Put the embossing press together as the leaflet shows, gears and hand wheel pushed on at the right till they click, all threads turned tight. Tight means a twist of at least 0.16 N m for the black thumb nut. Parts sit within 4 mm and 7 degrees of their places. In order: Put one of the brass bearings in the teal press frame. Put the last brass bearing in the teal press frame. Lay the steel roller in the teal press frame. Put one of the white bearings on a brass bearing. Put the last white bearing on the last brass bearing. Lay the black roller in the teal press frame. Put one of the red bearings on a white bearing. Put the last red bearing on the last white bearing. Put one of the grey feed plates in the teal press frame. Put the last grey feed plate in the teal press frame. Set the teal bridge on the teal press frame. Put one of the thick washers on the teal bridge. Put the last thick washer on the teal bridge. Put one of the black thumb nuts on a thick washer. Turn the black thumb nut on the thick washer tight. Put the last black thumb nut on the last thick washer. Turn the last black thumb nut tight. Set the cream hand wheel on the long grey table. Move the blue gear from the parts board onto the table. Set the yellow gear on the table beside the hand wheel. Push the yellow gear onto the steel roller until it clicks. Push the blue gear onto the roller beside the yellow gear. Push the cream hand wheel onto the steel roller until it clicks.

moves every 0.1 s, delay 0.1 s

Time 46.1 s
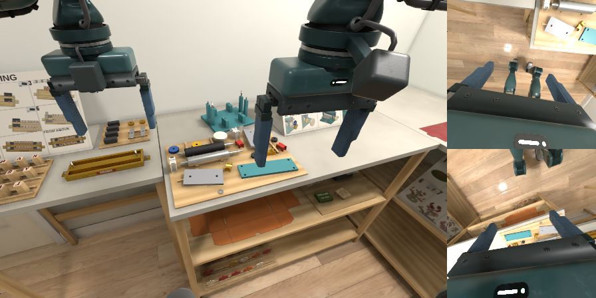C538 R527548305500600499402500482110e601504294 L452551328500600500599500517110e399506277 E490538

hold
R500498500 L500498500
R500493500e500493500 L500493500e500493500
R500486500e500485500 L500486500e500485500
R500480500e500480500 L500480500e500480500
R500476500e500478500 L500475500e501478500
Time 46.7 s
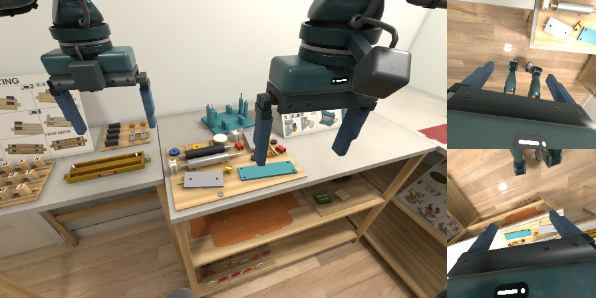C538 R527547305500600500402500482110e601504294 L452550328500600500599500517110e399506276 E490538

R500474500e499478500 L500474500e501477500
R500477500e500478500 L500477500e500478500
R500478500e500478500 L500478500e500479500
R500479500e500479500 L500479500e500479500
R500479500e500479500 L500480500e500479500
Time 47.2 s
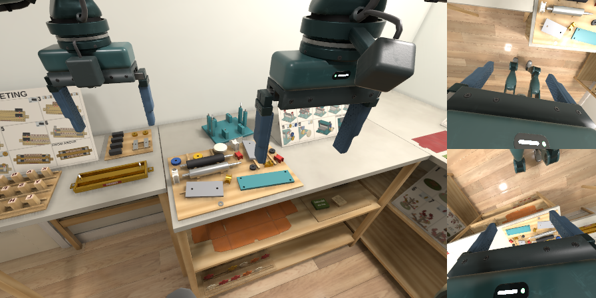C538 R528546305500600499402500482110e601505294 L452549328500600499599500517110e399507276 E490538

R500479500e500479500 L500479500e500479500
R500480500e500479500 L500480500e500479500
R500480500e500479500 L500479500e500479500
R500479500e500479500 L500479500e500479500
R500480500e500480500 L500480500e500480500
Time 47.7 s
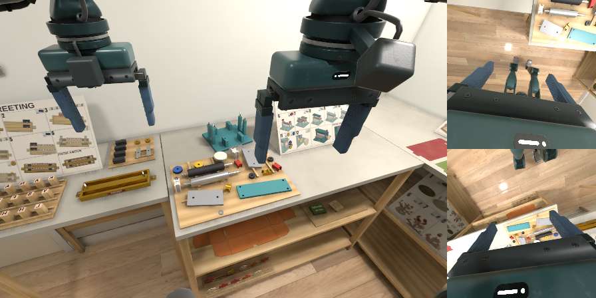C538 R528546305500600499402500482110e601503294 L452549328500600500599500517110e399506276 E490538

R500484500e501481500 L500485500e499481500
R500491500e501486501 L500491500e499486500
hold
hold
hold
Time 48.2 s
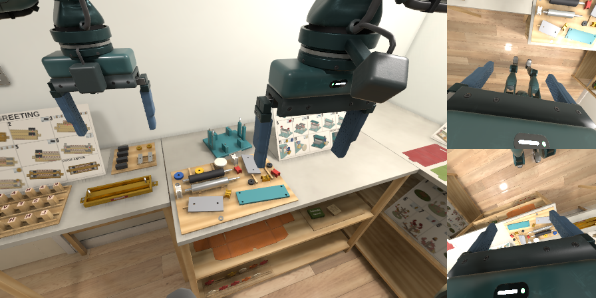C538 R528548305500600499402500482110e601504294 L452551328500600499599500517110e399506276 E490538

hold
hold
B500499501
B500497504
B500495509
B500491515
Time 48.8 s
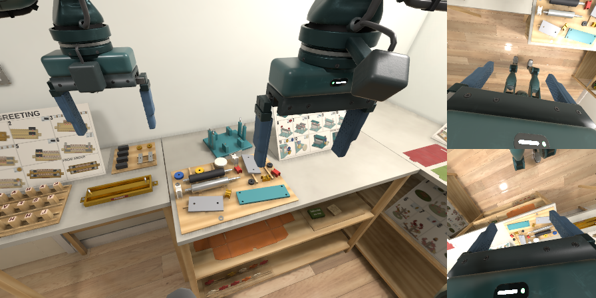C538 R528548305500600499402500482110e601504294 L452551328500600500599500517110e399506276 E490538

B500488520
B500484525
B500481530
B500479534
B501476539
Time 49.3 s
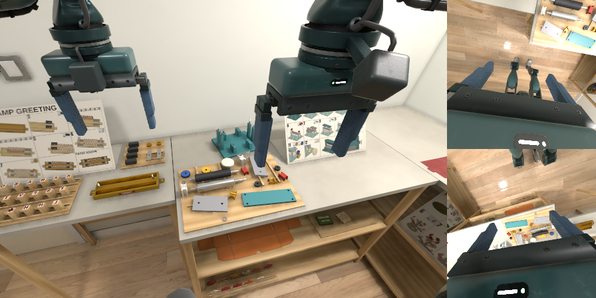C538 R527548305500600499402500482110e601504296 L452551328500600500599500517110e399506275 E490538

B501474543
B501471547
B501469549
B501467553
B501466556
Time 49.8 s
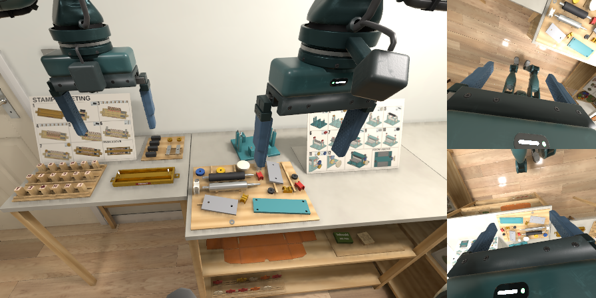C538 R528548305500600499402500482110e601504296 L452551328500600500599500517110e399506275 E490538

B501464559
B502463560
B502462562
B502461563
B501461564
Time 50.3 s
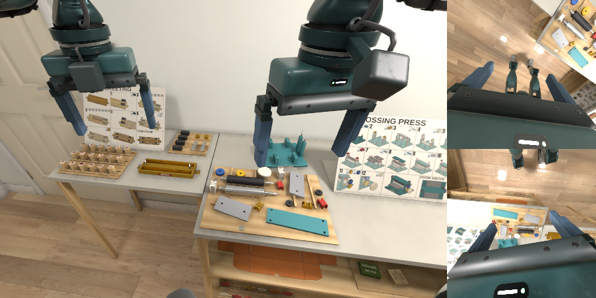C538 R527548305500600499402500482110e601504297 L452551328500600500599500517110e399506274 E490538

B502461564
B502460564
B502460564
B501462563
B501463561
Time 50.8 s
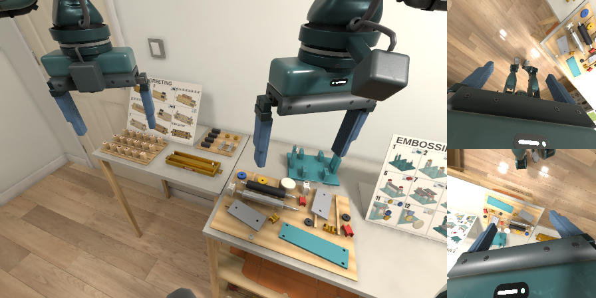C538 R527548305500600499402500482110e601504297 L452551328500600500599500517110e399506274 E490538

B501464558
B502465556
B502466555
B501468551
B501471548
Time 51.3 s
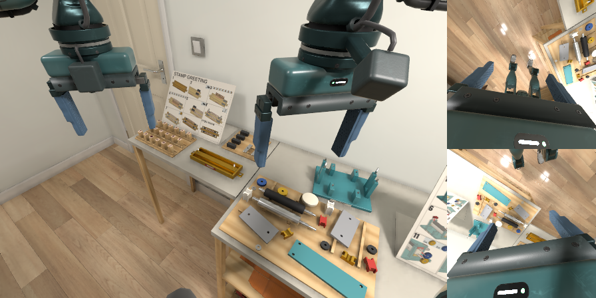C538 R527548305500600499402500482110e601504296 L452551328500600500599500517110e399506275 E490538

B501473544
B500475540
B500478536
B500481531
B500484526
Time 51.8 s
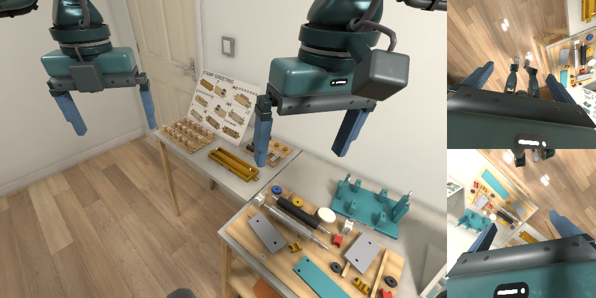C538 R527548305500600499402500482110e601504295 L452551328500600500599500517110e399506276 E490538

B500487521
B500490516
B500493511
B500496506
hold
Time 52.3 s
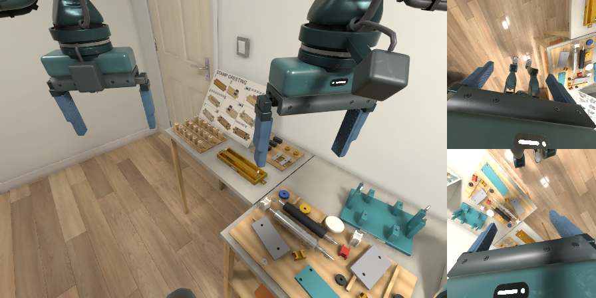C538 R527548305500600499402500482110e601504294 L452551328500600500599500517110e399506276 E490538

hold
hold
E492502
E468509
E435518
E403527
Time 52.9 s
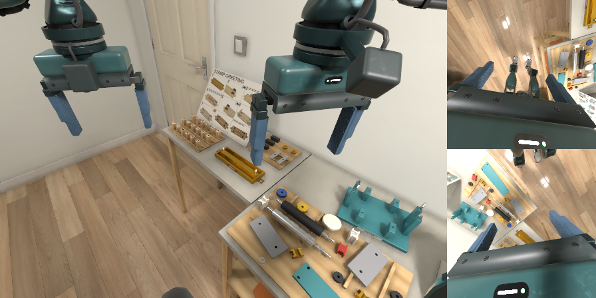C539 R522547307500600499403500475110e596504301 L445550325500600500597500524110e395506269 E486539

E386532
E386532
E405527
E439517
hold
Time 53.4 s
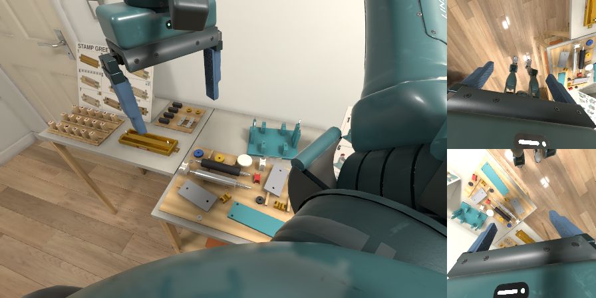C548 R477544308501600500431500428110e543500342 L402547283500600499570500571110e389503210 E454548

hold
hold
hold
hold
hold
R500496508499504499500 L500491496
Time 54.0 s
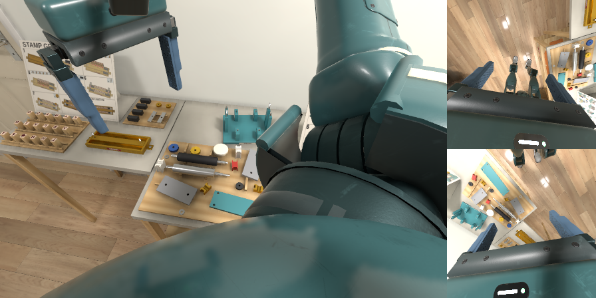C549 R472543307501600500435500424110e536500345 L399547277500600499565500576110e391502203 E450549

R500492517498508498500 L499483489
R500493527498512498500 L499481478
R500498535497515498500 L498485466
R499504542496519497500 L496489455
R499509546496521497500e510511504 L495494448
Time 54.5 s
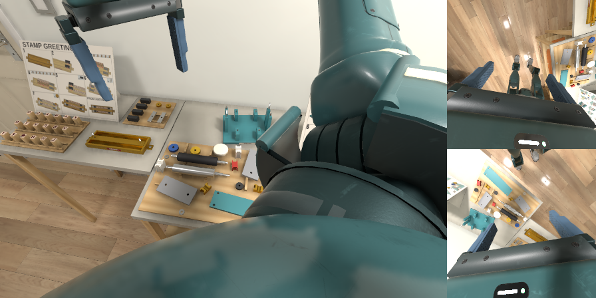C549 R472542322504600494419499441110e540505347 L398539263500600500565500576110e390501190 E450549

R499518543496520497500 L496498446
R499525536496519498500 L496500445e503512448
R499530524497517498500 L496502445e506515449
R500529513497514499500 L496503446e508519451
R500524505498511499500 L496504446
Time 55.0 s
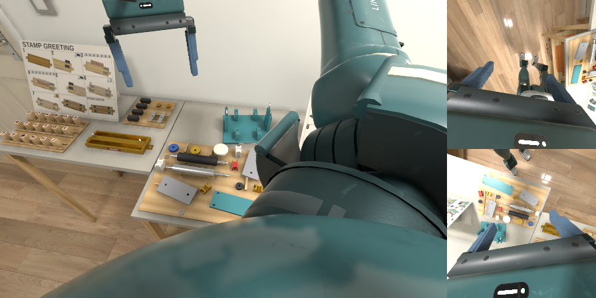C549 R472555339505599484404500471110e544512350 L395539233500600500565500576110e392509162 E450549

R499517502499507500500 L496503449500500500500
R499509500500503500500 L496503456
R500503500500501500500 L497502463e513517471
L498502473e513507478
L499501481e512502483
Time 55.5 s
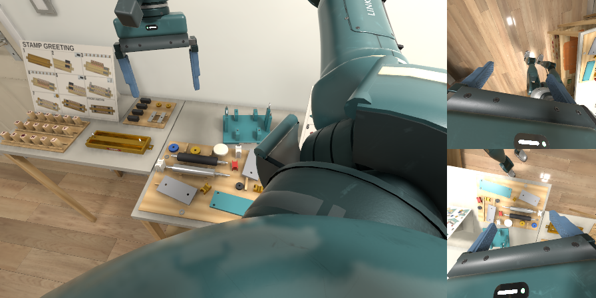C549 R472560339504599483402500478110e544514350 L394540211500600501565499576110e399519144 E450549

L499501490
hold
hold
hold
R507495498500503500460
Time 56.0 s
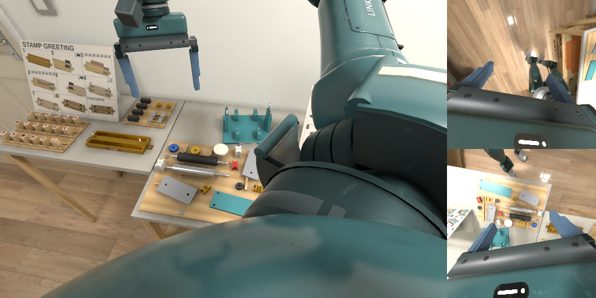C549 R472560339504599483402500478110e544514350 L393540209500600500565500576110e400520142 E450549

R515492495501507500460
R524499493502509500460
R530511492502511500460
R527527493502514501460
R520542495503515500460
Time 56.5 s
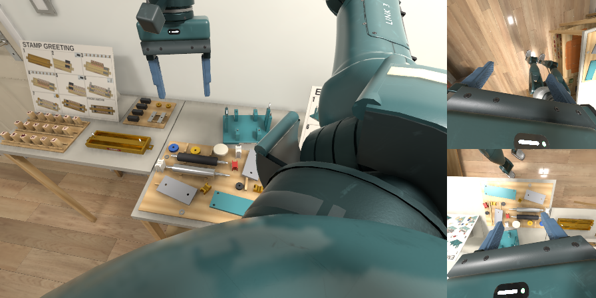C549 R484563336500599486400500496069e558520349 L393540209500600500565500576110e400520142 E450549

R512550497503516499461
R506552499502516500500e511515498
R504553500502516500500e507512499
R502553500503516500500e501511501
R501553500503516499500e495509503
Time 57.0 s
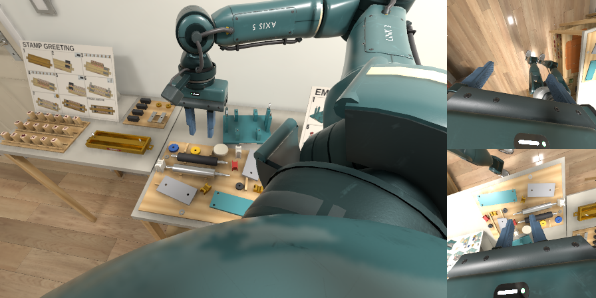C549 R488592335498600491404500526030e563528348 L393540209500600500565500576110e400520142 E450549

R500552501503516499500e492510505
R500552502503516499500e488516505
R500553501503516499500e485516506
R500551501503515499500
R500547501502514500500e484517505 Le499499500
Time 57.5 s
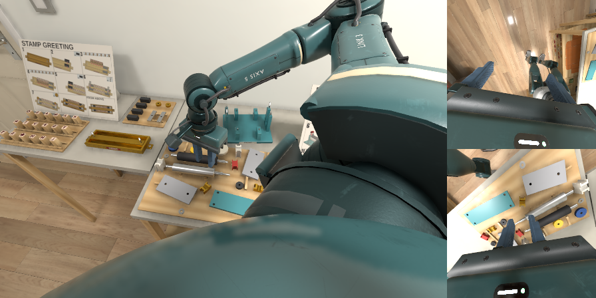C549 R488619335499600497415501553030e556534351 L393539209500600500565500576110e400519142 E450549

R500542501502513500500e486519503
R500534501502511499500e485515503
R500525501501506499500e488508503
R500517500501503500500 Le501499500
R500508500
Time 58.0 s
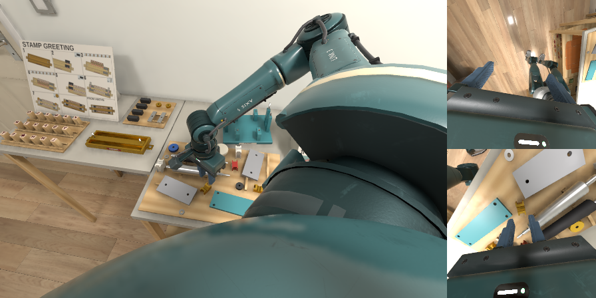C549 R488637335500600500425500566030e549541353 L393540209500600500565500576110e400519142 E450549

hold
hold
R500500500
R500502500
R499509500499500500500
R499516500
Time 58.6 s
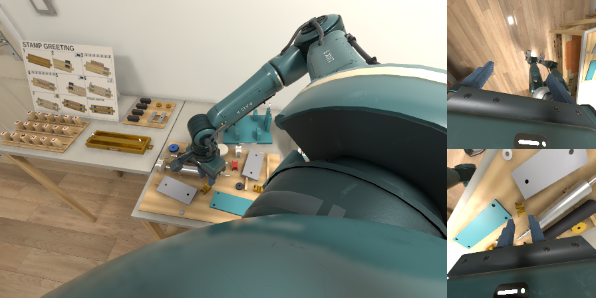C549 R488639335500600500425500567030e547542353 L393540209500600500565500576110e400520142 E450549

R499518500
R500517500
R500515500
R500512499
R500506500500499500500
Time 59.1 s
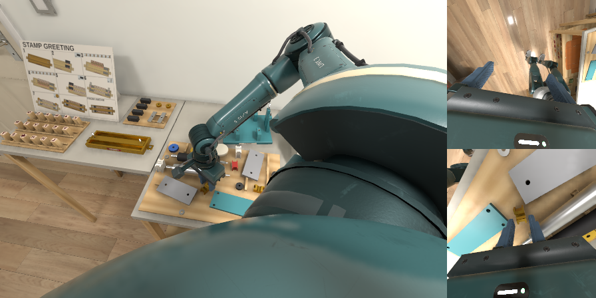C549 R488648335500600499425501567030e544546353 L393540209500600500565500576110e400520142 E450549

hold
hold
R500500500500500500470
hold
hold
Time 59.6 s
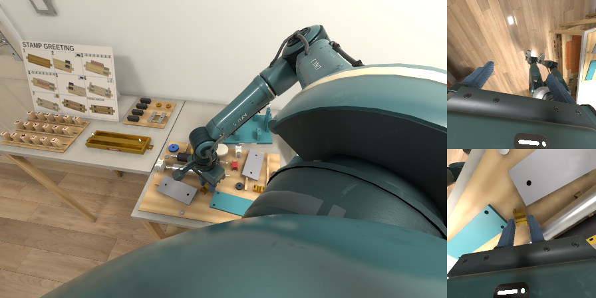C549 R488649335500600499425501566020e544547353 L393540209500600500565500576110e400520142 E450549

hold
hold
hold
R500490500
R500480500
R500471501500498500500
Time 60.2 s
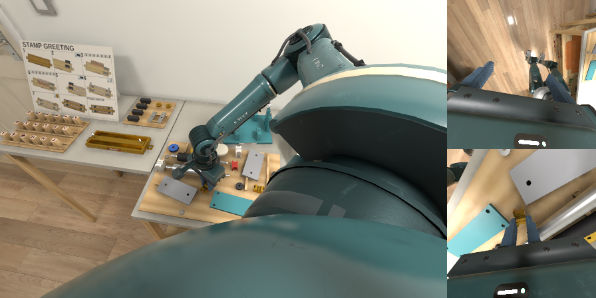C549 R488645335500600499425500566019e546545353 L393540209500600500565500576110e400520142 E450549

R500464502500495500500
R501458507500491500500
R503456515500489500500
R506460525500489499500
R508466534500489499500
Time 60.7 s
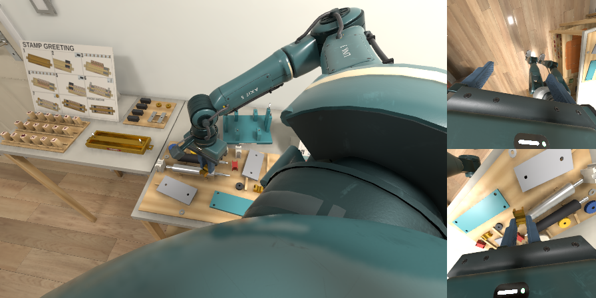C549 R489623342500600499415500553019e557537351 L393540209500600500565500576110e400520142 E450549

R509476542500488500500
R510484547500488500500
R510491550501488500500
R511496550501488500500
R511500550501488500500e495497501
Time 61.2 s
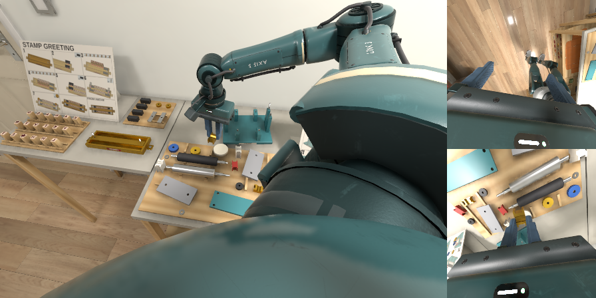C549 R495615369500600499405500531019e563536349 L393540209500600500565500576110e400520142 E450549

R511502551500488500500
R510502551501488500500
R510503549501488500500
R510503548501489500500
R509503545501490500500
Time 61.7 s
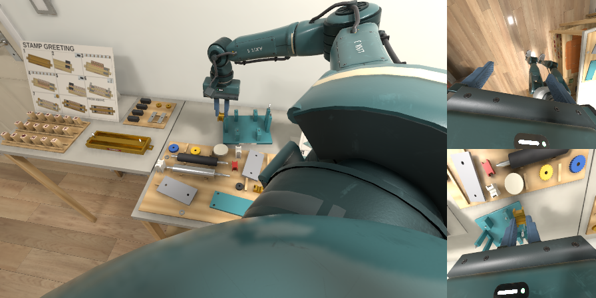C549 R500617394500600499401500512019e556536351 L393541209500600500565500576110e400520142 E450549

R508504538501491499500
R507504531501492500500
R505504523501494500500
R503505516
R501503508500499500500
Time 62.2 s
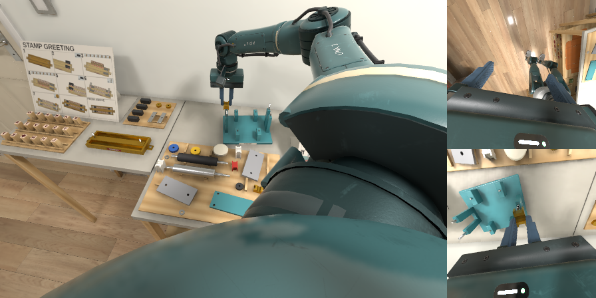C549 R503619409500600500400500500019e547539353 L393541209500600500565500576110e400520142 E450549

hold
hold
hold
R501507501500500499500
R501515501
R501517500501500499500
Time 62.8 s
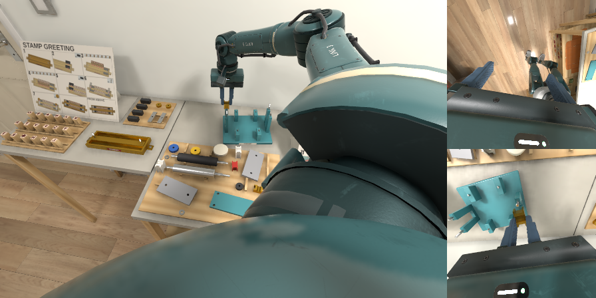C549 R504622410501600500400501500019e545541354 L393541209500600500565500576110e400520142 E450549

R500514500
R501512500
R500511500e495503501
R500515500e493505501
R500520501e490509501
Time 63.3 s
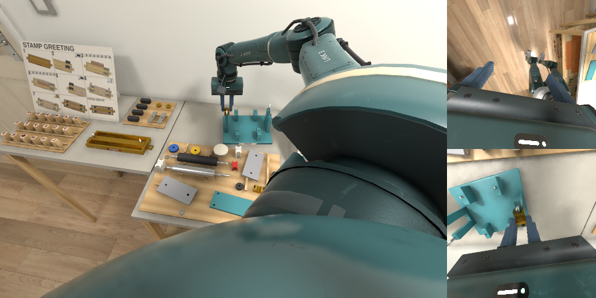C549 R504629410501600501400501500019e543543354 L393540209500600500565500576110e400519142 E450549

R500523500
R500524500
R500522500
R500519500
R500514500
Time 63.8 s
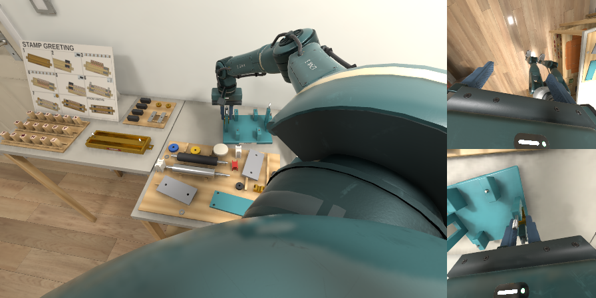C549 R504641410501600501400501500019e537550353 L393540209500600500565500576110e400519142 E450549

R500509500
R500504500
hold
hold
R500502500500500500510
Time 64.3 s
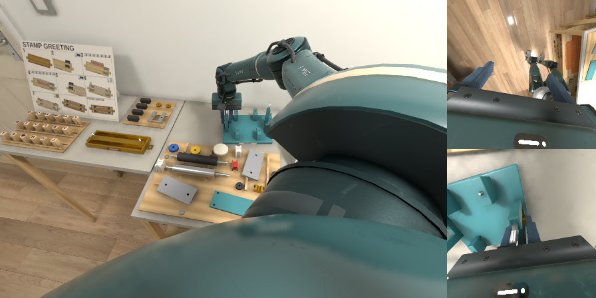C549 R504644410501600501400501500019e536551353 L393540209500600500565500576110e400519142 E450549

R500502500500500500508
hold
hold
hold
hold
R501488500
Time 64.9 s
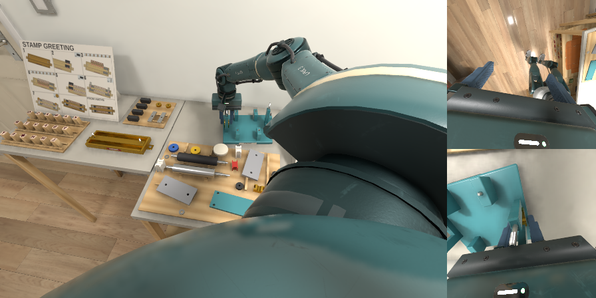C549 R504644410501600501400501500027e536552353 L393540209500600500565500576110e400519142 E450549

R501476500
R501467500
R500464500
R499461500
R500461498499498500500
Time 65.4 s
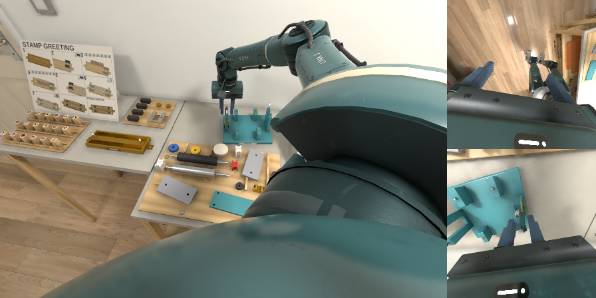C549 R504627410501600501400501500027e544542354 L393540209500600500565500576110e400519142 E450549

R503462490499493500500
R507466480498487500500e528482494 Le500500500
R512476466497482499500
R515487454497480499500
R517495448497479499500
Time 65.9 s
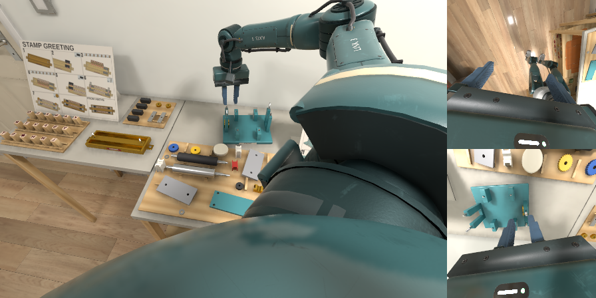C549 R508612396502600498403501475027e561535349 L393540209500600500565500576110e400519142 E450549

R518498448497479499507
R518500447496480499500
R518502447496480499500
R518504447497479498500
R519505447497479498500
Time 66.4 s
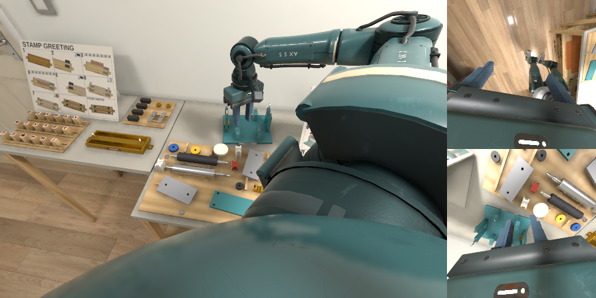C549 R518612368505600495420501440034e580538338 L393540209500600500565500576110e400519142 E450549

R518506448497480498500
R518507448497480497500
R518511449497479497500e518505481
R517516452498479497500e516506483
R514526462498480498500e504498495
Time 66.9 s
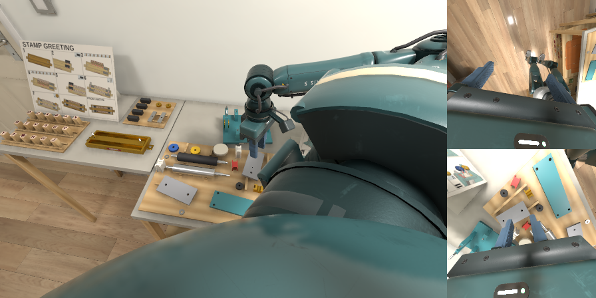C549 R527617340512599494448501414034e591541328 L393540209500600500565500576110e400519142 E450549

R510535474498482498500e492491509
R505538487498484498500
R501534496499487498500
R500526500500491499500
R500519501500496499500
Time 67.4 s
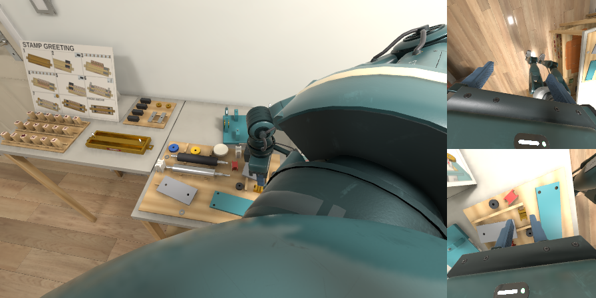C549 R530635333517599496473500404034e584540335 L393540209500600500565500576110e400520142 E450549

R500510500500499500500
R500503500
hold
hold
R499508500499501500500
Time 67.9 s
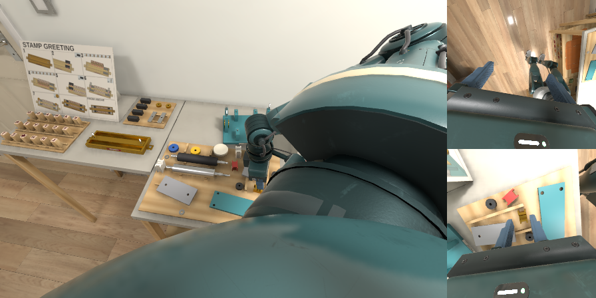C549 R530637333517599496474500403034e583540337 L393540209500600500565500576110e400520142 E450549

R499517499499502500500
R499520499
R499518500500501500500
R500514500
R500511500
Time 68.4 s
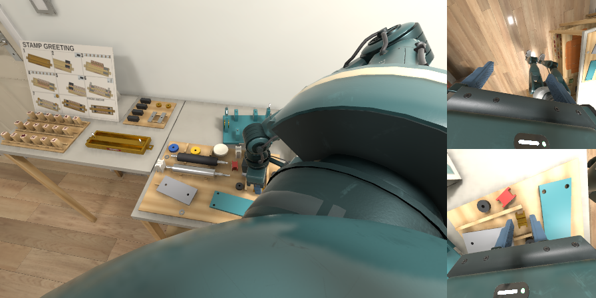C549 R530646333517598494472499404034e576542341 L393540209500600500565500576110e400520142 E450549

R500506500
hold
R500500500
R500500500500500500466
hold
hold
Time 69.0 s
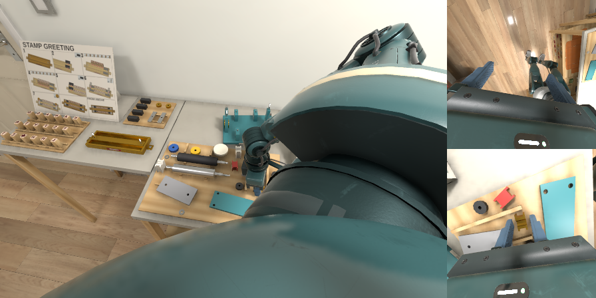C549 R530648333517598494472499404022e575542342 L393540209500600500565500576110e400520142 E450549

hold
hold
hold
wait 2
R500492500500501500500
R500483500500503500500
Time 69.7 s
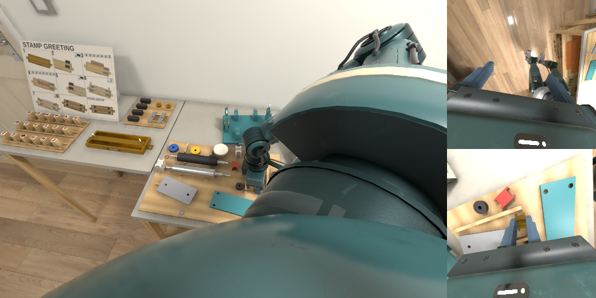C549 R530647333517598494471499404020e576542341 L393540209500600500565500576110e400520142 E450549

R500482500500509500500
R500484500500516500500
R499484500500522500500
R499482500500525500500
R500481502500526500500
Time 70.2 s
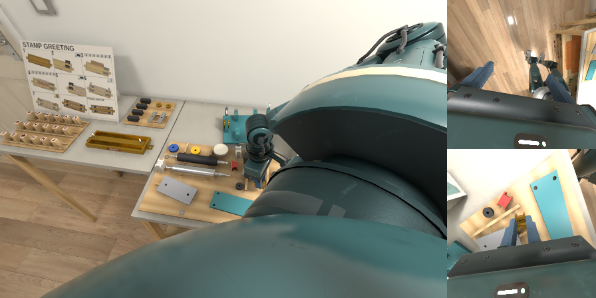C549 R530636333514598489439500421020e583540336 L393540209500600500565500576110e400520142 E450549

R501481503499527500500
R500481504499527500500
R500482505500527500500
R501483507500527500500
R501483509500526500500
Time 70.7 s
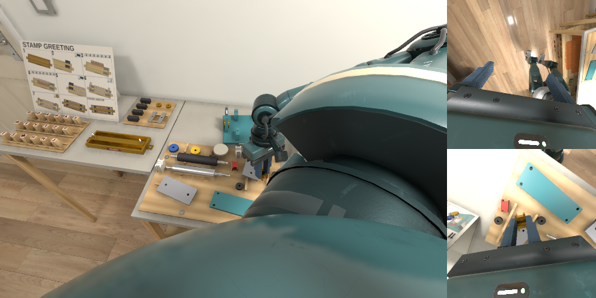C549 R530627335507598484410499456020e591538329 L393540209500600500565500576110e400520142 E450549

R502484511500526500500
R502486512500527500500
R502488514500527500500
R502489515500526500500
R503490516500526500500e507503490
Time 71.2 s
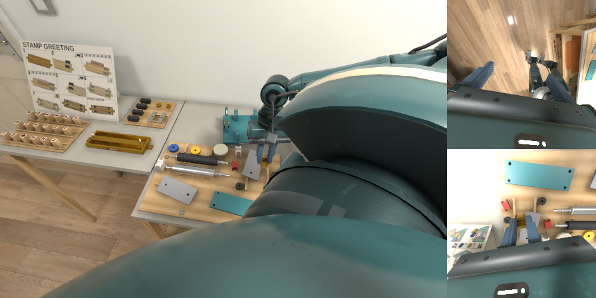C549 R531620342499598482400500505020e595537324 L393540209500600500565500576110e400520142 E450549

R503491517500527500500
R503492518500527500500
R503493518500526500500
R503495519500526500500
R504497520501527500500
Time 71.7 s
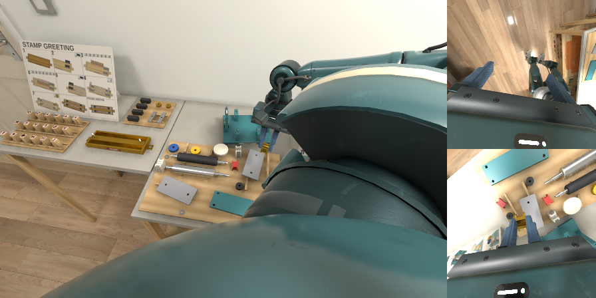C549 R533615352491598485415500552020e597538321 L393540209500600500565500576110e400519142 E450549

R504497519501527500500e502503496
R504497519500526500500e501505498
R503498520500526500500
R503500520500527500500
R504500520500526500500
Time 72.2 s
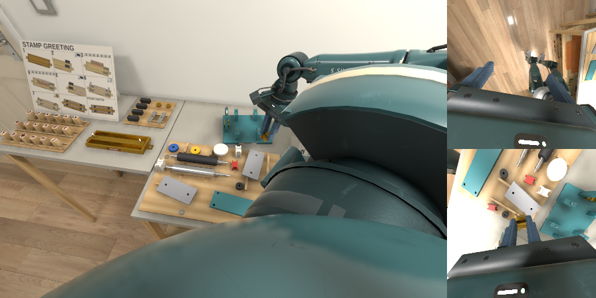C549 R535614363485598492451500587020e597539320 L393540209500600500565500576110e400519142 E450549

R504500520500526500500
R504500520501527500500
R505500520501527500500
R505501520500526501500e498502502
R505501520500526500500e497503504
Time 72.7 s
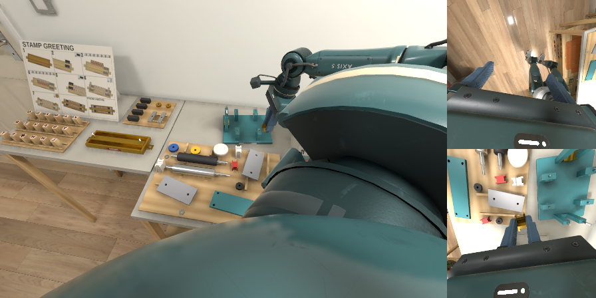C549 R537615374482598500499500600020e596538322 L393540209500600500565500576110e400519142 E450549

R504501520500527500500e496502505
R504500520500527500500e496502505
R505501520500527500500
R505501520500527500500
R505501520501526500500
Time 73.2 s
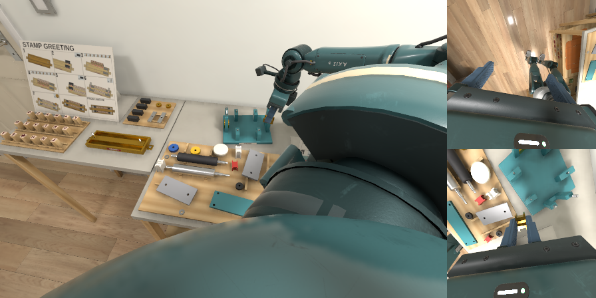C549 R540616386485598509552500585020e594539325 L393540209500600500565500576110e400519142 E450549

R505501519501526500500
R505501519500527500500
R505501520500527500500
R506501520500527500500
R506501519500527500500
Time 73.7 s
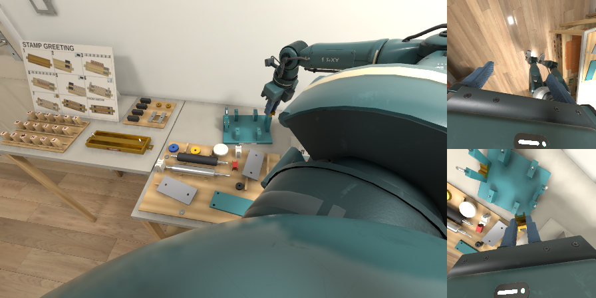C549 R543616396492598515587500549020e590538330 L393540209500600500565500576110e400519142 E450549

R505501519500526500500
R505502519500526500500
R505502518500525500500
R505502516500522500500
R504503513500516500500
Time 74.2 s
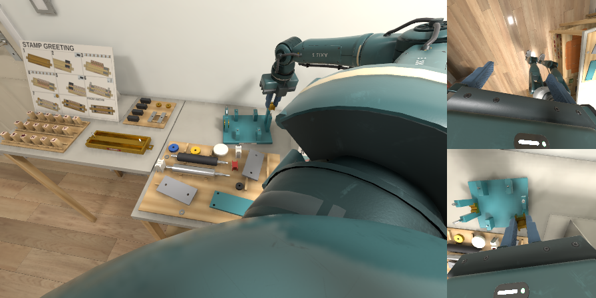C549 R546618406499599517600500507020e584538336 L393540209500600500565500576110e400519142 E450549

R503504510500510500500
R502503506
hold
hold
hold
R500507499500501500500
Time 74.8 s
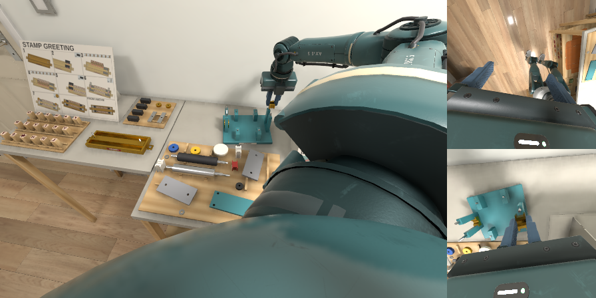C549 R546619408500599517600500501020e582538338 L393540209500600500565500576110e400519142 E450549

R499515499
R499516500
R500512500
R500509499
R500509499
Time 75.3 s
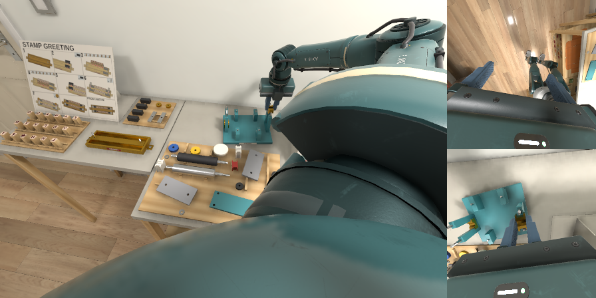C549 R546625408500599517600500500020e579539339 L393540209500600500565500576110e400519142 E450549

R500514500
R500519500
R500523500
R500524500
R500523500
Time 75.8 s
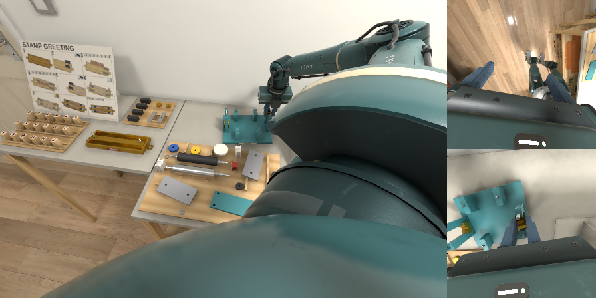C549 R546635408500599517600500500020e575541342 L393540209500600500565500576110e400519142 E450549

R500520500
R500515500
R500509500
R500504500
hold
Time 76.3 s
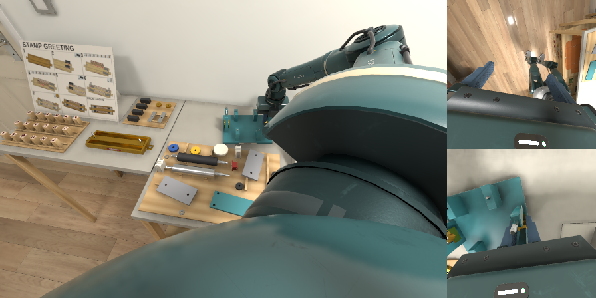C549 R546643408500599517600500500020e571543344 L393540209500600500565500576110e400519142 E450549

hold
R500501500500500500510
R500501500500500500507
hold
hold
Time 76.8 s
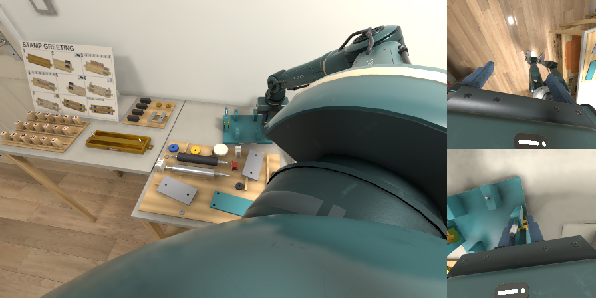C549 R546643408500599517600499500027e571543344 L393540209500600500565500576110e400520142 E450549

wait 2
R500489500
R500477500
R500467500
R500463500
R500460500
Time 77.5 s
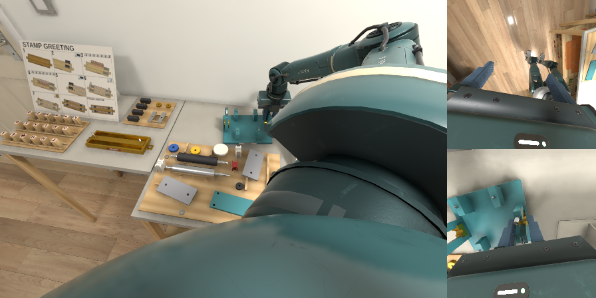C549 R546633408500598517600500500027e578540341 L393540209500600500565500576110e400519142 E450549

R498462498499499500500
R487472490498492500500
R475484480498485500500
R464494471498481499500
R458499466497479499500
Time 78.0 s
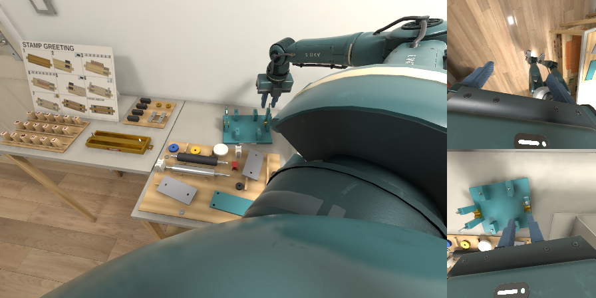C549 R539618402498599515599500515027e582538337 L393540209500600500565500576110e400519142 E450549

R455502464497478499500
R456502465497478499519
R456503464497478499500
R456502464497478499500
R457502464498479499500e480499513 Le501500500
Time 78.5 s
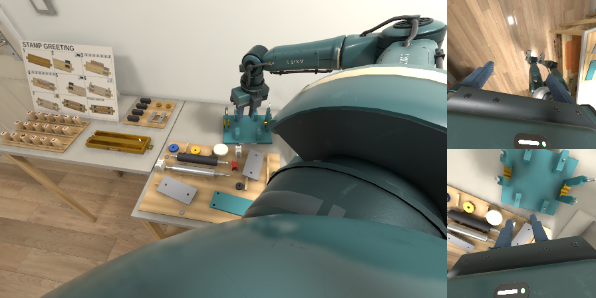C549 R512619381495600508582499557046e577539341 L393540209500600500565500576110e400519142 E450549

R457503464498479499500
R455502464498477498500
R457504463498478497500
R457506464498478498500
R457508465498479498500
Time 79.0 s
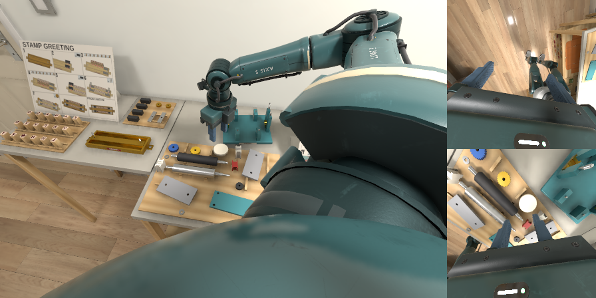C549 R492620363497600504556499583046e560539350 L393540209500600500565500576110e400519142 E450549

R460512467498479498500
R465518471499480498500e456504510
R478526482499483498500
R491530494499486499500
R500527499499491500500
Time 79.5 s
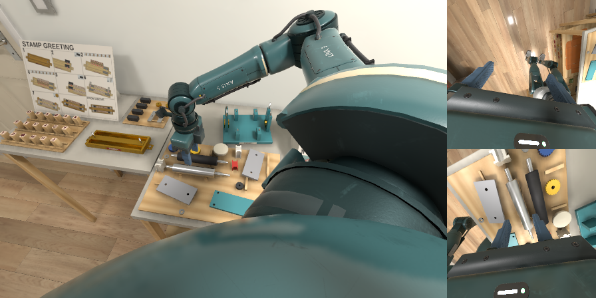C549 R475631349501600500521500598046e541542354 L393540209500600500565500576110e400519142 E450549

R501520500500495500500
R500510500
R500503500
hold
hold
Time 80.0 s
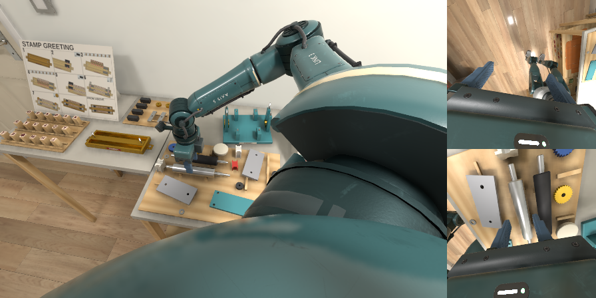C549 R475637349501600500517500599046e540544354 L393540209500600500565500576110e400519142 E450549

R500509502
R500518503
R501521502
R500518501
R500516500
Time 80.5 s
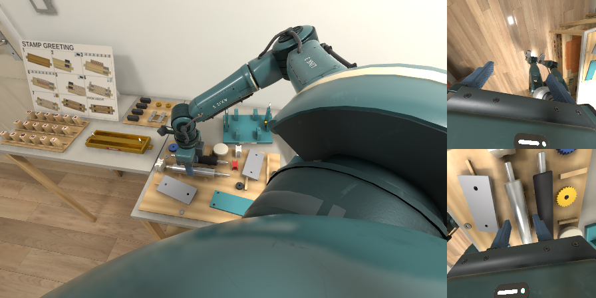C549 R475644350501600500517500599046e537548354 L393540209500600500565500576110e400519142 E450549

R500513500
hold
R500502500
hold
R500500500500500500460
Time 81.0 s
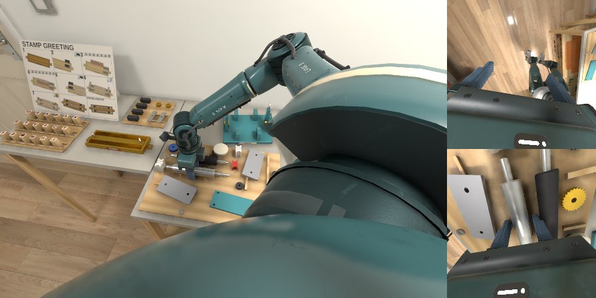C549 R475648350501600500517500599046e536550354 L393540209500600500565500576110e400519142 E450549

R500500500500499500460
R500500500500500500460
R500500500500500500465
hold
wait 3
R500490500
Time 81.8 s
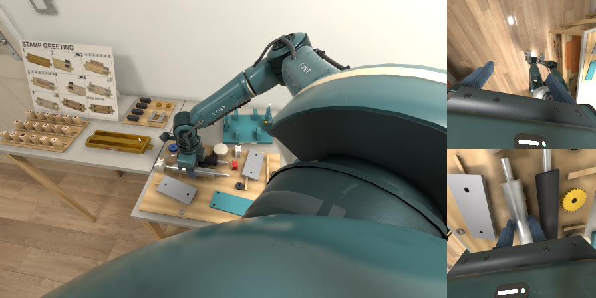C549 R475648350501600500516500599031e536550354 L393540209500600500565500576110e400519142 E450549

R501478500
R500465501
R502457501500499500500e513479501
R509453505500498500500
R519454509500497500500
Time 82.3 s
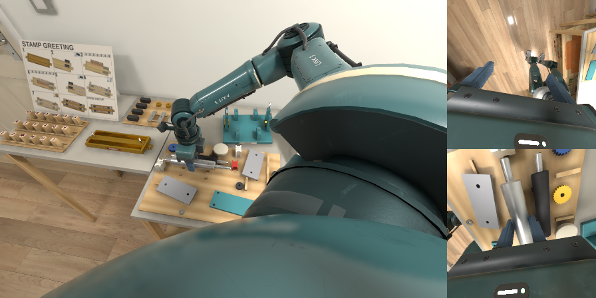C549 R476633350501600500515500599031e543542354 L393540209500600500565500576110e400519142 E450549

R531462514500497500500
R540473518500497500500
R546485522
R548493523499498499500
R548498525499497499500
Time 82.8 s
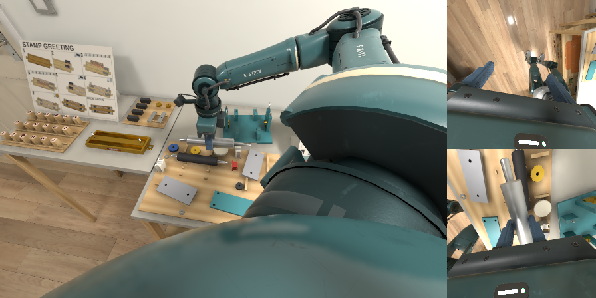C549 R498619361501600500510500600031e567538347 L393540209500600500565500576110e400519142 E450549

R547500527500497500500
R545501531501497500500
R540501536500497500500
R533500542500498500500
R524500546500498500500
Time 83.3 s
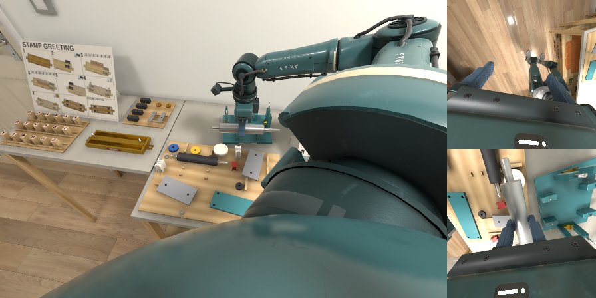C549 R521620379500600499504501600031e579539340 L393540209500600500565500576110e400519142 E450549

R514500548501497499500
R506500548501497499500
R502501543500498500500e473499517
R501501535500498500500e473499514
R500502526e478500511
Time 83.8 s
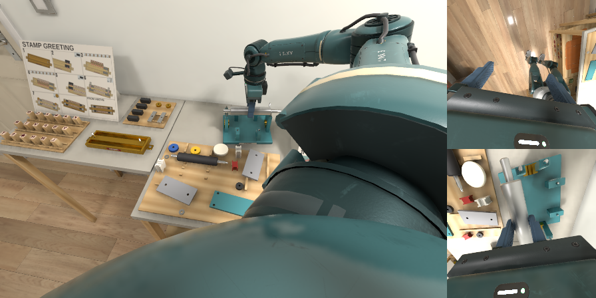C549 R525622403500600498500502600031e566539347 L393540209500600500565500576110e400519142 E450549

R500503516
R499501509
hold
hold
R500498499
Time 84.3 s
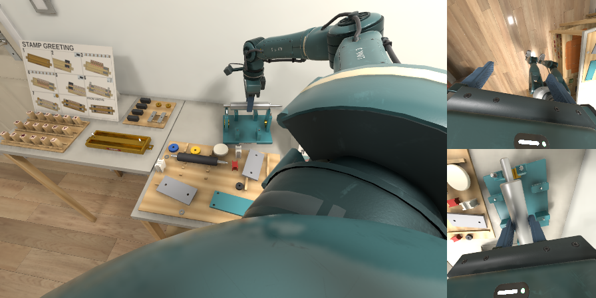C549 R525623407501600499499501600031e562539349 L393540209500600500565500576110e400519142 E450549

R500499499
R500505499501500500500
R500512498
R500518498
R499521500
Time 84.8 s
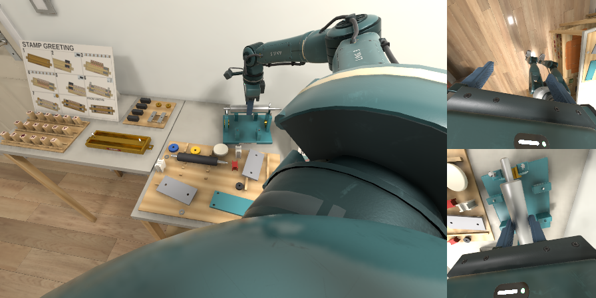C549 R525629407501600500499500600031e560541349 L393540209500600500565500576110e400519142 E450549

R499522500
R500521500
R501518500
R500515500
R499510499
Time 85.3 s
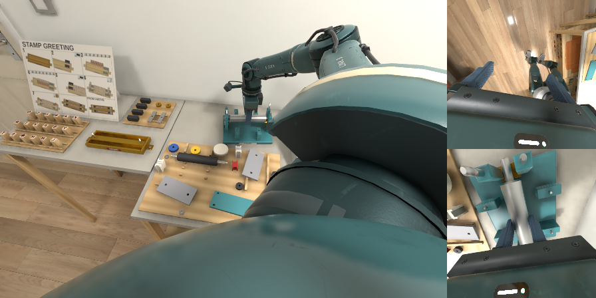C549 R525641407501600500499500600031e555546351 L393540209500600500565500576110e400519142 E450549

R500506499
R501504500
R500504500
R500502500
hold
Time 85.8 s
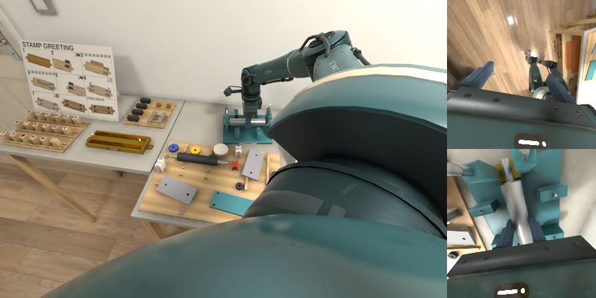C549 R525644407501600500499500600031e553548351 L393540209500600500565500576110e400519142 E450549

hold
R500502499500500500510
R500502499500500500508
hold
hold
hold
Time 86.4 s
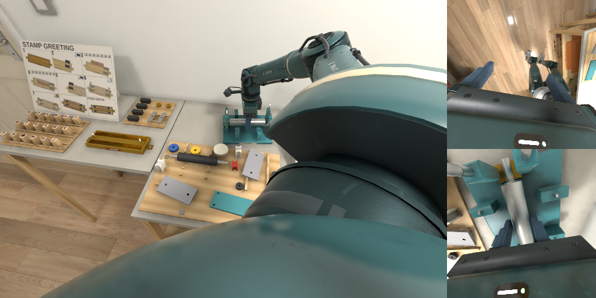C549 R525645407500600500499500600039e553548351 L393540209500600500565500576110e400519142 E450549

hold
R500489501
R500477501
R500468501
R500465500
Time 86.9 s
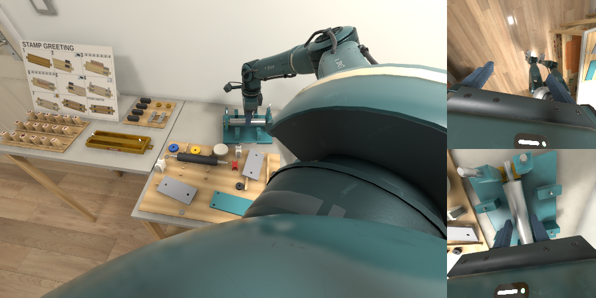C549 R525636407501600500499500600039e557544350 L393540209500600500565500576110e400519142 E450549

R500463500500499500500
R499464497500497500500
R493473484500492500500
R487486468499486500500
R482494457499482500500
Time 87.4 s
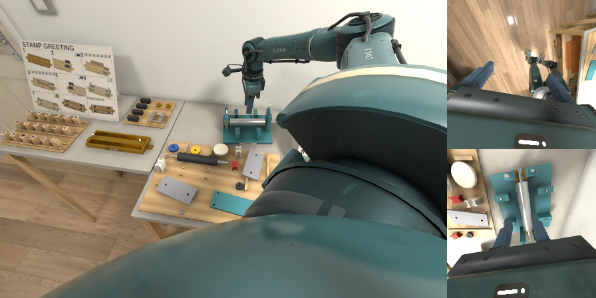C549 R522621400500600500487500599039e567539347 L393540209500600500565500576110e400519142 E450549

R479499454500481500495
R475502453500481500500
R471503456500481500500
R465502461499481500500e489497507
R460502466499481500500e480496512
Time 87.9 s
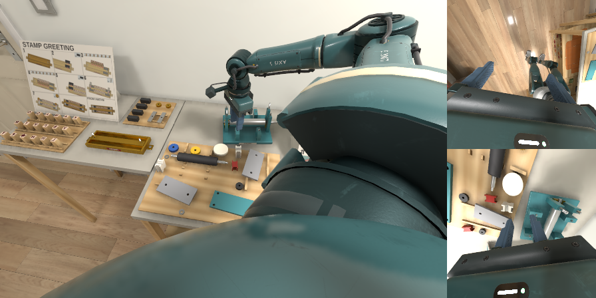C549 R505622375500600500450500587034e570539345 L393540209500600500565500576110e400520142 E450549

R456502472500481500500
R453502476500481500500
R451502480499481500500
R450502482499481500500
R449502485500481500500e453498511
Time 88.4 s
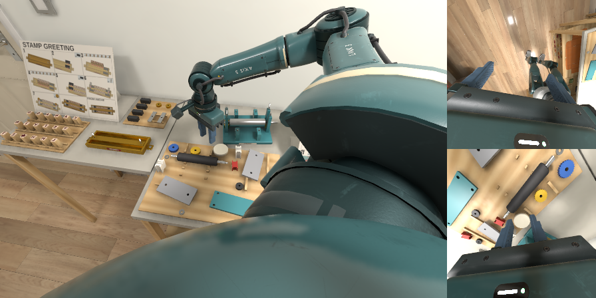C549 R479622363500600500423500563034e550538353 L393540209500600500565500576110e400519142 E450549

R449502486500481500500
R449502488500481501500
R449504488500481501500
R451506488500482500500
R454508489500483500500
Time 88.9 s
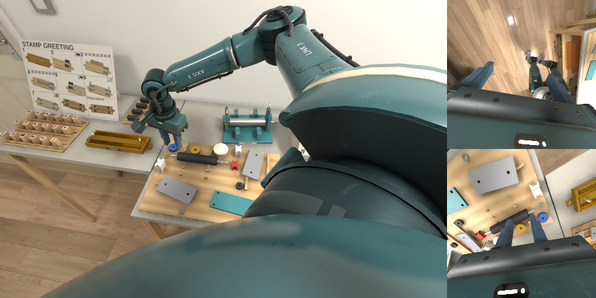C549 R452624357501600500406501533034e524539354 L393540209500600500565500576110e400519142 E450549

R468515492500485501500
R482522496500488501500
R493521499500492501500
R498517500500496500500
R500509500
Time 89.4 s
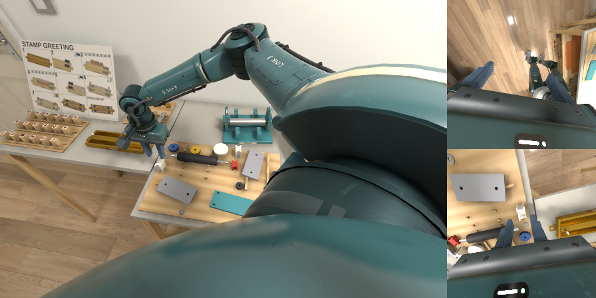C549 R445634355500600499402501517034e513546352 L393540209500600500565500576110e400519142 E450549

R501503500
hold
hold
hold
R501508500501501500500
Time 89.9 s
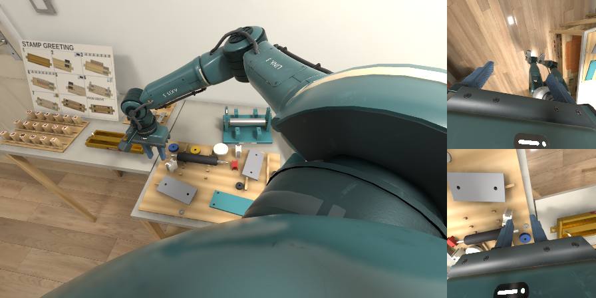C549 R445634355500600500402500517034e513546352 L393540209500600500565500576110e400519142 E450549

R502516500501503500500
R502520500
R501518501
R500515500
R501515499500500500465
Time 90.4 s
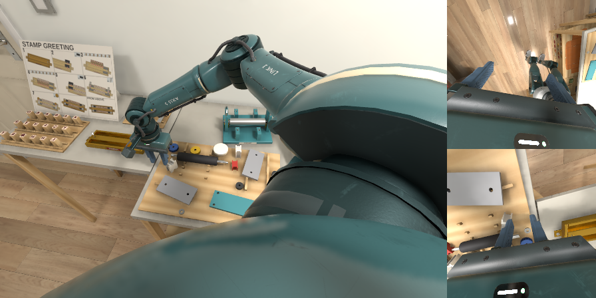C549 R445641356500600501402500520035e511550351 L393540209500600500565500576110e400519143 E450549

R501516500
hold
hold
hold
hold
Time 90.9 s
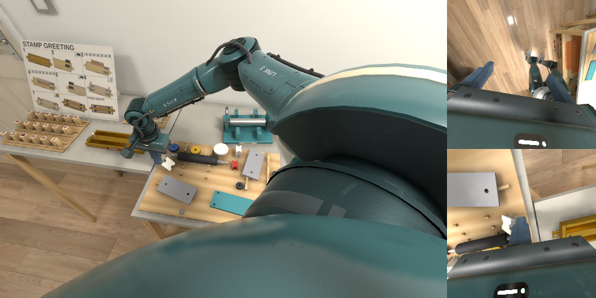C549 R444642356499600501402499520000e510550350 L393540209500600500565500576110e400519142 E450549

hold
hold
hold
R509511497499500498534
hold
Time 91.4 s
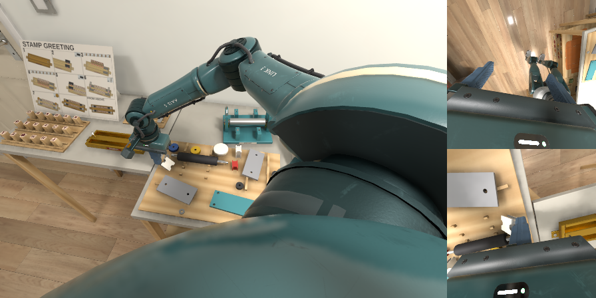C549 R444642356497600502402497520002e511550351 L393540209500600500565500576110e400519142 E450549

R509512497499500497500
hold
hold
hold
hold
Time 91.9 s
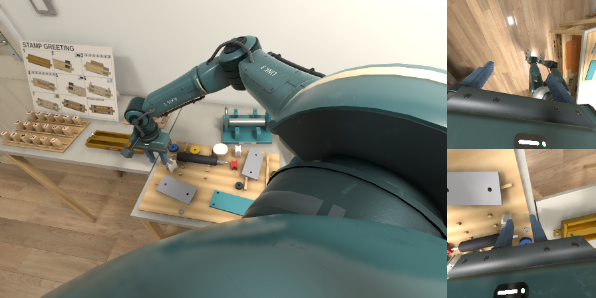C549 R445641356501600501402501520034e510550351 L393540209500600501565500576110e400519143 E450549

hold
R498510500500500503500
R495503500501500504500
R495491500500500504500
R499480500e507486504
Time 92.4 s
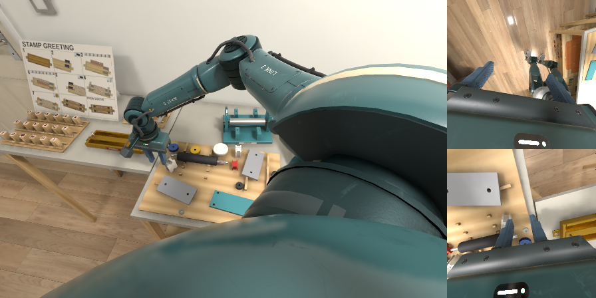C549 R444639355499600501402499520034e511549351 L393540209500600500565500576110e400519142 E450549

R503481499500500501500
R507494497499500499500
R506506498
R503510500
R501508500
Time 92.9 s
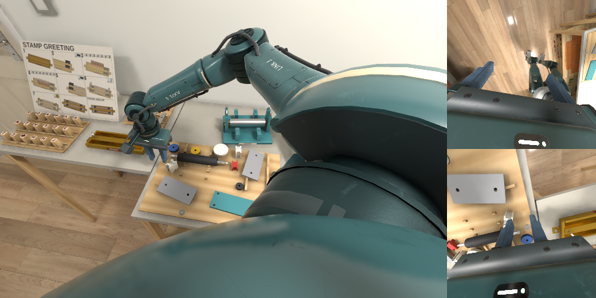C549 R447638355499600499402499520034e513547351 L393540209500600500565500576110e400519142 E450549

hold
hold
hold
R500498500500507500500
R500495500500515500500
R499492500500521500500
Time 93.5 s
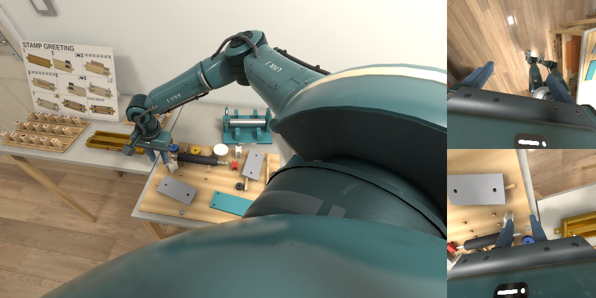C549 R446637354499600500405499530034e513547352 L393540209500600500565500576110e400519142 E450549

R498491500500524500500
R498491500500526500500
R497492499500526500500
R495493498500527500500
R493495498500527500500
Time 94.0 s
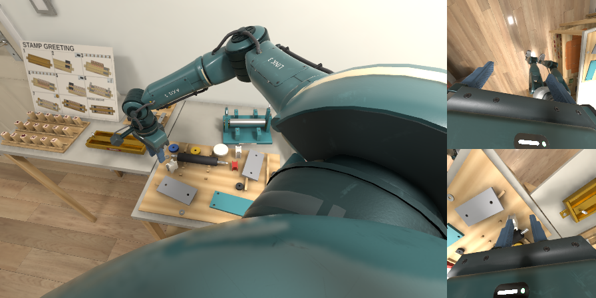C549 R445633354499600500430499571034e513546352 L393540209500600500565500576110e400519142 E450549

R491498498499527500500
R491500498499526500500
R491502498500526500500
R491503498500527500500e490501497
R491504498500527500500e488500496
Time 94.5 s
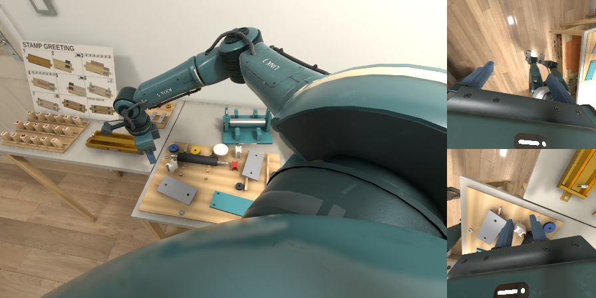C549 R440632353500600500468500595034e509546350 L393540209500600500565500576110e400520142 E450549

R492504498500526500500
R493505498500524500500
R495506499500521500500
R495507499500515500500
R496509499500509500500
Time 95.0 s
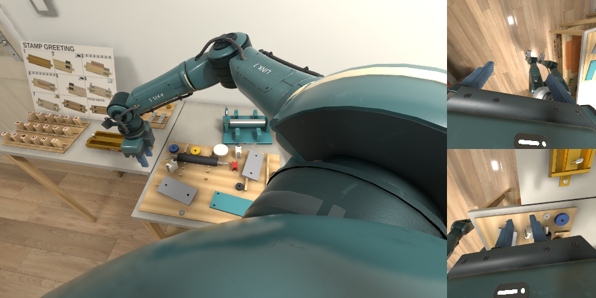C549 R437636352500600500511500599034e504548348 L393541209500600500565500576110e400520142 E450549

hold
R499502500
hold
hold
R501495500500493500500
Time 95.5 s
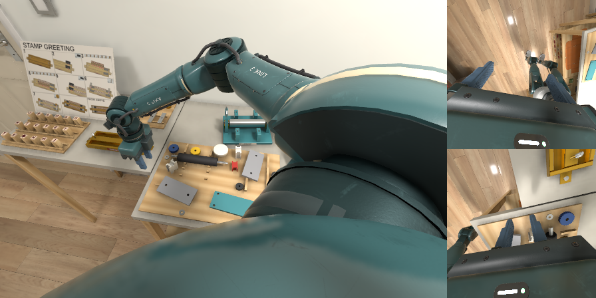C549 R436638352500600500516500599034e503549348 L393541209500600500565500576110e400520142 E450549

R502489500500486500500
R505485501500480500500
R508486501500476500500
R513489502500475500500
R517493502500474500500
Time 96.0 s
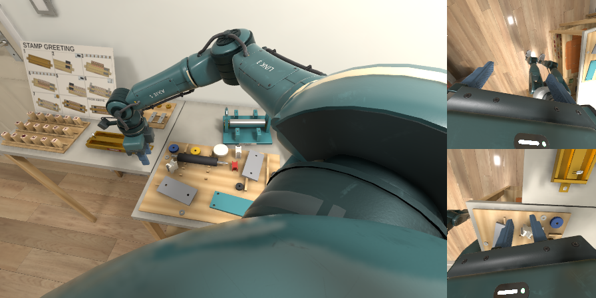C549 R439631353500600500479500598034e508546350 L393541209500600500565500576110e400520142 E450549

R519497503500474500500
R519501503500474500500
R519504502500474499500
R519505502500474499500
R517506502500476500500
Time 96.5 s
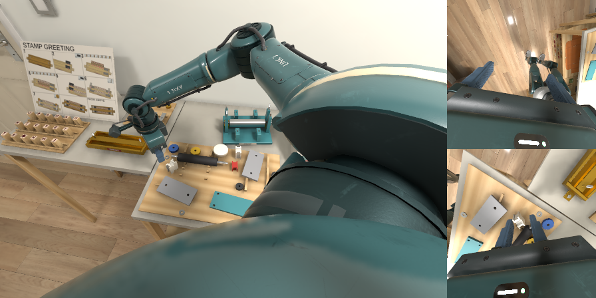C549 R451632354500600500432500573034e518545353 L393541209500600500565500576110e400520142 E450549

R514507502500480500500
R512508502500486499500
R508508502500493500500
R504506501499497500500
hold
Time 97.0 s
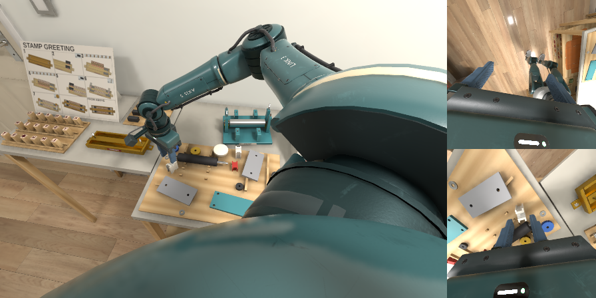C549 R455635355500600500420500560034e522546353 L393541209500600500565500576110e400520142 E450549

R500500499500500500500
hold
hold
R500509501e495501500
R500517501501499499500
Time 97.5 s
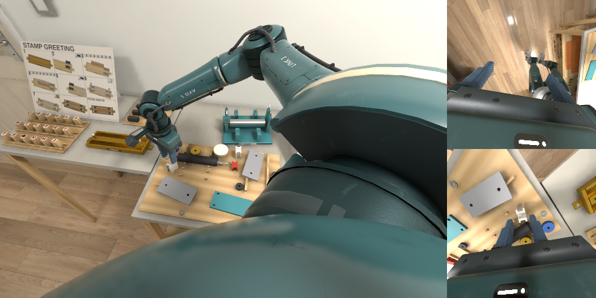C549 R455636355500600500420500560034e521545354 L393540209500600500565500576110e400519142 E450549

R500518501
R500516500500499500500
R500515500
R500512500
R500507500
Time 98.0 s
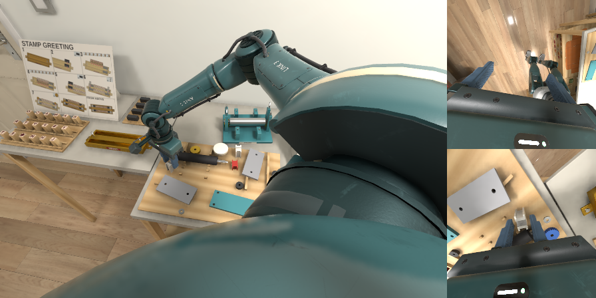C549 R455644355501600500419501559034e519548353 L393539209500600500565500576110e400519142 E450549

hold
hold
R500499500500500500466
hold
hold
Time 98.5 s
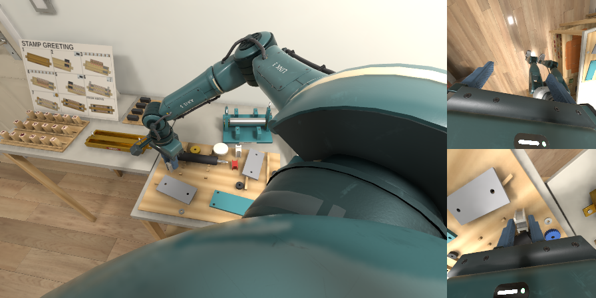C549 R455644355501600500419501559020e518549352 L393539209500600500565500576110e400519142 E450549

hold
hold
hold
R500490500
R500478500
R501467501500498500500
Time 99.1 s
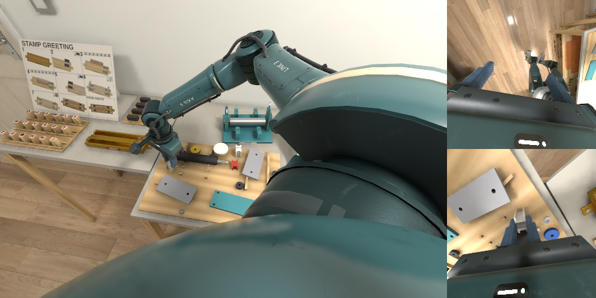C549 R455640355501600500419500559019e520546353 L393539209500600500565500576110e400519142 E450549

R502461502500495500500
R507456507500491500500
R512454513500489499500
R520460522499489499500
R528468530499489500500
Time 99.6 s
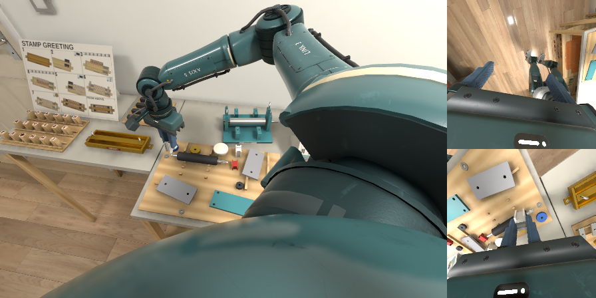C549 R461617361501600500411500545019e531537355 L393539209500600500565500576110e400519142 E450549

R533479536500489500500
R536487539500488500500e528495498
R537495540500488499500e525496497
R537499540500489500500
R537502540500489500500
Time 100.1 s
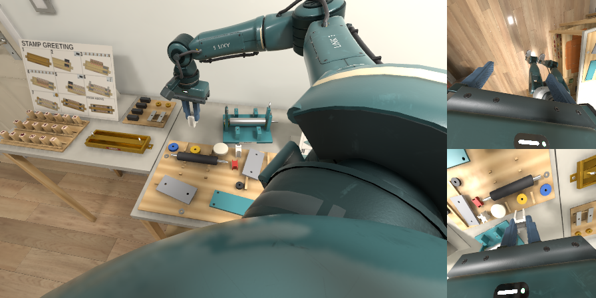C549 R479610381500600499403500525019e546534354 L393539209500600500565500576110e400519142 E450549

R537503541500488500500
R536504539501488499500
R533504537501489500500
R529504532501491500500
R524505526500493500500
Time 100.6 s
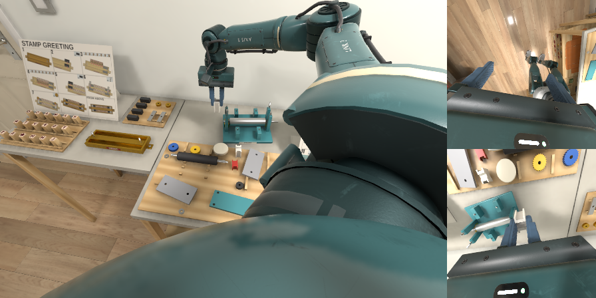C549 R499613403500600500400500504019e551537353 L393539209500600500565500576110e400519142 E450549

R517505519500495500500
R512505513501497499500
R506502507501498500500
R502501502500499500500
hold
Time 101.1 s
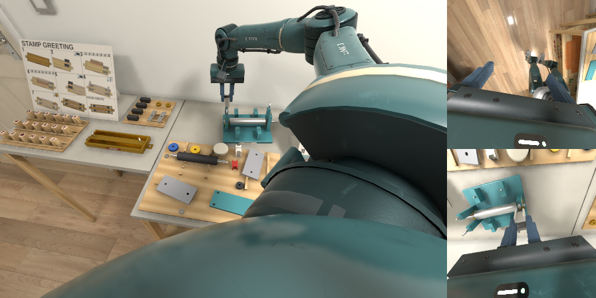C549 R504614408500600500400500499019e550538353 L393539209500600500565500576110e400519142 E450549

hold
R499507500
R499514500
R500516500
R500514500501501500500
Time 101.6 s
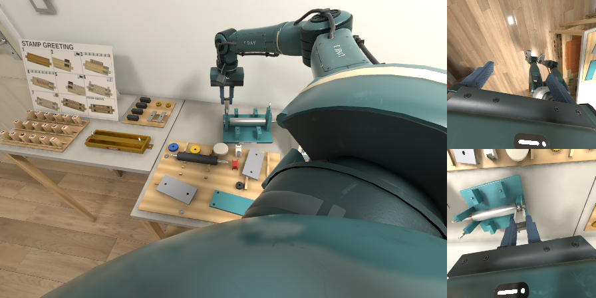C549 R504620407500600500400500500019e549540353 L393539209500600500565500576110e400519142 E450549

R500511500
R500508500
R500509501e495500501
R500512500
R500517500
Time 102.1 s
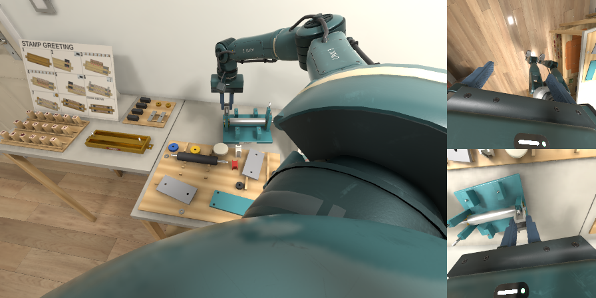C549 R504625408501600500400501500019e547542353 L393539209500600500565500576110e400519142 E450549

R500521500
R500520500
R500517500
R500513500
R500509500
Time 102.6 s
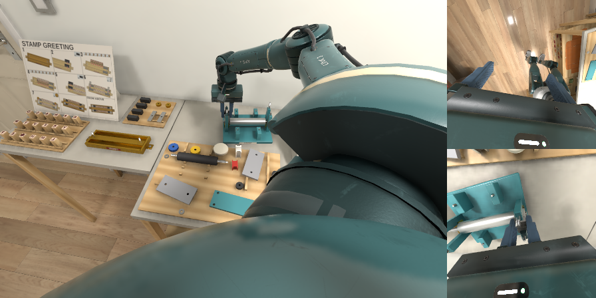C549 R504635408500600500400500500019e544546353 L393539209500600500565500576110e400519142 E450549

R500504500
hold
hold
R500502500500500499510
R500502500500500499508
R500502500500500500500
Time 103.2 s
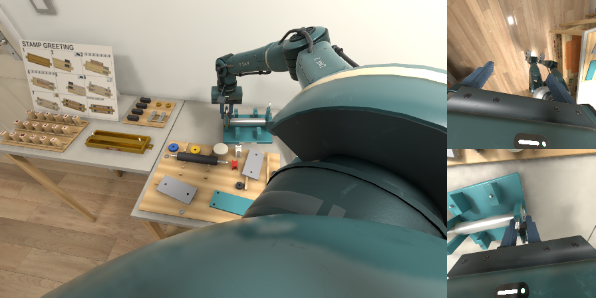C549 R503636408501600500400501500027e543547354 L393539209500600500565500576110e400519142 E450549

hold
hold
hold
R500489501
R501477501
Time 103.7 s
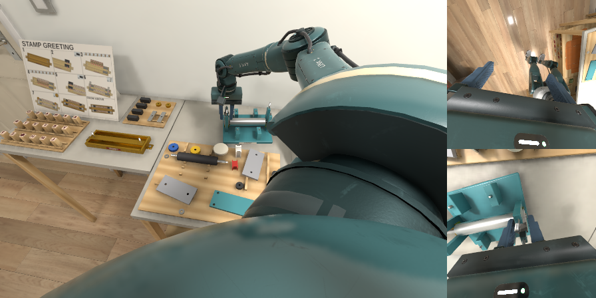C549 R504636407501600500400501500027e544546353 L393539209500600500565500576110e400519142 E450549

R501469500
R500466499
R501463496
R503463490500501500500
R508471475
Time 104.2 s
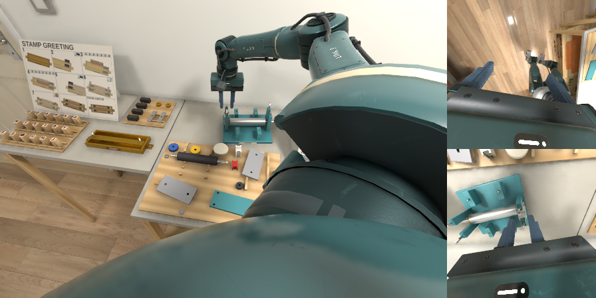C549 R504618406501600501400501500027e552538352 L393539209500600500565500576110e400519142 E450549

R512483461499501500500
R514494453499501500500
R514502451499502500507
R515509452
R514516454499501500500
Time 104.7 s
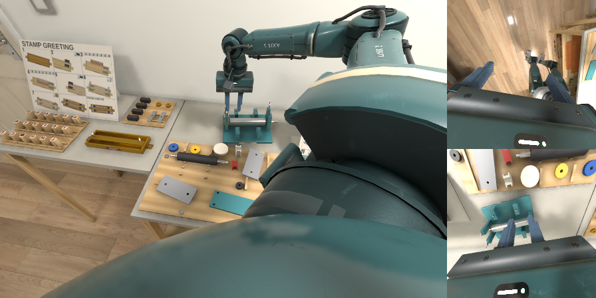C549 R510612385500600501400500503034e573538344 L393539209500600500565500576110e400519142 E450549

R511526464499501500500
R507534476
R503535488499501500500
R500531497500501501500
R500524500
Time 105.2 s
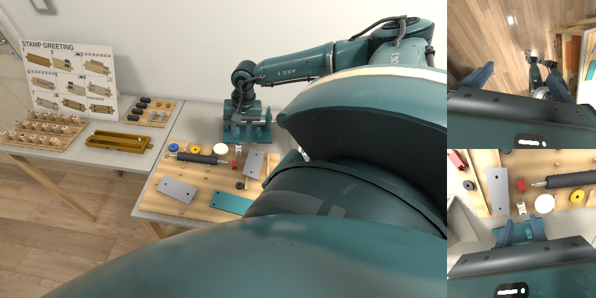C549 R515627371500600500400500505034e575539342 L393539209500600500565500576110e400519142 E450549

R501517500
R500509500
hold
R500500500
hold
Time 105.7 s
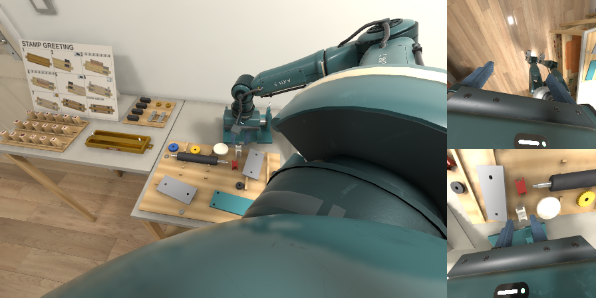C549 R515633371500600500400500505034e574540343 L393539209500600500565500576110e400519142 E450549

R500501500
R499508499500499499500
R499515499500497499500
R500518499e490501507
R500517500
R499513501
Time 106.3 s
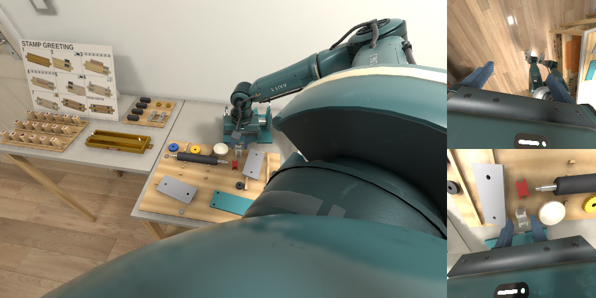C549 R514640370500600500400500502034e570541345 L393539209500600500565500576110e400519142 E450549

R500511500
R500506500
hold
hold
R500500500500500500466
hold
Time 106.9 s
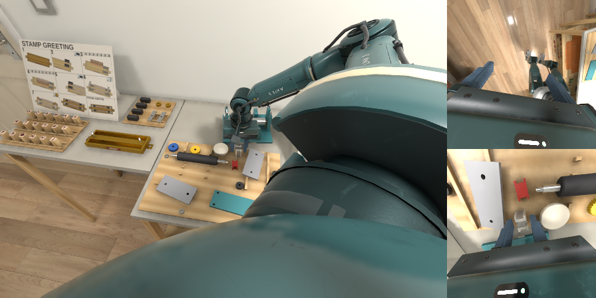C549 R514643370501600500400501502034e568541346 L393539209500600500565500576110e400519142 E450549

hold
hold
hold
hold
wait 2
R500489500
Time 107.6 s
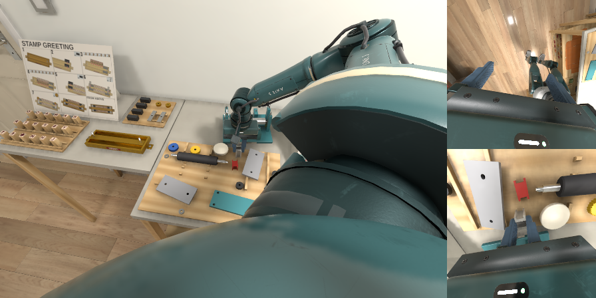C549 R514643370501600500400501502020e568541346 L393539209500600500565500576110e400519142 E450549

R500477500
R501467500
R502460501
R506454506499499500500
R511452513
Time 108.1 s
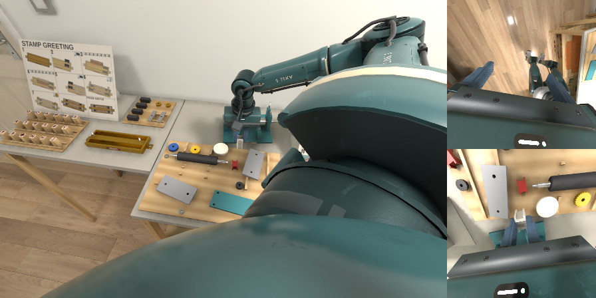C549 R516625372500600500400500502019e577539341 L393539209500600500565500576110e400519142 E450549

R520458523
R527469532500499499500
R533482539
R535493541
R535501541
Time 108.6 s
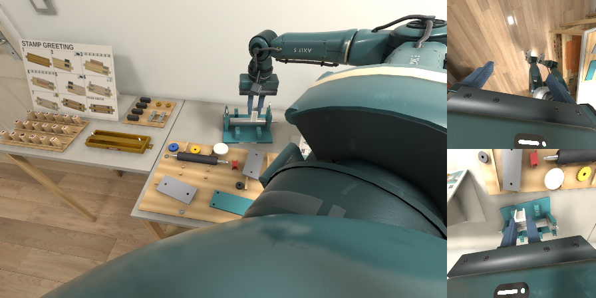C549 R530610389501600499400501501019e582538337 L393539209500600500565500576110e400519142 E450549

R533504540501499500500
R529505535
R524505529
R518506521
R512507514
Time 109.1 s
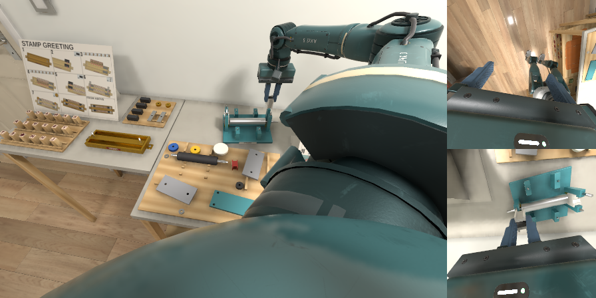C549 R545613406500600500400500500019e577538341 L393539209500600500565500576110e400519142 E450549

R506504507
hold
R500500500
hold
R500501500
R499507500
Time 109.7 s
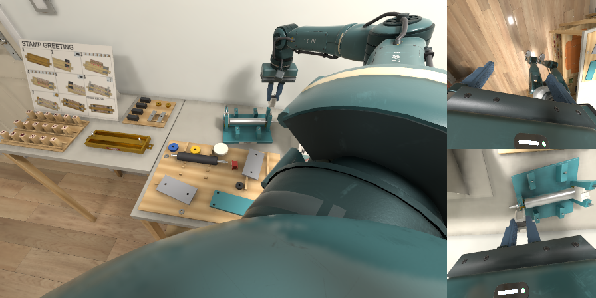C549 R546614408501600500400501500019e576538342 L393539209500600500565500576110e400519142 E450549

R499513500
R499515500
R500513500
R500510499
R500508499
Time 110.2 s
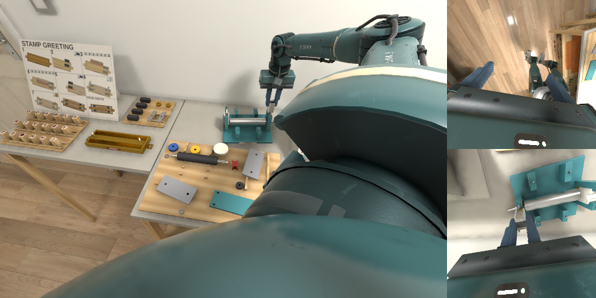C549 R546621408501600500400501500019e574539343 L393539209500600500565500576110e400519142 E450549

R500509500
R500513500
R500518500
R500521500
R500520500
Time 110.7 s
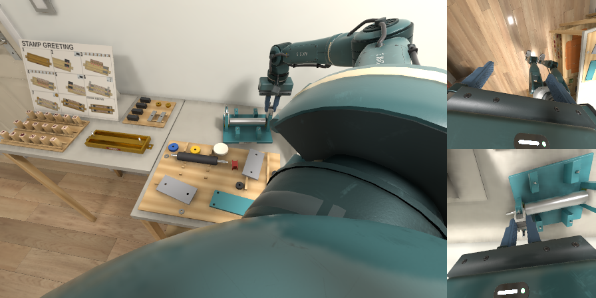C549 R546630407501600500400501500019e571541345 L393539209500600500565500576110e400519142 E450549

R500517500
R500512500
R499508500
hold
R500502501
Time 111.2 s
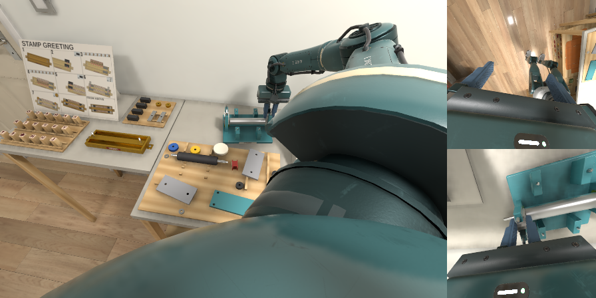C549 R546634408501600500400501500019e568543346 L393539209500600500565500576110e400519142 E450549

hold
hold
R500502501500499500510
R500502501500499500508
R500501500500500500500
hold
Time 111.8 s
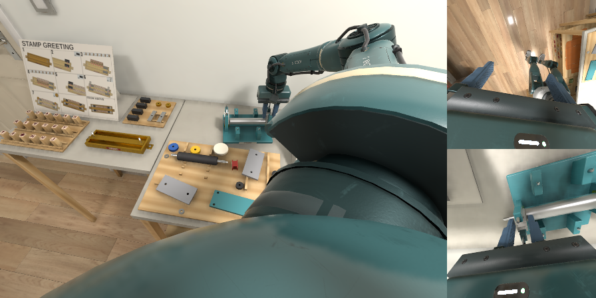C549 R546635408501600500400501499027e568543346 L393539209500600500565500576110e400519142 E450549

R500499500
hold
hold
hold
hold
R500489499
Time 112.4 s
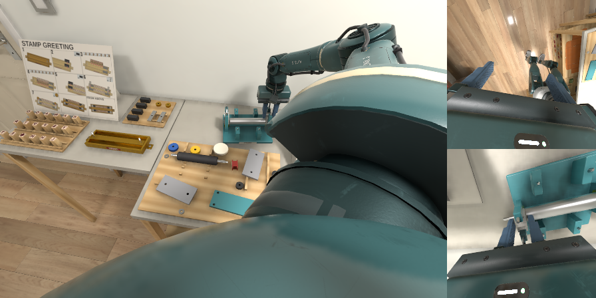C549 R546635408501600500400501499027e568543346 L393539209500600500565500576110e400519142 E450549

R500477499500501500500
R501467500
R499464499499502500500
R491472494499508500500
R482483487498515500500
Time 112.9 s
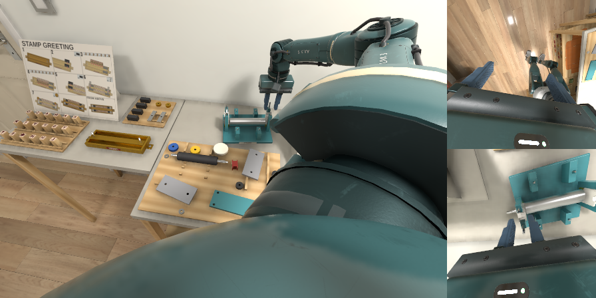C549 R545619407500600499400501505027e574539343 L393539209500600500565500576110e400519142 E450549

R471493480497521500500
R462498475497524501500
R458501472497526501500
R458502471497527501519
R457502471498528502500
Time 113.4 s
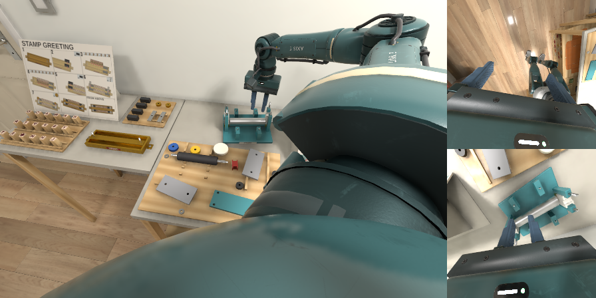C549 R527618395499600495410501543027e574539343 L393539209500600500565500576110e400519142 E450549

R457502472498528502500
R457502472497527502500e490498507
R457502472498527503500e488498508
R456503472498528503500
R457504472498528503500
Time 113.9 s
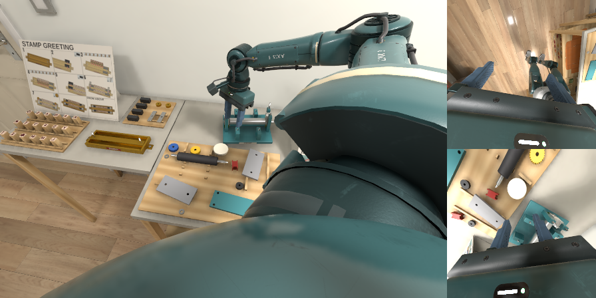C549 R504619379492600495442500582046e568539346 L393539209500600500565500576110e400519142 E450549

R457505472498528503500
R458507473499527503500
R459511473499527503500
R463517477500526503500e474504509
R476525486500524503500e479506506
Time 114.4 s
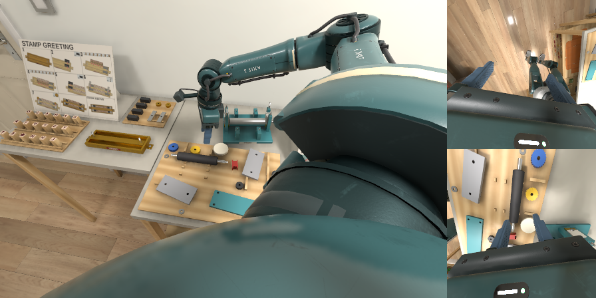C549 R481623365485599498490500599046e556541351 L393539209500600500565500576110e400519142 E450549

R490529495500520502500e488508503
R499527499500514502500e493508501
R500520501500507501500
R500510501
R500503500500501500500
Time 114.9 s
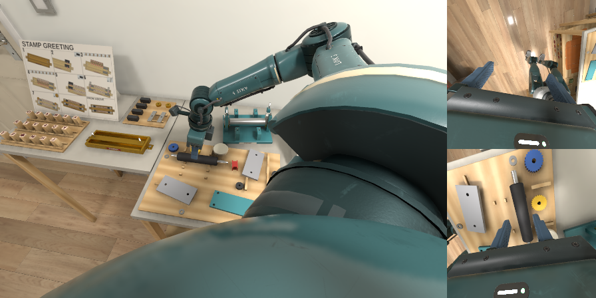C549 R477637362483599503516500599046e551545352 L393540209500600500565500576110e400519142 E450549

R501500500
hold
R500500500
hold
R499504500
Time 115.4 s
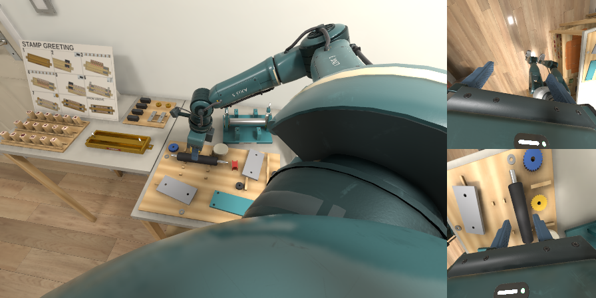C549 R477637362483598503517500599046e551545352 L393540209500600500565500576110e400519142 E450549

R499512501
R500518501500499499500
R500518501
R499515500
R500512500
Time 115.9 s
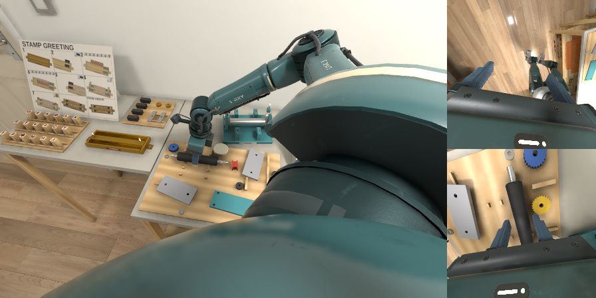C549 R477645363484599502516500599046e547548352 L393540209500600500565500576110e400519142 E450549

R500509500
hold
hold
R500500500500500500460
R500500500500501500460
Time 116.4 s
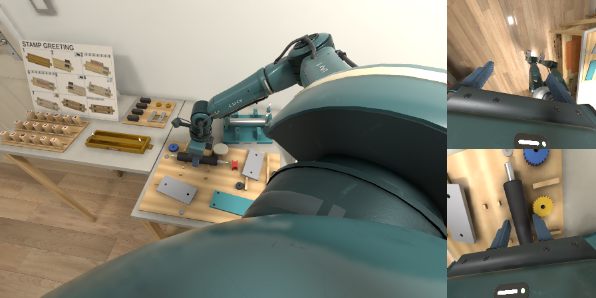C549 R477647363484599503516500599043e546549353 L393540209500600500565500576110e400519142 E450549

R500500500500500500460
R500500500500500500466
hold
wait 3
R500489500
R501478500
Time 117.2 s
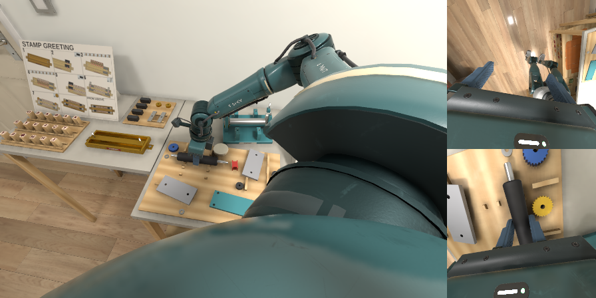C549 R477647363484599503516500599031e547549352 L393540209500600500565500576110e400519142 E450549

R500466500500499500500
R503459500500498500500
R511453503500497500500
R521453506500497500500
R534463510500497500500
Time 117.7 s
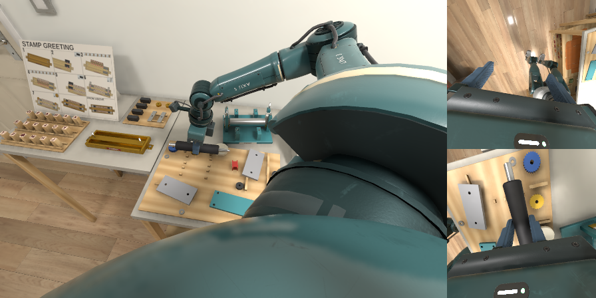C549 R480626363484599502513500599031e559541350 L393540209500600500565500576110e400519142 E450549

R544475513500497500500
R550487515499497500500
R552496517499497500500
R551501521500497500500
R549502525500497500500
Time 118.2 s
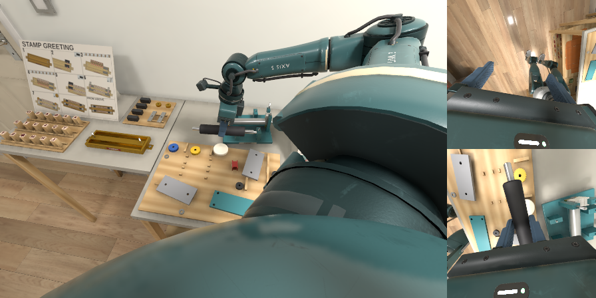C549 R505617371483599501507501600031e579538339 L393540209500600500565500576110e400519142 E450549

R543502532500497500500e512501489
R535502540500497500500e502502498
R523502546
R512502548501497500500
R505503544501497499500
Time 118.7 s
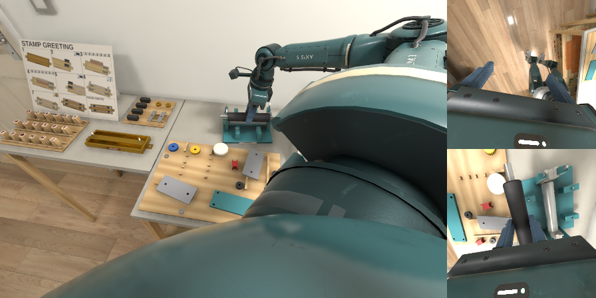C549 R524619394483598499501501600031e578539340 L393539209500600500565500576110e400519142 E450549

R502503536501498499500
R501504526e479500513
R501505517500499500500
R500502509
R500501503
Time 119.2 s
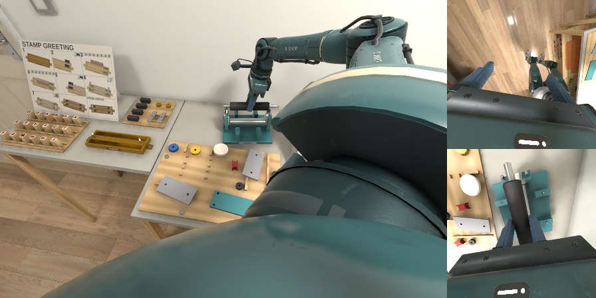C549 R525622407483599499499501600031e568540346 L393540209500600500565500576110e400519142 E450549

hold
hold
R500506499501501500500
R500513500
R500518500
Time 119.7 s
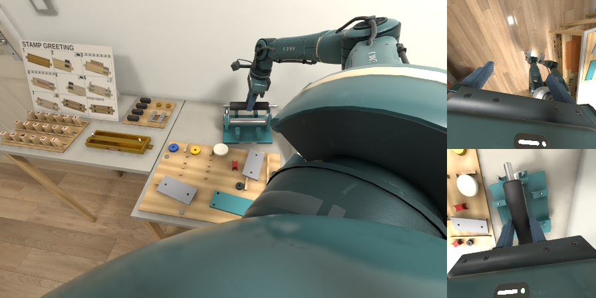C549 R525624407483599500500500600031e567541347 L393540209500600500565500576110e400519142 E450549

R500518500
R500514499
R500509500
R499507500
R500506500
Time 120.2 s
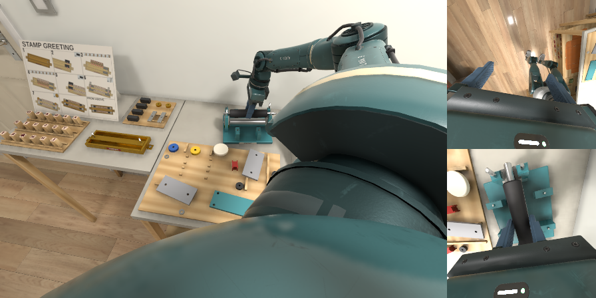C549 R525632407483599500500500600031e564544348 L393540209500600500565500576110e400519142 E450549

hold
hold
hold
R500501500500500500510
R500501500500500500508
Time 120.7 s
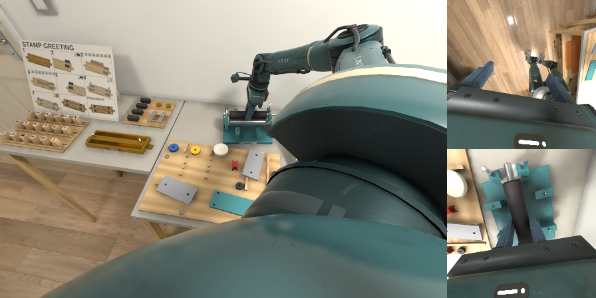C549 R525633407483599500500500600036e564544348 L393540209500600500565500576110e400519142 E450549

hold
hold
hold
hold
R500490499
R500479499
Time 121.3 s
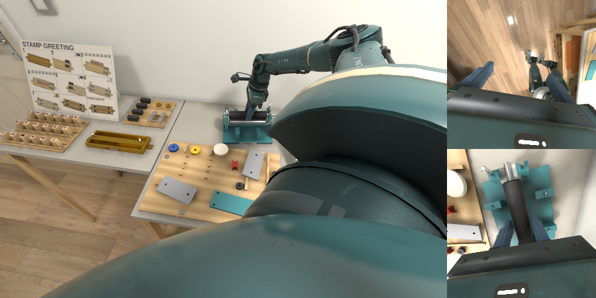C549 R525632407483599500500500600039e565543348 L393540209500600500565500576110e400519142 E450549

R500471500500497500500
R501471497500494500500
R503480486500488500500
R507492473500482500500
R509498465500477500500
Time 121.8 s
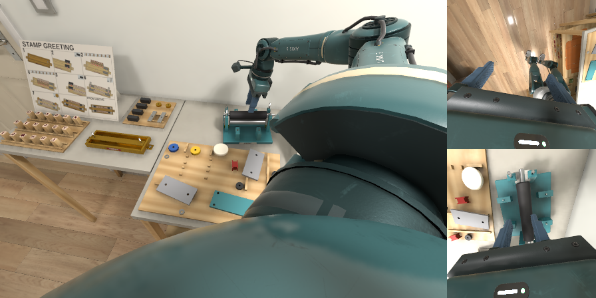C549 R526621401484599497482500598039e573540343 L393540209500600500565500576110e400519142 E450549

R510500460499475500495
R510501458499474500500e524499481
R511502458500474500500e523500480
R511502458499474500500e522500480
R511502458499474500500e520500481 Le500499500
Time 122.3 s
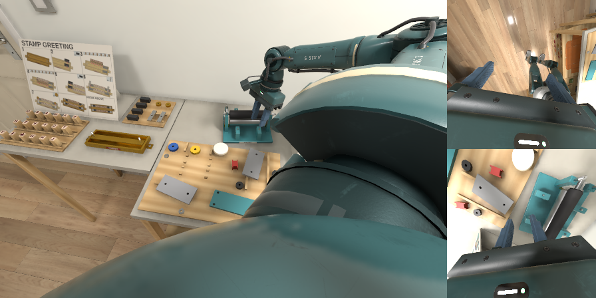C549 R532620377487599489435500576034e586538333 L393539209500600500565500576110e400519142 E450549

R511503458499473500500e519500480
R511502459500473500500
R512503458499474500500
R511504459499474500500
R511505459500474500500
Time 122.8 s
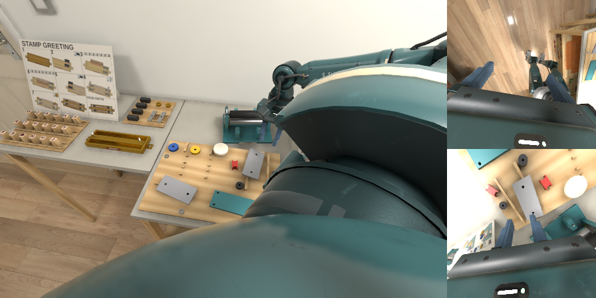C549 R538622356493598484408500540034e596537323 L393539209500600500565500576110e400519142 E450549

R511506459500474500500e513497482
R511509460499474499500e509497486
R510512464499474500500e506497490
R507520475499476500500
R504525488500481500500
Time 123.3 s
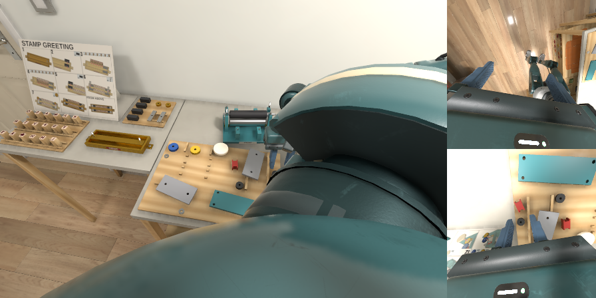C549 R543629337502598483401500489034e599535317 L393539209500600500565500576110e400519142 E450549

R502523496500487500500
R500517500500493500500
R500510501
hold
hold
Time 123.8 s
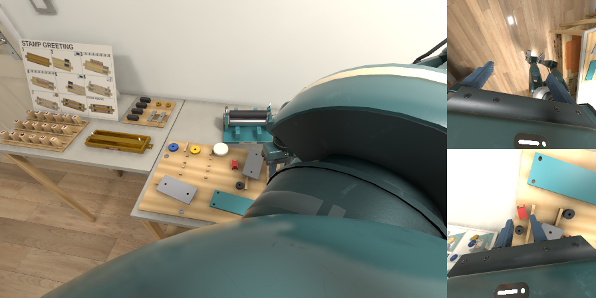C549 R543635336504598483402500480034e596535322 L393539209500600500565500576110e400519142 E450549

R500499500
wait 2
R500507495
R499514491500500499500
R499517493
R500516497
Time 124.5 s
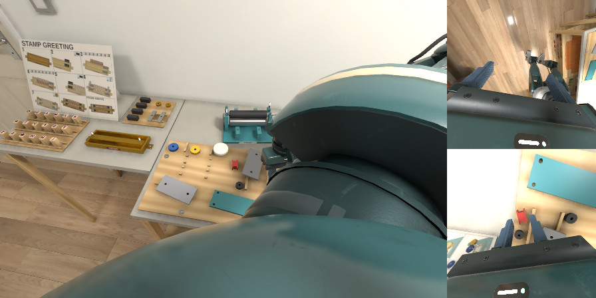C549 R543640334504598483402501480034e594536325 L393539209500600500565500576110e400519142 E450549

R501514499
R500511500
R500507500
hold
hold
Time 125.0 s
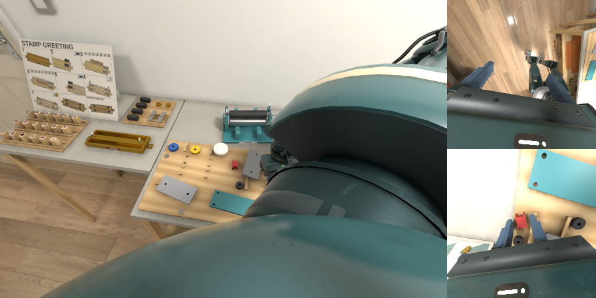C549 R543645333504598483402501480034e591537328 L393539209500600500565500576110e400519142 E450549

R500499500501500500466
hold
hold
hold
hold
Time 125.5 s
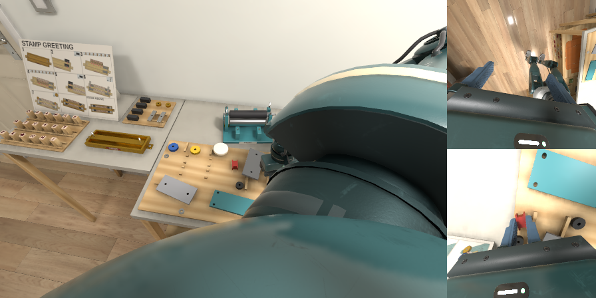C549 R543645333504599483402501480019e591537328 L393539209500600500565500576110e400519142 E450549

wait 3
R500490500
R500479500499501500500
R499469501499502500500
R498462503500502500500
R494457510500502500500
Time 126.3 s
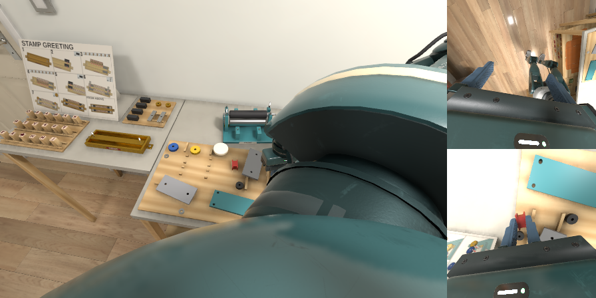C549 R543635334504598483402501482019e597534321 L393539209500600500565500576110e400519142 E450549

R490455518499503500500
R485460528499503500500
R480468536500503500500
R476478542500503500500
R474486546500503500500
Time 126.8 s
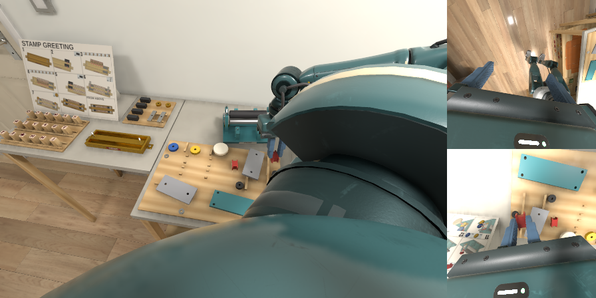C549 R536614348503598483401500487019e594535324 L393539209500600500565500576110e400519142 E450549

R474493547500503500500
R474498548500503500500
R474501548500503500500
R474502547500503500500
R474503548501503500500
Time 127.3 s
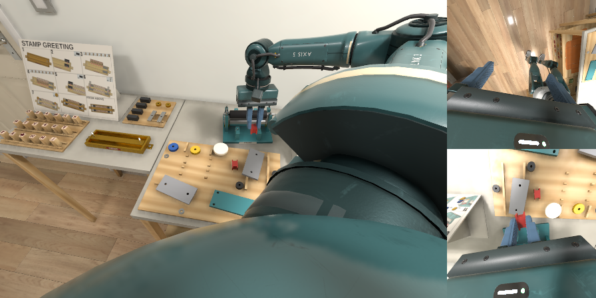C549 R522612373502598481400501492019e576539341 L393539209500600500565500576110e400519142 E450549

R475503547501503500500e458503525
R476504546501503500500
R476503545501503500500
R480505538501502500500
R484505531501502500500
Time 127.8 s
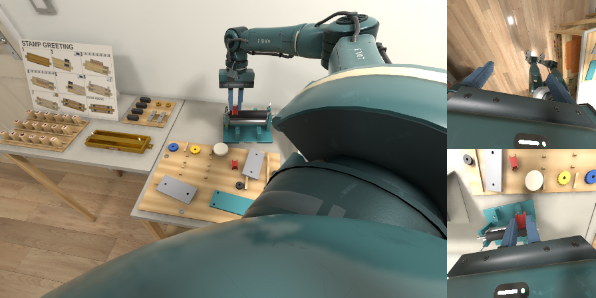C549 R508614399501598481400500498019e552542352 L393539209500600500565500576110e400519142 E450549

R488505523
R492505516
R497504508
hold
hold
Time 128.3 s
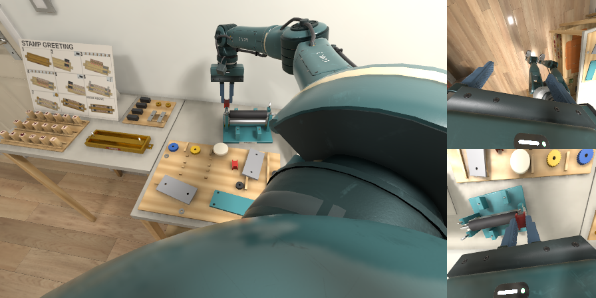C549 R504616407500598481400500499019e541544354 L393539209500600500565500576110e400519142 E450549

hold
R500507501501500500500
R500513502
R500515501
R500513500501500500500
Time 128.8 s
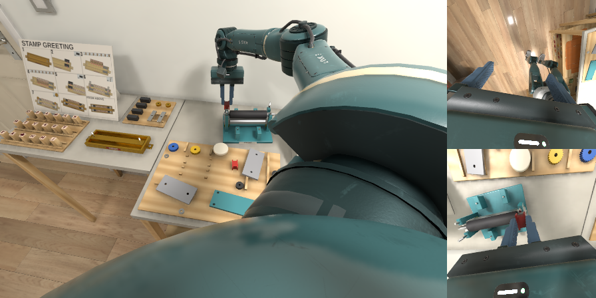C549 R504619407501598482400500499019e539546354 L393539209500600500565500576110e400519142 E450549

R500510500
R500508500
R500508500
R500509500
R500509501
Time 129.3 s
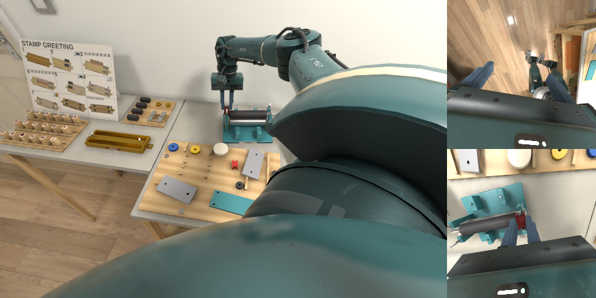C549 R504625407501599483400500499019e538548354 L393539209500600500565500576110e400519142 E450549

R500507501
hold
hold
hold
R500501501500500500510
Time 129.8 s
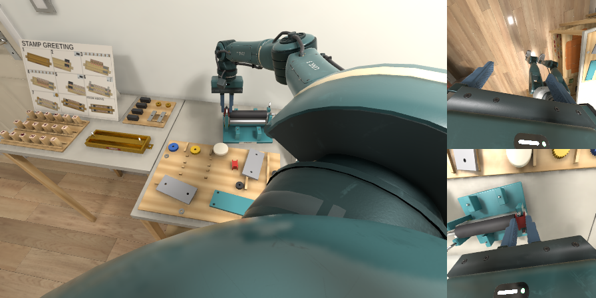C549 R504627407501599483400500499019e537549354 L393539209500600500565500576110e400519142 E450549

R500501501500500500508
R500501500
hold
hold
hold
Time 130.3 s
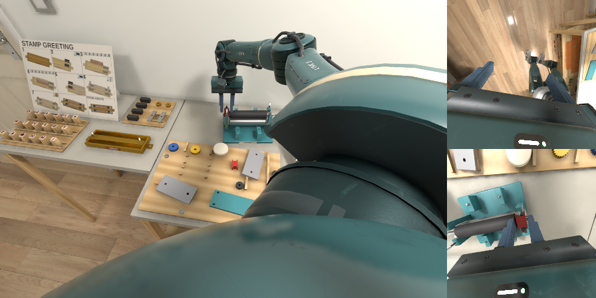C549 R504627407501599483400501499027e537549354 L393539209500600500565500576110e400519142 E450549

R501491499
R501481499
R501471496
R500467491
R503472477
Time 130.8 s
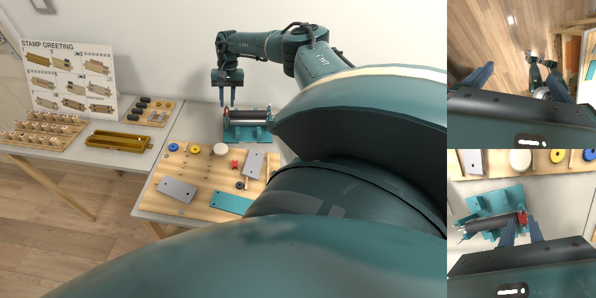C549 R504616405501599483400501499027e544544354 L393539209500600500565500576110e400519142 E450549

R505481462
R508490453
R508497449499500500507
R507503448
R507507448
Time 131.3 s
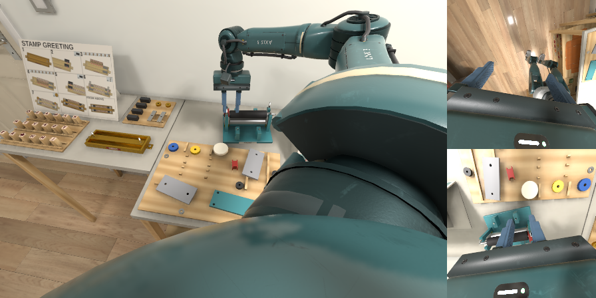C549 R507611381501599483400501499034e566540347 L393539209500600500565500576110e400519142 E450549

R507511449
R507517451
R505527462
R503536476
R501537488
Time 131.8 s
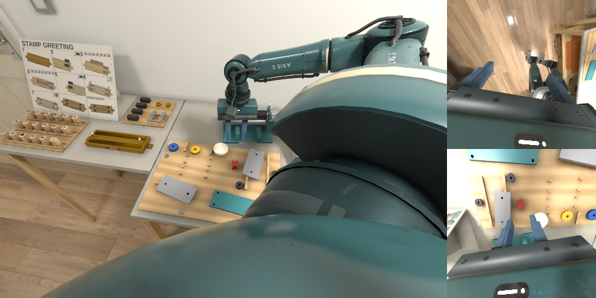C549 R510623359501599483400501499034e575540343 L393539209500600500565500576110e400519142 E450549

R500533496
R500526500
R500519500
R500509501e497500502
R500503500e498496502
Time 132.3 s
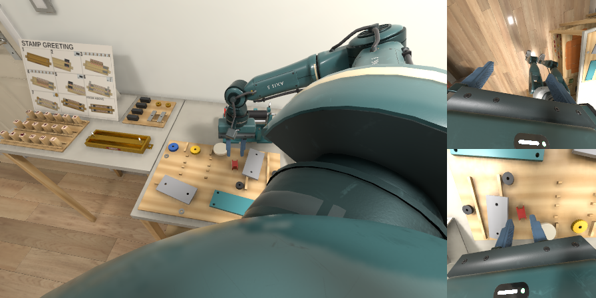C549 R511635358501598482400501499034e571543345 L393539209500600500565500576110e400519142 E450549

Re500497500
hold
R501500500500500500500
R500501501
R501507501500501500500
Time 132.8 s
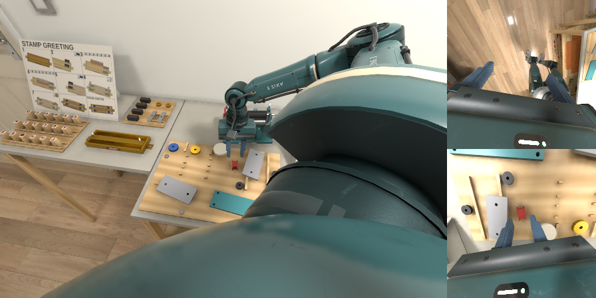C549 R511636358500598483400500499034e570542345 L393539209500600500565500576110e400519142 E450549

R501515501500502500500
R501518501500502500500
R500517501
R500514501
R500512500
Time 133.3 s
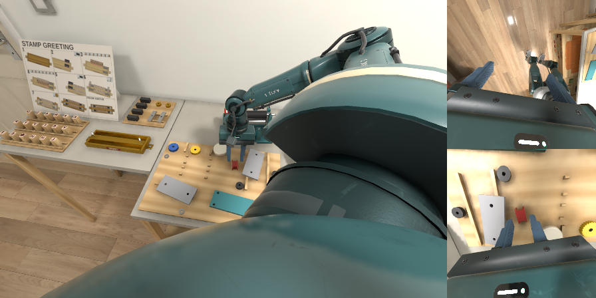C549 R511644359500598482400500502034e567545346 L393539209500600500565500576110e400519142 E450549

R500507500
hold
hold
R500500500500500500466
hold
hold
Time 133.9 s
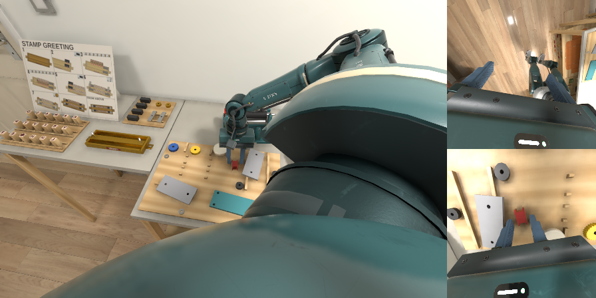C549 R511646359500598482400500502025e566545347 L393539209500600500565500576110e400519142 E450549

hold
hold
hold
R500490499
R501478500
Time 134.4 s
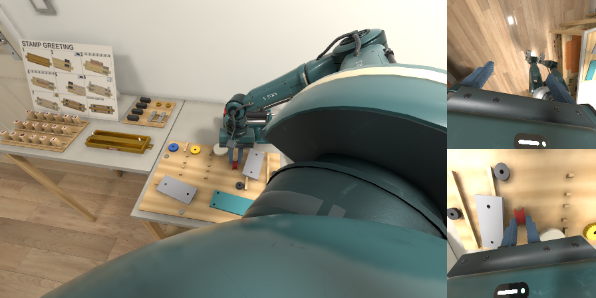C549 R511644359500598482400500502019e567545346 L393539209500600500565500576110e400519142 E450549

R501467501
R502460503
R507455509
R512453516500499500500
R518459526
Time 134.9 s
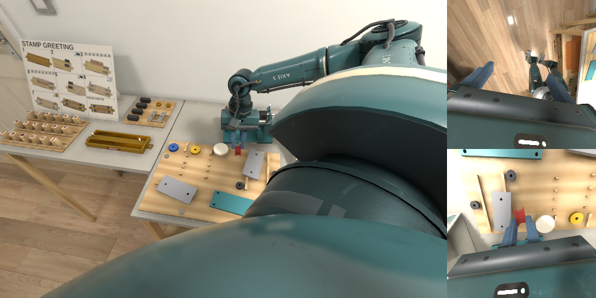C549 R514622363500599483400500501019e576539341 L393539209500600500565500576110e400519142 E450549

R524468535
R528480541
R531490544
R531497545500499499500
R531501545
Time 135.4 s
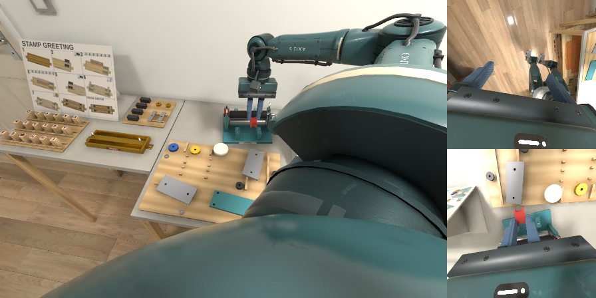C549 R529612384500598482400500500019e578538341 L393539209500600500565500576110e400519142 E450549

R531504545
R530505543
R525505537501499500500e479503513
R520505531e478502512
R515505524
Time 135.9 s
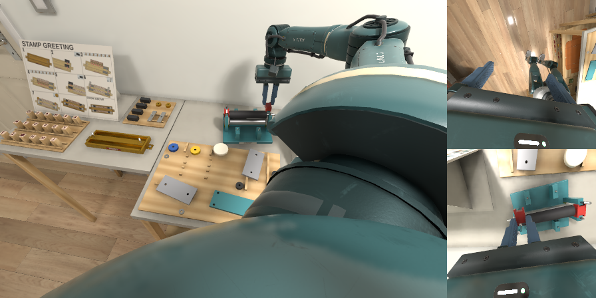C549 R543614405500598482400500499019e567540347 L393539209500600500565500576110e400519142 E450549

R510506516
R506505508
hold
R500500500
hold
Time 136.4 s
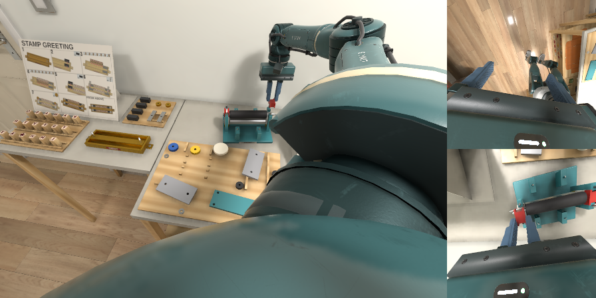C549 R546616410500598483400500499019e563541349 L393539209500600500565500576110e400519142 E450549

R500501500
R500507500
R499513500
R499514500
R499513500
R500510500
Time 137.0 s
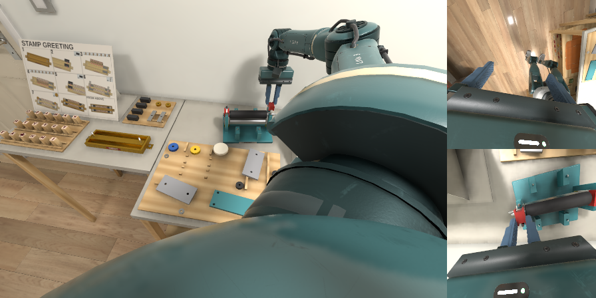C549 R546621409500598483400500499019e561544349 L393539209500600500565500576110e400519142 E450549

R500508500
R500508500
R500509500
R500509500
R500507500
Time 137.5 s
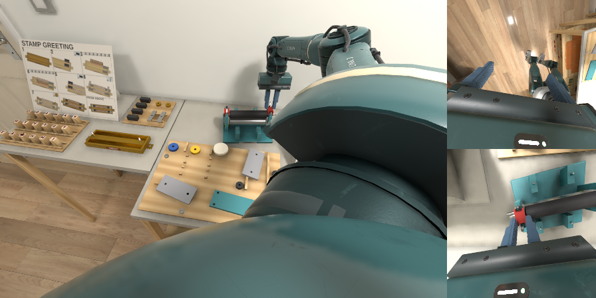C549 R546626409500598483400500499019e559546350 L393539209500600500565500576110e400519142 E450549

R500504500
hold
hold
R500501500500500499510
R500501500500500499508
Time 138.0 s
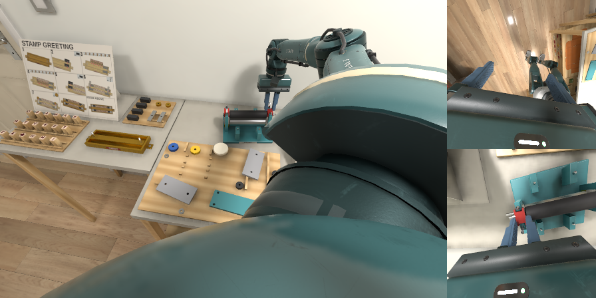C549 R546627410501598483400501499019e558546350 L393539209500600500565500576110e400519142 E450549

hold
hold
hold
hold
hold
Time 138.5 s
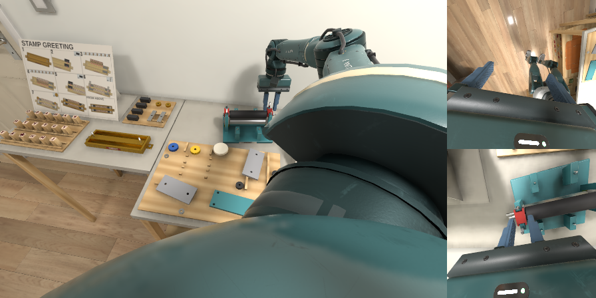C549 R546627409501598483400501499027e558546350 L393539209500600500565500576110e400519142 E450549

hold
R500489500500501501500
R499479499
R497475493501505501500
R494478484502511501500
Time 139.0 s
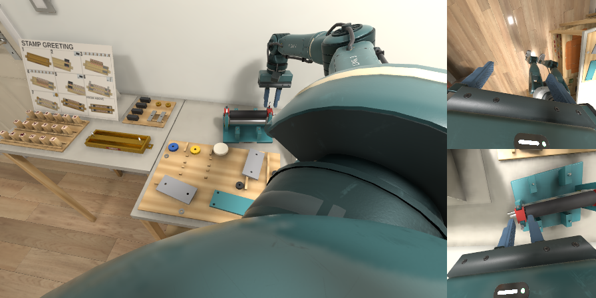C549 R545620408499599483400500503027e563543348 L393539209500600500565500576110e400519142 E450549

R491487472503516501500
R487495460503519501500
R483499453503522501500
R481501450503524501540
R477502450503524501540
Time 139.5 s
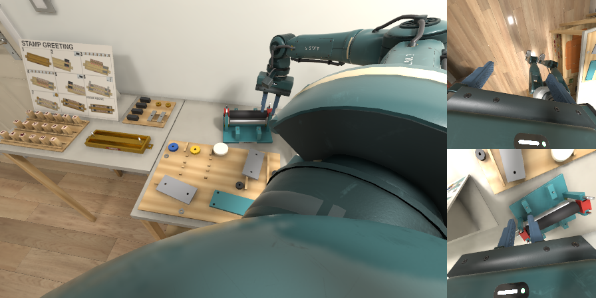C549 R538616387494599492408497539032e584537335 L393539209500600500565500576110e400519142 E450549

R473502453503524501540
R468503457503524500500
R464503459503524500500
R460502463503524499500
R458502466503525499500
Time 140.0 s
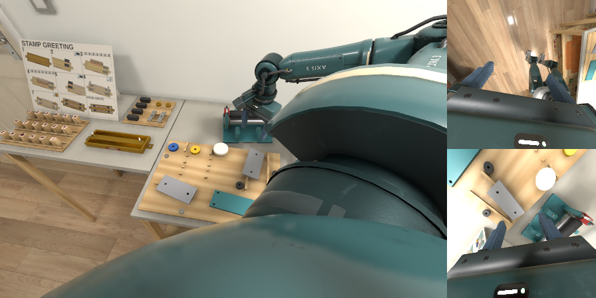C549 R520617365493600502433493574072e587536333 L393539209500600500565500576110e400519142 E450549

R455502469503525498500
R455502472503524498500
R453502473503525498500e456510530
R453502474503525498500e449509529
R452501475503525497500e441510527
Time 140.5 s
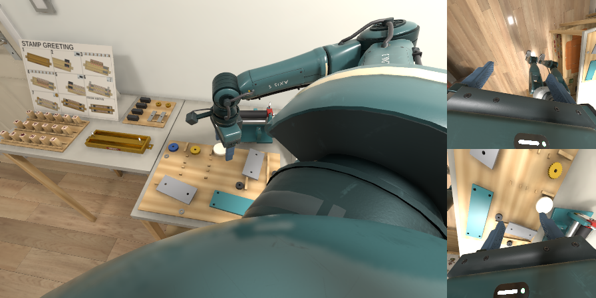C549 R495619349500599511472490596072e567541347 L393539209500600500565500576110e400519142 E450549

R453503476502524497500e438510522
R452504475502524497500
R453506475501524497500
R455511476501524497500
R460516478501523496500
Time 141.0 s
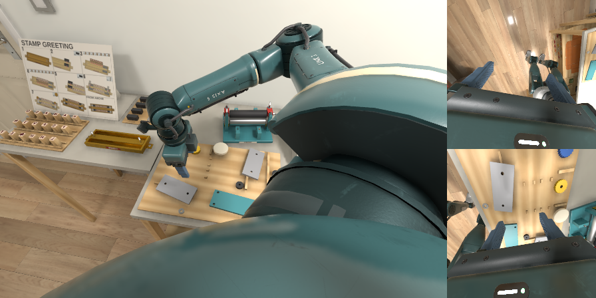C549 R470621336512599511516487598072e532547354 L393538209500600500565500576110e400518142 E450549

R473524485500520497500
R489530493500517498500
R499528499500512499500
R501521500500506500500
R501512500
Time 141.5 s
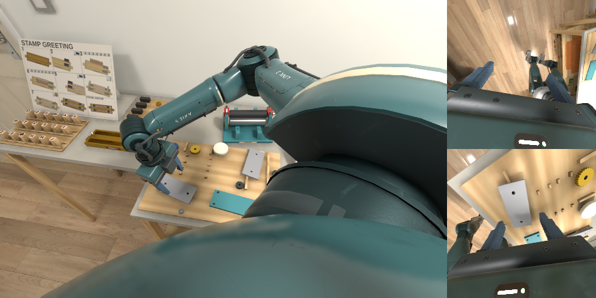C549 R463635332519598508541485590072e520556351 L393538209500600500565500576110e400518142 E450549

hold
R500500500500500500500
hold
R499500500
R499507501501500499500
R500516501
R500520501e494506495
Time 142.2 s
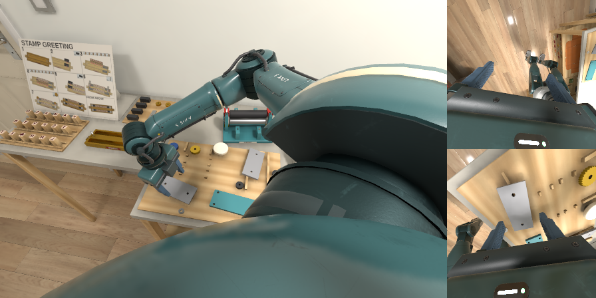C549 R463638332520598508541484590072e518558350 L393539209500600500565500576110e400519142 E450549

R500519501
R500516500
R500513500
R500507500
R500503500
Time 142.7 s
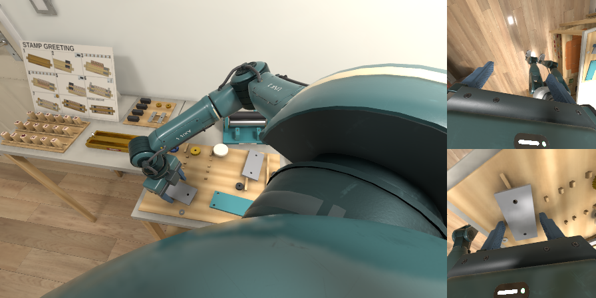C549 R463648332520598509541484590072e517562349 L393540209500600500565500576110e400519142 E450549

hold
R500500500500500500460
R500500500500500500460
R500500500500500499460
R500500500500500500460
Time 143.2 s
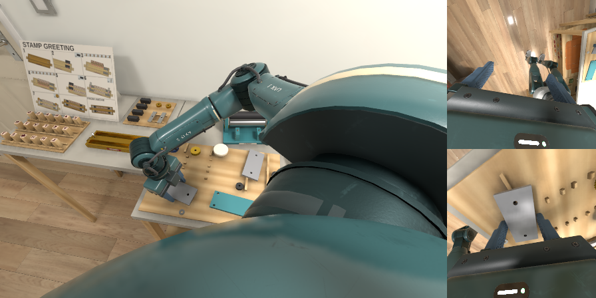C549 R463648332520598508541484590058e517562349 L393540209500600500565500576110e400519142 E450549

R500500500500500500490
R500500500500500500490
R500500500500500500490
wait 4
R500491500
R501480500
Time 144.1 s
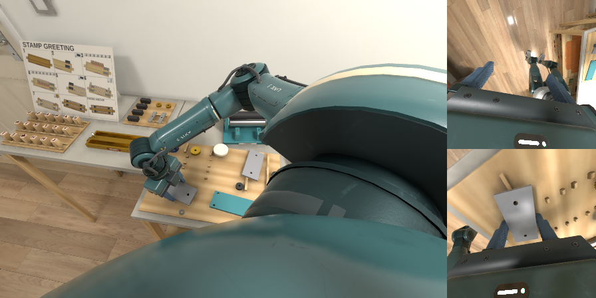C549 R463648332520598508541484590057e517562349 L393540209500600500565500576110e400519142 E450549

R502471503500498500500
R507467507500496500500
R517469516499494499500
R527475526499494499500
R533484532499494500500
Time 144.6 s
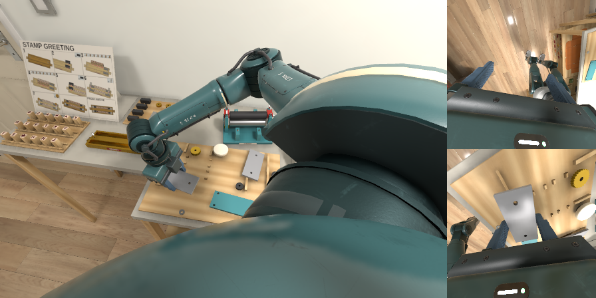C549 R468633337519598509534485593057e528553353 L393540209500600500565500576110e400519142 E450549

R536490535499493500500
R537496536499493499500
R537499536499493499500
R537501536499493499500
R537502536499493500500
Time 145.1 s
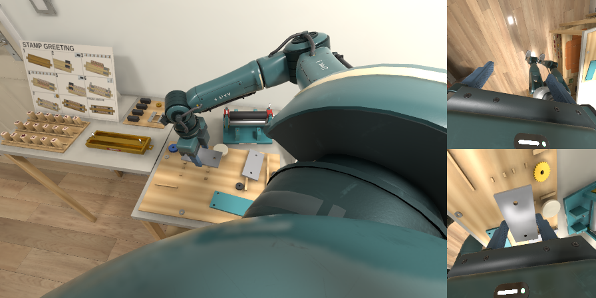C549 R488629356519598509522486597057e549548352 L393540209500600500565500576110e400519142 E450549

R537502536499494500500
R537502536499494499500
R537502536500493499500
R537503536500493499500
R536503534499493500500
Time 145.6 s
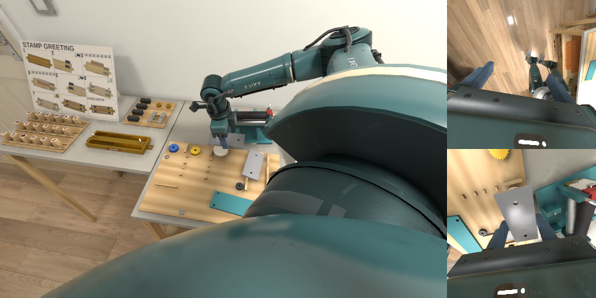C549 R508630376518598510510488599057e563545348 L393540209500600500565500576110e400519142 E450549

R533503532499494500500
R528503528500495500500
R523503523500496499500
R517504517500497499500
R511504511500498500500
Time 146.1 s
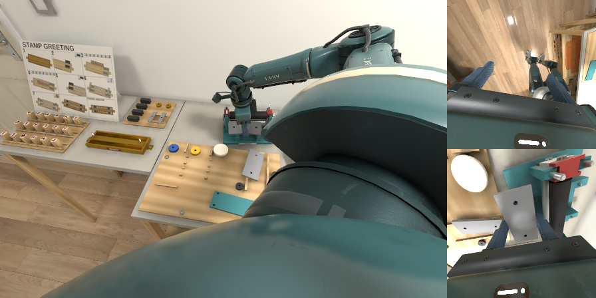C549 R523632391518598510500490599057e568544346 L393540209500600500565500576110e400519142 E450549

R506503505
hold
R500500500
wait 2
R499504500
R498508500e493500504
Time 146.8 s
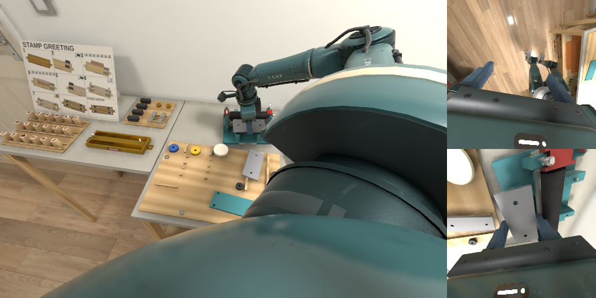C549 R525634393518598510499490599057e568544346 L393540209500600500565500576110e400519142 E450549

R499510500
R500507501
R501507500
R500506500
R500504500
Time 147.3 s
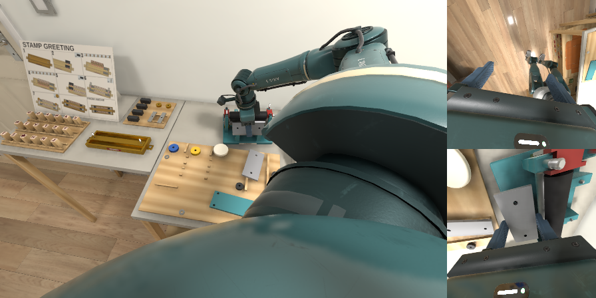C549 R525638393518598510499490599057e565545347 L393540209500600500565500576110e400519142 E450549

hold
hold
R500501500500500500510
R500501500500500500505
hold
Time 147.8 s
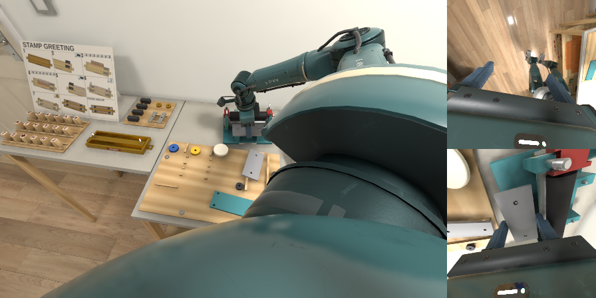C549 R525639393518598510499490599066e565545347 L393540209500600500565500576110e400519142 E450549

hold
hold
hold
R500489500
R500477500
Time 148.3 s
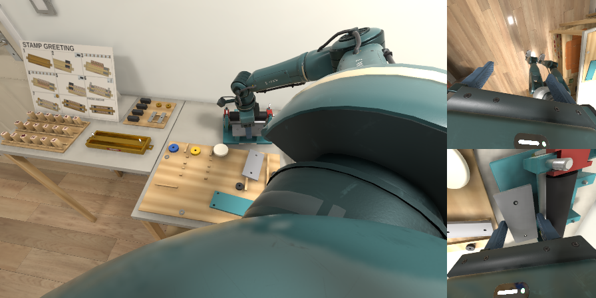C549 R525637393518598510499490599062e566544347 L393540209500600500565500576110e400519142 E450549

R500468500
R500465500
R500470497501495501500
R500479493501489502500
R502489484500482503500
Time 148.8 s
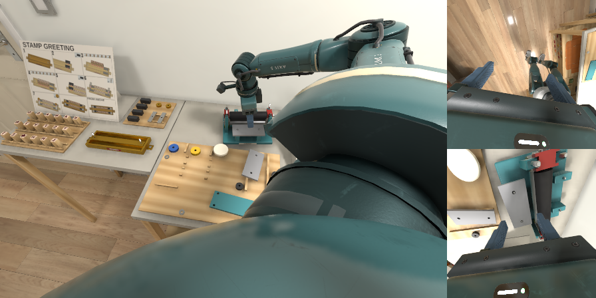C549 R525622392516598512494489599062e573540343 L393540209500600500565500576110e400519142 E450549

R502497476500477504500
R503502470501475504500
R503503468500474504506
R503504467499474505500
R503505467499474505500e522495480
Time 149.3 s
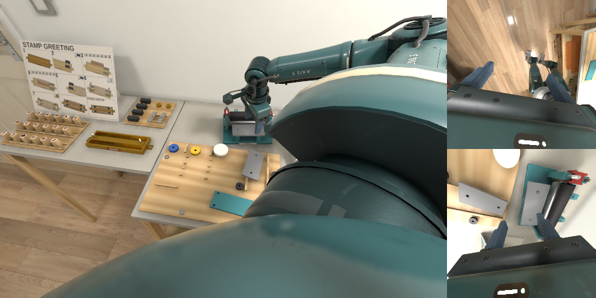C549 R526621378502599517453486587066e586536334 L393540209500600500565500576110e400519142 E450549

R503506467499474504500e519497481
R502509468498473504500e516497483
R502515471497473504500
R502520477497474504500
R501523486497477503500
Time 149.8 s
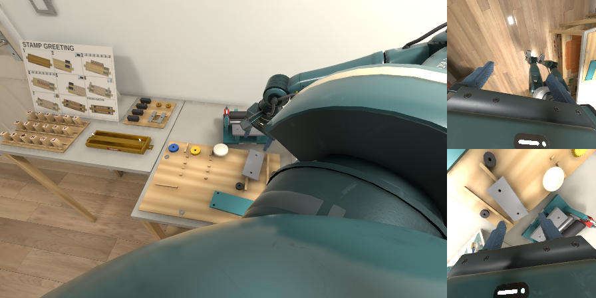C549 R528627361487599511418483555068e593534326 L393540209500600500565500576110e400519142 E450549

R500524494498480503500
R499521498498486502500
R500516500499492501500
R500509500
R500503500
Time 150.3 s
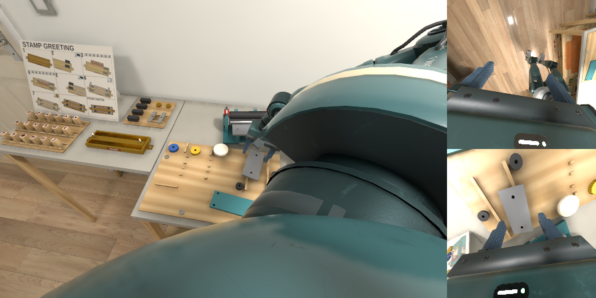C549 R528637358481598503407481531068e590536330 L393540209500600500565500576110e400519142 E450549

hold
hold
R500508499
R499517499500500499500
R499520499
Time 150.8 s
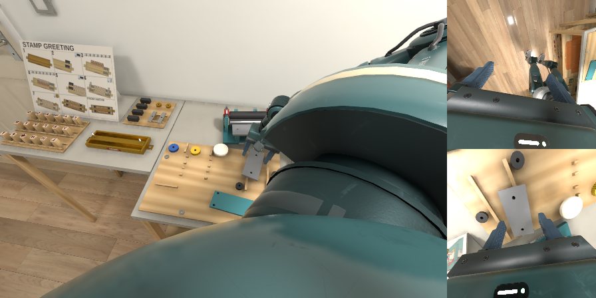C549 R528641358482598503407481531068e588537332 L393540209500600500565500576110e400519142 E450549

R499518500
R501515500
R500511499
R500506500
R500502500
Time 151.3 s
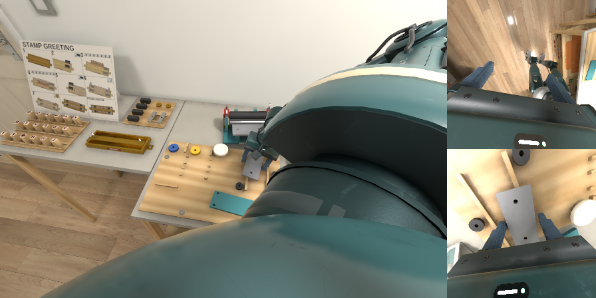C549 R528648358482598503407482531068e584539336 L393540209500600500565500576110e400519142 E450549

R500501500501500500460
R500501500501500500460
R499501500500500501460
R500500500499500500460
R500500500500500500490
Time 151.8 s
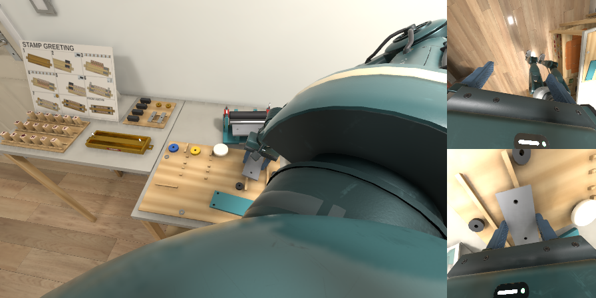C549 R528648358482598504407482531057e584539336 L393540209500600500565500576110e400519142 E450549

R500500500500500500490
R500500500500500500490
hold
hold
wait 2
R500490499
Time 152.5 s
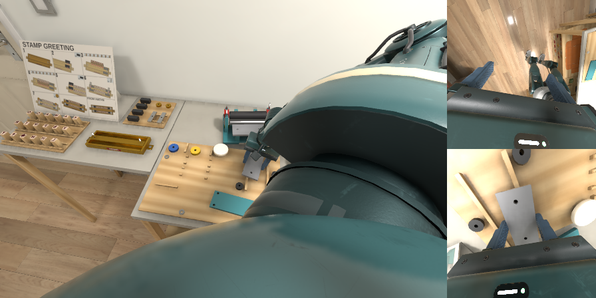C549 R528648358482598504407482531057e584539336 L393540209500600500565500576110e400519142 E450549

R500478499500501500500
R501467500499506499500
R501460501499511498500
R501453501499515497500e518494480
R501448500498518497500e517496479
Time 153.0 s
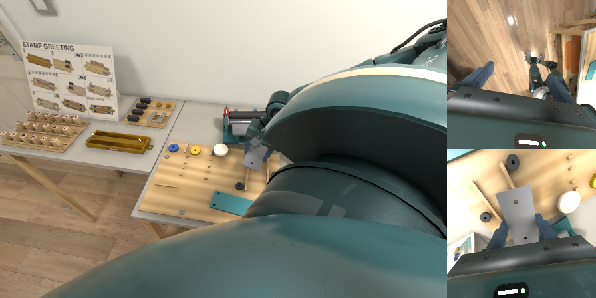C549 R528630358486599505412485545057e592534327 L393540209500600500565500576110e400519142 E450549

R501445500498519497500e513499482
R502446501498518496500
R503446504497518496500
R505446507497519497500
R508449515497519497500
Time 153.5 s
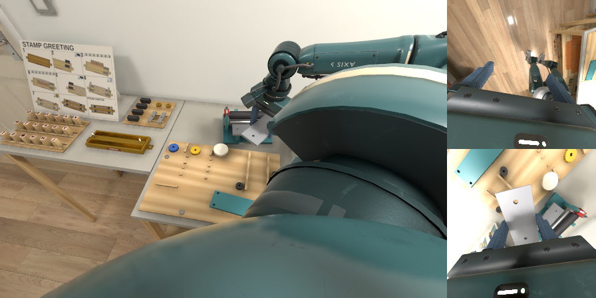C549 R529600360494600505432492573057e597533320 L393540209500600500565500576110e400519142 E450549

R512453523497519497500
R516461532497518498500e492504511
R520470540497518498500e489505515
R522480546496519498500
R523489548496519498500
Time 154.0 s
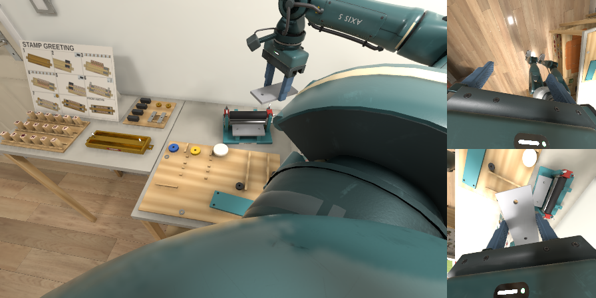C549 R539581378499600500461500592057e593535326 L393540209500600500565500576110e400519142 E450549

R524497549497518498500
R524501549497518498500
R523503548497518498500
R522504546497517498500
R520504541498515498500
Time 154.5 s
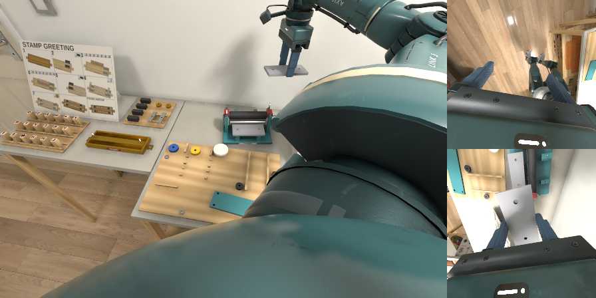C549 R551581403500600492494508599057e580536339 L393540209500600500565500576110e400519142 E450549

R516504534499512499500
R512502526499508499500
R509502518499506499500
R504501510
R502501504501501499500
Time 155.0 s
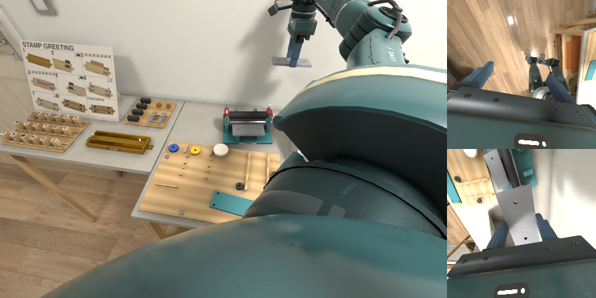C549 R557582415499599489509511599057e567537347 L393540209500600500565500576110e400519142 E450549

hold
hold
B501500501
B509504510
B521511523
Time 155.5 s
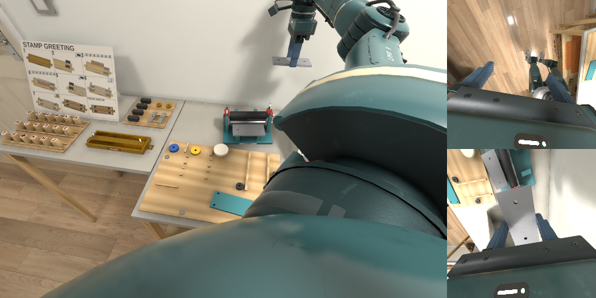C549 R557582415499600490509510599057e566537347 L393540209500600500565500576110e399519142 E450549

R496499500 B531517533
B531517533
B521511523
hold
hold
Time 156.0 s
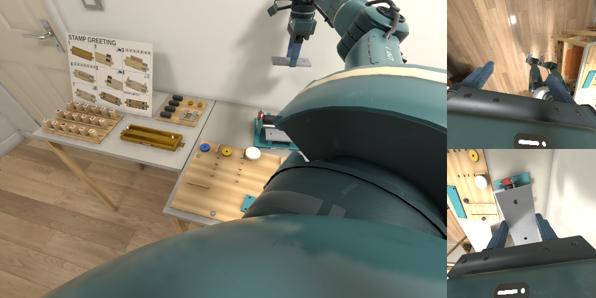C549 R557582415501599490509510599057e568537347 L394541209501600500565499576110e401519142 E450549

hold
hold
hold
hold
hold
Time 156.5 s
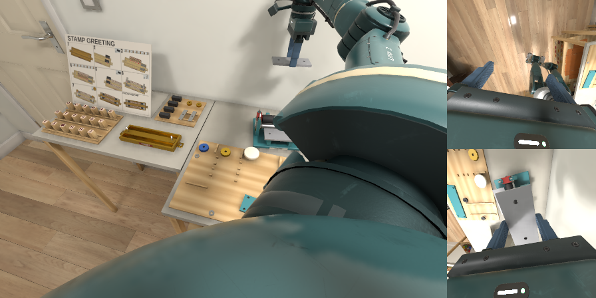C549 R557582415500600490509510599057e567537347 L393540209500600500565500576110e400519142 E450549

hold
hold
R500501500 L500502500
R500506500e500506500 L500506500e500506500
R500513500e500513500 L500513500e500513500
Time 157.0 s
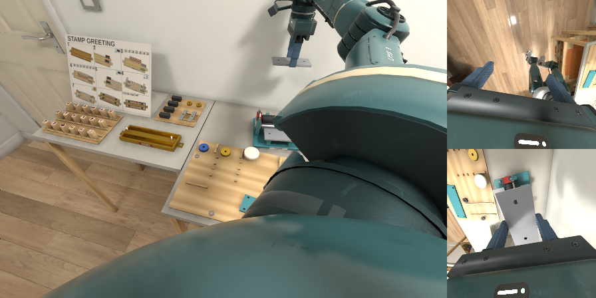C549 R557582415500600490509510599057e567537347 L393541209500600500565500576110e400520142 E450549

R500519500e500519500 L500519500e500519500
R500524500e501522500 L500524500e500523499
R500525500e501522500 L500525500e500523499
R500522500e501520500 L500522500e500521499
R500518500e500518500 L500518500e500518500
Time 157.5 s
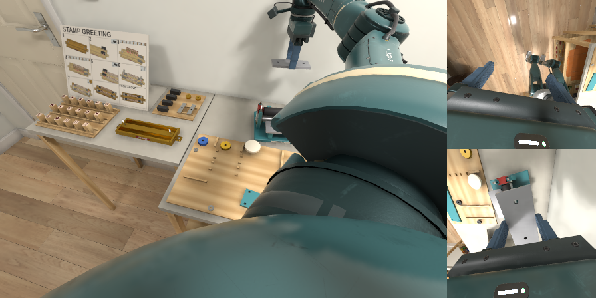C549 R557584415500600490509510599057e567537347 L394542209500600500565500576110e400521141 E450549

R500518500e500518500 L500518500e500518500
R500517500e500518500 L500518500e500518500
R500518500e500518500 L500518500e500518500
R500517500e500518500 L500517500e500518500
R500518500e500519500 L500518500e500519500
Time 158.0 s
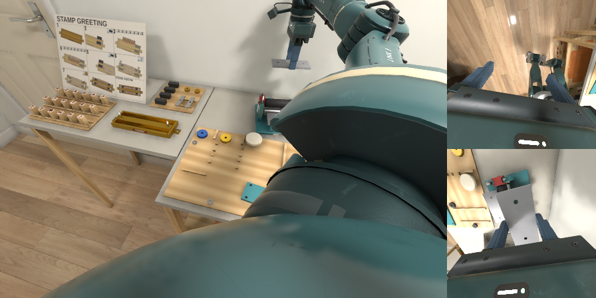C549 R557584415500600490509510599057e567536347 L394542209500600500565500576110e400519141 E450549

R500520500e500520500 L500520500e500520500
R500519500e500520500 L500520500e500520500
R500517500e500519500 L500517500e500519501
R500511500e499517500 L500511500e500515502
R500505500 L500505500
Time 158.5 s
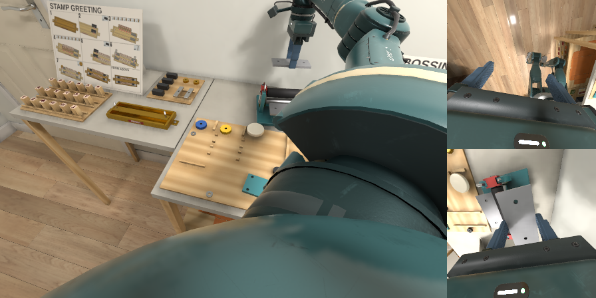C549 R557582415500600490509510599057e567536347 L394540209500600500565500576110e400519142 E450549

hold
hold
hold
hold
R501498497
R502498495
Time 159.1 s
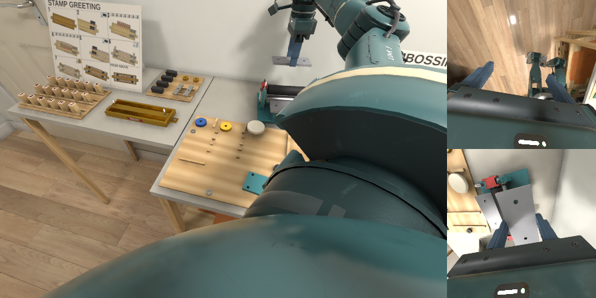C549 R557581415500600490509510599057e567536347 L394540209500600500565500576110e400519142 E450549

R503514498
R503532501
R502539502
R501536501
R500528500500500500500
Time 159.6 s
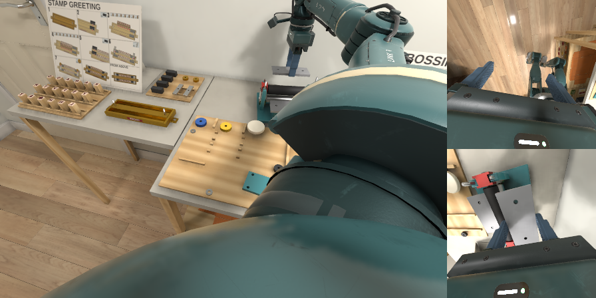C549 R558596415500599490509510599057e569539346 L394540209500600500565500576110e400519142 E450549

R500520500
R500510500
R500503500
hold
hold
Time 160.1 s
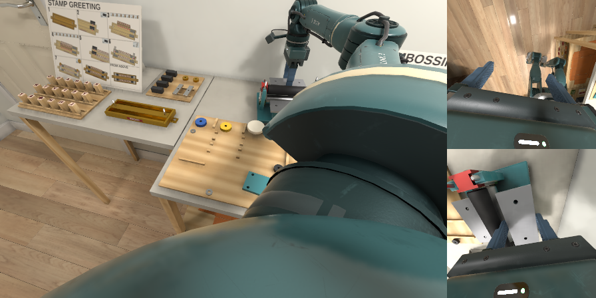C549 R558601415500599490509510599057e568541346 L394540209500600500565500576110e400519142 E450549

R500504501500501499500
R500508501
R499509501
R500507501
R500506500
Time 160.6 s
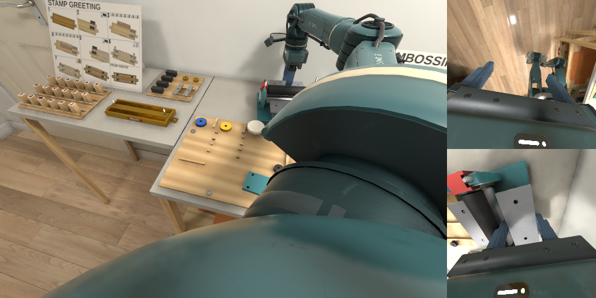C549 R558605415501599490510510599057e567542347 L394540209500600500565500576110e400519142 E450549

R500506500
hold
R500501500
hold
hold
R500501500500500500510
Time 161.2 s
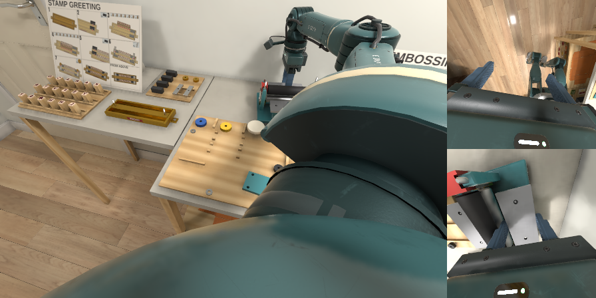C549 R558606415501599490510510599057e567542347 L394540209500600500565500576110e400519142 E450549

R500501500500500500505
hold
hold
hold
hold
R500490500
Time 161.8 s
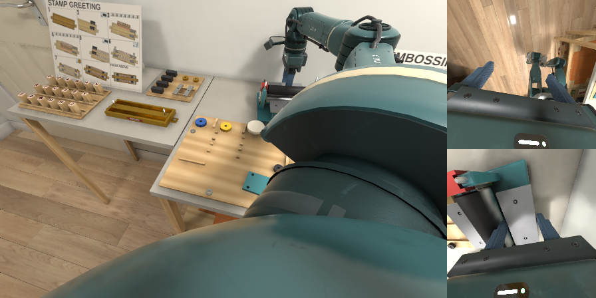C549 R558606415501599490510510599062e567542347 L394540209500600500565500576110e400519142 E450549

R500479500
R500470500
R499466499
R500466499
R500469500500500500510
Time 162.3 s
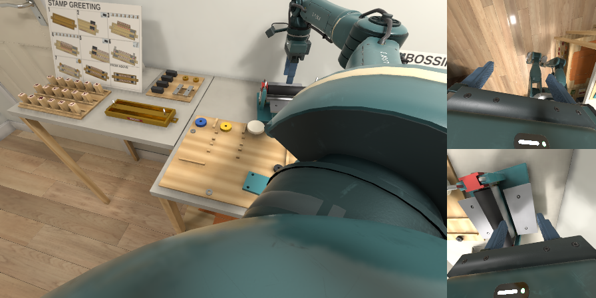C549 R558593415501600490510510599062e568539346 L394540209500600500565500576110e400519142 E450549

R500479500
R500489500
R500496500
hold
R500500500
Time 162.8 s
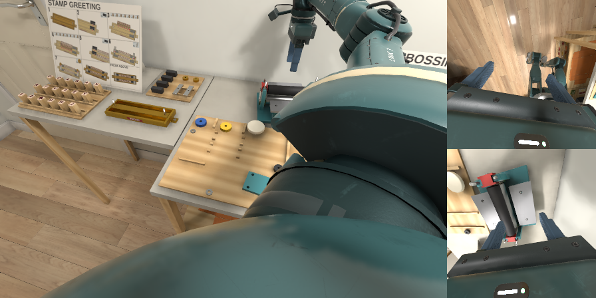C549 R558584415501600490510510599072e568537346 L394540209500600500565500576110e400519142 E450549

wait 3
R500498500 L500498500
R500493500e499492501 L500493500e500493500
R500486500e499485501 L500486500e500486500
R500480500e499481501 L500480500e500481500
R500477500e499480501 L500477500e499479501
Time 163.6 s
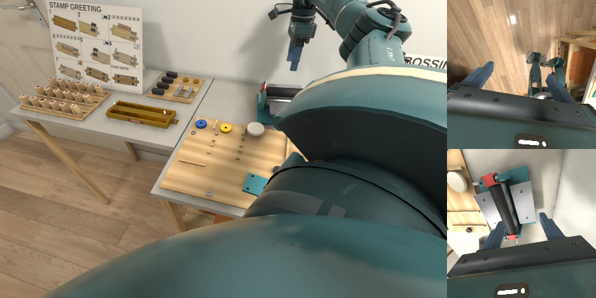C549 R558584415501599490510510599072e568536347 L394539209500600500565500576110e400518142 E450549

R500476500e499479501 L500476500e500478501
R500481500e499481500 L500480500e500480500
R500481500e499480500 L500480500e500480500
R500480500e499479500 L499480500e500480500
R500481500e500480500 L500482500e500481500
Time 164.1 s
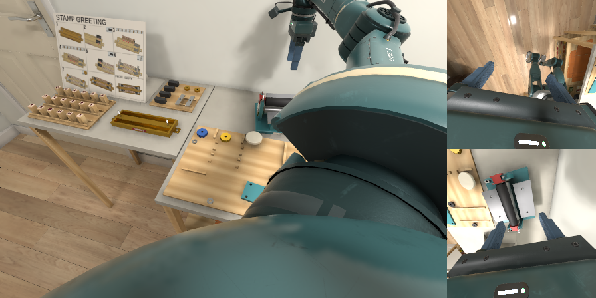C549 R558583415501599490510510599072e567537347 L393538209500600500565500576110e400518142 E450549

R500481500e500481500 L500481500e500481500
R500480500e499481500 L500480500e500481500
R500481500e499481500 L500481500e500481500
R500482500e499481500 L500482500e500481500
R500483500e500481500 L500483500e500481499
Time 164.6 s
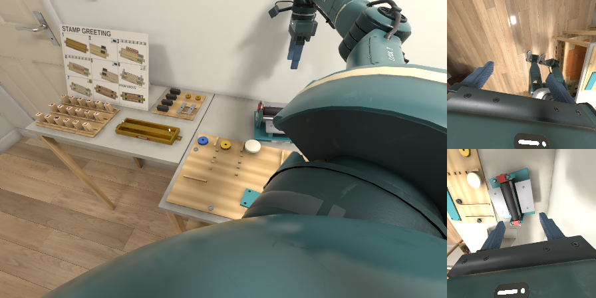C549 R558583415501599490510510599072e567536347 L393538209500600500565500576110e400517142 E450549

R500486500e500481500 L500486500e500483498
R500492500e500487500 L500493500e500490499
hold
hold
hold
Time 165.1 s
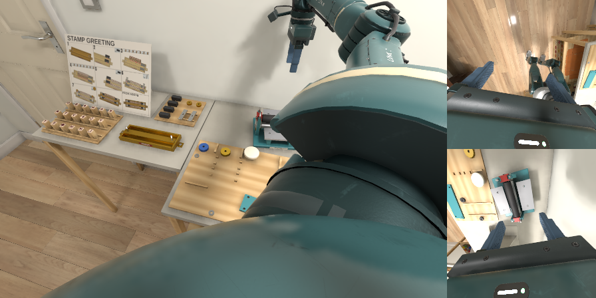C549 R558585415501599490510510599072e568538347 L394541209500600500565500576110e400520142 E450549

hold
L500499500
B494497494
B482491481
B471486468
B467485464
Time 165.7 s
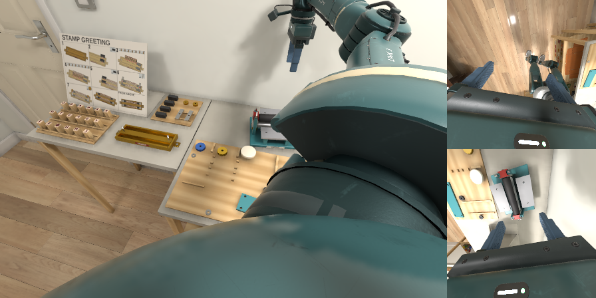C549 R558585415502599490510510599072e573538345 L394541209501600500565499576110e402520143 E450549

B474488473
B488494488
hold
hold
hold
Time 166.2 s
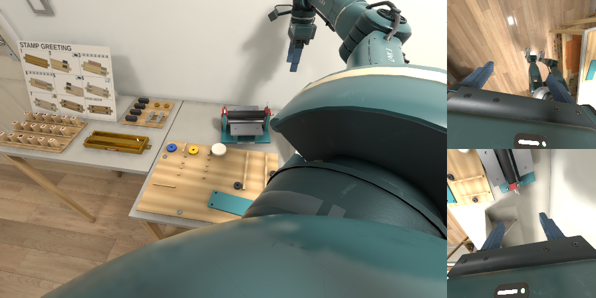C549 R558585415501600490510510599072e568538346 L394541209500600500565500576110e401520142 E450549

hold
hold
hold
hold
hold
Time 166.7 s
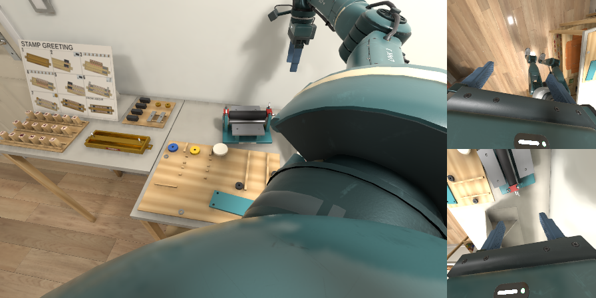C549 R558585415501600490510510599072e568538346 L393540209500600500565500576110e400520142 E450549

R496496493500500499500
R491492484500501498500
R486493474500501497500
R483495468500501497500
R479498461500501496500
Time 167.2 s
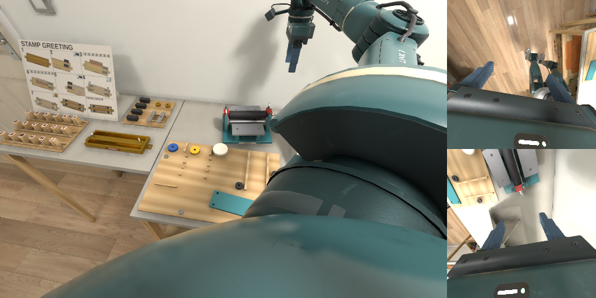C549 R552582405505599491511509599072e577537341 L393540209500600500565500576110e400520142 E450549

R476499456500502495500
R474500453500502495500
R474501453499502495500
R474502453499502495500
R474502453499502495500
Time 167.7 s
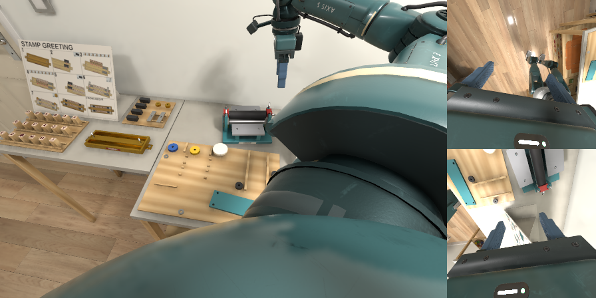C549 R539583381515598491515507599072e585534334 L393540209500600500565500576110e400520142 E450549

R474501454499502495500
R474501454499501495500
R474502453499501495500
R474502453500502495500
R473502453500502495500
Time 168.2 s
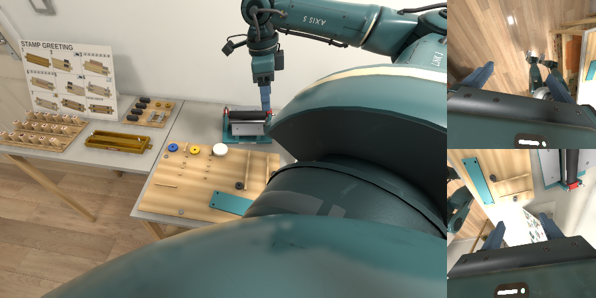C549 R527583358523597491518505598072e583535336 L393540209500600500565500576110e400520142 E450549

R473504453499502495500
R474508453499502495500
R475512455499502495500e470509520
R476519457499502495500e465511520
R478526461499502495500e462513518
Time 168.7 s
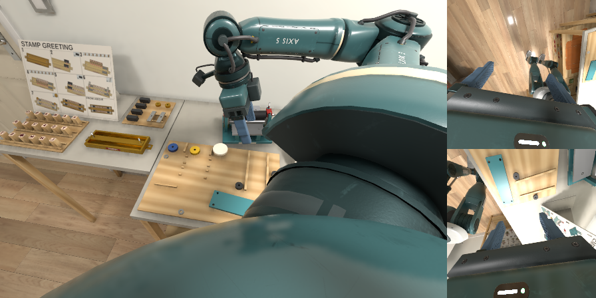C549 R513588333532594490522503597072e568540346 L393541209500600500565500576110e400520142 E450549

R482535469499501495500
R487543477499501495500
R494549487499502495500
R498551495500502496500
R500551498500502496500
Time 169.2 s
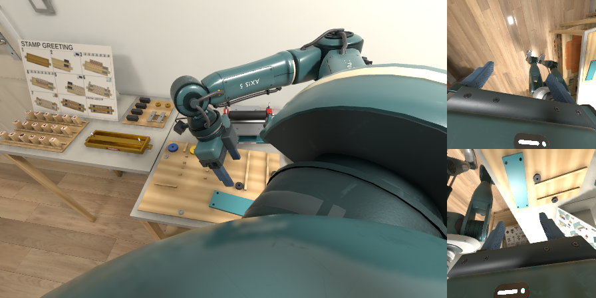C549 R507610320542590488525502597072e554551351 L393540209500600500565500576110e400520142 E450549

R500548499500502496500
R500541500500501496500
R500534500500501497500
R500525500e492506500
R500517501500500500500e495504500
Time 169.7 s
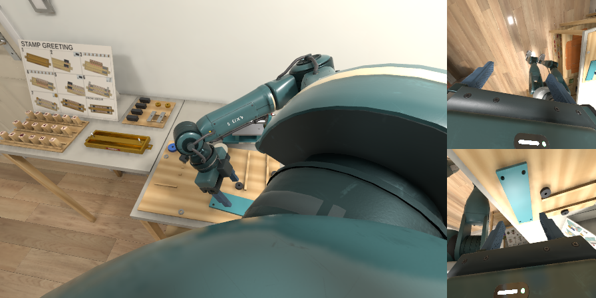C549 R507632320548587486528500596072e547559350 L393540209500600500565500576110e400520142 E450549

R500509501
hold
hold
hold
R499509501
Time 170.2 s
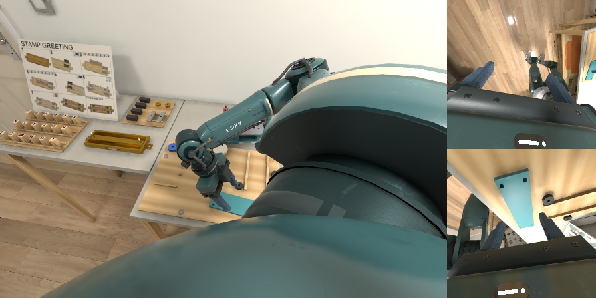C549 R507635320548587486528500596072e547560350 L393540209500600500565500576110e400519142 E450549

R499518501500501500500
R499522500
R499521500
R500517500
R500512500
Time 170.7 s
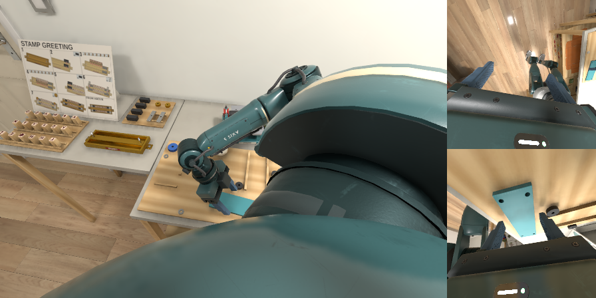C549 R507646320548587486529500596072e544564349 L393540209500600500565500576110e400519142 E450549

R500507500
R500503500500500500500
hold
R500499500500500500460
R500499501500500500460
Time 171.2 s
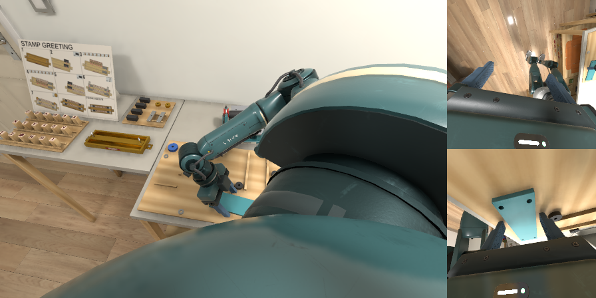C549 R507647320548587486529500596071e544565348 L393540209500600500565500576110e400519142 E450549

R500500501500500500460
R500500500500500500460
R500500500500500500490
R500500500500500500490
R500500500500500500490
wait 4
R500490500
R500480500
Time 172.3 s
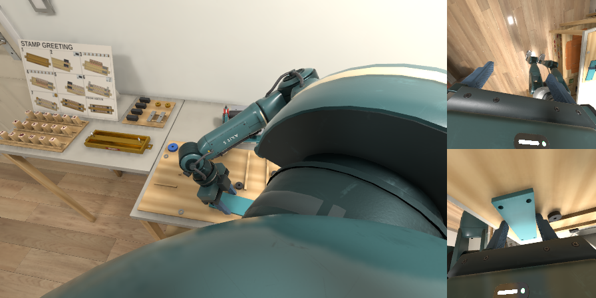C549 R507647320548586486528500596057e544565349 L393540209500600500565500576110e400519142 E450549

R500470501500499500500
R500462501500497499500
R500455505500497499500
R502451508499497499500
R504451516499496499500
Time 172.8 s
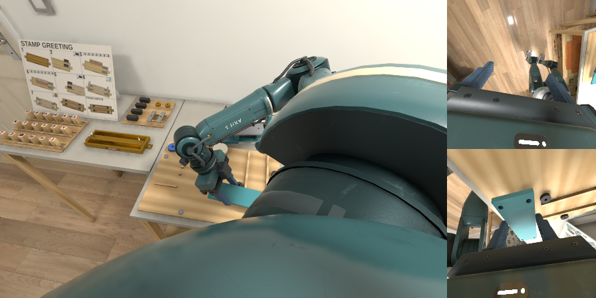C549 R507628322548587487525500597057e549556351 L393540209500600500565500576110e400519142 E450549

R505455524500496500500
R506462533500496500500
R507470540500496499500
R508478546500497499500
R508486550500497499500e508487499
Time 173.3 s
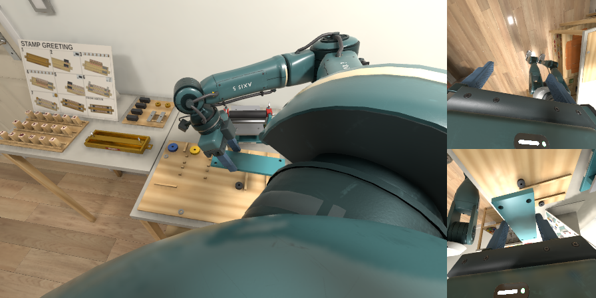C549 R510607339549587491518501598057e557547350 L393540209500600500565500576110e400519142 E450549

R508493551500496500500
R508498552501496500500
R509501552501496500500
R509502553501496499500
R508502552501496499500
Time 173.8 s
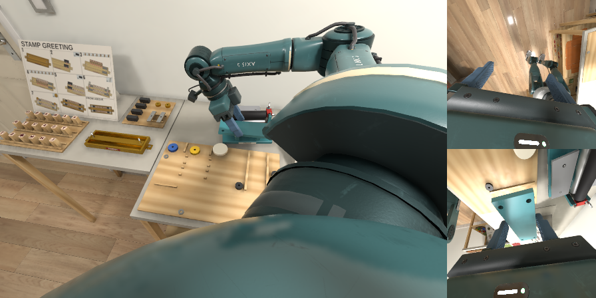C549 R515605366549587494511501599057e558544350 L393540209500600500565500576110e400520142 E450549

R508503552501496500500
R508503552501496500500
R508504553501496500500
R507506551501496499500
R507508546501497499500
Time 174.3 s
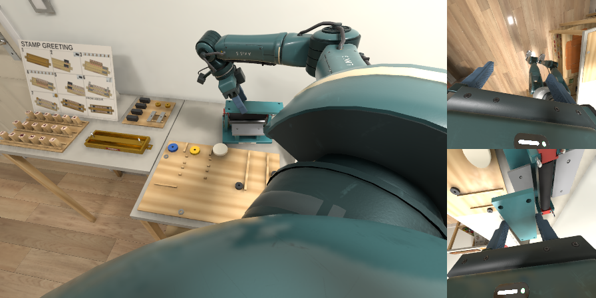C549 R519607394549587497504501600057e550546352 L393540209500600500565500576110e400520142 E450549

R505513535501497499500
R503517523501497500500
R501518511
R500515503501499499500
R500509500
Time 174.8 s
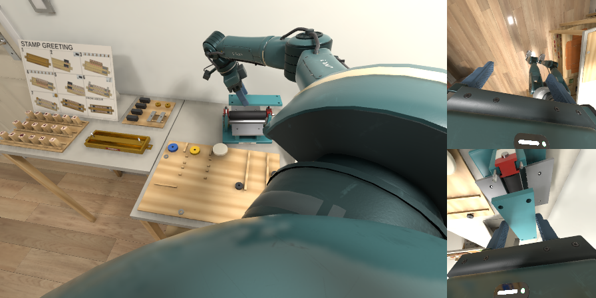C549 R522616408550587499500501600057e542549353 L393540209500600500565500576110e400520142 E450549

R499503500
hold
hold
hold
R493500499
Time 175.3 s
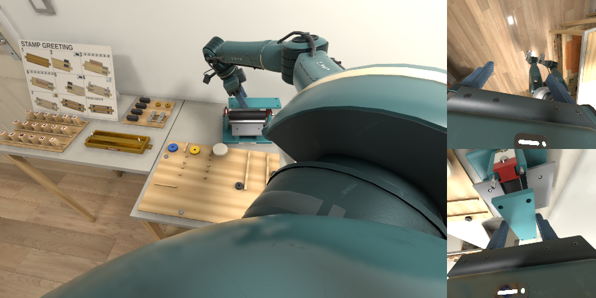C549 R521617408550587500500500600057e542550353 L393540209500600500565500576110e400520142 E450549

R486500499
R485501499
R490503499
R496506499
R499506500
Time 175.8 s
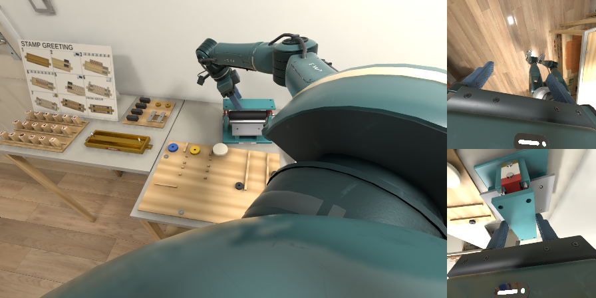C549 R516618407550587500500500600057e537551353 L393540209500600500565500576110e400520142 E450549

R500503500
R500500500500499499500
hold
hold
R500503499
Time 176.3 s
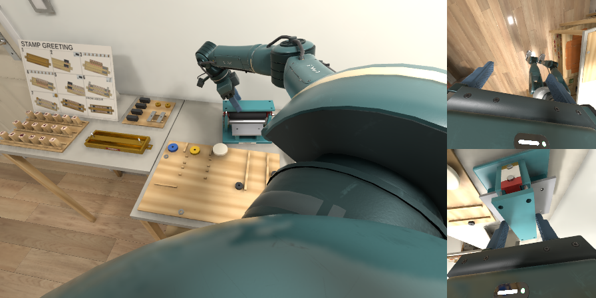C549 R516620407550586500499500600057e536552353 L393540209500600500565500576110e400520142 E450549

R500506499
R500508500
R500507500500500500500
R500507500
R500506500
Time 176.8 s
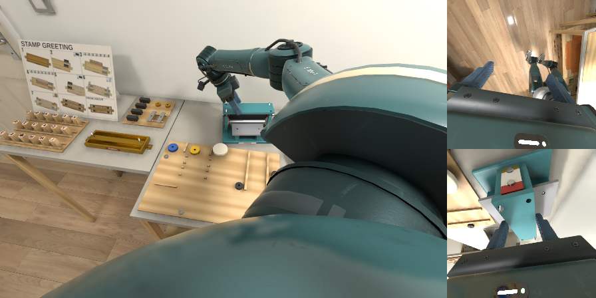C549 R516624407550587500499500600057e535553353 L393540209500600500565500576110e400520142 E450549

R499504500
hold
hold
hold
R500500500500500500510
R500500500500500500508
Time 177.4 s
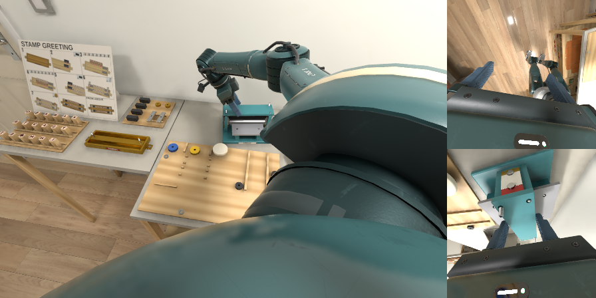C549 R516625407550586500499500600058e534554353 L393540209500600500565500576110e400520142 E450549

hold
hold
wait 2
R500490500500500501500
R499480498
R495475489500501503500
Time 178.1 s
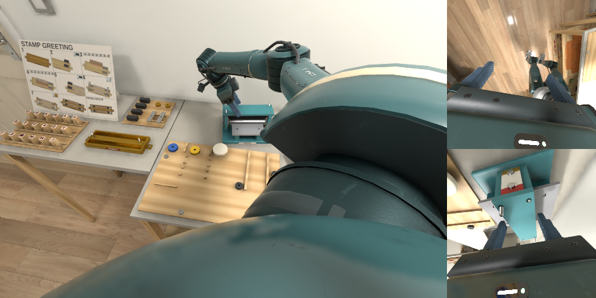C549 R516622407550587500499500600065e537552353 L393540209500600500565500576110e400520142 E450549

R490476479500502505500
R484481467500502506500
R479489457500502506467
R476495452500502506500
R476498451499503506500
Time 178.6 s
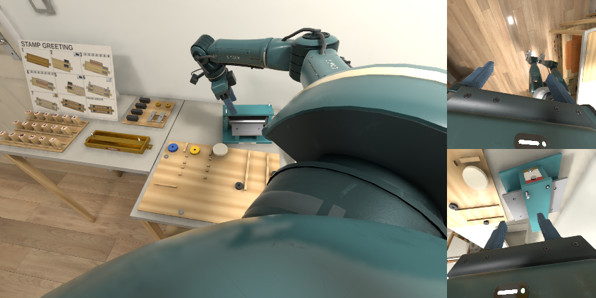C549 R508612391541591500502499600055e549548352 L393540209500600500565500576110e400520142 E450549

R476500451499503506500e507497499
R475502451499502507500
R475503451500502507500
R475504451500503507500
R475504451499503507500
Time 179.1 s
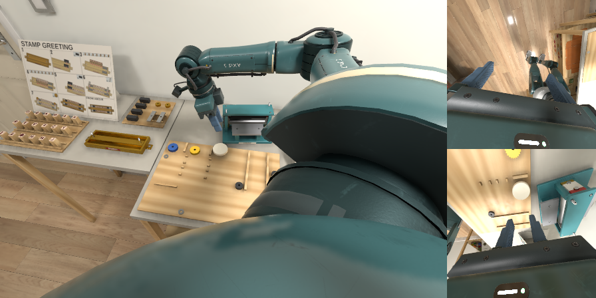C549 R495613365530595499506499600032e551548352 L393540209500600500565500576110e400520142 E450549

R475503451499502507500
R476503452500502506500
R476503452500502506500
R475504452500502507500
R475506452500503507500
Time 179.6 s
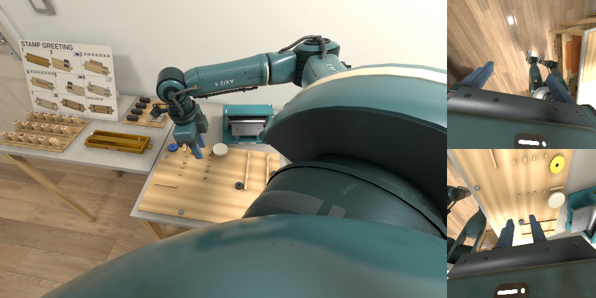C549 R480614336516599498511500599032e544553352 L393540209500600500565500576110e400519142 E450549

R476509453501503507500e475511500
R477514454501502507500
R481523463500502506500
R486532473500502506500
R492534487501501505500
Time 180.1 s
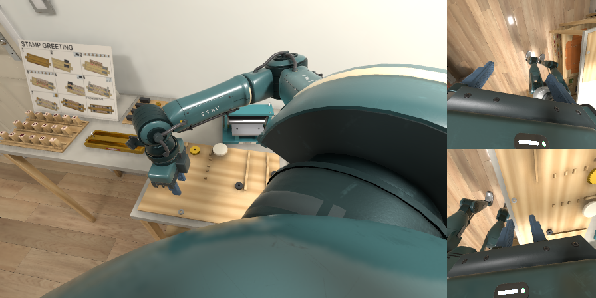C549 R469625315505600499515500599032e532561351 L393540209500600500565500576110e400520142 E450549

R497532496501501505500
R499525500
R500519501
R500510500
hold
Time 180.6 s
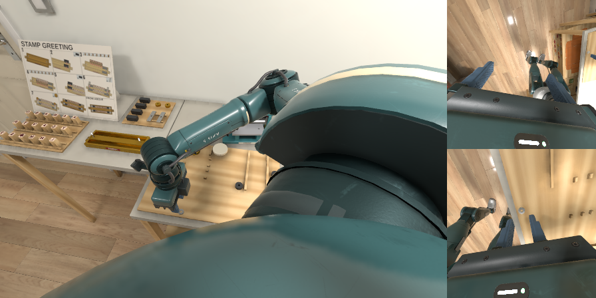C549 R468637314500600500516500599032e533567349 L393540209500600500565500576110e400520142 E450549

hold
hold
R500507501
R499514501
R500519501499500501500
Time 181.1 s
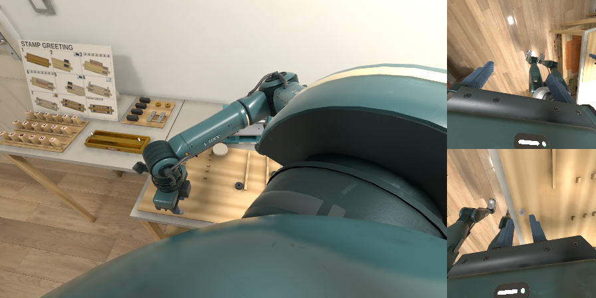C549 R468641314500600500516500599032e533568348 L393540209500600500565500576110e400520142 E450549

R500520501
R500518501
R500514500
R500511500
R500509500
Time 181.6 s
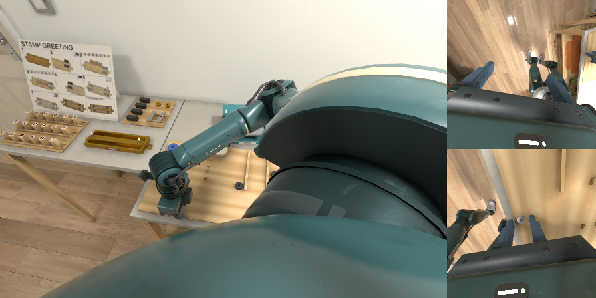C549 R468649314499600499516501599032e533571347 L393540209500600500565500576110e400520142 E450549

R500506499
hold
R500502500500500500468
hold
hold
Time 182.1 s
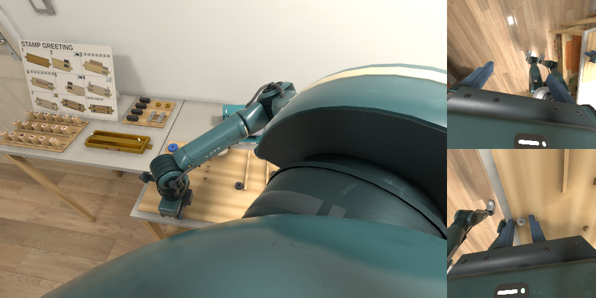C549 R468649314499600500516500599021e532572346 L393540209500600500565500576110e400520142 E450549

hold
hold
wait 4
R500491500
R500480500
R500468502500499500500e502484507
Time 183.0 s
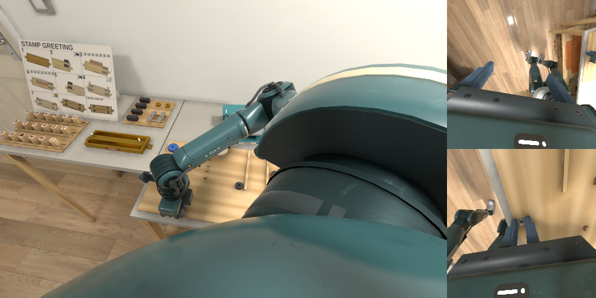C549 R468647314499600500516500599017e533570347 L393540209500600500565500576110e400520142 E450549

R502461504e504480509
R505456511500498500500e510477509
R509454518500498499500
R513459528500498499500
R516466537500497500500
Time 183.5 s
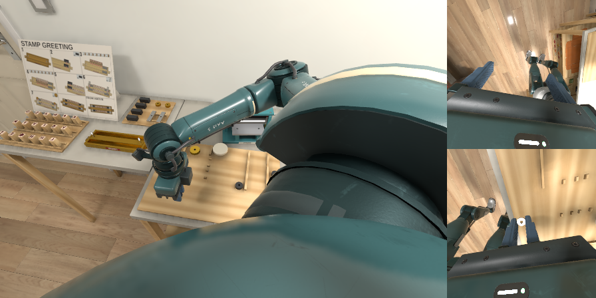C549 R472623322500600500513500599017e540558352 L393540209500600500565500576110e400519142 E450549

R518476543
R520485547500498500500
R521493550500498499500
R521497551500497500500
R522500551
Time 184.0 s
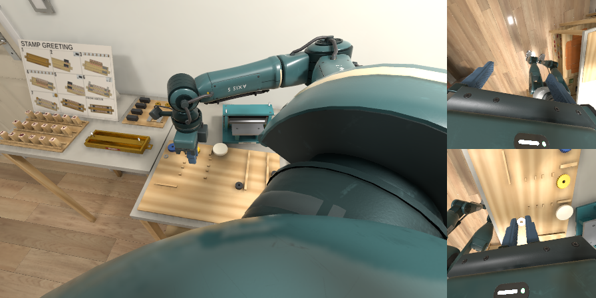C549 R481615345500600499509501600017e557549350 L393540209500600500565500576110e400519142 E450549

R522502550500498500500
R521503550501497500500
R521503550501497500500
R521502550
R522502550500498500500
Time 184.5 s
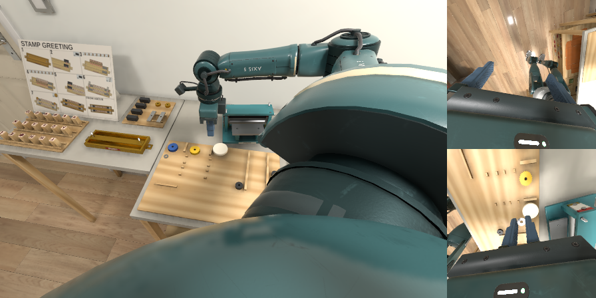C549 R494616375499600499504501600017e563546348 L393540209500600500565500576110e400519142 E450549

R521503548500497500500e496497502
R520504546
R516503540501498500500
R514504533
R510504524
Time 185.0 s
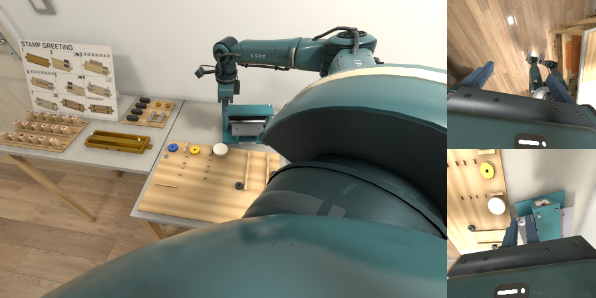C549 R503618396499600499500501600017e559547349 L393540209500600500565500576110e400520142 E450549

R507504516501499500500
R503503508
hold
hold
hold
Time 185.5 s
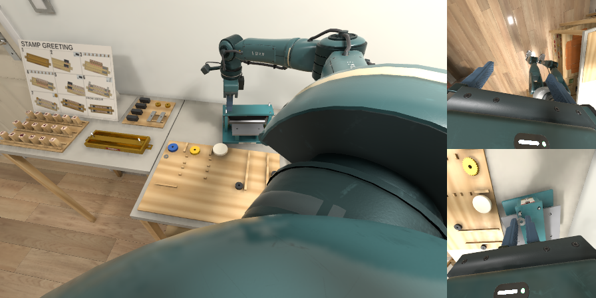C549 R506620402499600500499500600017e557548350 L393540209500600500565500576110e400520142 E450549

R497501500
R494501500500500499500
R493502499
R495503499
R497504500
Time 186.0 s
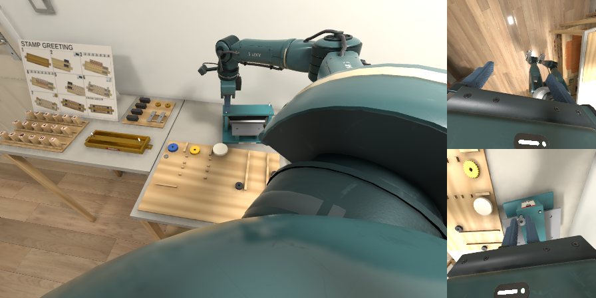C549 R504620402500600500499500600017e555549350 L393540209500600500565500576110e400520142 E450549

R498505500
hold
hold
R500500500
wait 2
R500503500
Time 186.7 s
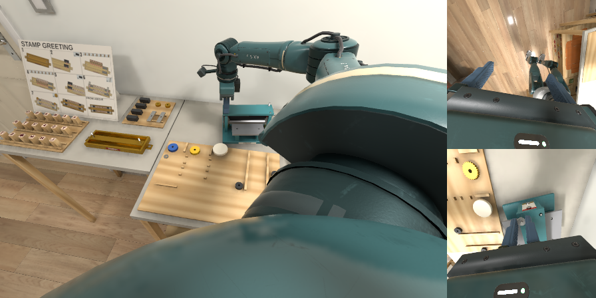C549 R503622402500600500499500600017e555549351 L393540209500600500565500576110e400520142 E450549

R500506500
R500507500
R500506500
R500504500
hold
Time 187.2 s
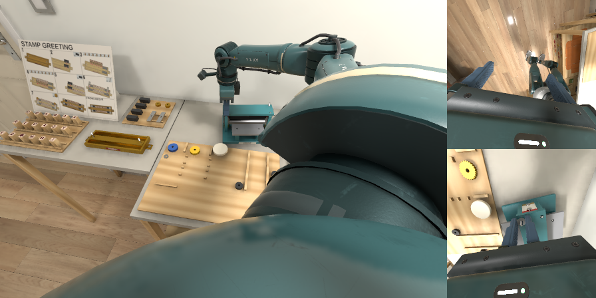C549 R503624402500600500499500600017e554550351 L393540209500600500565500576110e400520142 E450549

hold
hold
R500501500500500500510
R500501500500500500508
hold
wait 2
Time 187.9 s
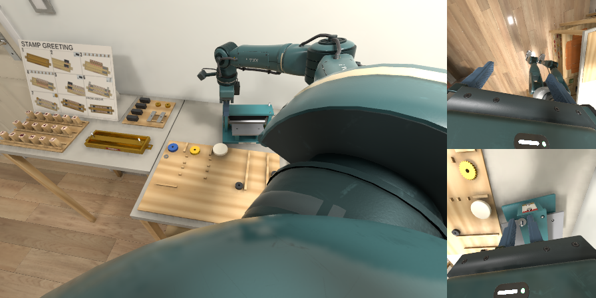C549 R503624402500600500499500600025e554550351 L393540209500600500565500576110e400520142 E450549

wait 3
R500502500
hold
hold
R501492500500499500500
R498483499500497500500
R486483493500493500500
R472490483500489500500
R461496477500485500500
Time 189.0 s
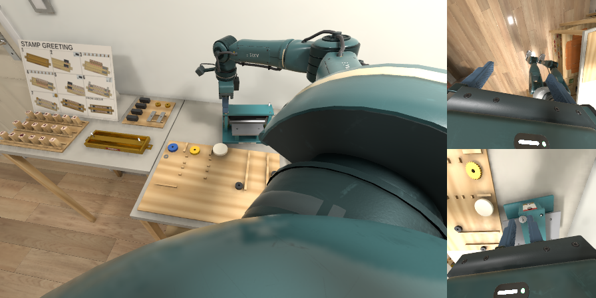C549 R499619400500600500492500600025e553549351 L393540209500600500565500576110e400520142 E450549

R456499474500483500507
R454502473500482500500
R454503472500482500500
R453504471500482500500
R453504471500483500500
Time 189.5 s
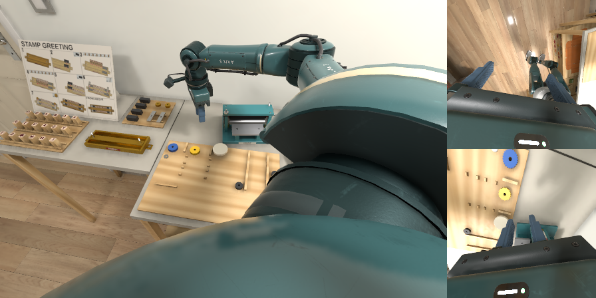C549 R475619385500600500461500592032e540552353 L393540209500600500565500576110e400520142 E450549

R453506472500483500500e462504501
R454508473500482500500
R457513475500483500500
R463518478500484500500
R477526486500486500500
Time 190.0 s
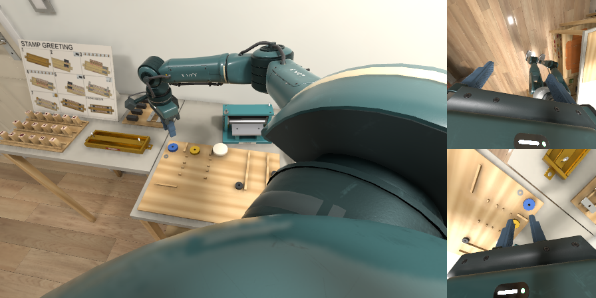C549 R451624371500600500433500574032e520556351 L393540209500600500565500576110e400519142 E450549

R491530495500489500500
R499527500500493500500
R500519500500496501500
R501510500
hold
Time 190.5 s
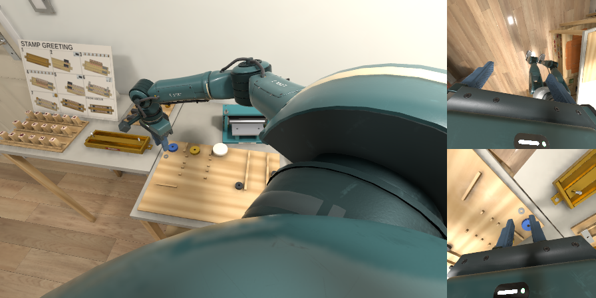C549 R447637368500600500423500563032e516561349 L393540209500600500565500576110e400519142 E450549

hold
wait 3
R499499500
hold
hold
hold
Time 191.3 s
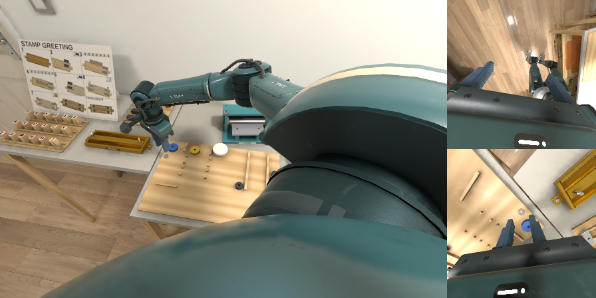C549 R447637368500600500423500564032e516561349 L393540209500600500565500576110e400520142 E450549

R500507499500499500500
R500514499
R500519499
R500520500
R500517500
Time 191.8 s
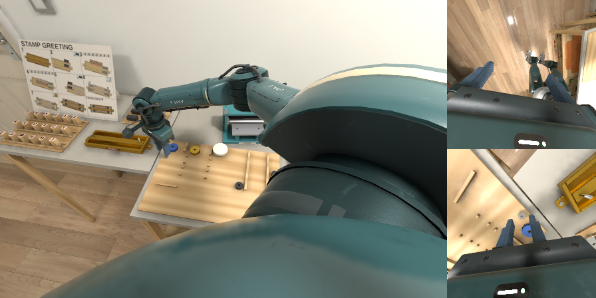C549 R447645368500600500422500563032e514564347 L393540209500600500565500576110e400520142 E450549

R501514500
R500512500
R500509500
R500505500
hold
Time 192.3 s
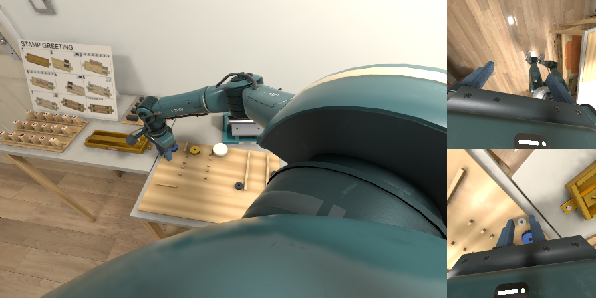C549 R447650368500600500422500563032e513567346 L393540209500600500565500576110e400520142 E450549

hold
R500501500500500500468
hold
hold
hold
hold
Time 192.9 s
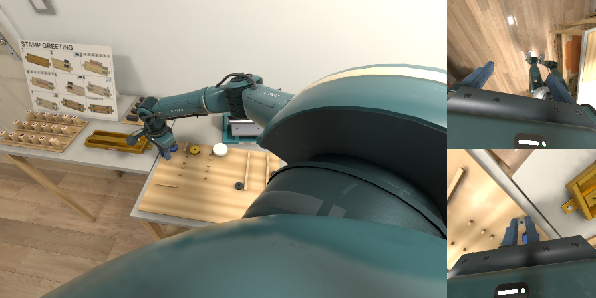C549 R447650368500600500422500563017e513567346 L393540209500600500565500576110e400520142 E450549

hold
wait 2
R500490500500501500500
R500478500500503500500
R502467502500507500500
R505460502500512500500
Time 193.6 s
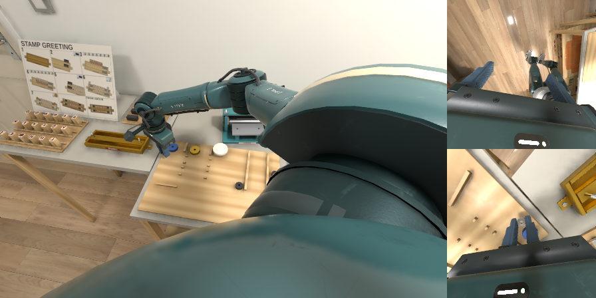C549 R447641368500600500426500567017e515563348 L393540209500600500565500576110e400520142 E450549

R511454505500515500500
R519453508500516500500
R529457513499517500500
R538466516499518500500
R544477519499518500500
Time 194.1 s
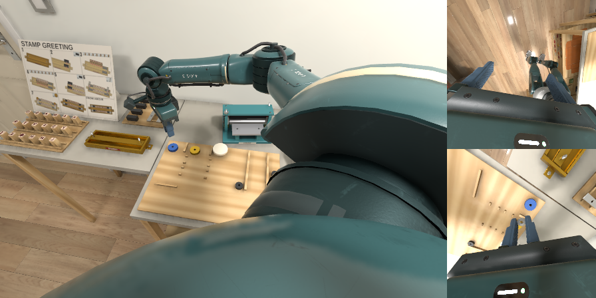C549 R459619374500600500449500586017e531553353 L393540209500600500565500576110e400520142 E450549

R548485521500517500500
R551492522500517499500
R551498522500518499500
R551501522500518500500
R551502523500517500500
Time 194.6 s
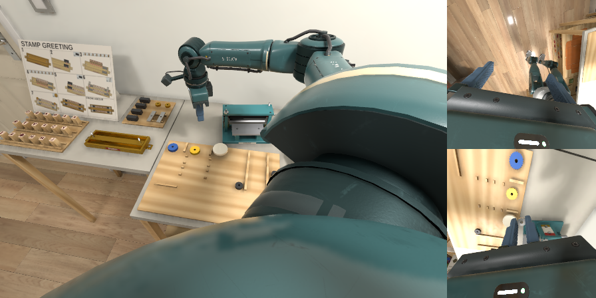C549 R486615385500600500480500598017e552548351 L393540209500600500565500576110e400520142 E450549

R551502523500517500500
R551503522500517500500
R551502522500517500500
R551502522500517500500
R551502523500518500500
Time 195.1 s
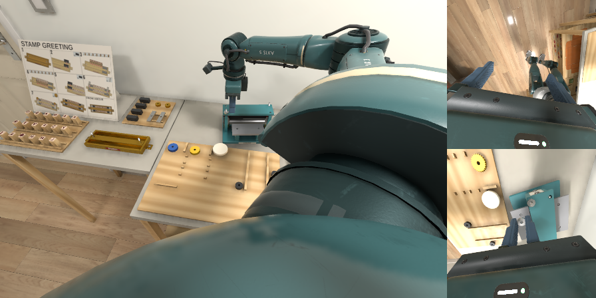C549 R517616399500600500516500599017e567544347 L393540209500600500565500576110e400520142 E450549

R551503522500518500500
R549503521500517500500
R547503520501516499500
R541503518501514499500
R534504515500511500500
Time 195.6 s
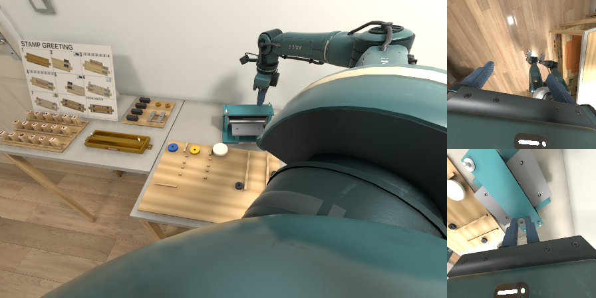C549 R539617408500600501542499591017e572542344 L393540209500600500565500576110e400520142 E450549

R525504511500507500500
R517504507500504500500
R509503504500502499500
hold
hold
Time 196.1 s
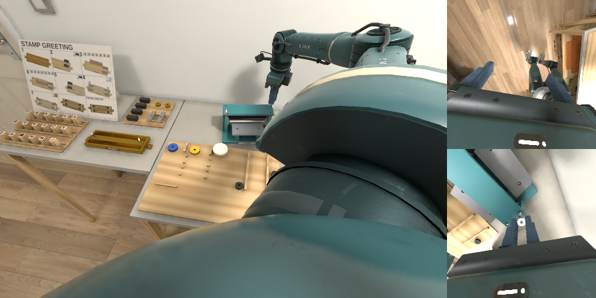C549 R548619412501600500549499587017e572543344 L393540209500600500565500576110e400520142 E450549

hold
R496502501500501501500
R494503502
R494504502500500501500
R497504501501500501500
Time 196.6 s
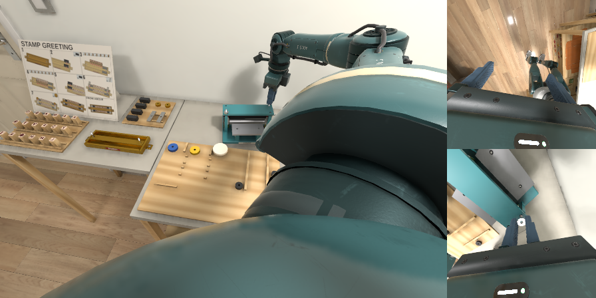C549 R546620413500600500550500587017e571544345 L393540209500600500565500576110e400520142 E450549

R499505500
R500505500
hold
hold
hold
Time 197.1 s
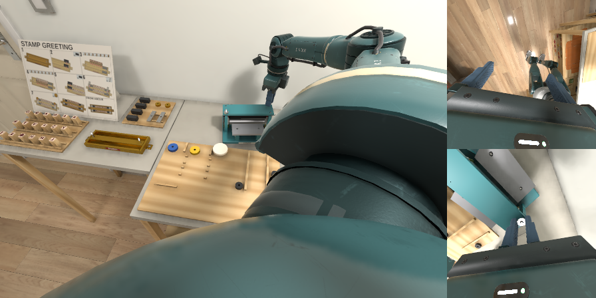C549 R545622413499600501550499587017e571545345 L393540209500600500565500576110e400520142 E450549

R500503500
R500506500
R500507500
R500507500
hold
hold
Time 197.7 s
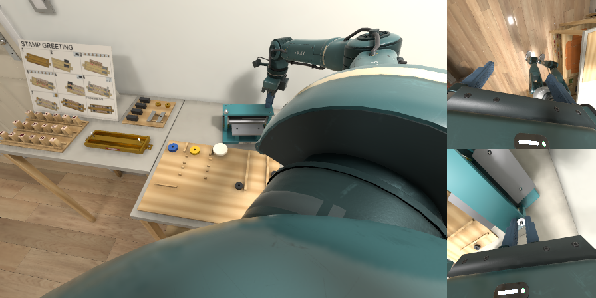C549 R545624413499600501550499587017e570545345 L393540209500600500565500576110e400520142 E450549

hold
R500503500499500500510
R500503500499500500508
hold
R499502499500500500500
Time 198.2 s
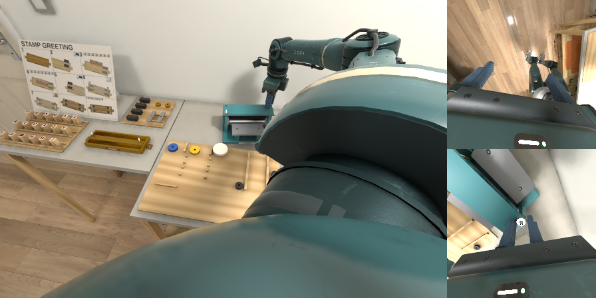C549 R546624413499600501550500587024e569546345 L393540209500600500565500576110e400520142 E450549

hold
hold
R499492499
R498481497500499500500
R500473490501497500500
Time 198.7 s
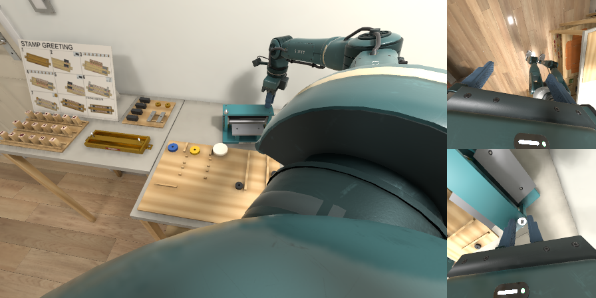C549 R545619412499600501549499587025e571544344 L393540209500600500565500576110e400520142 E450549

R500474479500496500500
R500480465500495500500
R500488454500494500516
R501494448499494500500e531480474
R500498447499494500500
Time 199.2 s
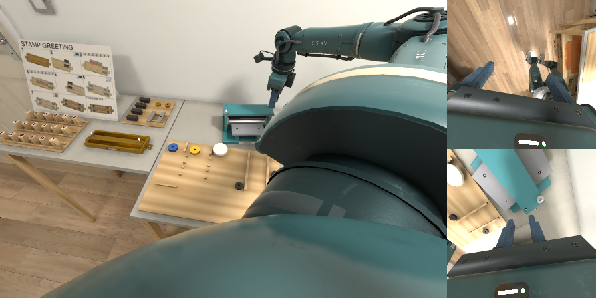C549 R545611393500600502541499591040e586533333 L393540209500600500565500576110e400520142 E450549

R500502447499493501500
R500505446498493500500
R500506447499494500500
R500509447499494500500
R500513449499494500500
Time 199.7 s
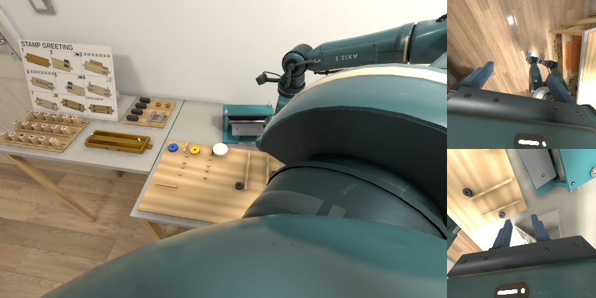C549 R545614364499600501529499596041e596524320 L393540209500600500565500576110e400520142 E450549

R500519453499494500500e506493488
R500529464499494500500e501501499
R500537477499494500500
R500538489499494500500
R500533497500496500500
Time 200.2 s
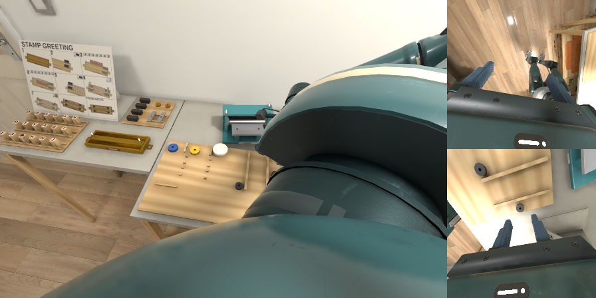C549 R545630347500600500518500598041e595525322 L393540209500600500565500576110e400520142 E450549

R500525500500498500500
R500518500500499500500
R500509501
hold
hold
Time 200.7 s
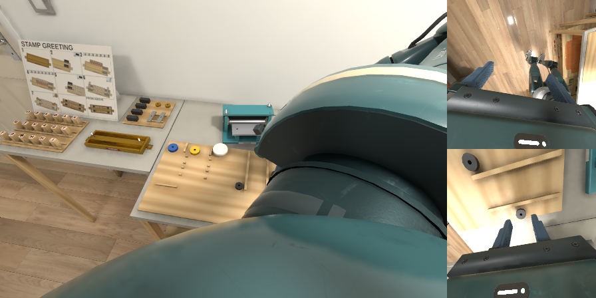C549 R545638347500600500516500599041e592528326 L393540209500600500565500576110e400520142 E450549

R500500500
R500501500
R501507499
R501513498500500499500
R501517498
R501519498
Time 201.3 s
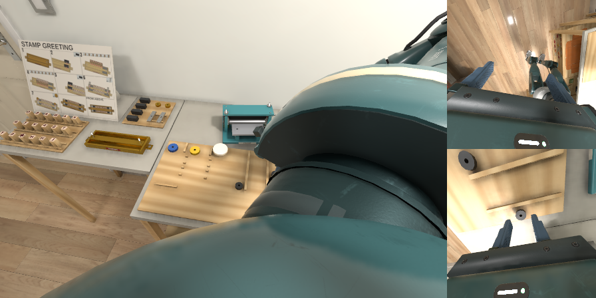C549 R545641347500600500516500599041e590530329 L393540209500600500565500576110e400520142 E450549

R501517500
R500513500
R499511500
R500509500
R500505500
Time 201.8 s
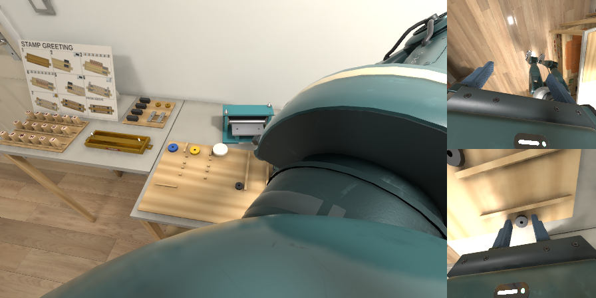C549 R545649347500600500516500599041e587534333 L393540209500600500565500576110e400520142 E450549

hold
R501503500501500500460
hold
hold
hold
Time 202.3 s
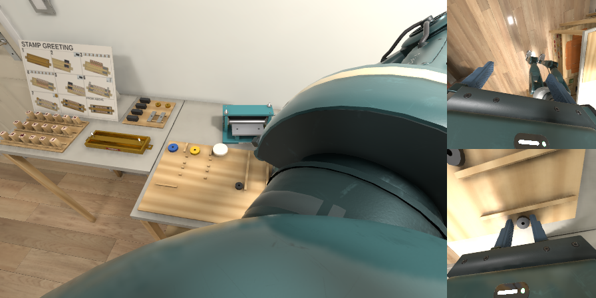C549 R545649346500600500516500599026e587534333 L393541209500600500565500576110e400520142 E450549

hold
hold
R501503503
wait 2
R501493503501499500500
R501482503501498500500
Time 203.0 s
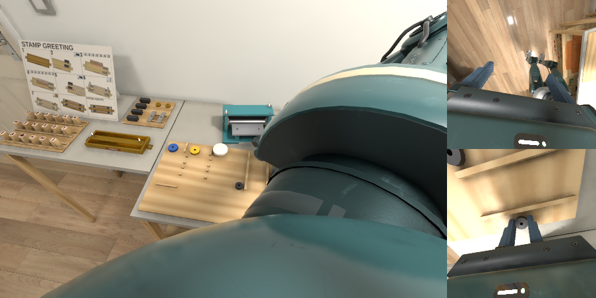C549 R546648347500600500516500599025e588533332 L393541209500600500565500576110e400520142 E450549

R499470502500495500500
R498462503500492500500e514486481
R494457508500490500500e516487479
R489455515500489500500e509490486
R483458524499488500500e503497496
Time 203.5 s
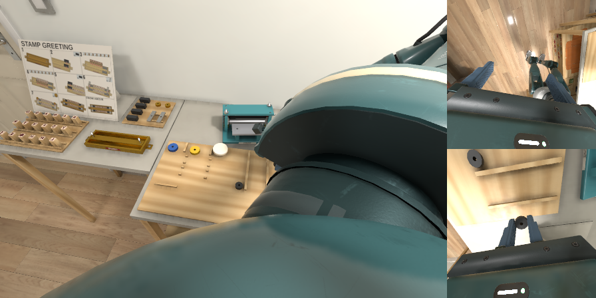C549 R544630350500600501503499600025e594526323 L393540209500600500565500576110e400519142 E450549

R479465531499488500500
R474475538500488501500
R472485542500488500500
R470493544500488500500
R469498544500488500500
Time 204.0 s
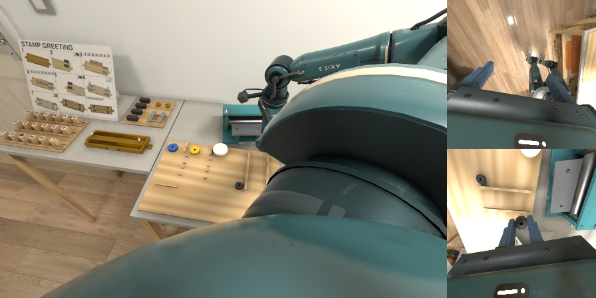C549 R531616369500600500481500598025e587533332 L393540209500600500565500576110e400520142 E450549

R470501545501488501500
R470502544501488501500
R471503543501488500500
R472504541501489500500
R477505535501491500500
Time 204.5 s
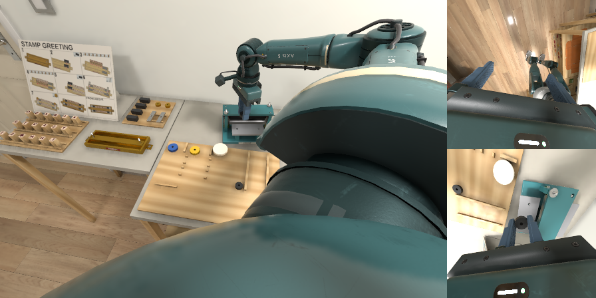C549 R515617392499600499459500591025e568544346 L393540209500600500565500576110e400520142 E450549

R481505529501492500500
R487504521501495500500
R491504515501497500500e483501506
R495503508e490499504
hold
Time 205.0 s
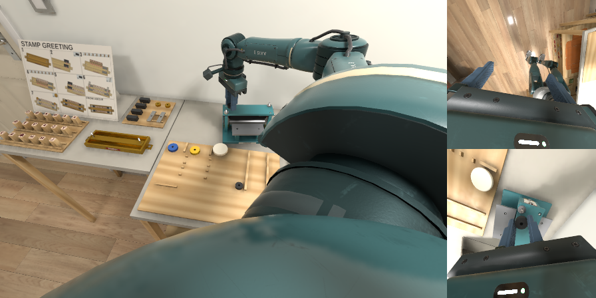C549 R507619404499600500449500586024e556547350 L393540209500600500565500576110e400519142 E450549

R500501500
hold
hold
R498501498
R495501496499500500500
R494501495
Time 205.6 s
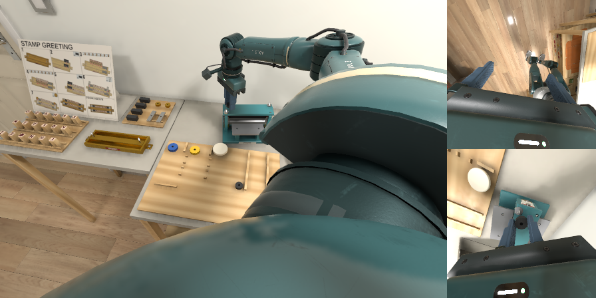C549 R506619404499600500450500586024e556548350 L393540209500600500565500576110e400519142 E450549

R494501495
R495502496499500500500
R496504497
R498506499
R500507500
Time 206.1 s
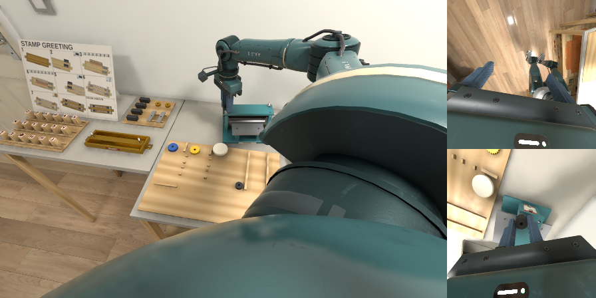C549 R503621402499600498450501586024e555549351 L393540209500600500565500576110e400519142 E450549

R500505500
hold
hold
R500501500500523500504
R500501500499546499500
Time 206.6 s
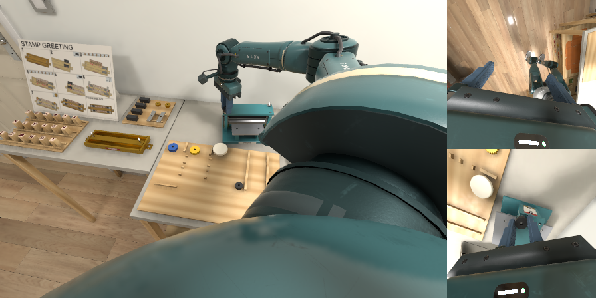C549 R503622402499600498453501588024e555549351 L393540209500600500565500576110e400519142 E450549

R500501500499555499500
R500501500499555499500
R500501500499556500500
R500501500498556500500
R500501500498556500500
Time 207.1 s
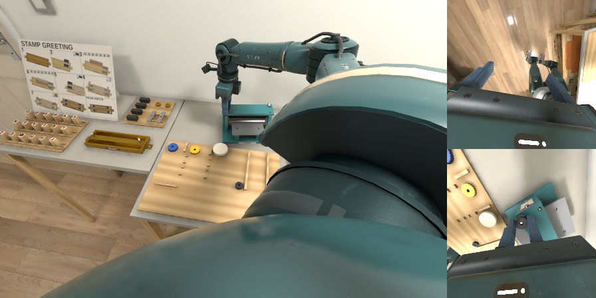C549 R503622402499600499550501586025e555550351 L393540209500600500565500576110e400519142 E450549

R500501500498556500500
R500501500499556499500
R500501500499556499500
R500501501499555500500
R500501501499555499500
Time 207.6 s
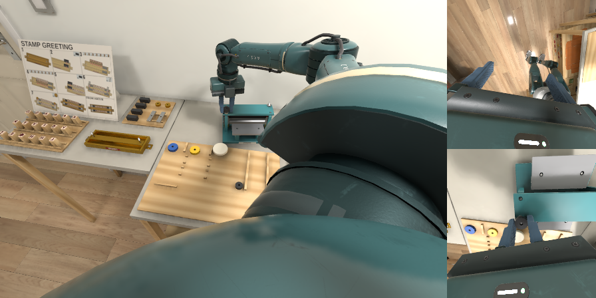C549 R503622402498600499599502490025e555550350 L393540209500600500565500576110e400519142 E450549

R500501501499556499500e498497501
R500501501499556499500
R501501500498556499500
R501501500498555499500
R501501500499556499500
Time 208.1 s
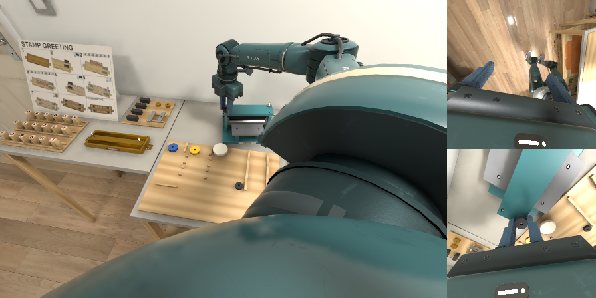C549 R503623402498600499551500414025e555550350 L393540209500600500565500576110e400520142 E450549

R501501500499556499500
R501501500498555499500
R501501500498548499510
R501501500499510500509
R499500500500468501500
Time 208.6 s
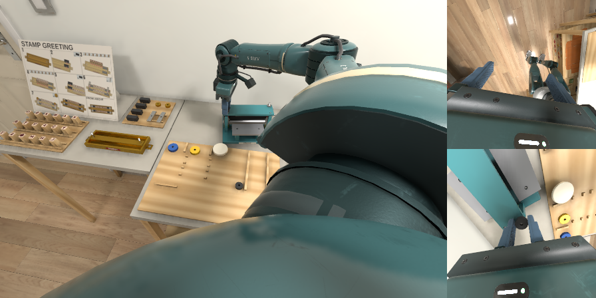C549 R503623402499600499467499406034e555551350 L393540209500600500565500576110e400520142 E450549

R499499500501448501500
R499499500501444501500
R500500500501444501500
R500500500501444500500
R500500500501444500500e499496501
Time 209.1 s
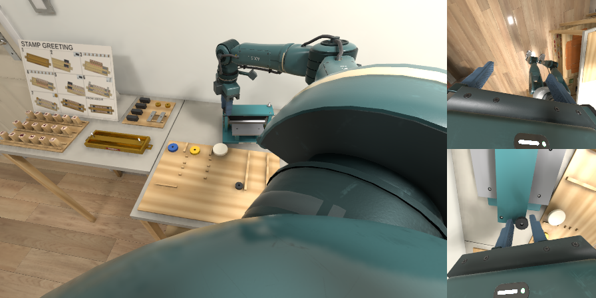C549 R503623402499600499562500422034e555551350 L393540209500600500565500576110e400520142 E450549

R500499500501444501500
R500499500501444501500
R500500500501444501500
R500500500501444501500
R500500500501445501500
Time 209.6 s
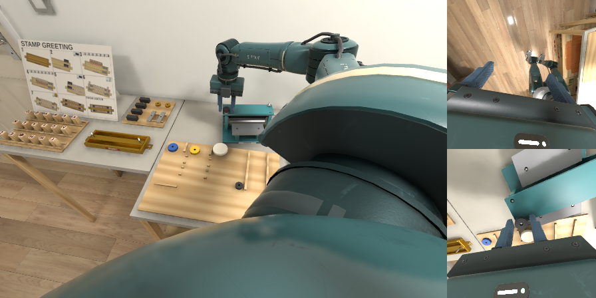C549 R503623402499600498600502504034e555550351 L393540209500600500565500576110e400519142 E450549

R500500500501444501500
R500500500501444501500
R500500500501444501500
R500500500501444501500
R500500500501444500500
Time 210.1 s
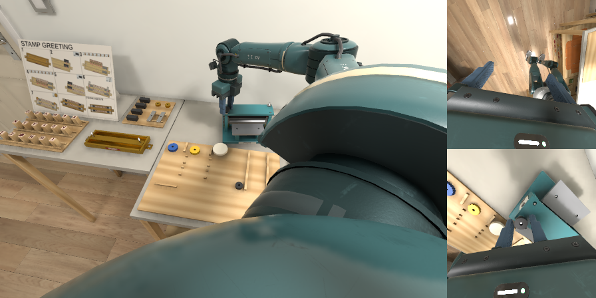C549 R503622402498600498547503588034e555550350 L393540209500600500565500576110e400519142 E450549

R500500500502444500500
R500499500501444501500
R500499500501444501500
R500500500501444501500e499497501
R500500500501444501500
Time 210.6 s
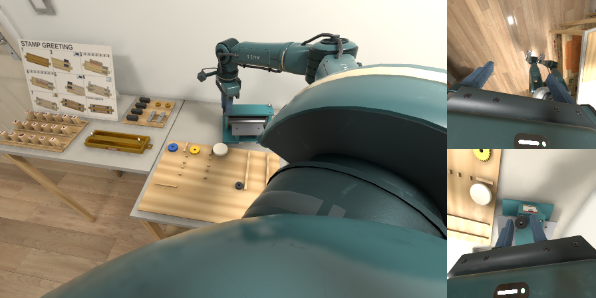C549 R503622402499600499447501585034e555550351 L393540209500600500565500576110e400519142 E450549

R500500500501444501500
R500500500501452500486
R500500500500490500500
R500500500499532500500
R500500500499552499500
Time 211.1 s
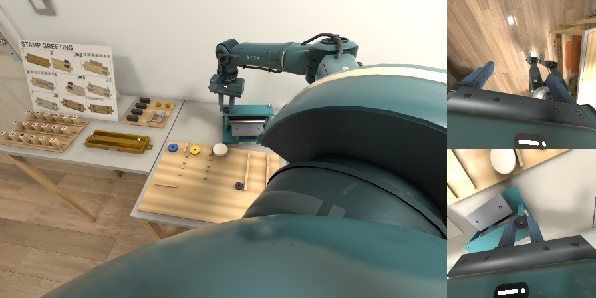C549 R503623402499600499409499542025e555550350 L393541209500600500565500576110e400520142 E450549

R500500500499556499500
R500500500499556499494
R500500500498556499500
R500500500498556499500
R500500500499556500500e499497502
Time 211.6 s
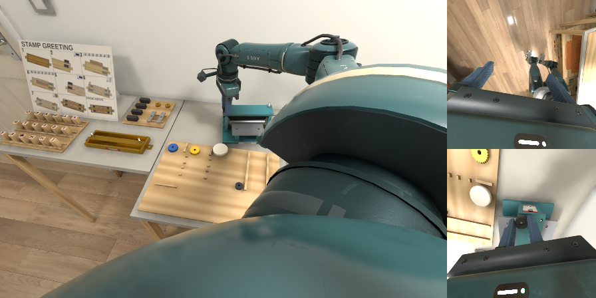C549 R503623402499600498490502599025e555551350 L393541209500600500565500576110e400520142 E450549

R500500500499556500500
R500500500499556500500
R500500500498556499500
R500500500498556499500
R500500500499556500500
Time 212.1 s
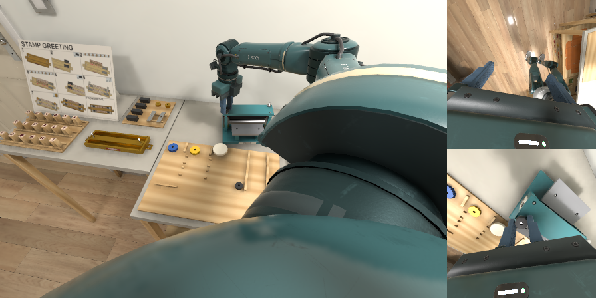C549 R503623402499600498581502559025e554550351 L393540209500600500565500576110e400520142 E450549

R500500500499556500500
R500500500499556499500
R500500500499556499500
R500500500499556499500
R500500500499556499500
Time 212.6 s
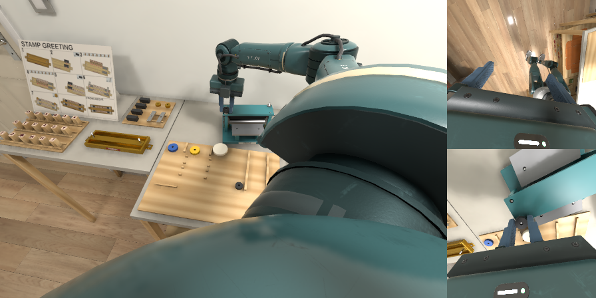C549 R503623402498600499592501460025e555550350 L393540209500600500565500576110e400520142 E450549

R500500500498556499500
R500501500498556499500e499497500
R500501500499556499500
R501501500499556499500
R501501500498556499500
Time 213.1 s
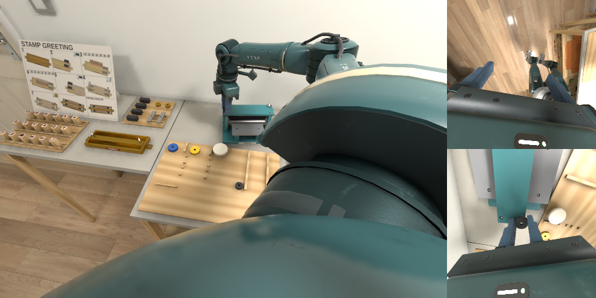C549 R503623402499600499512500401025e555550350 L393540209500600500565500576110e400520142 E450549

R500501500498552500500
R500501500499533500500
hold
R500500500499502500500
hold
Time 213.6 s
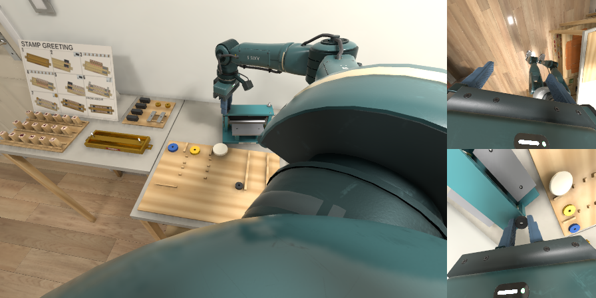C549 R503623402499600499453499412025e555550351 L393540209500600500565500576110e400520142 E450549

hold
R500500500500477501510
R500500500501453501509
R500500500501444501500
R500500500501444501500
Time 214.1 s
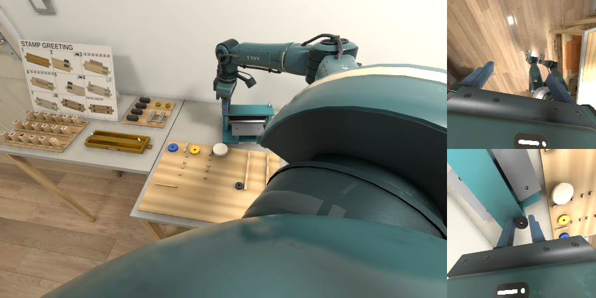C549 R503623402499600499495499400034e555550350 L393540209500600500565500576110e400520142 E450549

R500500500501445501500
R500500500501444500500
R500500500501444500500
R500500500501444501500
R500500500501444501500
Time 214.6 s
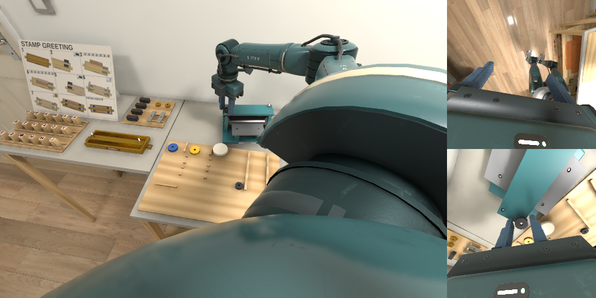C549 R503623402499600499583500445034e555550350 L393540209500600500565500576110e400520142 E450549

R500500500501444501500e499497501
R500500500501444500500
R500500500501445501500
R500501500501444501500
R500500500501444501500
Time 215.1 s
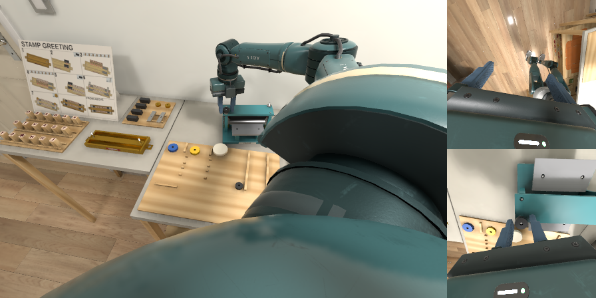C549 R503623402498600498590502544034e555550350 L393541209500600500565500576110e400520142 E450549

R500500500501444501500
R500500500501445501500
R500500500501444501500
R500500500501444500500
R500500500501444500500
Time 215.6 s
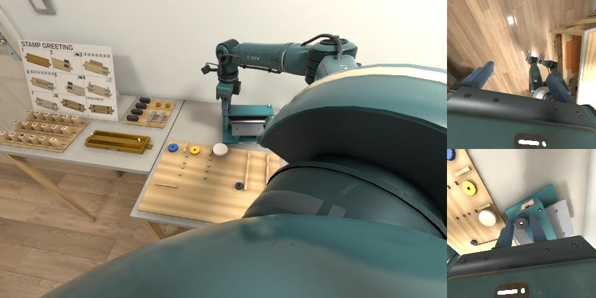C549 R503623402499600498507502600034e554550350 L393540209500600500565500576110e400520142 E450549

R500500500501444501500
R500500500501445501500
R500500500501444501500e501496500
R500500500501444501500
R500499500501452501486
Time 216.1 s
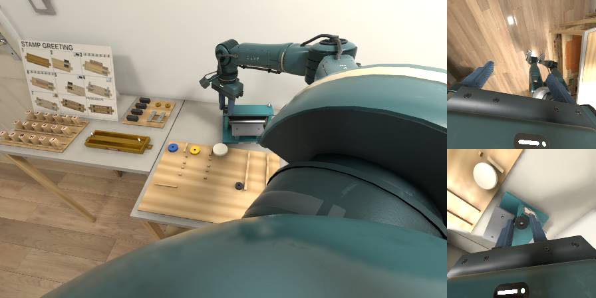C549 R503623402499600498417500556034e555549351 L393540209500600500565500576110e400520142 E450549

R500500500500490500500
R500500500499532499500
R500501500499552499500
R500501500499555499500
R500501500499557499494
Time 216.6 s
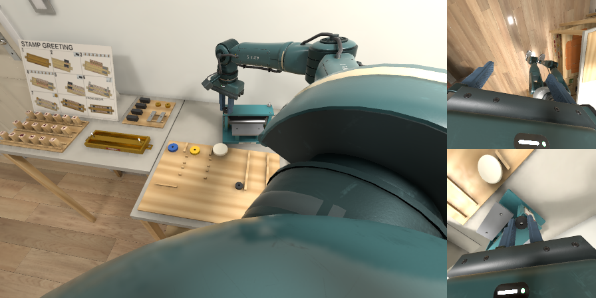C549 R503623402499600499433500574024e555550351 L393540209500600500565500576110e400520142 E450549

R500501500499557499500
R500501500499556499500
R500501500498556500500
R500501500498556500500
R500501500499556500500
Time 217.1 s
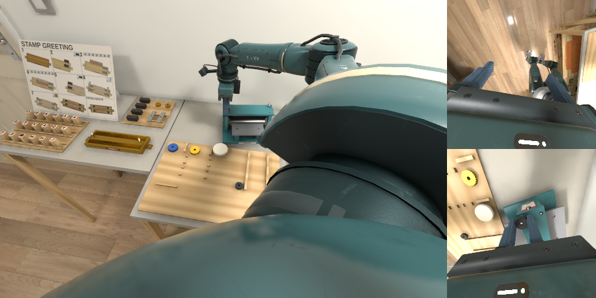C549 R503623402499600498531502595024e555550351 L393540209500600500565500576110e400520142 E450549

R500501500499556499500e499497501
R500501500498555499500
R500501500499556499500
R500501500499556499500
R500501500499556500500
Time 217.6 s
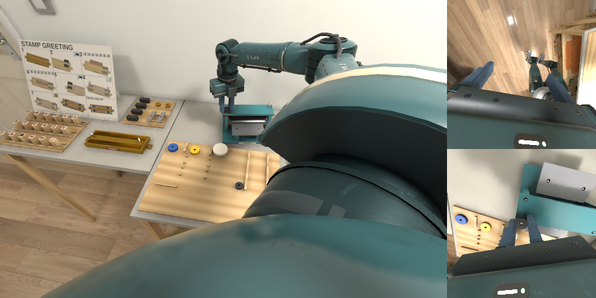C549 R503623402499600499598501521024e554550351 L393540209500600500565500576110e400520142 E450549

R500501500499556500500
R500501500499556499500
R500501500499556499500
R500500500499556499500
R500500500499556499500
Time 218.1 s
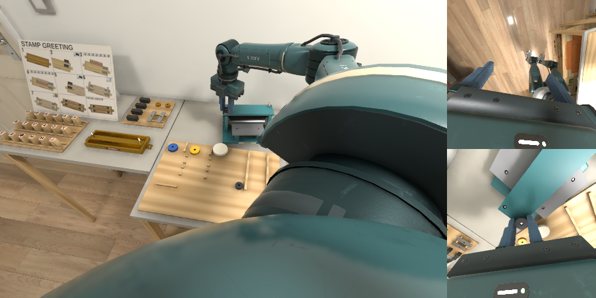C549 R503623402499600499567500426024e555550350 L393540209500600500565500576110e400520142 E450549

R500500500498556500500
R500500500498556500500
R500500500498555499500e498497501
R500500500498548499510
R500500500499510500500
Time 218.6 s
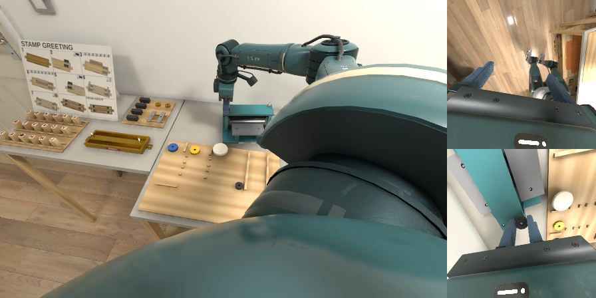C549 R503623402499600499472499404024e555550351 L393540209500600500565500576110e400519142 E450549

R500501500500468501500
R500500500501448501500
R500500500501445501500
R500500500501444500500
R500500500501444500500
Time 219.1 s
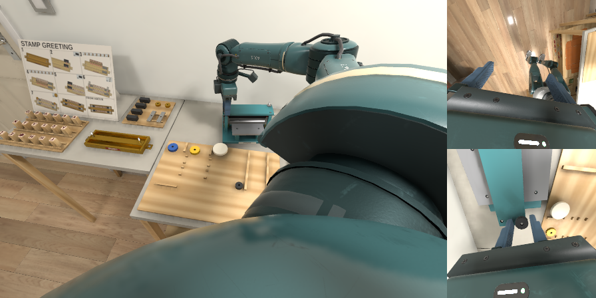C549 R503623402498600499535499406034e555550350 L393540209500600500565500576110e400519142 E450549

R500500500501444501500
R500500499501444501500
R500500500501444501500
R500500500501444501500
R500500500501444501500
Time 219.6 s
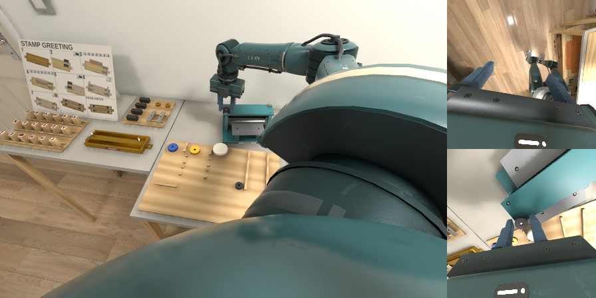C549 R503623402498600498600502494034e555550350 L393540209500600500565500576110e400519142 E450549

R500500500501444500500
R500500500501444500500e498496501
R500500500501444501500
R500500500501444501500
R500500500501445501500
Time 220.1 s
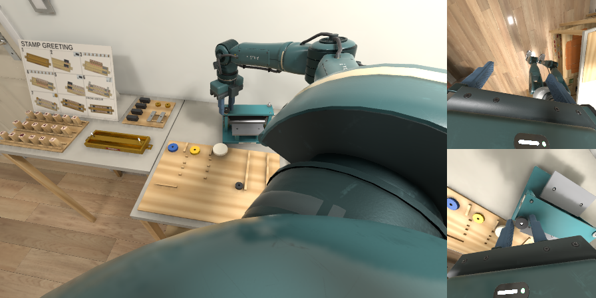C549 R503623402499600498564502577034e554550351 L393540209500600500565500576110e400520142 E450549

R500500500501444501500
R500500500501444501500
R500500500501444501500
R500500500501444501500
R500500500501444501500
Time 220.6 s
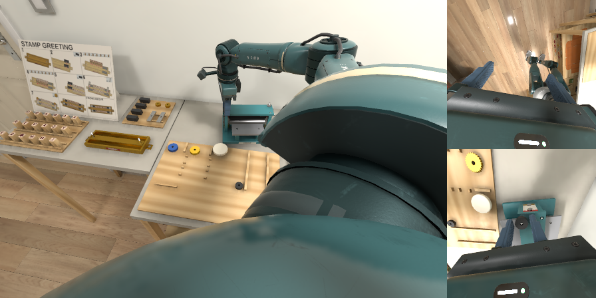C549 R503623402499600498466501594034e554550351 L393540209500600500565500576110e400520142 E450549

R500500500501444501500
R500500500501444500500
R500500500501448500500
R500500500500467501500
R500500500500488500500
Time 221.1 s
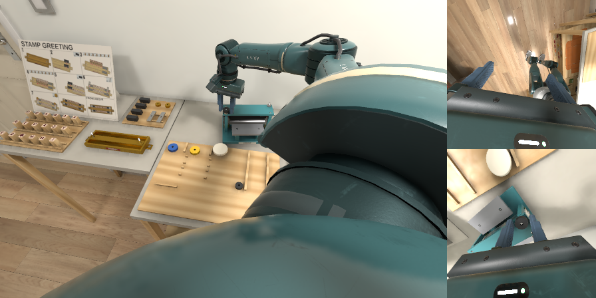C549 R503623402499600498403500524034e554550350 L393540209500600500565500576110e400520142 E450549

hold
R500500500500500500500
hold
hold
R500500500500524500486
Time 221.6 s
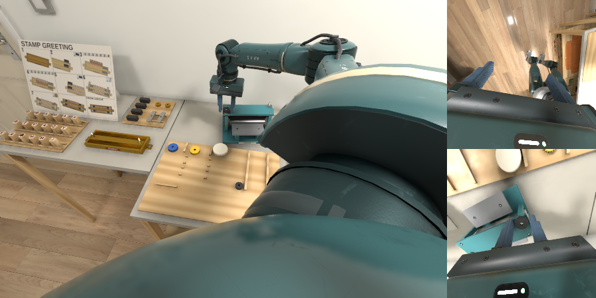C549 R503623402499600498402499519034e554550350 L393540209500600500565500576110e400520142 E450549

R500500500499547499500
R500500500499555499500e499497501
R500501500499556499500
R500501500499556499500
R500501500499556499494
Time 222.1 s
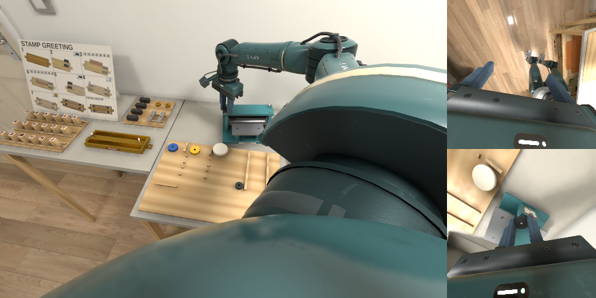C549 R503623402499600498450501587025e554549351 L393540209500600500565500576110e400520142 E450549

R500500500499556499500
R500500500499555500500
R500501500499556500500
R500501500498556500500
R500501500498556500500
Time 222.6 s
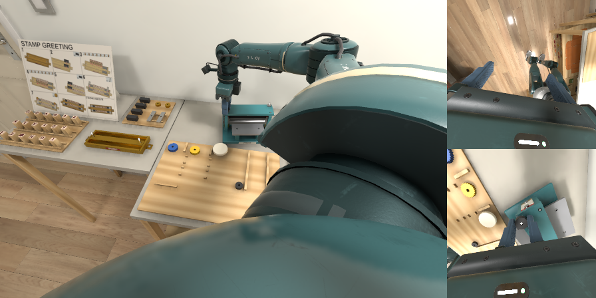C549 R503623402499600499550501587025e555550351 L393540209500600500565500576110e400519142 E450549

R500501500498556499500
R500501500498556499500
R500501500499556499500
R500501500499556499500e500497500
R500501500499556499500
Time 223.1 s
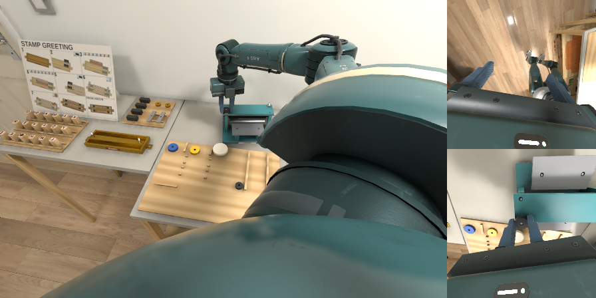C549 R503623402498600499600501490025e555550351 L393540209500600500565500576110e400520142 E450549

R500501500499556499500
R500501500499556499500
R500501500499556499500
R500501500498556499500
R501501500498556499500
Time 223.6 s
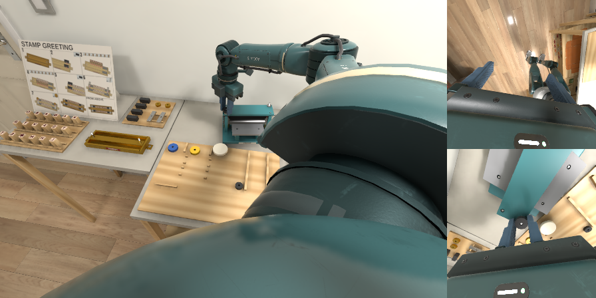C549 R503623402499600499551500414025e555550350 L393540209500600500565500576110e400520142 E450549

R501500500498556499500
R501500500499556499500
R500500500499549500510
R500500500499509500508
R500500500500468500500
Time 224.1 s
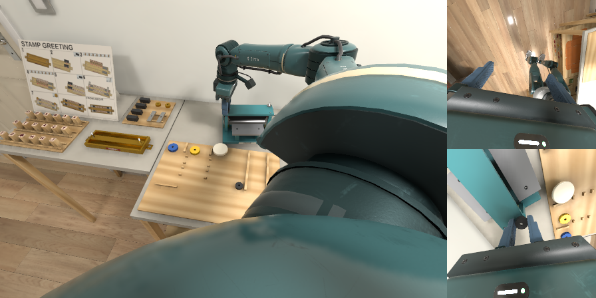C549 R503623402499600499462499407031e555551350 L393540209500600500565500576110e400520142 E450549

R500500500501448501500
R500500500501444501500e500496501
R500500500501444500500
R499500500501444501500
R500500500501444501500
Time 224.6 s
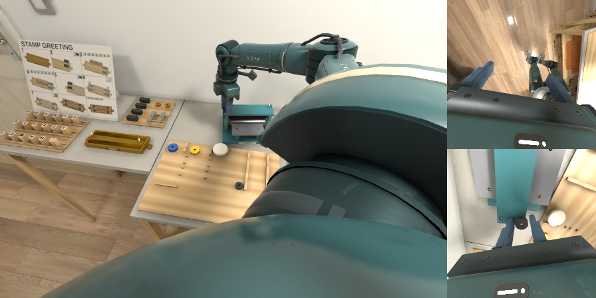C549 R503623402499600499563500422033e555550350 L393540209500600500565500576110e400520142 E450549

R500500500501444501500
R500500500501444500500
R500500500501444500500
R500500500501444501500
R500500500501445501500
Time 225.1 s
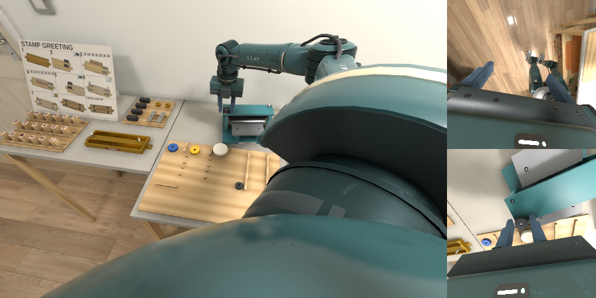C549 R503623402499600498600501505033e555550350 L393540209500600500565500576110e400520142 E450549

R500500500501444501500
R500500500501444501500
R500500500501444501500
R500500500501444501500
R500500500501444501500
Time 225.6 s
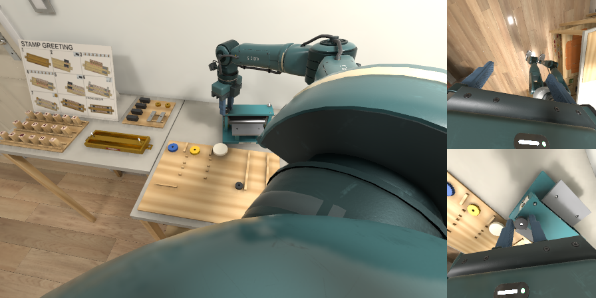C549 R503623402499600498537502593033e555551350 L393540209500600500565500576110e400520142 E450549

R500500500501444501500e499496501
R500500500501444500500
R500500500501444500500
R500500500501445501500
R500500500501444501500
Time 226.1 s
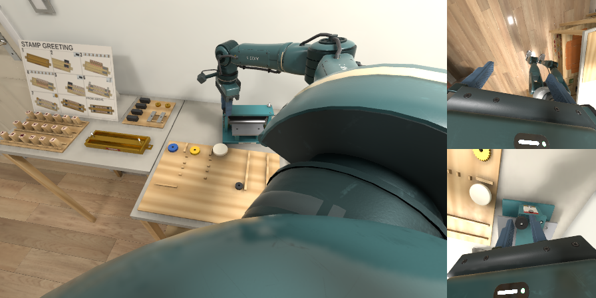C549 R503624402499600498447501585033e554550351 L393541209500600500565500576110e400520142 E450549

R500500500501444501500
R500500500501452501487
R500500500500490500500
R500500500499532499500
R500501500499552499500
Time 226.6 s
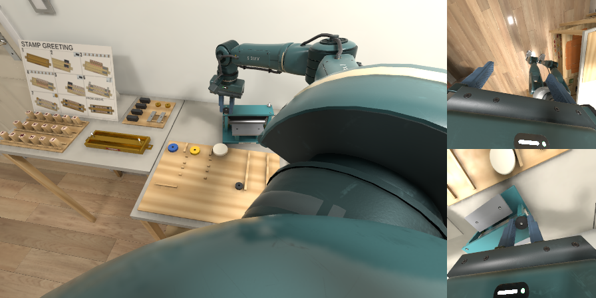C549 R503623402499600498409500542025e554550351 L393541209500600500565500576110e400520142 E450549

R500501500499556499500
R500501500499556499494
R500500500499556499500
R500500500499555500500
R500500500498556500500e499498501
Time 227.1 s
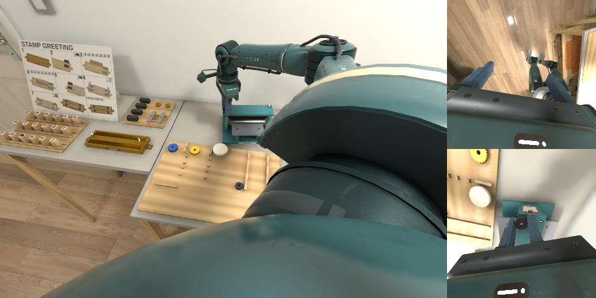C549 R503623402499600499500501600024e555551350 L393541209500600500565500576110e400520142 E450549

R500501500498557500500
R500501500499555499500
R500500500499555499500
R500501500498556499500
R500501500499556500500
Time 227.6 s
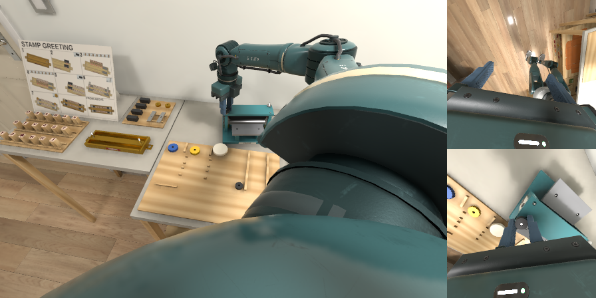C549 R503623402499600498581502559024e554550350 L393540209500600500565500576110e400520142 E450549

R500501500499556500500
R500501500499556499500
R500501500499556499500
R500501500499556499500e499497501
R500501500498556499500
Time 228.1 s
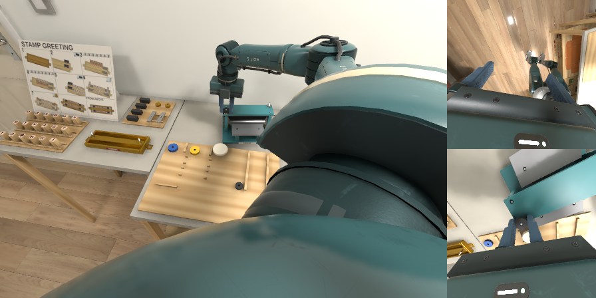C549 R503624402498600499592501460024e555550351 L393540209500600500565500576110e400520142 E450549

R500501500498556499500
R500501500499556499500
R500500500499556499500
R500500500499556500500
R500500500499556500500
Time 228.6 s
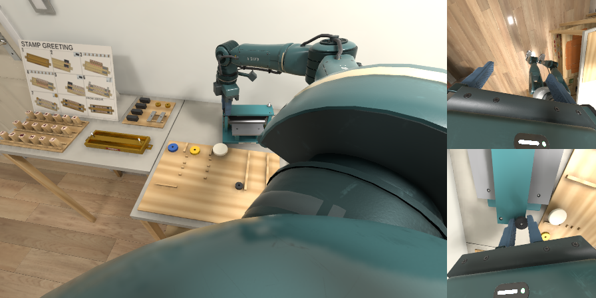C549 R503624402499600499512499401024e555550350 L393540209500600500565500576110e400520142 E450549

R500500500498552500500
R500500500498533500500
R500500500499512500500
hold
hold
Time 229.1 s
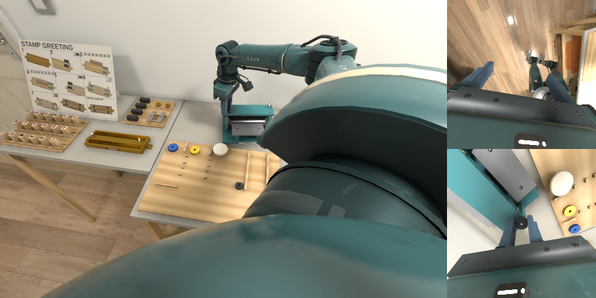C549 R503624402499600499453499412024e555551350 L393540209500600500565500576110e400520142 E450549

R500500500500477500510
R500500500501454501509
R500500500501444501500
R501500500501444501500
R500501500501444500500
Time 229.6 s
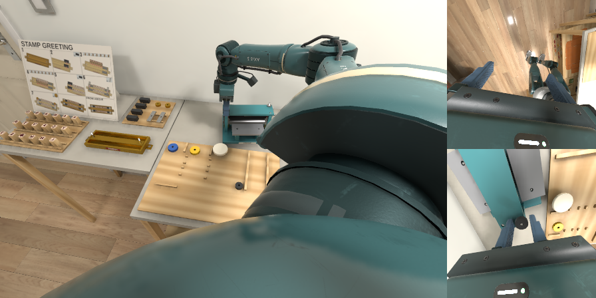C549 R503624402498600499525499403033e555551350 L393540209500600500565500576110e400520142 E450549

R500501500501444500500
R499500500501444501500e499497501
R500500500501444501500
R500499500501444501500
R500500500501445501500
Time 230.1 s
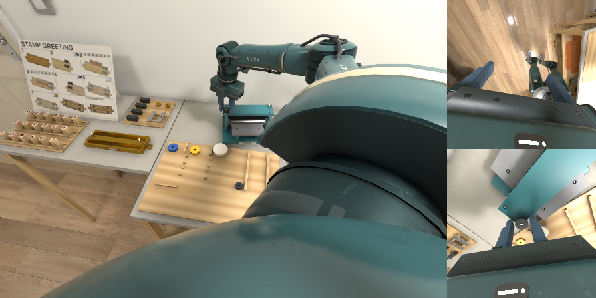C549 R503624402498600499593501464033e555550350 L393540209500600500565500576110e400520142 E450549

R500500500501445501500
R500500500501444500500
R500500500501444500500
R500500500501444501500
R500500500501444501500
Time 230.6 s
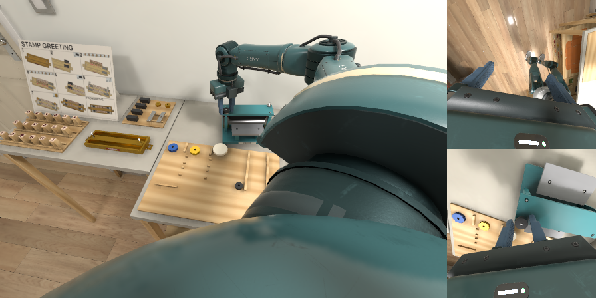C549 R503624402499600498579502562033e554551350 L393540209500600500565500576110e400520142 E450549

R500500500501444501500
R500500500501444501500
R500500500501444501500
R501500500501444501500
R501500500501444501500e500496501
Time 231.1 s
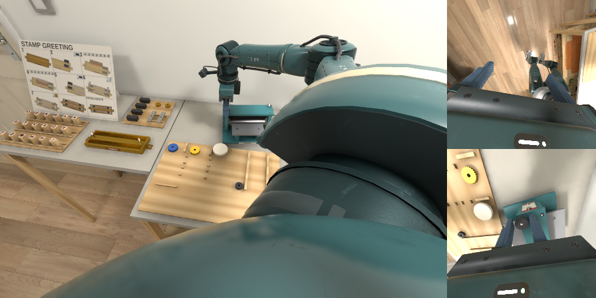C549 R503624402499600498486501599033e555551350 L393540209500600500565500576110e400520142 E450549

R500500500501444500500
R499500500501445500500
R499500500501444501500
R500500501501451501486
R501500500500489500500
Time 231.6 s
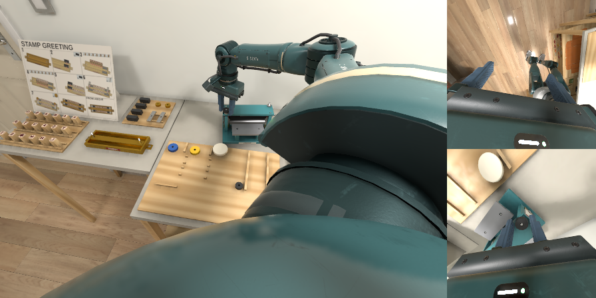C549 R503624402499600499408499539033e554550351 L393540209500600500565500576110e400520142 E450549

R500500500499530499500
R500500500499550499500
R500500500499553500500
R500500500499552500500
R500500500499553499500
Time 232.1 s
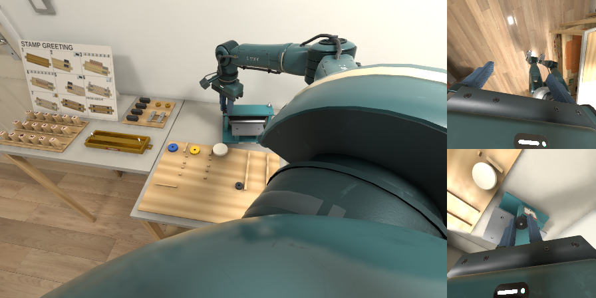C549 R503624402498600498446500584024e555550350 L393540209500600500565500576110e400520142 E450549

R500500500499554499500
R500500500498554499500
R500500500498553500500
R500500500499552500500e500496501
R500500500499553500500
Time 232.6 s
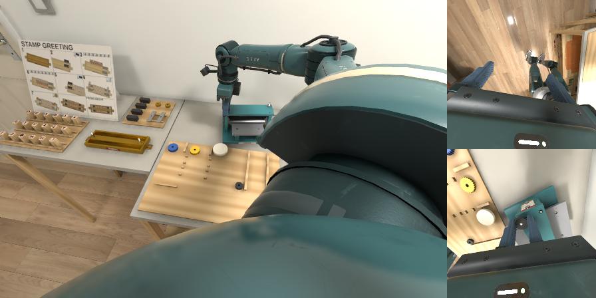C549 R503624402499600499541502591024e555550351 L393540209500600500565500576110e400520142 E450549

R500500500498554500500
R500500500498554499500
R500500500498554499500
R500500500499554500500
R500501500499554500500
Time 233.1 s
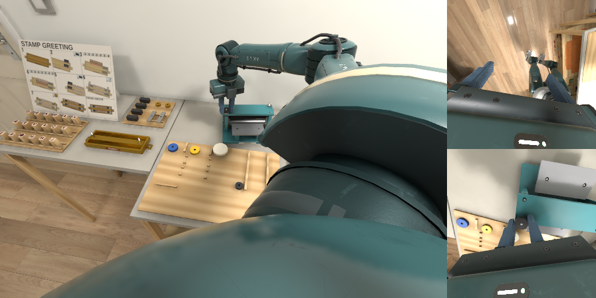C549 R503624402499600498599501517025e555550350 L393540209500600500565500576110e400520142 E450549

R500501500499554499500
R500501500499554499500
R500500500499554500492
R500500500499554500500
R500500500499554500500
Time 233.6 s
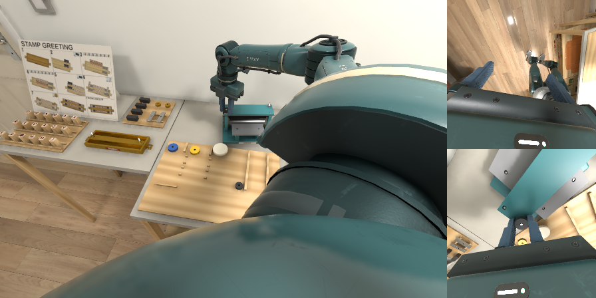C549 R503624402499600499568500426024e554551350 L393540209500600500565500576110e400520142 E450549

R500500500499554500500
R500500500499554500500
R500500500499550499500
R500500500499531499500e498498501
hold
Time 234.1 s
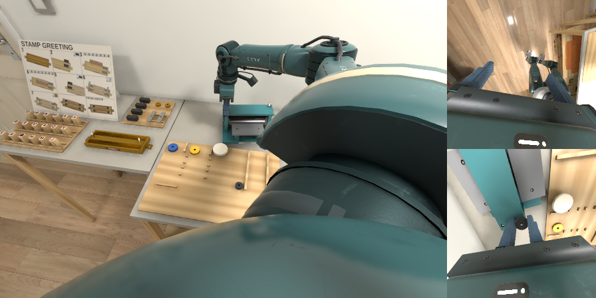C549 R503624402499600499482499402025e554551350 L393540209500600500565500576110e400520142 E450549

R500501500500503500500
hold
hold
R500500500499515500500
R500500500499528500500
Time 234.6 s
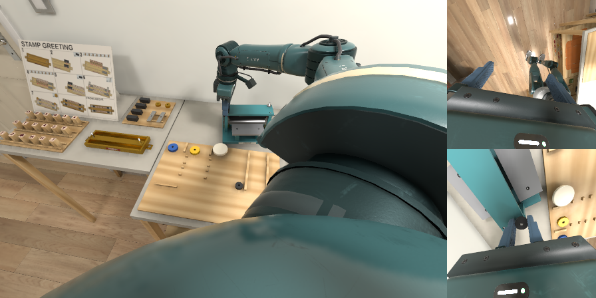C549 R503624402499600499476499403025e554551350 L393540209500600500565500576110e400520142 E450549

R500500500500521500504
R500500500500508500500
hold
hold
hold
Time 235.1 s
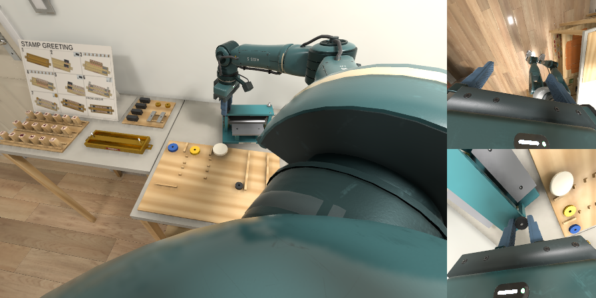C549 R503624402499600499453498412025e555551350 L393540209500600500565500576110e400520142 E450549

hold
R500500500500500500510
R500500500500500500508
hold
hold
hold
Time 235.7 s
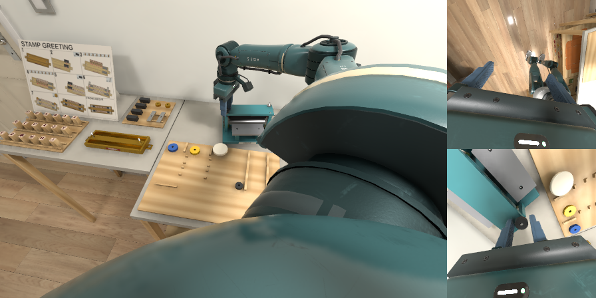C549 R503624402499600499453498412033e555551350 L393540209500600500565500576110e400520142 E450549

hold
R500493500500499500500
R500486499500495500500
R501485497500489500500
R502490493500483500500
R502495488500478499500
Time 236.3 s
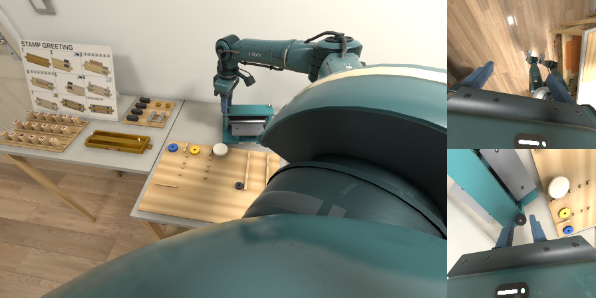C549 R503618401499600499467498405033e557549350 L393540209500600500565500576110e400520142 E450549

R503498484500475499500
R503499482500473500500
R503500482500473500507
R503500482500474500500
R503500482500474500500
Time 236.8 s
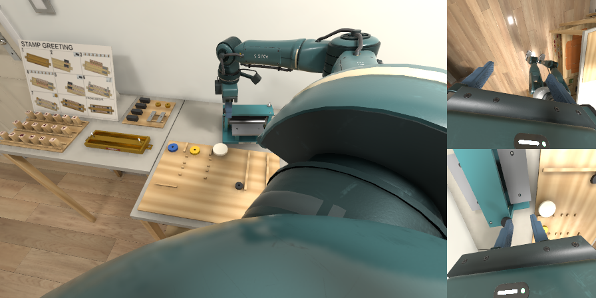C549 R505618391500600499516499401040e564547348 L393540209500600500565500576110e400520142 E450549

R503501482500473500500
R503501482500474500500
R503501482500474500500
R503500482500473500500
R503501482500473499500
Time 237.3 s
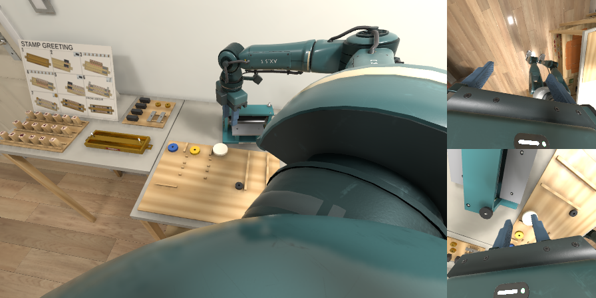C549 R506618381500600499562499421040e569544345 L393540209500600500565500576110e400520142 E450549

R503501482500474499500
R503501482500474500500
R503501482500474500500
R503501482500473500500
R503501482500473500500
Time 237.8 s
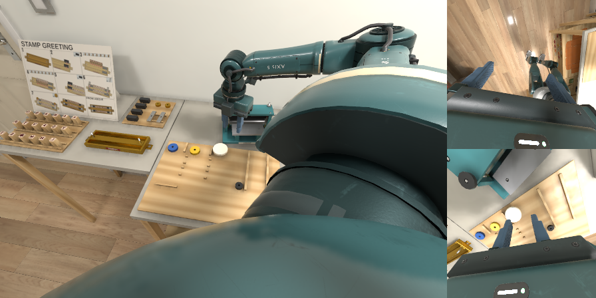C549 R508619372501600500592499461040e574542343 L393540209500600500565500576110e400520142 E450549

R503501482500474500500
R503502482500474500500
R503502482500474500500
R503501482500473500500
R503501483500474500500
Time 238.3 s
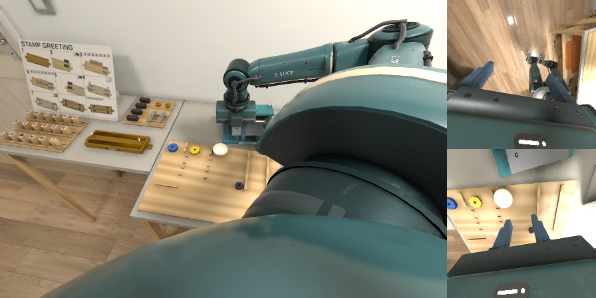C549 R510619362501600501600499510040e577540341 L393540209500600500565500576110e400520142 E450549

R503502482500474500500
R503503482500474500500
R503502482500473500500
R502502482500473500500
R502503482500474500500
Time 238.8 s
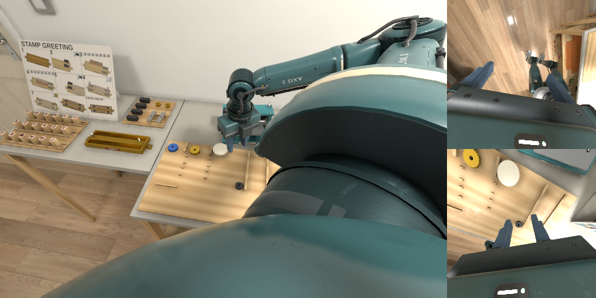C549 R511620352500600501582499557040e580538339 L393540209500600500565500576110e400520142 E450549

R503503482500474500500
R503503482499474500500
R503504482500473499500
R503505483500473500500
R503506483500474500500
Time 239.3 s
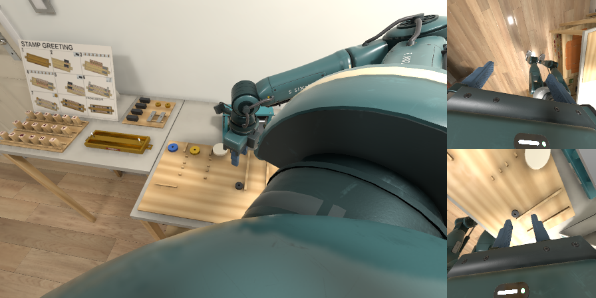C549 R513622342500600501545499589040e582537338 L393540209500600500565500576110e400520142 E450549

R503507483500474500500
R502510486500474500500
R502513489500474500500
R500516493500474500500
R500517497500474500500
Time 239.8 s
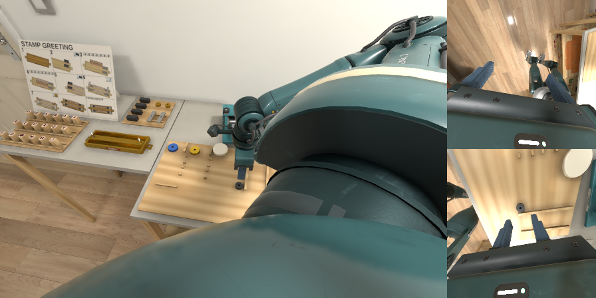C549 R514628335500600501497499600040e581539338 L393540209500600500565500576110e400520142 E450549

R500516500500476500500
R500515500500479499500
R500514500500486500500
R500512500500492500500
R500507500
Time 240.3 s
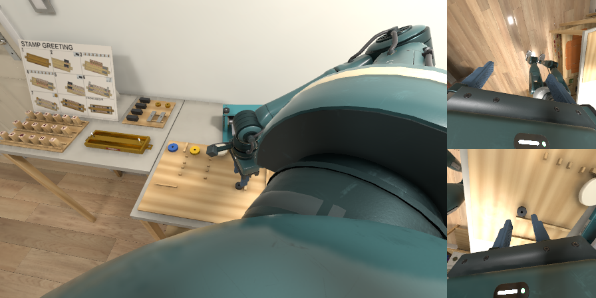C549 R514636335500600500465500594040e578542340 L393540209500600500565500576110e400520142 E450549

hold
hold
R500507501
R499514501499500500500
R499519501
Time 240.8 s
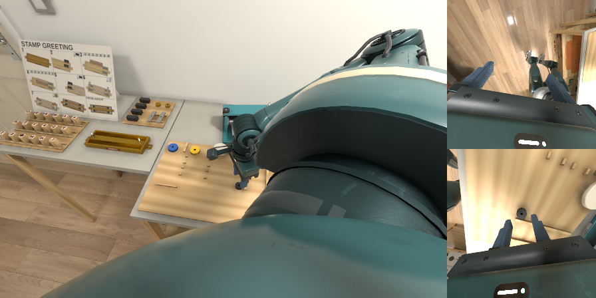C549 R514640336500600500465500594040e577544341 L393540209500600500565500576110e400520142 E450549

R500520500
R500517500
R500514500
R500511500
R500509500
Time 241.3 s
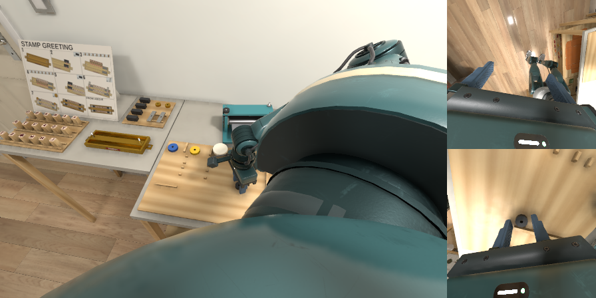C549 R514649336500600499464500593040e574549342 L393540209500600500565500576110e400520142 E450549

R500505500
hold
R500502500500500500460
hold
hold
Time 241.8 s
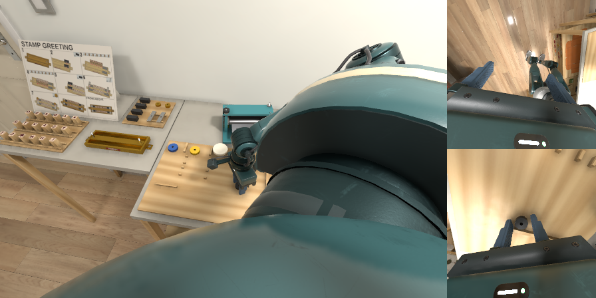C549 R513649336500600499464501593028e574550342 L393540209500600500565500576110e400520142 E450549

hold
hold
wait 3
R500491500500499500500
R501479501500498500500
R501467502500496500500
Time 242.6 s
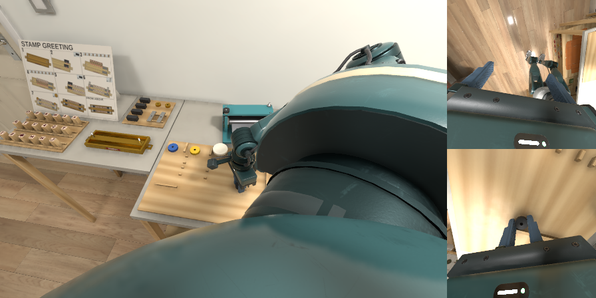C549 R514647335500600499464501593024e575547341 L393540209500600500565500576110e400520142 E450549

R502460505500493500500
R505454511500491500500
R508452519500490500500
R512458529499490500500
R516466538499489500500
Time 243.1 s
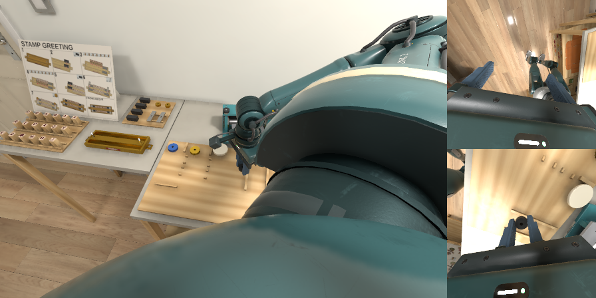C549 R516624342500600500450500587024e584534335 L393540209500600500565500576110e400520142 E450549

R519476546500489500500
R521486550500490500500
R522494551500490500500
R522498552500489500500
R521501552501489500500
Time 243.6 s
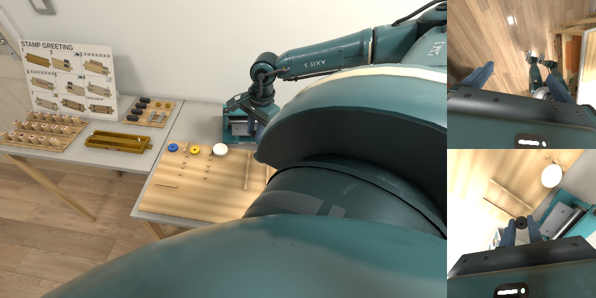C549 R527615368499600498434501576024e586530333 L393540209500600500565500576110e400520142 E450549

R521502552501489500500
R522503552500489499500
R522503551500489499500
R521503550501490500500
R520504549501490500500
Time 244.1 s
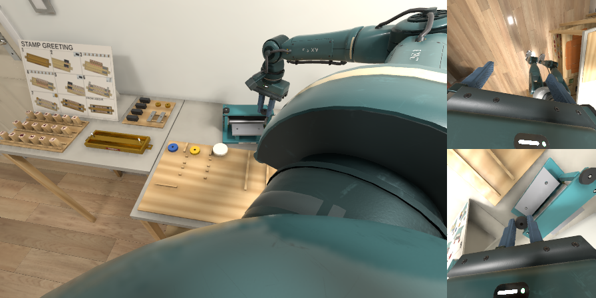C549 R539616395500600498421501561024e579538339 L393540209500600500565500576110e400520142 E450549

R517504543501491500500
R514505535501493499500
R511505526501495499500e478511512
R507505517500497499500
R503502510
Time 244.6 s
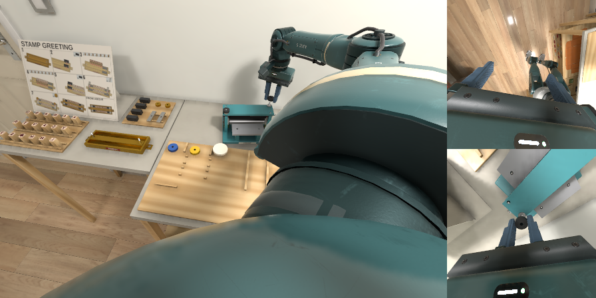C549 R547618414500600498414501550024e567547346 L393540209500600500565500576110e400520142 E450549

R501502503
R500501500501499500500
hold
R500500500
hold
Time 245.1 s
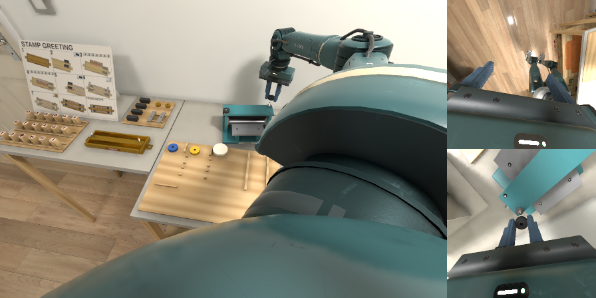C549 R547619416500600499413501549024e567547346 L393541209500600500565500576110e400520142 E450549

hold
R497500496
R495501492500501500500
R497502492
R498503494
R498505496
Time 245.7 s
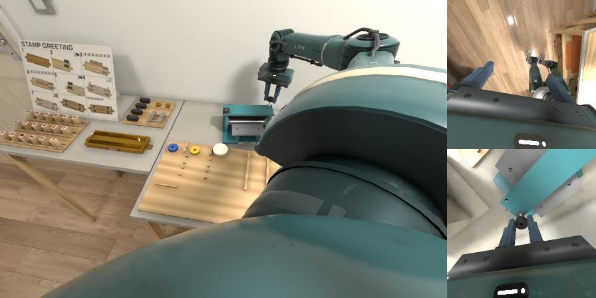C549 R546620413500600499413501550024e569546345 L393541209500600500565500576110e400520142 E450549

R499506498
R500506500
R500507500
R500504500
hold
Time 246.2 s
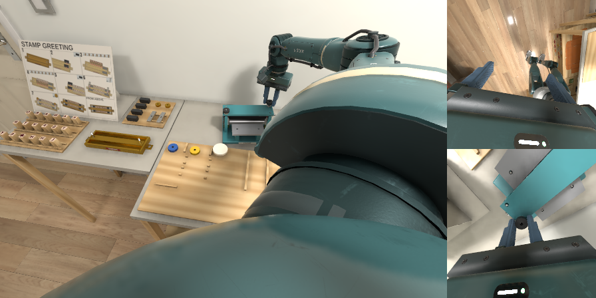C549 R546623413500600499413501550024e569547345 L393540209500600500565500576110e400520142 E450549

hold
R499500500499521500504
R499500500499543499500
R499500500500552499500
R500500500500553499500
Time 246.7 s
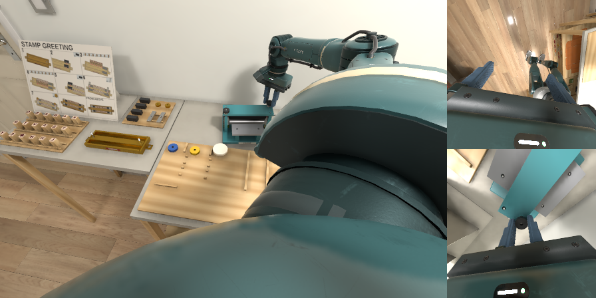C549 R545623413500600498440501580024e569547345 L393540209500600500565500576110e400520142 E450549

R500500500499553500500
R499501500499552500500
R499501500499553500500
R499501500499553499500
R500501500499553499500
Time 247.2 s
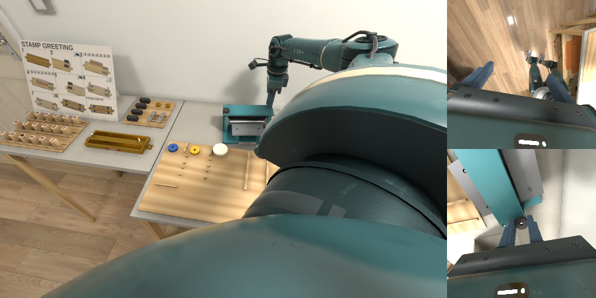C549 R545623413500600499534501594024e569547345 L393540209500600500565500576110e400520142 E450549

R500501500500553500500
R499501500500553500500
R499501500500553500500
R499501500500552499500
R500501500499552499500
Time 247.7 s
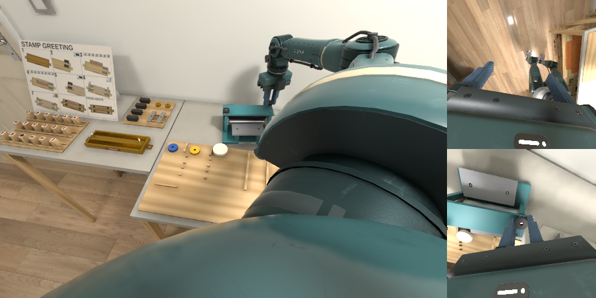C549 R545623413499600499597501524024e569547345 L393540209500600500565500576110e400520142 E450549

R500501500499553500500
R499501500500553500500
R499501501500553499500
R499501501499553499500
R500501501499552500500
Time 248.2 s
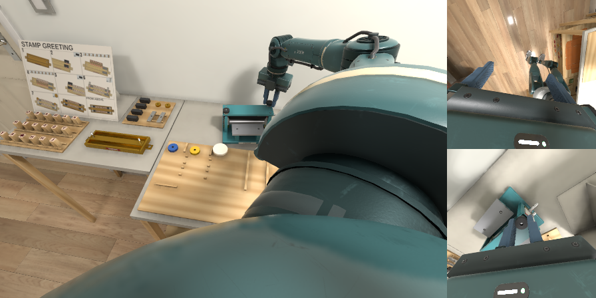C549 R545623413500600499574499432024e569547345 L393540209500600500565500576110e400520142 E450549

R500501501500553500500
R500501501500553499500
R500501501500552499500e498497502
R500501501500553500500
R500501501500553500500
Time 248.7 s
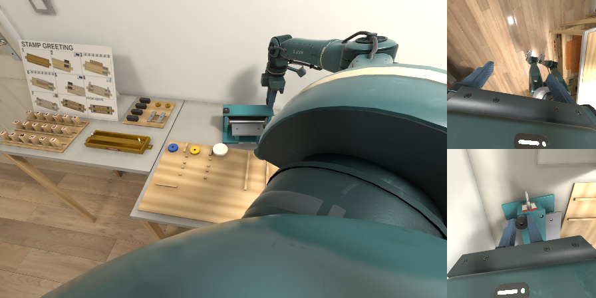C549 R546623413501600499485499401024e569546345 L393541209500600500565500576110e400520142 E450549

R500501501500552500500
R500501501500545500510
R500501501500508500509
R500500501500468500500
R500500500500448500500
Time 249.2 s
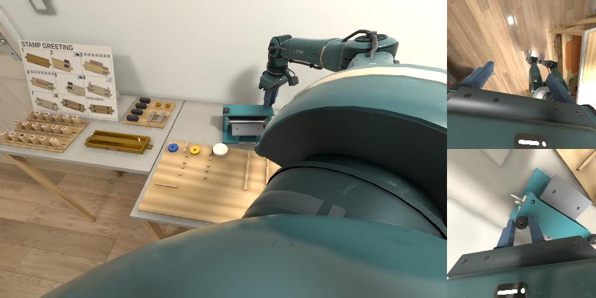C549 R545623413500600499436499423033e569547345 L393540209500600500565500576110e400520142 E450549

R500500500500445500500
R500500500500445501500
R500499500500444501500
R501499500501444501500
R501500500501445500500
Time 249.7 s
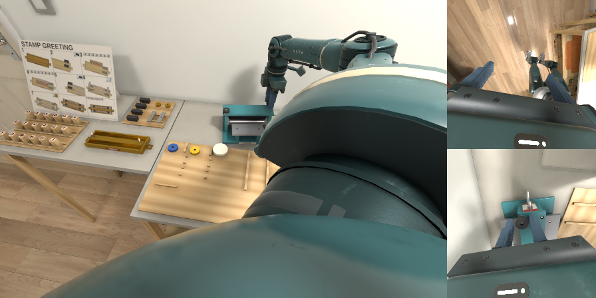C549 R545623413500600499543499410033e569547345 L393540209500600500565500576110e400520142 E450549

R500500500501445500500
R499500500500444501500
R500499500500445501500
R500500500500445500500
R500500500501444500500
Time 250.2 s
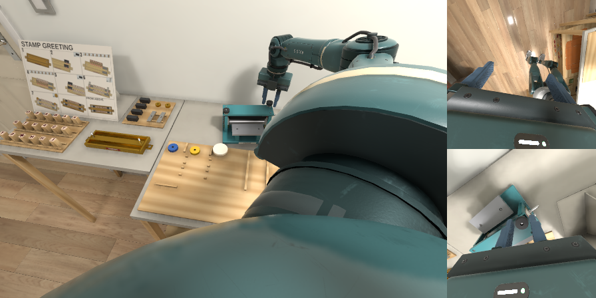C549 R546623413500600499598500480033e569547345 L393540209500600500565500576110e400520142 E450549

R499500500500444501500
R500499500500444501500
R500500500500444501500
R501500500501445500500
R500500500501445500500
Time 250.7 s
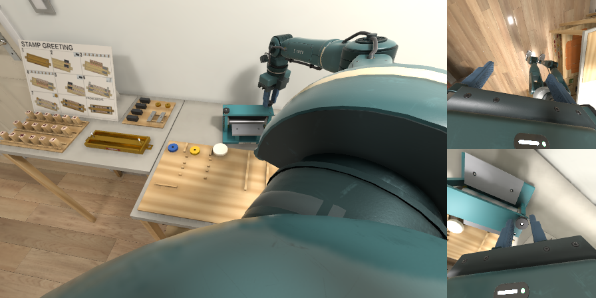C549 R545623413500600498567502574033e569547345 L393540209500600500565500576110e400520142 E450549

R500500500500445501500
R500500500500445501500e499496501
R500500500500445500500
R500499500500444500500
R500500500500444501500
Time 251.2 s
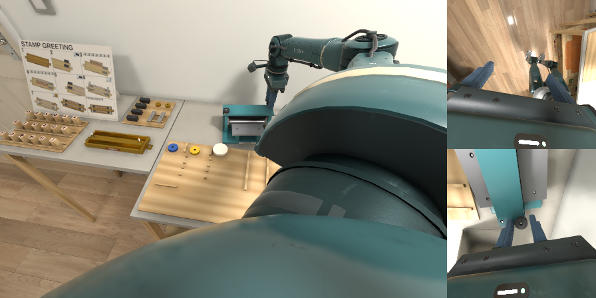C549 R545622413500600498470502595033e568547345 L393540209500600500565500576110e400520142 E450549

R501500500500445501500
R501500500500445500500
R500500500501445500500
R499500500500445501500
R500499500500448501500
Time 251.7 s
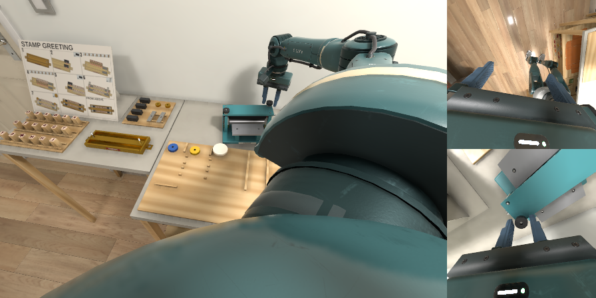C549 R546622413501600499403501524033e569547345 L393540209500600500565500576110e400520142 E450549

R500500500500467500500
R500500500500488500500
hold
hold
R500500500500523500486
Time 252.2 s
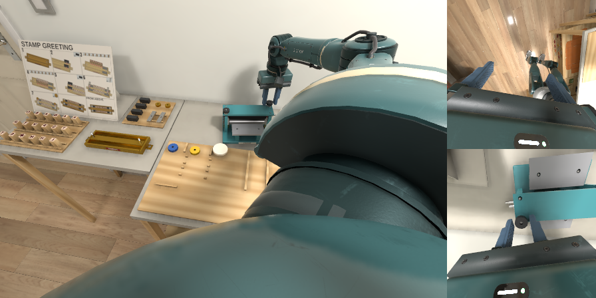C549 R546622413500600498401500484033e569547345 L393540209500600500565500576110e400520142 E450549

R500500500500546499500
R500500500500556499500
R500500500500556500500
R499500500500555500500
R499500500499555499494
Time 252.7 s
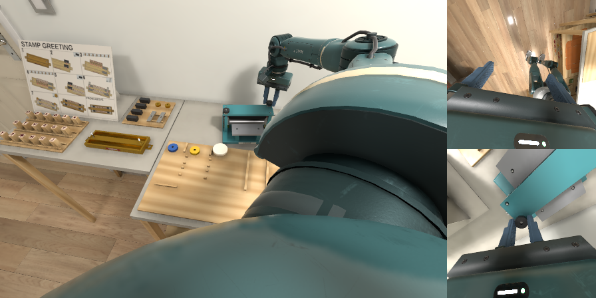C549 R546622413500600498423501564025e569547345 L393540209500600500565500576110e400520142 E450549

R499500500499556499500
R499500500500556500500
R499500501500555500500
R499500501500555500500
R499500501500555499500
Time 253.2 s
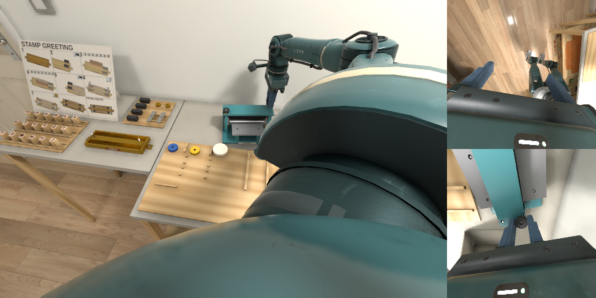C549 R546622413500600498525502597024e569547345 L393540209500600500565500576110e400520142 E450549

R499500501500556500500
R499500501500556500500
R499500501500555499500
R499500502500555499500
R499500502500556499500
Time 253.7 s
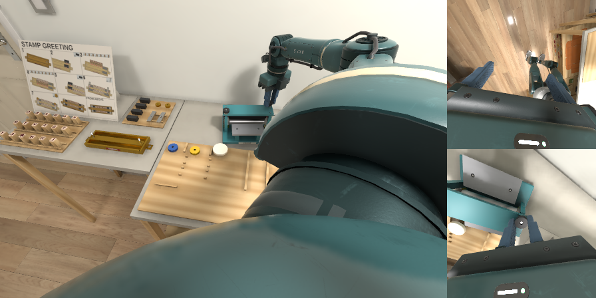C549 R546622413500600498593501538024e569547345 L393540209500600500565500576110e400520142 E450549

R499500502501556499500e500496501
R500500502501555499500
R500500502500556500500
R500500502500556499500
R500500502500556499500
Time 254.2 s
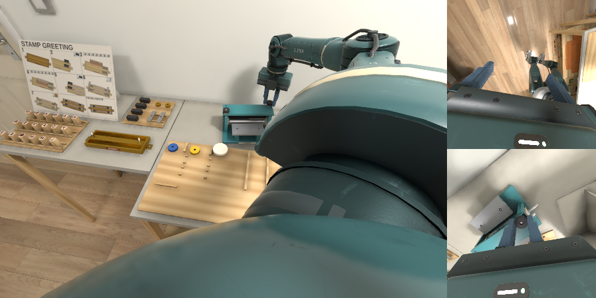C549 R546622413499600498579499439024e569546345 L393540209500600500565500576110e400520142 E450549

R500500501500555499500
R500500501500555499500
R500500501500555499500
R500500501500555499500
R500500501500556499500
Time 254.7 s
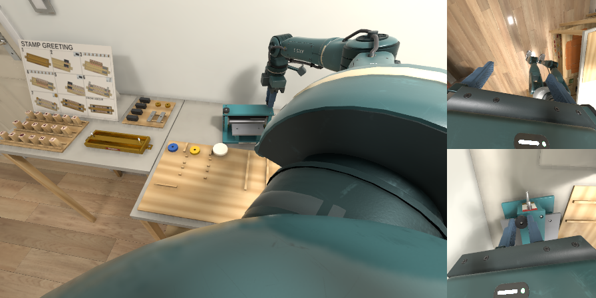C549 R545622413501600499479499402024e569546345 L393540209500600500565500576110e400520142 E450549

R500500501500556500500
R500500501500548500510
R500500501500509500509
R500500500500469500500
R501501500500448500500
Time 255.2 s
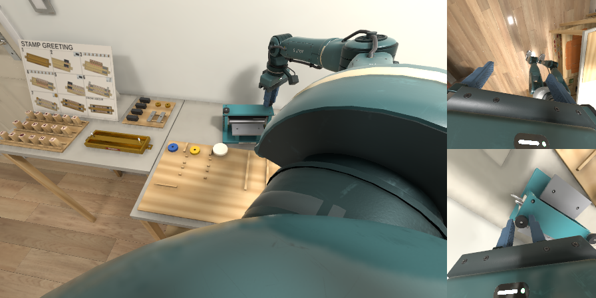C549 R545622413500600499436499423033e569547345 L393540209500600500565500576110e400520142 E450549

R501500500500444501500
R500500500500445501500
R500500500501445501500
R500500500501445500500
R500500500501445500500
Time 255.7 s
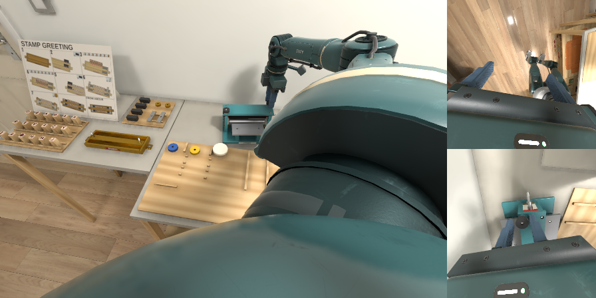C549 R546622413500600499533499406033e569547345 L393540209500600500565500576110e400520142 E450549

R499500500500444501500
R500500500500444501500
R500500500500444500500
R500500500501445500500e500496501
R500500500500444501500
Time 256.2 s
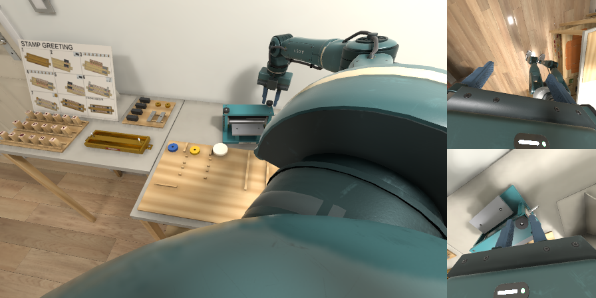C549 R545622413500600499598500481033e569547345 L393540209500600500565500576110e400520142 E450549

R500500500500445501500
R500501500500445501500
R500500500501444501500
R500500500501445500500
R500500500500445500500
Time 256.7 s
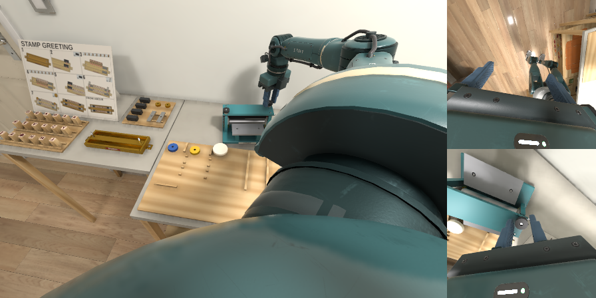C549 R545622413499600499567501574033e569547345 L393540209500600500565500576110e400520142 E450549

R500500500500444501500
R500500500500444501500
R501500500500444500500
R500500500500445500500
R500500500500445501500
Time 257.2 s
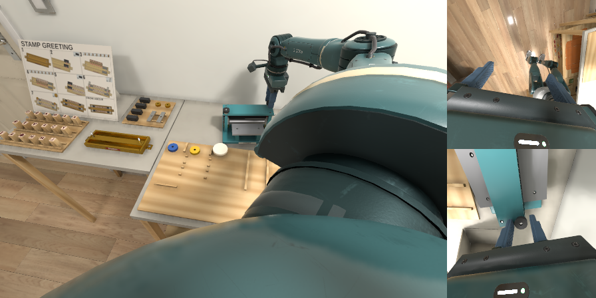C549 R546622413500600498470502595033e568547345 L393540209500600500565500576110e400520142 E450549

R500500500500445501500
R500500500501444501500
R500500500500445501500
R500500500500445500500
R500500500500448500500
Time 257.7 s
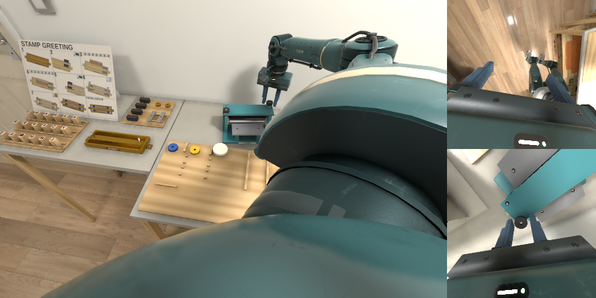C549 R546622413500600498403501524033e568547345 L393540209500600500565500576110e400520142 E450549

R500500500500467500500
R501500500500488500500
R500500500
hold
R500500500500504500486
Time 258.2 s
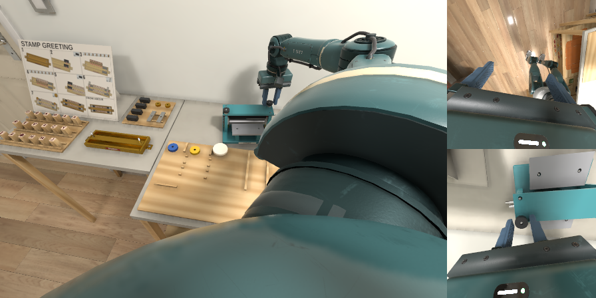C549 R546622413501600498401500484033e569547345 L393540209500600500565500576110e400520142 E450549

R500500500500523500500
R500500500500544500500
R500500500500554500500
R500500500500555499500
R499500500500556499495
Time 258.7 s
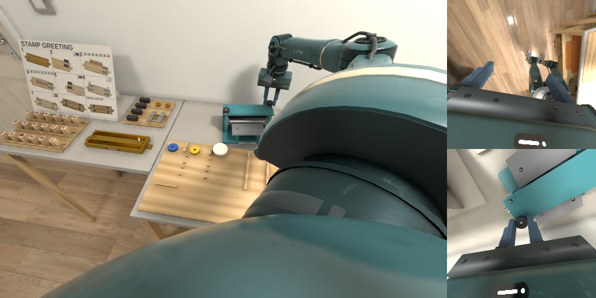C549 R546622413500600498411501546024e569548345 L393540209500600500565500576110e400520142 E450549

R499500500500556500500e500496501
R499500500500555500500
R499500500499555500500
R499500500499555500500
R499500501500556499500
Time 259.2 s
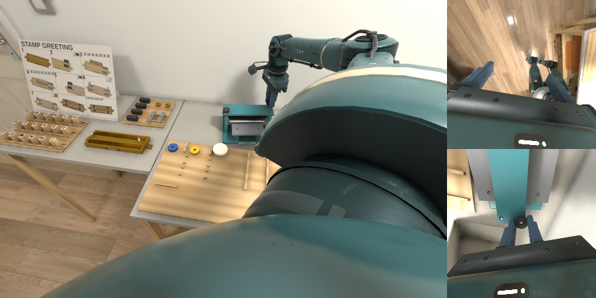C549 R546623413500600498494502600024e569547345 L393540209500600500565500576110e400520142 E450549

R499500501500556499500
R499500501500556500500
R499500501500555500500
R499500501500556500500
R499500501500555499500
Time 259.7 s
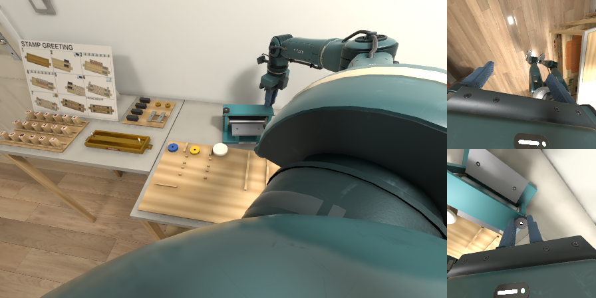C549 R546623413500600498583501556024e569547345 L393540209500600500565500576110e400520142 E450549

R499500501500555499500
R500500501500556499500
R500500501500556499500
R500500501500556499500
R500500501500556499500
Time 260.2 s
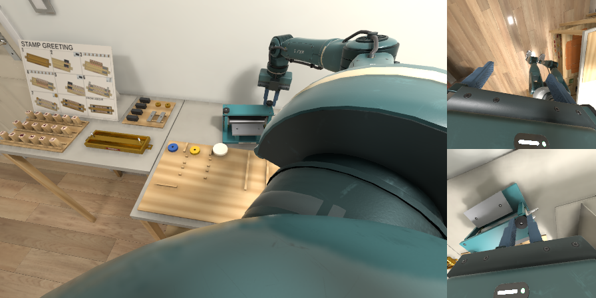C549 R546623413500600499590500457024e569547345 L393540209500600500565500576110e400520142 E450549

R500500501500555499500
R500500501499555499500
R500500501499556499500
R500500501500556499500
R500500501500556499500
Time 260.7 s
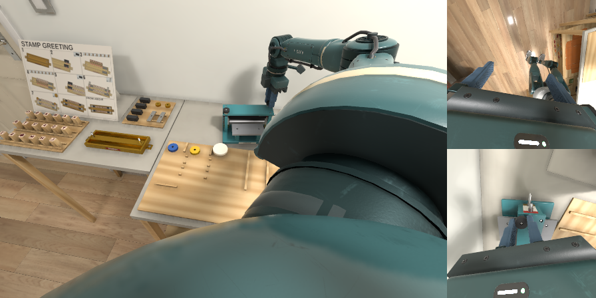C549 R546623413500600499509499400024e569547345 L393540209500600500565500576110e400520142 E450549

R500500501500556500500
R500500501500555500500e499497501
R500500501500548500510
R500500501500510500500
R500500500500468500500
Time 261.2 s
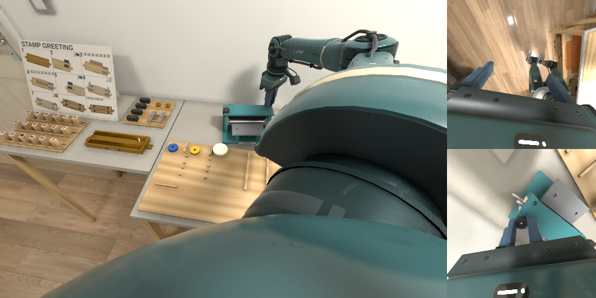C549 R545623413500600499427500432032e569547345 L393540209500600500565500576110e400520142 E450549

R500500500500448500500
R501500500500444500500
R500501500500444500500
R500501500500444501500
R500500500500445501500
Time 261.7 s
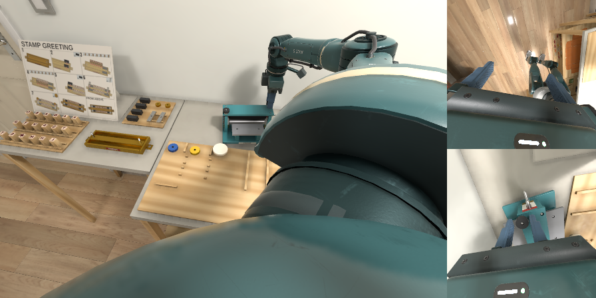C549 R546623413500600499513499401034e569547345 L393540209500600500565500576110e400520142 E450549

R500500500501445500500
R500500500501445500500
R500500500500444501500
R500500500500445501500
R500500500500445501500
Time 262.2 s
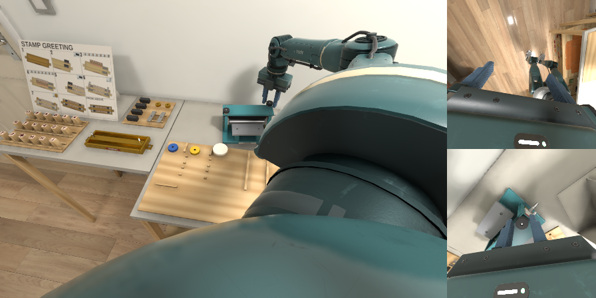C549 R546623413500600499592500461034e569547345 L393540209500600500565500576110e400520142 E450549

R500500500501445500500
R500500500501444500500
R500499500500445501500
R500500500500445501500
R499501500500445501500
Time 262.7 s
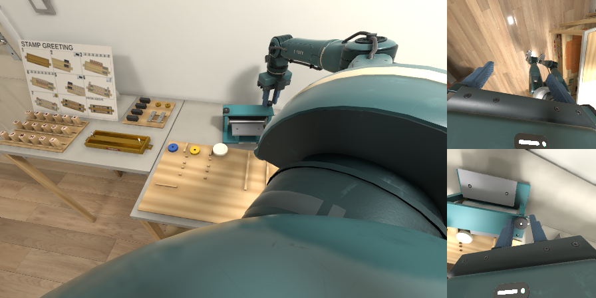C549 R546623413499600499581501559034e569548345 L393540209500600500565500576110e400520142 E450549

R500500500500444500500
R500500500500445500500
R500500499500445501500
R501500500500445501500e500496500
R501499500501444501500
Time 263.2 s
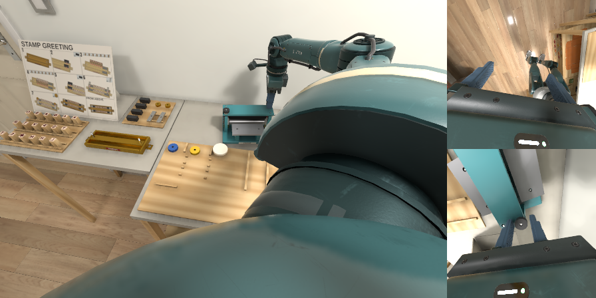C549 R545623413500600498491502600034e568547345 L393540209500600500565500576110e400520142 E450549

R500499500501444501500
R500501500500445500500
R500501500500445500500
R500500500500444501500
R500499500500445501500
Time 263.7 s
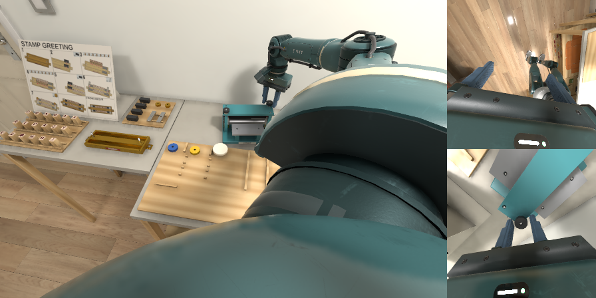C549 R546623413500600498409501542034e569547345 L393540209500600500565500576110e400520142 E450549

R500500500500449500500
R500501500500467500500
hold
hold
hold
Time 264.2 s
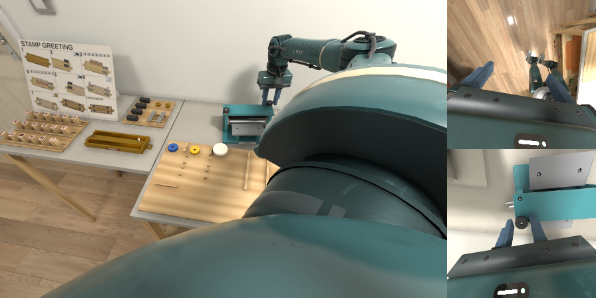C549 R546623413500600498401500484034e568547345 L393540209500600500565500576110e400520142 E450549

R500500500500523500486
R500500500500546500500
R500500500500554499500
R500500500500555499500
R499500500500556499500
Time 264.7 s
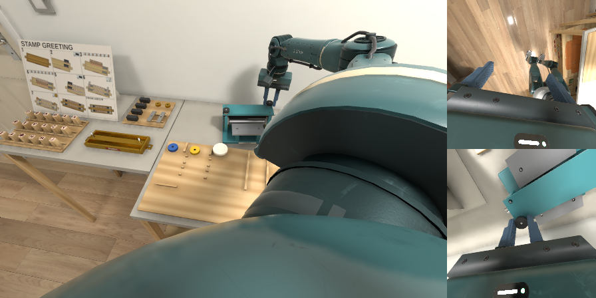C549 R546623413500600498411501546024e569547345 L393540209500600500565500576110e400520142 E450549

R499500500500556500494
R499500500500555500500
R499500500499555500500
R499500501499556500500
R499500501500555499500
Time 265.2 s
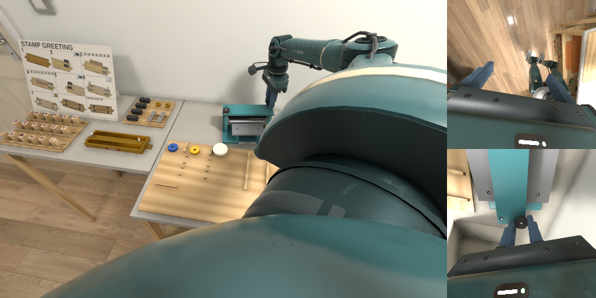C549 R546623413500600498494502600024e569547345 L393540209500600500565500576110e400520142 E450549

R499500501500556499500
R499500501500555500500
R499500501500555500500
R499500501500556500500e499496502
R499500502500556500500
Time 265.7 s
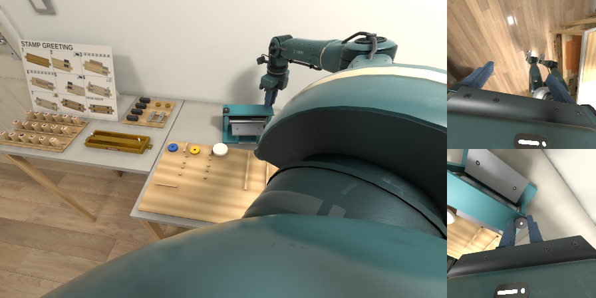C549 R546623413500600498583501556024e569547345 L393540209500600500565500576110e400519142 E450549

R499500502500556499500
R499500502500556499500
R500500502500555499500
R500500501501555499500
R500500501501556499500
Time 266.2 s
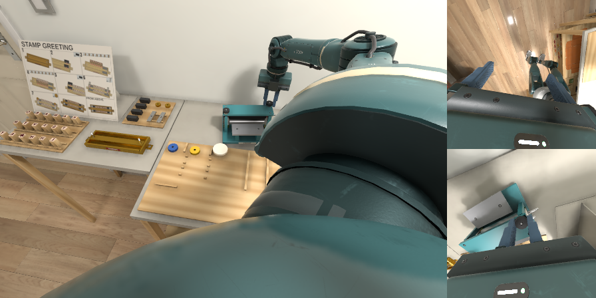C549 R546623413500600498590499457024e569547345 L393540209500600500565500576110e400520142 E450549

R500500501500556500500
R500500501500555500500
R500500501500555499500
R500500501499555499500
R500500501500555500500
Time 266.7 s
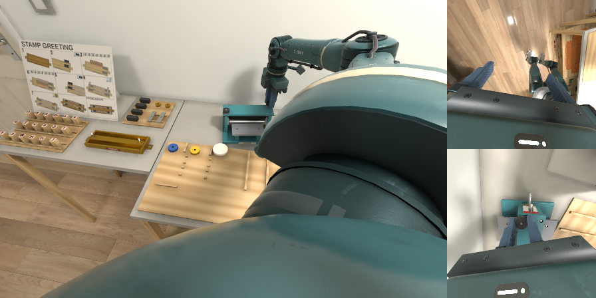C549 R546623413501600499510499400024e569547345 L393540209500600500565500576110e400520142 E450549

R500500501500556500500
R500500501500556500500
R500500501500548499510
R500500501500510500500
R500500500500468500500
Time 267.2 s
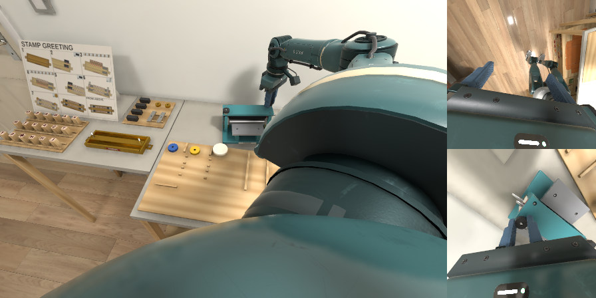C549 R545623413500600499431499428034e569547345 L393540209500600500565500576110e400520142 E450549

R501500500500449500500
R500500500500445500500
R500500500500444501500
R500500500500444501500
R500500500500445500500
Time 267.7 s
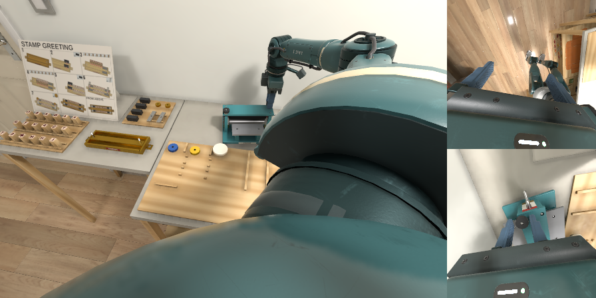C549 R546623413500600499513499401034e569547345 L393540209500600500565500576110e400520142 E450549

R500500500501444500500
R500500500501444501500
R500500500500444501500
R500500500500445500500
R500501500500445500500
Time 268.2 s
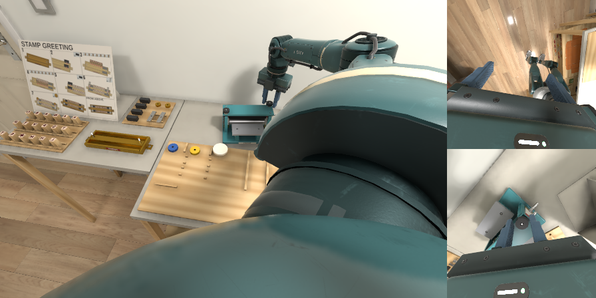C549 R545623413500600499592500461034e569548345 L393540209500600500565500576110e400520142 E450549

R500500500500445501500e499496501
R500500500500445501500
R501499500501445501500
R500500499500445501500
R500500500500444501500
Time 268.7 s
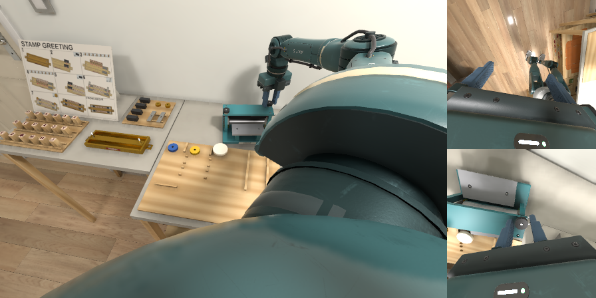C549 R546623413500600498575501567034e569547345 L393540209500600500565500576110e400520142 E450549

R500501500501444500500
R500500500501445500500
R500500500500445501500
R500500500500445501500
R500500500500445500500
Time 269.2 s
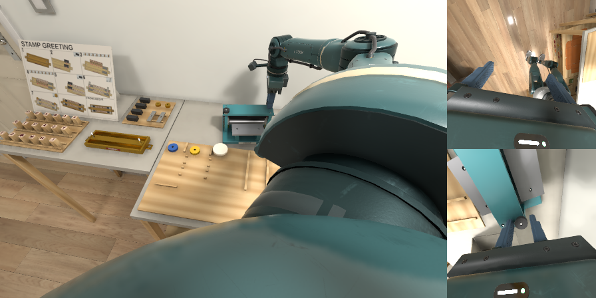C549 R546623413500600498491502600034e569547345 L393540209500600500565500576110e400520142 E450549

R500500500500444500500
R500500500500444501500
R500500500500444501500
R500500500501444501500
R500500500500445500500
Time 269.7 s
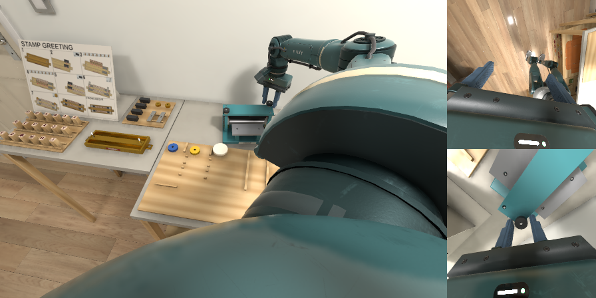C549 R545623413500600498410501543034e569547345 L393540209500600500565500576110e400520142 E450549

R500500500500449500500
R499500500500467501500
hold
hold
hold
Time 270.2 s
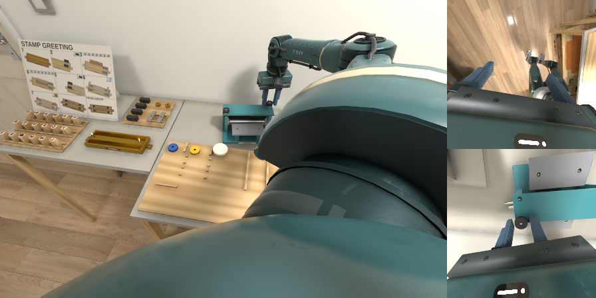C549 R545623413500600498401500484034e569548345 L393540209500600500565500576110e400520142 E450549

R500500501500522499486
R500500500500544499500
R500500500500552500500
R499500500500552500500
R499500500500553500500
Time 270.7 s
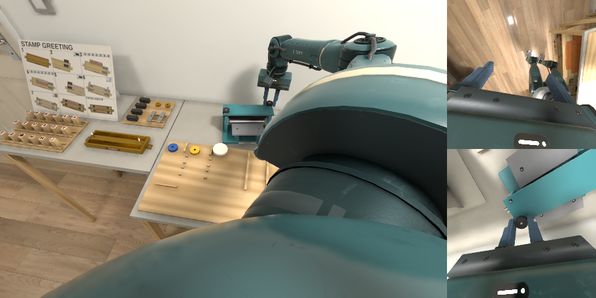C549 R546623413500600498410501544025e568548345 L393540209500600500565500576110e400520142 E450549

R499500500500553500494
R499500500499553500500
R499500500499553500500
R499500500500553499500
R499500501500553499500e499496501
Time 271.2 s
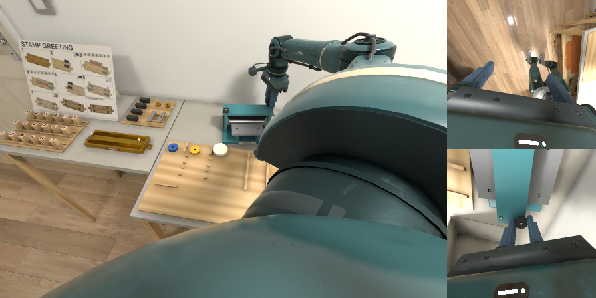C549 R546623413500600498487502599024e569548345 L393540209500600500565500576110e400520142 E450549

R499500501500553500500
R498500501500553500500
R499500501500553500500
R499500501500553500500
R499500502500553500500
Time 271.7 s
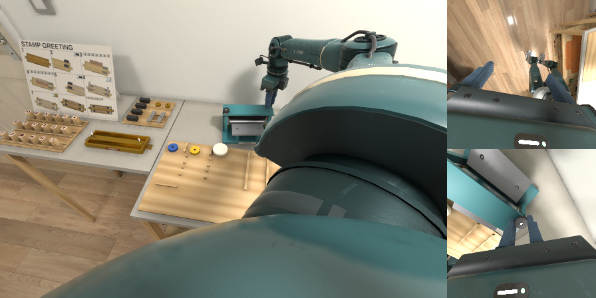C549 R546623413500600498576501565024e569547345 L393540209500600500565500576110e400520142 E450549

R499500502500553499500
R499500502500553499500
R499500502501553499500
R500500502501553499500
R500500502500553499500
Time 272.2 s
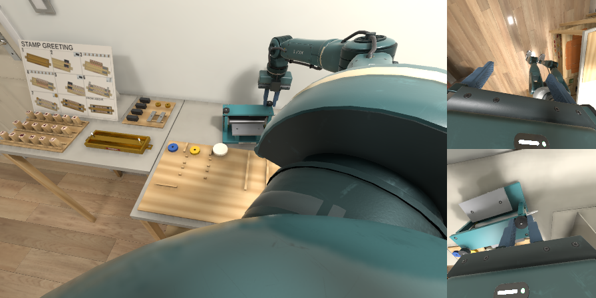C549 R545623413500600499593500464024e569547345 L393540209500600500565500576110e400520142 E450549

R500500502500554499500
R500500501500554500500
R499500500500554500500
R499500500500554499500
R499501500500554499500
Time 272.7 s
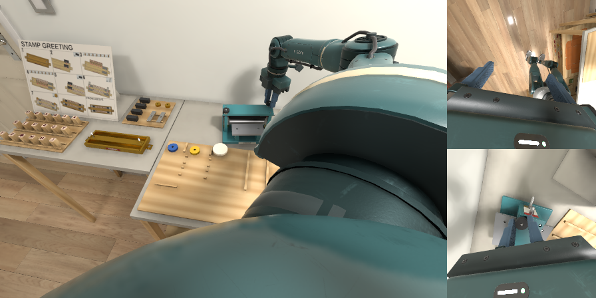C549 R546623413500600499522499402026e569547345 L393540209500600500565500576110e400520142 E450549

R499501501500554500500
R499501501500554500500
R500501501499550500500
R500500501499532500500
R500500501500513500500
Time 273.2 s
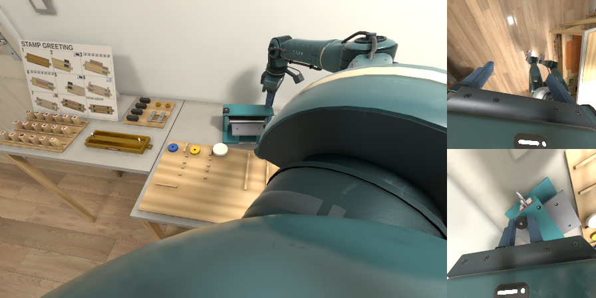C549 R545623413500600498441499419025e568547345 L393540209500600500565500576110e400520142 E450549

hold
hold
R501500500500515499500
R501500500500527499500
R500500500500521500504
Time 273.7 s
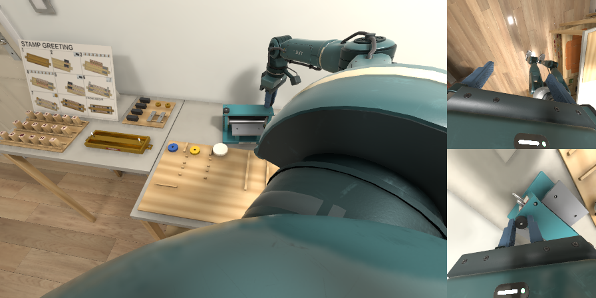C549 R546623413501600499425500434025e569547345 L393540209500600500565500576110e400520142 E450549

hold
R500500500500502500500
hold
hold
R500500500500500500504
hold
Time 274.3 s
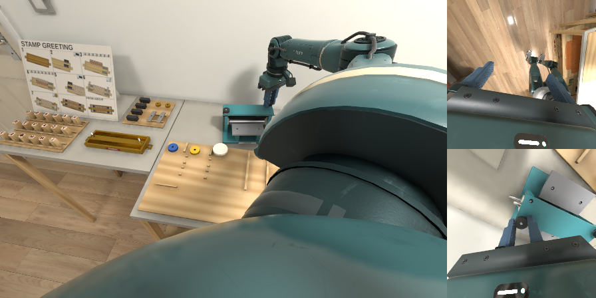C549 R546623413500600499420500440025e569547345 L393540209500600500565500576110e400520142 E450549

hold
R500500500500500500510
R500500500500500500509
hold
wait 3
R500491500500498500500
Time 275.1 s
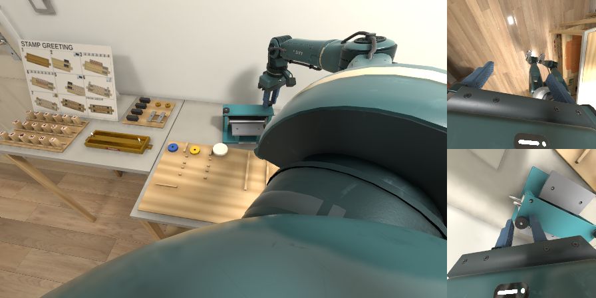C549 R546623413500600499420500440034e569547345 L393540209500600500565500576110e400520142 E450549

R500480500500495500500
R500470500500489500500
R499464499500484500500
R497457498500479500500
R494452497500476500500
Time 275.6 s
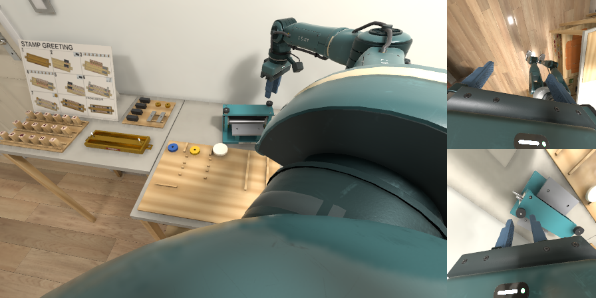C549 R545607412501600499437500423034e572542344 L393540209500600500565500576110e400520142 E450549

R488451495500474500500
R482453492500474500500
R473459488500474500500
R466467485500474500500
R459478482500474500500e491497507
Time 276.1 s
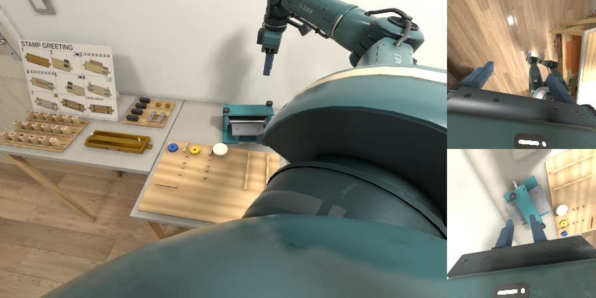C549 R533583407501600500480500402034e572539344 L393540209500600500565500576110e400520142 E450549

R455486480500474500500
R453494478500474500500
R453499477500475500500
R455502474500475500500
R458502470499474500500
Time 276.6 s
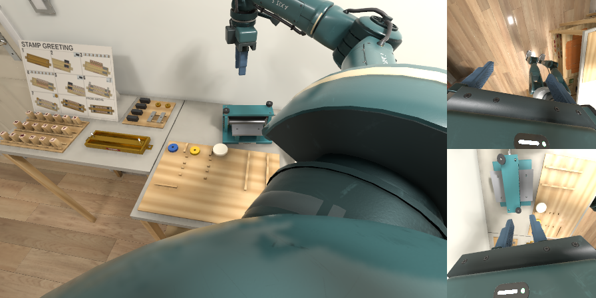C549 R508580395501600501528500404034e565541348 L393541209500600500565500576110e400520142 E450549

R461502465499474500500
R464502462500474500500
R469503459500474500500
R473503456499474501500
R477502455499476501500e495500502
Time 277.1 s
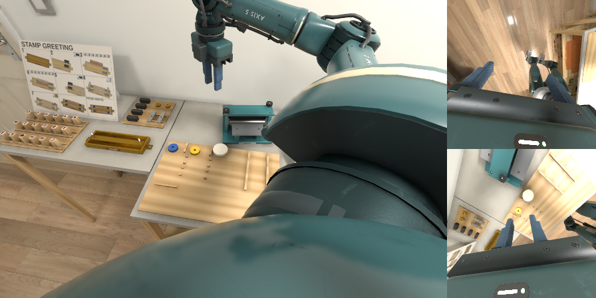C549 R489582372500600500574500432034e559543350 L393541209500600500565500576110e400520142 E450549

R481502457500477500500
R485501462500480500500
R489501468499483500500
R493501476499487500500
R496501483500491500500
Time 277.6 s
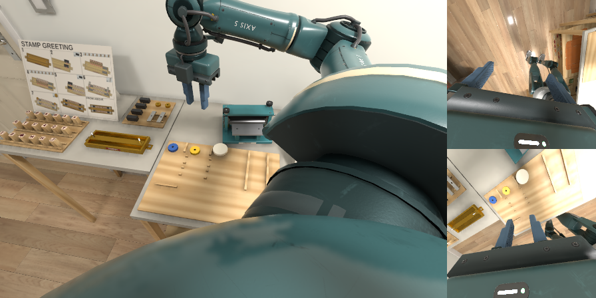C549 R483582355500600500591500458034e556543351 L393540209500600500565500576110e400520142 E450549

R498500491
R499500497
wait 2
B500500499
B500500494
B500500488
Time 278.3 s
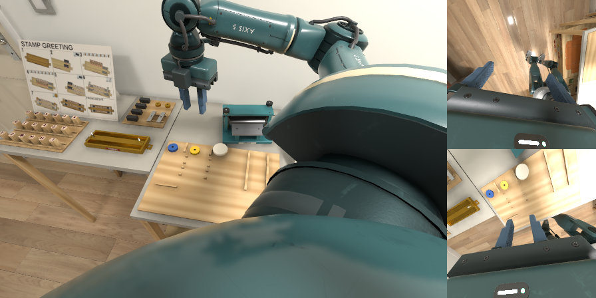C549 R482582353500600501592500461034e556544351 L393540209500600500565500576110e400520142 E450549

B500501481
B500501475
B500501469
B500501464
B501501458
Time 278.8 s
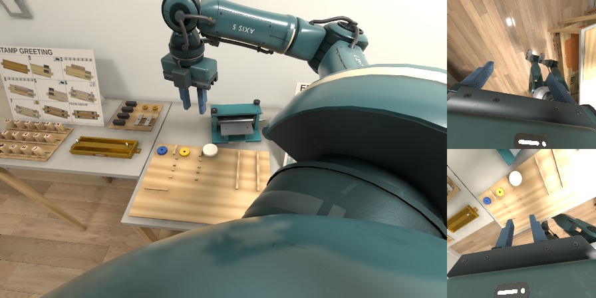C549 R482582353500600501592500461034e557544350 L393540209500600500565500576110e399520143 E450549

B501501452
B500501446
B500501441
B500501438
B500501433
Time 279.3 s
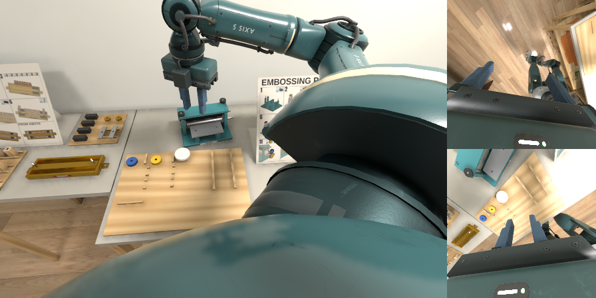C549 R482582353500600501592500461034e558544350 L393540209500600500565500576110e398520145 E450549

B500501429
B501502426
B501502423
B500502420
B500502418
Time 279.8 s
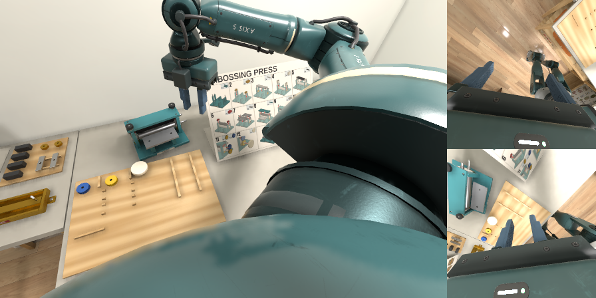C549 R482582353500600501592500461034e559544349 L393540209500600500565500576110e398520145 E450549

B500502416
B501501416
B501501415
B500502415
B500502415
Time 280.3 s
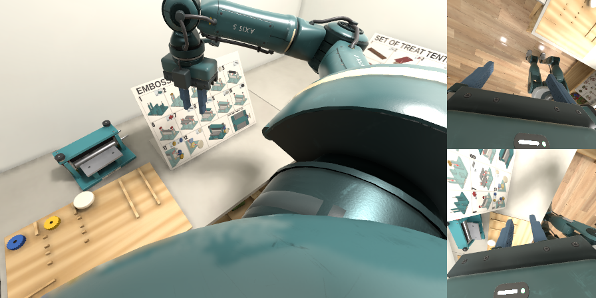C549 R482582353500600501592500461034e560544349 L393540209500600500565500576110e398520145 E450549

B500502416
B501502417
B501502418
B500501421
B500501423
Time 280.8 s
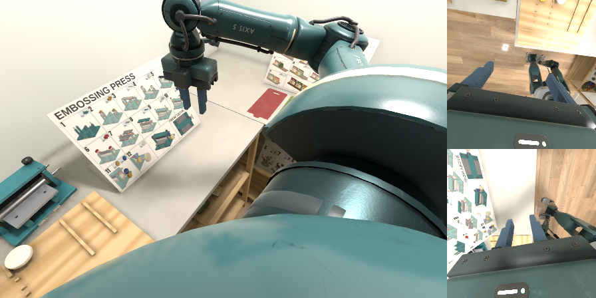C549 R482582353500600501592500461034e556544351 L393540209500600500565500576110e400520142 E450549

B500502426
B500502430
B500501435
B501501439
B501501443
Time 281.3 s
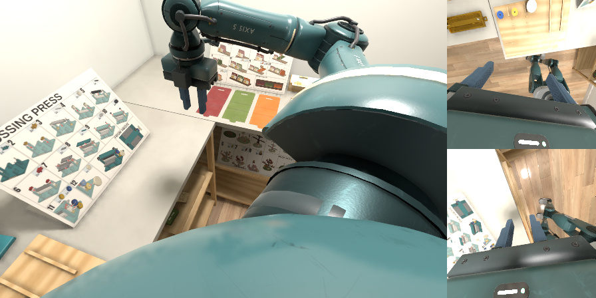C549 R482582353500600501592500461034e558544350 L393540209500600500565500576110e398520144 E450549

B500501447
B500501453
B500501458
B500501464
B500501470
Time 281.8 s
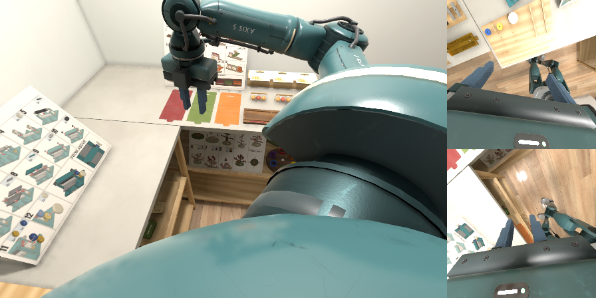C549 R482582353500600501592500461034e557544350 L393540209500600500565500576110e399520143 E450549

B500501477
B500500483
B500500489
hold
hold
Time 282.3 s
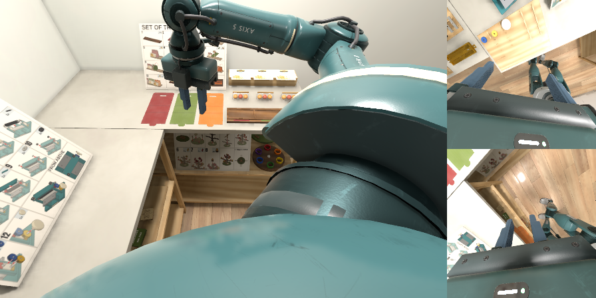C549 R482582353500600501592500461034e555544351 L393540209500600500565500576110e400520142 E450549

hold
hold
hold
E504500
E520501
E546501
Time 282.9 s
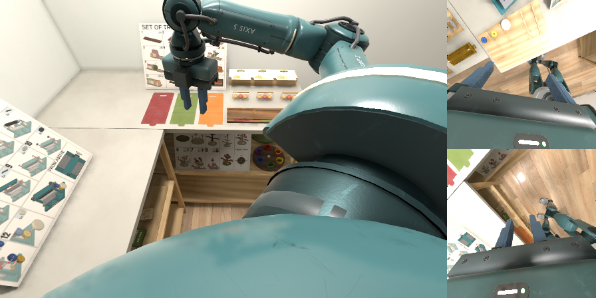C549 R485582353500600501591500459034e558544350 L393540211500600500567500575110e398520144 E451549

E576501
E605501
E630501
E650501
E662501
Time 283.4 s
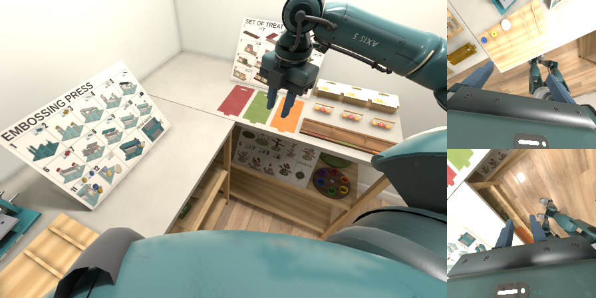C549 R553582342501600500555500417034e613544301 L399540271500600500596500528110e368519212 E483550

E667501
E664501
E653500
E636500
E612500
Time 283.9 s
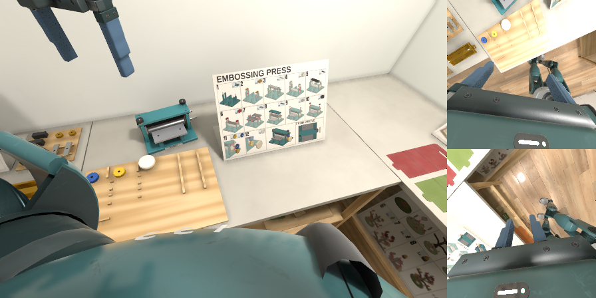C549 R620582263501600500473500404034e627543191 L465540333500600500584500445110e400519318 E533550

E583501
E551501
hold
hold
hold
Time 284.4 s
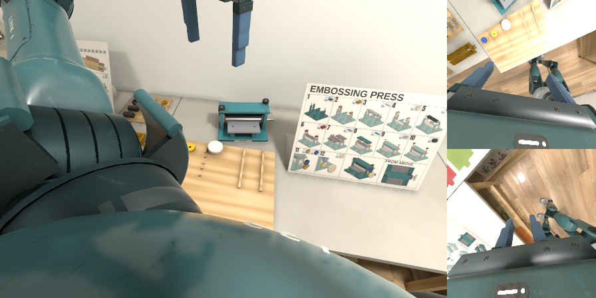C550 R624582227501600500446500416034e610543155 L497540339500600500564500423110e430519343 E550550

hold
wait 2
L504494506501494499460
L509489515502488498500
L513493527503483497500
L514500536503479497500
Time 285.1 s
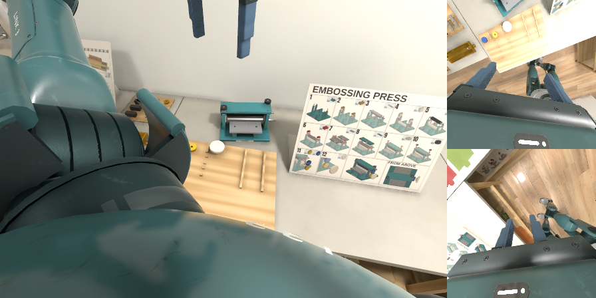C550 R624582226501600500446500416034e610543155 L500537343502600502572500431091e433517344 E550550

L506504545504476497500
L496507549506474497500
L490519544506473497500
L489531536506473497500
L491542526507473498500
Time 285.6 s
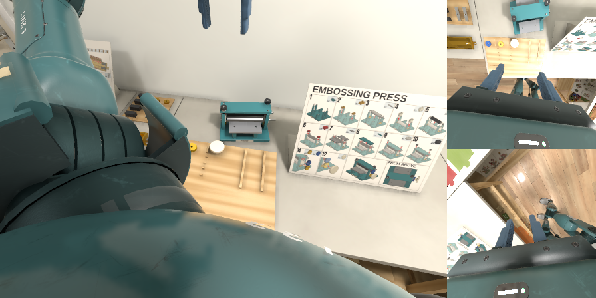C550 R624582226501600500446500416034e610543155 L500543366504599512596500471070e431522344 E550550

L494547516507473499500
L496550509506473500500
L497551506506473501500
L497551504506473501500e500505500
L498550502506473501500e503500502
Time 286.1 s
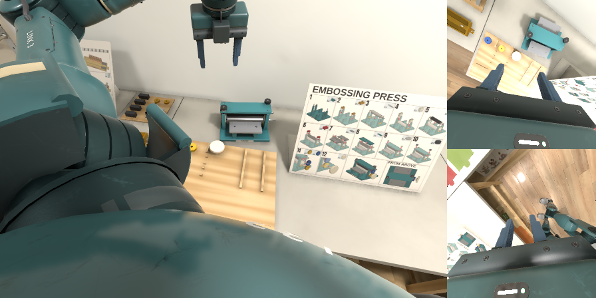C550 R624582226501600500446500416034e610543155 L496572373493597525596501526070e428530344 E550550

L498550501506473502500e510500506
L497550500505473503500e517502509
L497551500505472503500
L498550500505472503500
L498550499504473504500e530508513
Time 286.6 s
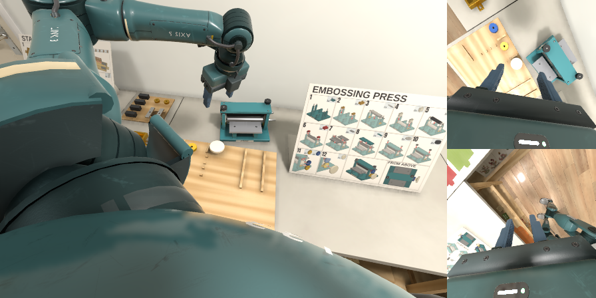C550 R624582226501600500446500416034e610543155 L495597373475593527574500567070e438530349 E550550

L498550499504474504500
L497551498503473505500
L498547498503474505500
L499543498502477504500
L499536498501481503500
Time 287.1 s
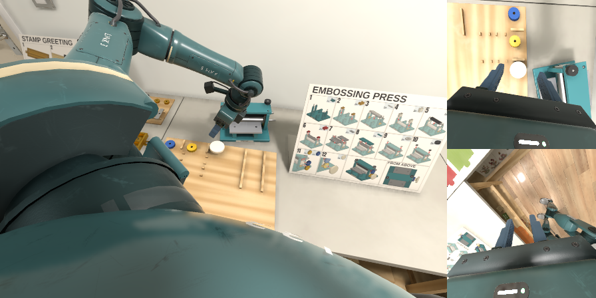C550 R624582226501600500446500416034e610543155 L494624372456588516534500594070e456538354 E550550

L499527499501487502500
L500519499501493501500
L500510500
L500503500500500500500
hold
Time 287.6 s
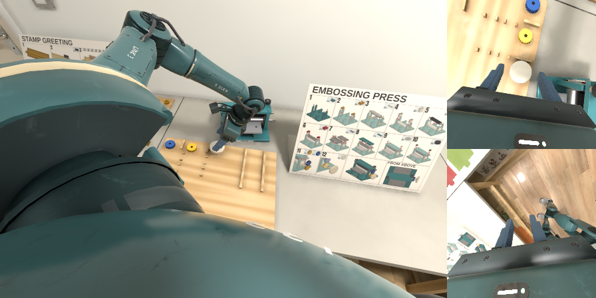C550 R624582226501600500446500416034e610543155 L493635372451587509517500598070e461542355 E550550

hold
L498507502500501500500
L496515503500502500500
L496519502
L498518501
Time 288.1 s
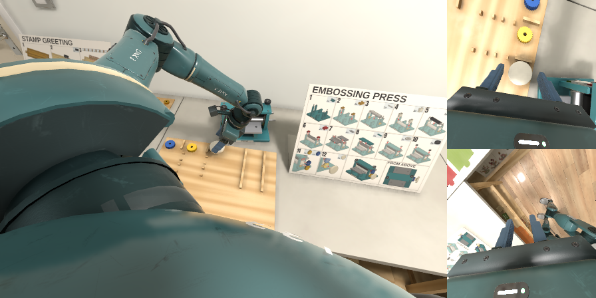C550 R624582226501600500446500416034e610543155 L492642373451587510519500598070e463545354 E550550

L500514500e503511499
L501511500
L500506500
L500502500
hold
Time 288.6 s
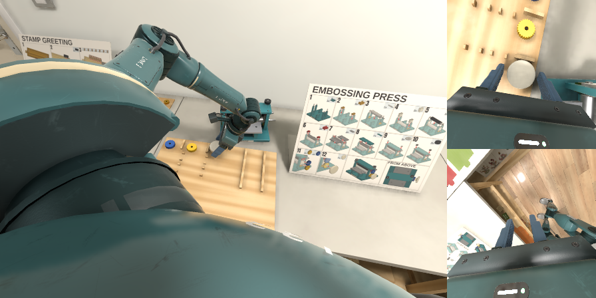C550 R624582226501600500446500416034e610543155 L492645373451587510520500598070e464548354 E550550

L500500500500500500460
L500500500500500500460
L500500500500500500460
L500500500500500500460
L500500500500500500490
L500500500500500500490
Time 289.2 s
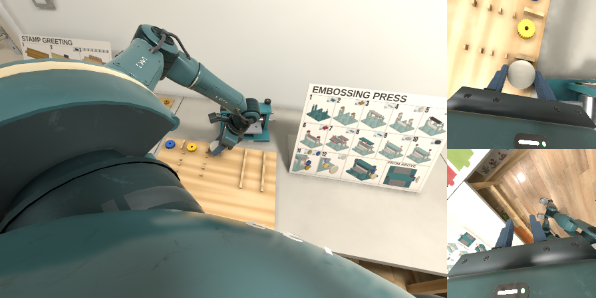C550 R624582226501600500446500416034e610543155 L492645373451587510520500598054e464548354 E550550

L500500500500500500490
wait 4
L500489500
L501478498
L508473492499496497500
L517474483498491494500
L528479472499487491500
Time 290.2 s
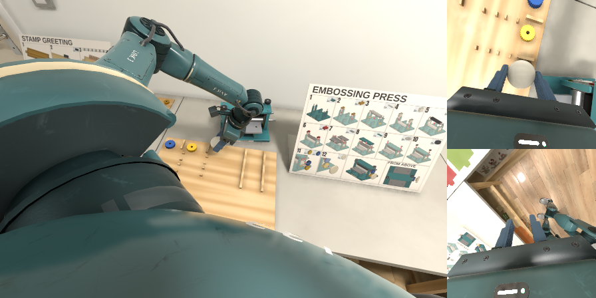C550 R624582226501600500446500416034e610543155 L497634368456590505511500599054e460543354 E550550

L536486463499486489500
L540490460499485489500
L541492460500485489500e513499501
L542493459501485489500e516499501
L542493459501485489500e516499501
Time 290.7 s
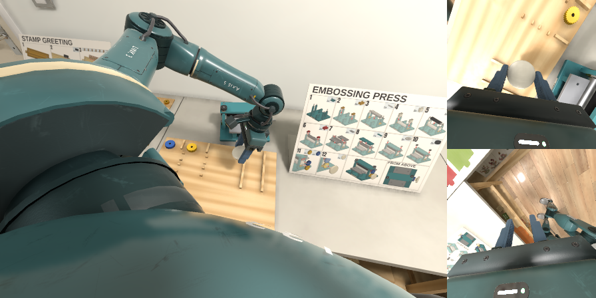C550 R624582226501600500446500416034e610543155 L517629348474596497486499599054e464542355 E550550

L542493461502485489500
L542493461503485489500
L541494461503485489500
L542494461504485489500
L542495462505485489500
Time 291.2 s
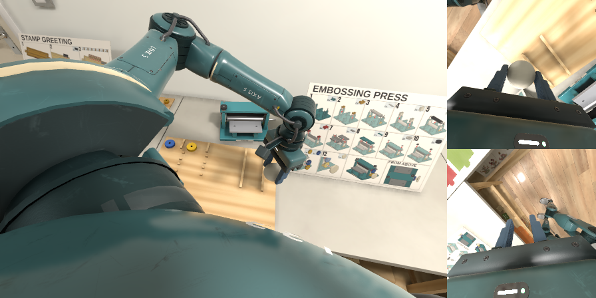C550 R624581226501600500446500416034e610543155 L540625327495600498459499591054e477543354 E550550

L541496462505485490500e538503492
L541498462505485490500
L541502463506485490500
L537512467507485491500
L530522474507486492500
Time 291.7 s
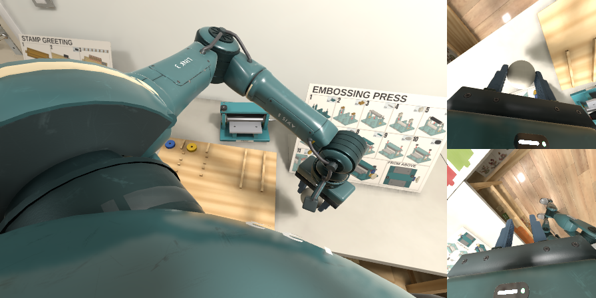C550 R624582226501600499446500416034e610543155 L562627307511599510435499576054e500549347 E550550

L517530486506488493500
L506532497505490494500
L500527502503493496500
L500519502502496498500e503509495
L500510501
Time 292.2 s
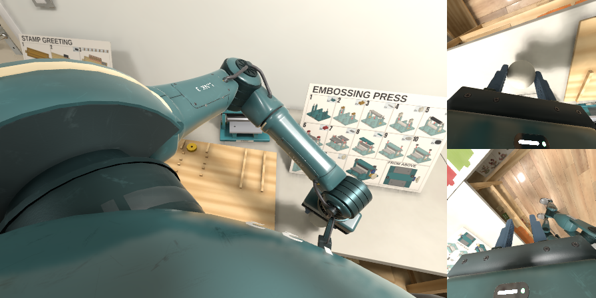C550 R624582226501600500446500416034e610543155 L566641303518596520424500565054e507559340 E550550

hold
L499501500
hold
hold
hold
L500506500
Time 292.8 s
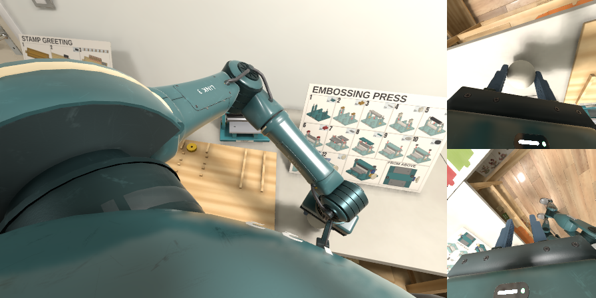C550 R624582226501600500446500416034e610543155 L566642304518596521424500565054e507559340 E550550

L501511500501500499500
L501511500
L500508500
L500507500
L500507500
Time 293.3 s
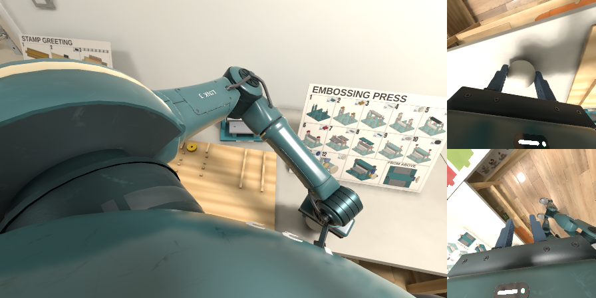C550 R624582226501600500446500416034e610543155 L566647304519596522424500565054e507562339 E550550

hold
hold
hold
L500502500500499500513
hold
hold
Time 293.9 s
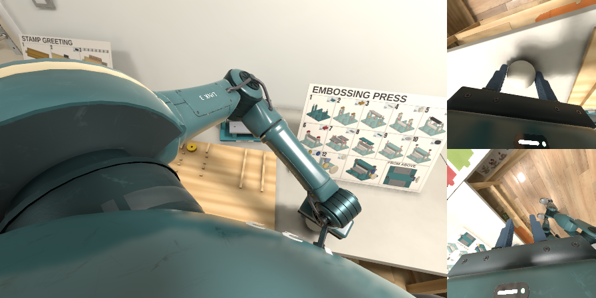C550 R624582226501600500446500416034e610543155 L566648304519596522423500564067e507563339 E550550

hold
hold
hold
L498489499500501500500
L497477499
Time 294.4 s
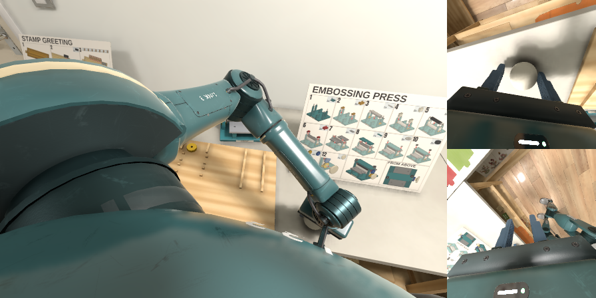C550 R624582226500600500446500416034e610543155 L566645303519596522424500565067e507562339 E550550

L496469500501497500500
L492468503502493499500e496482509
L479474514503488497500e486484513
L465483525505483497500
L457491531506480497500
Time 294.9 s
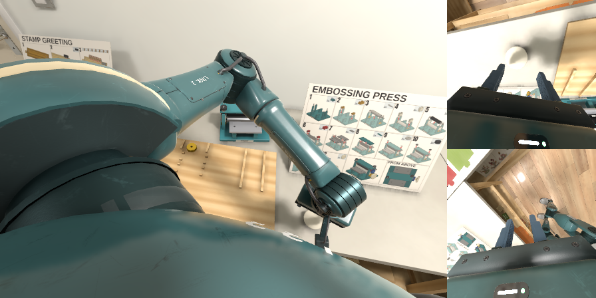C550 R624582226500600500446500416034e610543155 L555632311517593531412500548067e500554345 E550550

L456496533507480497484
L455499532507480498500
L454500532507479498500e466498510
L454500532507480499500
L454500532507480499500
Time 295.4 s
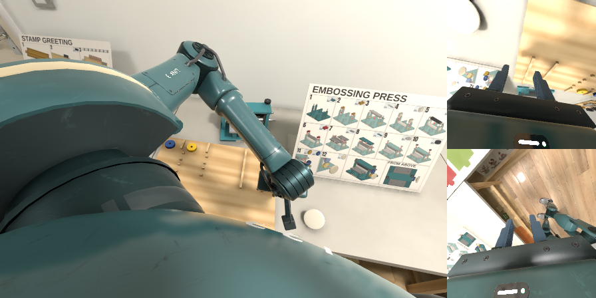C550 R624582226500600500446500416034e610543155 L533631327508588546401501516051e481554352 E550550

L453502532508480500500
L453501531508480501500e467497503
L453501531507480501500e468495501
L454500531507480501500e467494500
L453500531507480502500
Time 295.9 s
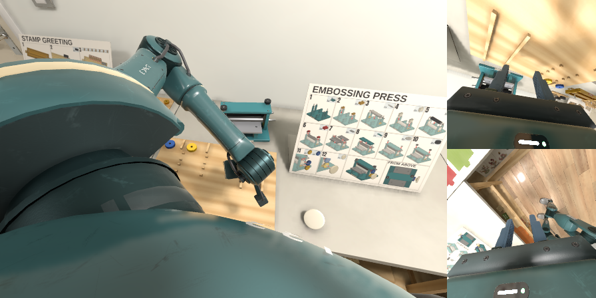C550 R624582226500600500446500416034e610543155 L507631344488581557402501478051e461552353 E550550

L452501530507480503500
L452501530507480504500
L452500529507479504500
L453500529506480504500
L453500529506480504500e479491495
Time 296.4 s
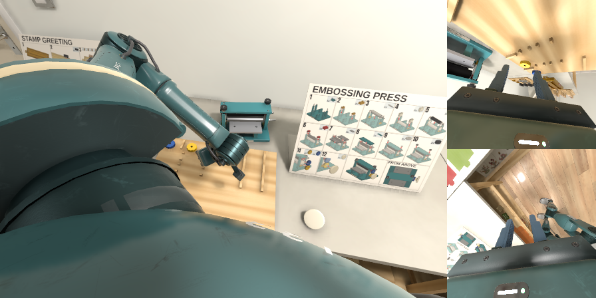C550 R624582226500600500446500416034e610543155 L478631362458571556420500440051e444549351 E550550

L452501528506480505500
L453501528505480505500
L455502527504481505500
L457502525504482505500
L463502521504484505500
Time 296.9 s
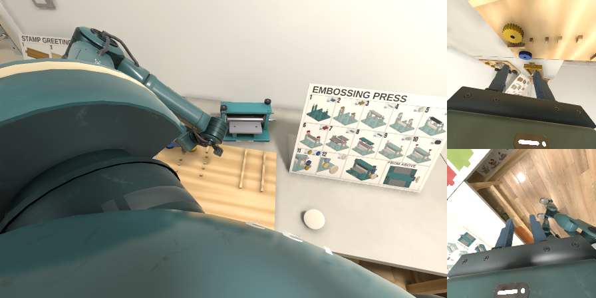C550 R624582226501600500446500416034e610543155 L456632375435562544443500418051e436547348 E550550

L470503517503487504500
L480505512501492503500
L486506508500496502500
L493504504
hold
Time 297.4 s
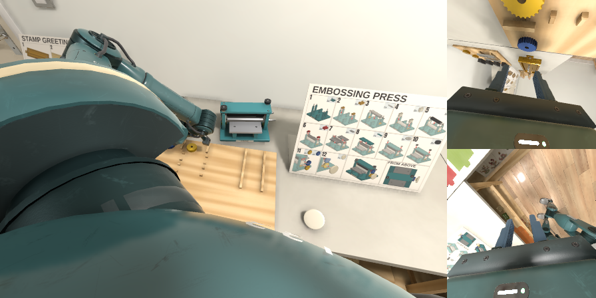C550 R624582226501600500446500416034e610543155 L445634381427558536456499410051e436548348 E550550

hold
hold
L501507499501500500500
L501515499
L501520499501500500500
L501521499e514508504
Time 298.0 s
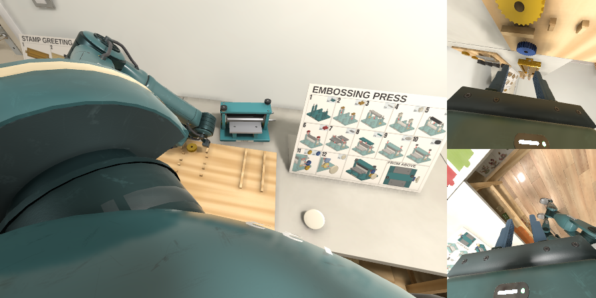C550 R624582226501600500446500416034e610543155 L445639381427557537455500411051e439550348 E550550

L501519500
L501515501
L500513499
L500510500
L500505500
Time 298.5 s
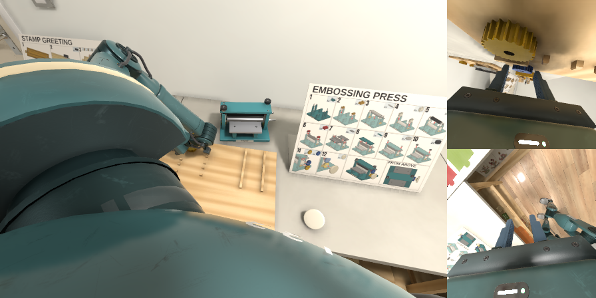C550 R624582226501600500446500416034e610543155 L446647381427557537455501411051e444554350 E550550

L500505500500500499460
L500505500500500499460
L500505500500500498460
L500505500500500498463
hold
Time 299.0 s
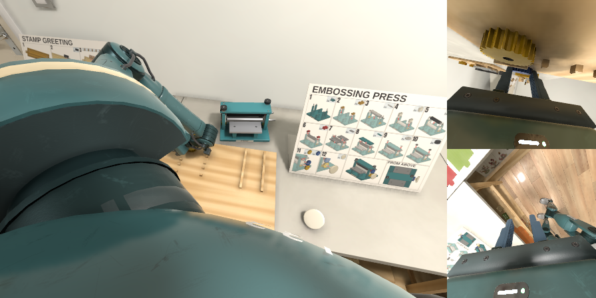C550 R624582227500600500446500416034e610543155 L445647381426556537456500410035e444554350 E550550

hold
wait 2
L501496500499502497500
L501486501499505497500
L501477502499511497500
L504474501497517496500
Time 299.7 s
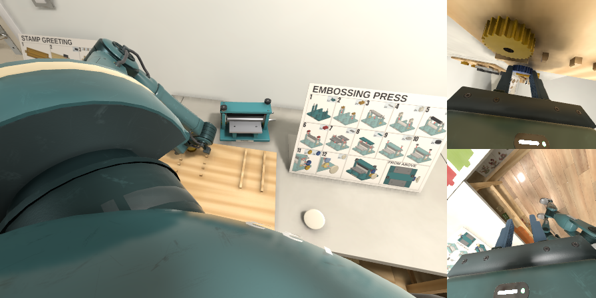C550 R624582226501600499446500416034e610543155 L446643380430559540451501413035e438550348 E550550

L509472500496523494500
L514471498495525494500
L520471495494526494500
L525474492494527495500
L528480489494527496500
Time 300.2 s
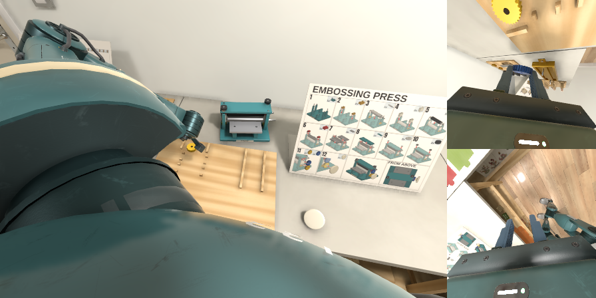C550 R624582226500600500446500416034e610543155 L454628379459570559418501442035e418539338 E550550

L531485487493526496500
L534489486492526497500
L535492484492526498500
L535496483492526499500
L535498482492527499500
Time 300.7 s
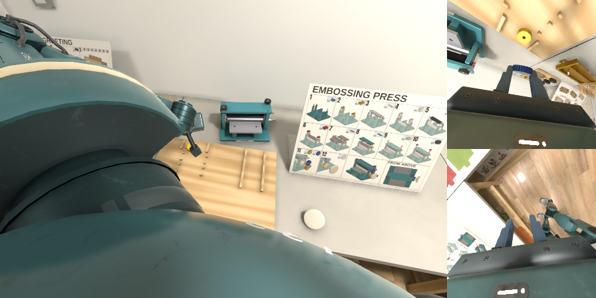C550 R624582226500600500446500416034e610543155 L471621371493580560401500488035e412536332 E550550

L535499482492527500500
L534500481492526501500
L535501481492526502500
L534502481492527502500
L533502481492527503500
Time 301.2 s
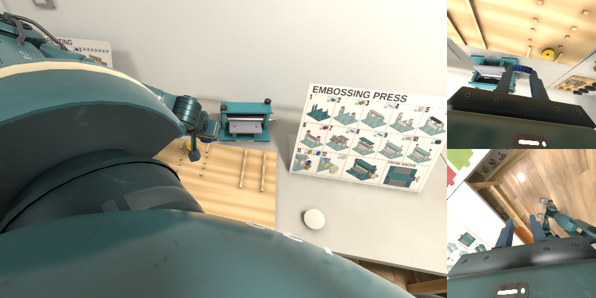C550 R624582226501600500446500416034e610543155 L490621361517588544407500537035e415537335 E550550

L533502480493526504500
L533501480493526505500
L532501481494526506500
L531501481495527506500
L531502481495527507500e532504520
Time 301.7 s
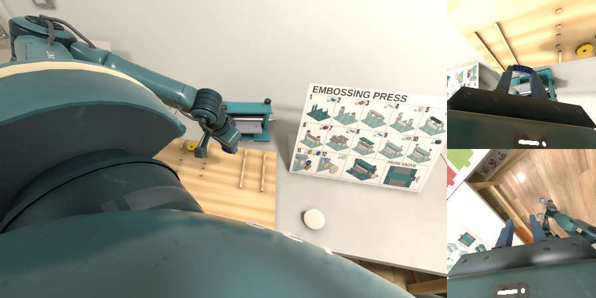C550 R624582226501600500446500416034e610543155 L508622351525595521435501576035e426541343 E550550

L531501481496526507500
L530500482497526507500
L529502482497526508500
L530501482498527508500
L530501482499527508500
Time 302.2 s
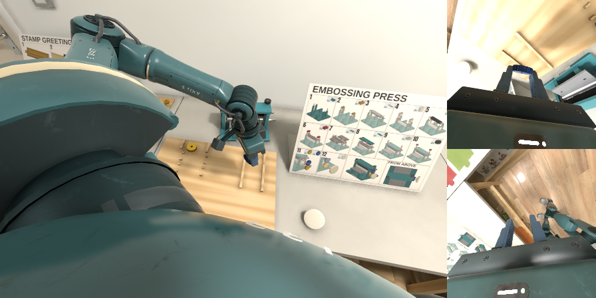C550 R624582226501600500446500416034e610543155 L524623341517599503479501598035e448543352 E550550

L529501483500526508500
L529501484501526508500
L529500484502526508500e551498502
L529500484503526508500
L529501485503526508500
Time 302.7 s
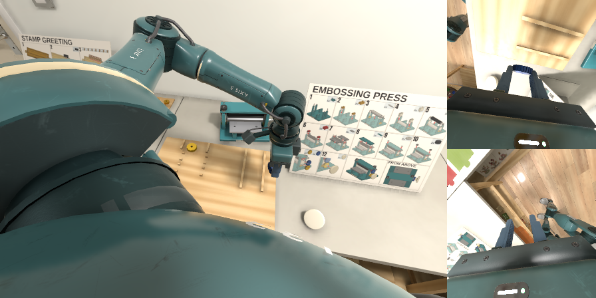C550 R624582226501600499446500416034e610543155 L542623331500600500533500594035e475543354 E550550

L529501485504526507500
L530500486505526507500
L530500486506526506500
L530501485506526506500
L531501486506526505500
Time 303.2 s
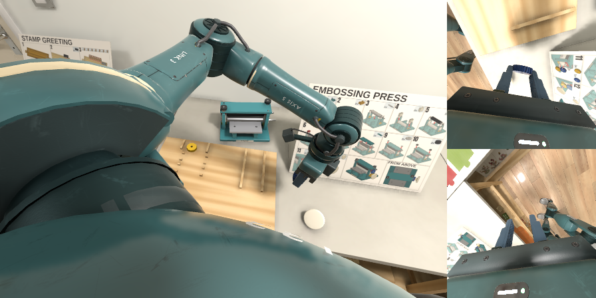C550 R624582226501600499446500416034e610543155 L556624323490599510571500571035e500544347 E550550

L532500486507526504500
L532500486508526504500
L532501487508526503500
L533502487508527502500
L533502486508527501500
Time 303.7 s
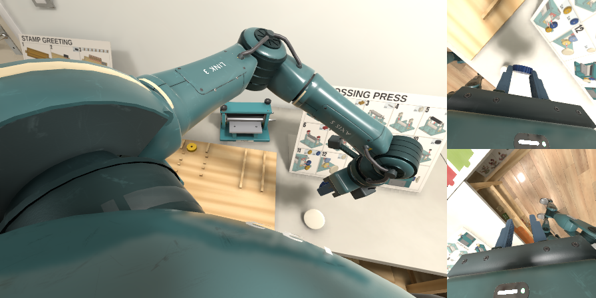C550 R624582226501600499446500416034e610543155 L574624316491596528596500529035e519544334 E550550

L533503486509526501500
L534505486509526500500
L533509486508526499500
L532512487508526498500
L527518490508527497500
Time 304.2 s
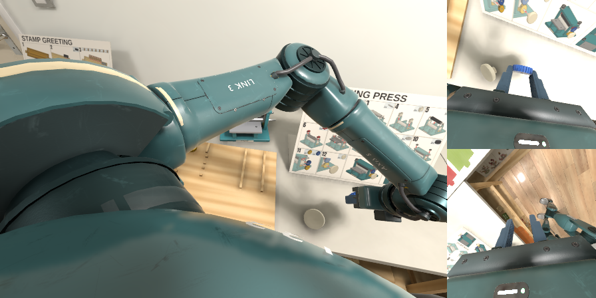C550 R624582226501600500446500416034e610543155 L592628308508590543598501480035e531546321 E550550

L520525492508526496500
L511528496507524496500
L505528499505522496500
L502523500503516497500
L501517500502510498500
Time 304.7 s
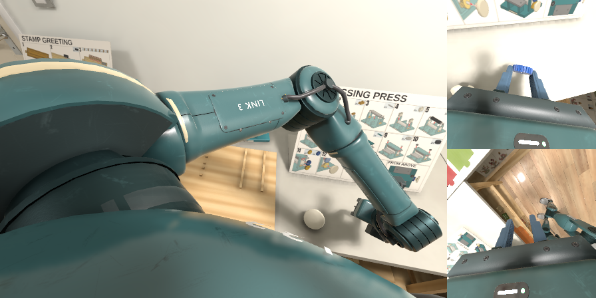C550 R624582226501600500446500416034e610543155 L599641306534583545579500439035e532552318 E550550

L500510500
L500504500
L500501500500500500500
hold
hold
L500505500
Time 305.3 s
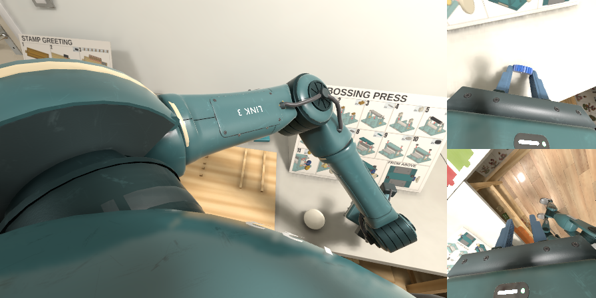C550 R624582226501600500446500416034e610543155 L600644305538582544576500435035e531553318 E550550

L499509500499500501500
L499509499
L500507499499501501500
L500506500
L500506500
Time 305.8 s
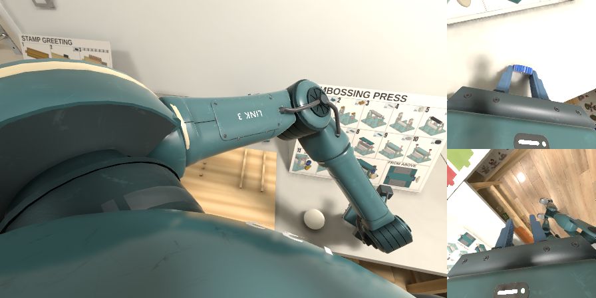C550 R624582226501600500446500416034e610543155 L600648305537583542575500434035e531556317 E550550

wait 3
L500502500
hold
hold
L500503500499500501513
hold
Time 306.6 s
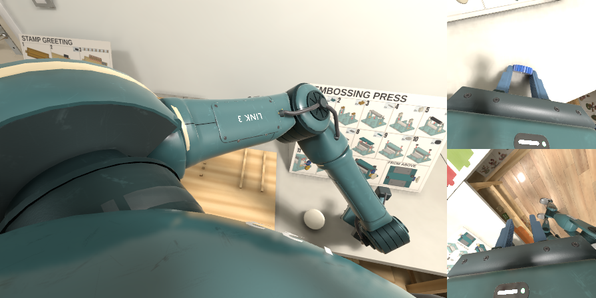C550 R624582226501600500446500416034e610543155 L600649305537583543575500434036e531557316 E550550

hold
L500499500
hold
hold
hold
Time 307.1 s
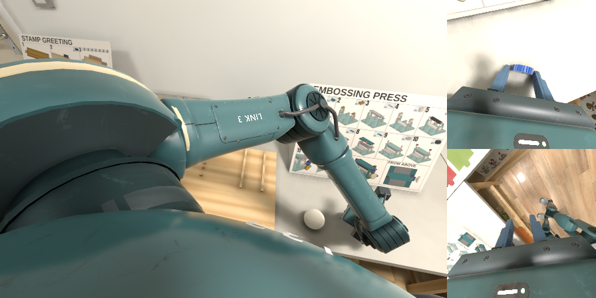C550 R624582226501600500446500416034e610543155 L599650305536583542575500434048e531557316 E550550

L498488498501500499500
L496477495501499499500
L495475495500496500500
L495478497498492502500
L492479501496486503500
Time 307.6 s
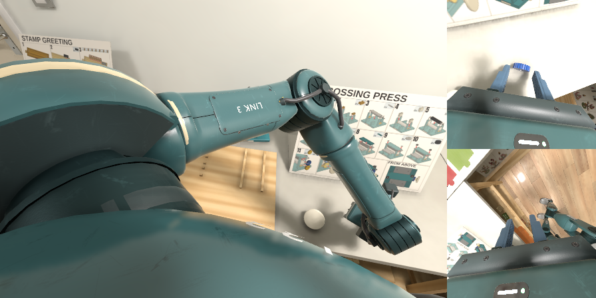C550 R624582226501600500446500416034e610543155 L597639304532584544580500441048e531550319 E550550

L488481505494480504500
L483485508493476504500
L478489510493474503503
L475492512493474502500
L475494512492474502500
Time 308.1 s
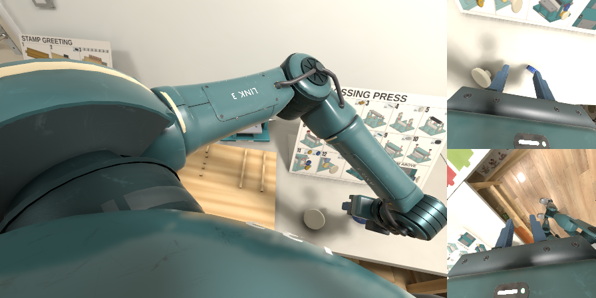C550 R624582226500600500446500416034e610543155 L588632308510590542597500478051e528547324 E550550

L475496512491474501500
L474498511491474501500
L475499511492474500500
L475499512492474499500
L476500511492474498500e478498520
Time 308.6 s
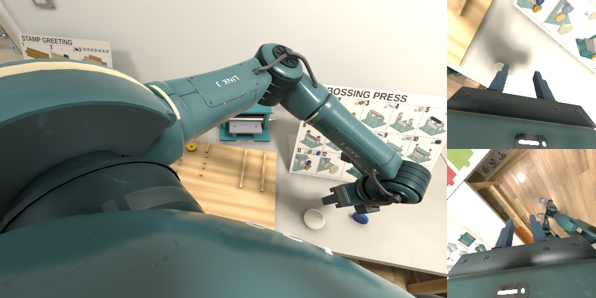C550 R624582226500600500446500416034e610543155 L574631314492596528596500526051e519548334 E550550

L476501511492473497500e476498520
L477500511493474496500e472503520
L477501511493474496500e468505520
L477502512493474495500e467502519
L478501512494474494500
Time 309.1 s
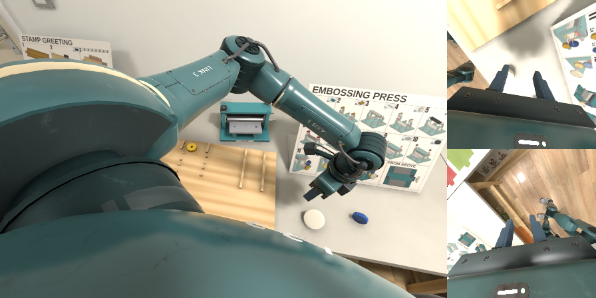C550 R624582226500600500446500416034e610543155 L561632321491599509572500569051e503549345 E550550

L479501511495474494500
L479501511495474494500
L479501513496474493500
L479501514497474492500
L479501513497474492500
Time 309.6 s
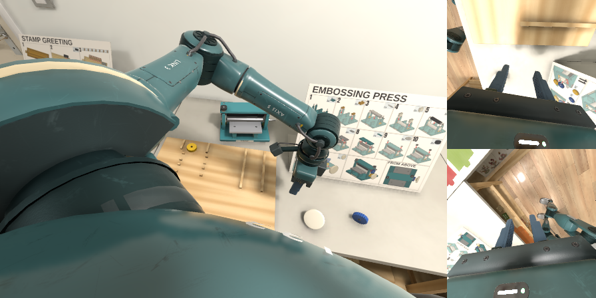C550 R624582226500600500446500416034e610543155 L550632327502600499530500595051e483549352 E550550

L479500513498474492500
L479500514499474492500
L479501514500474492500
L479501515501475492500
L479501515501475492500
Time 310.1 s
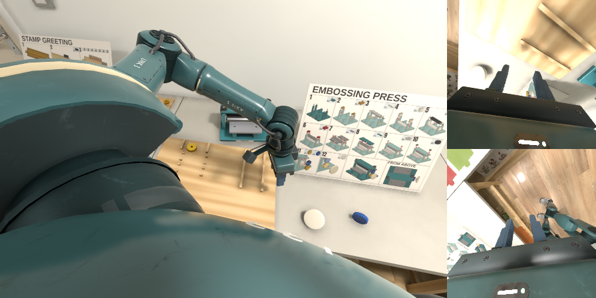C550 R624582226500600500446500416034e610543155 L538632335517598503482500598051e462550354 E550550

L479500516502474492500
L479500516503474493500
L478501516504473493500e475498495
L478501516504473493500e477497495
L477500516505474494500
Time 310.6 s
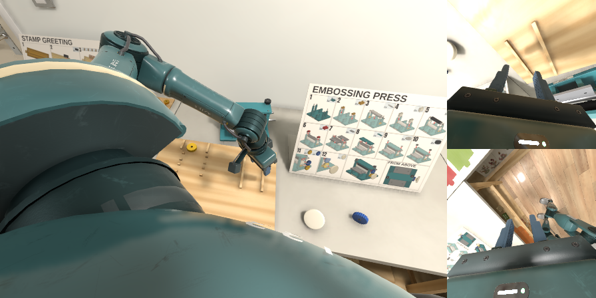C550 R624582226500600500446500416034e610543155 L526632344526595520437501578051e446549351 E550550

L476500517506474495500
L476500517507474495500
L476500517507474495500
L476500517507473496500
L475500517507473497500
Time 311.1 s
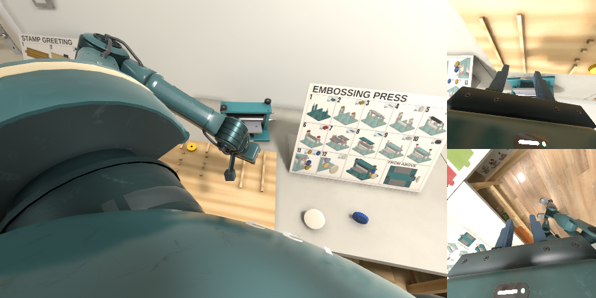C550 R624581226501600500446500416034e610543155 L513632353519588543408500539051e439550348 E550550

L474500516508474498500
L474500516508474499500
L473500516508473500500
L473500516508474500500e506503501
L473500515508474501500e507503502
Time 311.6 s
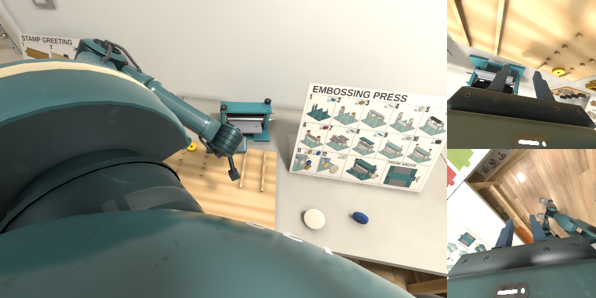C550 R624582226501600500446500416034e610543155 L499632361495580559400500491051e438552348 E550550

L473500514508474502500e508505502
L472500514508473503500
L472500513507474504500
L472500512507474504500
L472501512507474505500
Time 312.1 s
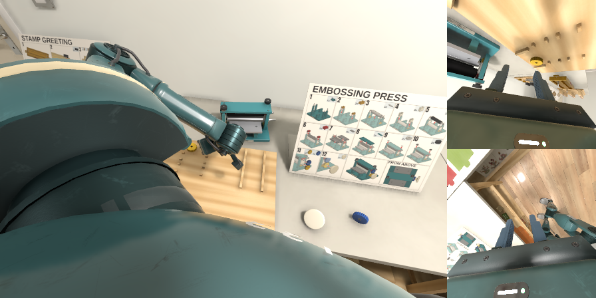C550 R624581226501600500446500416034e610543155 L484632369461570560417500445051e442554349 E550550

L473501511506474506500
L474501510505474506500
L476501509504476505500
L479502508504480505500
L483504507503486504500
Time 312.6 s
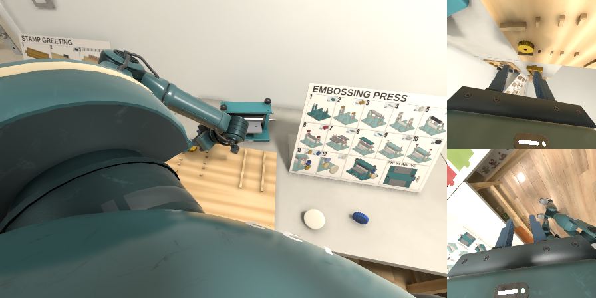C550 R624581226501600500446500416034e610543155 L470632374431559541449500414051e446558349 E550550

L487505505501492502500
L493504503
hold
hold
hold
L501507501
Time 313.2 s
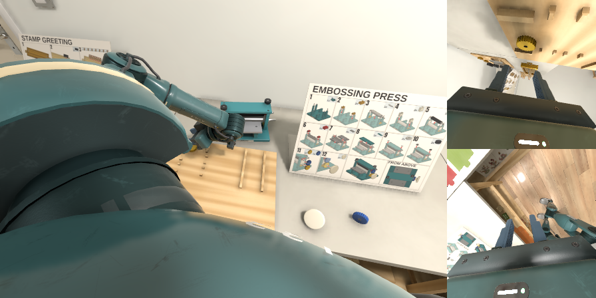C550 R624581226501600500446500416034e610543155 L467634376427558537455500410051e446558349 E550550

L502514501500500501500
L502520501
L501521501e511508500
L500519500
L501515500
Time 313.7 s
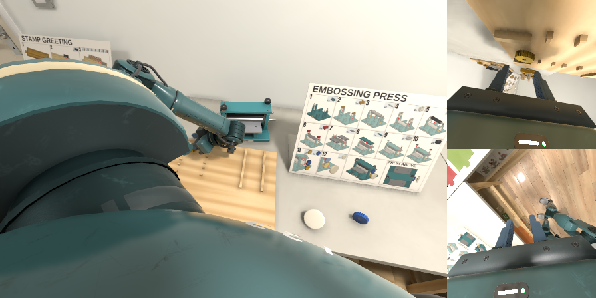C550 R624581226501600500446500416034e610543155 L467642376426557537456500410051e451563349 E550550

L501513500
L501510500
hold
L499502500
L499502500500501499460
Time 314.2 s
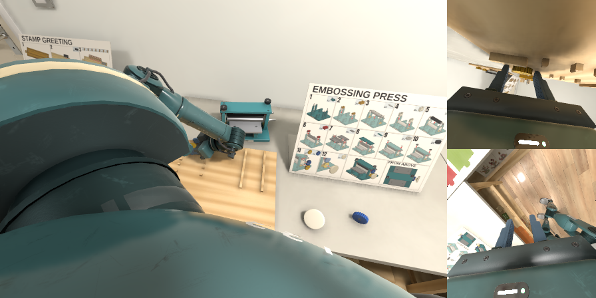C550 R624582227501600500446500416034e610543155 L467647376426557537455500410051e453565348 E550550

L500502500500501499460
L500502500500500500460
L500502500500500500462
hold
hold
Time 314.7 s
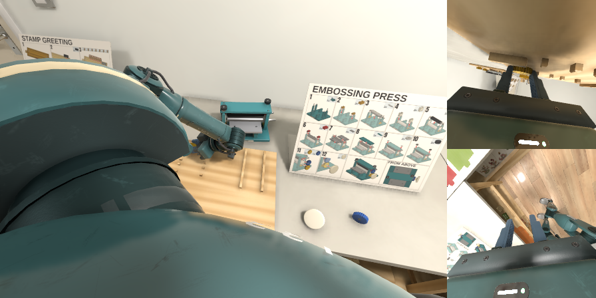C550 R624582226501600500446500416034e610543155 L467647376426557537455500411035e453565348 E550550

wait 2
L500493500500502499500
L500485500499505498500
L501480502498511497500
L504479502497517495500
L506477501496522494500
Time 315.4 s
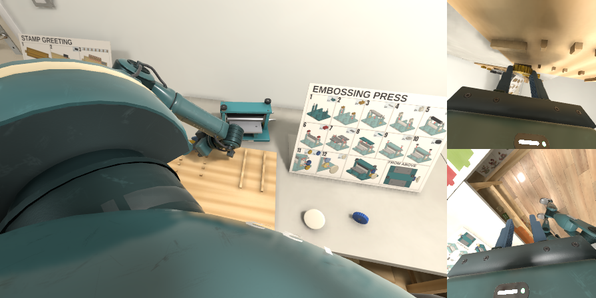C550 R624581226500600500446500416034e610543155 L468640377436561546441500419035e445559348 E550550

L508476501495525495500
L512477498494526495500
L516477496494526495500
L519479495493526496500
L521482493493526497500
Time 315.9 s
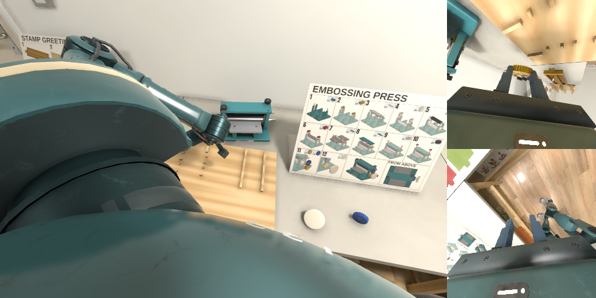C550 R624581226500600500446500416034e610543155 L475628376466571561413500451035e430547345 E550550

L523485491492527497500
L525488489492526497500
L527490488492526498500
L527493487492526500500
L527495486492527501500
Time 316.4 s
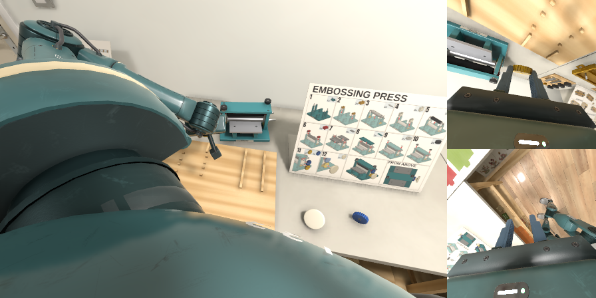C550 R624581226501600500446500416034e610543155 L488621370499581558400500498035e422541341 E550550

L528496485492527501500
L527498485492526502500
L527499485492526503500
L527500485492526503500
L526501485493527504500
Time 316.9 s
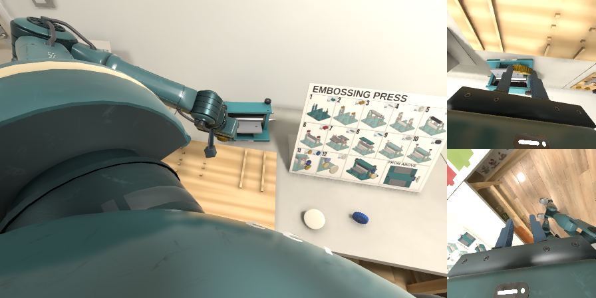C550 R624581226501600500446500416034e610543155 L503620362520590540411499546035e423541341 E550550

L525501485493527505500
L525501485494526506500
L525501485495526506500e521504512
L524502485495527507500
L524501485496527507500
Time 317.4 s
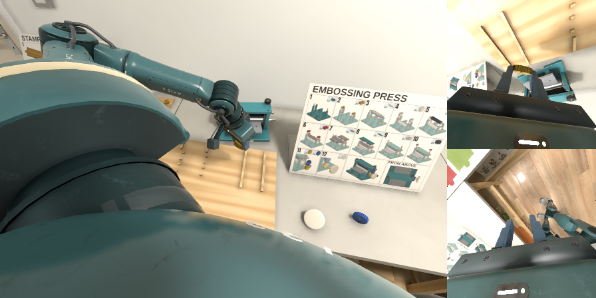C550 R624582226501600500446500416034e610543155 L516621354525595517444500583035e433544347 E550550

L523502485496526508500
L522501486498526508500
L522501486499527508500
L523501486499527508500
L523501487500526508500
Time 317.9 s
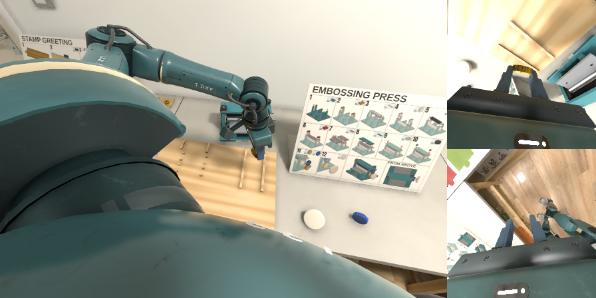C550 R624582226501600499446500416034e610543155 L529622346514599502491500600035e451548352 E550550

L522501488501526508500e540501506
L522501488502526509500
L523500488502526508500
L523501488503526508500
L522501489504526507500
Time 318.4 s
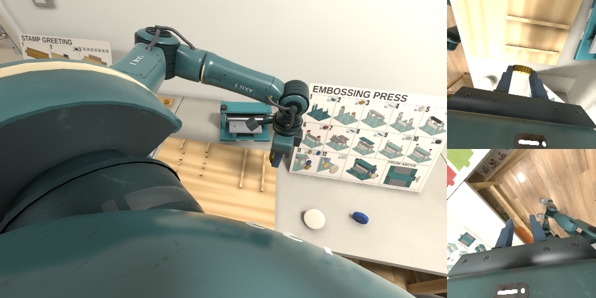C550 R624581226501600500446500416034e610543155 L541622339499600500539500592035e472549354 E550550

L523500490505526507500
L523500490506526506500
L524501490506526506500
L524502490507526505500
L524502490507526505500
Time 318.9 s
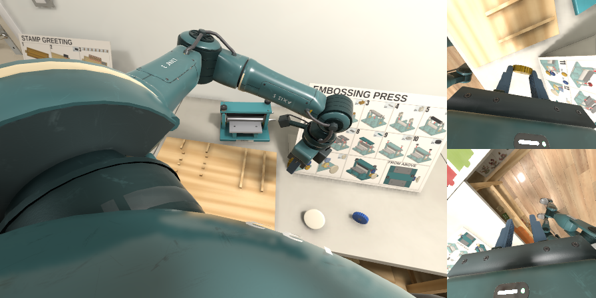C550 R624581226501600500446500416034e610543155 L554622334489599514578500563035e493549350 E550550

L524502490507526504500
L525502491508526503500
L525503491508526502500
L526504490508526501500
L526506490509526501500
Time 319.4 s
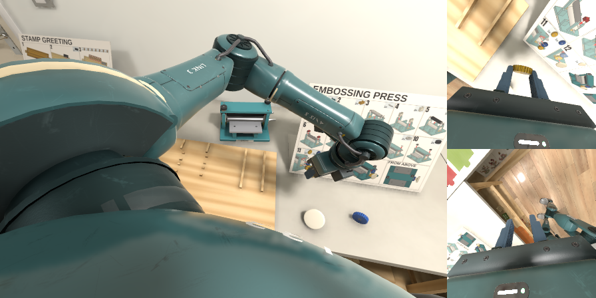C550 R624581226501600500446500416034e610543155 L567624328494595532598500518035e508548343 E550550

L525508491509526500500
L524510491508526499500
L522514492508526498500
L516520494508526497500
L510524497508526497500
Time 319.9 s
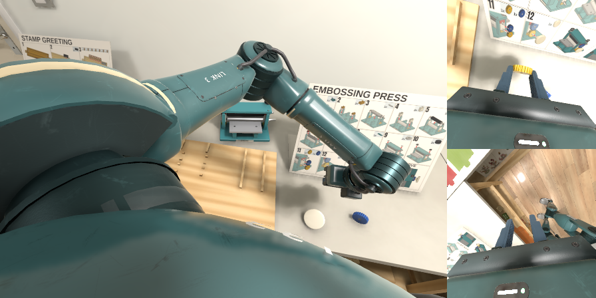C550 R624581226501600500446500416034e610543155 L580630324515588545595500469035e515550337 E550550

L505524499507524496500
L504521500505521496500
L502518500503516497500
L501514500502510498500
L501508500501505499500
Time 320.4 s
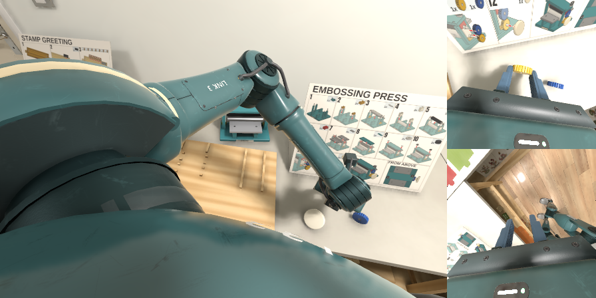C550 R624581226501600500446500416034e610543155 L583641323537582543577500436035e513554338 E550550

L500503500
hold
hold
hold
L500506500
L500511500500499501500
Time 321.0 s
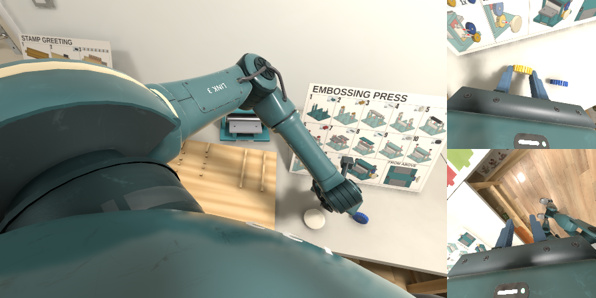C550 R624581226501600500446500416034e610543155 L583644323538582543575500434035e513555337 E550550

L500511500
L501508500
L501507500499500500500
L500506500
hold
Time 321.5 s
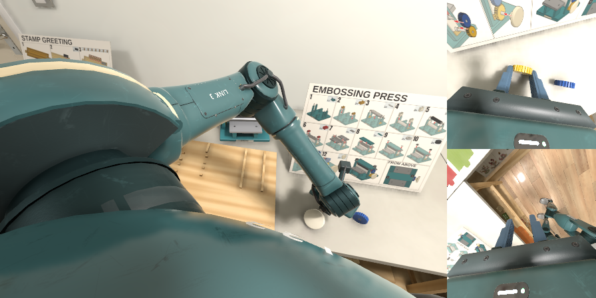C550 R624581226501600500446500416034e610543155 L583648323537582543575500434035e513558336 E550550

L500501500
hold
hold
L500501500
L500502500
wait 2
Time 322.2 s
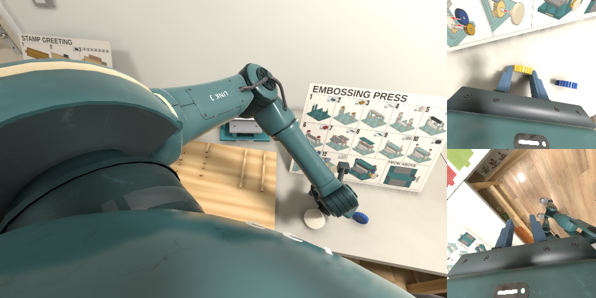C550 R624581226501600500446500416034e610543155 L583649323537582543575500434035e514559336 E550550

L500502500500500501513
hold
hold
hold
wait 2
L498489498500500499500
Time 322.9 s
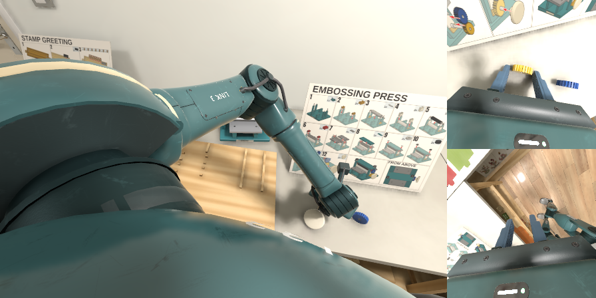C550 R624581226501600500446500416034e610543155 L583649323537583543575500434048e514559335 E550550

L496479496
L496479496499498500500
L496484497499495501500
L496490498498488502500
L497495499496482502500
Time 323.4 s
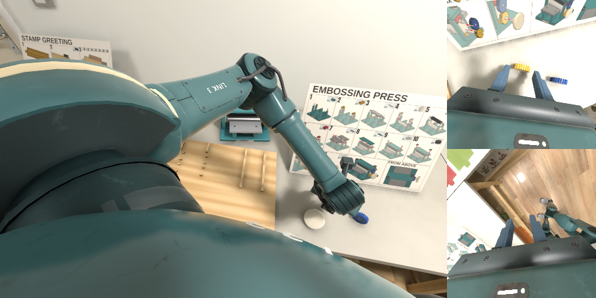C550 R624581226501600500446500416034e610543155 L581641321534583544579500439048e513554337 E550550

L497497500495478502500
L497497500494475503500
L496497500494474502500
L496497499494475501500
L497496499494475501500
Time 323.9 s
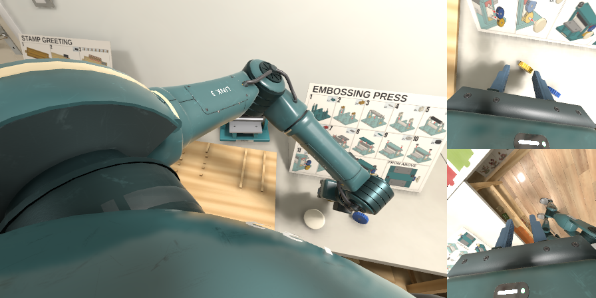C550 R624581226501600500446500416034e610543155 L579639321511589545598499478048e517557334 E550550

L498496499494474501504
L498497498493474500500
L498497498493475499500
L498496499494475498500
L498496499495474498500
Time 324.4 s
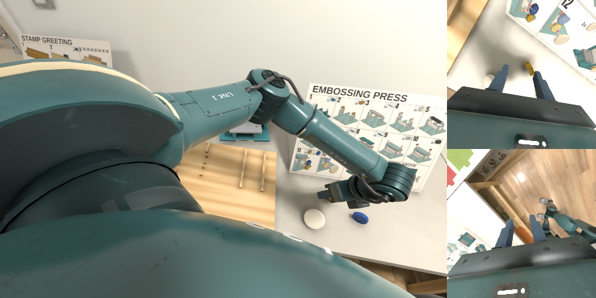C550 R624581226501600500446500416034e610543155 L578636320490594533595499531052e518559331 E550550

L499497498494474498500
L500497498494474497500
L500496499495475496500
L500496499495475496500
L501496499496474495500
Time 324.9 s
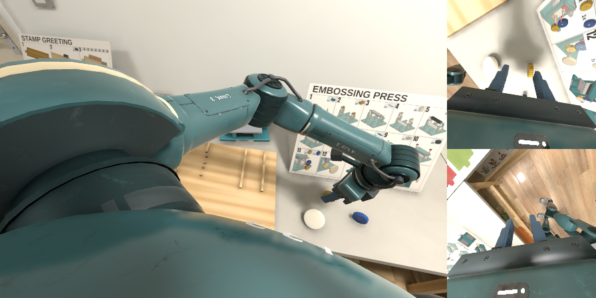C550 R624581226501600500446500416034e610543155 L577635320484597518573499569052e517561332 E550550

L501497498496474495500
L502497499497475495500
L503497501497474494500
L503498501497474494500
L503499501498474494500
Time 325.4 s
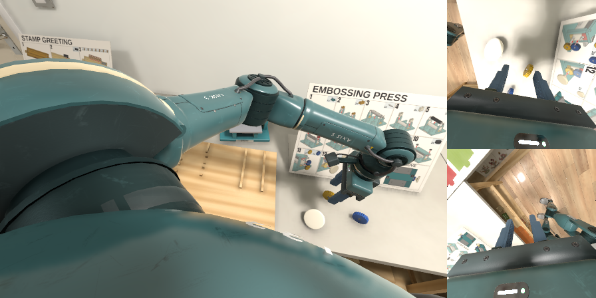C550 R624581226500600500446500416034e610543155 L578633319488599504531499595052e513562335 E550550

L504500502499475494500
L505501502500475493500
L504502503500474493500
L504503503500474494500
L504503503501474494500
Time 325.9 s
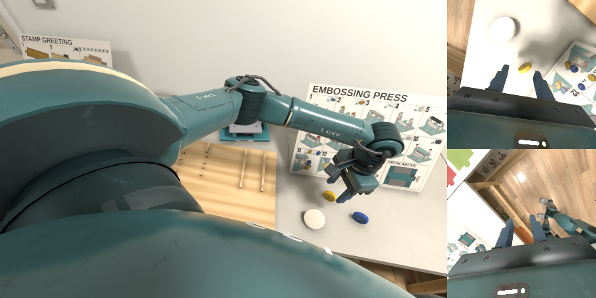C550 R624581226501600500446500416034e610543155 L580634321499600500483500599052e508565337 E550550

L504502503502475494500
L503503503503475494500
L502503503503475495500
L502503503503476496500
L502504503503478496500
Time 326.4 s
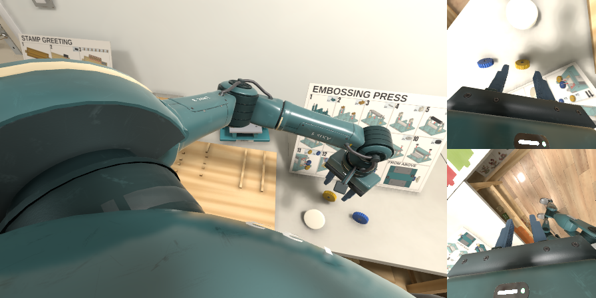C550 R624581226501600500446500416034e610543155 L582635322508599507440500580052e506568337 E550550

L502506502502484497500
L501508502502491498500
hold
L500502500
hold
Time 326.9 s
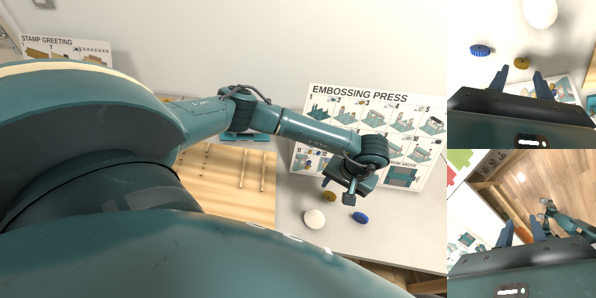C550 R624581226501600500446500416034e610543155 L583638323510599512425500566052e506569336 E550550

hold
L500509500499499500500
L501518500
L500522499500499500500
L500520500
L500517500
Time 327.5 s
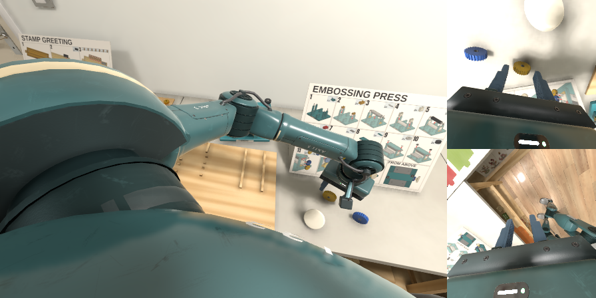C550 R624581226501600500446500416034e610543155 L583645323510599512424500565052e506573334 E550550

L500513500
L500507500
hold
hold
L500500500500500500460
L500500500500500500460
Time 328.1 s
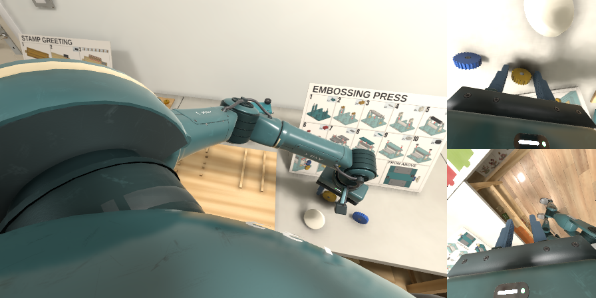C550 R624581226501600500446500416034e610543155 L583650323510599512424500565052e507574332 E550550

L500500500500500500460
L500500500500500500460
L500500500500500500490
L500500500500500500490
L500500500500500500490
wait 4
L500489500
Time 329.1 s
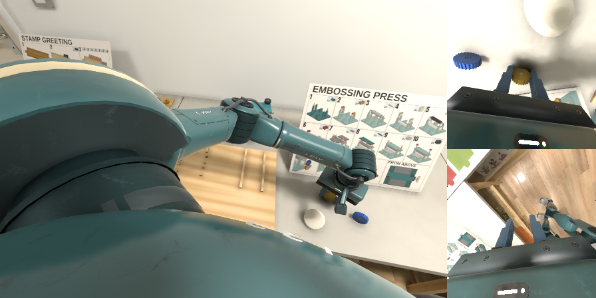C550 R624581226501600500446500416034e610543155 L583650323510599512424500565035e507574332 E550550

L499479500
L497472501500499500500
L492470503500498500500
L480472508499494500500
L469474514500489500500
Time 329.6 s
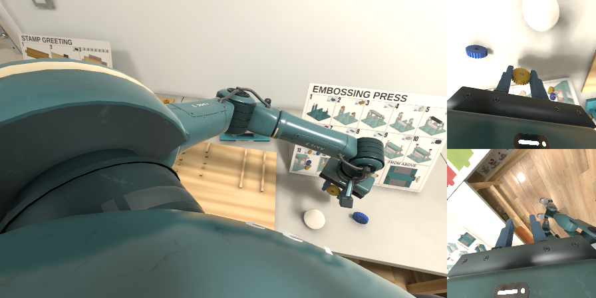C550 R624582226500600500446500416034e610543155 L580637324510599512422500563035e502569339 E550550

L462476516500487500500
L460475516500486500500
L460475516499486500500
L461476516499486501500e465485515
L461476516500486501500
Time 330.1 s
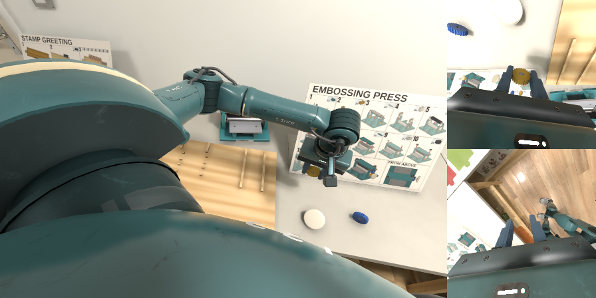C550 R624581226500600500446500416034e610543155 L560623332508599514409502542035e482563349 E550550

L460475516500486500500
L460475517500486500500
L460475517500486500500
L461475516500486500500
L461476516500486500500
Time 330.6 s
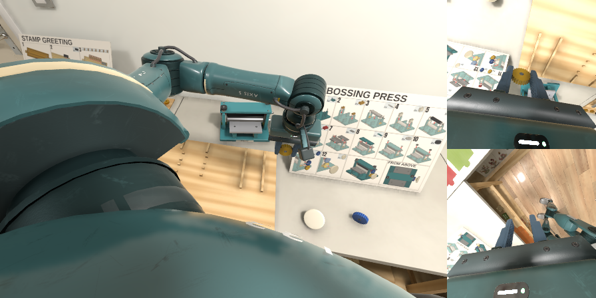C550 R624582226500600500446500416034e610543155 L539610341505599516402502517035e462555353 E550550

L461476516500486500500
L460475516500487501500
L460474516500487501500
L461475516500486500500
L461475516500486500500
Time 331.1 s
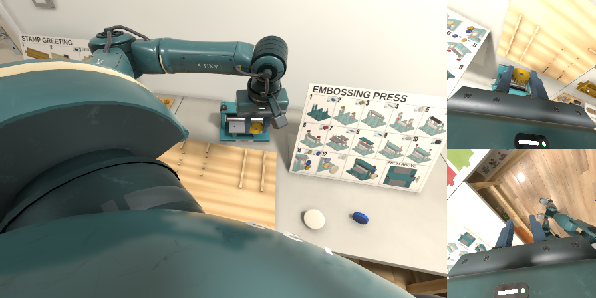C550 R624582226500600500446500416034e610543155 L517596350501598518400502492035e440546350 E550550

L461475516500486500500
L461475516500486500500
L461475516500487500500
L461476516500487500500
L463476516500487500500
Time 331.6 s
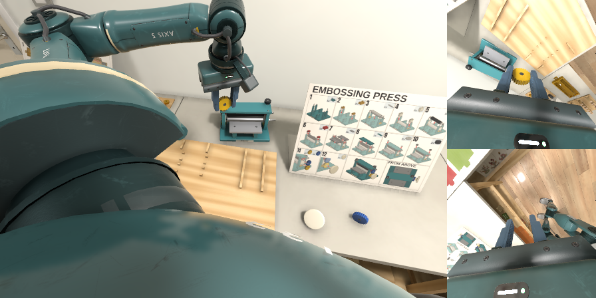C550 R624582226500600500446500416034e610543155 L494581360497598517407503464035e422536340 E550550

L467479514501488500500
L471482512501490500500
L475484510500491500500
L476484509500491500500
L477485509500492500500
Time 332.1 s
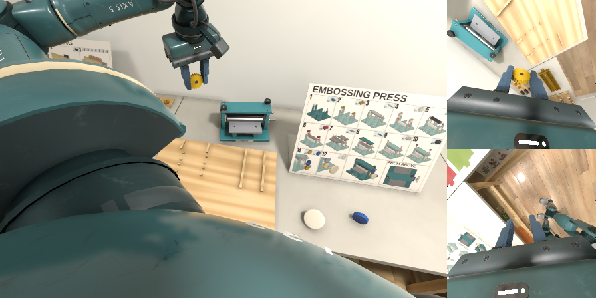C550 R624582226500600500446500416034e610543155 L478571366494598517415504447035e412531332 E550550

L478486509500493500500e493499492
L481488508500494501500e494502494
L486491506501495501500
L492495503500497500500
L497498501500499500500
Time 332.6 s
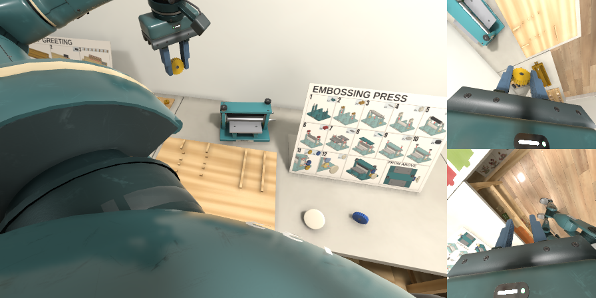C550 R624582226501600500446500416034e610543155 L470565370492598517421504439035e409531329 E550550

hold
hold
hold
B500500493
B500500479
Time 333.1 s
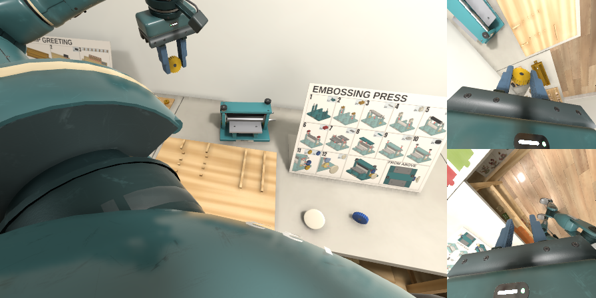C550 R624582226501600500446500416034e609543154 L470565370492598517421504439035e410531329 E550550

B500500464
L501500500 B500500451
B500500441
B500500433
B500500429
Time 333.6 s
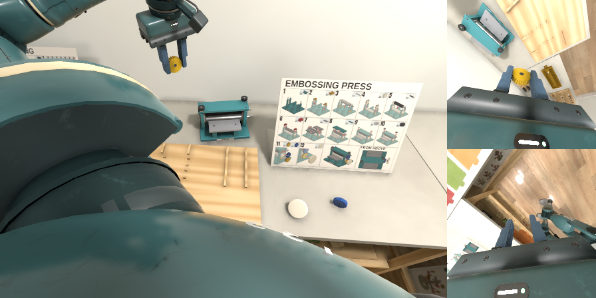C550 R624581226501600500445500416034e608543152 L470565370492598517421504439035e412531331 E550550

B500500427
B500500429
B500500435
B500500443
B500500454
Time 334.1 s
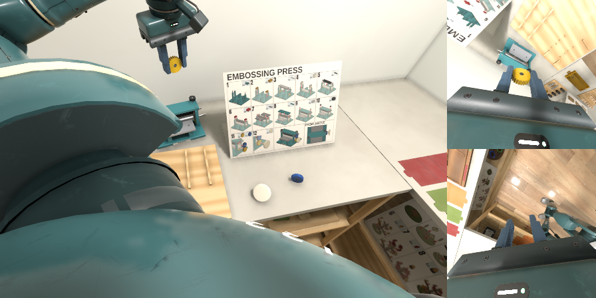C550 R624582226501600500446500416034e608543152 L470565370491598517421503439035e411531331 E550550

B500500468
B500500482
hold
hold
hold
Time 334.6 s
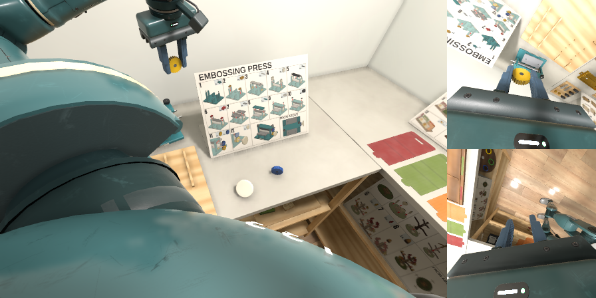C550 R624582226500600500446500416034e610543155 L470565370491598517421504439035e409531329 E550550

hold
hold
R500501500 L500501500
R500505500e500505500 L500505500e500505500
R500510500e500511500 L500510500e500511500
R500515500e500516500 L500515500e500517500
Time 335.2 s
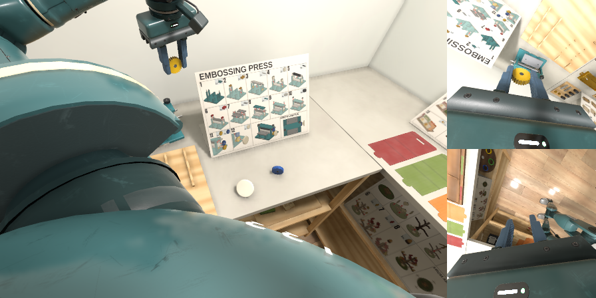C550 R624582226500600499446500416034e610543155 L470565370492598517421504439035e409531329 E550550

R500520500e500520500 L500520500e500520500
R500525500e500523499 L500525500e499522499
R500529500e499524499 L500529500e499522499
R500522500e500520499 L500522500e499519499
R500520500e500519500 L500519500e500519500
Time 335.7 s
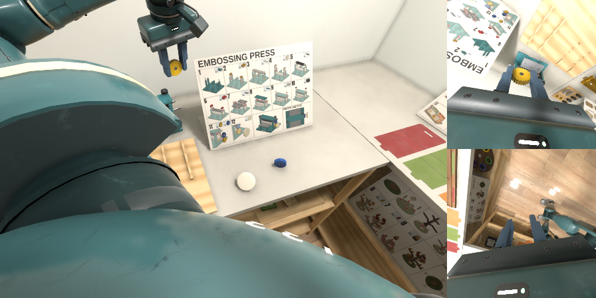C550 R624584226501600500446500416034e610544154 L470567370492598517421504439035e409531328 E550550

R500519500e500520500 L500519500e500520500
R500521500e500521500 L500520500e500520500
R500519500e500520500 L500520500e500520500
R500518500e500519500 L500518500e500520500
R500519500e500519500 L500519500e500519500
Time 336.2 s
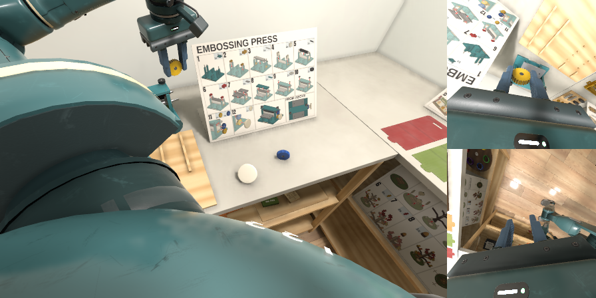C550 R624583226501600500446500416034e610544155 L470567370492598517421504439035e409531328 E550550

R500520500e500519500 L500519500e500519500
R500520500e500519500 L500520500e500519500
R500518500e500519500 L500519500e500519500
R500519500e500519500 L500519500e500519500
R500519500e500519500 L500518500e500519500
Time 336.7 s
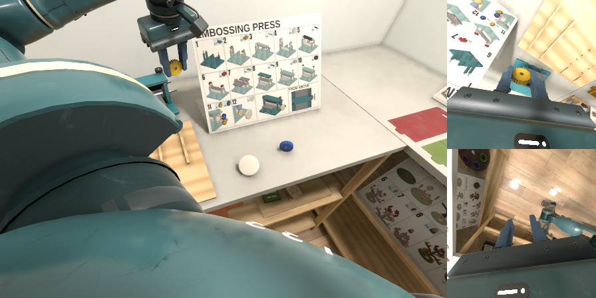C550 R624584227501600500446500416034e610544155 L470567370492598517421504439035e409531328 E550550

R500519500e500519500 L500519500e500519500
R500518500e500519500 L500519500e500519500
R500518500e500519500 L500518500e500519500
R500518500e500519500 L500518500e500520500
R500516500e500519500 L500515500e501520501
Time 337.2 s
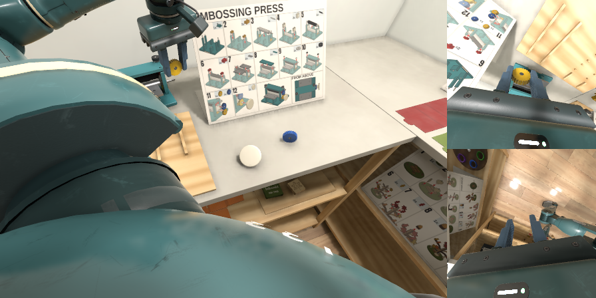C550 R624583227501600500446500416034e610544155 L470567370492598517421504439035e409531328 E550550

R500511500e501515501 L500511500e502518502
R500505500e500509499
Re500502500
hold
hold
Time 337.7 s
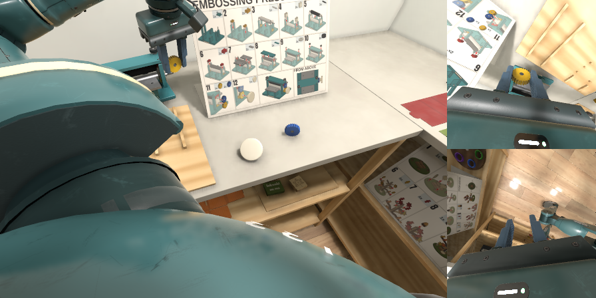C550 R624582227501600500446500416034e610544155 L470565370492598517421504439035e409531329 E550550

hold
E501499
E509487
E523464
E536442
E539437
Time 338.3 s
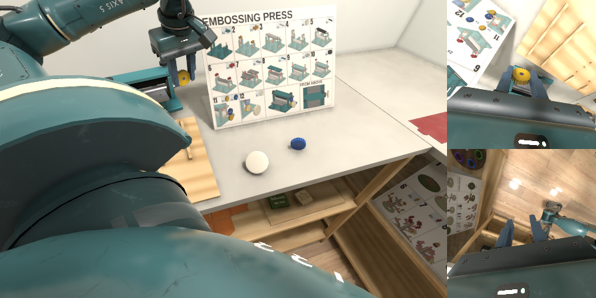C543 R623584216500600500439500420034e604546145 L480567370493598517417504445035e417533334 E554543

E529454
hold
hold
hold
hold
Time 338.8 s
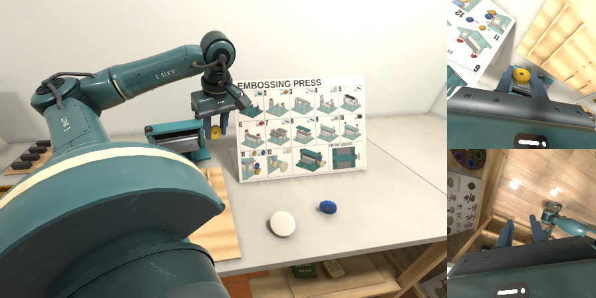C534 R622588202500600499432500427034e595550134 L495571370495598518412504453035e428537340 E560534

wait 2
L499503500498497494500
L497506502496493487500
L497507506494490481500
L499507510492489478500e479503479
L501506513490488478500
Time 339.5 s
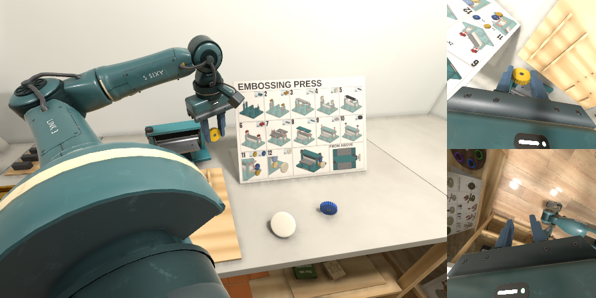C534 R622588202500600500432500427034e595550134 L494574372518598510422520441035e419536332 E560534

L503505515489488478500
L504504517488488478500
L504504519487489479500
L504504521485488481500
L504504523482488484500
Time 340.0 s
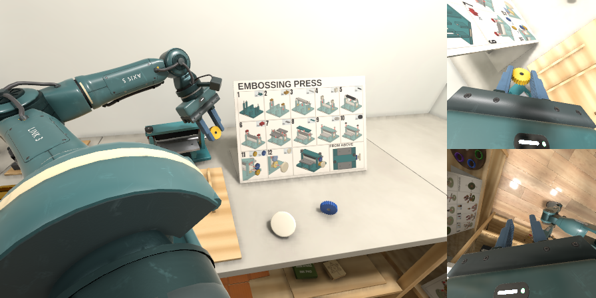C534 R622587202500600500432500427034e595549134 L495576381550586497445530422035e416538329 E560534

L503505526480487489500
L503506529479487494500
L502508531480486503500
L501509531482486512500
L500509528486487518500
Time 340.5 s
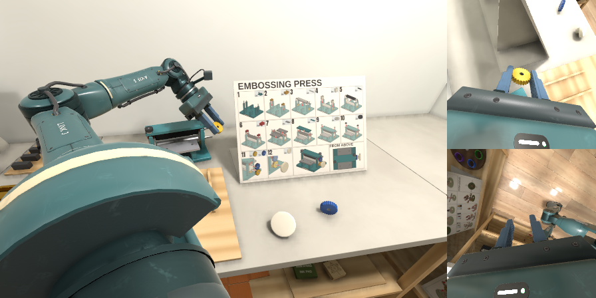C534 R622587202500600500432500427034e595549134 L497579396561577482470502405035e429540341 E560534

L498509525489487521500
L497508522492487524500
L496508521494488525500
L496507520496488525500
L496507519498488526500
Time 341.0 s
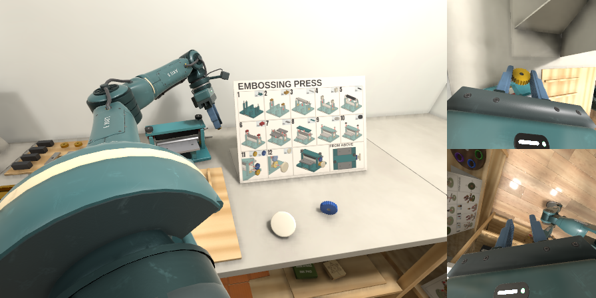C534 R622587202500600499432500427034e595549134 L495584408531592478498478403035e451543353 E560534

Re500500499 L496509516500488526500e540495511
L495510513501488525500
L495510510502489522500
L497512506502492517500
L498518502501495510500
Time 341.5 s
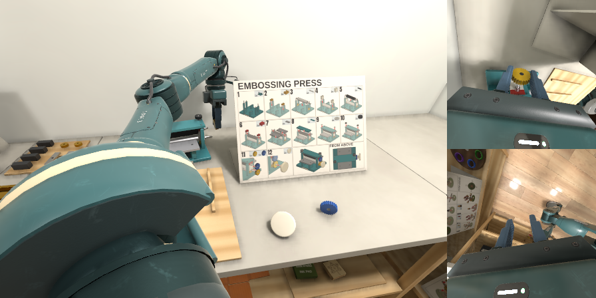C534 R622587202500600499432500427034e595549134 L493589415494598481528483405035e469542357 E560534

L500523499501498504500
L501522498
L501517499
L500509499
L500504500500500500500
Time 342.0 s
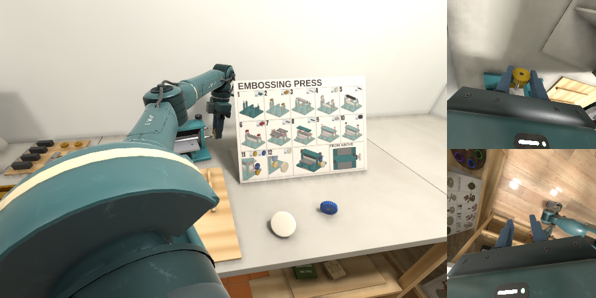C534 R622587202500600499432500427034e595549134 L493599415488598482531486406035e468545357 E560534

hold
hold
hold
L497499498500501501500
L494498497
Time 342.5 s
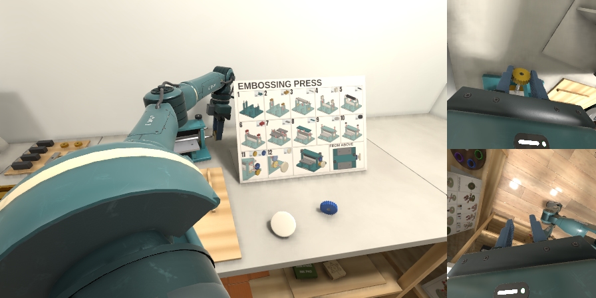C534 R622587202500600499432500427034e595549134 L493599415488598482531486406035e468545357 E560534

L492499497499501501500
L493500497
L494500498
L494500498
L495500499
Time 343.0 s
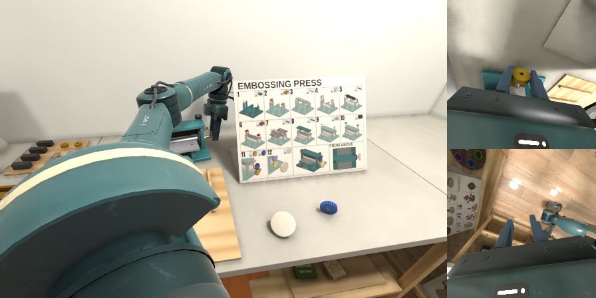C534 R621587202500600499432500427034e595549134 L490599413487597481530486406035e464545356 E560534

L495500499
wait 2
L496500499
L497500500
L497501500
hold
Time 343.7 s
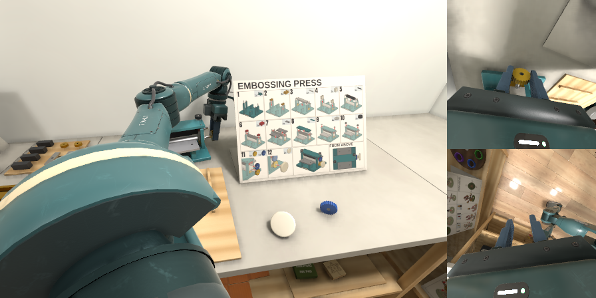C534 R621587202500600499432500427034e595549134 L490599413488597481530486406035e464545356 E560534

L497502500
L497503500
L497503500
hold
hold
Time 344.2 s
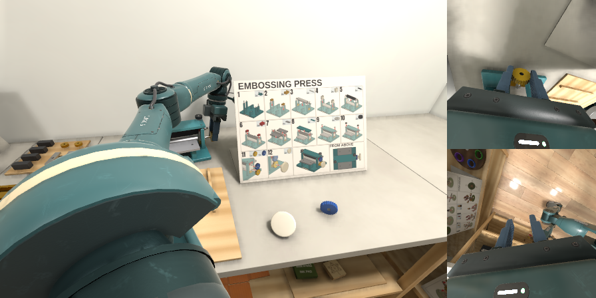C534 R622587202500600500432500427034e595549134 L489600414487597481530486406035e464545356 E560534

L496501499
L492500498
L489500497
L490500497500500501500
L491500497
L492500497
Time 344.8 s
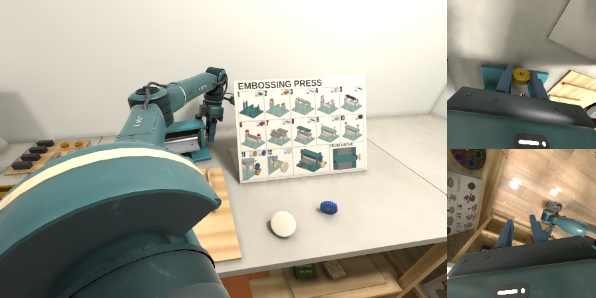C534 R622587202500600499432500427034e595549134 L485600412486597481530486406035e459545355 E560534

L495499498
hold
hold
L494500499499500502500
L492500498499500503500
hold
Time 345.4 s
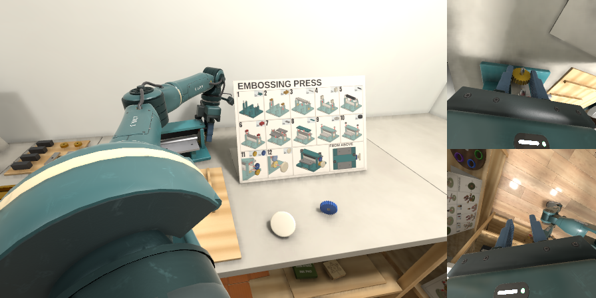C534 R621587202500600499432500427034e595549134 L484599412486597481530486406035e457545355 E560534

hold
L491500498
L490500498
hold
hold
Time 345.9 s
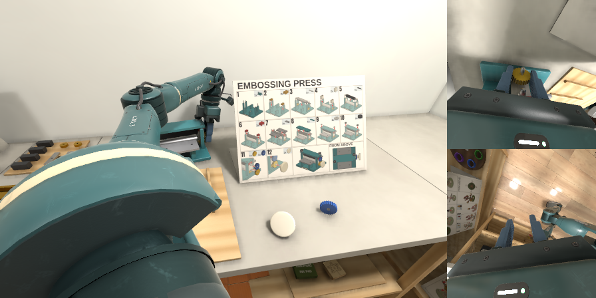C534 R621587202500600499432500427034e595549134 L484599411486597482530486406035e457545355 E560534

L495500499499500502500
L499500500499500501500
L503500502500499500500
L506500503
L506500502501500499500
hold
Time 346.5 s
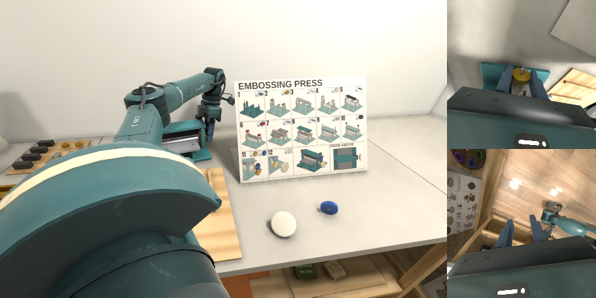C534 R622587202500600500432500427034e595549134 L485599412487597481531486406035e459545355 E560534

L502500501
hold
R500500500 L503500501500500500517
hold
hold
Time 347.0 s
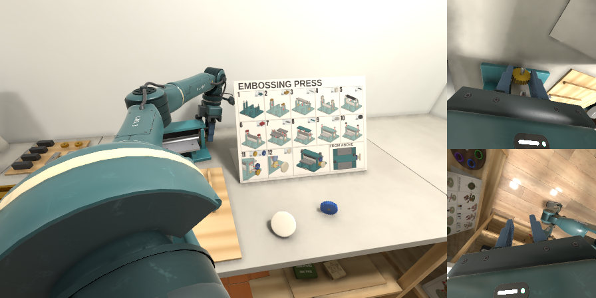C534 R621587202500600499432500427034e595549134 L486600412487597481531486406046e460545355 E560534

hold
hold
hold
L500490501
L500480503
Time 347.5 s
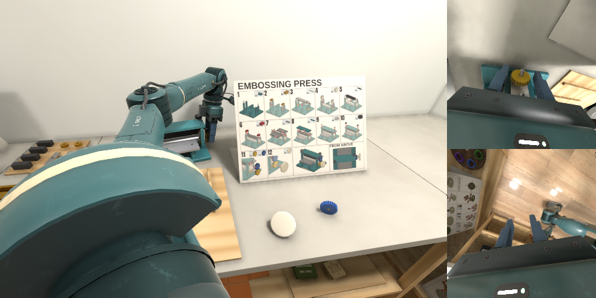C534 R621587202500600499432500427034e595549134 L486598412487597481531486406052e460545355 E560534

L503472505
L505470505500501499500
L505471501500503497500
L504475495500505494500
L503477487500509489500
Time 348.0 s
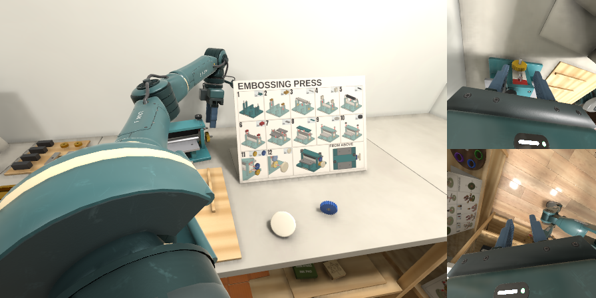C534 R621587202500600499432500427034e595549134 L488583413491598482526485405052e462541356 E560534

L503477480500514485500
L502475476501516482500
L503473474502517480500
L504472472503518479500
L504471471504518479500
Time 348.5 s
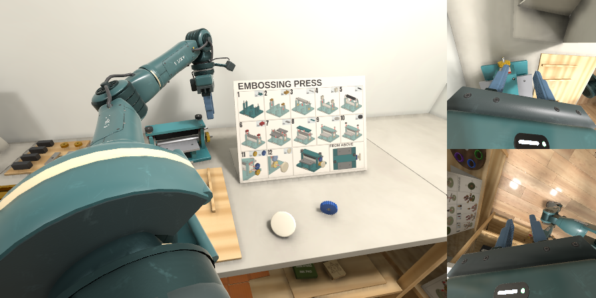C534 R621587202500600499432500427034e595549134 L490568399522596484488486402052e442541349 E560534

L505471470505517479500
L506470469506517479500
L508471467507517479500
L511472465509517480500
Re500500501 L516474462511516481500e479510483
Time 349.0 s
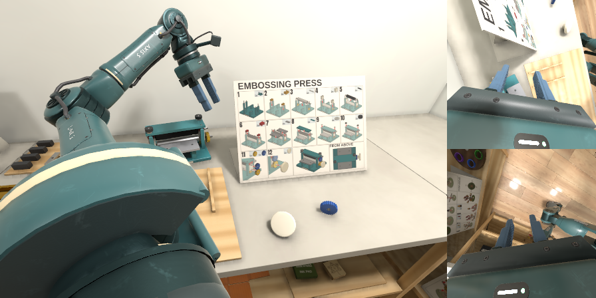C534 R621587202500600499432500427034e595549134 L494554384548586486460507409052e427542339 E560534

L521479460512516483500
L527490462513515485500
L533500464514515487500
L537508468514515489500
L538514472515514492500e499506498
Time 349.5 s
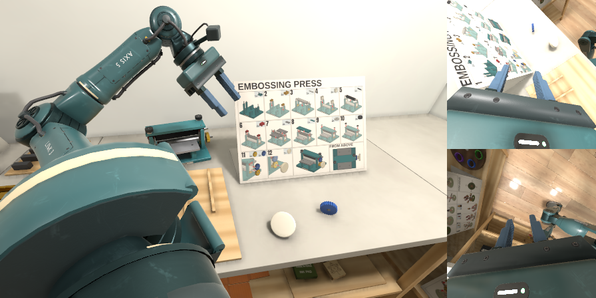C534 R621588202500600499432500427034e595550134 L509550364566575489442541429052e420547333 E560534

L539520475516513495500
L539522478516513498500
L538525480516513501500
L538527482517514504500
L537528482517514507500
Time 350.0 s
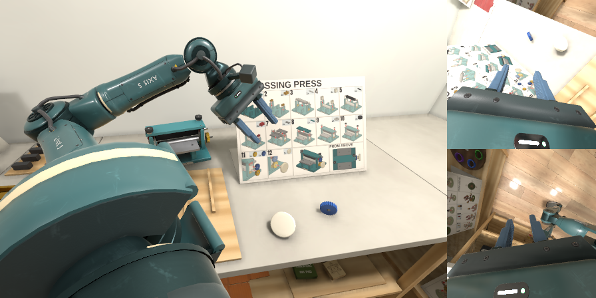C534 R621588202500600499432500427034e595550134 L529562353565576496429558461052e425545338 E560534

L536528483516515510500
L535528483515515512500
L534528483514515514500
L533527483513516516500
L531525485511516518500
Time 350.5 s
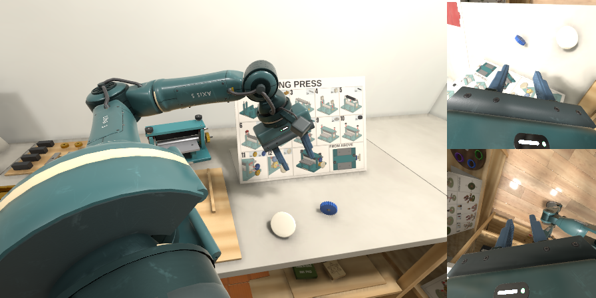C534 R621588202501600499432500427034e595550134 L548577343544590502410544500052e450541353 E560534

L528523486509515517500
L524520488507513515500e554494508
L520518489506512515500e551492503
L519516490505511514500
L518516490504511514500
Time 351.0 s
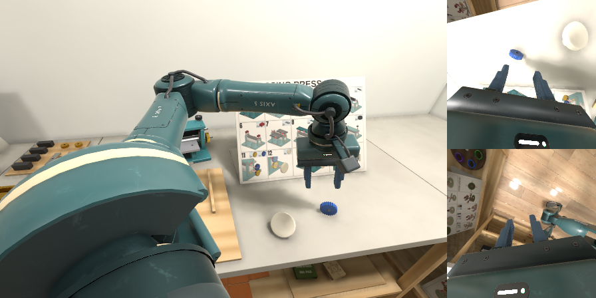C534 R621588202500600499432500427034e595550134 L561588337517598506405514527052e480538357 E560534

L516516491503510513500
L511517494501507509500
L506515497500503505500
L502509499
hold
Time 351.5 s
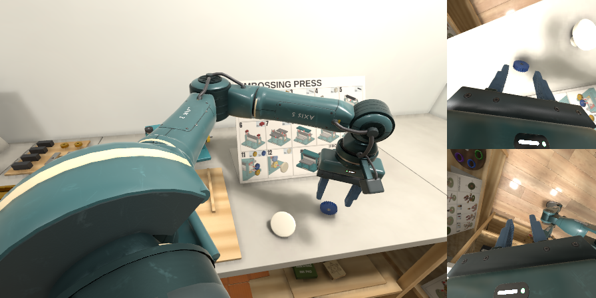C534 R621588202500600499432500427034e595550134 L566596334503600507407500538052e494539355 E560534

hold
hold
L500509501501502499500
L501517502
L500521502
L501518501
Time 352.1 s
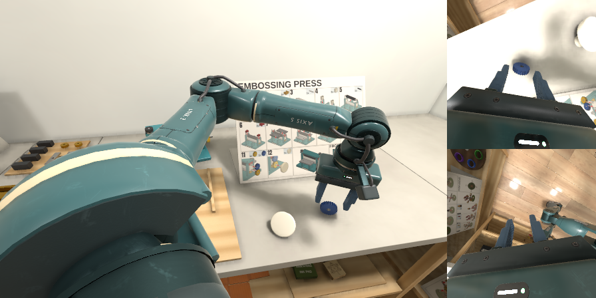C534 R621588202500600499432500427034e595550134 L566601334504600508408500539052e493541355 E560534

L500515500
L500512500
L500507500
L500502500500501500500
L500500500
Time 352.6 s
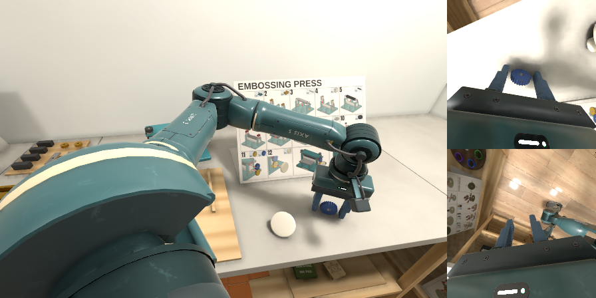C534 R621588202500600499432500427034e595550134 L566607334504600508408500539052e494543355 E560534

L500500500500500500460
L500500500500500500460
L500500500500500500460
L500500500500500500461
hold
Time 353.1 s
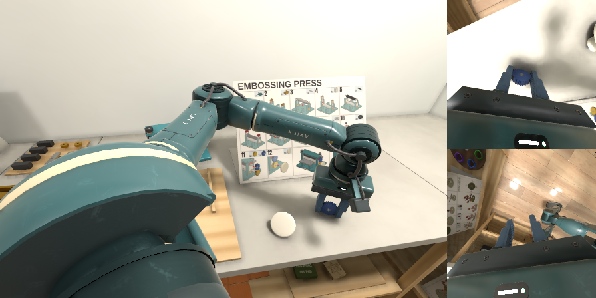C534 R621588202500600499432500427034e595550134 L566607334504600508408500540035e494543355 E560534

hold
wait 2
L500490500
L499479500
L497473501500499498500
L494473504500497496500
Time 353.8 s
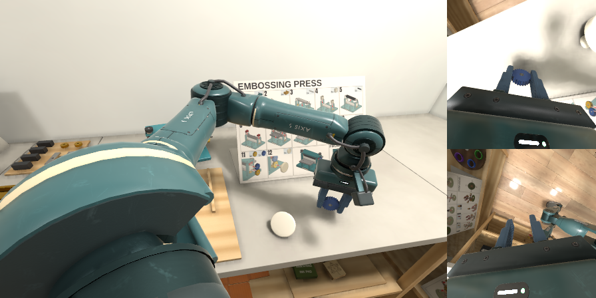C534 R621588202500600499432500427034e595550134 L566600335505600508408501539035e492541355 E560534

L487475509500493491500
L482477513500489486500
L476475517498486483500
L473472519496485481500
L471471520495484481500
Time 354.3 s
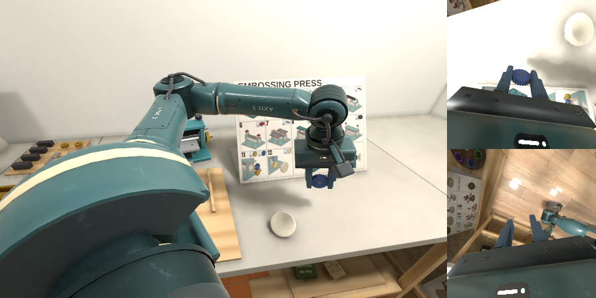C534 R621588202500600500432500427034e595550134 L555586342529595509406527519035e467540356 E560534

L471470520494484482500
L470470519492484483500
L470470519490485484500
L470471519489486486500
L470470520488486488500
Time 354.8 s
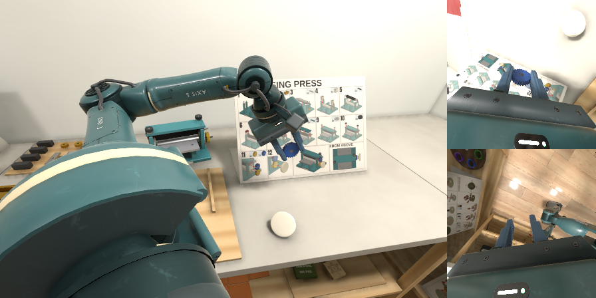C534 R621588202500600500432500427034e595550134 L538568354556583508419556483035e436542346 E560534

L469470520487486490500e469509478
L468471519486487492500e477511482
L467473520486487495500
L466476522485486498500
L465479523485486500500
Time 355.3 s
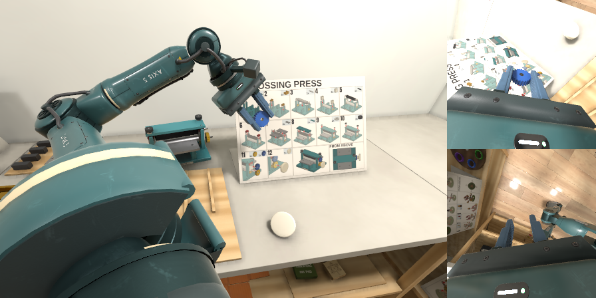C534 R621588202500600500432500427034e595550134 L522554364563577503433557452035e424546337 E560534

L463482525485486502500
L463487526485486504500
L462493528485485507500e503499503
L462500530485484510500e506497506
L464506532485483511500e509495508
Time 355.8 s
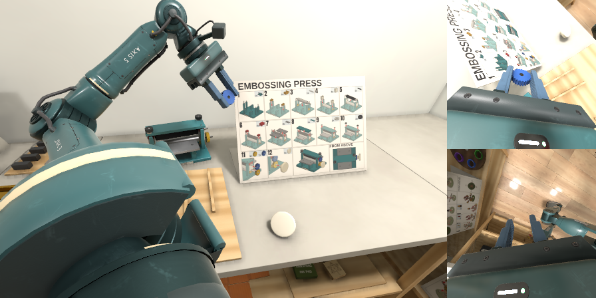C534 R621587202500600499432500427034e595550134 L501548378556583497448533422035e424545337 E560534

L467513533486482513500e511494510
L472517534487482515500
L479522534488482516500
L486525534490481517500
L494528532491481518500
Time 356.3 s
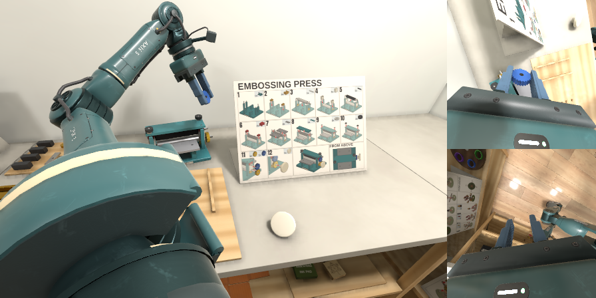C534 R621587202500600499432500427034e595550134 L487559398533594491477499403035e433542344 E560534

L500529530492481518500
L505529528493481518500
L507528526494482518500
L508527523496483518500
L507526519497484516500
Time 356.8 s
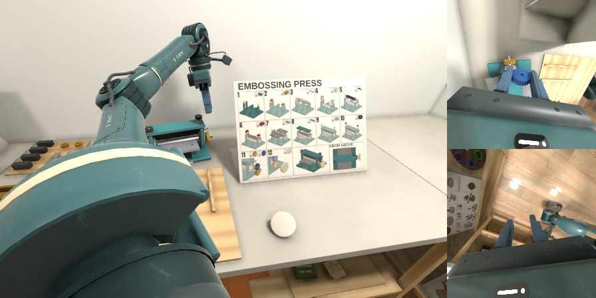C534 R621588202500600499432500427034e595550134 L488572410509599485510485402035e452540353 E560534

L505525514498485514500
L502525508499488512500
L502526503500493508500
L501527499
L501522498
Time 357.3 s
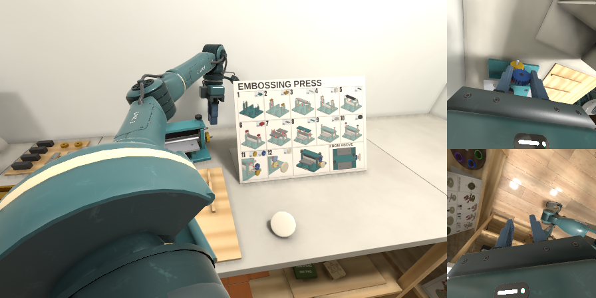C534 R621588202500600499432500427034e595550134 L490586413494598484530486406035e460542355 E560534

L500516498
L501509499
L501504500
hold
hold
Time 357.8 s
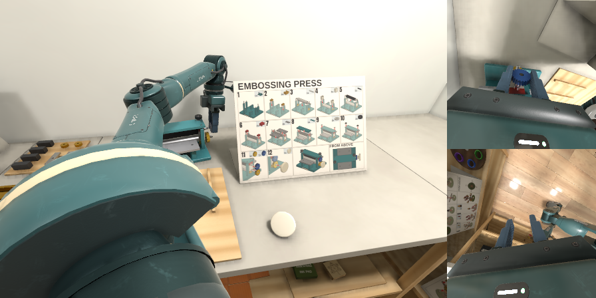C534 R621588202500600499432500427034e595550134 L490591413494598484530486406035e459543355 E560534

hold
L497500500
L493501500
L492501499
L493500498
L494499498
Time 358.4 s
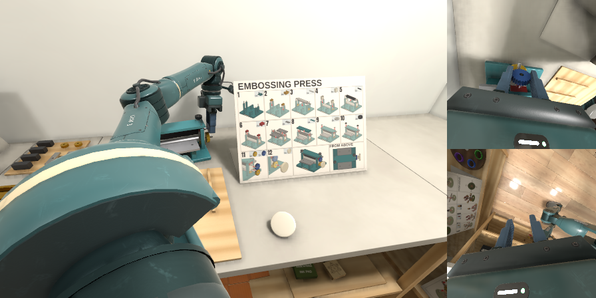C534 R621588202500600499432500427034e595550134 L487591412494598484530486405035e457543355 E560534

L495500499
L496500499
hold
hold
hold
L497500499
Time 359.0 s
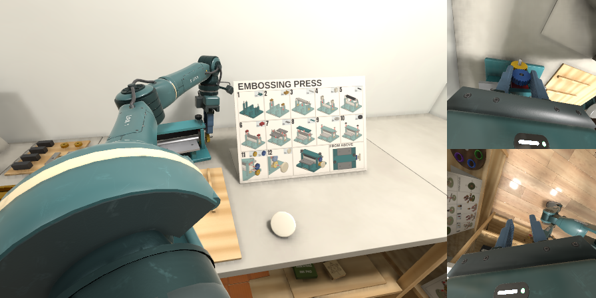C534 R621588202500600499432500427034e595550134 L486591412494598484530486405035e455543354 E560534

L494500498
L494500498
hold
hold
L495500499
L493500498500499502500
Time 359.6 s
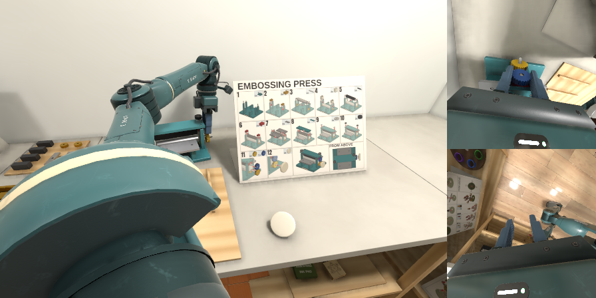C534 R621588202500600499432500427034e595550134 L484591412495599484529486405035e453543354 E560534

L491500498
L490500497499500502500
hold
hold
L489500498499499503500
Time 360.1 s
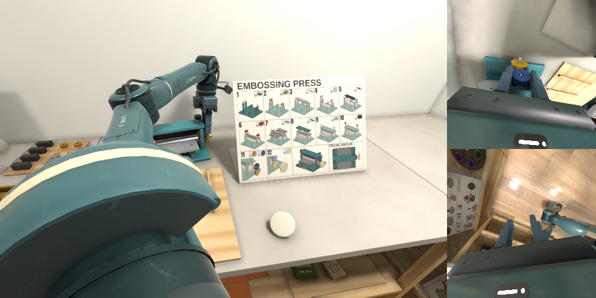C534 R621588202500600499432500427034e595550134 L484591411494599484529487405035e452543353 E560534

L488500497
hold
hold
hold
L493500499499499502500
L498500501499499501500
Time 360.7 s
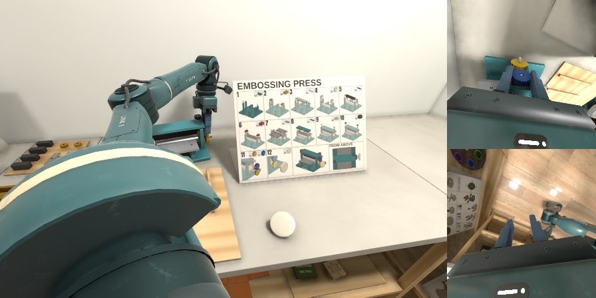C534 R621588202500600499432500427034e594550134 L484591411494599485529487405035e452543353 E560534

L502500502
L506500502500499500500
L506500502
hold
L502500501500500499500
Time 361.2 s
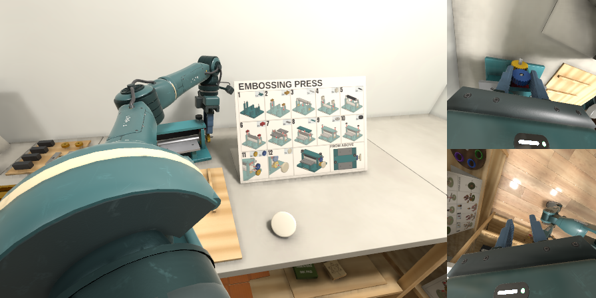C534 R621587202500600499432500427034e595550134 L485591412494598484530486406035e455543354 E560534

hold
hold
L503500501501500499515
hold
hold
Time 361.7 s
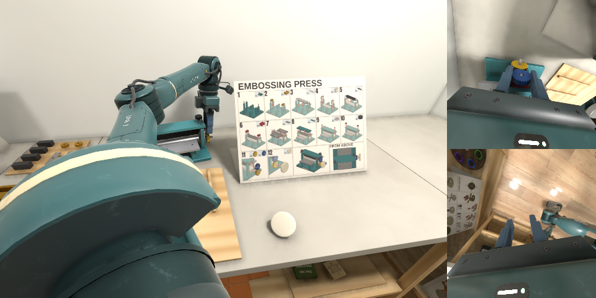C534 R621588202500600499432500427034e595550134 L486591412495599484530487405044e455543354 E560534

hold
hold
hold
hold
L499489501499500501500
L499479502
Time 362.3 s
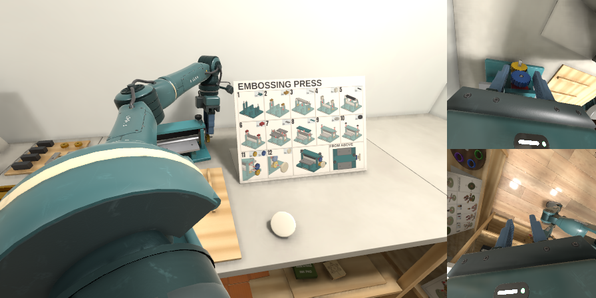C534 R621587202500600499432500427034e595550134 L486589412494599484530486406050e456543354 E560534

L502472502501501499500
L503470500502504496500
L504468495505509492500
L504466490508513488500
L504462486510516485500
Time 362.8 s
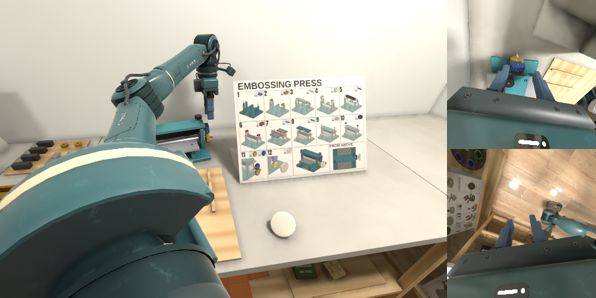C534 R621588202500600499432500427034e595550134 L488573411504600491517491402050e451540353 E560534

L505458485510518483500
L505456483511519484500
L506455482511520484500
L507456478511521485500
L509459473511521487521
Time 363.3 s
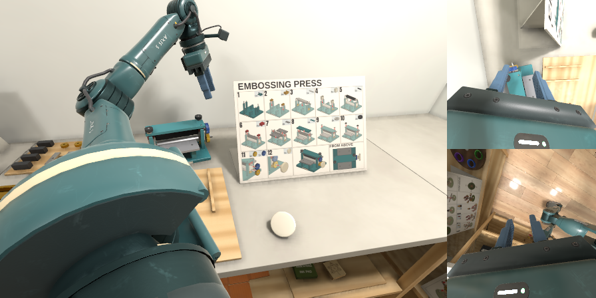C534 R621588202500600499432500427034e595550134 L491549401533594505480512403050e438540347 E560534

L511468465511521489500
L514478459510522490500e483507491
Re500502501 L517492455509523492500e482510488
L519506454508523494500e481510485
L519517455506523496500e481510484
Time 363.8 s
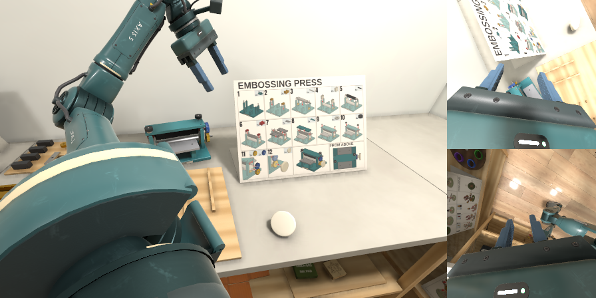C534 R621587202500600500432500427034e595550134 L499540380550586505447535423071e429543341 E560534

L518523456505523498500
L518526458504524499500
L517528458502525501500
L516529458501525504500
L516529458500526506500
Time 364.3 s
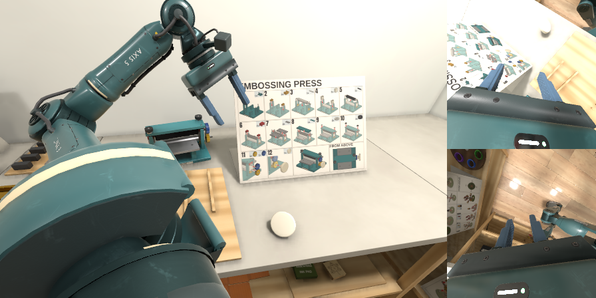C534 R621588202500600499432500427034e595550134 L508554356548587488419539456071e423546336 E560534

L517528459498526507500
L517529460496526508500
L517529464495525509500
L518529467494525510500
L519529470492524511500
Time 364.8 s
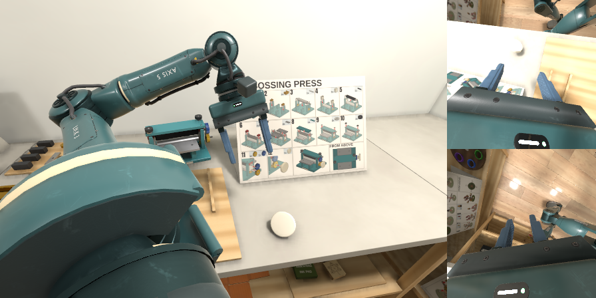C534 R621587202500600499432500427034e595550134 L517569336522590464403523498071e434542345 E560534

L519528474492523512500
L519526480492522511500
Re500501500 L518524484492520510500e548498517
L517521487492517509500
L516519490492515509500
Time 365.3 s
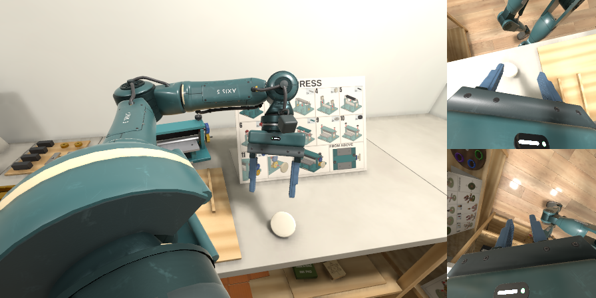C534 R621588202501600499432500427034e595550134 L527583325487584448406506534071e460541355 E560534

L514519491492515509500
L513519492493514508500
L509518494495510505500
L505515497497505503500
L502509499
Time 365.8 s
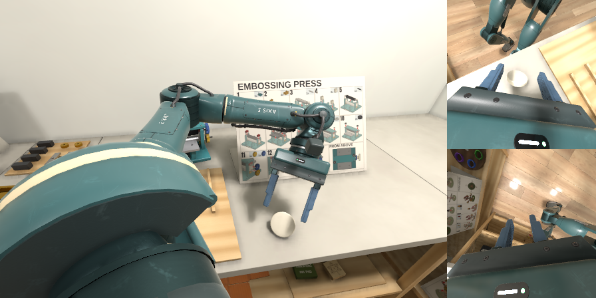C534 R621588202500600499432500427034e595550134 L533593321464574444415499553071e477545357 E560534

hold
hold
hold
L500509500500505499500
L499518499500509499500
L500521499500506500500
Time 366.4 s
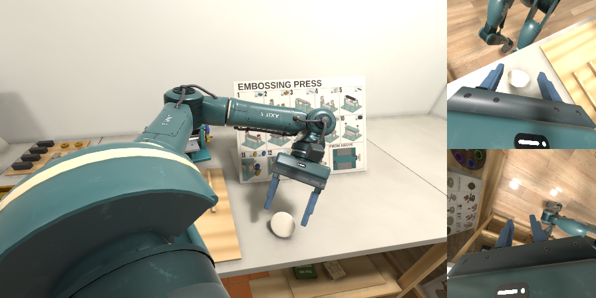C534 R621588202500600500432500427034e595550134 L533596321462575445418500557071e480547357 E560534

L500519500
L500516501500500500500
L500513500
hold
L500502500
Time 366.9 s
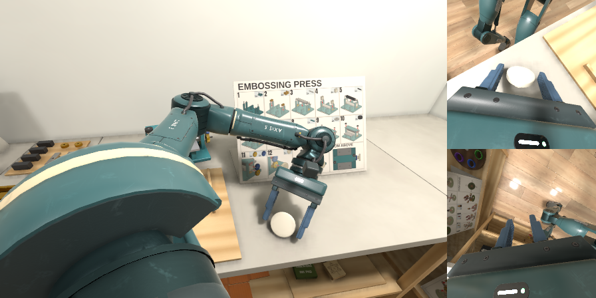C534 R621588202500600499432500427034e595550134 L533605321460575447420500560071e481549357 E560534

hold
L500500500500500500460
L500500500500500500460
L500500500500500500460
L500500500500500500460
L500500500500500500490
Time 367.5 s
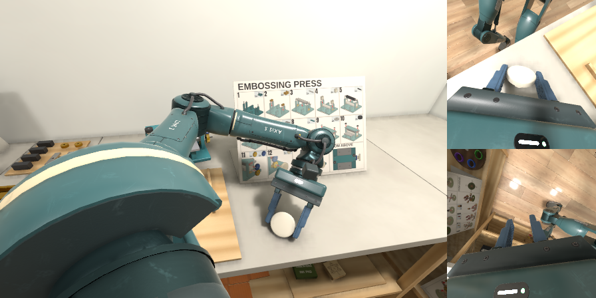C534 R621588202500600499432500427034e595550134 L533605321460575447420500560055e481549357 E560534

L500500500500500500490
L500500500500500500490
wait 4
L500489500
L500479500
L499473502501499498500
L498472504502498495500
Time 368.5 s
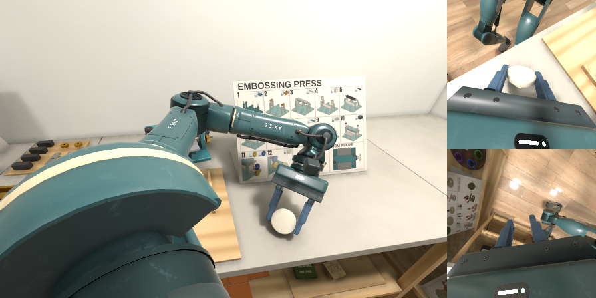C534 R621588202500600499432500427034e595550134 L533600321461575447420500560054e480547357 E560534

L496472509505496490500
L494472514508494485500
L492469518509492480500
L491466521509491477500
L491463523508490476500
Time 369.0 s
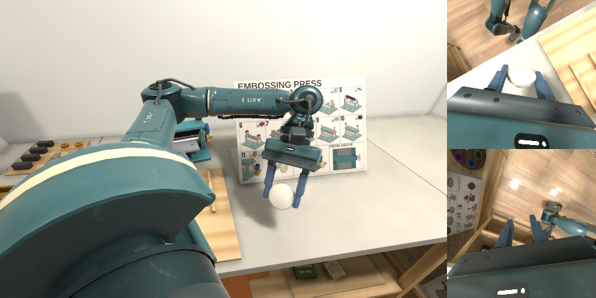C534 R621588202500600500432500427034e595550134 L530583328488588454416516552054e459541355 E560534

L490462525506490476500
L488462527504489477500
L486463529502488478500
L485465530500488479500e461508478
Re500495499 L484466532499488480500e469510478
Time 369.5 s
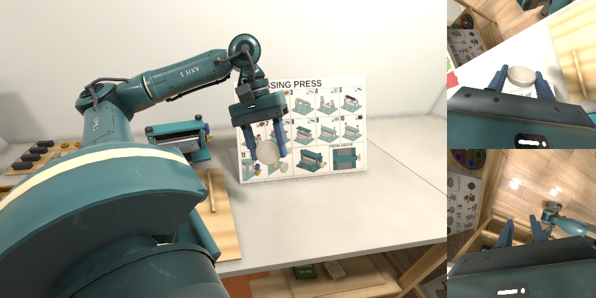C534 R621588202500600500432500427034e595551134 L524563342536587465420548537054e433542344 E560534

L482468534497487483500e477511482
L480471535495487485500
L479474536493486488500
L478475538492485490500
L477476539491484493500
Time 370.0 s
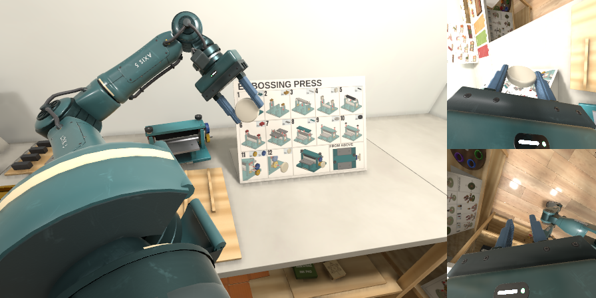C534 R621588202500600499432500427034e595549134 L512545364568568473432573509054e424546337 E560534

L476478539490484495500
L477480538489483498500
L477481539488482501500
L476484541486481504500e515495512
L477489542486480506500
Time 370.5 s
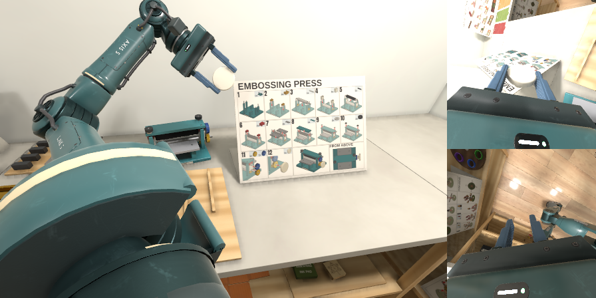C534 R621587202500600500432500427034e595549134 L499535385577561483437572471054e427544340 E560534

L481500542486479509500
L485512541486479511500
L492523535486479512500
L498531528487479513500
L502535521488480515500
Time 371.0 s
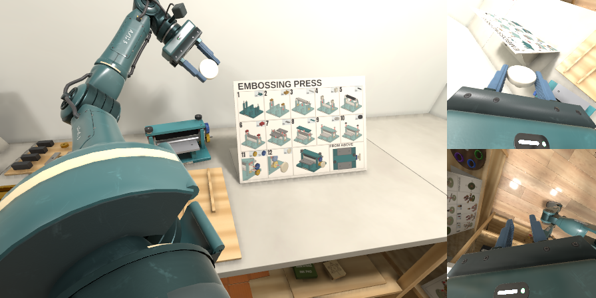C534 R621587202500600499432500427034e595549134 L492540403570571494443550435054e435541346 E560534

L504537516488480515500
L505536512488480515500
L506535510488480515500
L506534509489480516500
L505534508490481517500
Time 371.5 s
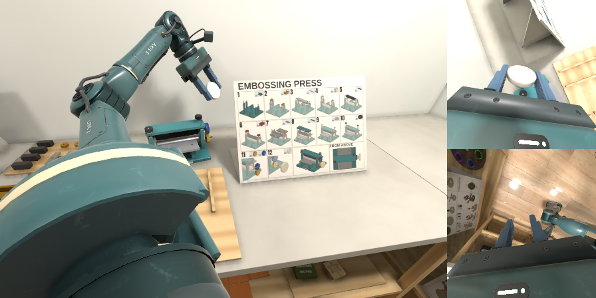C534 R621587202500600499432500427034e595549134 L494560411549587498463519409054e440540348 E560534

L504532507490481517500
L504531507490481516500
L504531507491481517500
L503531507491481517500
L503529506492481517500e531499509
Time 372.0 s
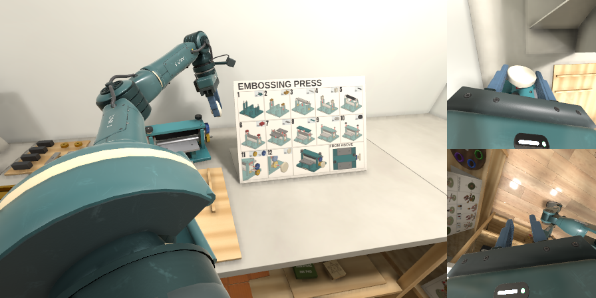C534 R621587202500600499432500427034e595549134 L496577415520598494496495400054e453541353 E560534

Re500502500 L502528504492481517500e532499508
L501525502493484515500
L500522500495487512500
L501523499497492507500
L501525498499497503500
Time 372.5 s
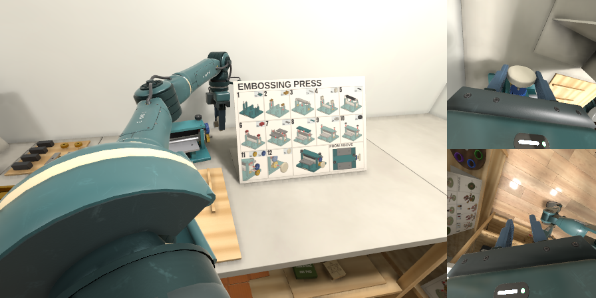C534 R621588202500600499432500427034e595550134 L496591416497599485528486405054e467543356 E560534

L501523498
L500517498
L500509499500500500500
L500504500
hold
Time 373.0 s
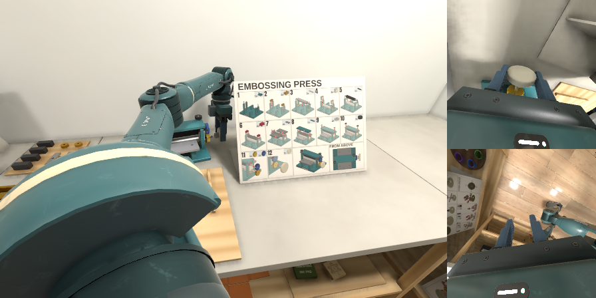C534 R621588202500600499432500427034e595550134 L497600415496599484530486406054e466545356 E560534

hold
hold
L497499500500500499500
L494499499
L493499499501500499500
L494500498
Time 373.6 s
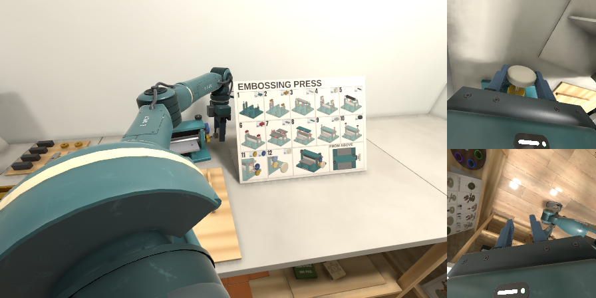C534 R621588202500600499432500427034e595550134 L495600415497599484530486406054e463545356 E560534

L494500498
L494500498
L496500499
hold
L496500499499499501500
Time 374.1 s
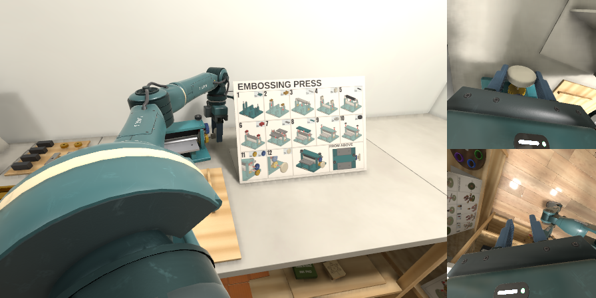C534 R621588202500600499432500427034e595550134 L493600414498599485529487405054e460545355 E560534

hold
hold
L497500500
L498500500
L498501500
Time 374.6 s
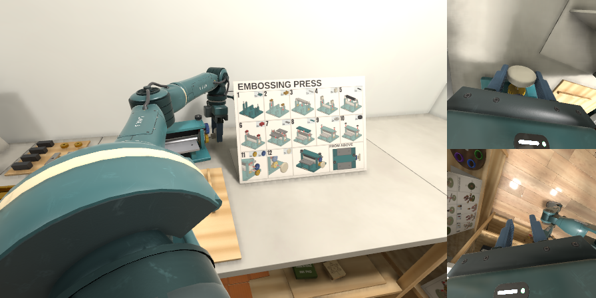C534 R621588202500600499432500427034e595550134 L493600414498599485530486406054e461545356 E560534

L498501500
hold
L498502500
hold
hold
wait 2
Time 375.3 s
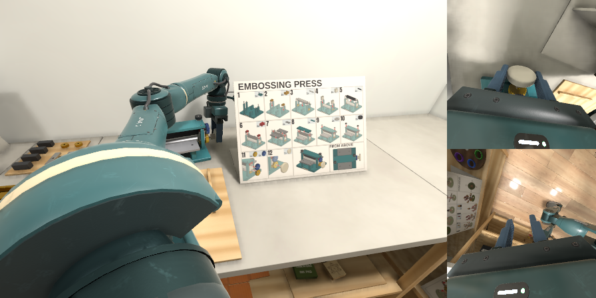C534 R621588202500600499432500427034e595550134 L493601414497599485530486406054e461545356 E560534

L497500499
L493500498
L491500497
L493499498
L496499499
hold
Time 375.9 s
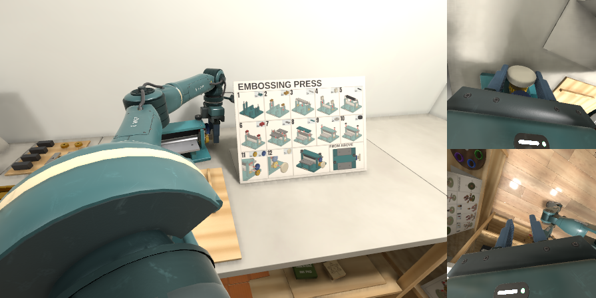C534 R621588202500600499432500427034e595550134 L490601413497599485530486406054e457545355 E560534

hold
L496500499500500502500
L493500498
L492500498499500502500
L490500497
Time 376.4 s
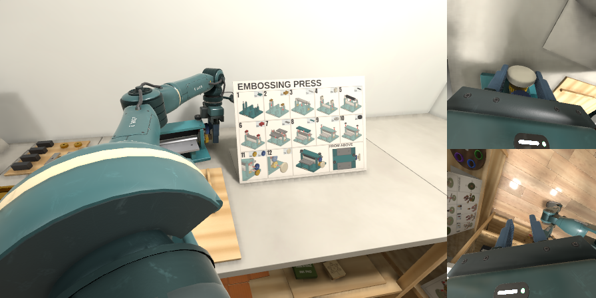C534 R621588202500600499432500427034e595550134 L490601413497599485529487405054e457545354 E560534

L490500498499500503500
L490500498
hold
hold
L489500498
L487500497499499503500
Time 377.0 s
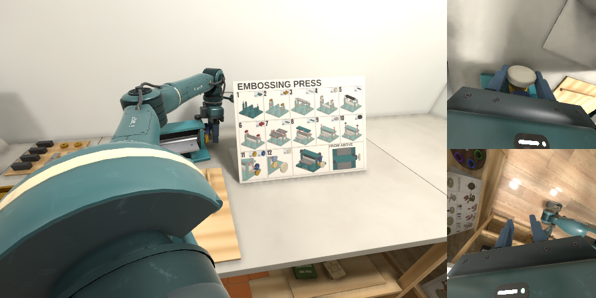C534 R621588202500600499432500427034e594550134 L490601413497599485529487405054e456545354 E560534

hold
hold
L493500499
L498500501499499502500
L503500502500499500500
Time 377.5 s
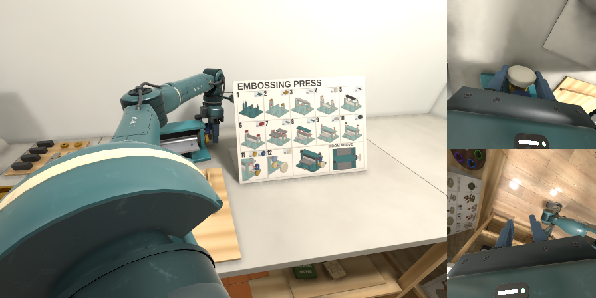C534 R621588202500600499432500427034e595550134 L490601413497599485530486405054e457545355 E560534

L506500502
L506500502
L504500502500500499500
hold
hold
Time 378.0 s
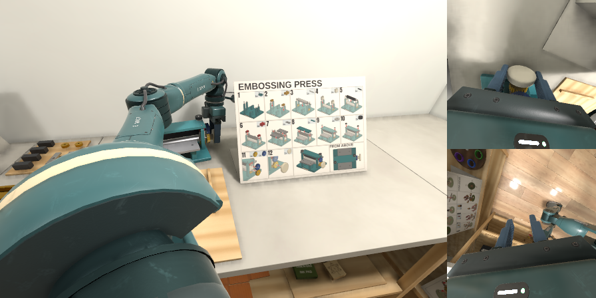C534 R621588202500600500432500427034e595550134 L491601414497599484530486406054e459545355 E560534

L503500501500500499516
hold
hold
hold
hold
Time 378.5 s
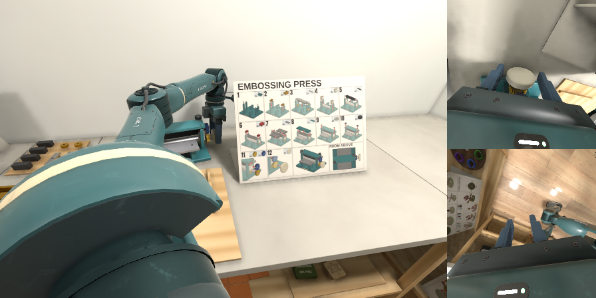C534 R621588202500600499432500427034e595550134 L492601414498599484530486406070e460545355 E560534

hold
L499490501
L499479503500500501500
L500471504
L501468504
L501469503501500498500
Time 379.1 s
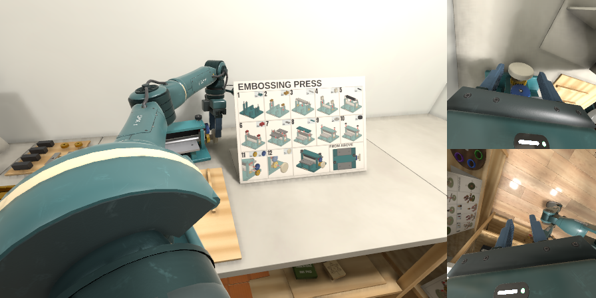C534 R621588202500600499432500427034e595550134 L492591415497599484530486406070e463542356 E560534

L502473500502500495500
L501478496504500489500
L503480492506501482500
L503479489507502477500
L504476487507502475500
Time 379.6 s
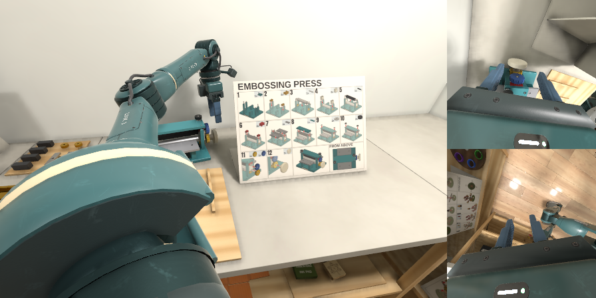C534 R621588202500600499432500427034e595550134 L493577413521597493525488404070e448541352 E560534

L505474486508502474500
L505474485508502473500e456502476
L504474485507501473500e461505476
L504475487506501474500e468506477
L503478489505502478500e475506481
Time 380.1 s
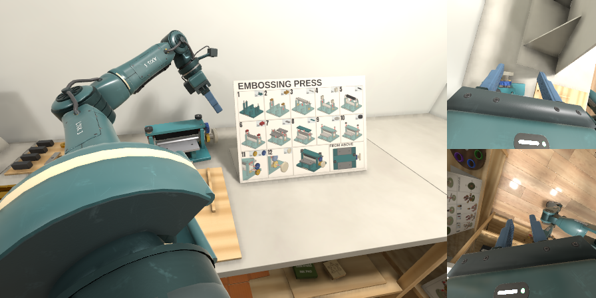C534 R621587202500600500432500427034e595549134 L496564406560580504518491402070e427542339 E560534

Re500501501 L502483491504502483500e483507485
L501490495503501490500
hold
hold
hold
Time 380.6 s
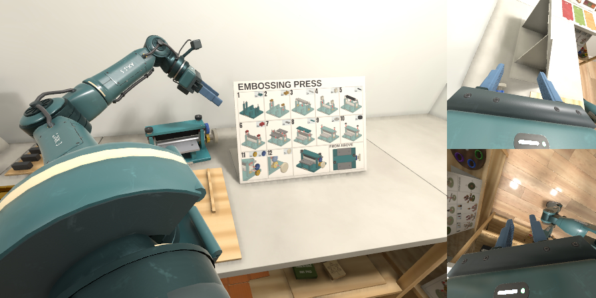C534 R621588202500600500432500427034e595550134 L496558403576565507515493401070e422544335 E560534

hold
hold
hold
hold
hold
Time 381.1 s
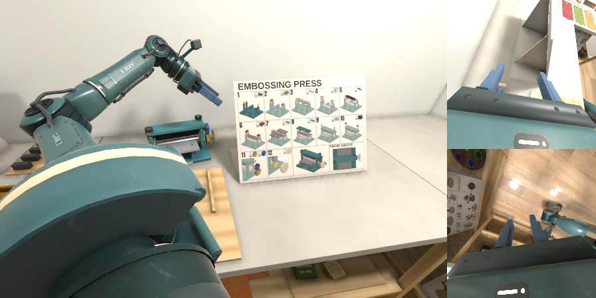C534 R621588202500600499432500427034e595550134 L496558403576565507515493401070e422544335 E560534

hold
hold
hold
hold
hold
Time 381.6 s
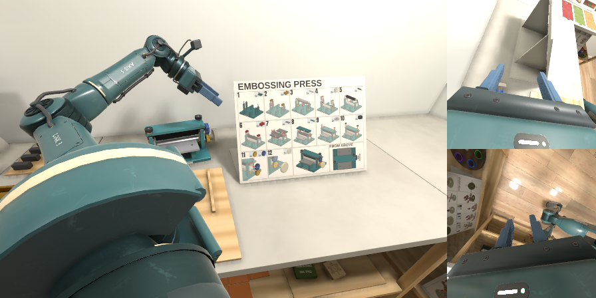C534 R621588202500600499432500427034e595550134 L496558403576565507515493401070e422544335 E560534

done
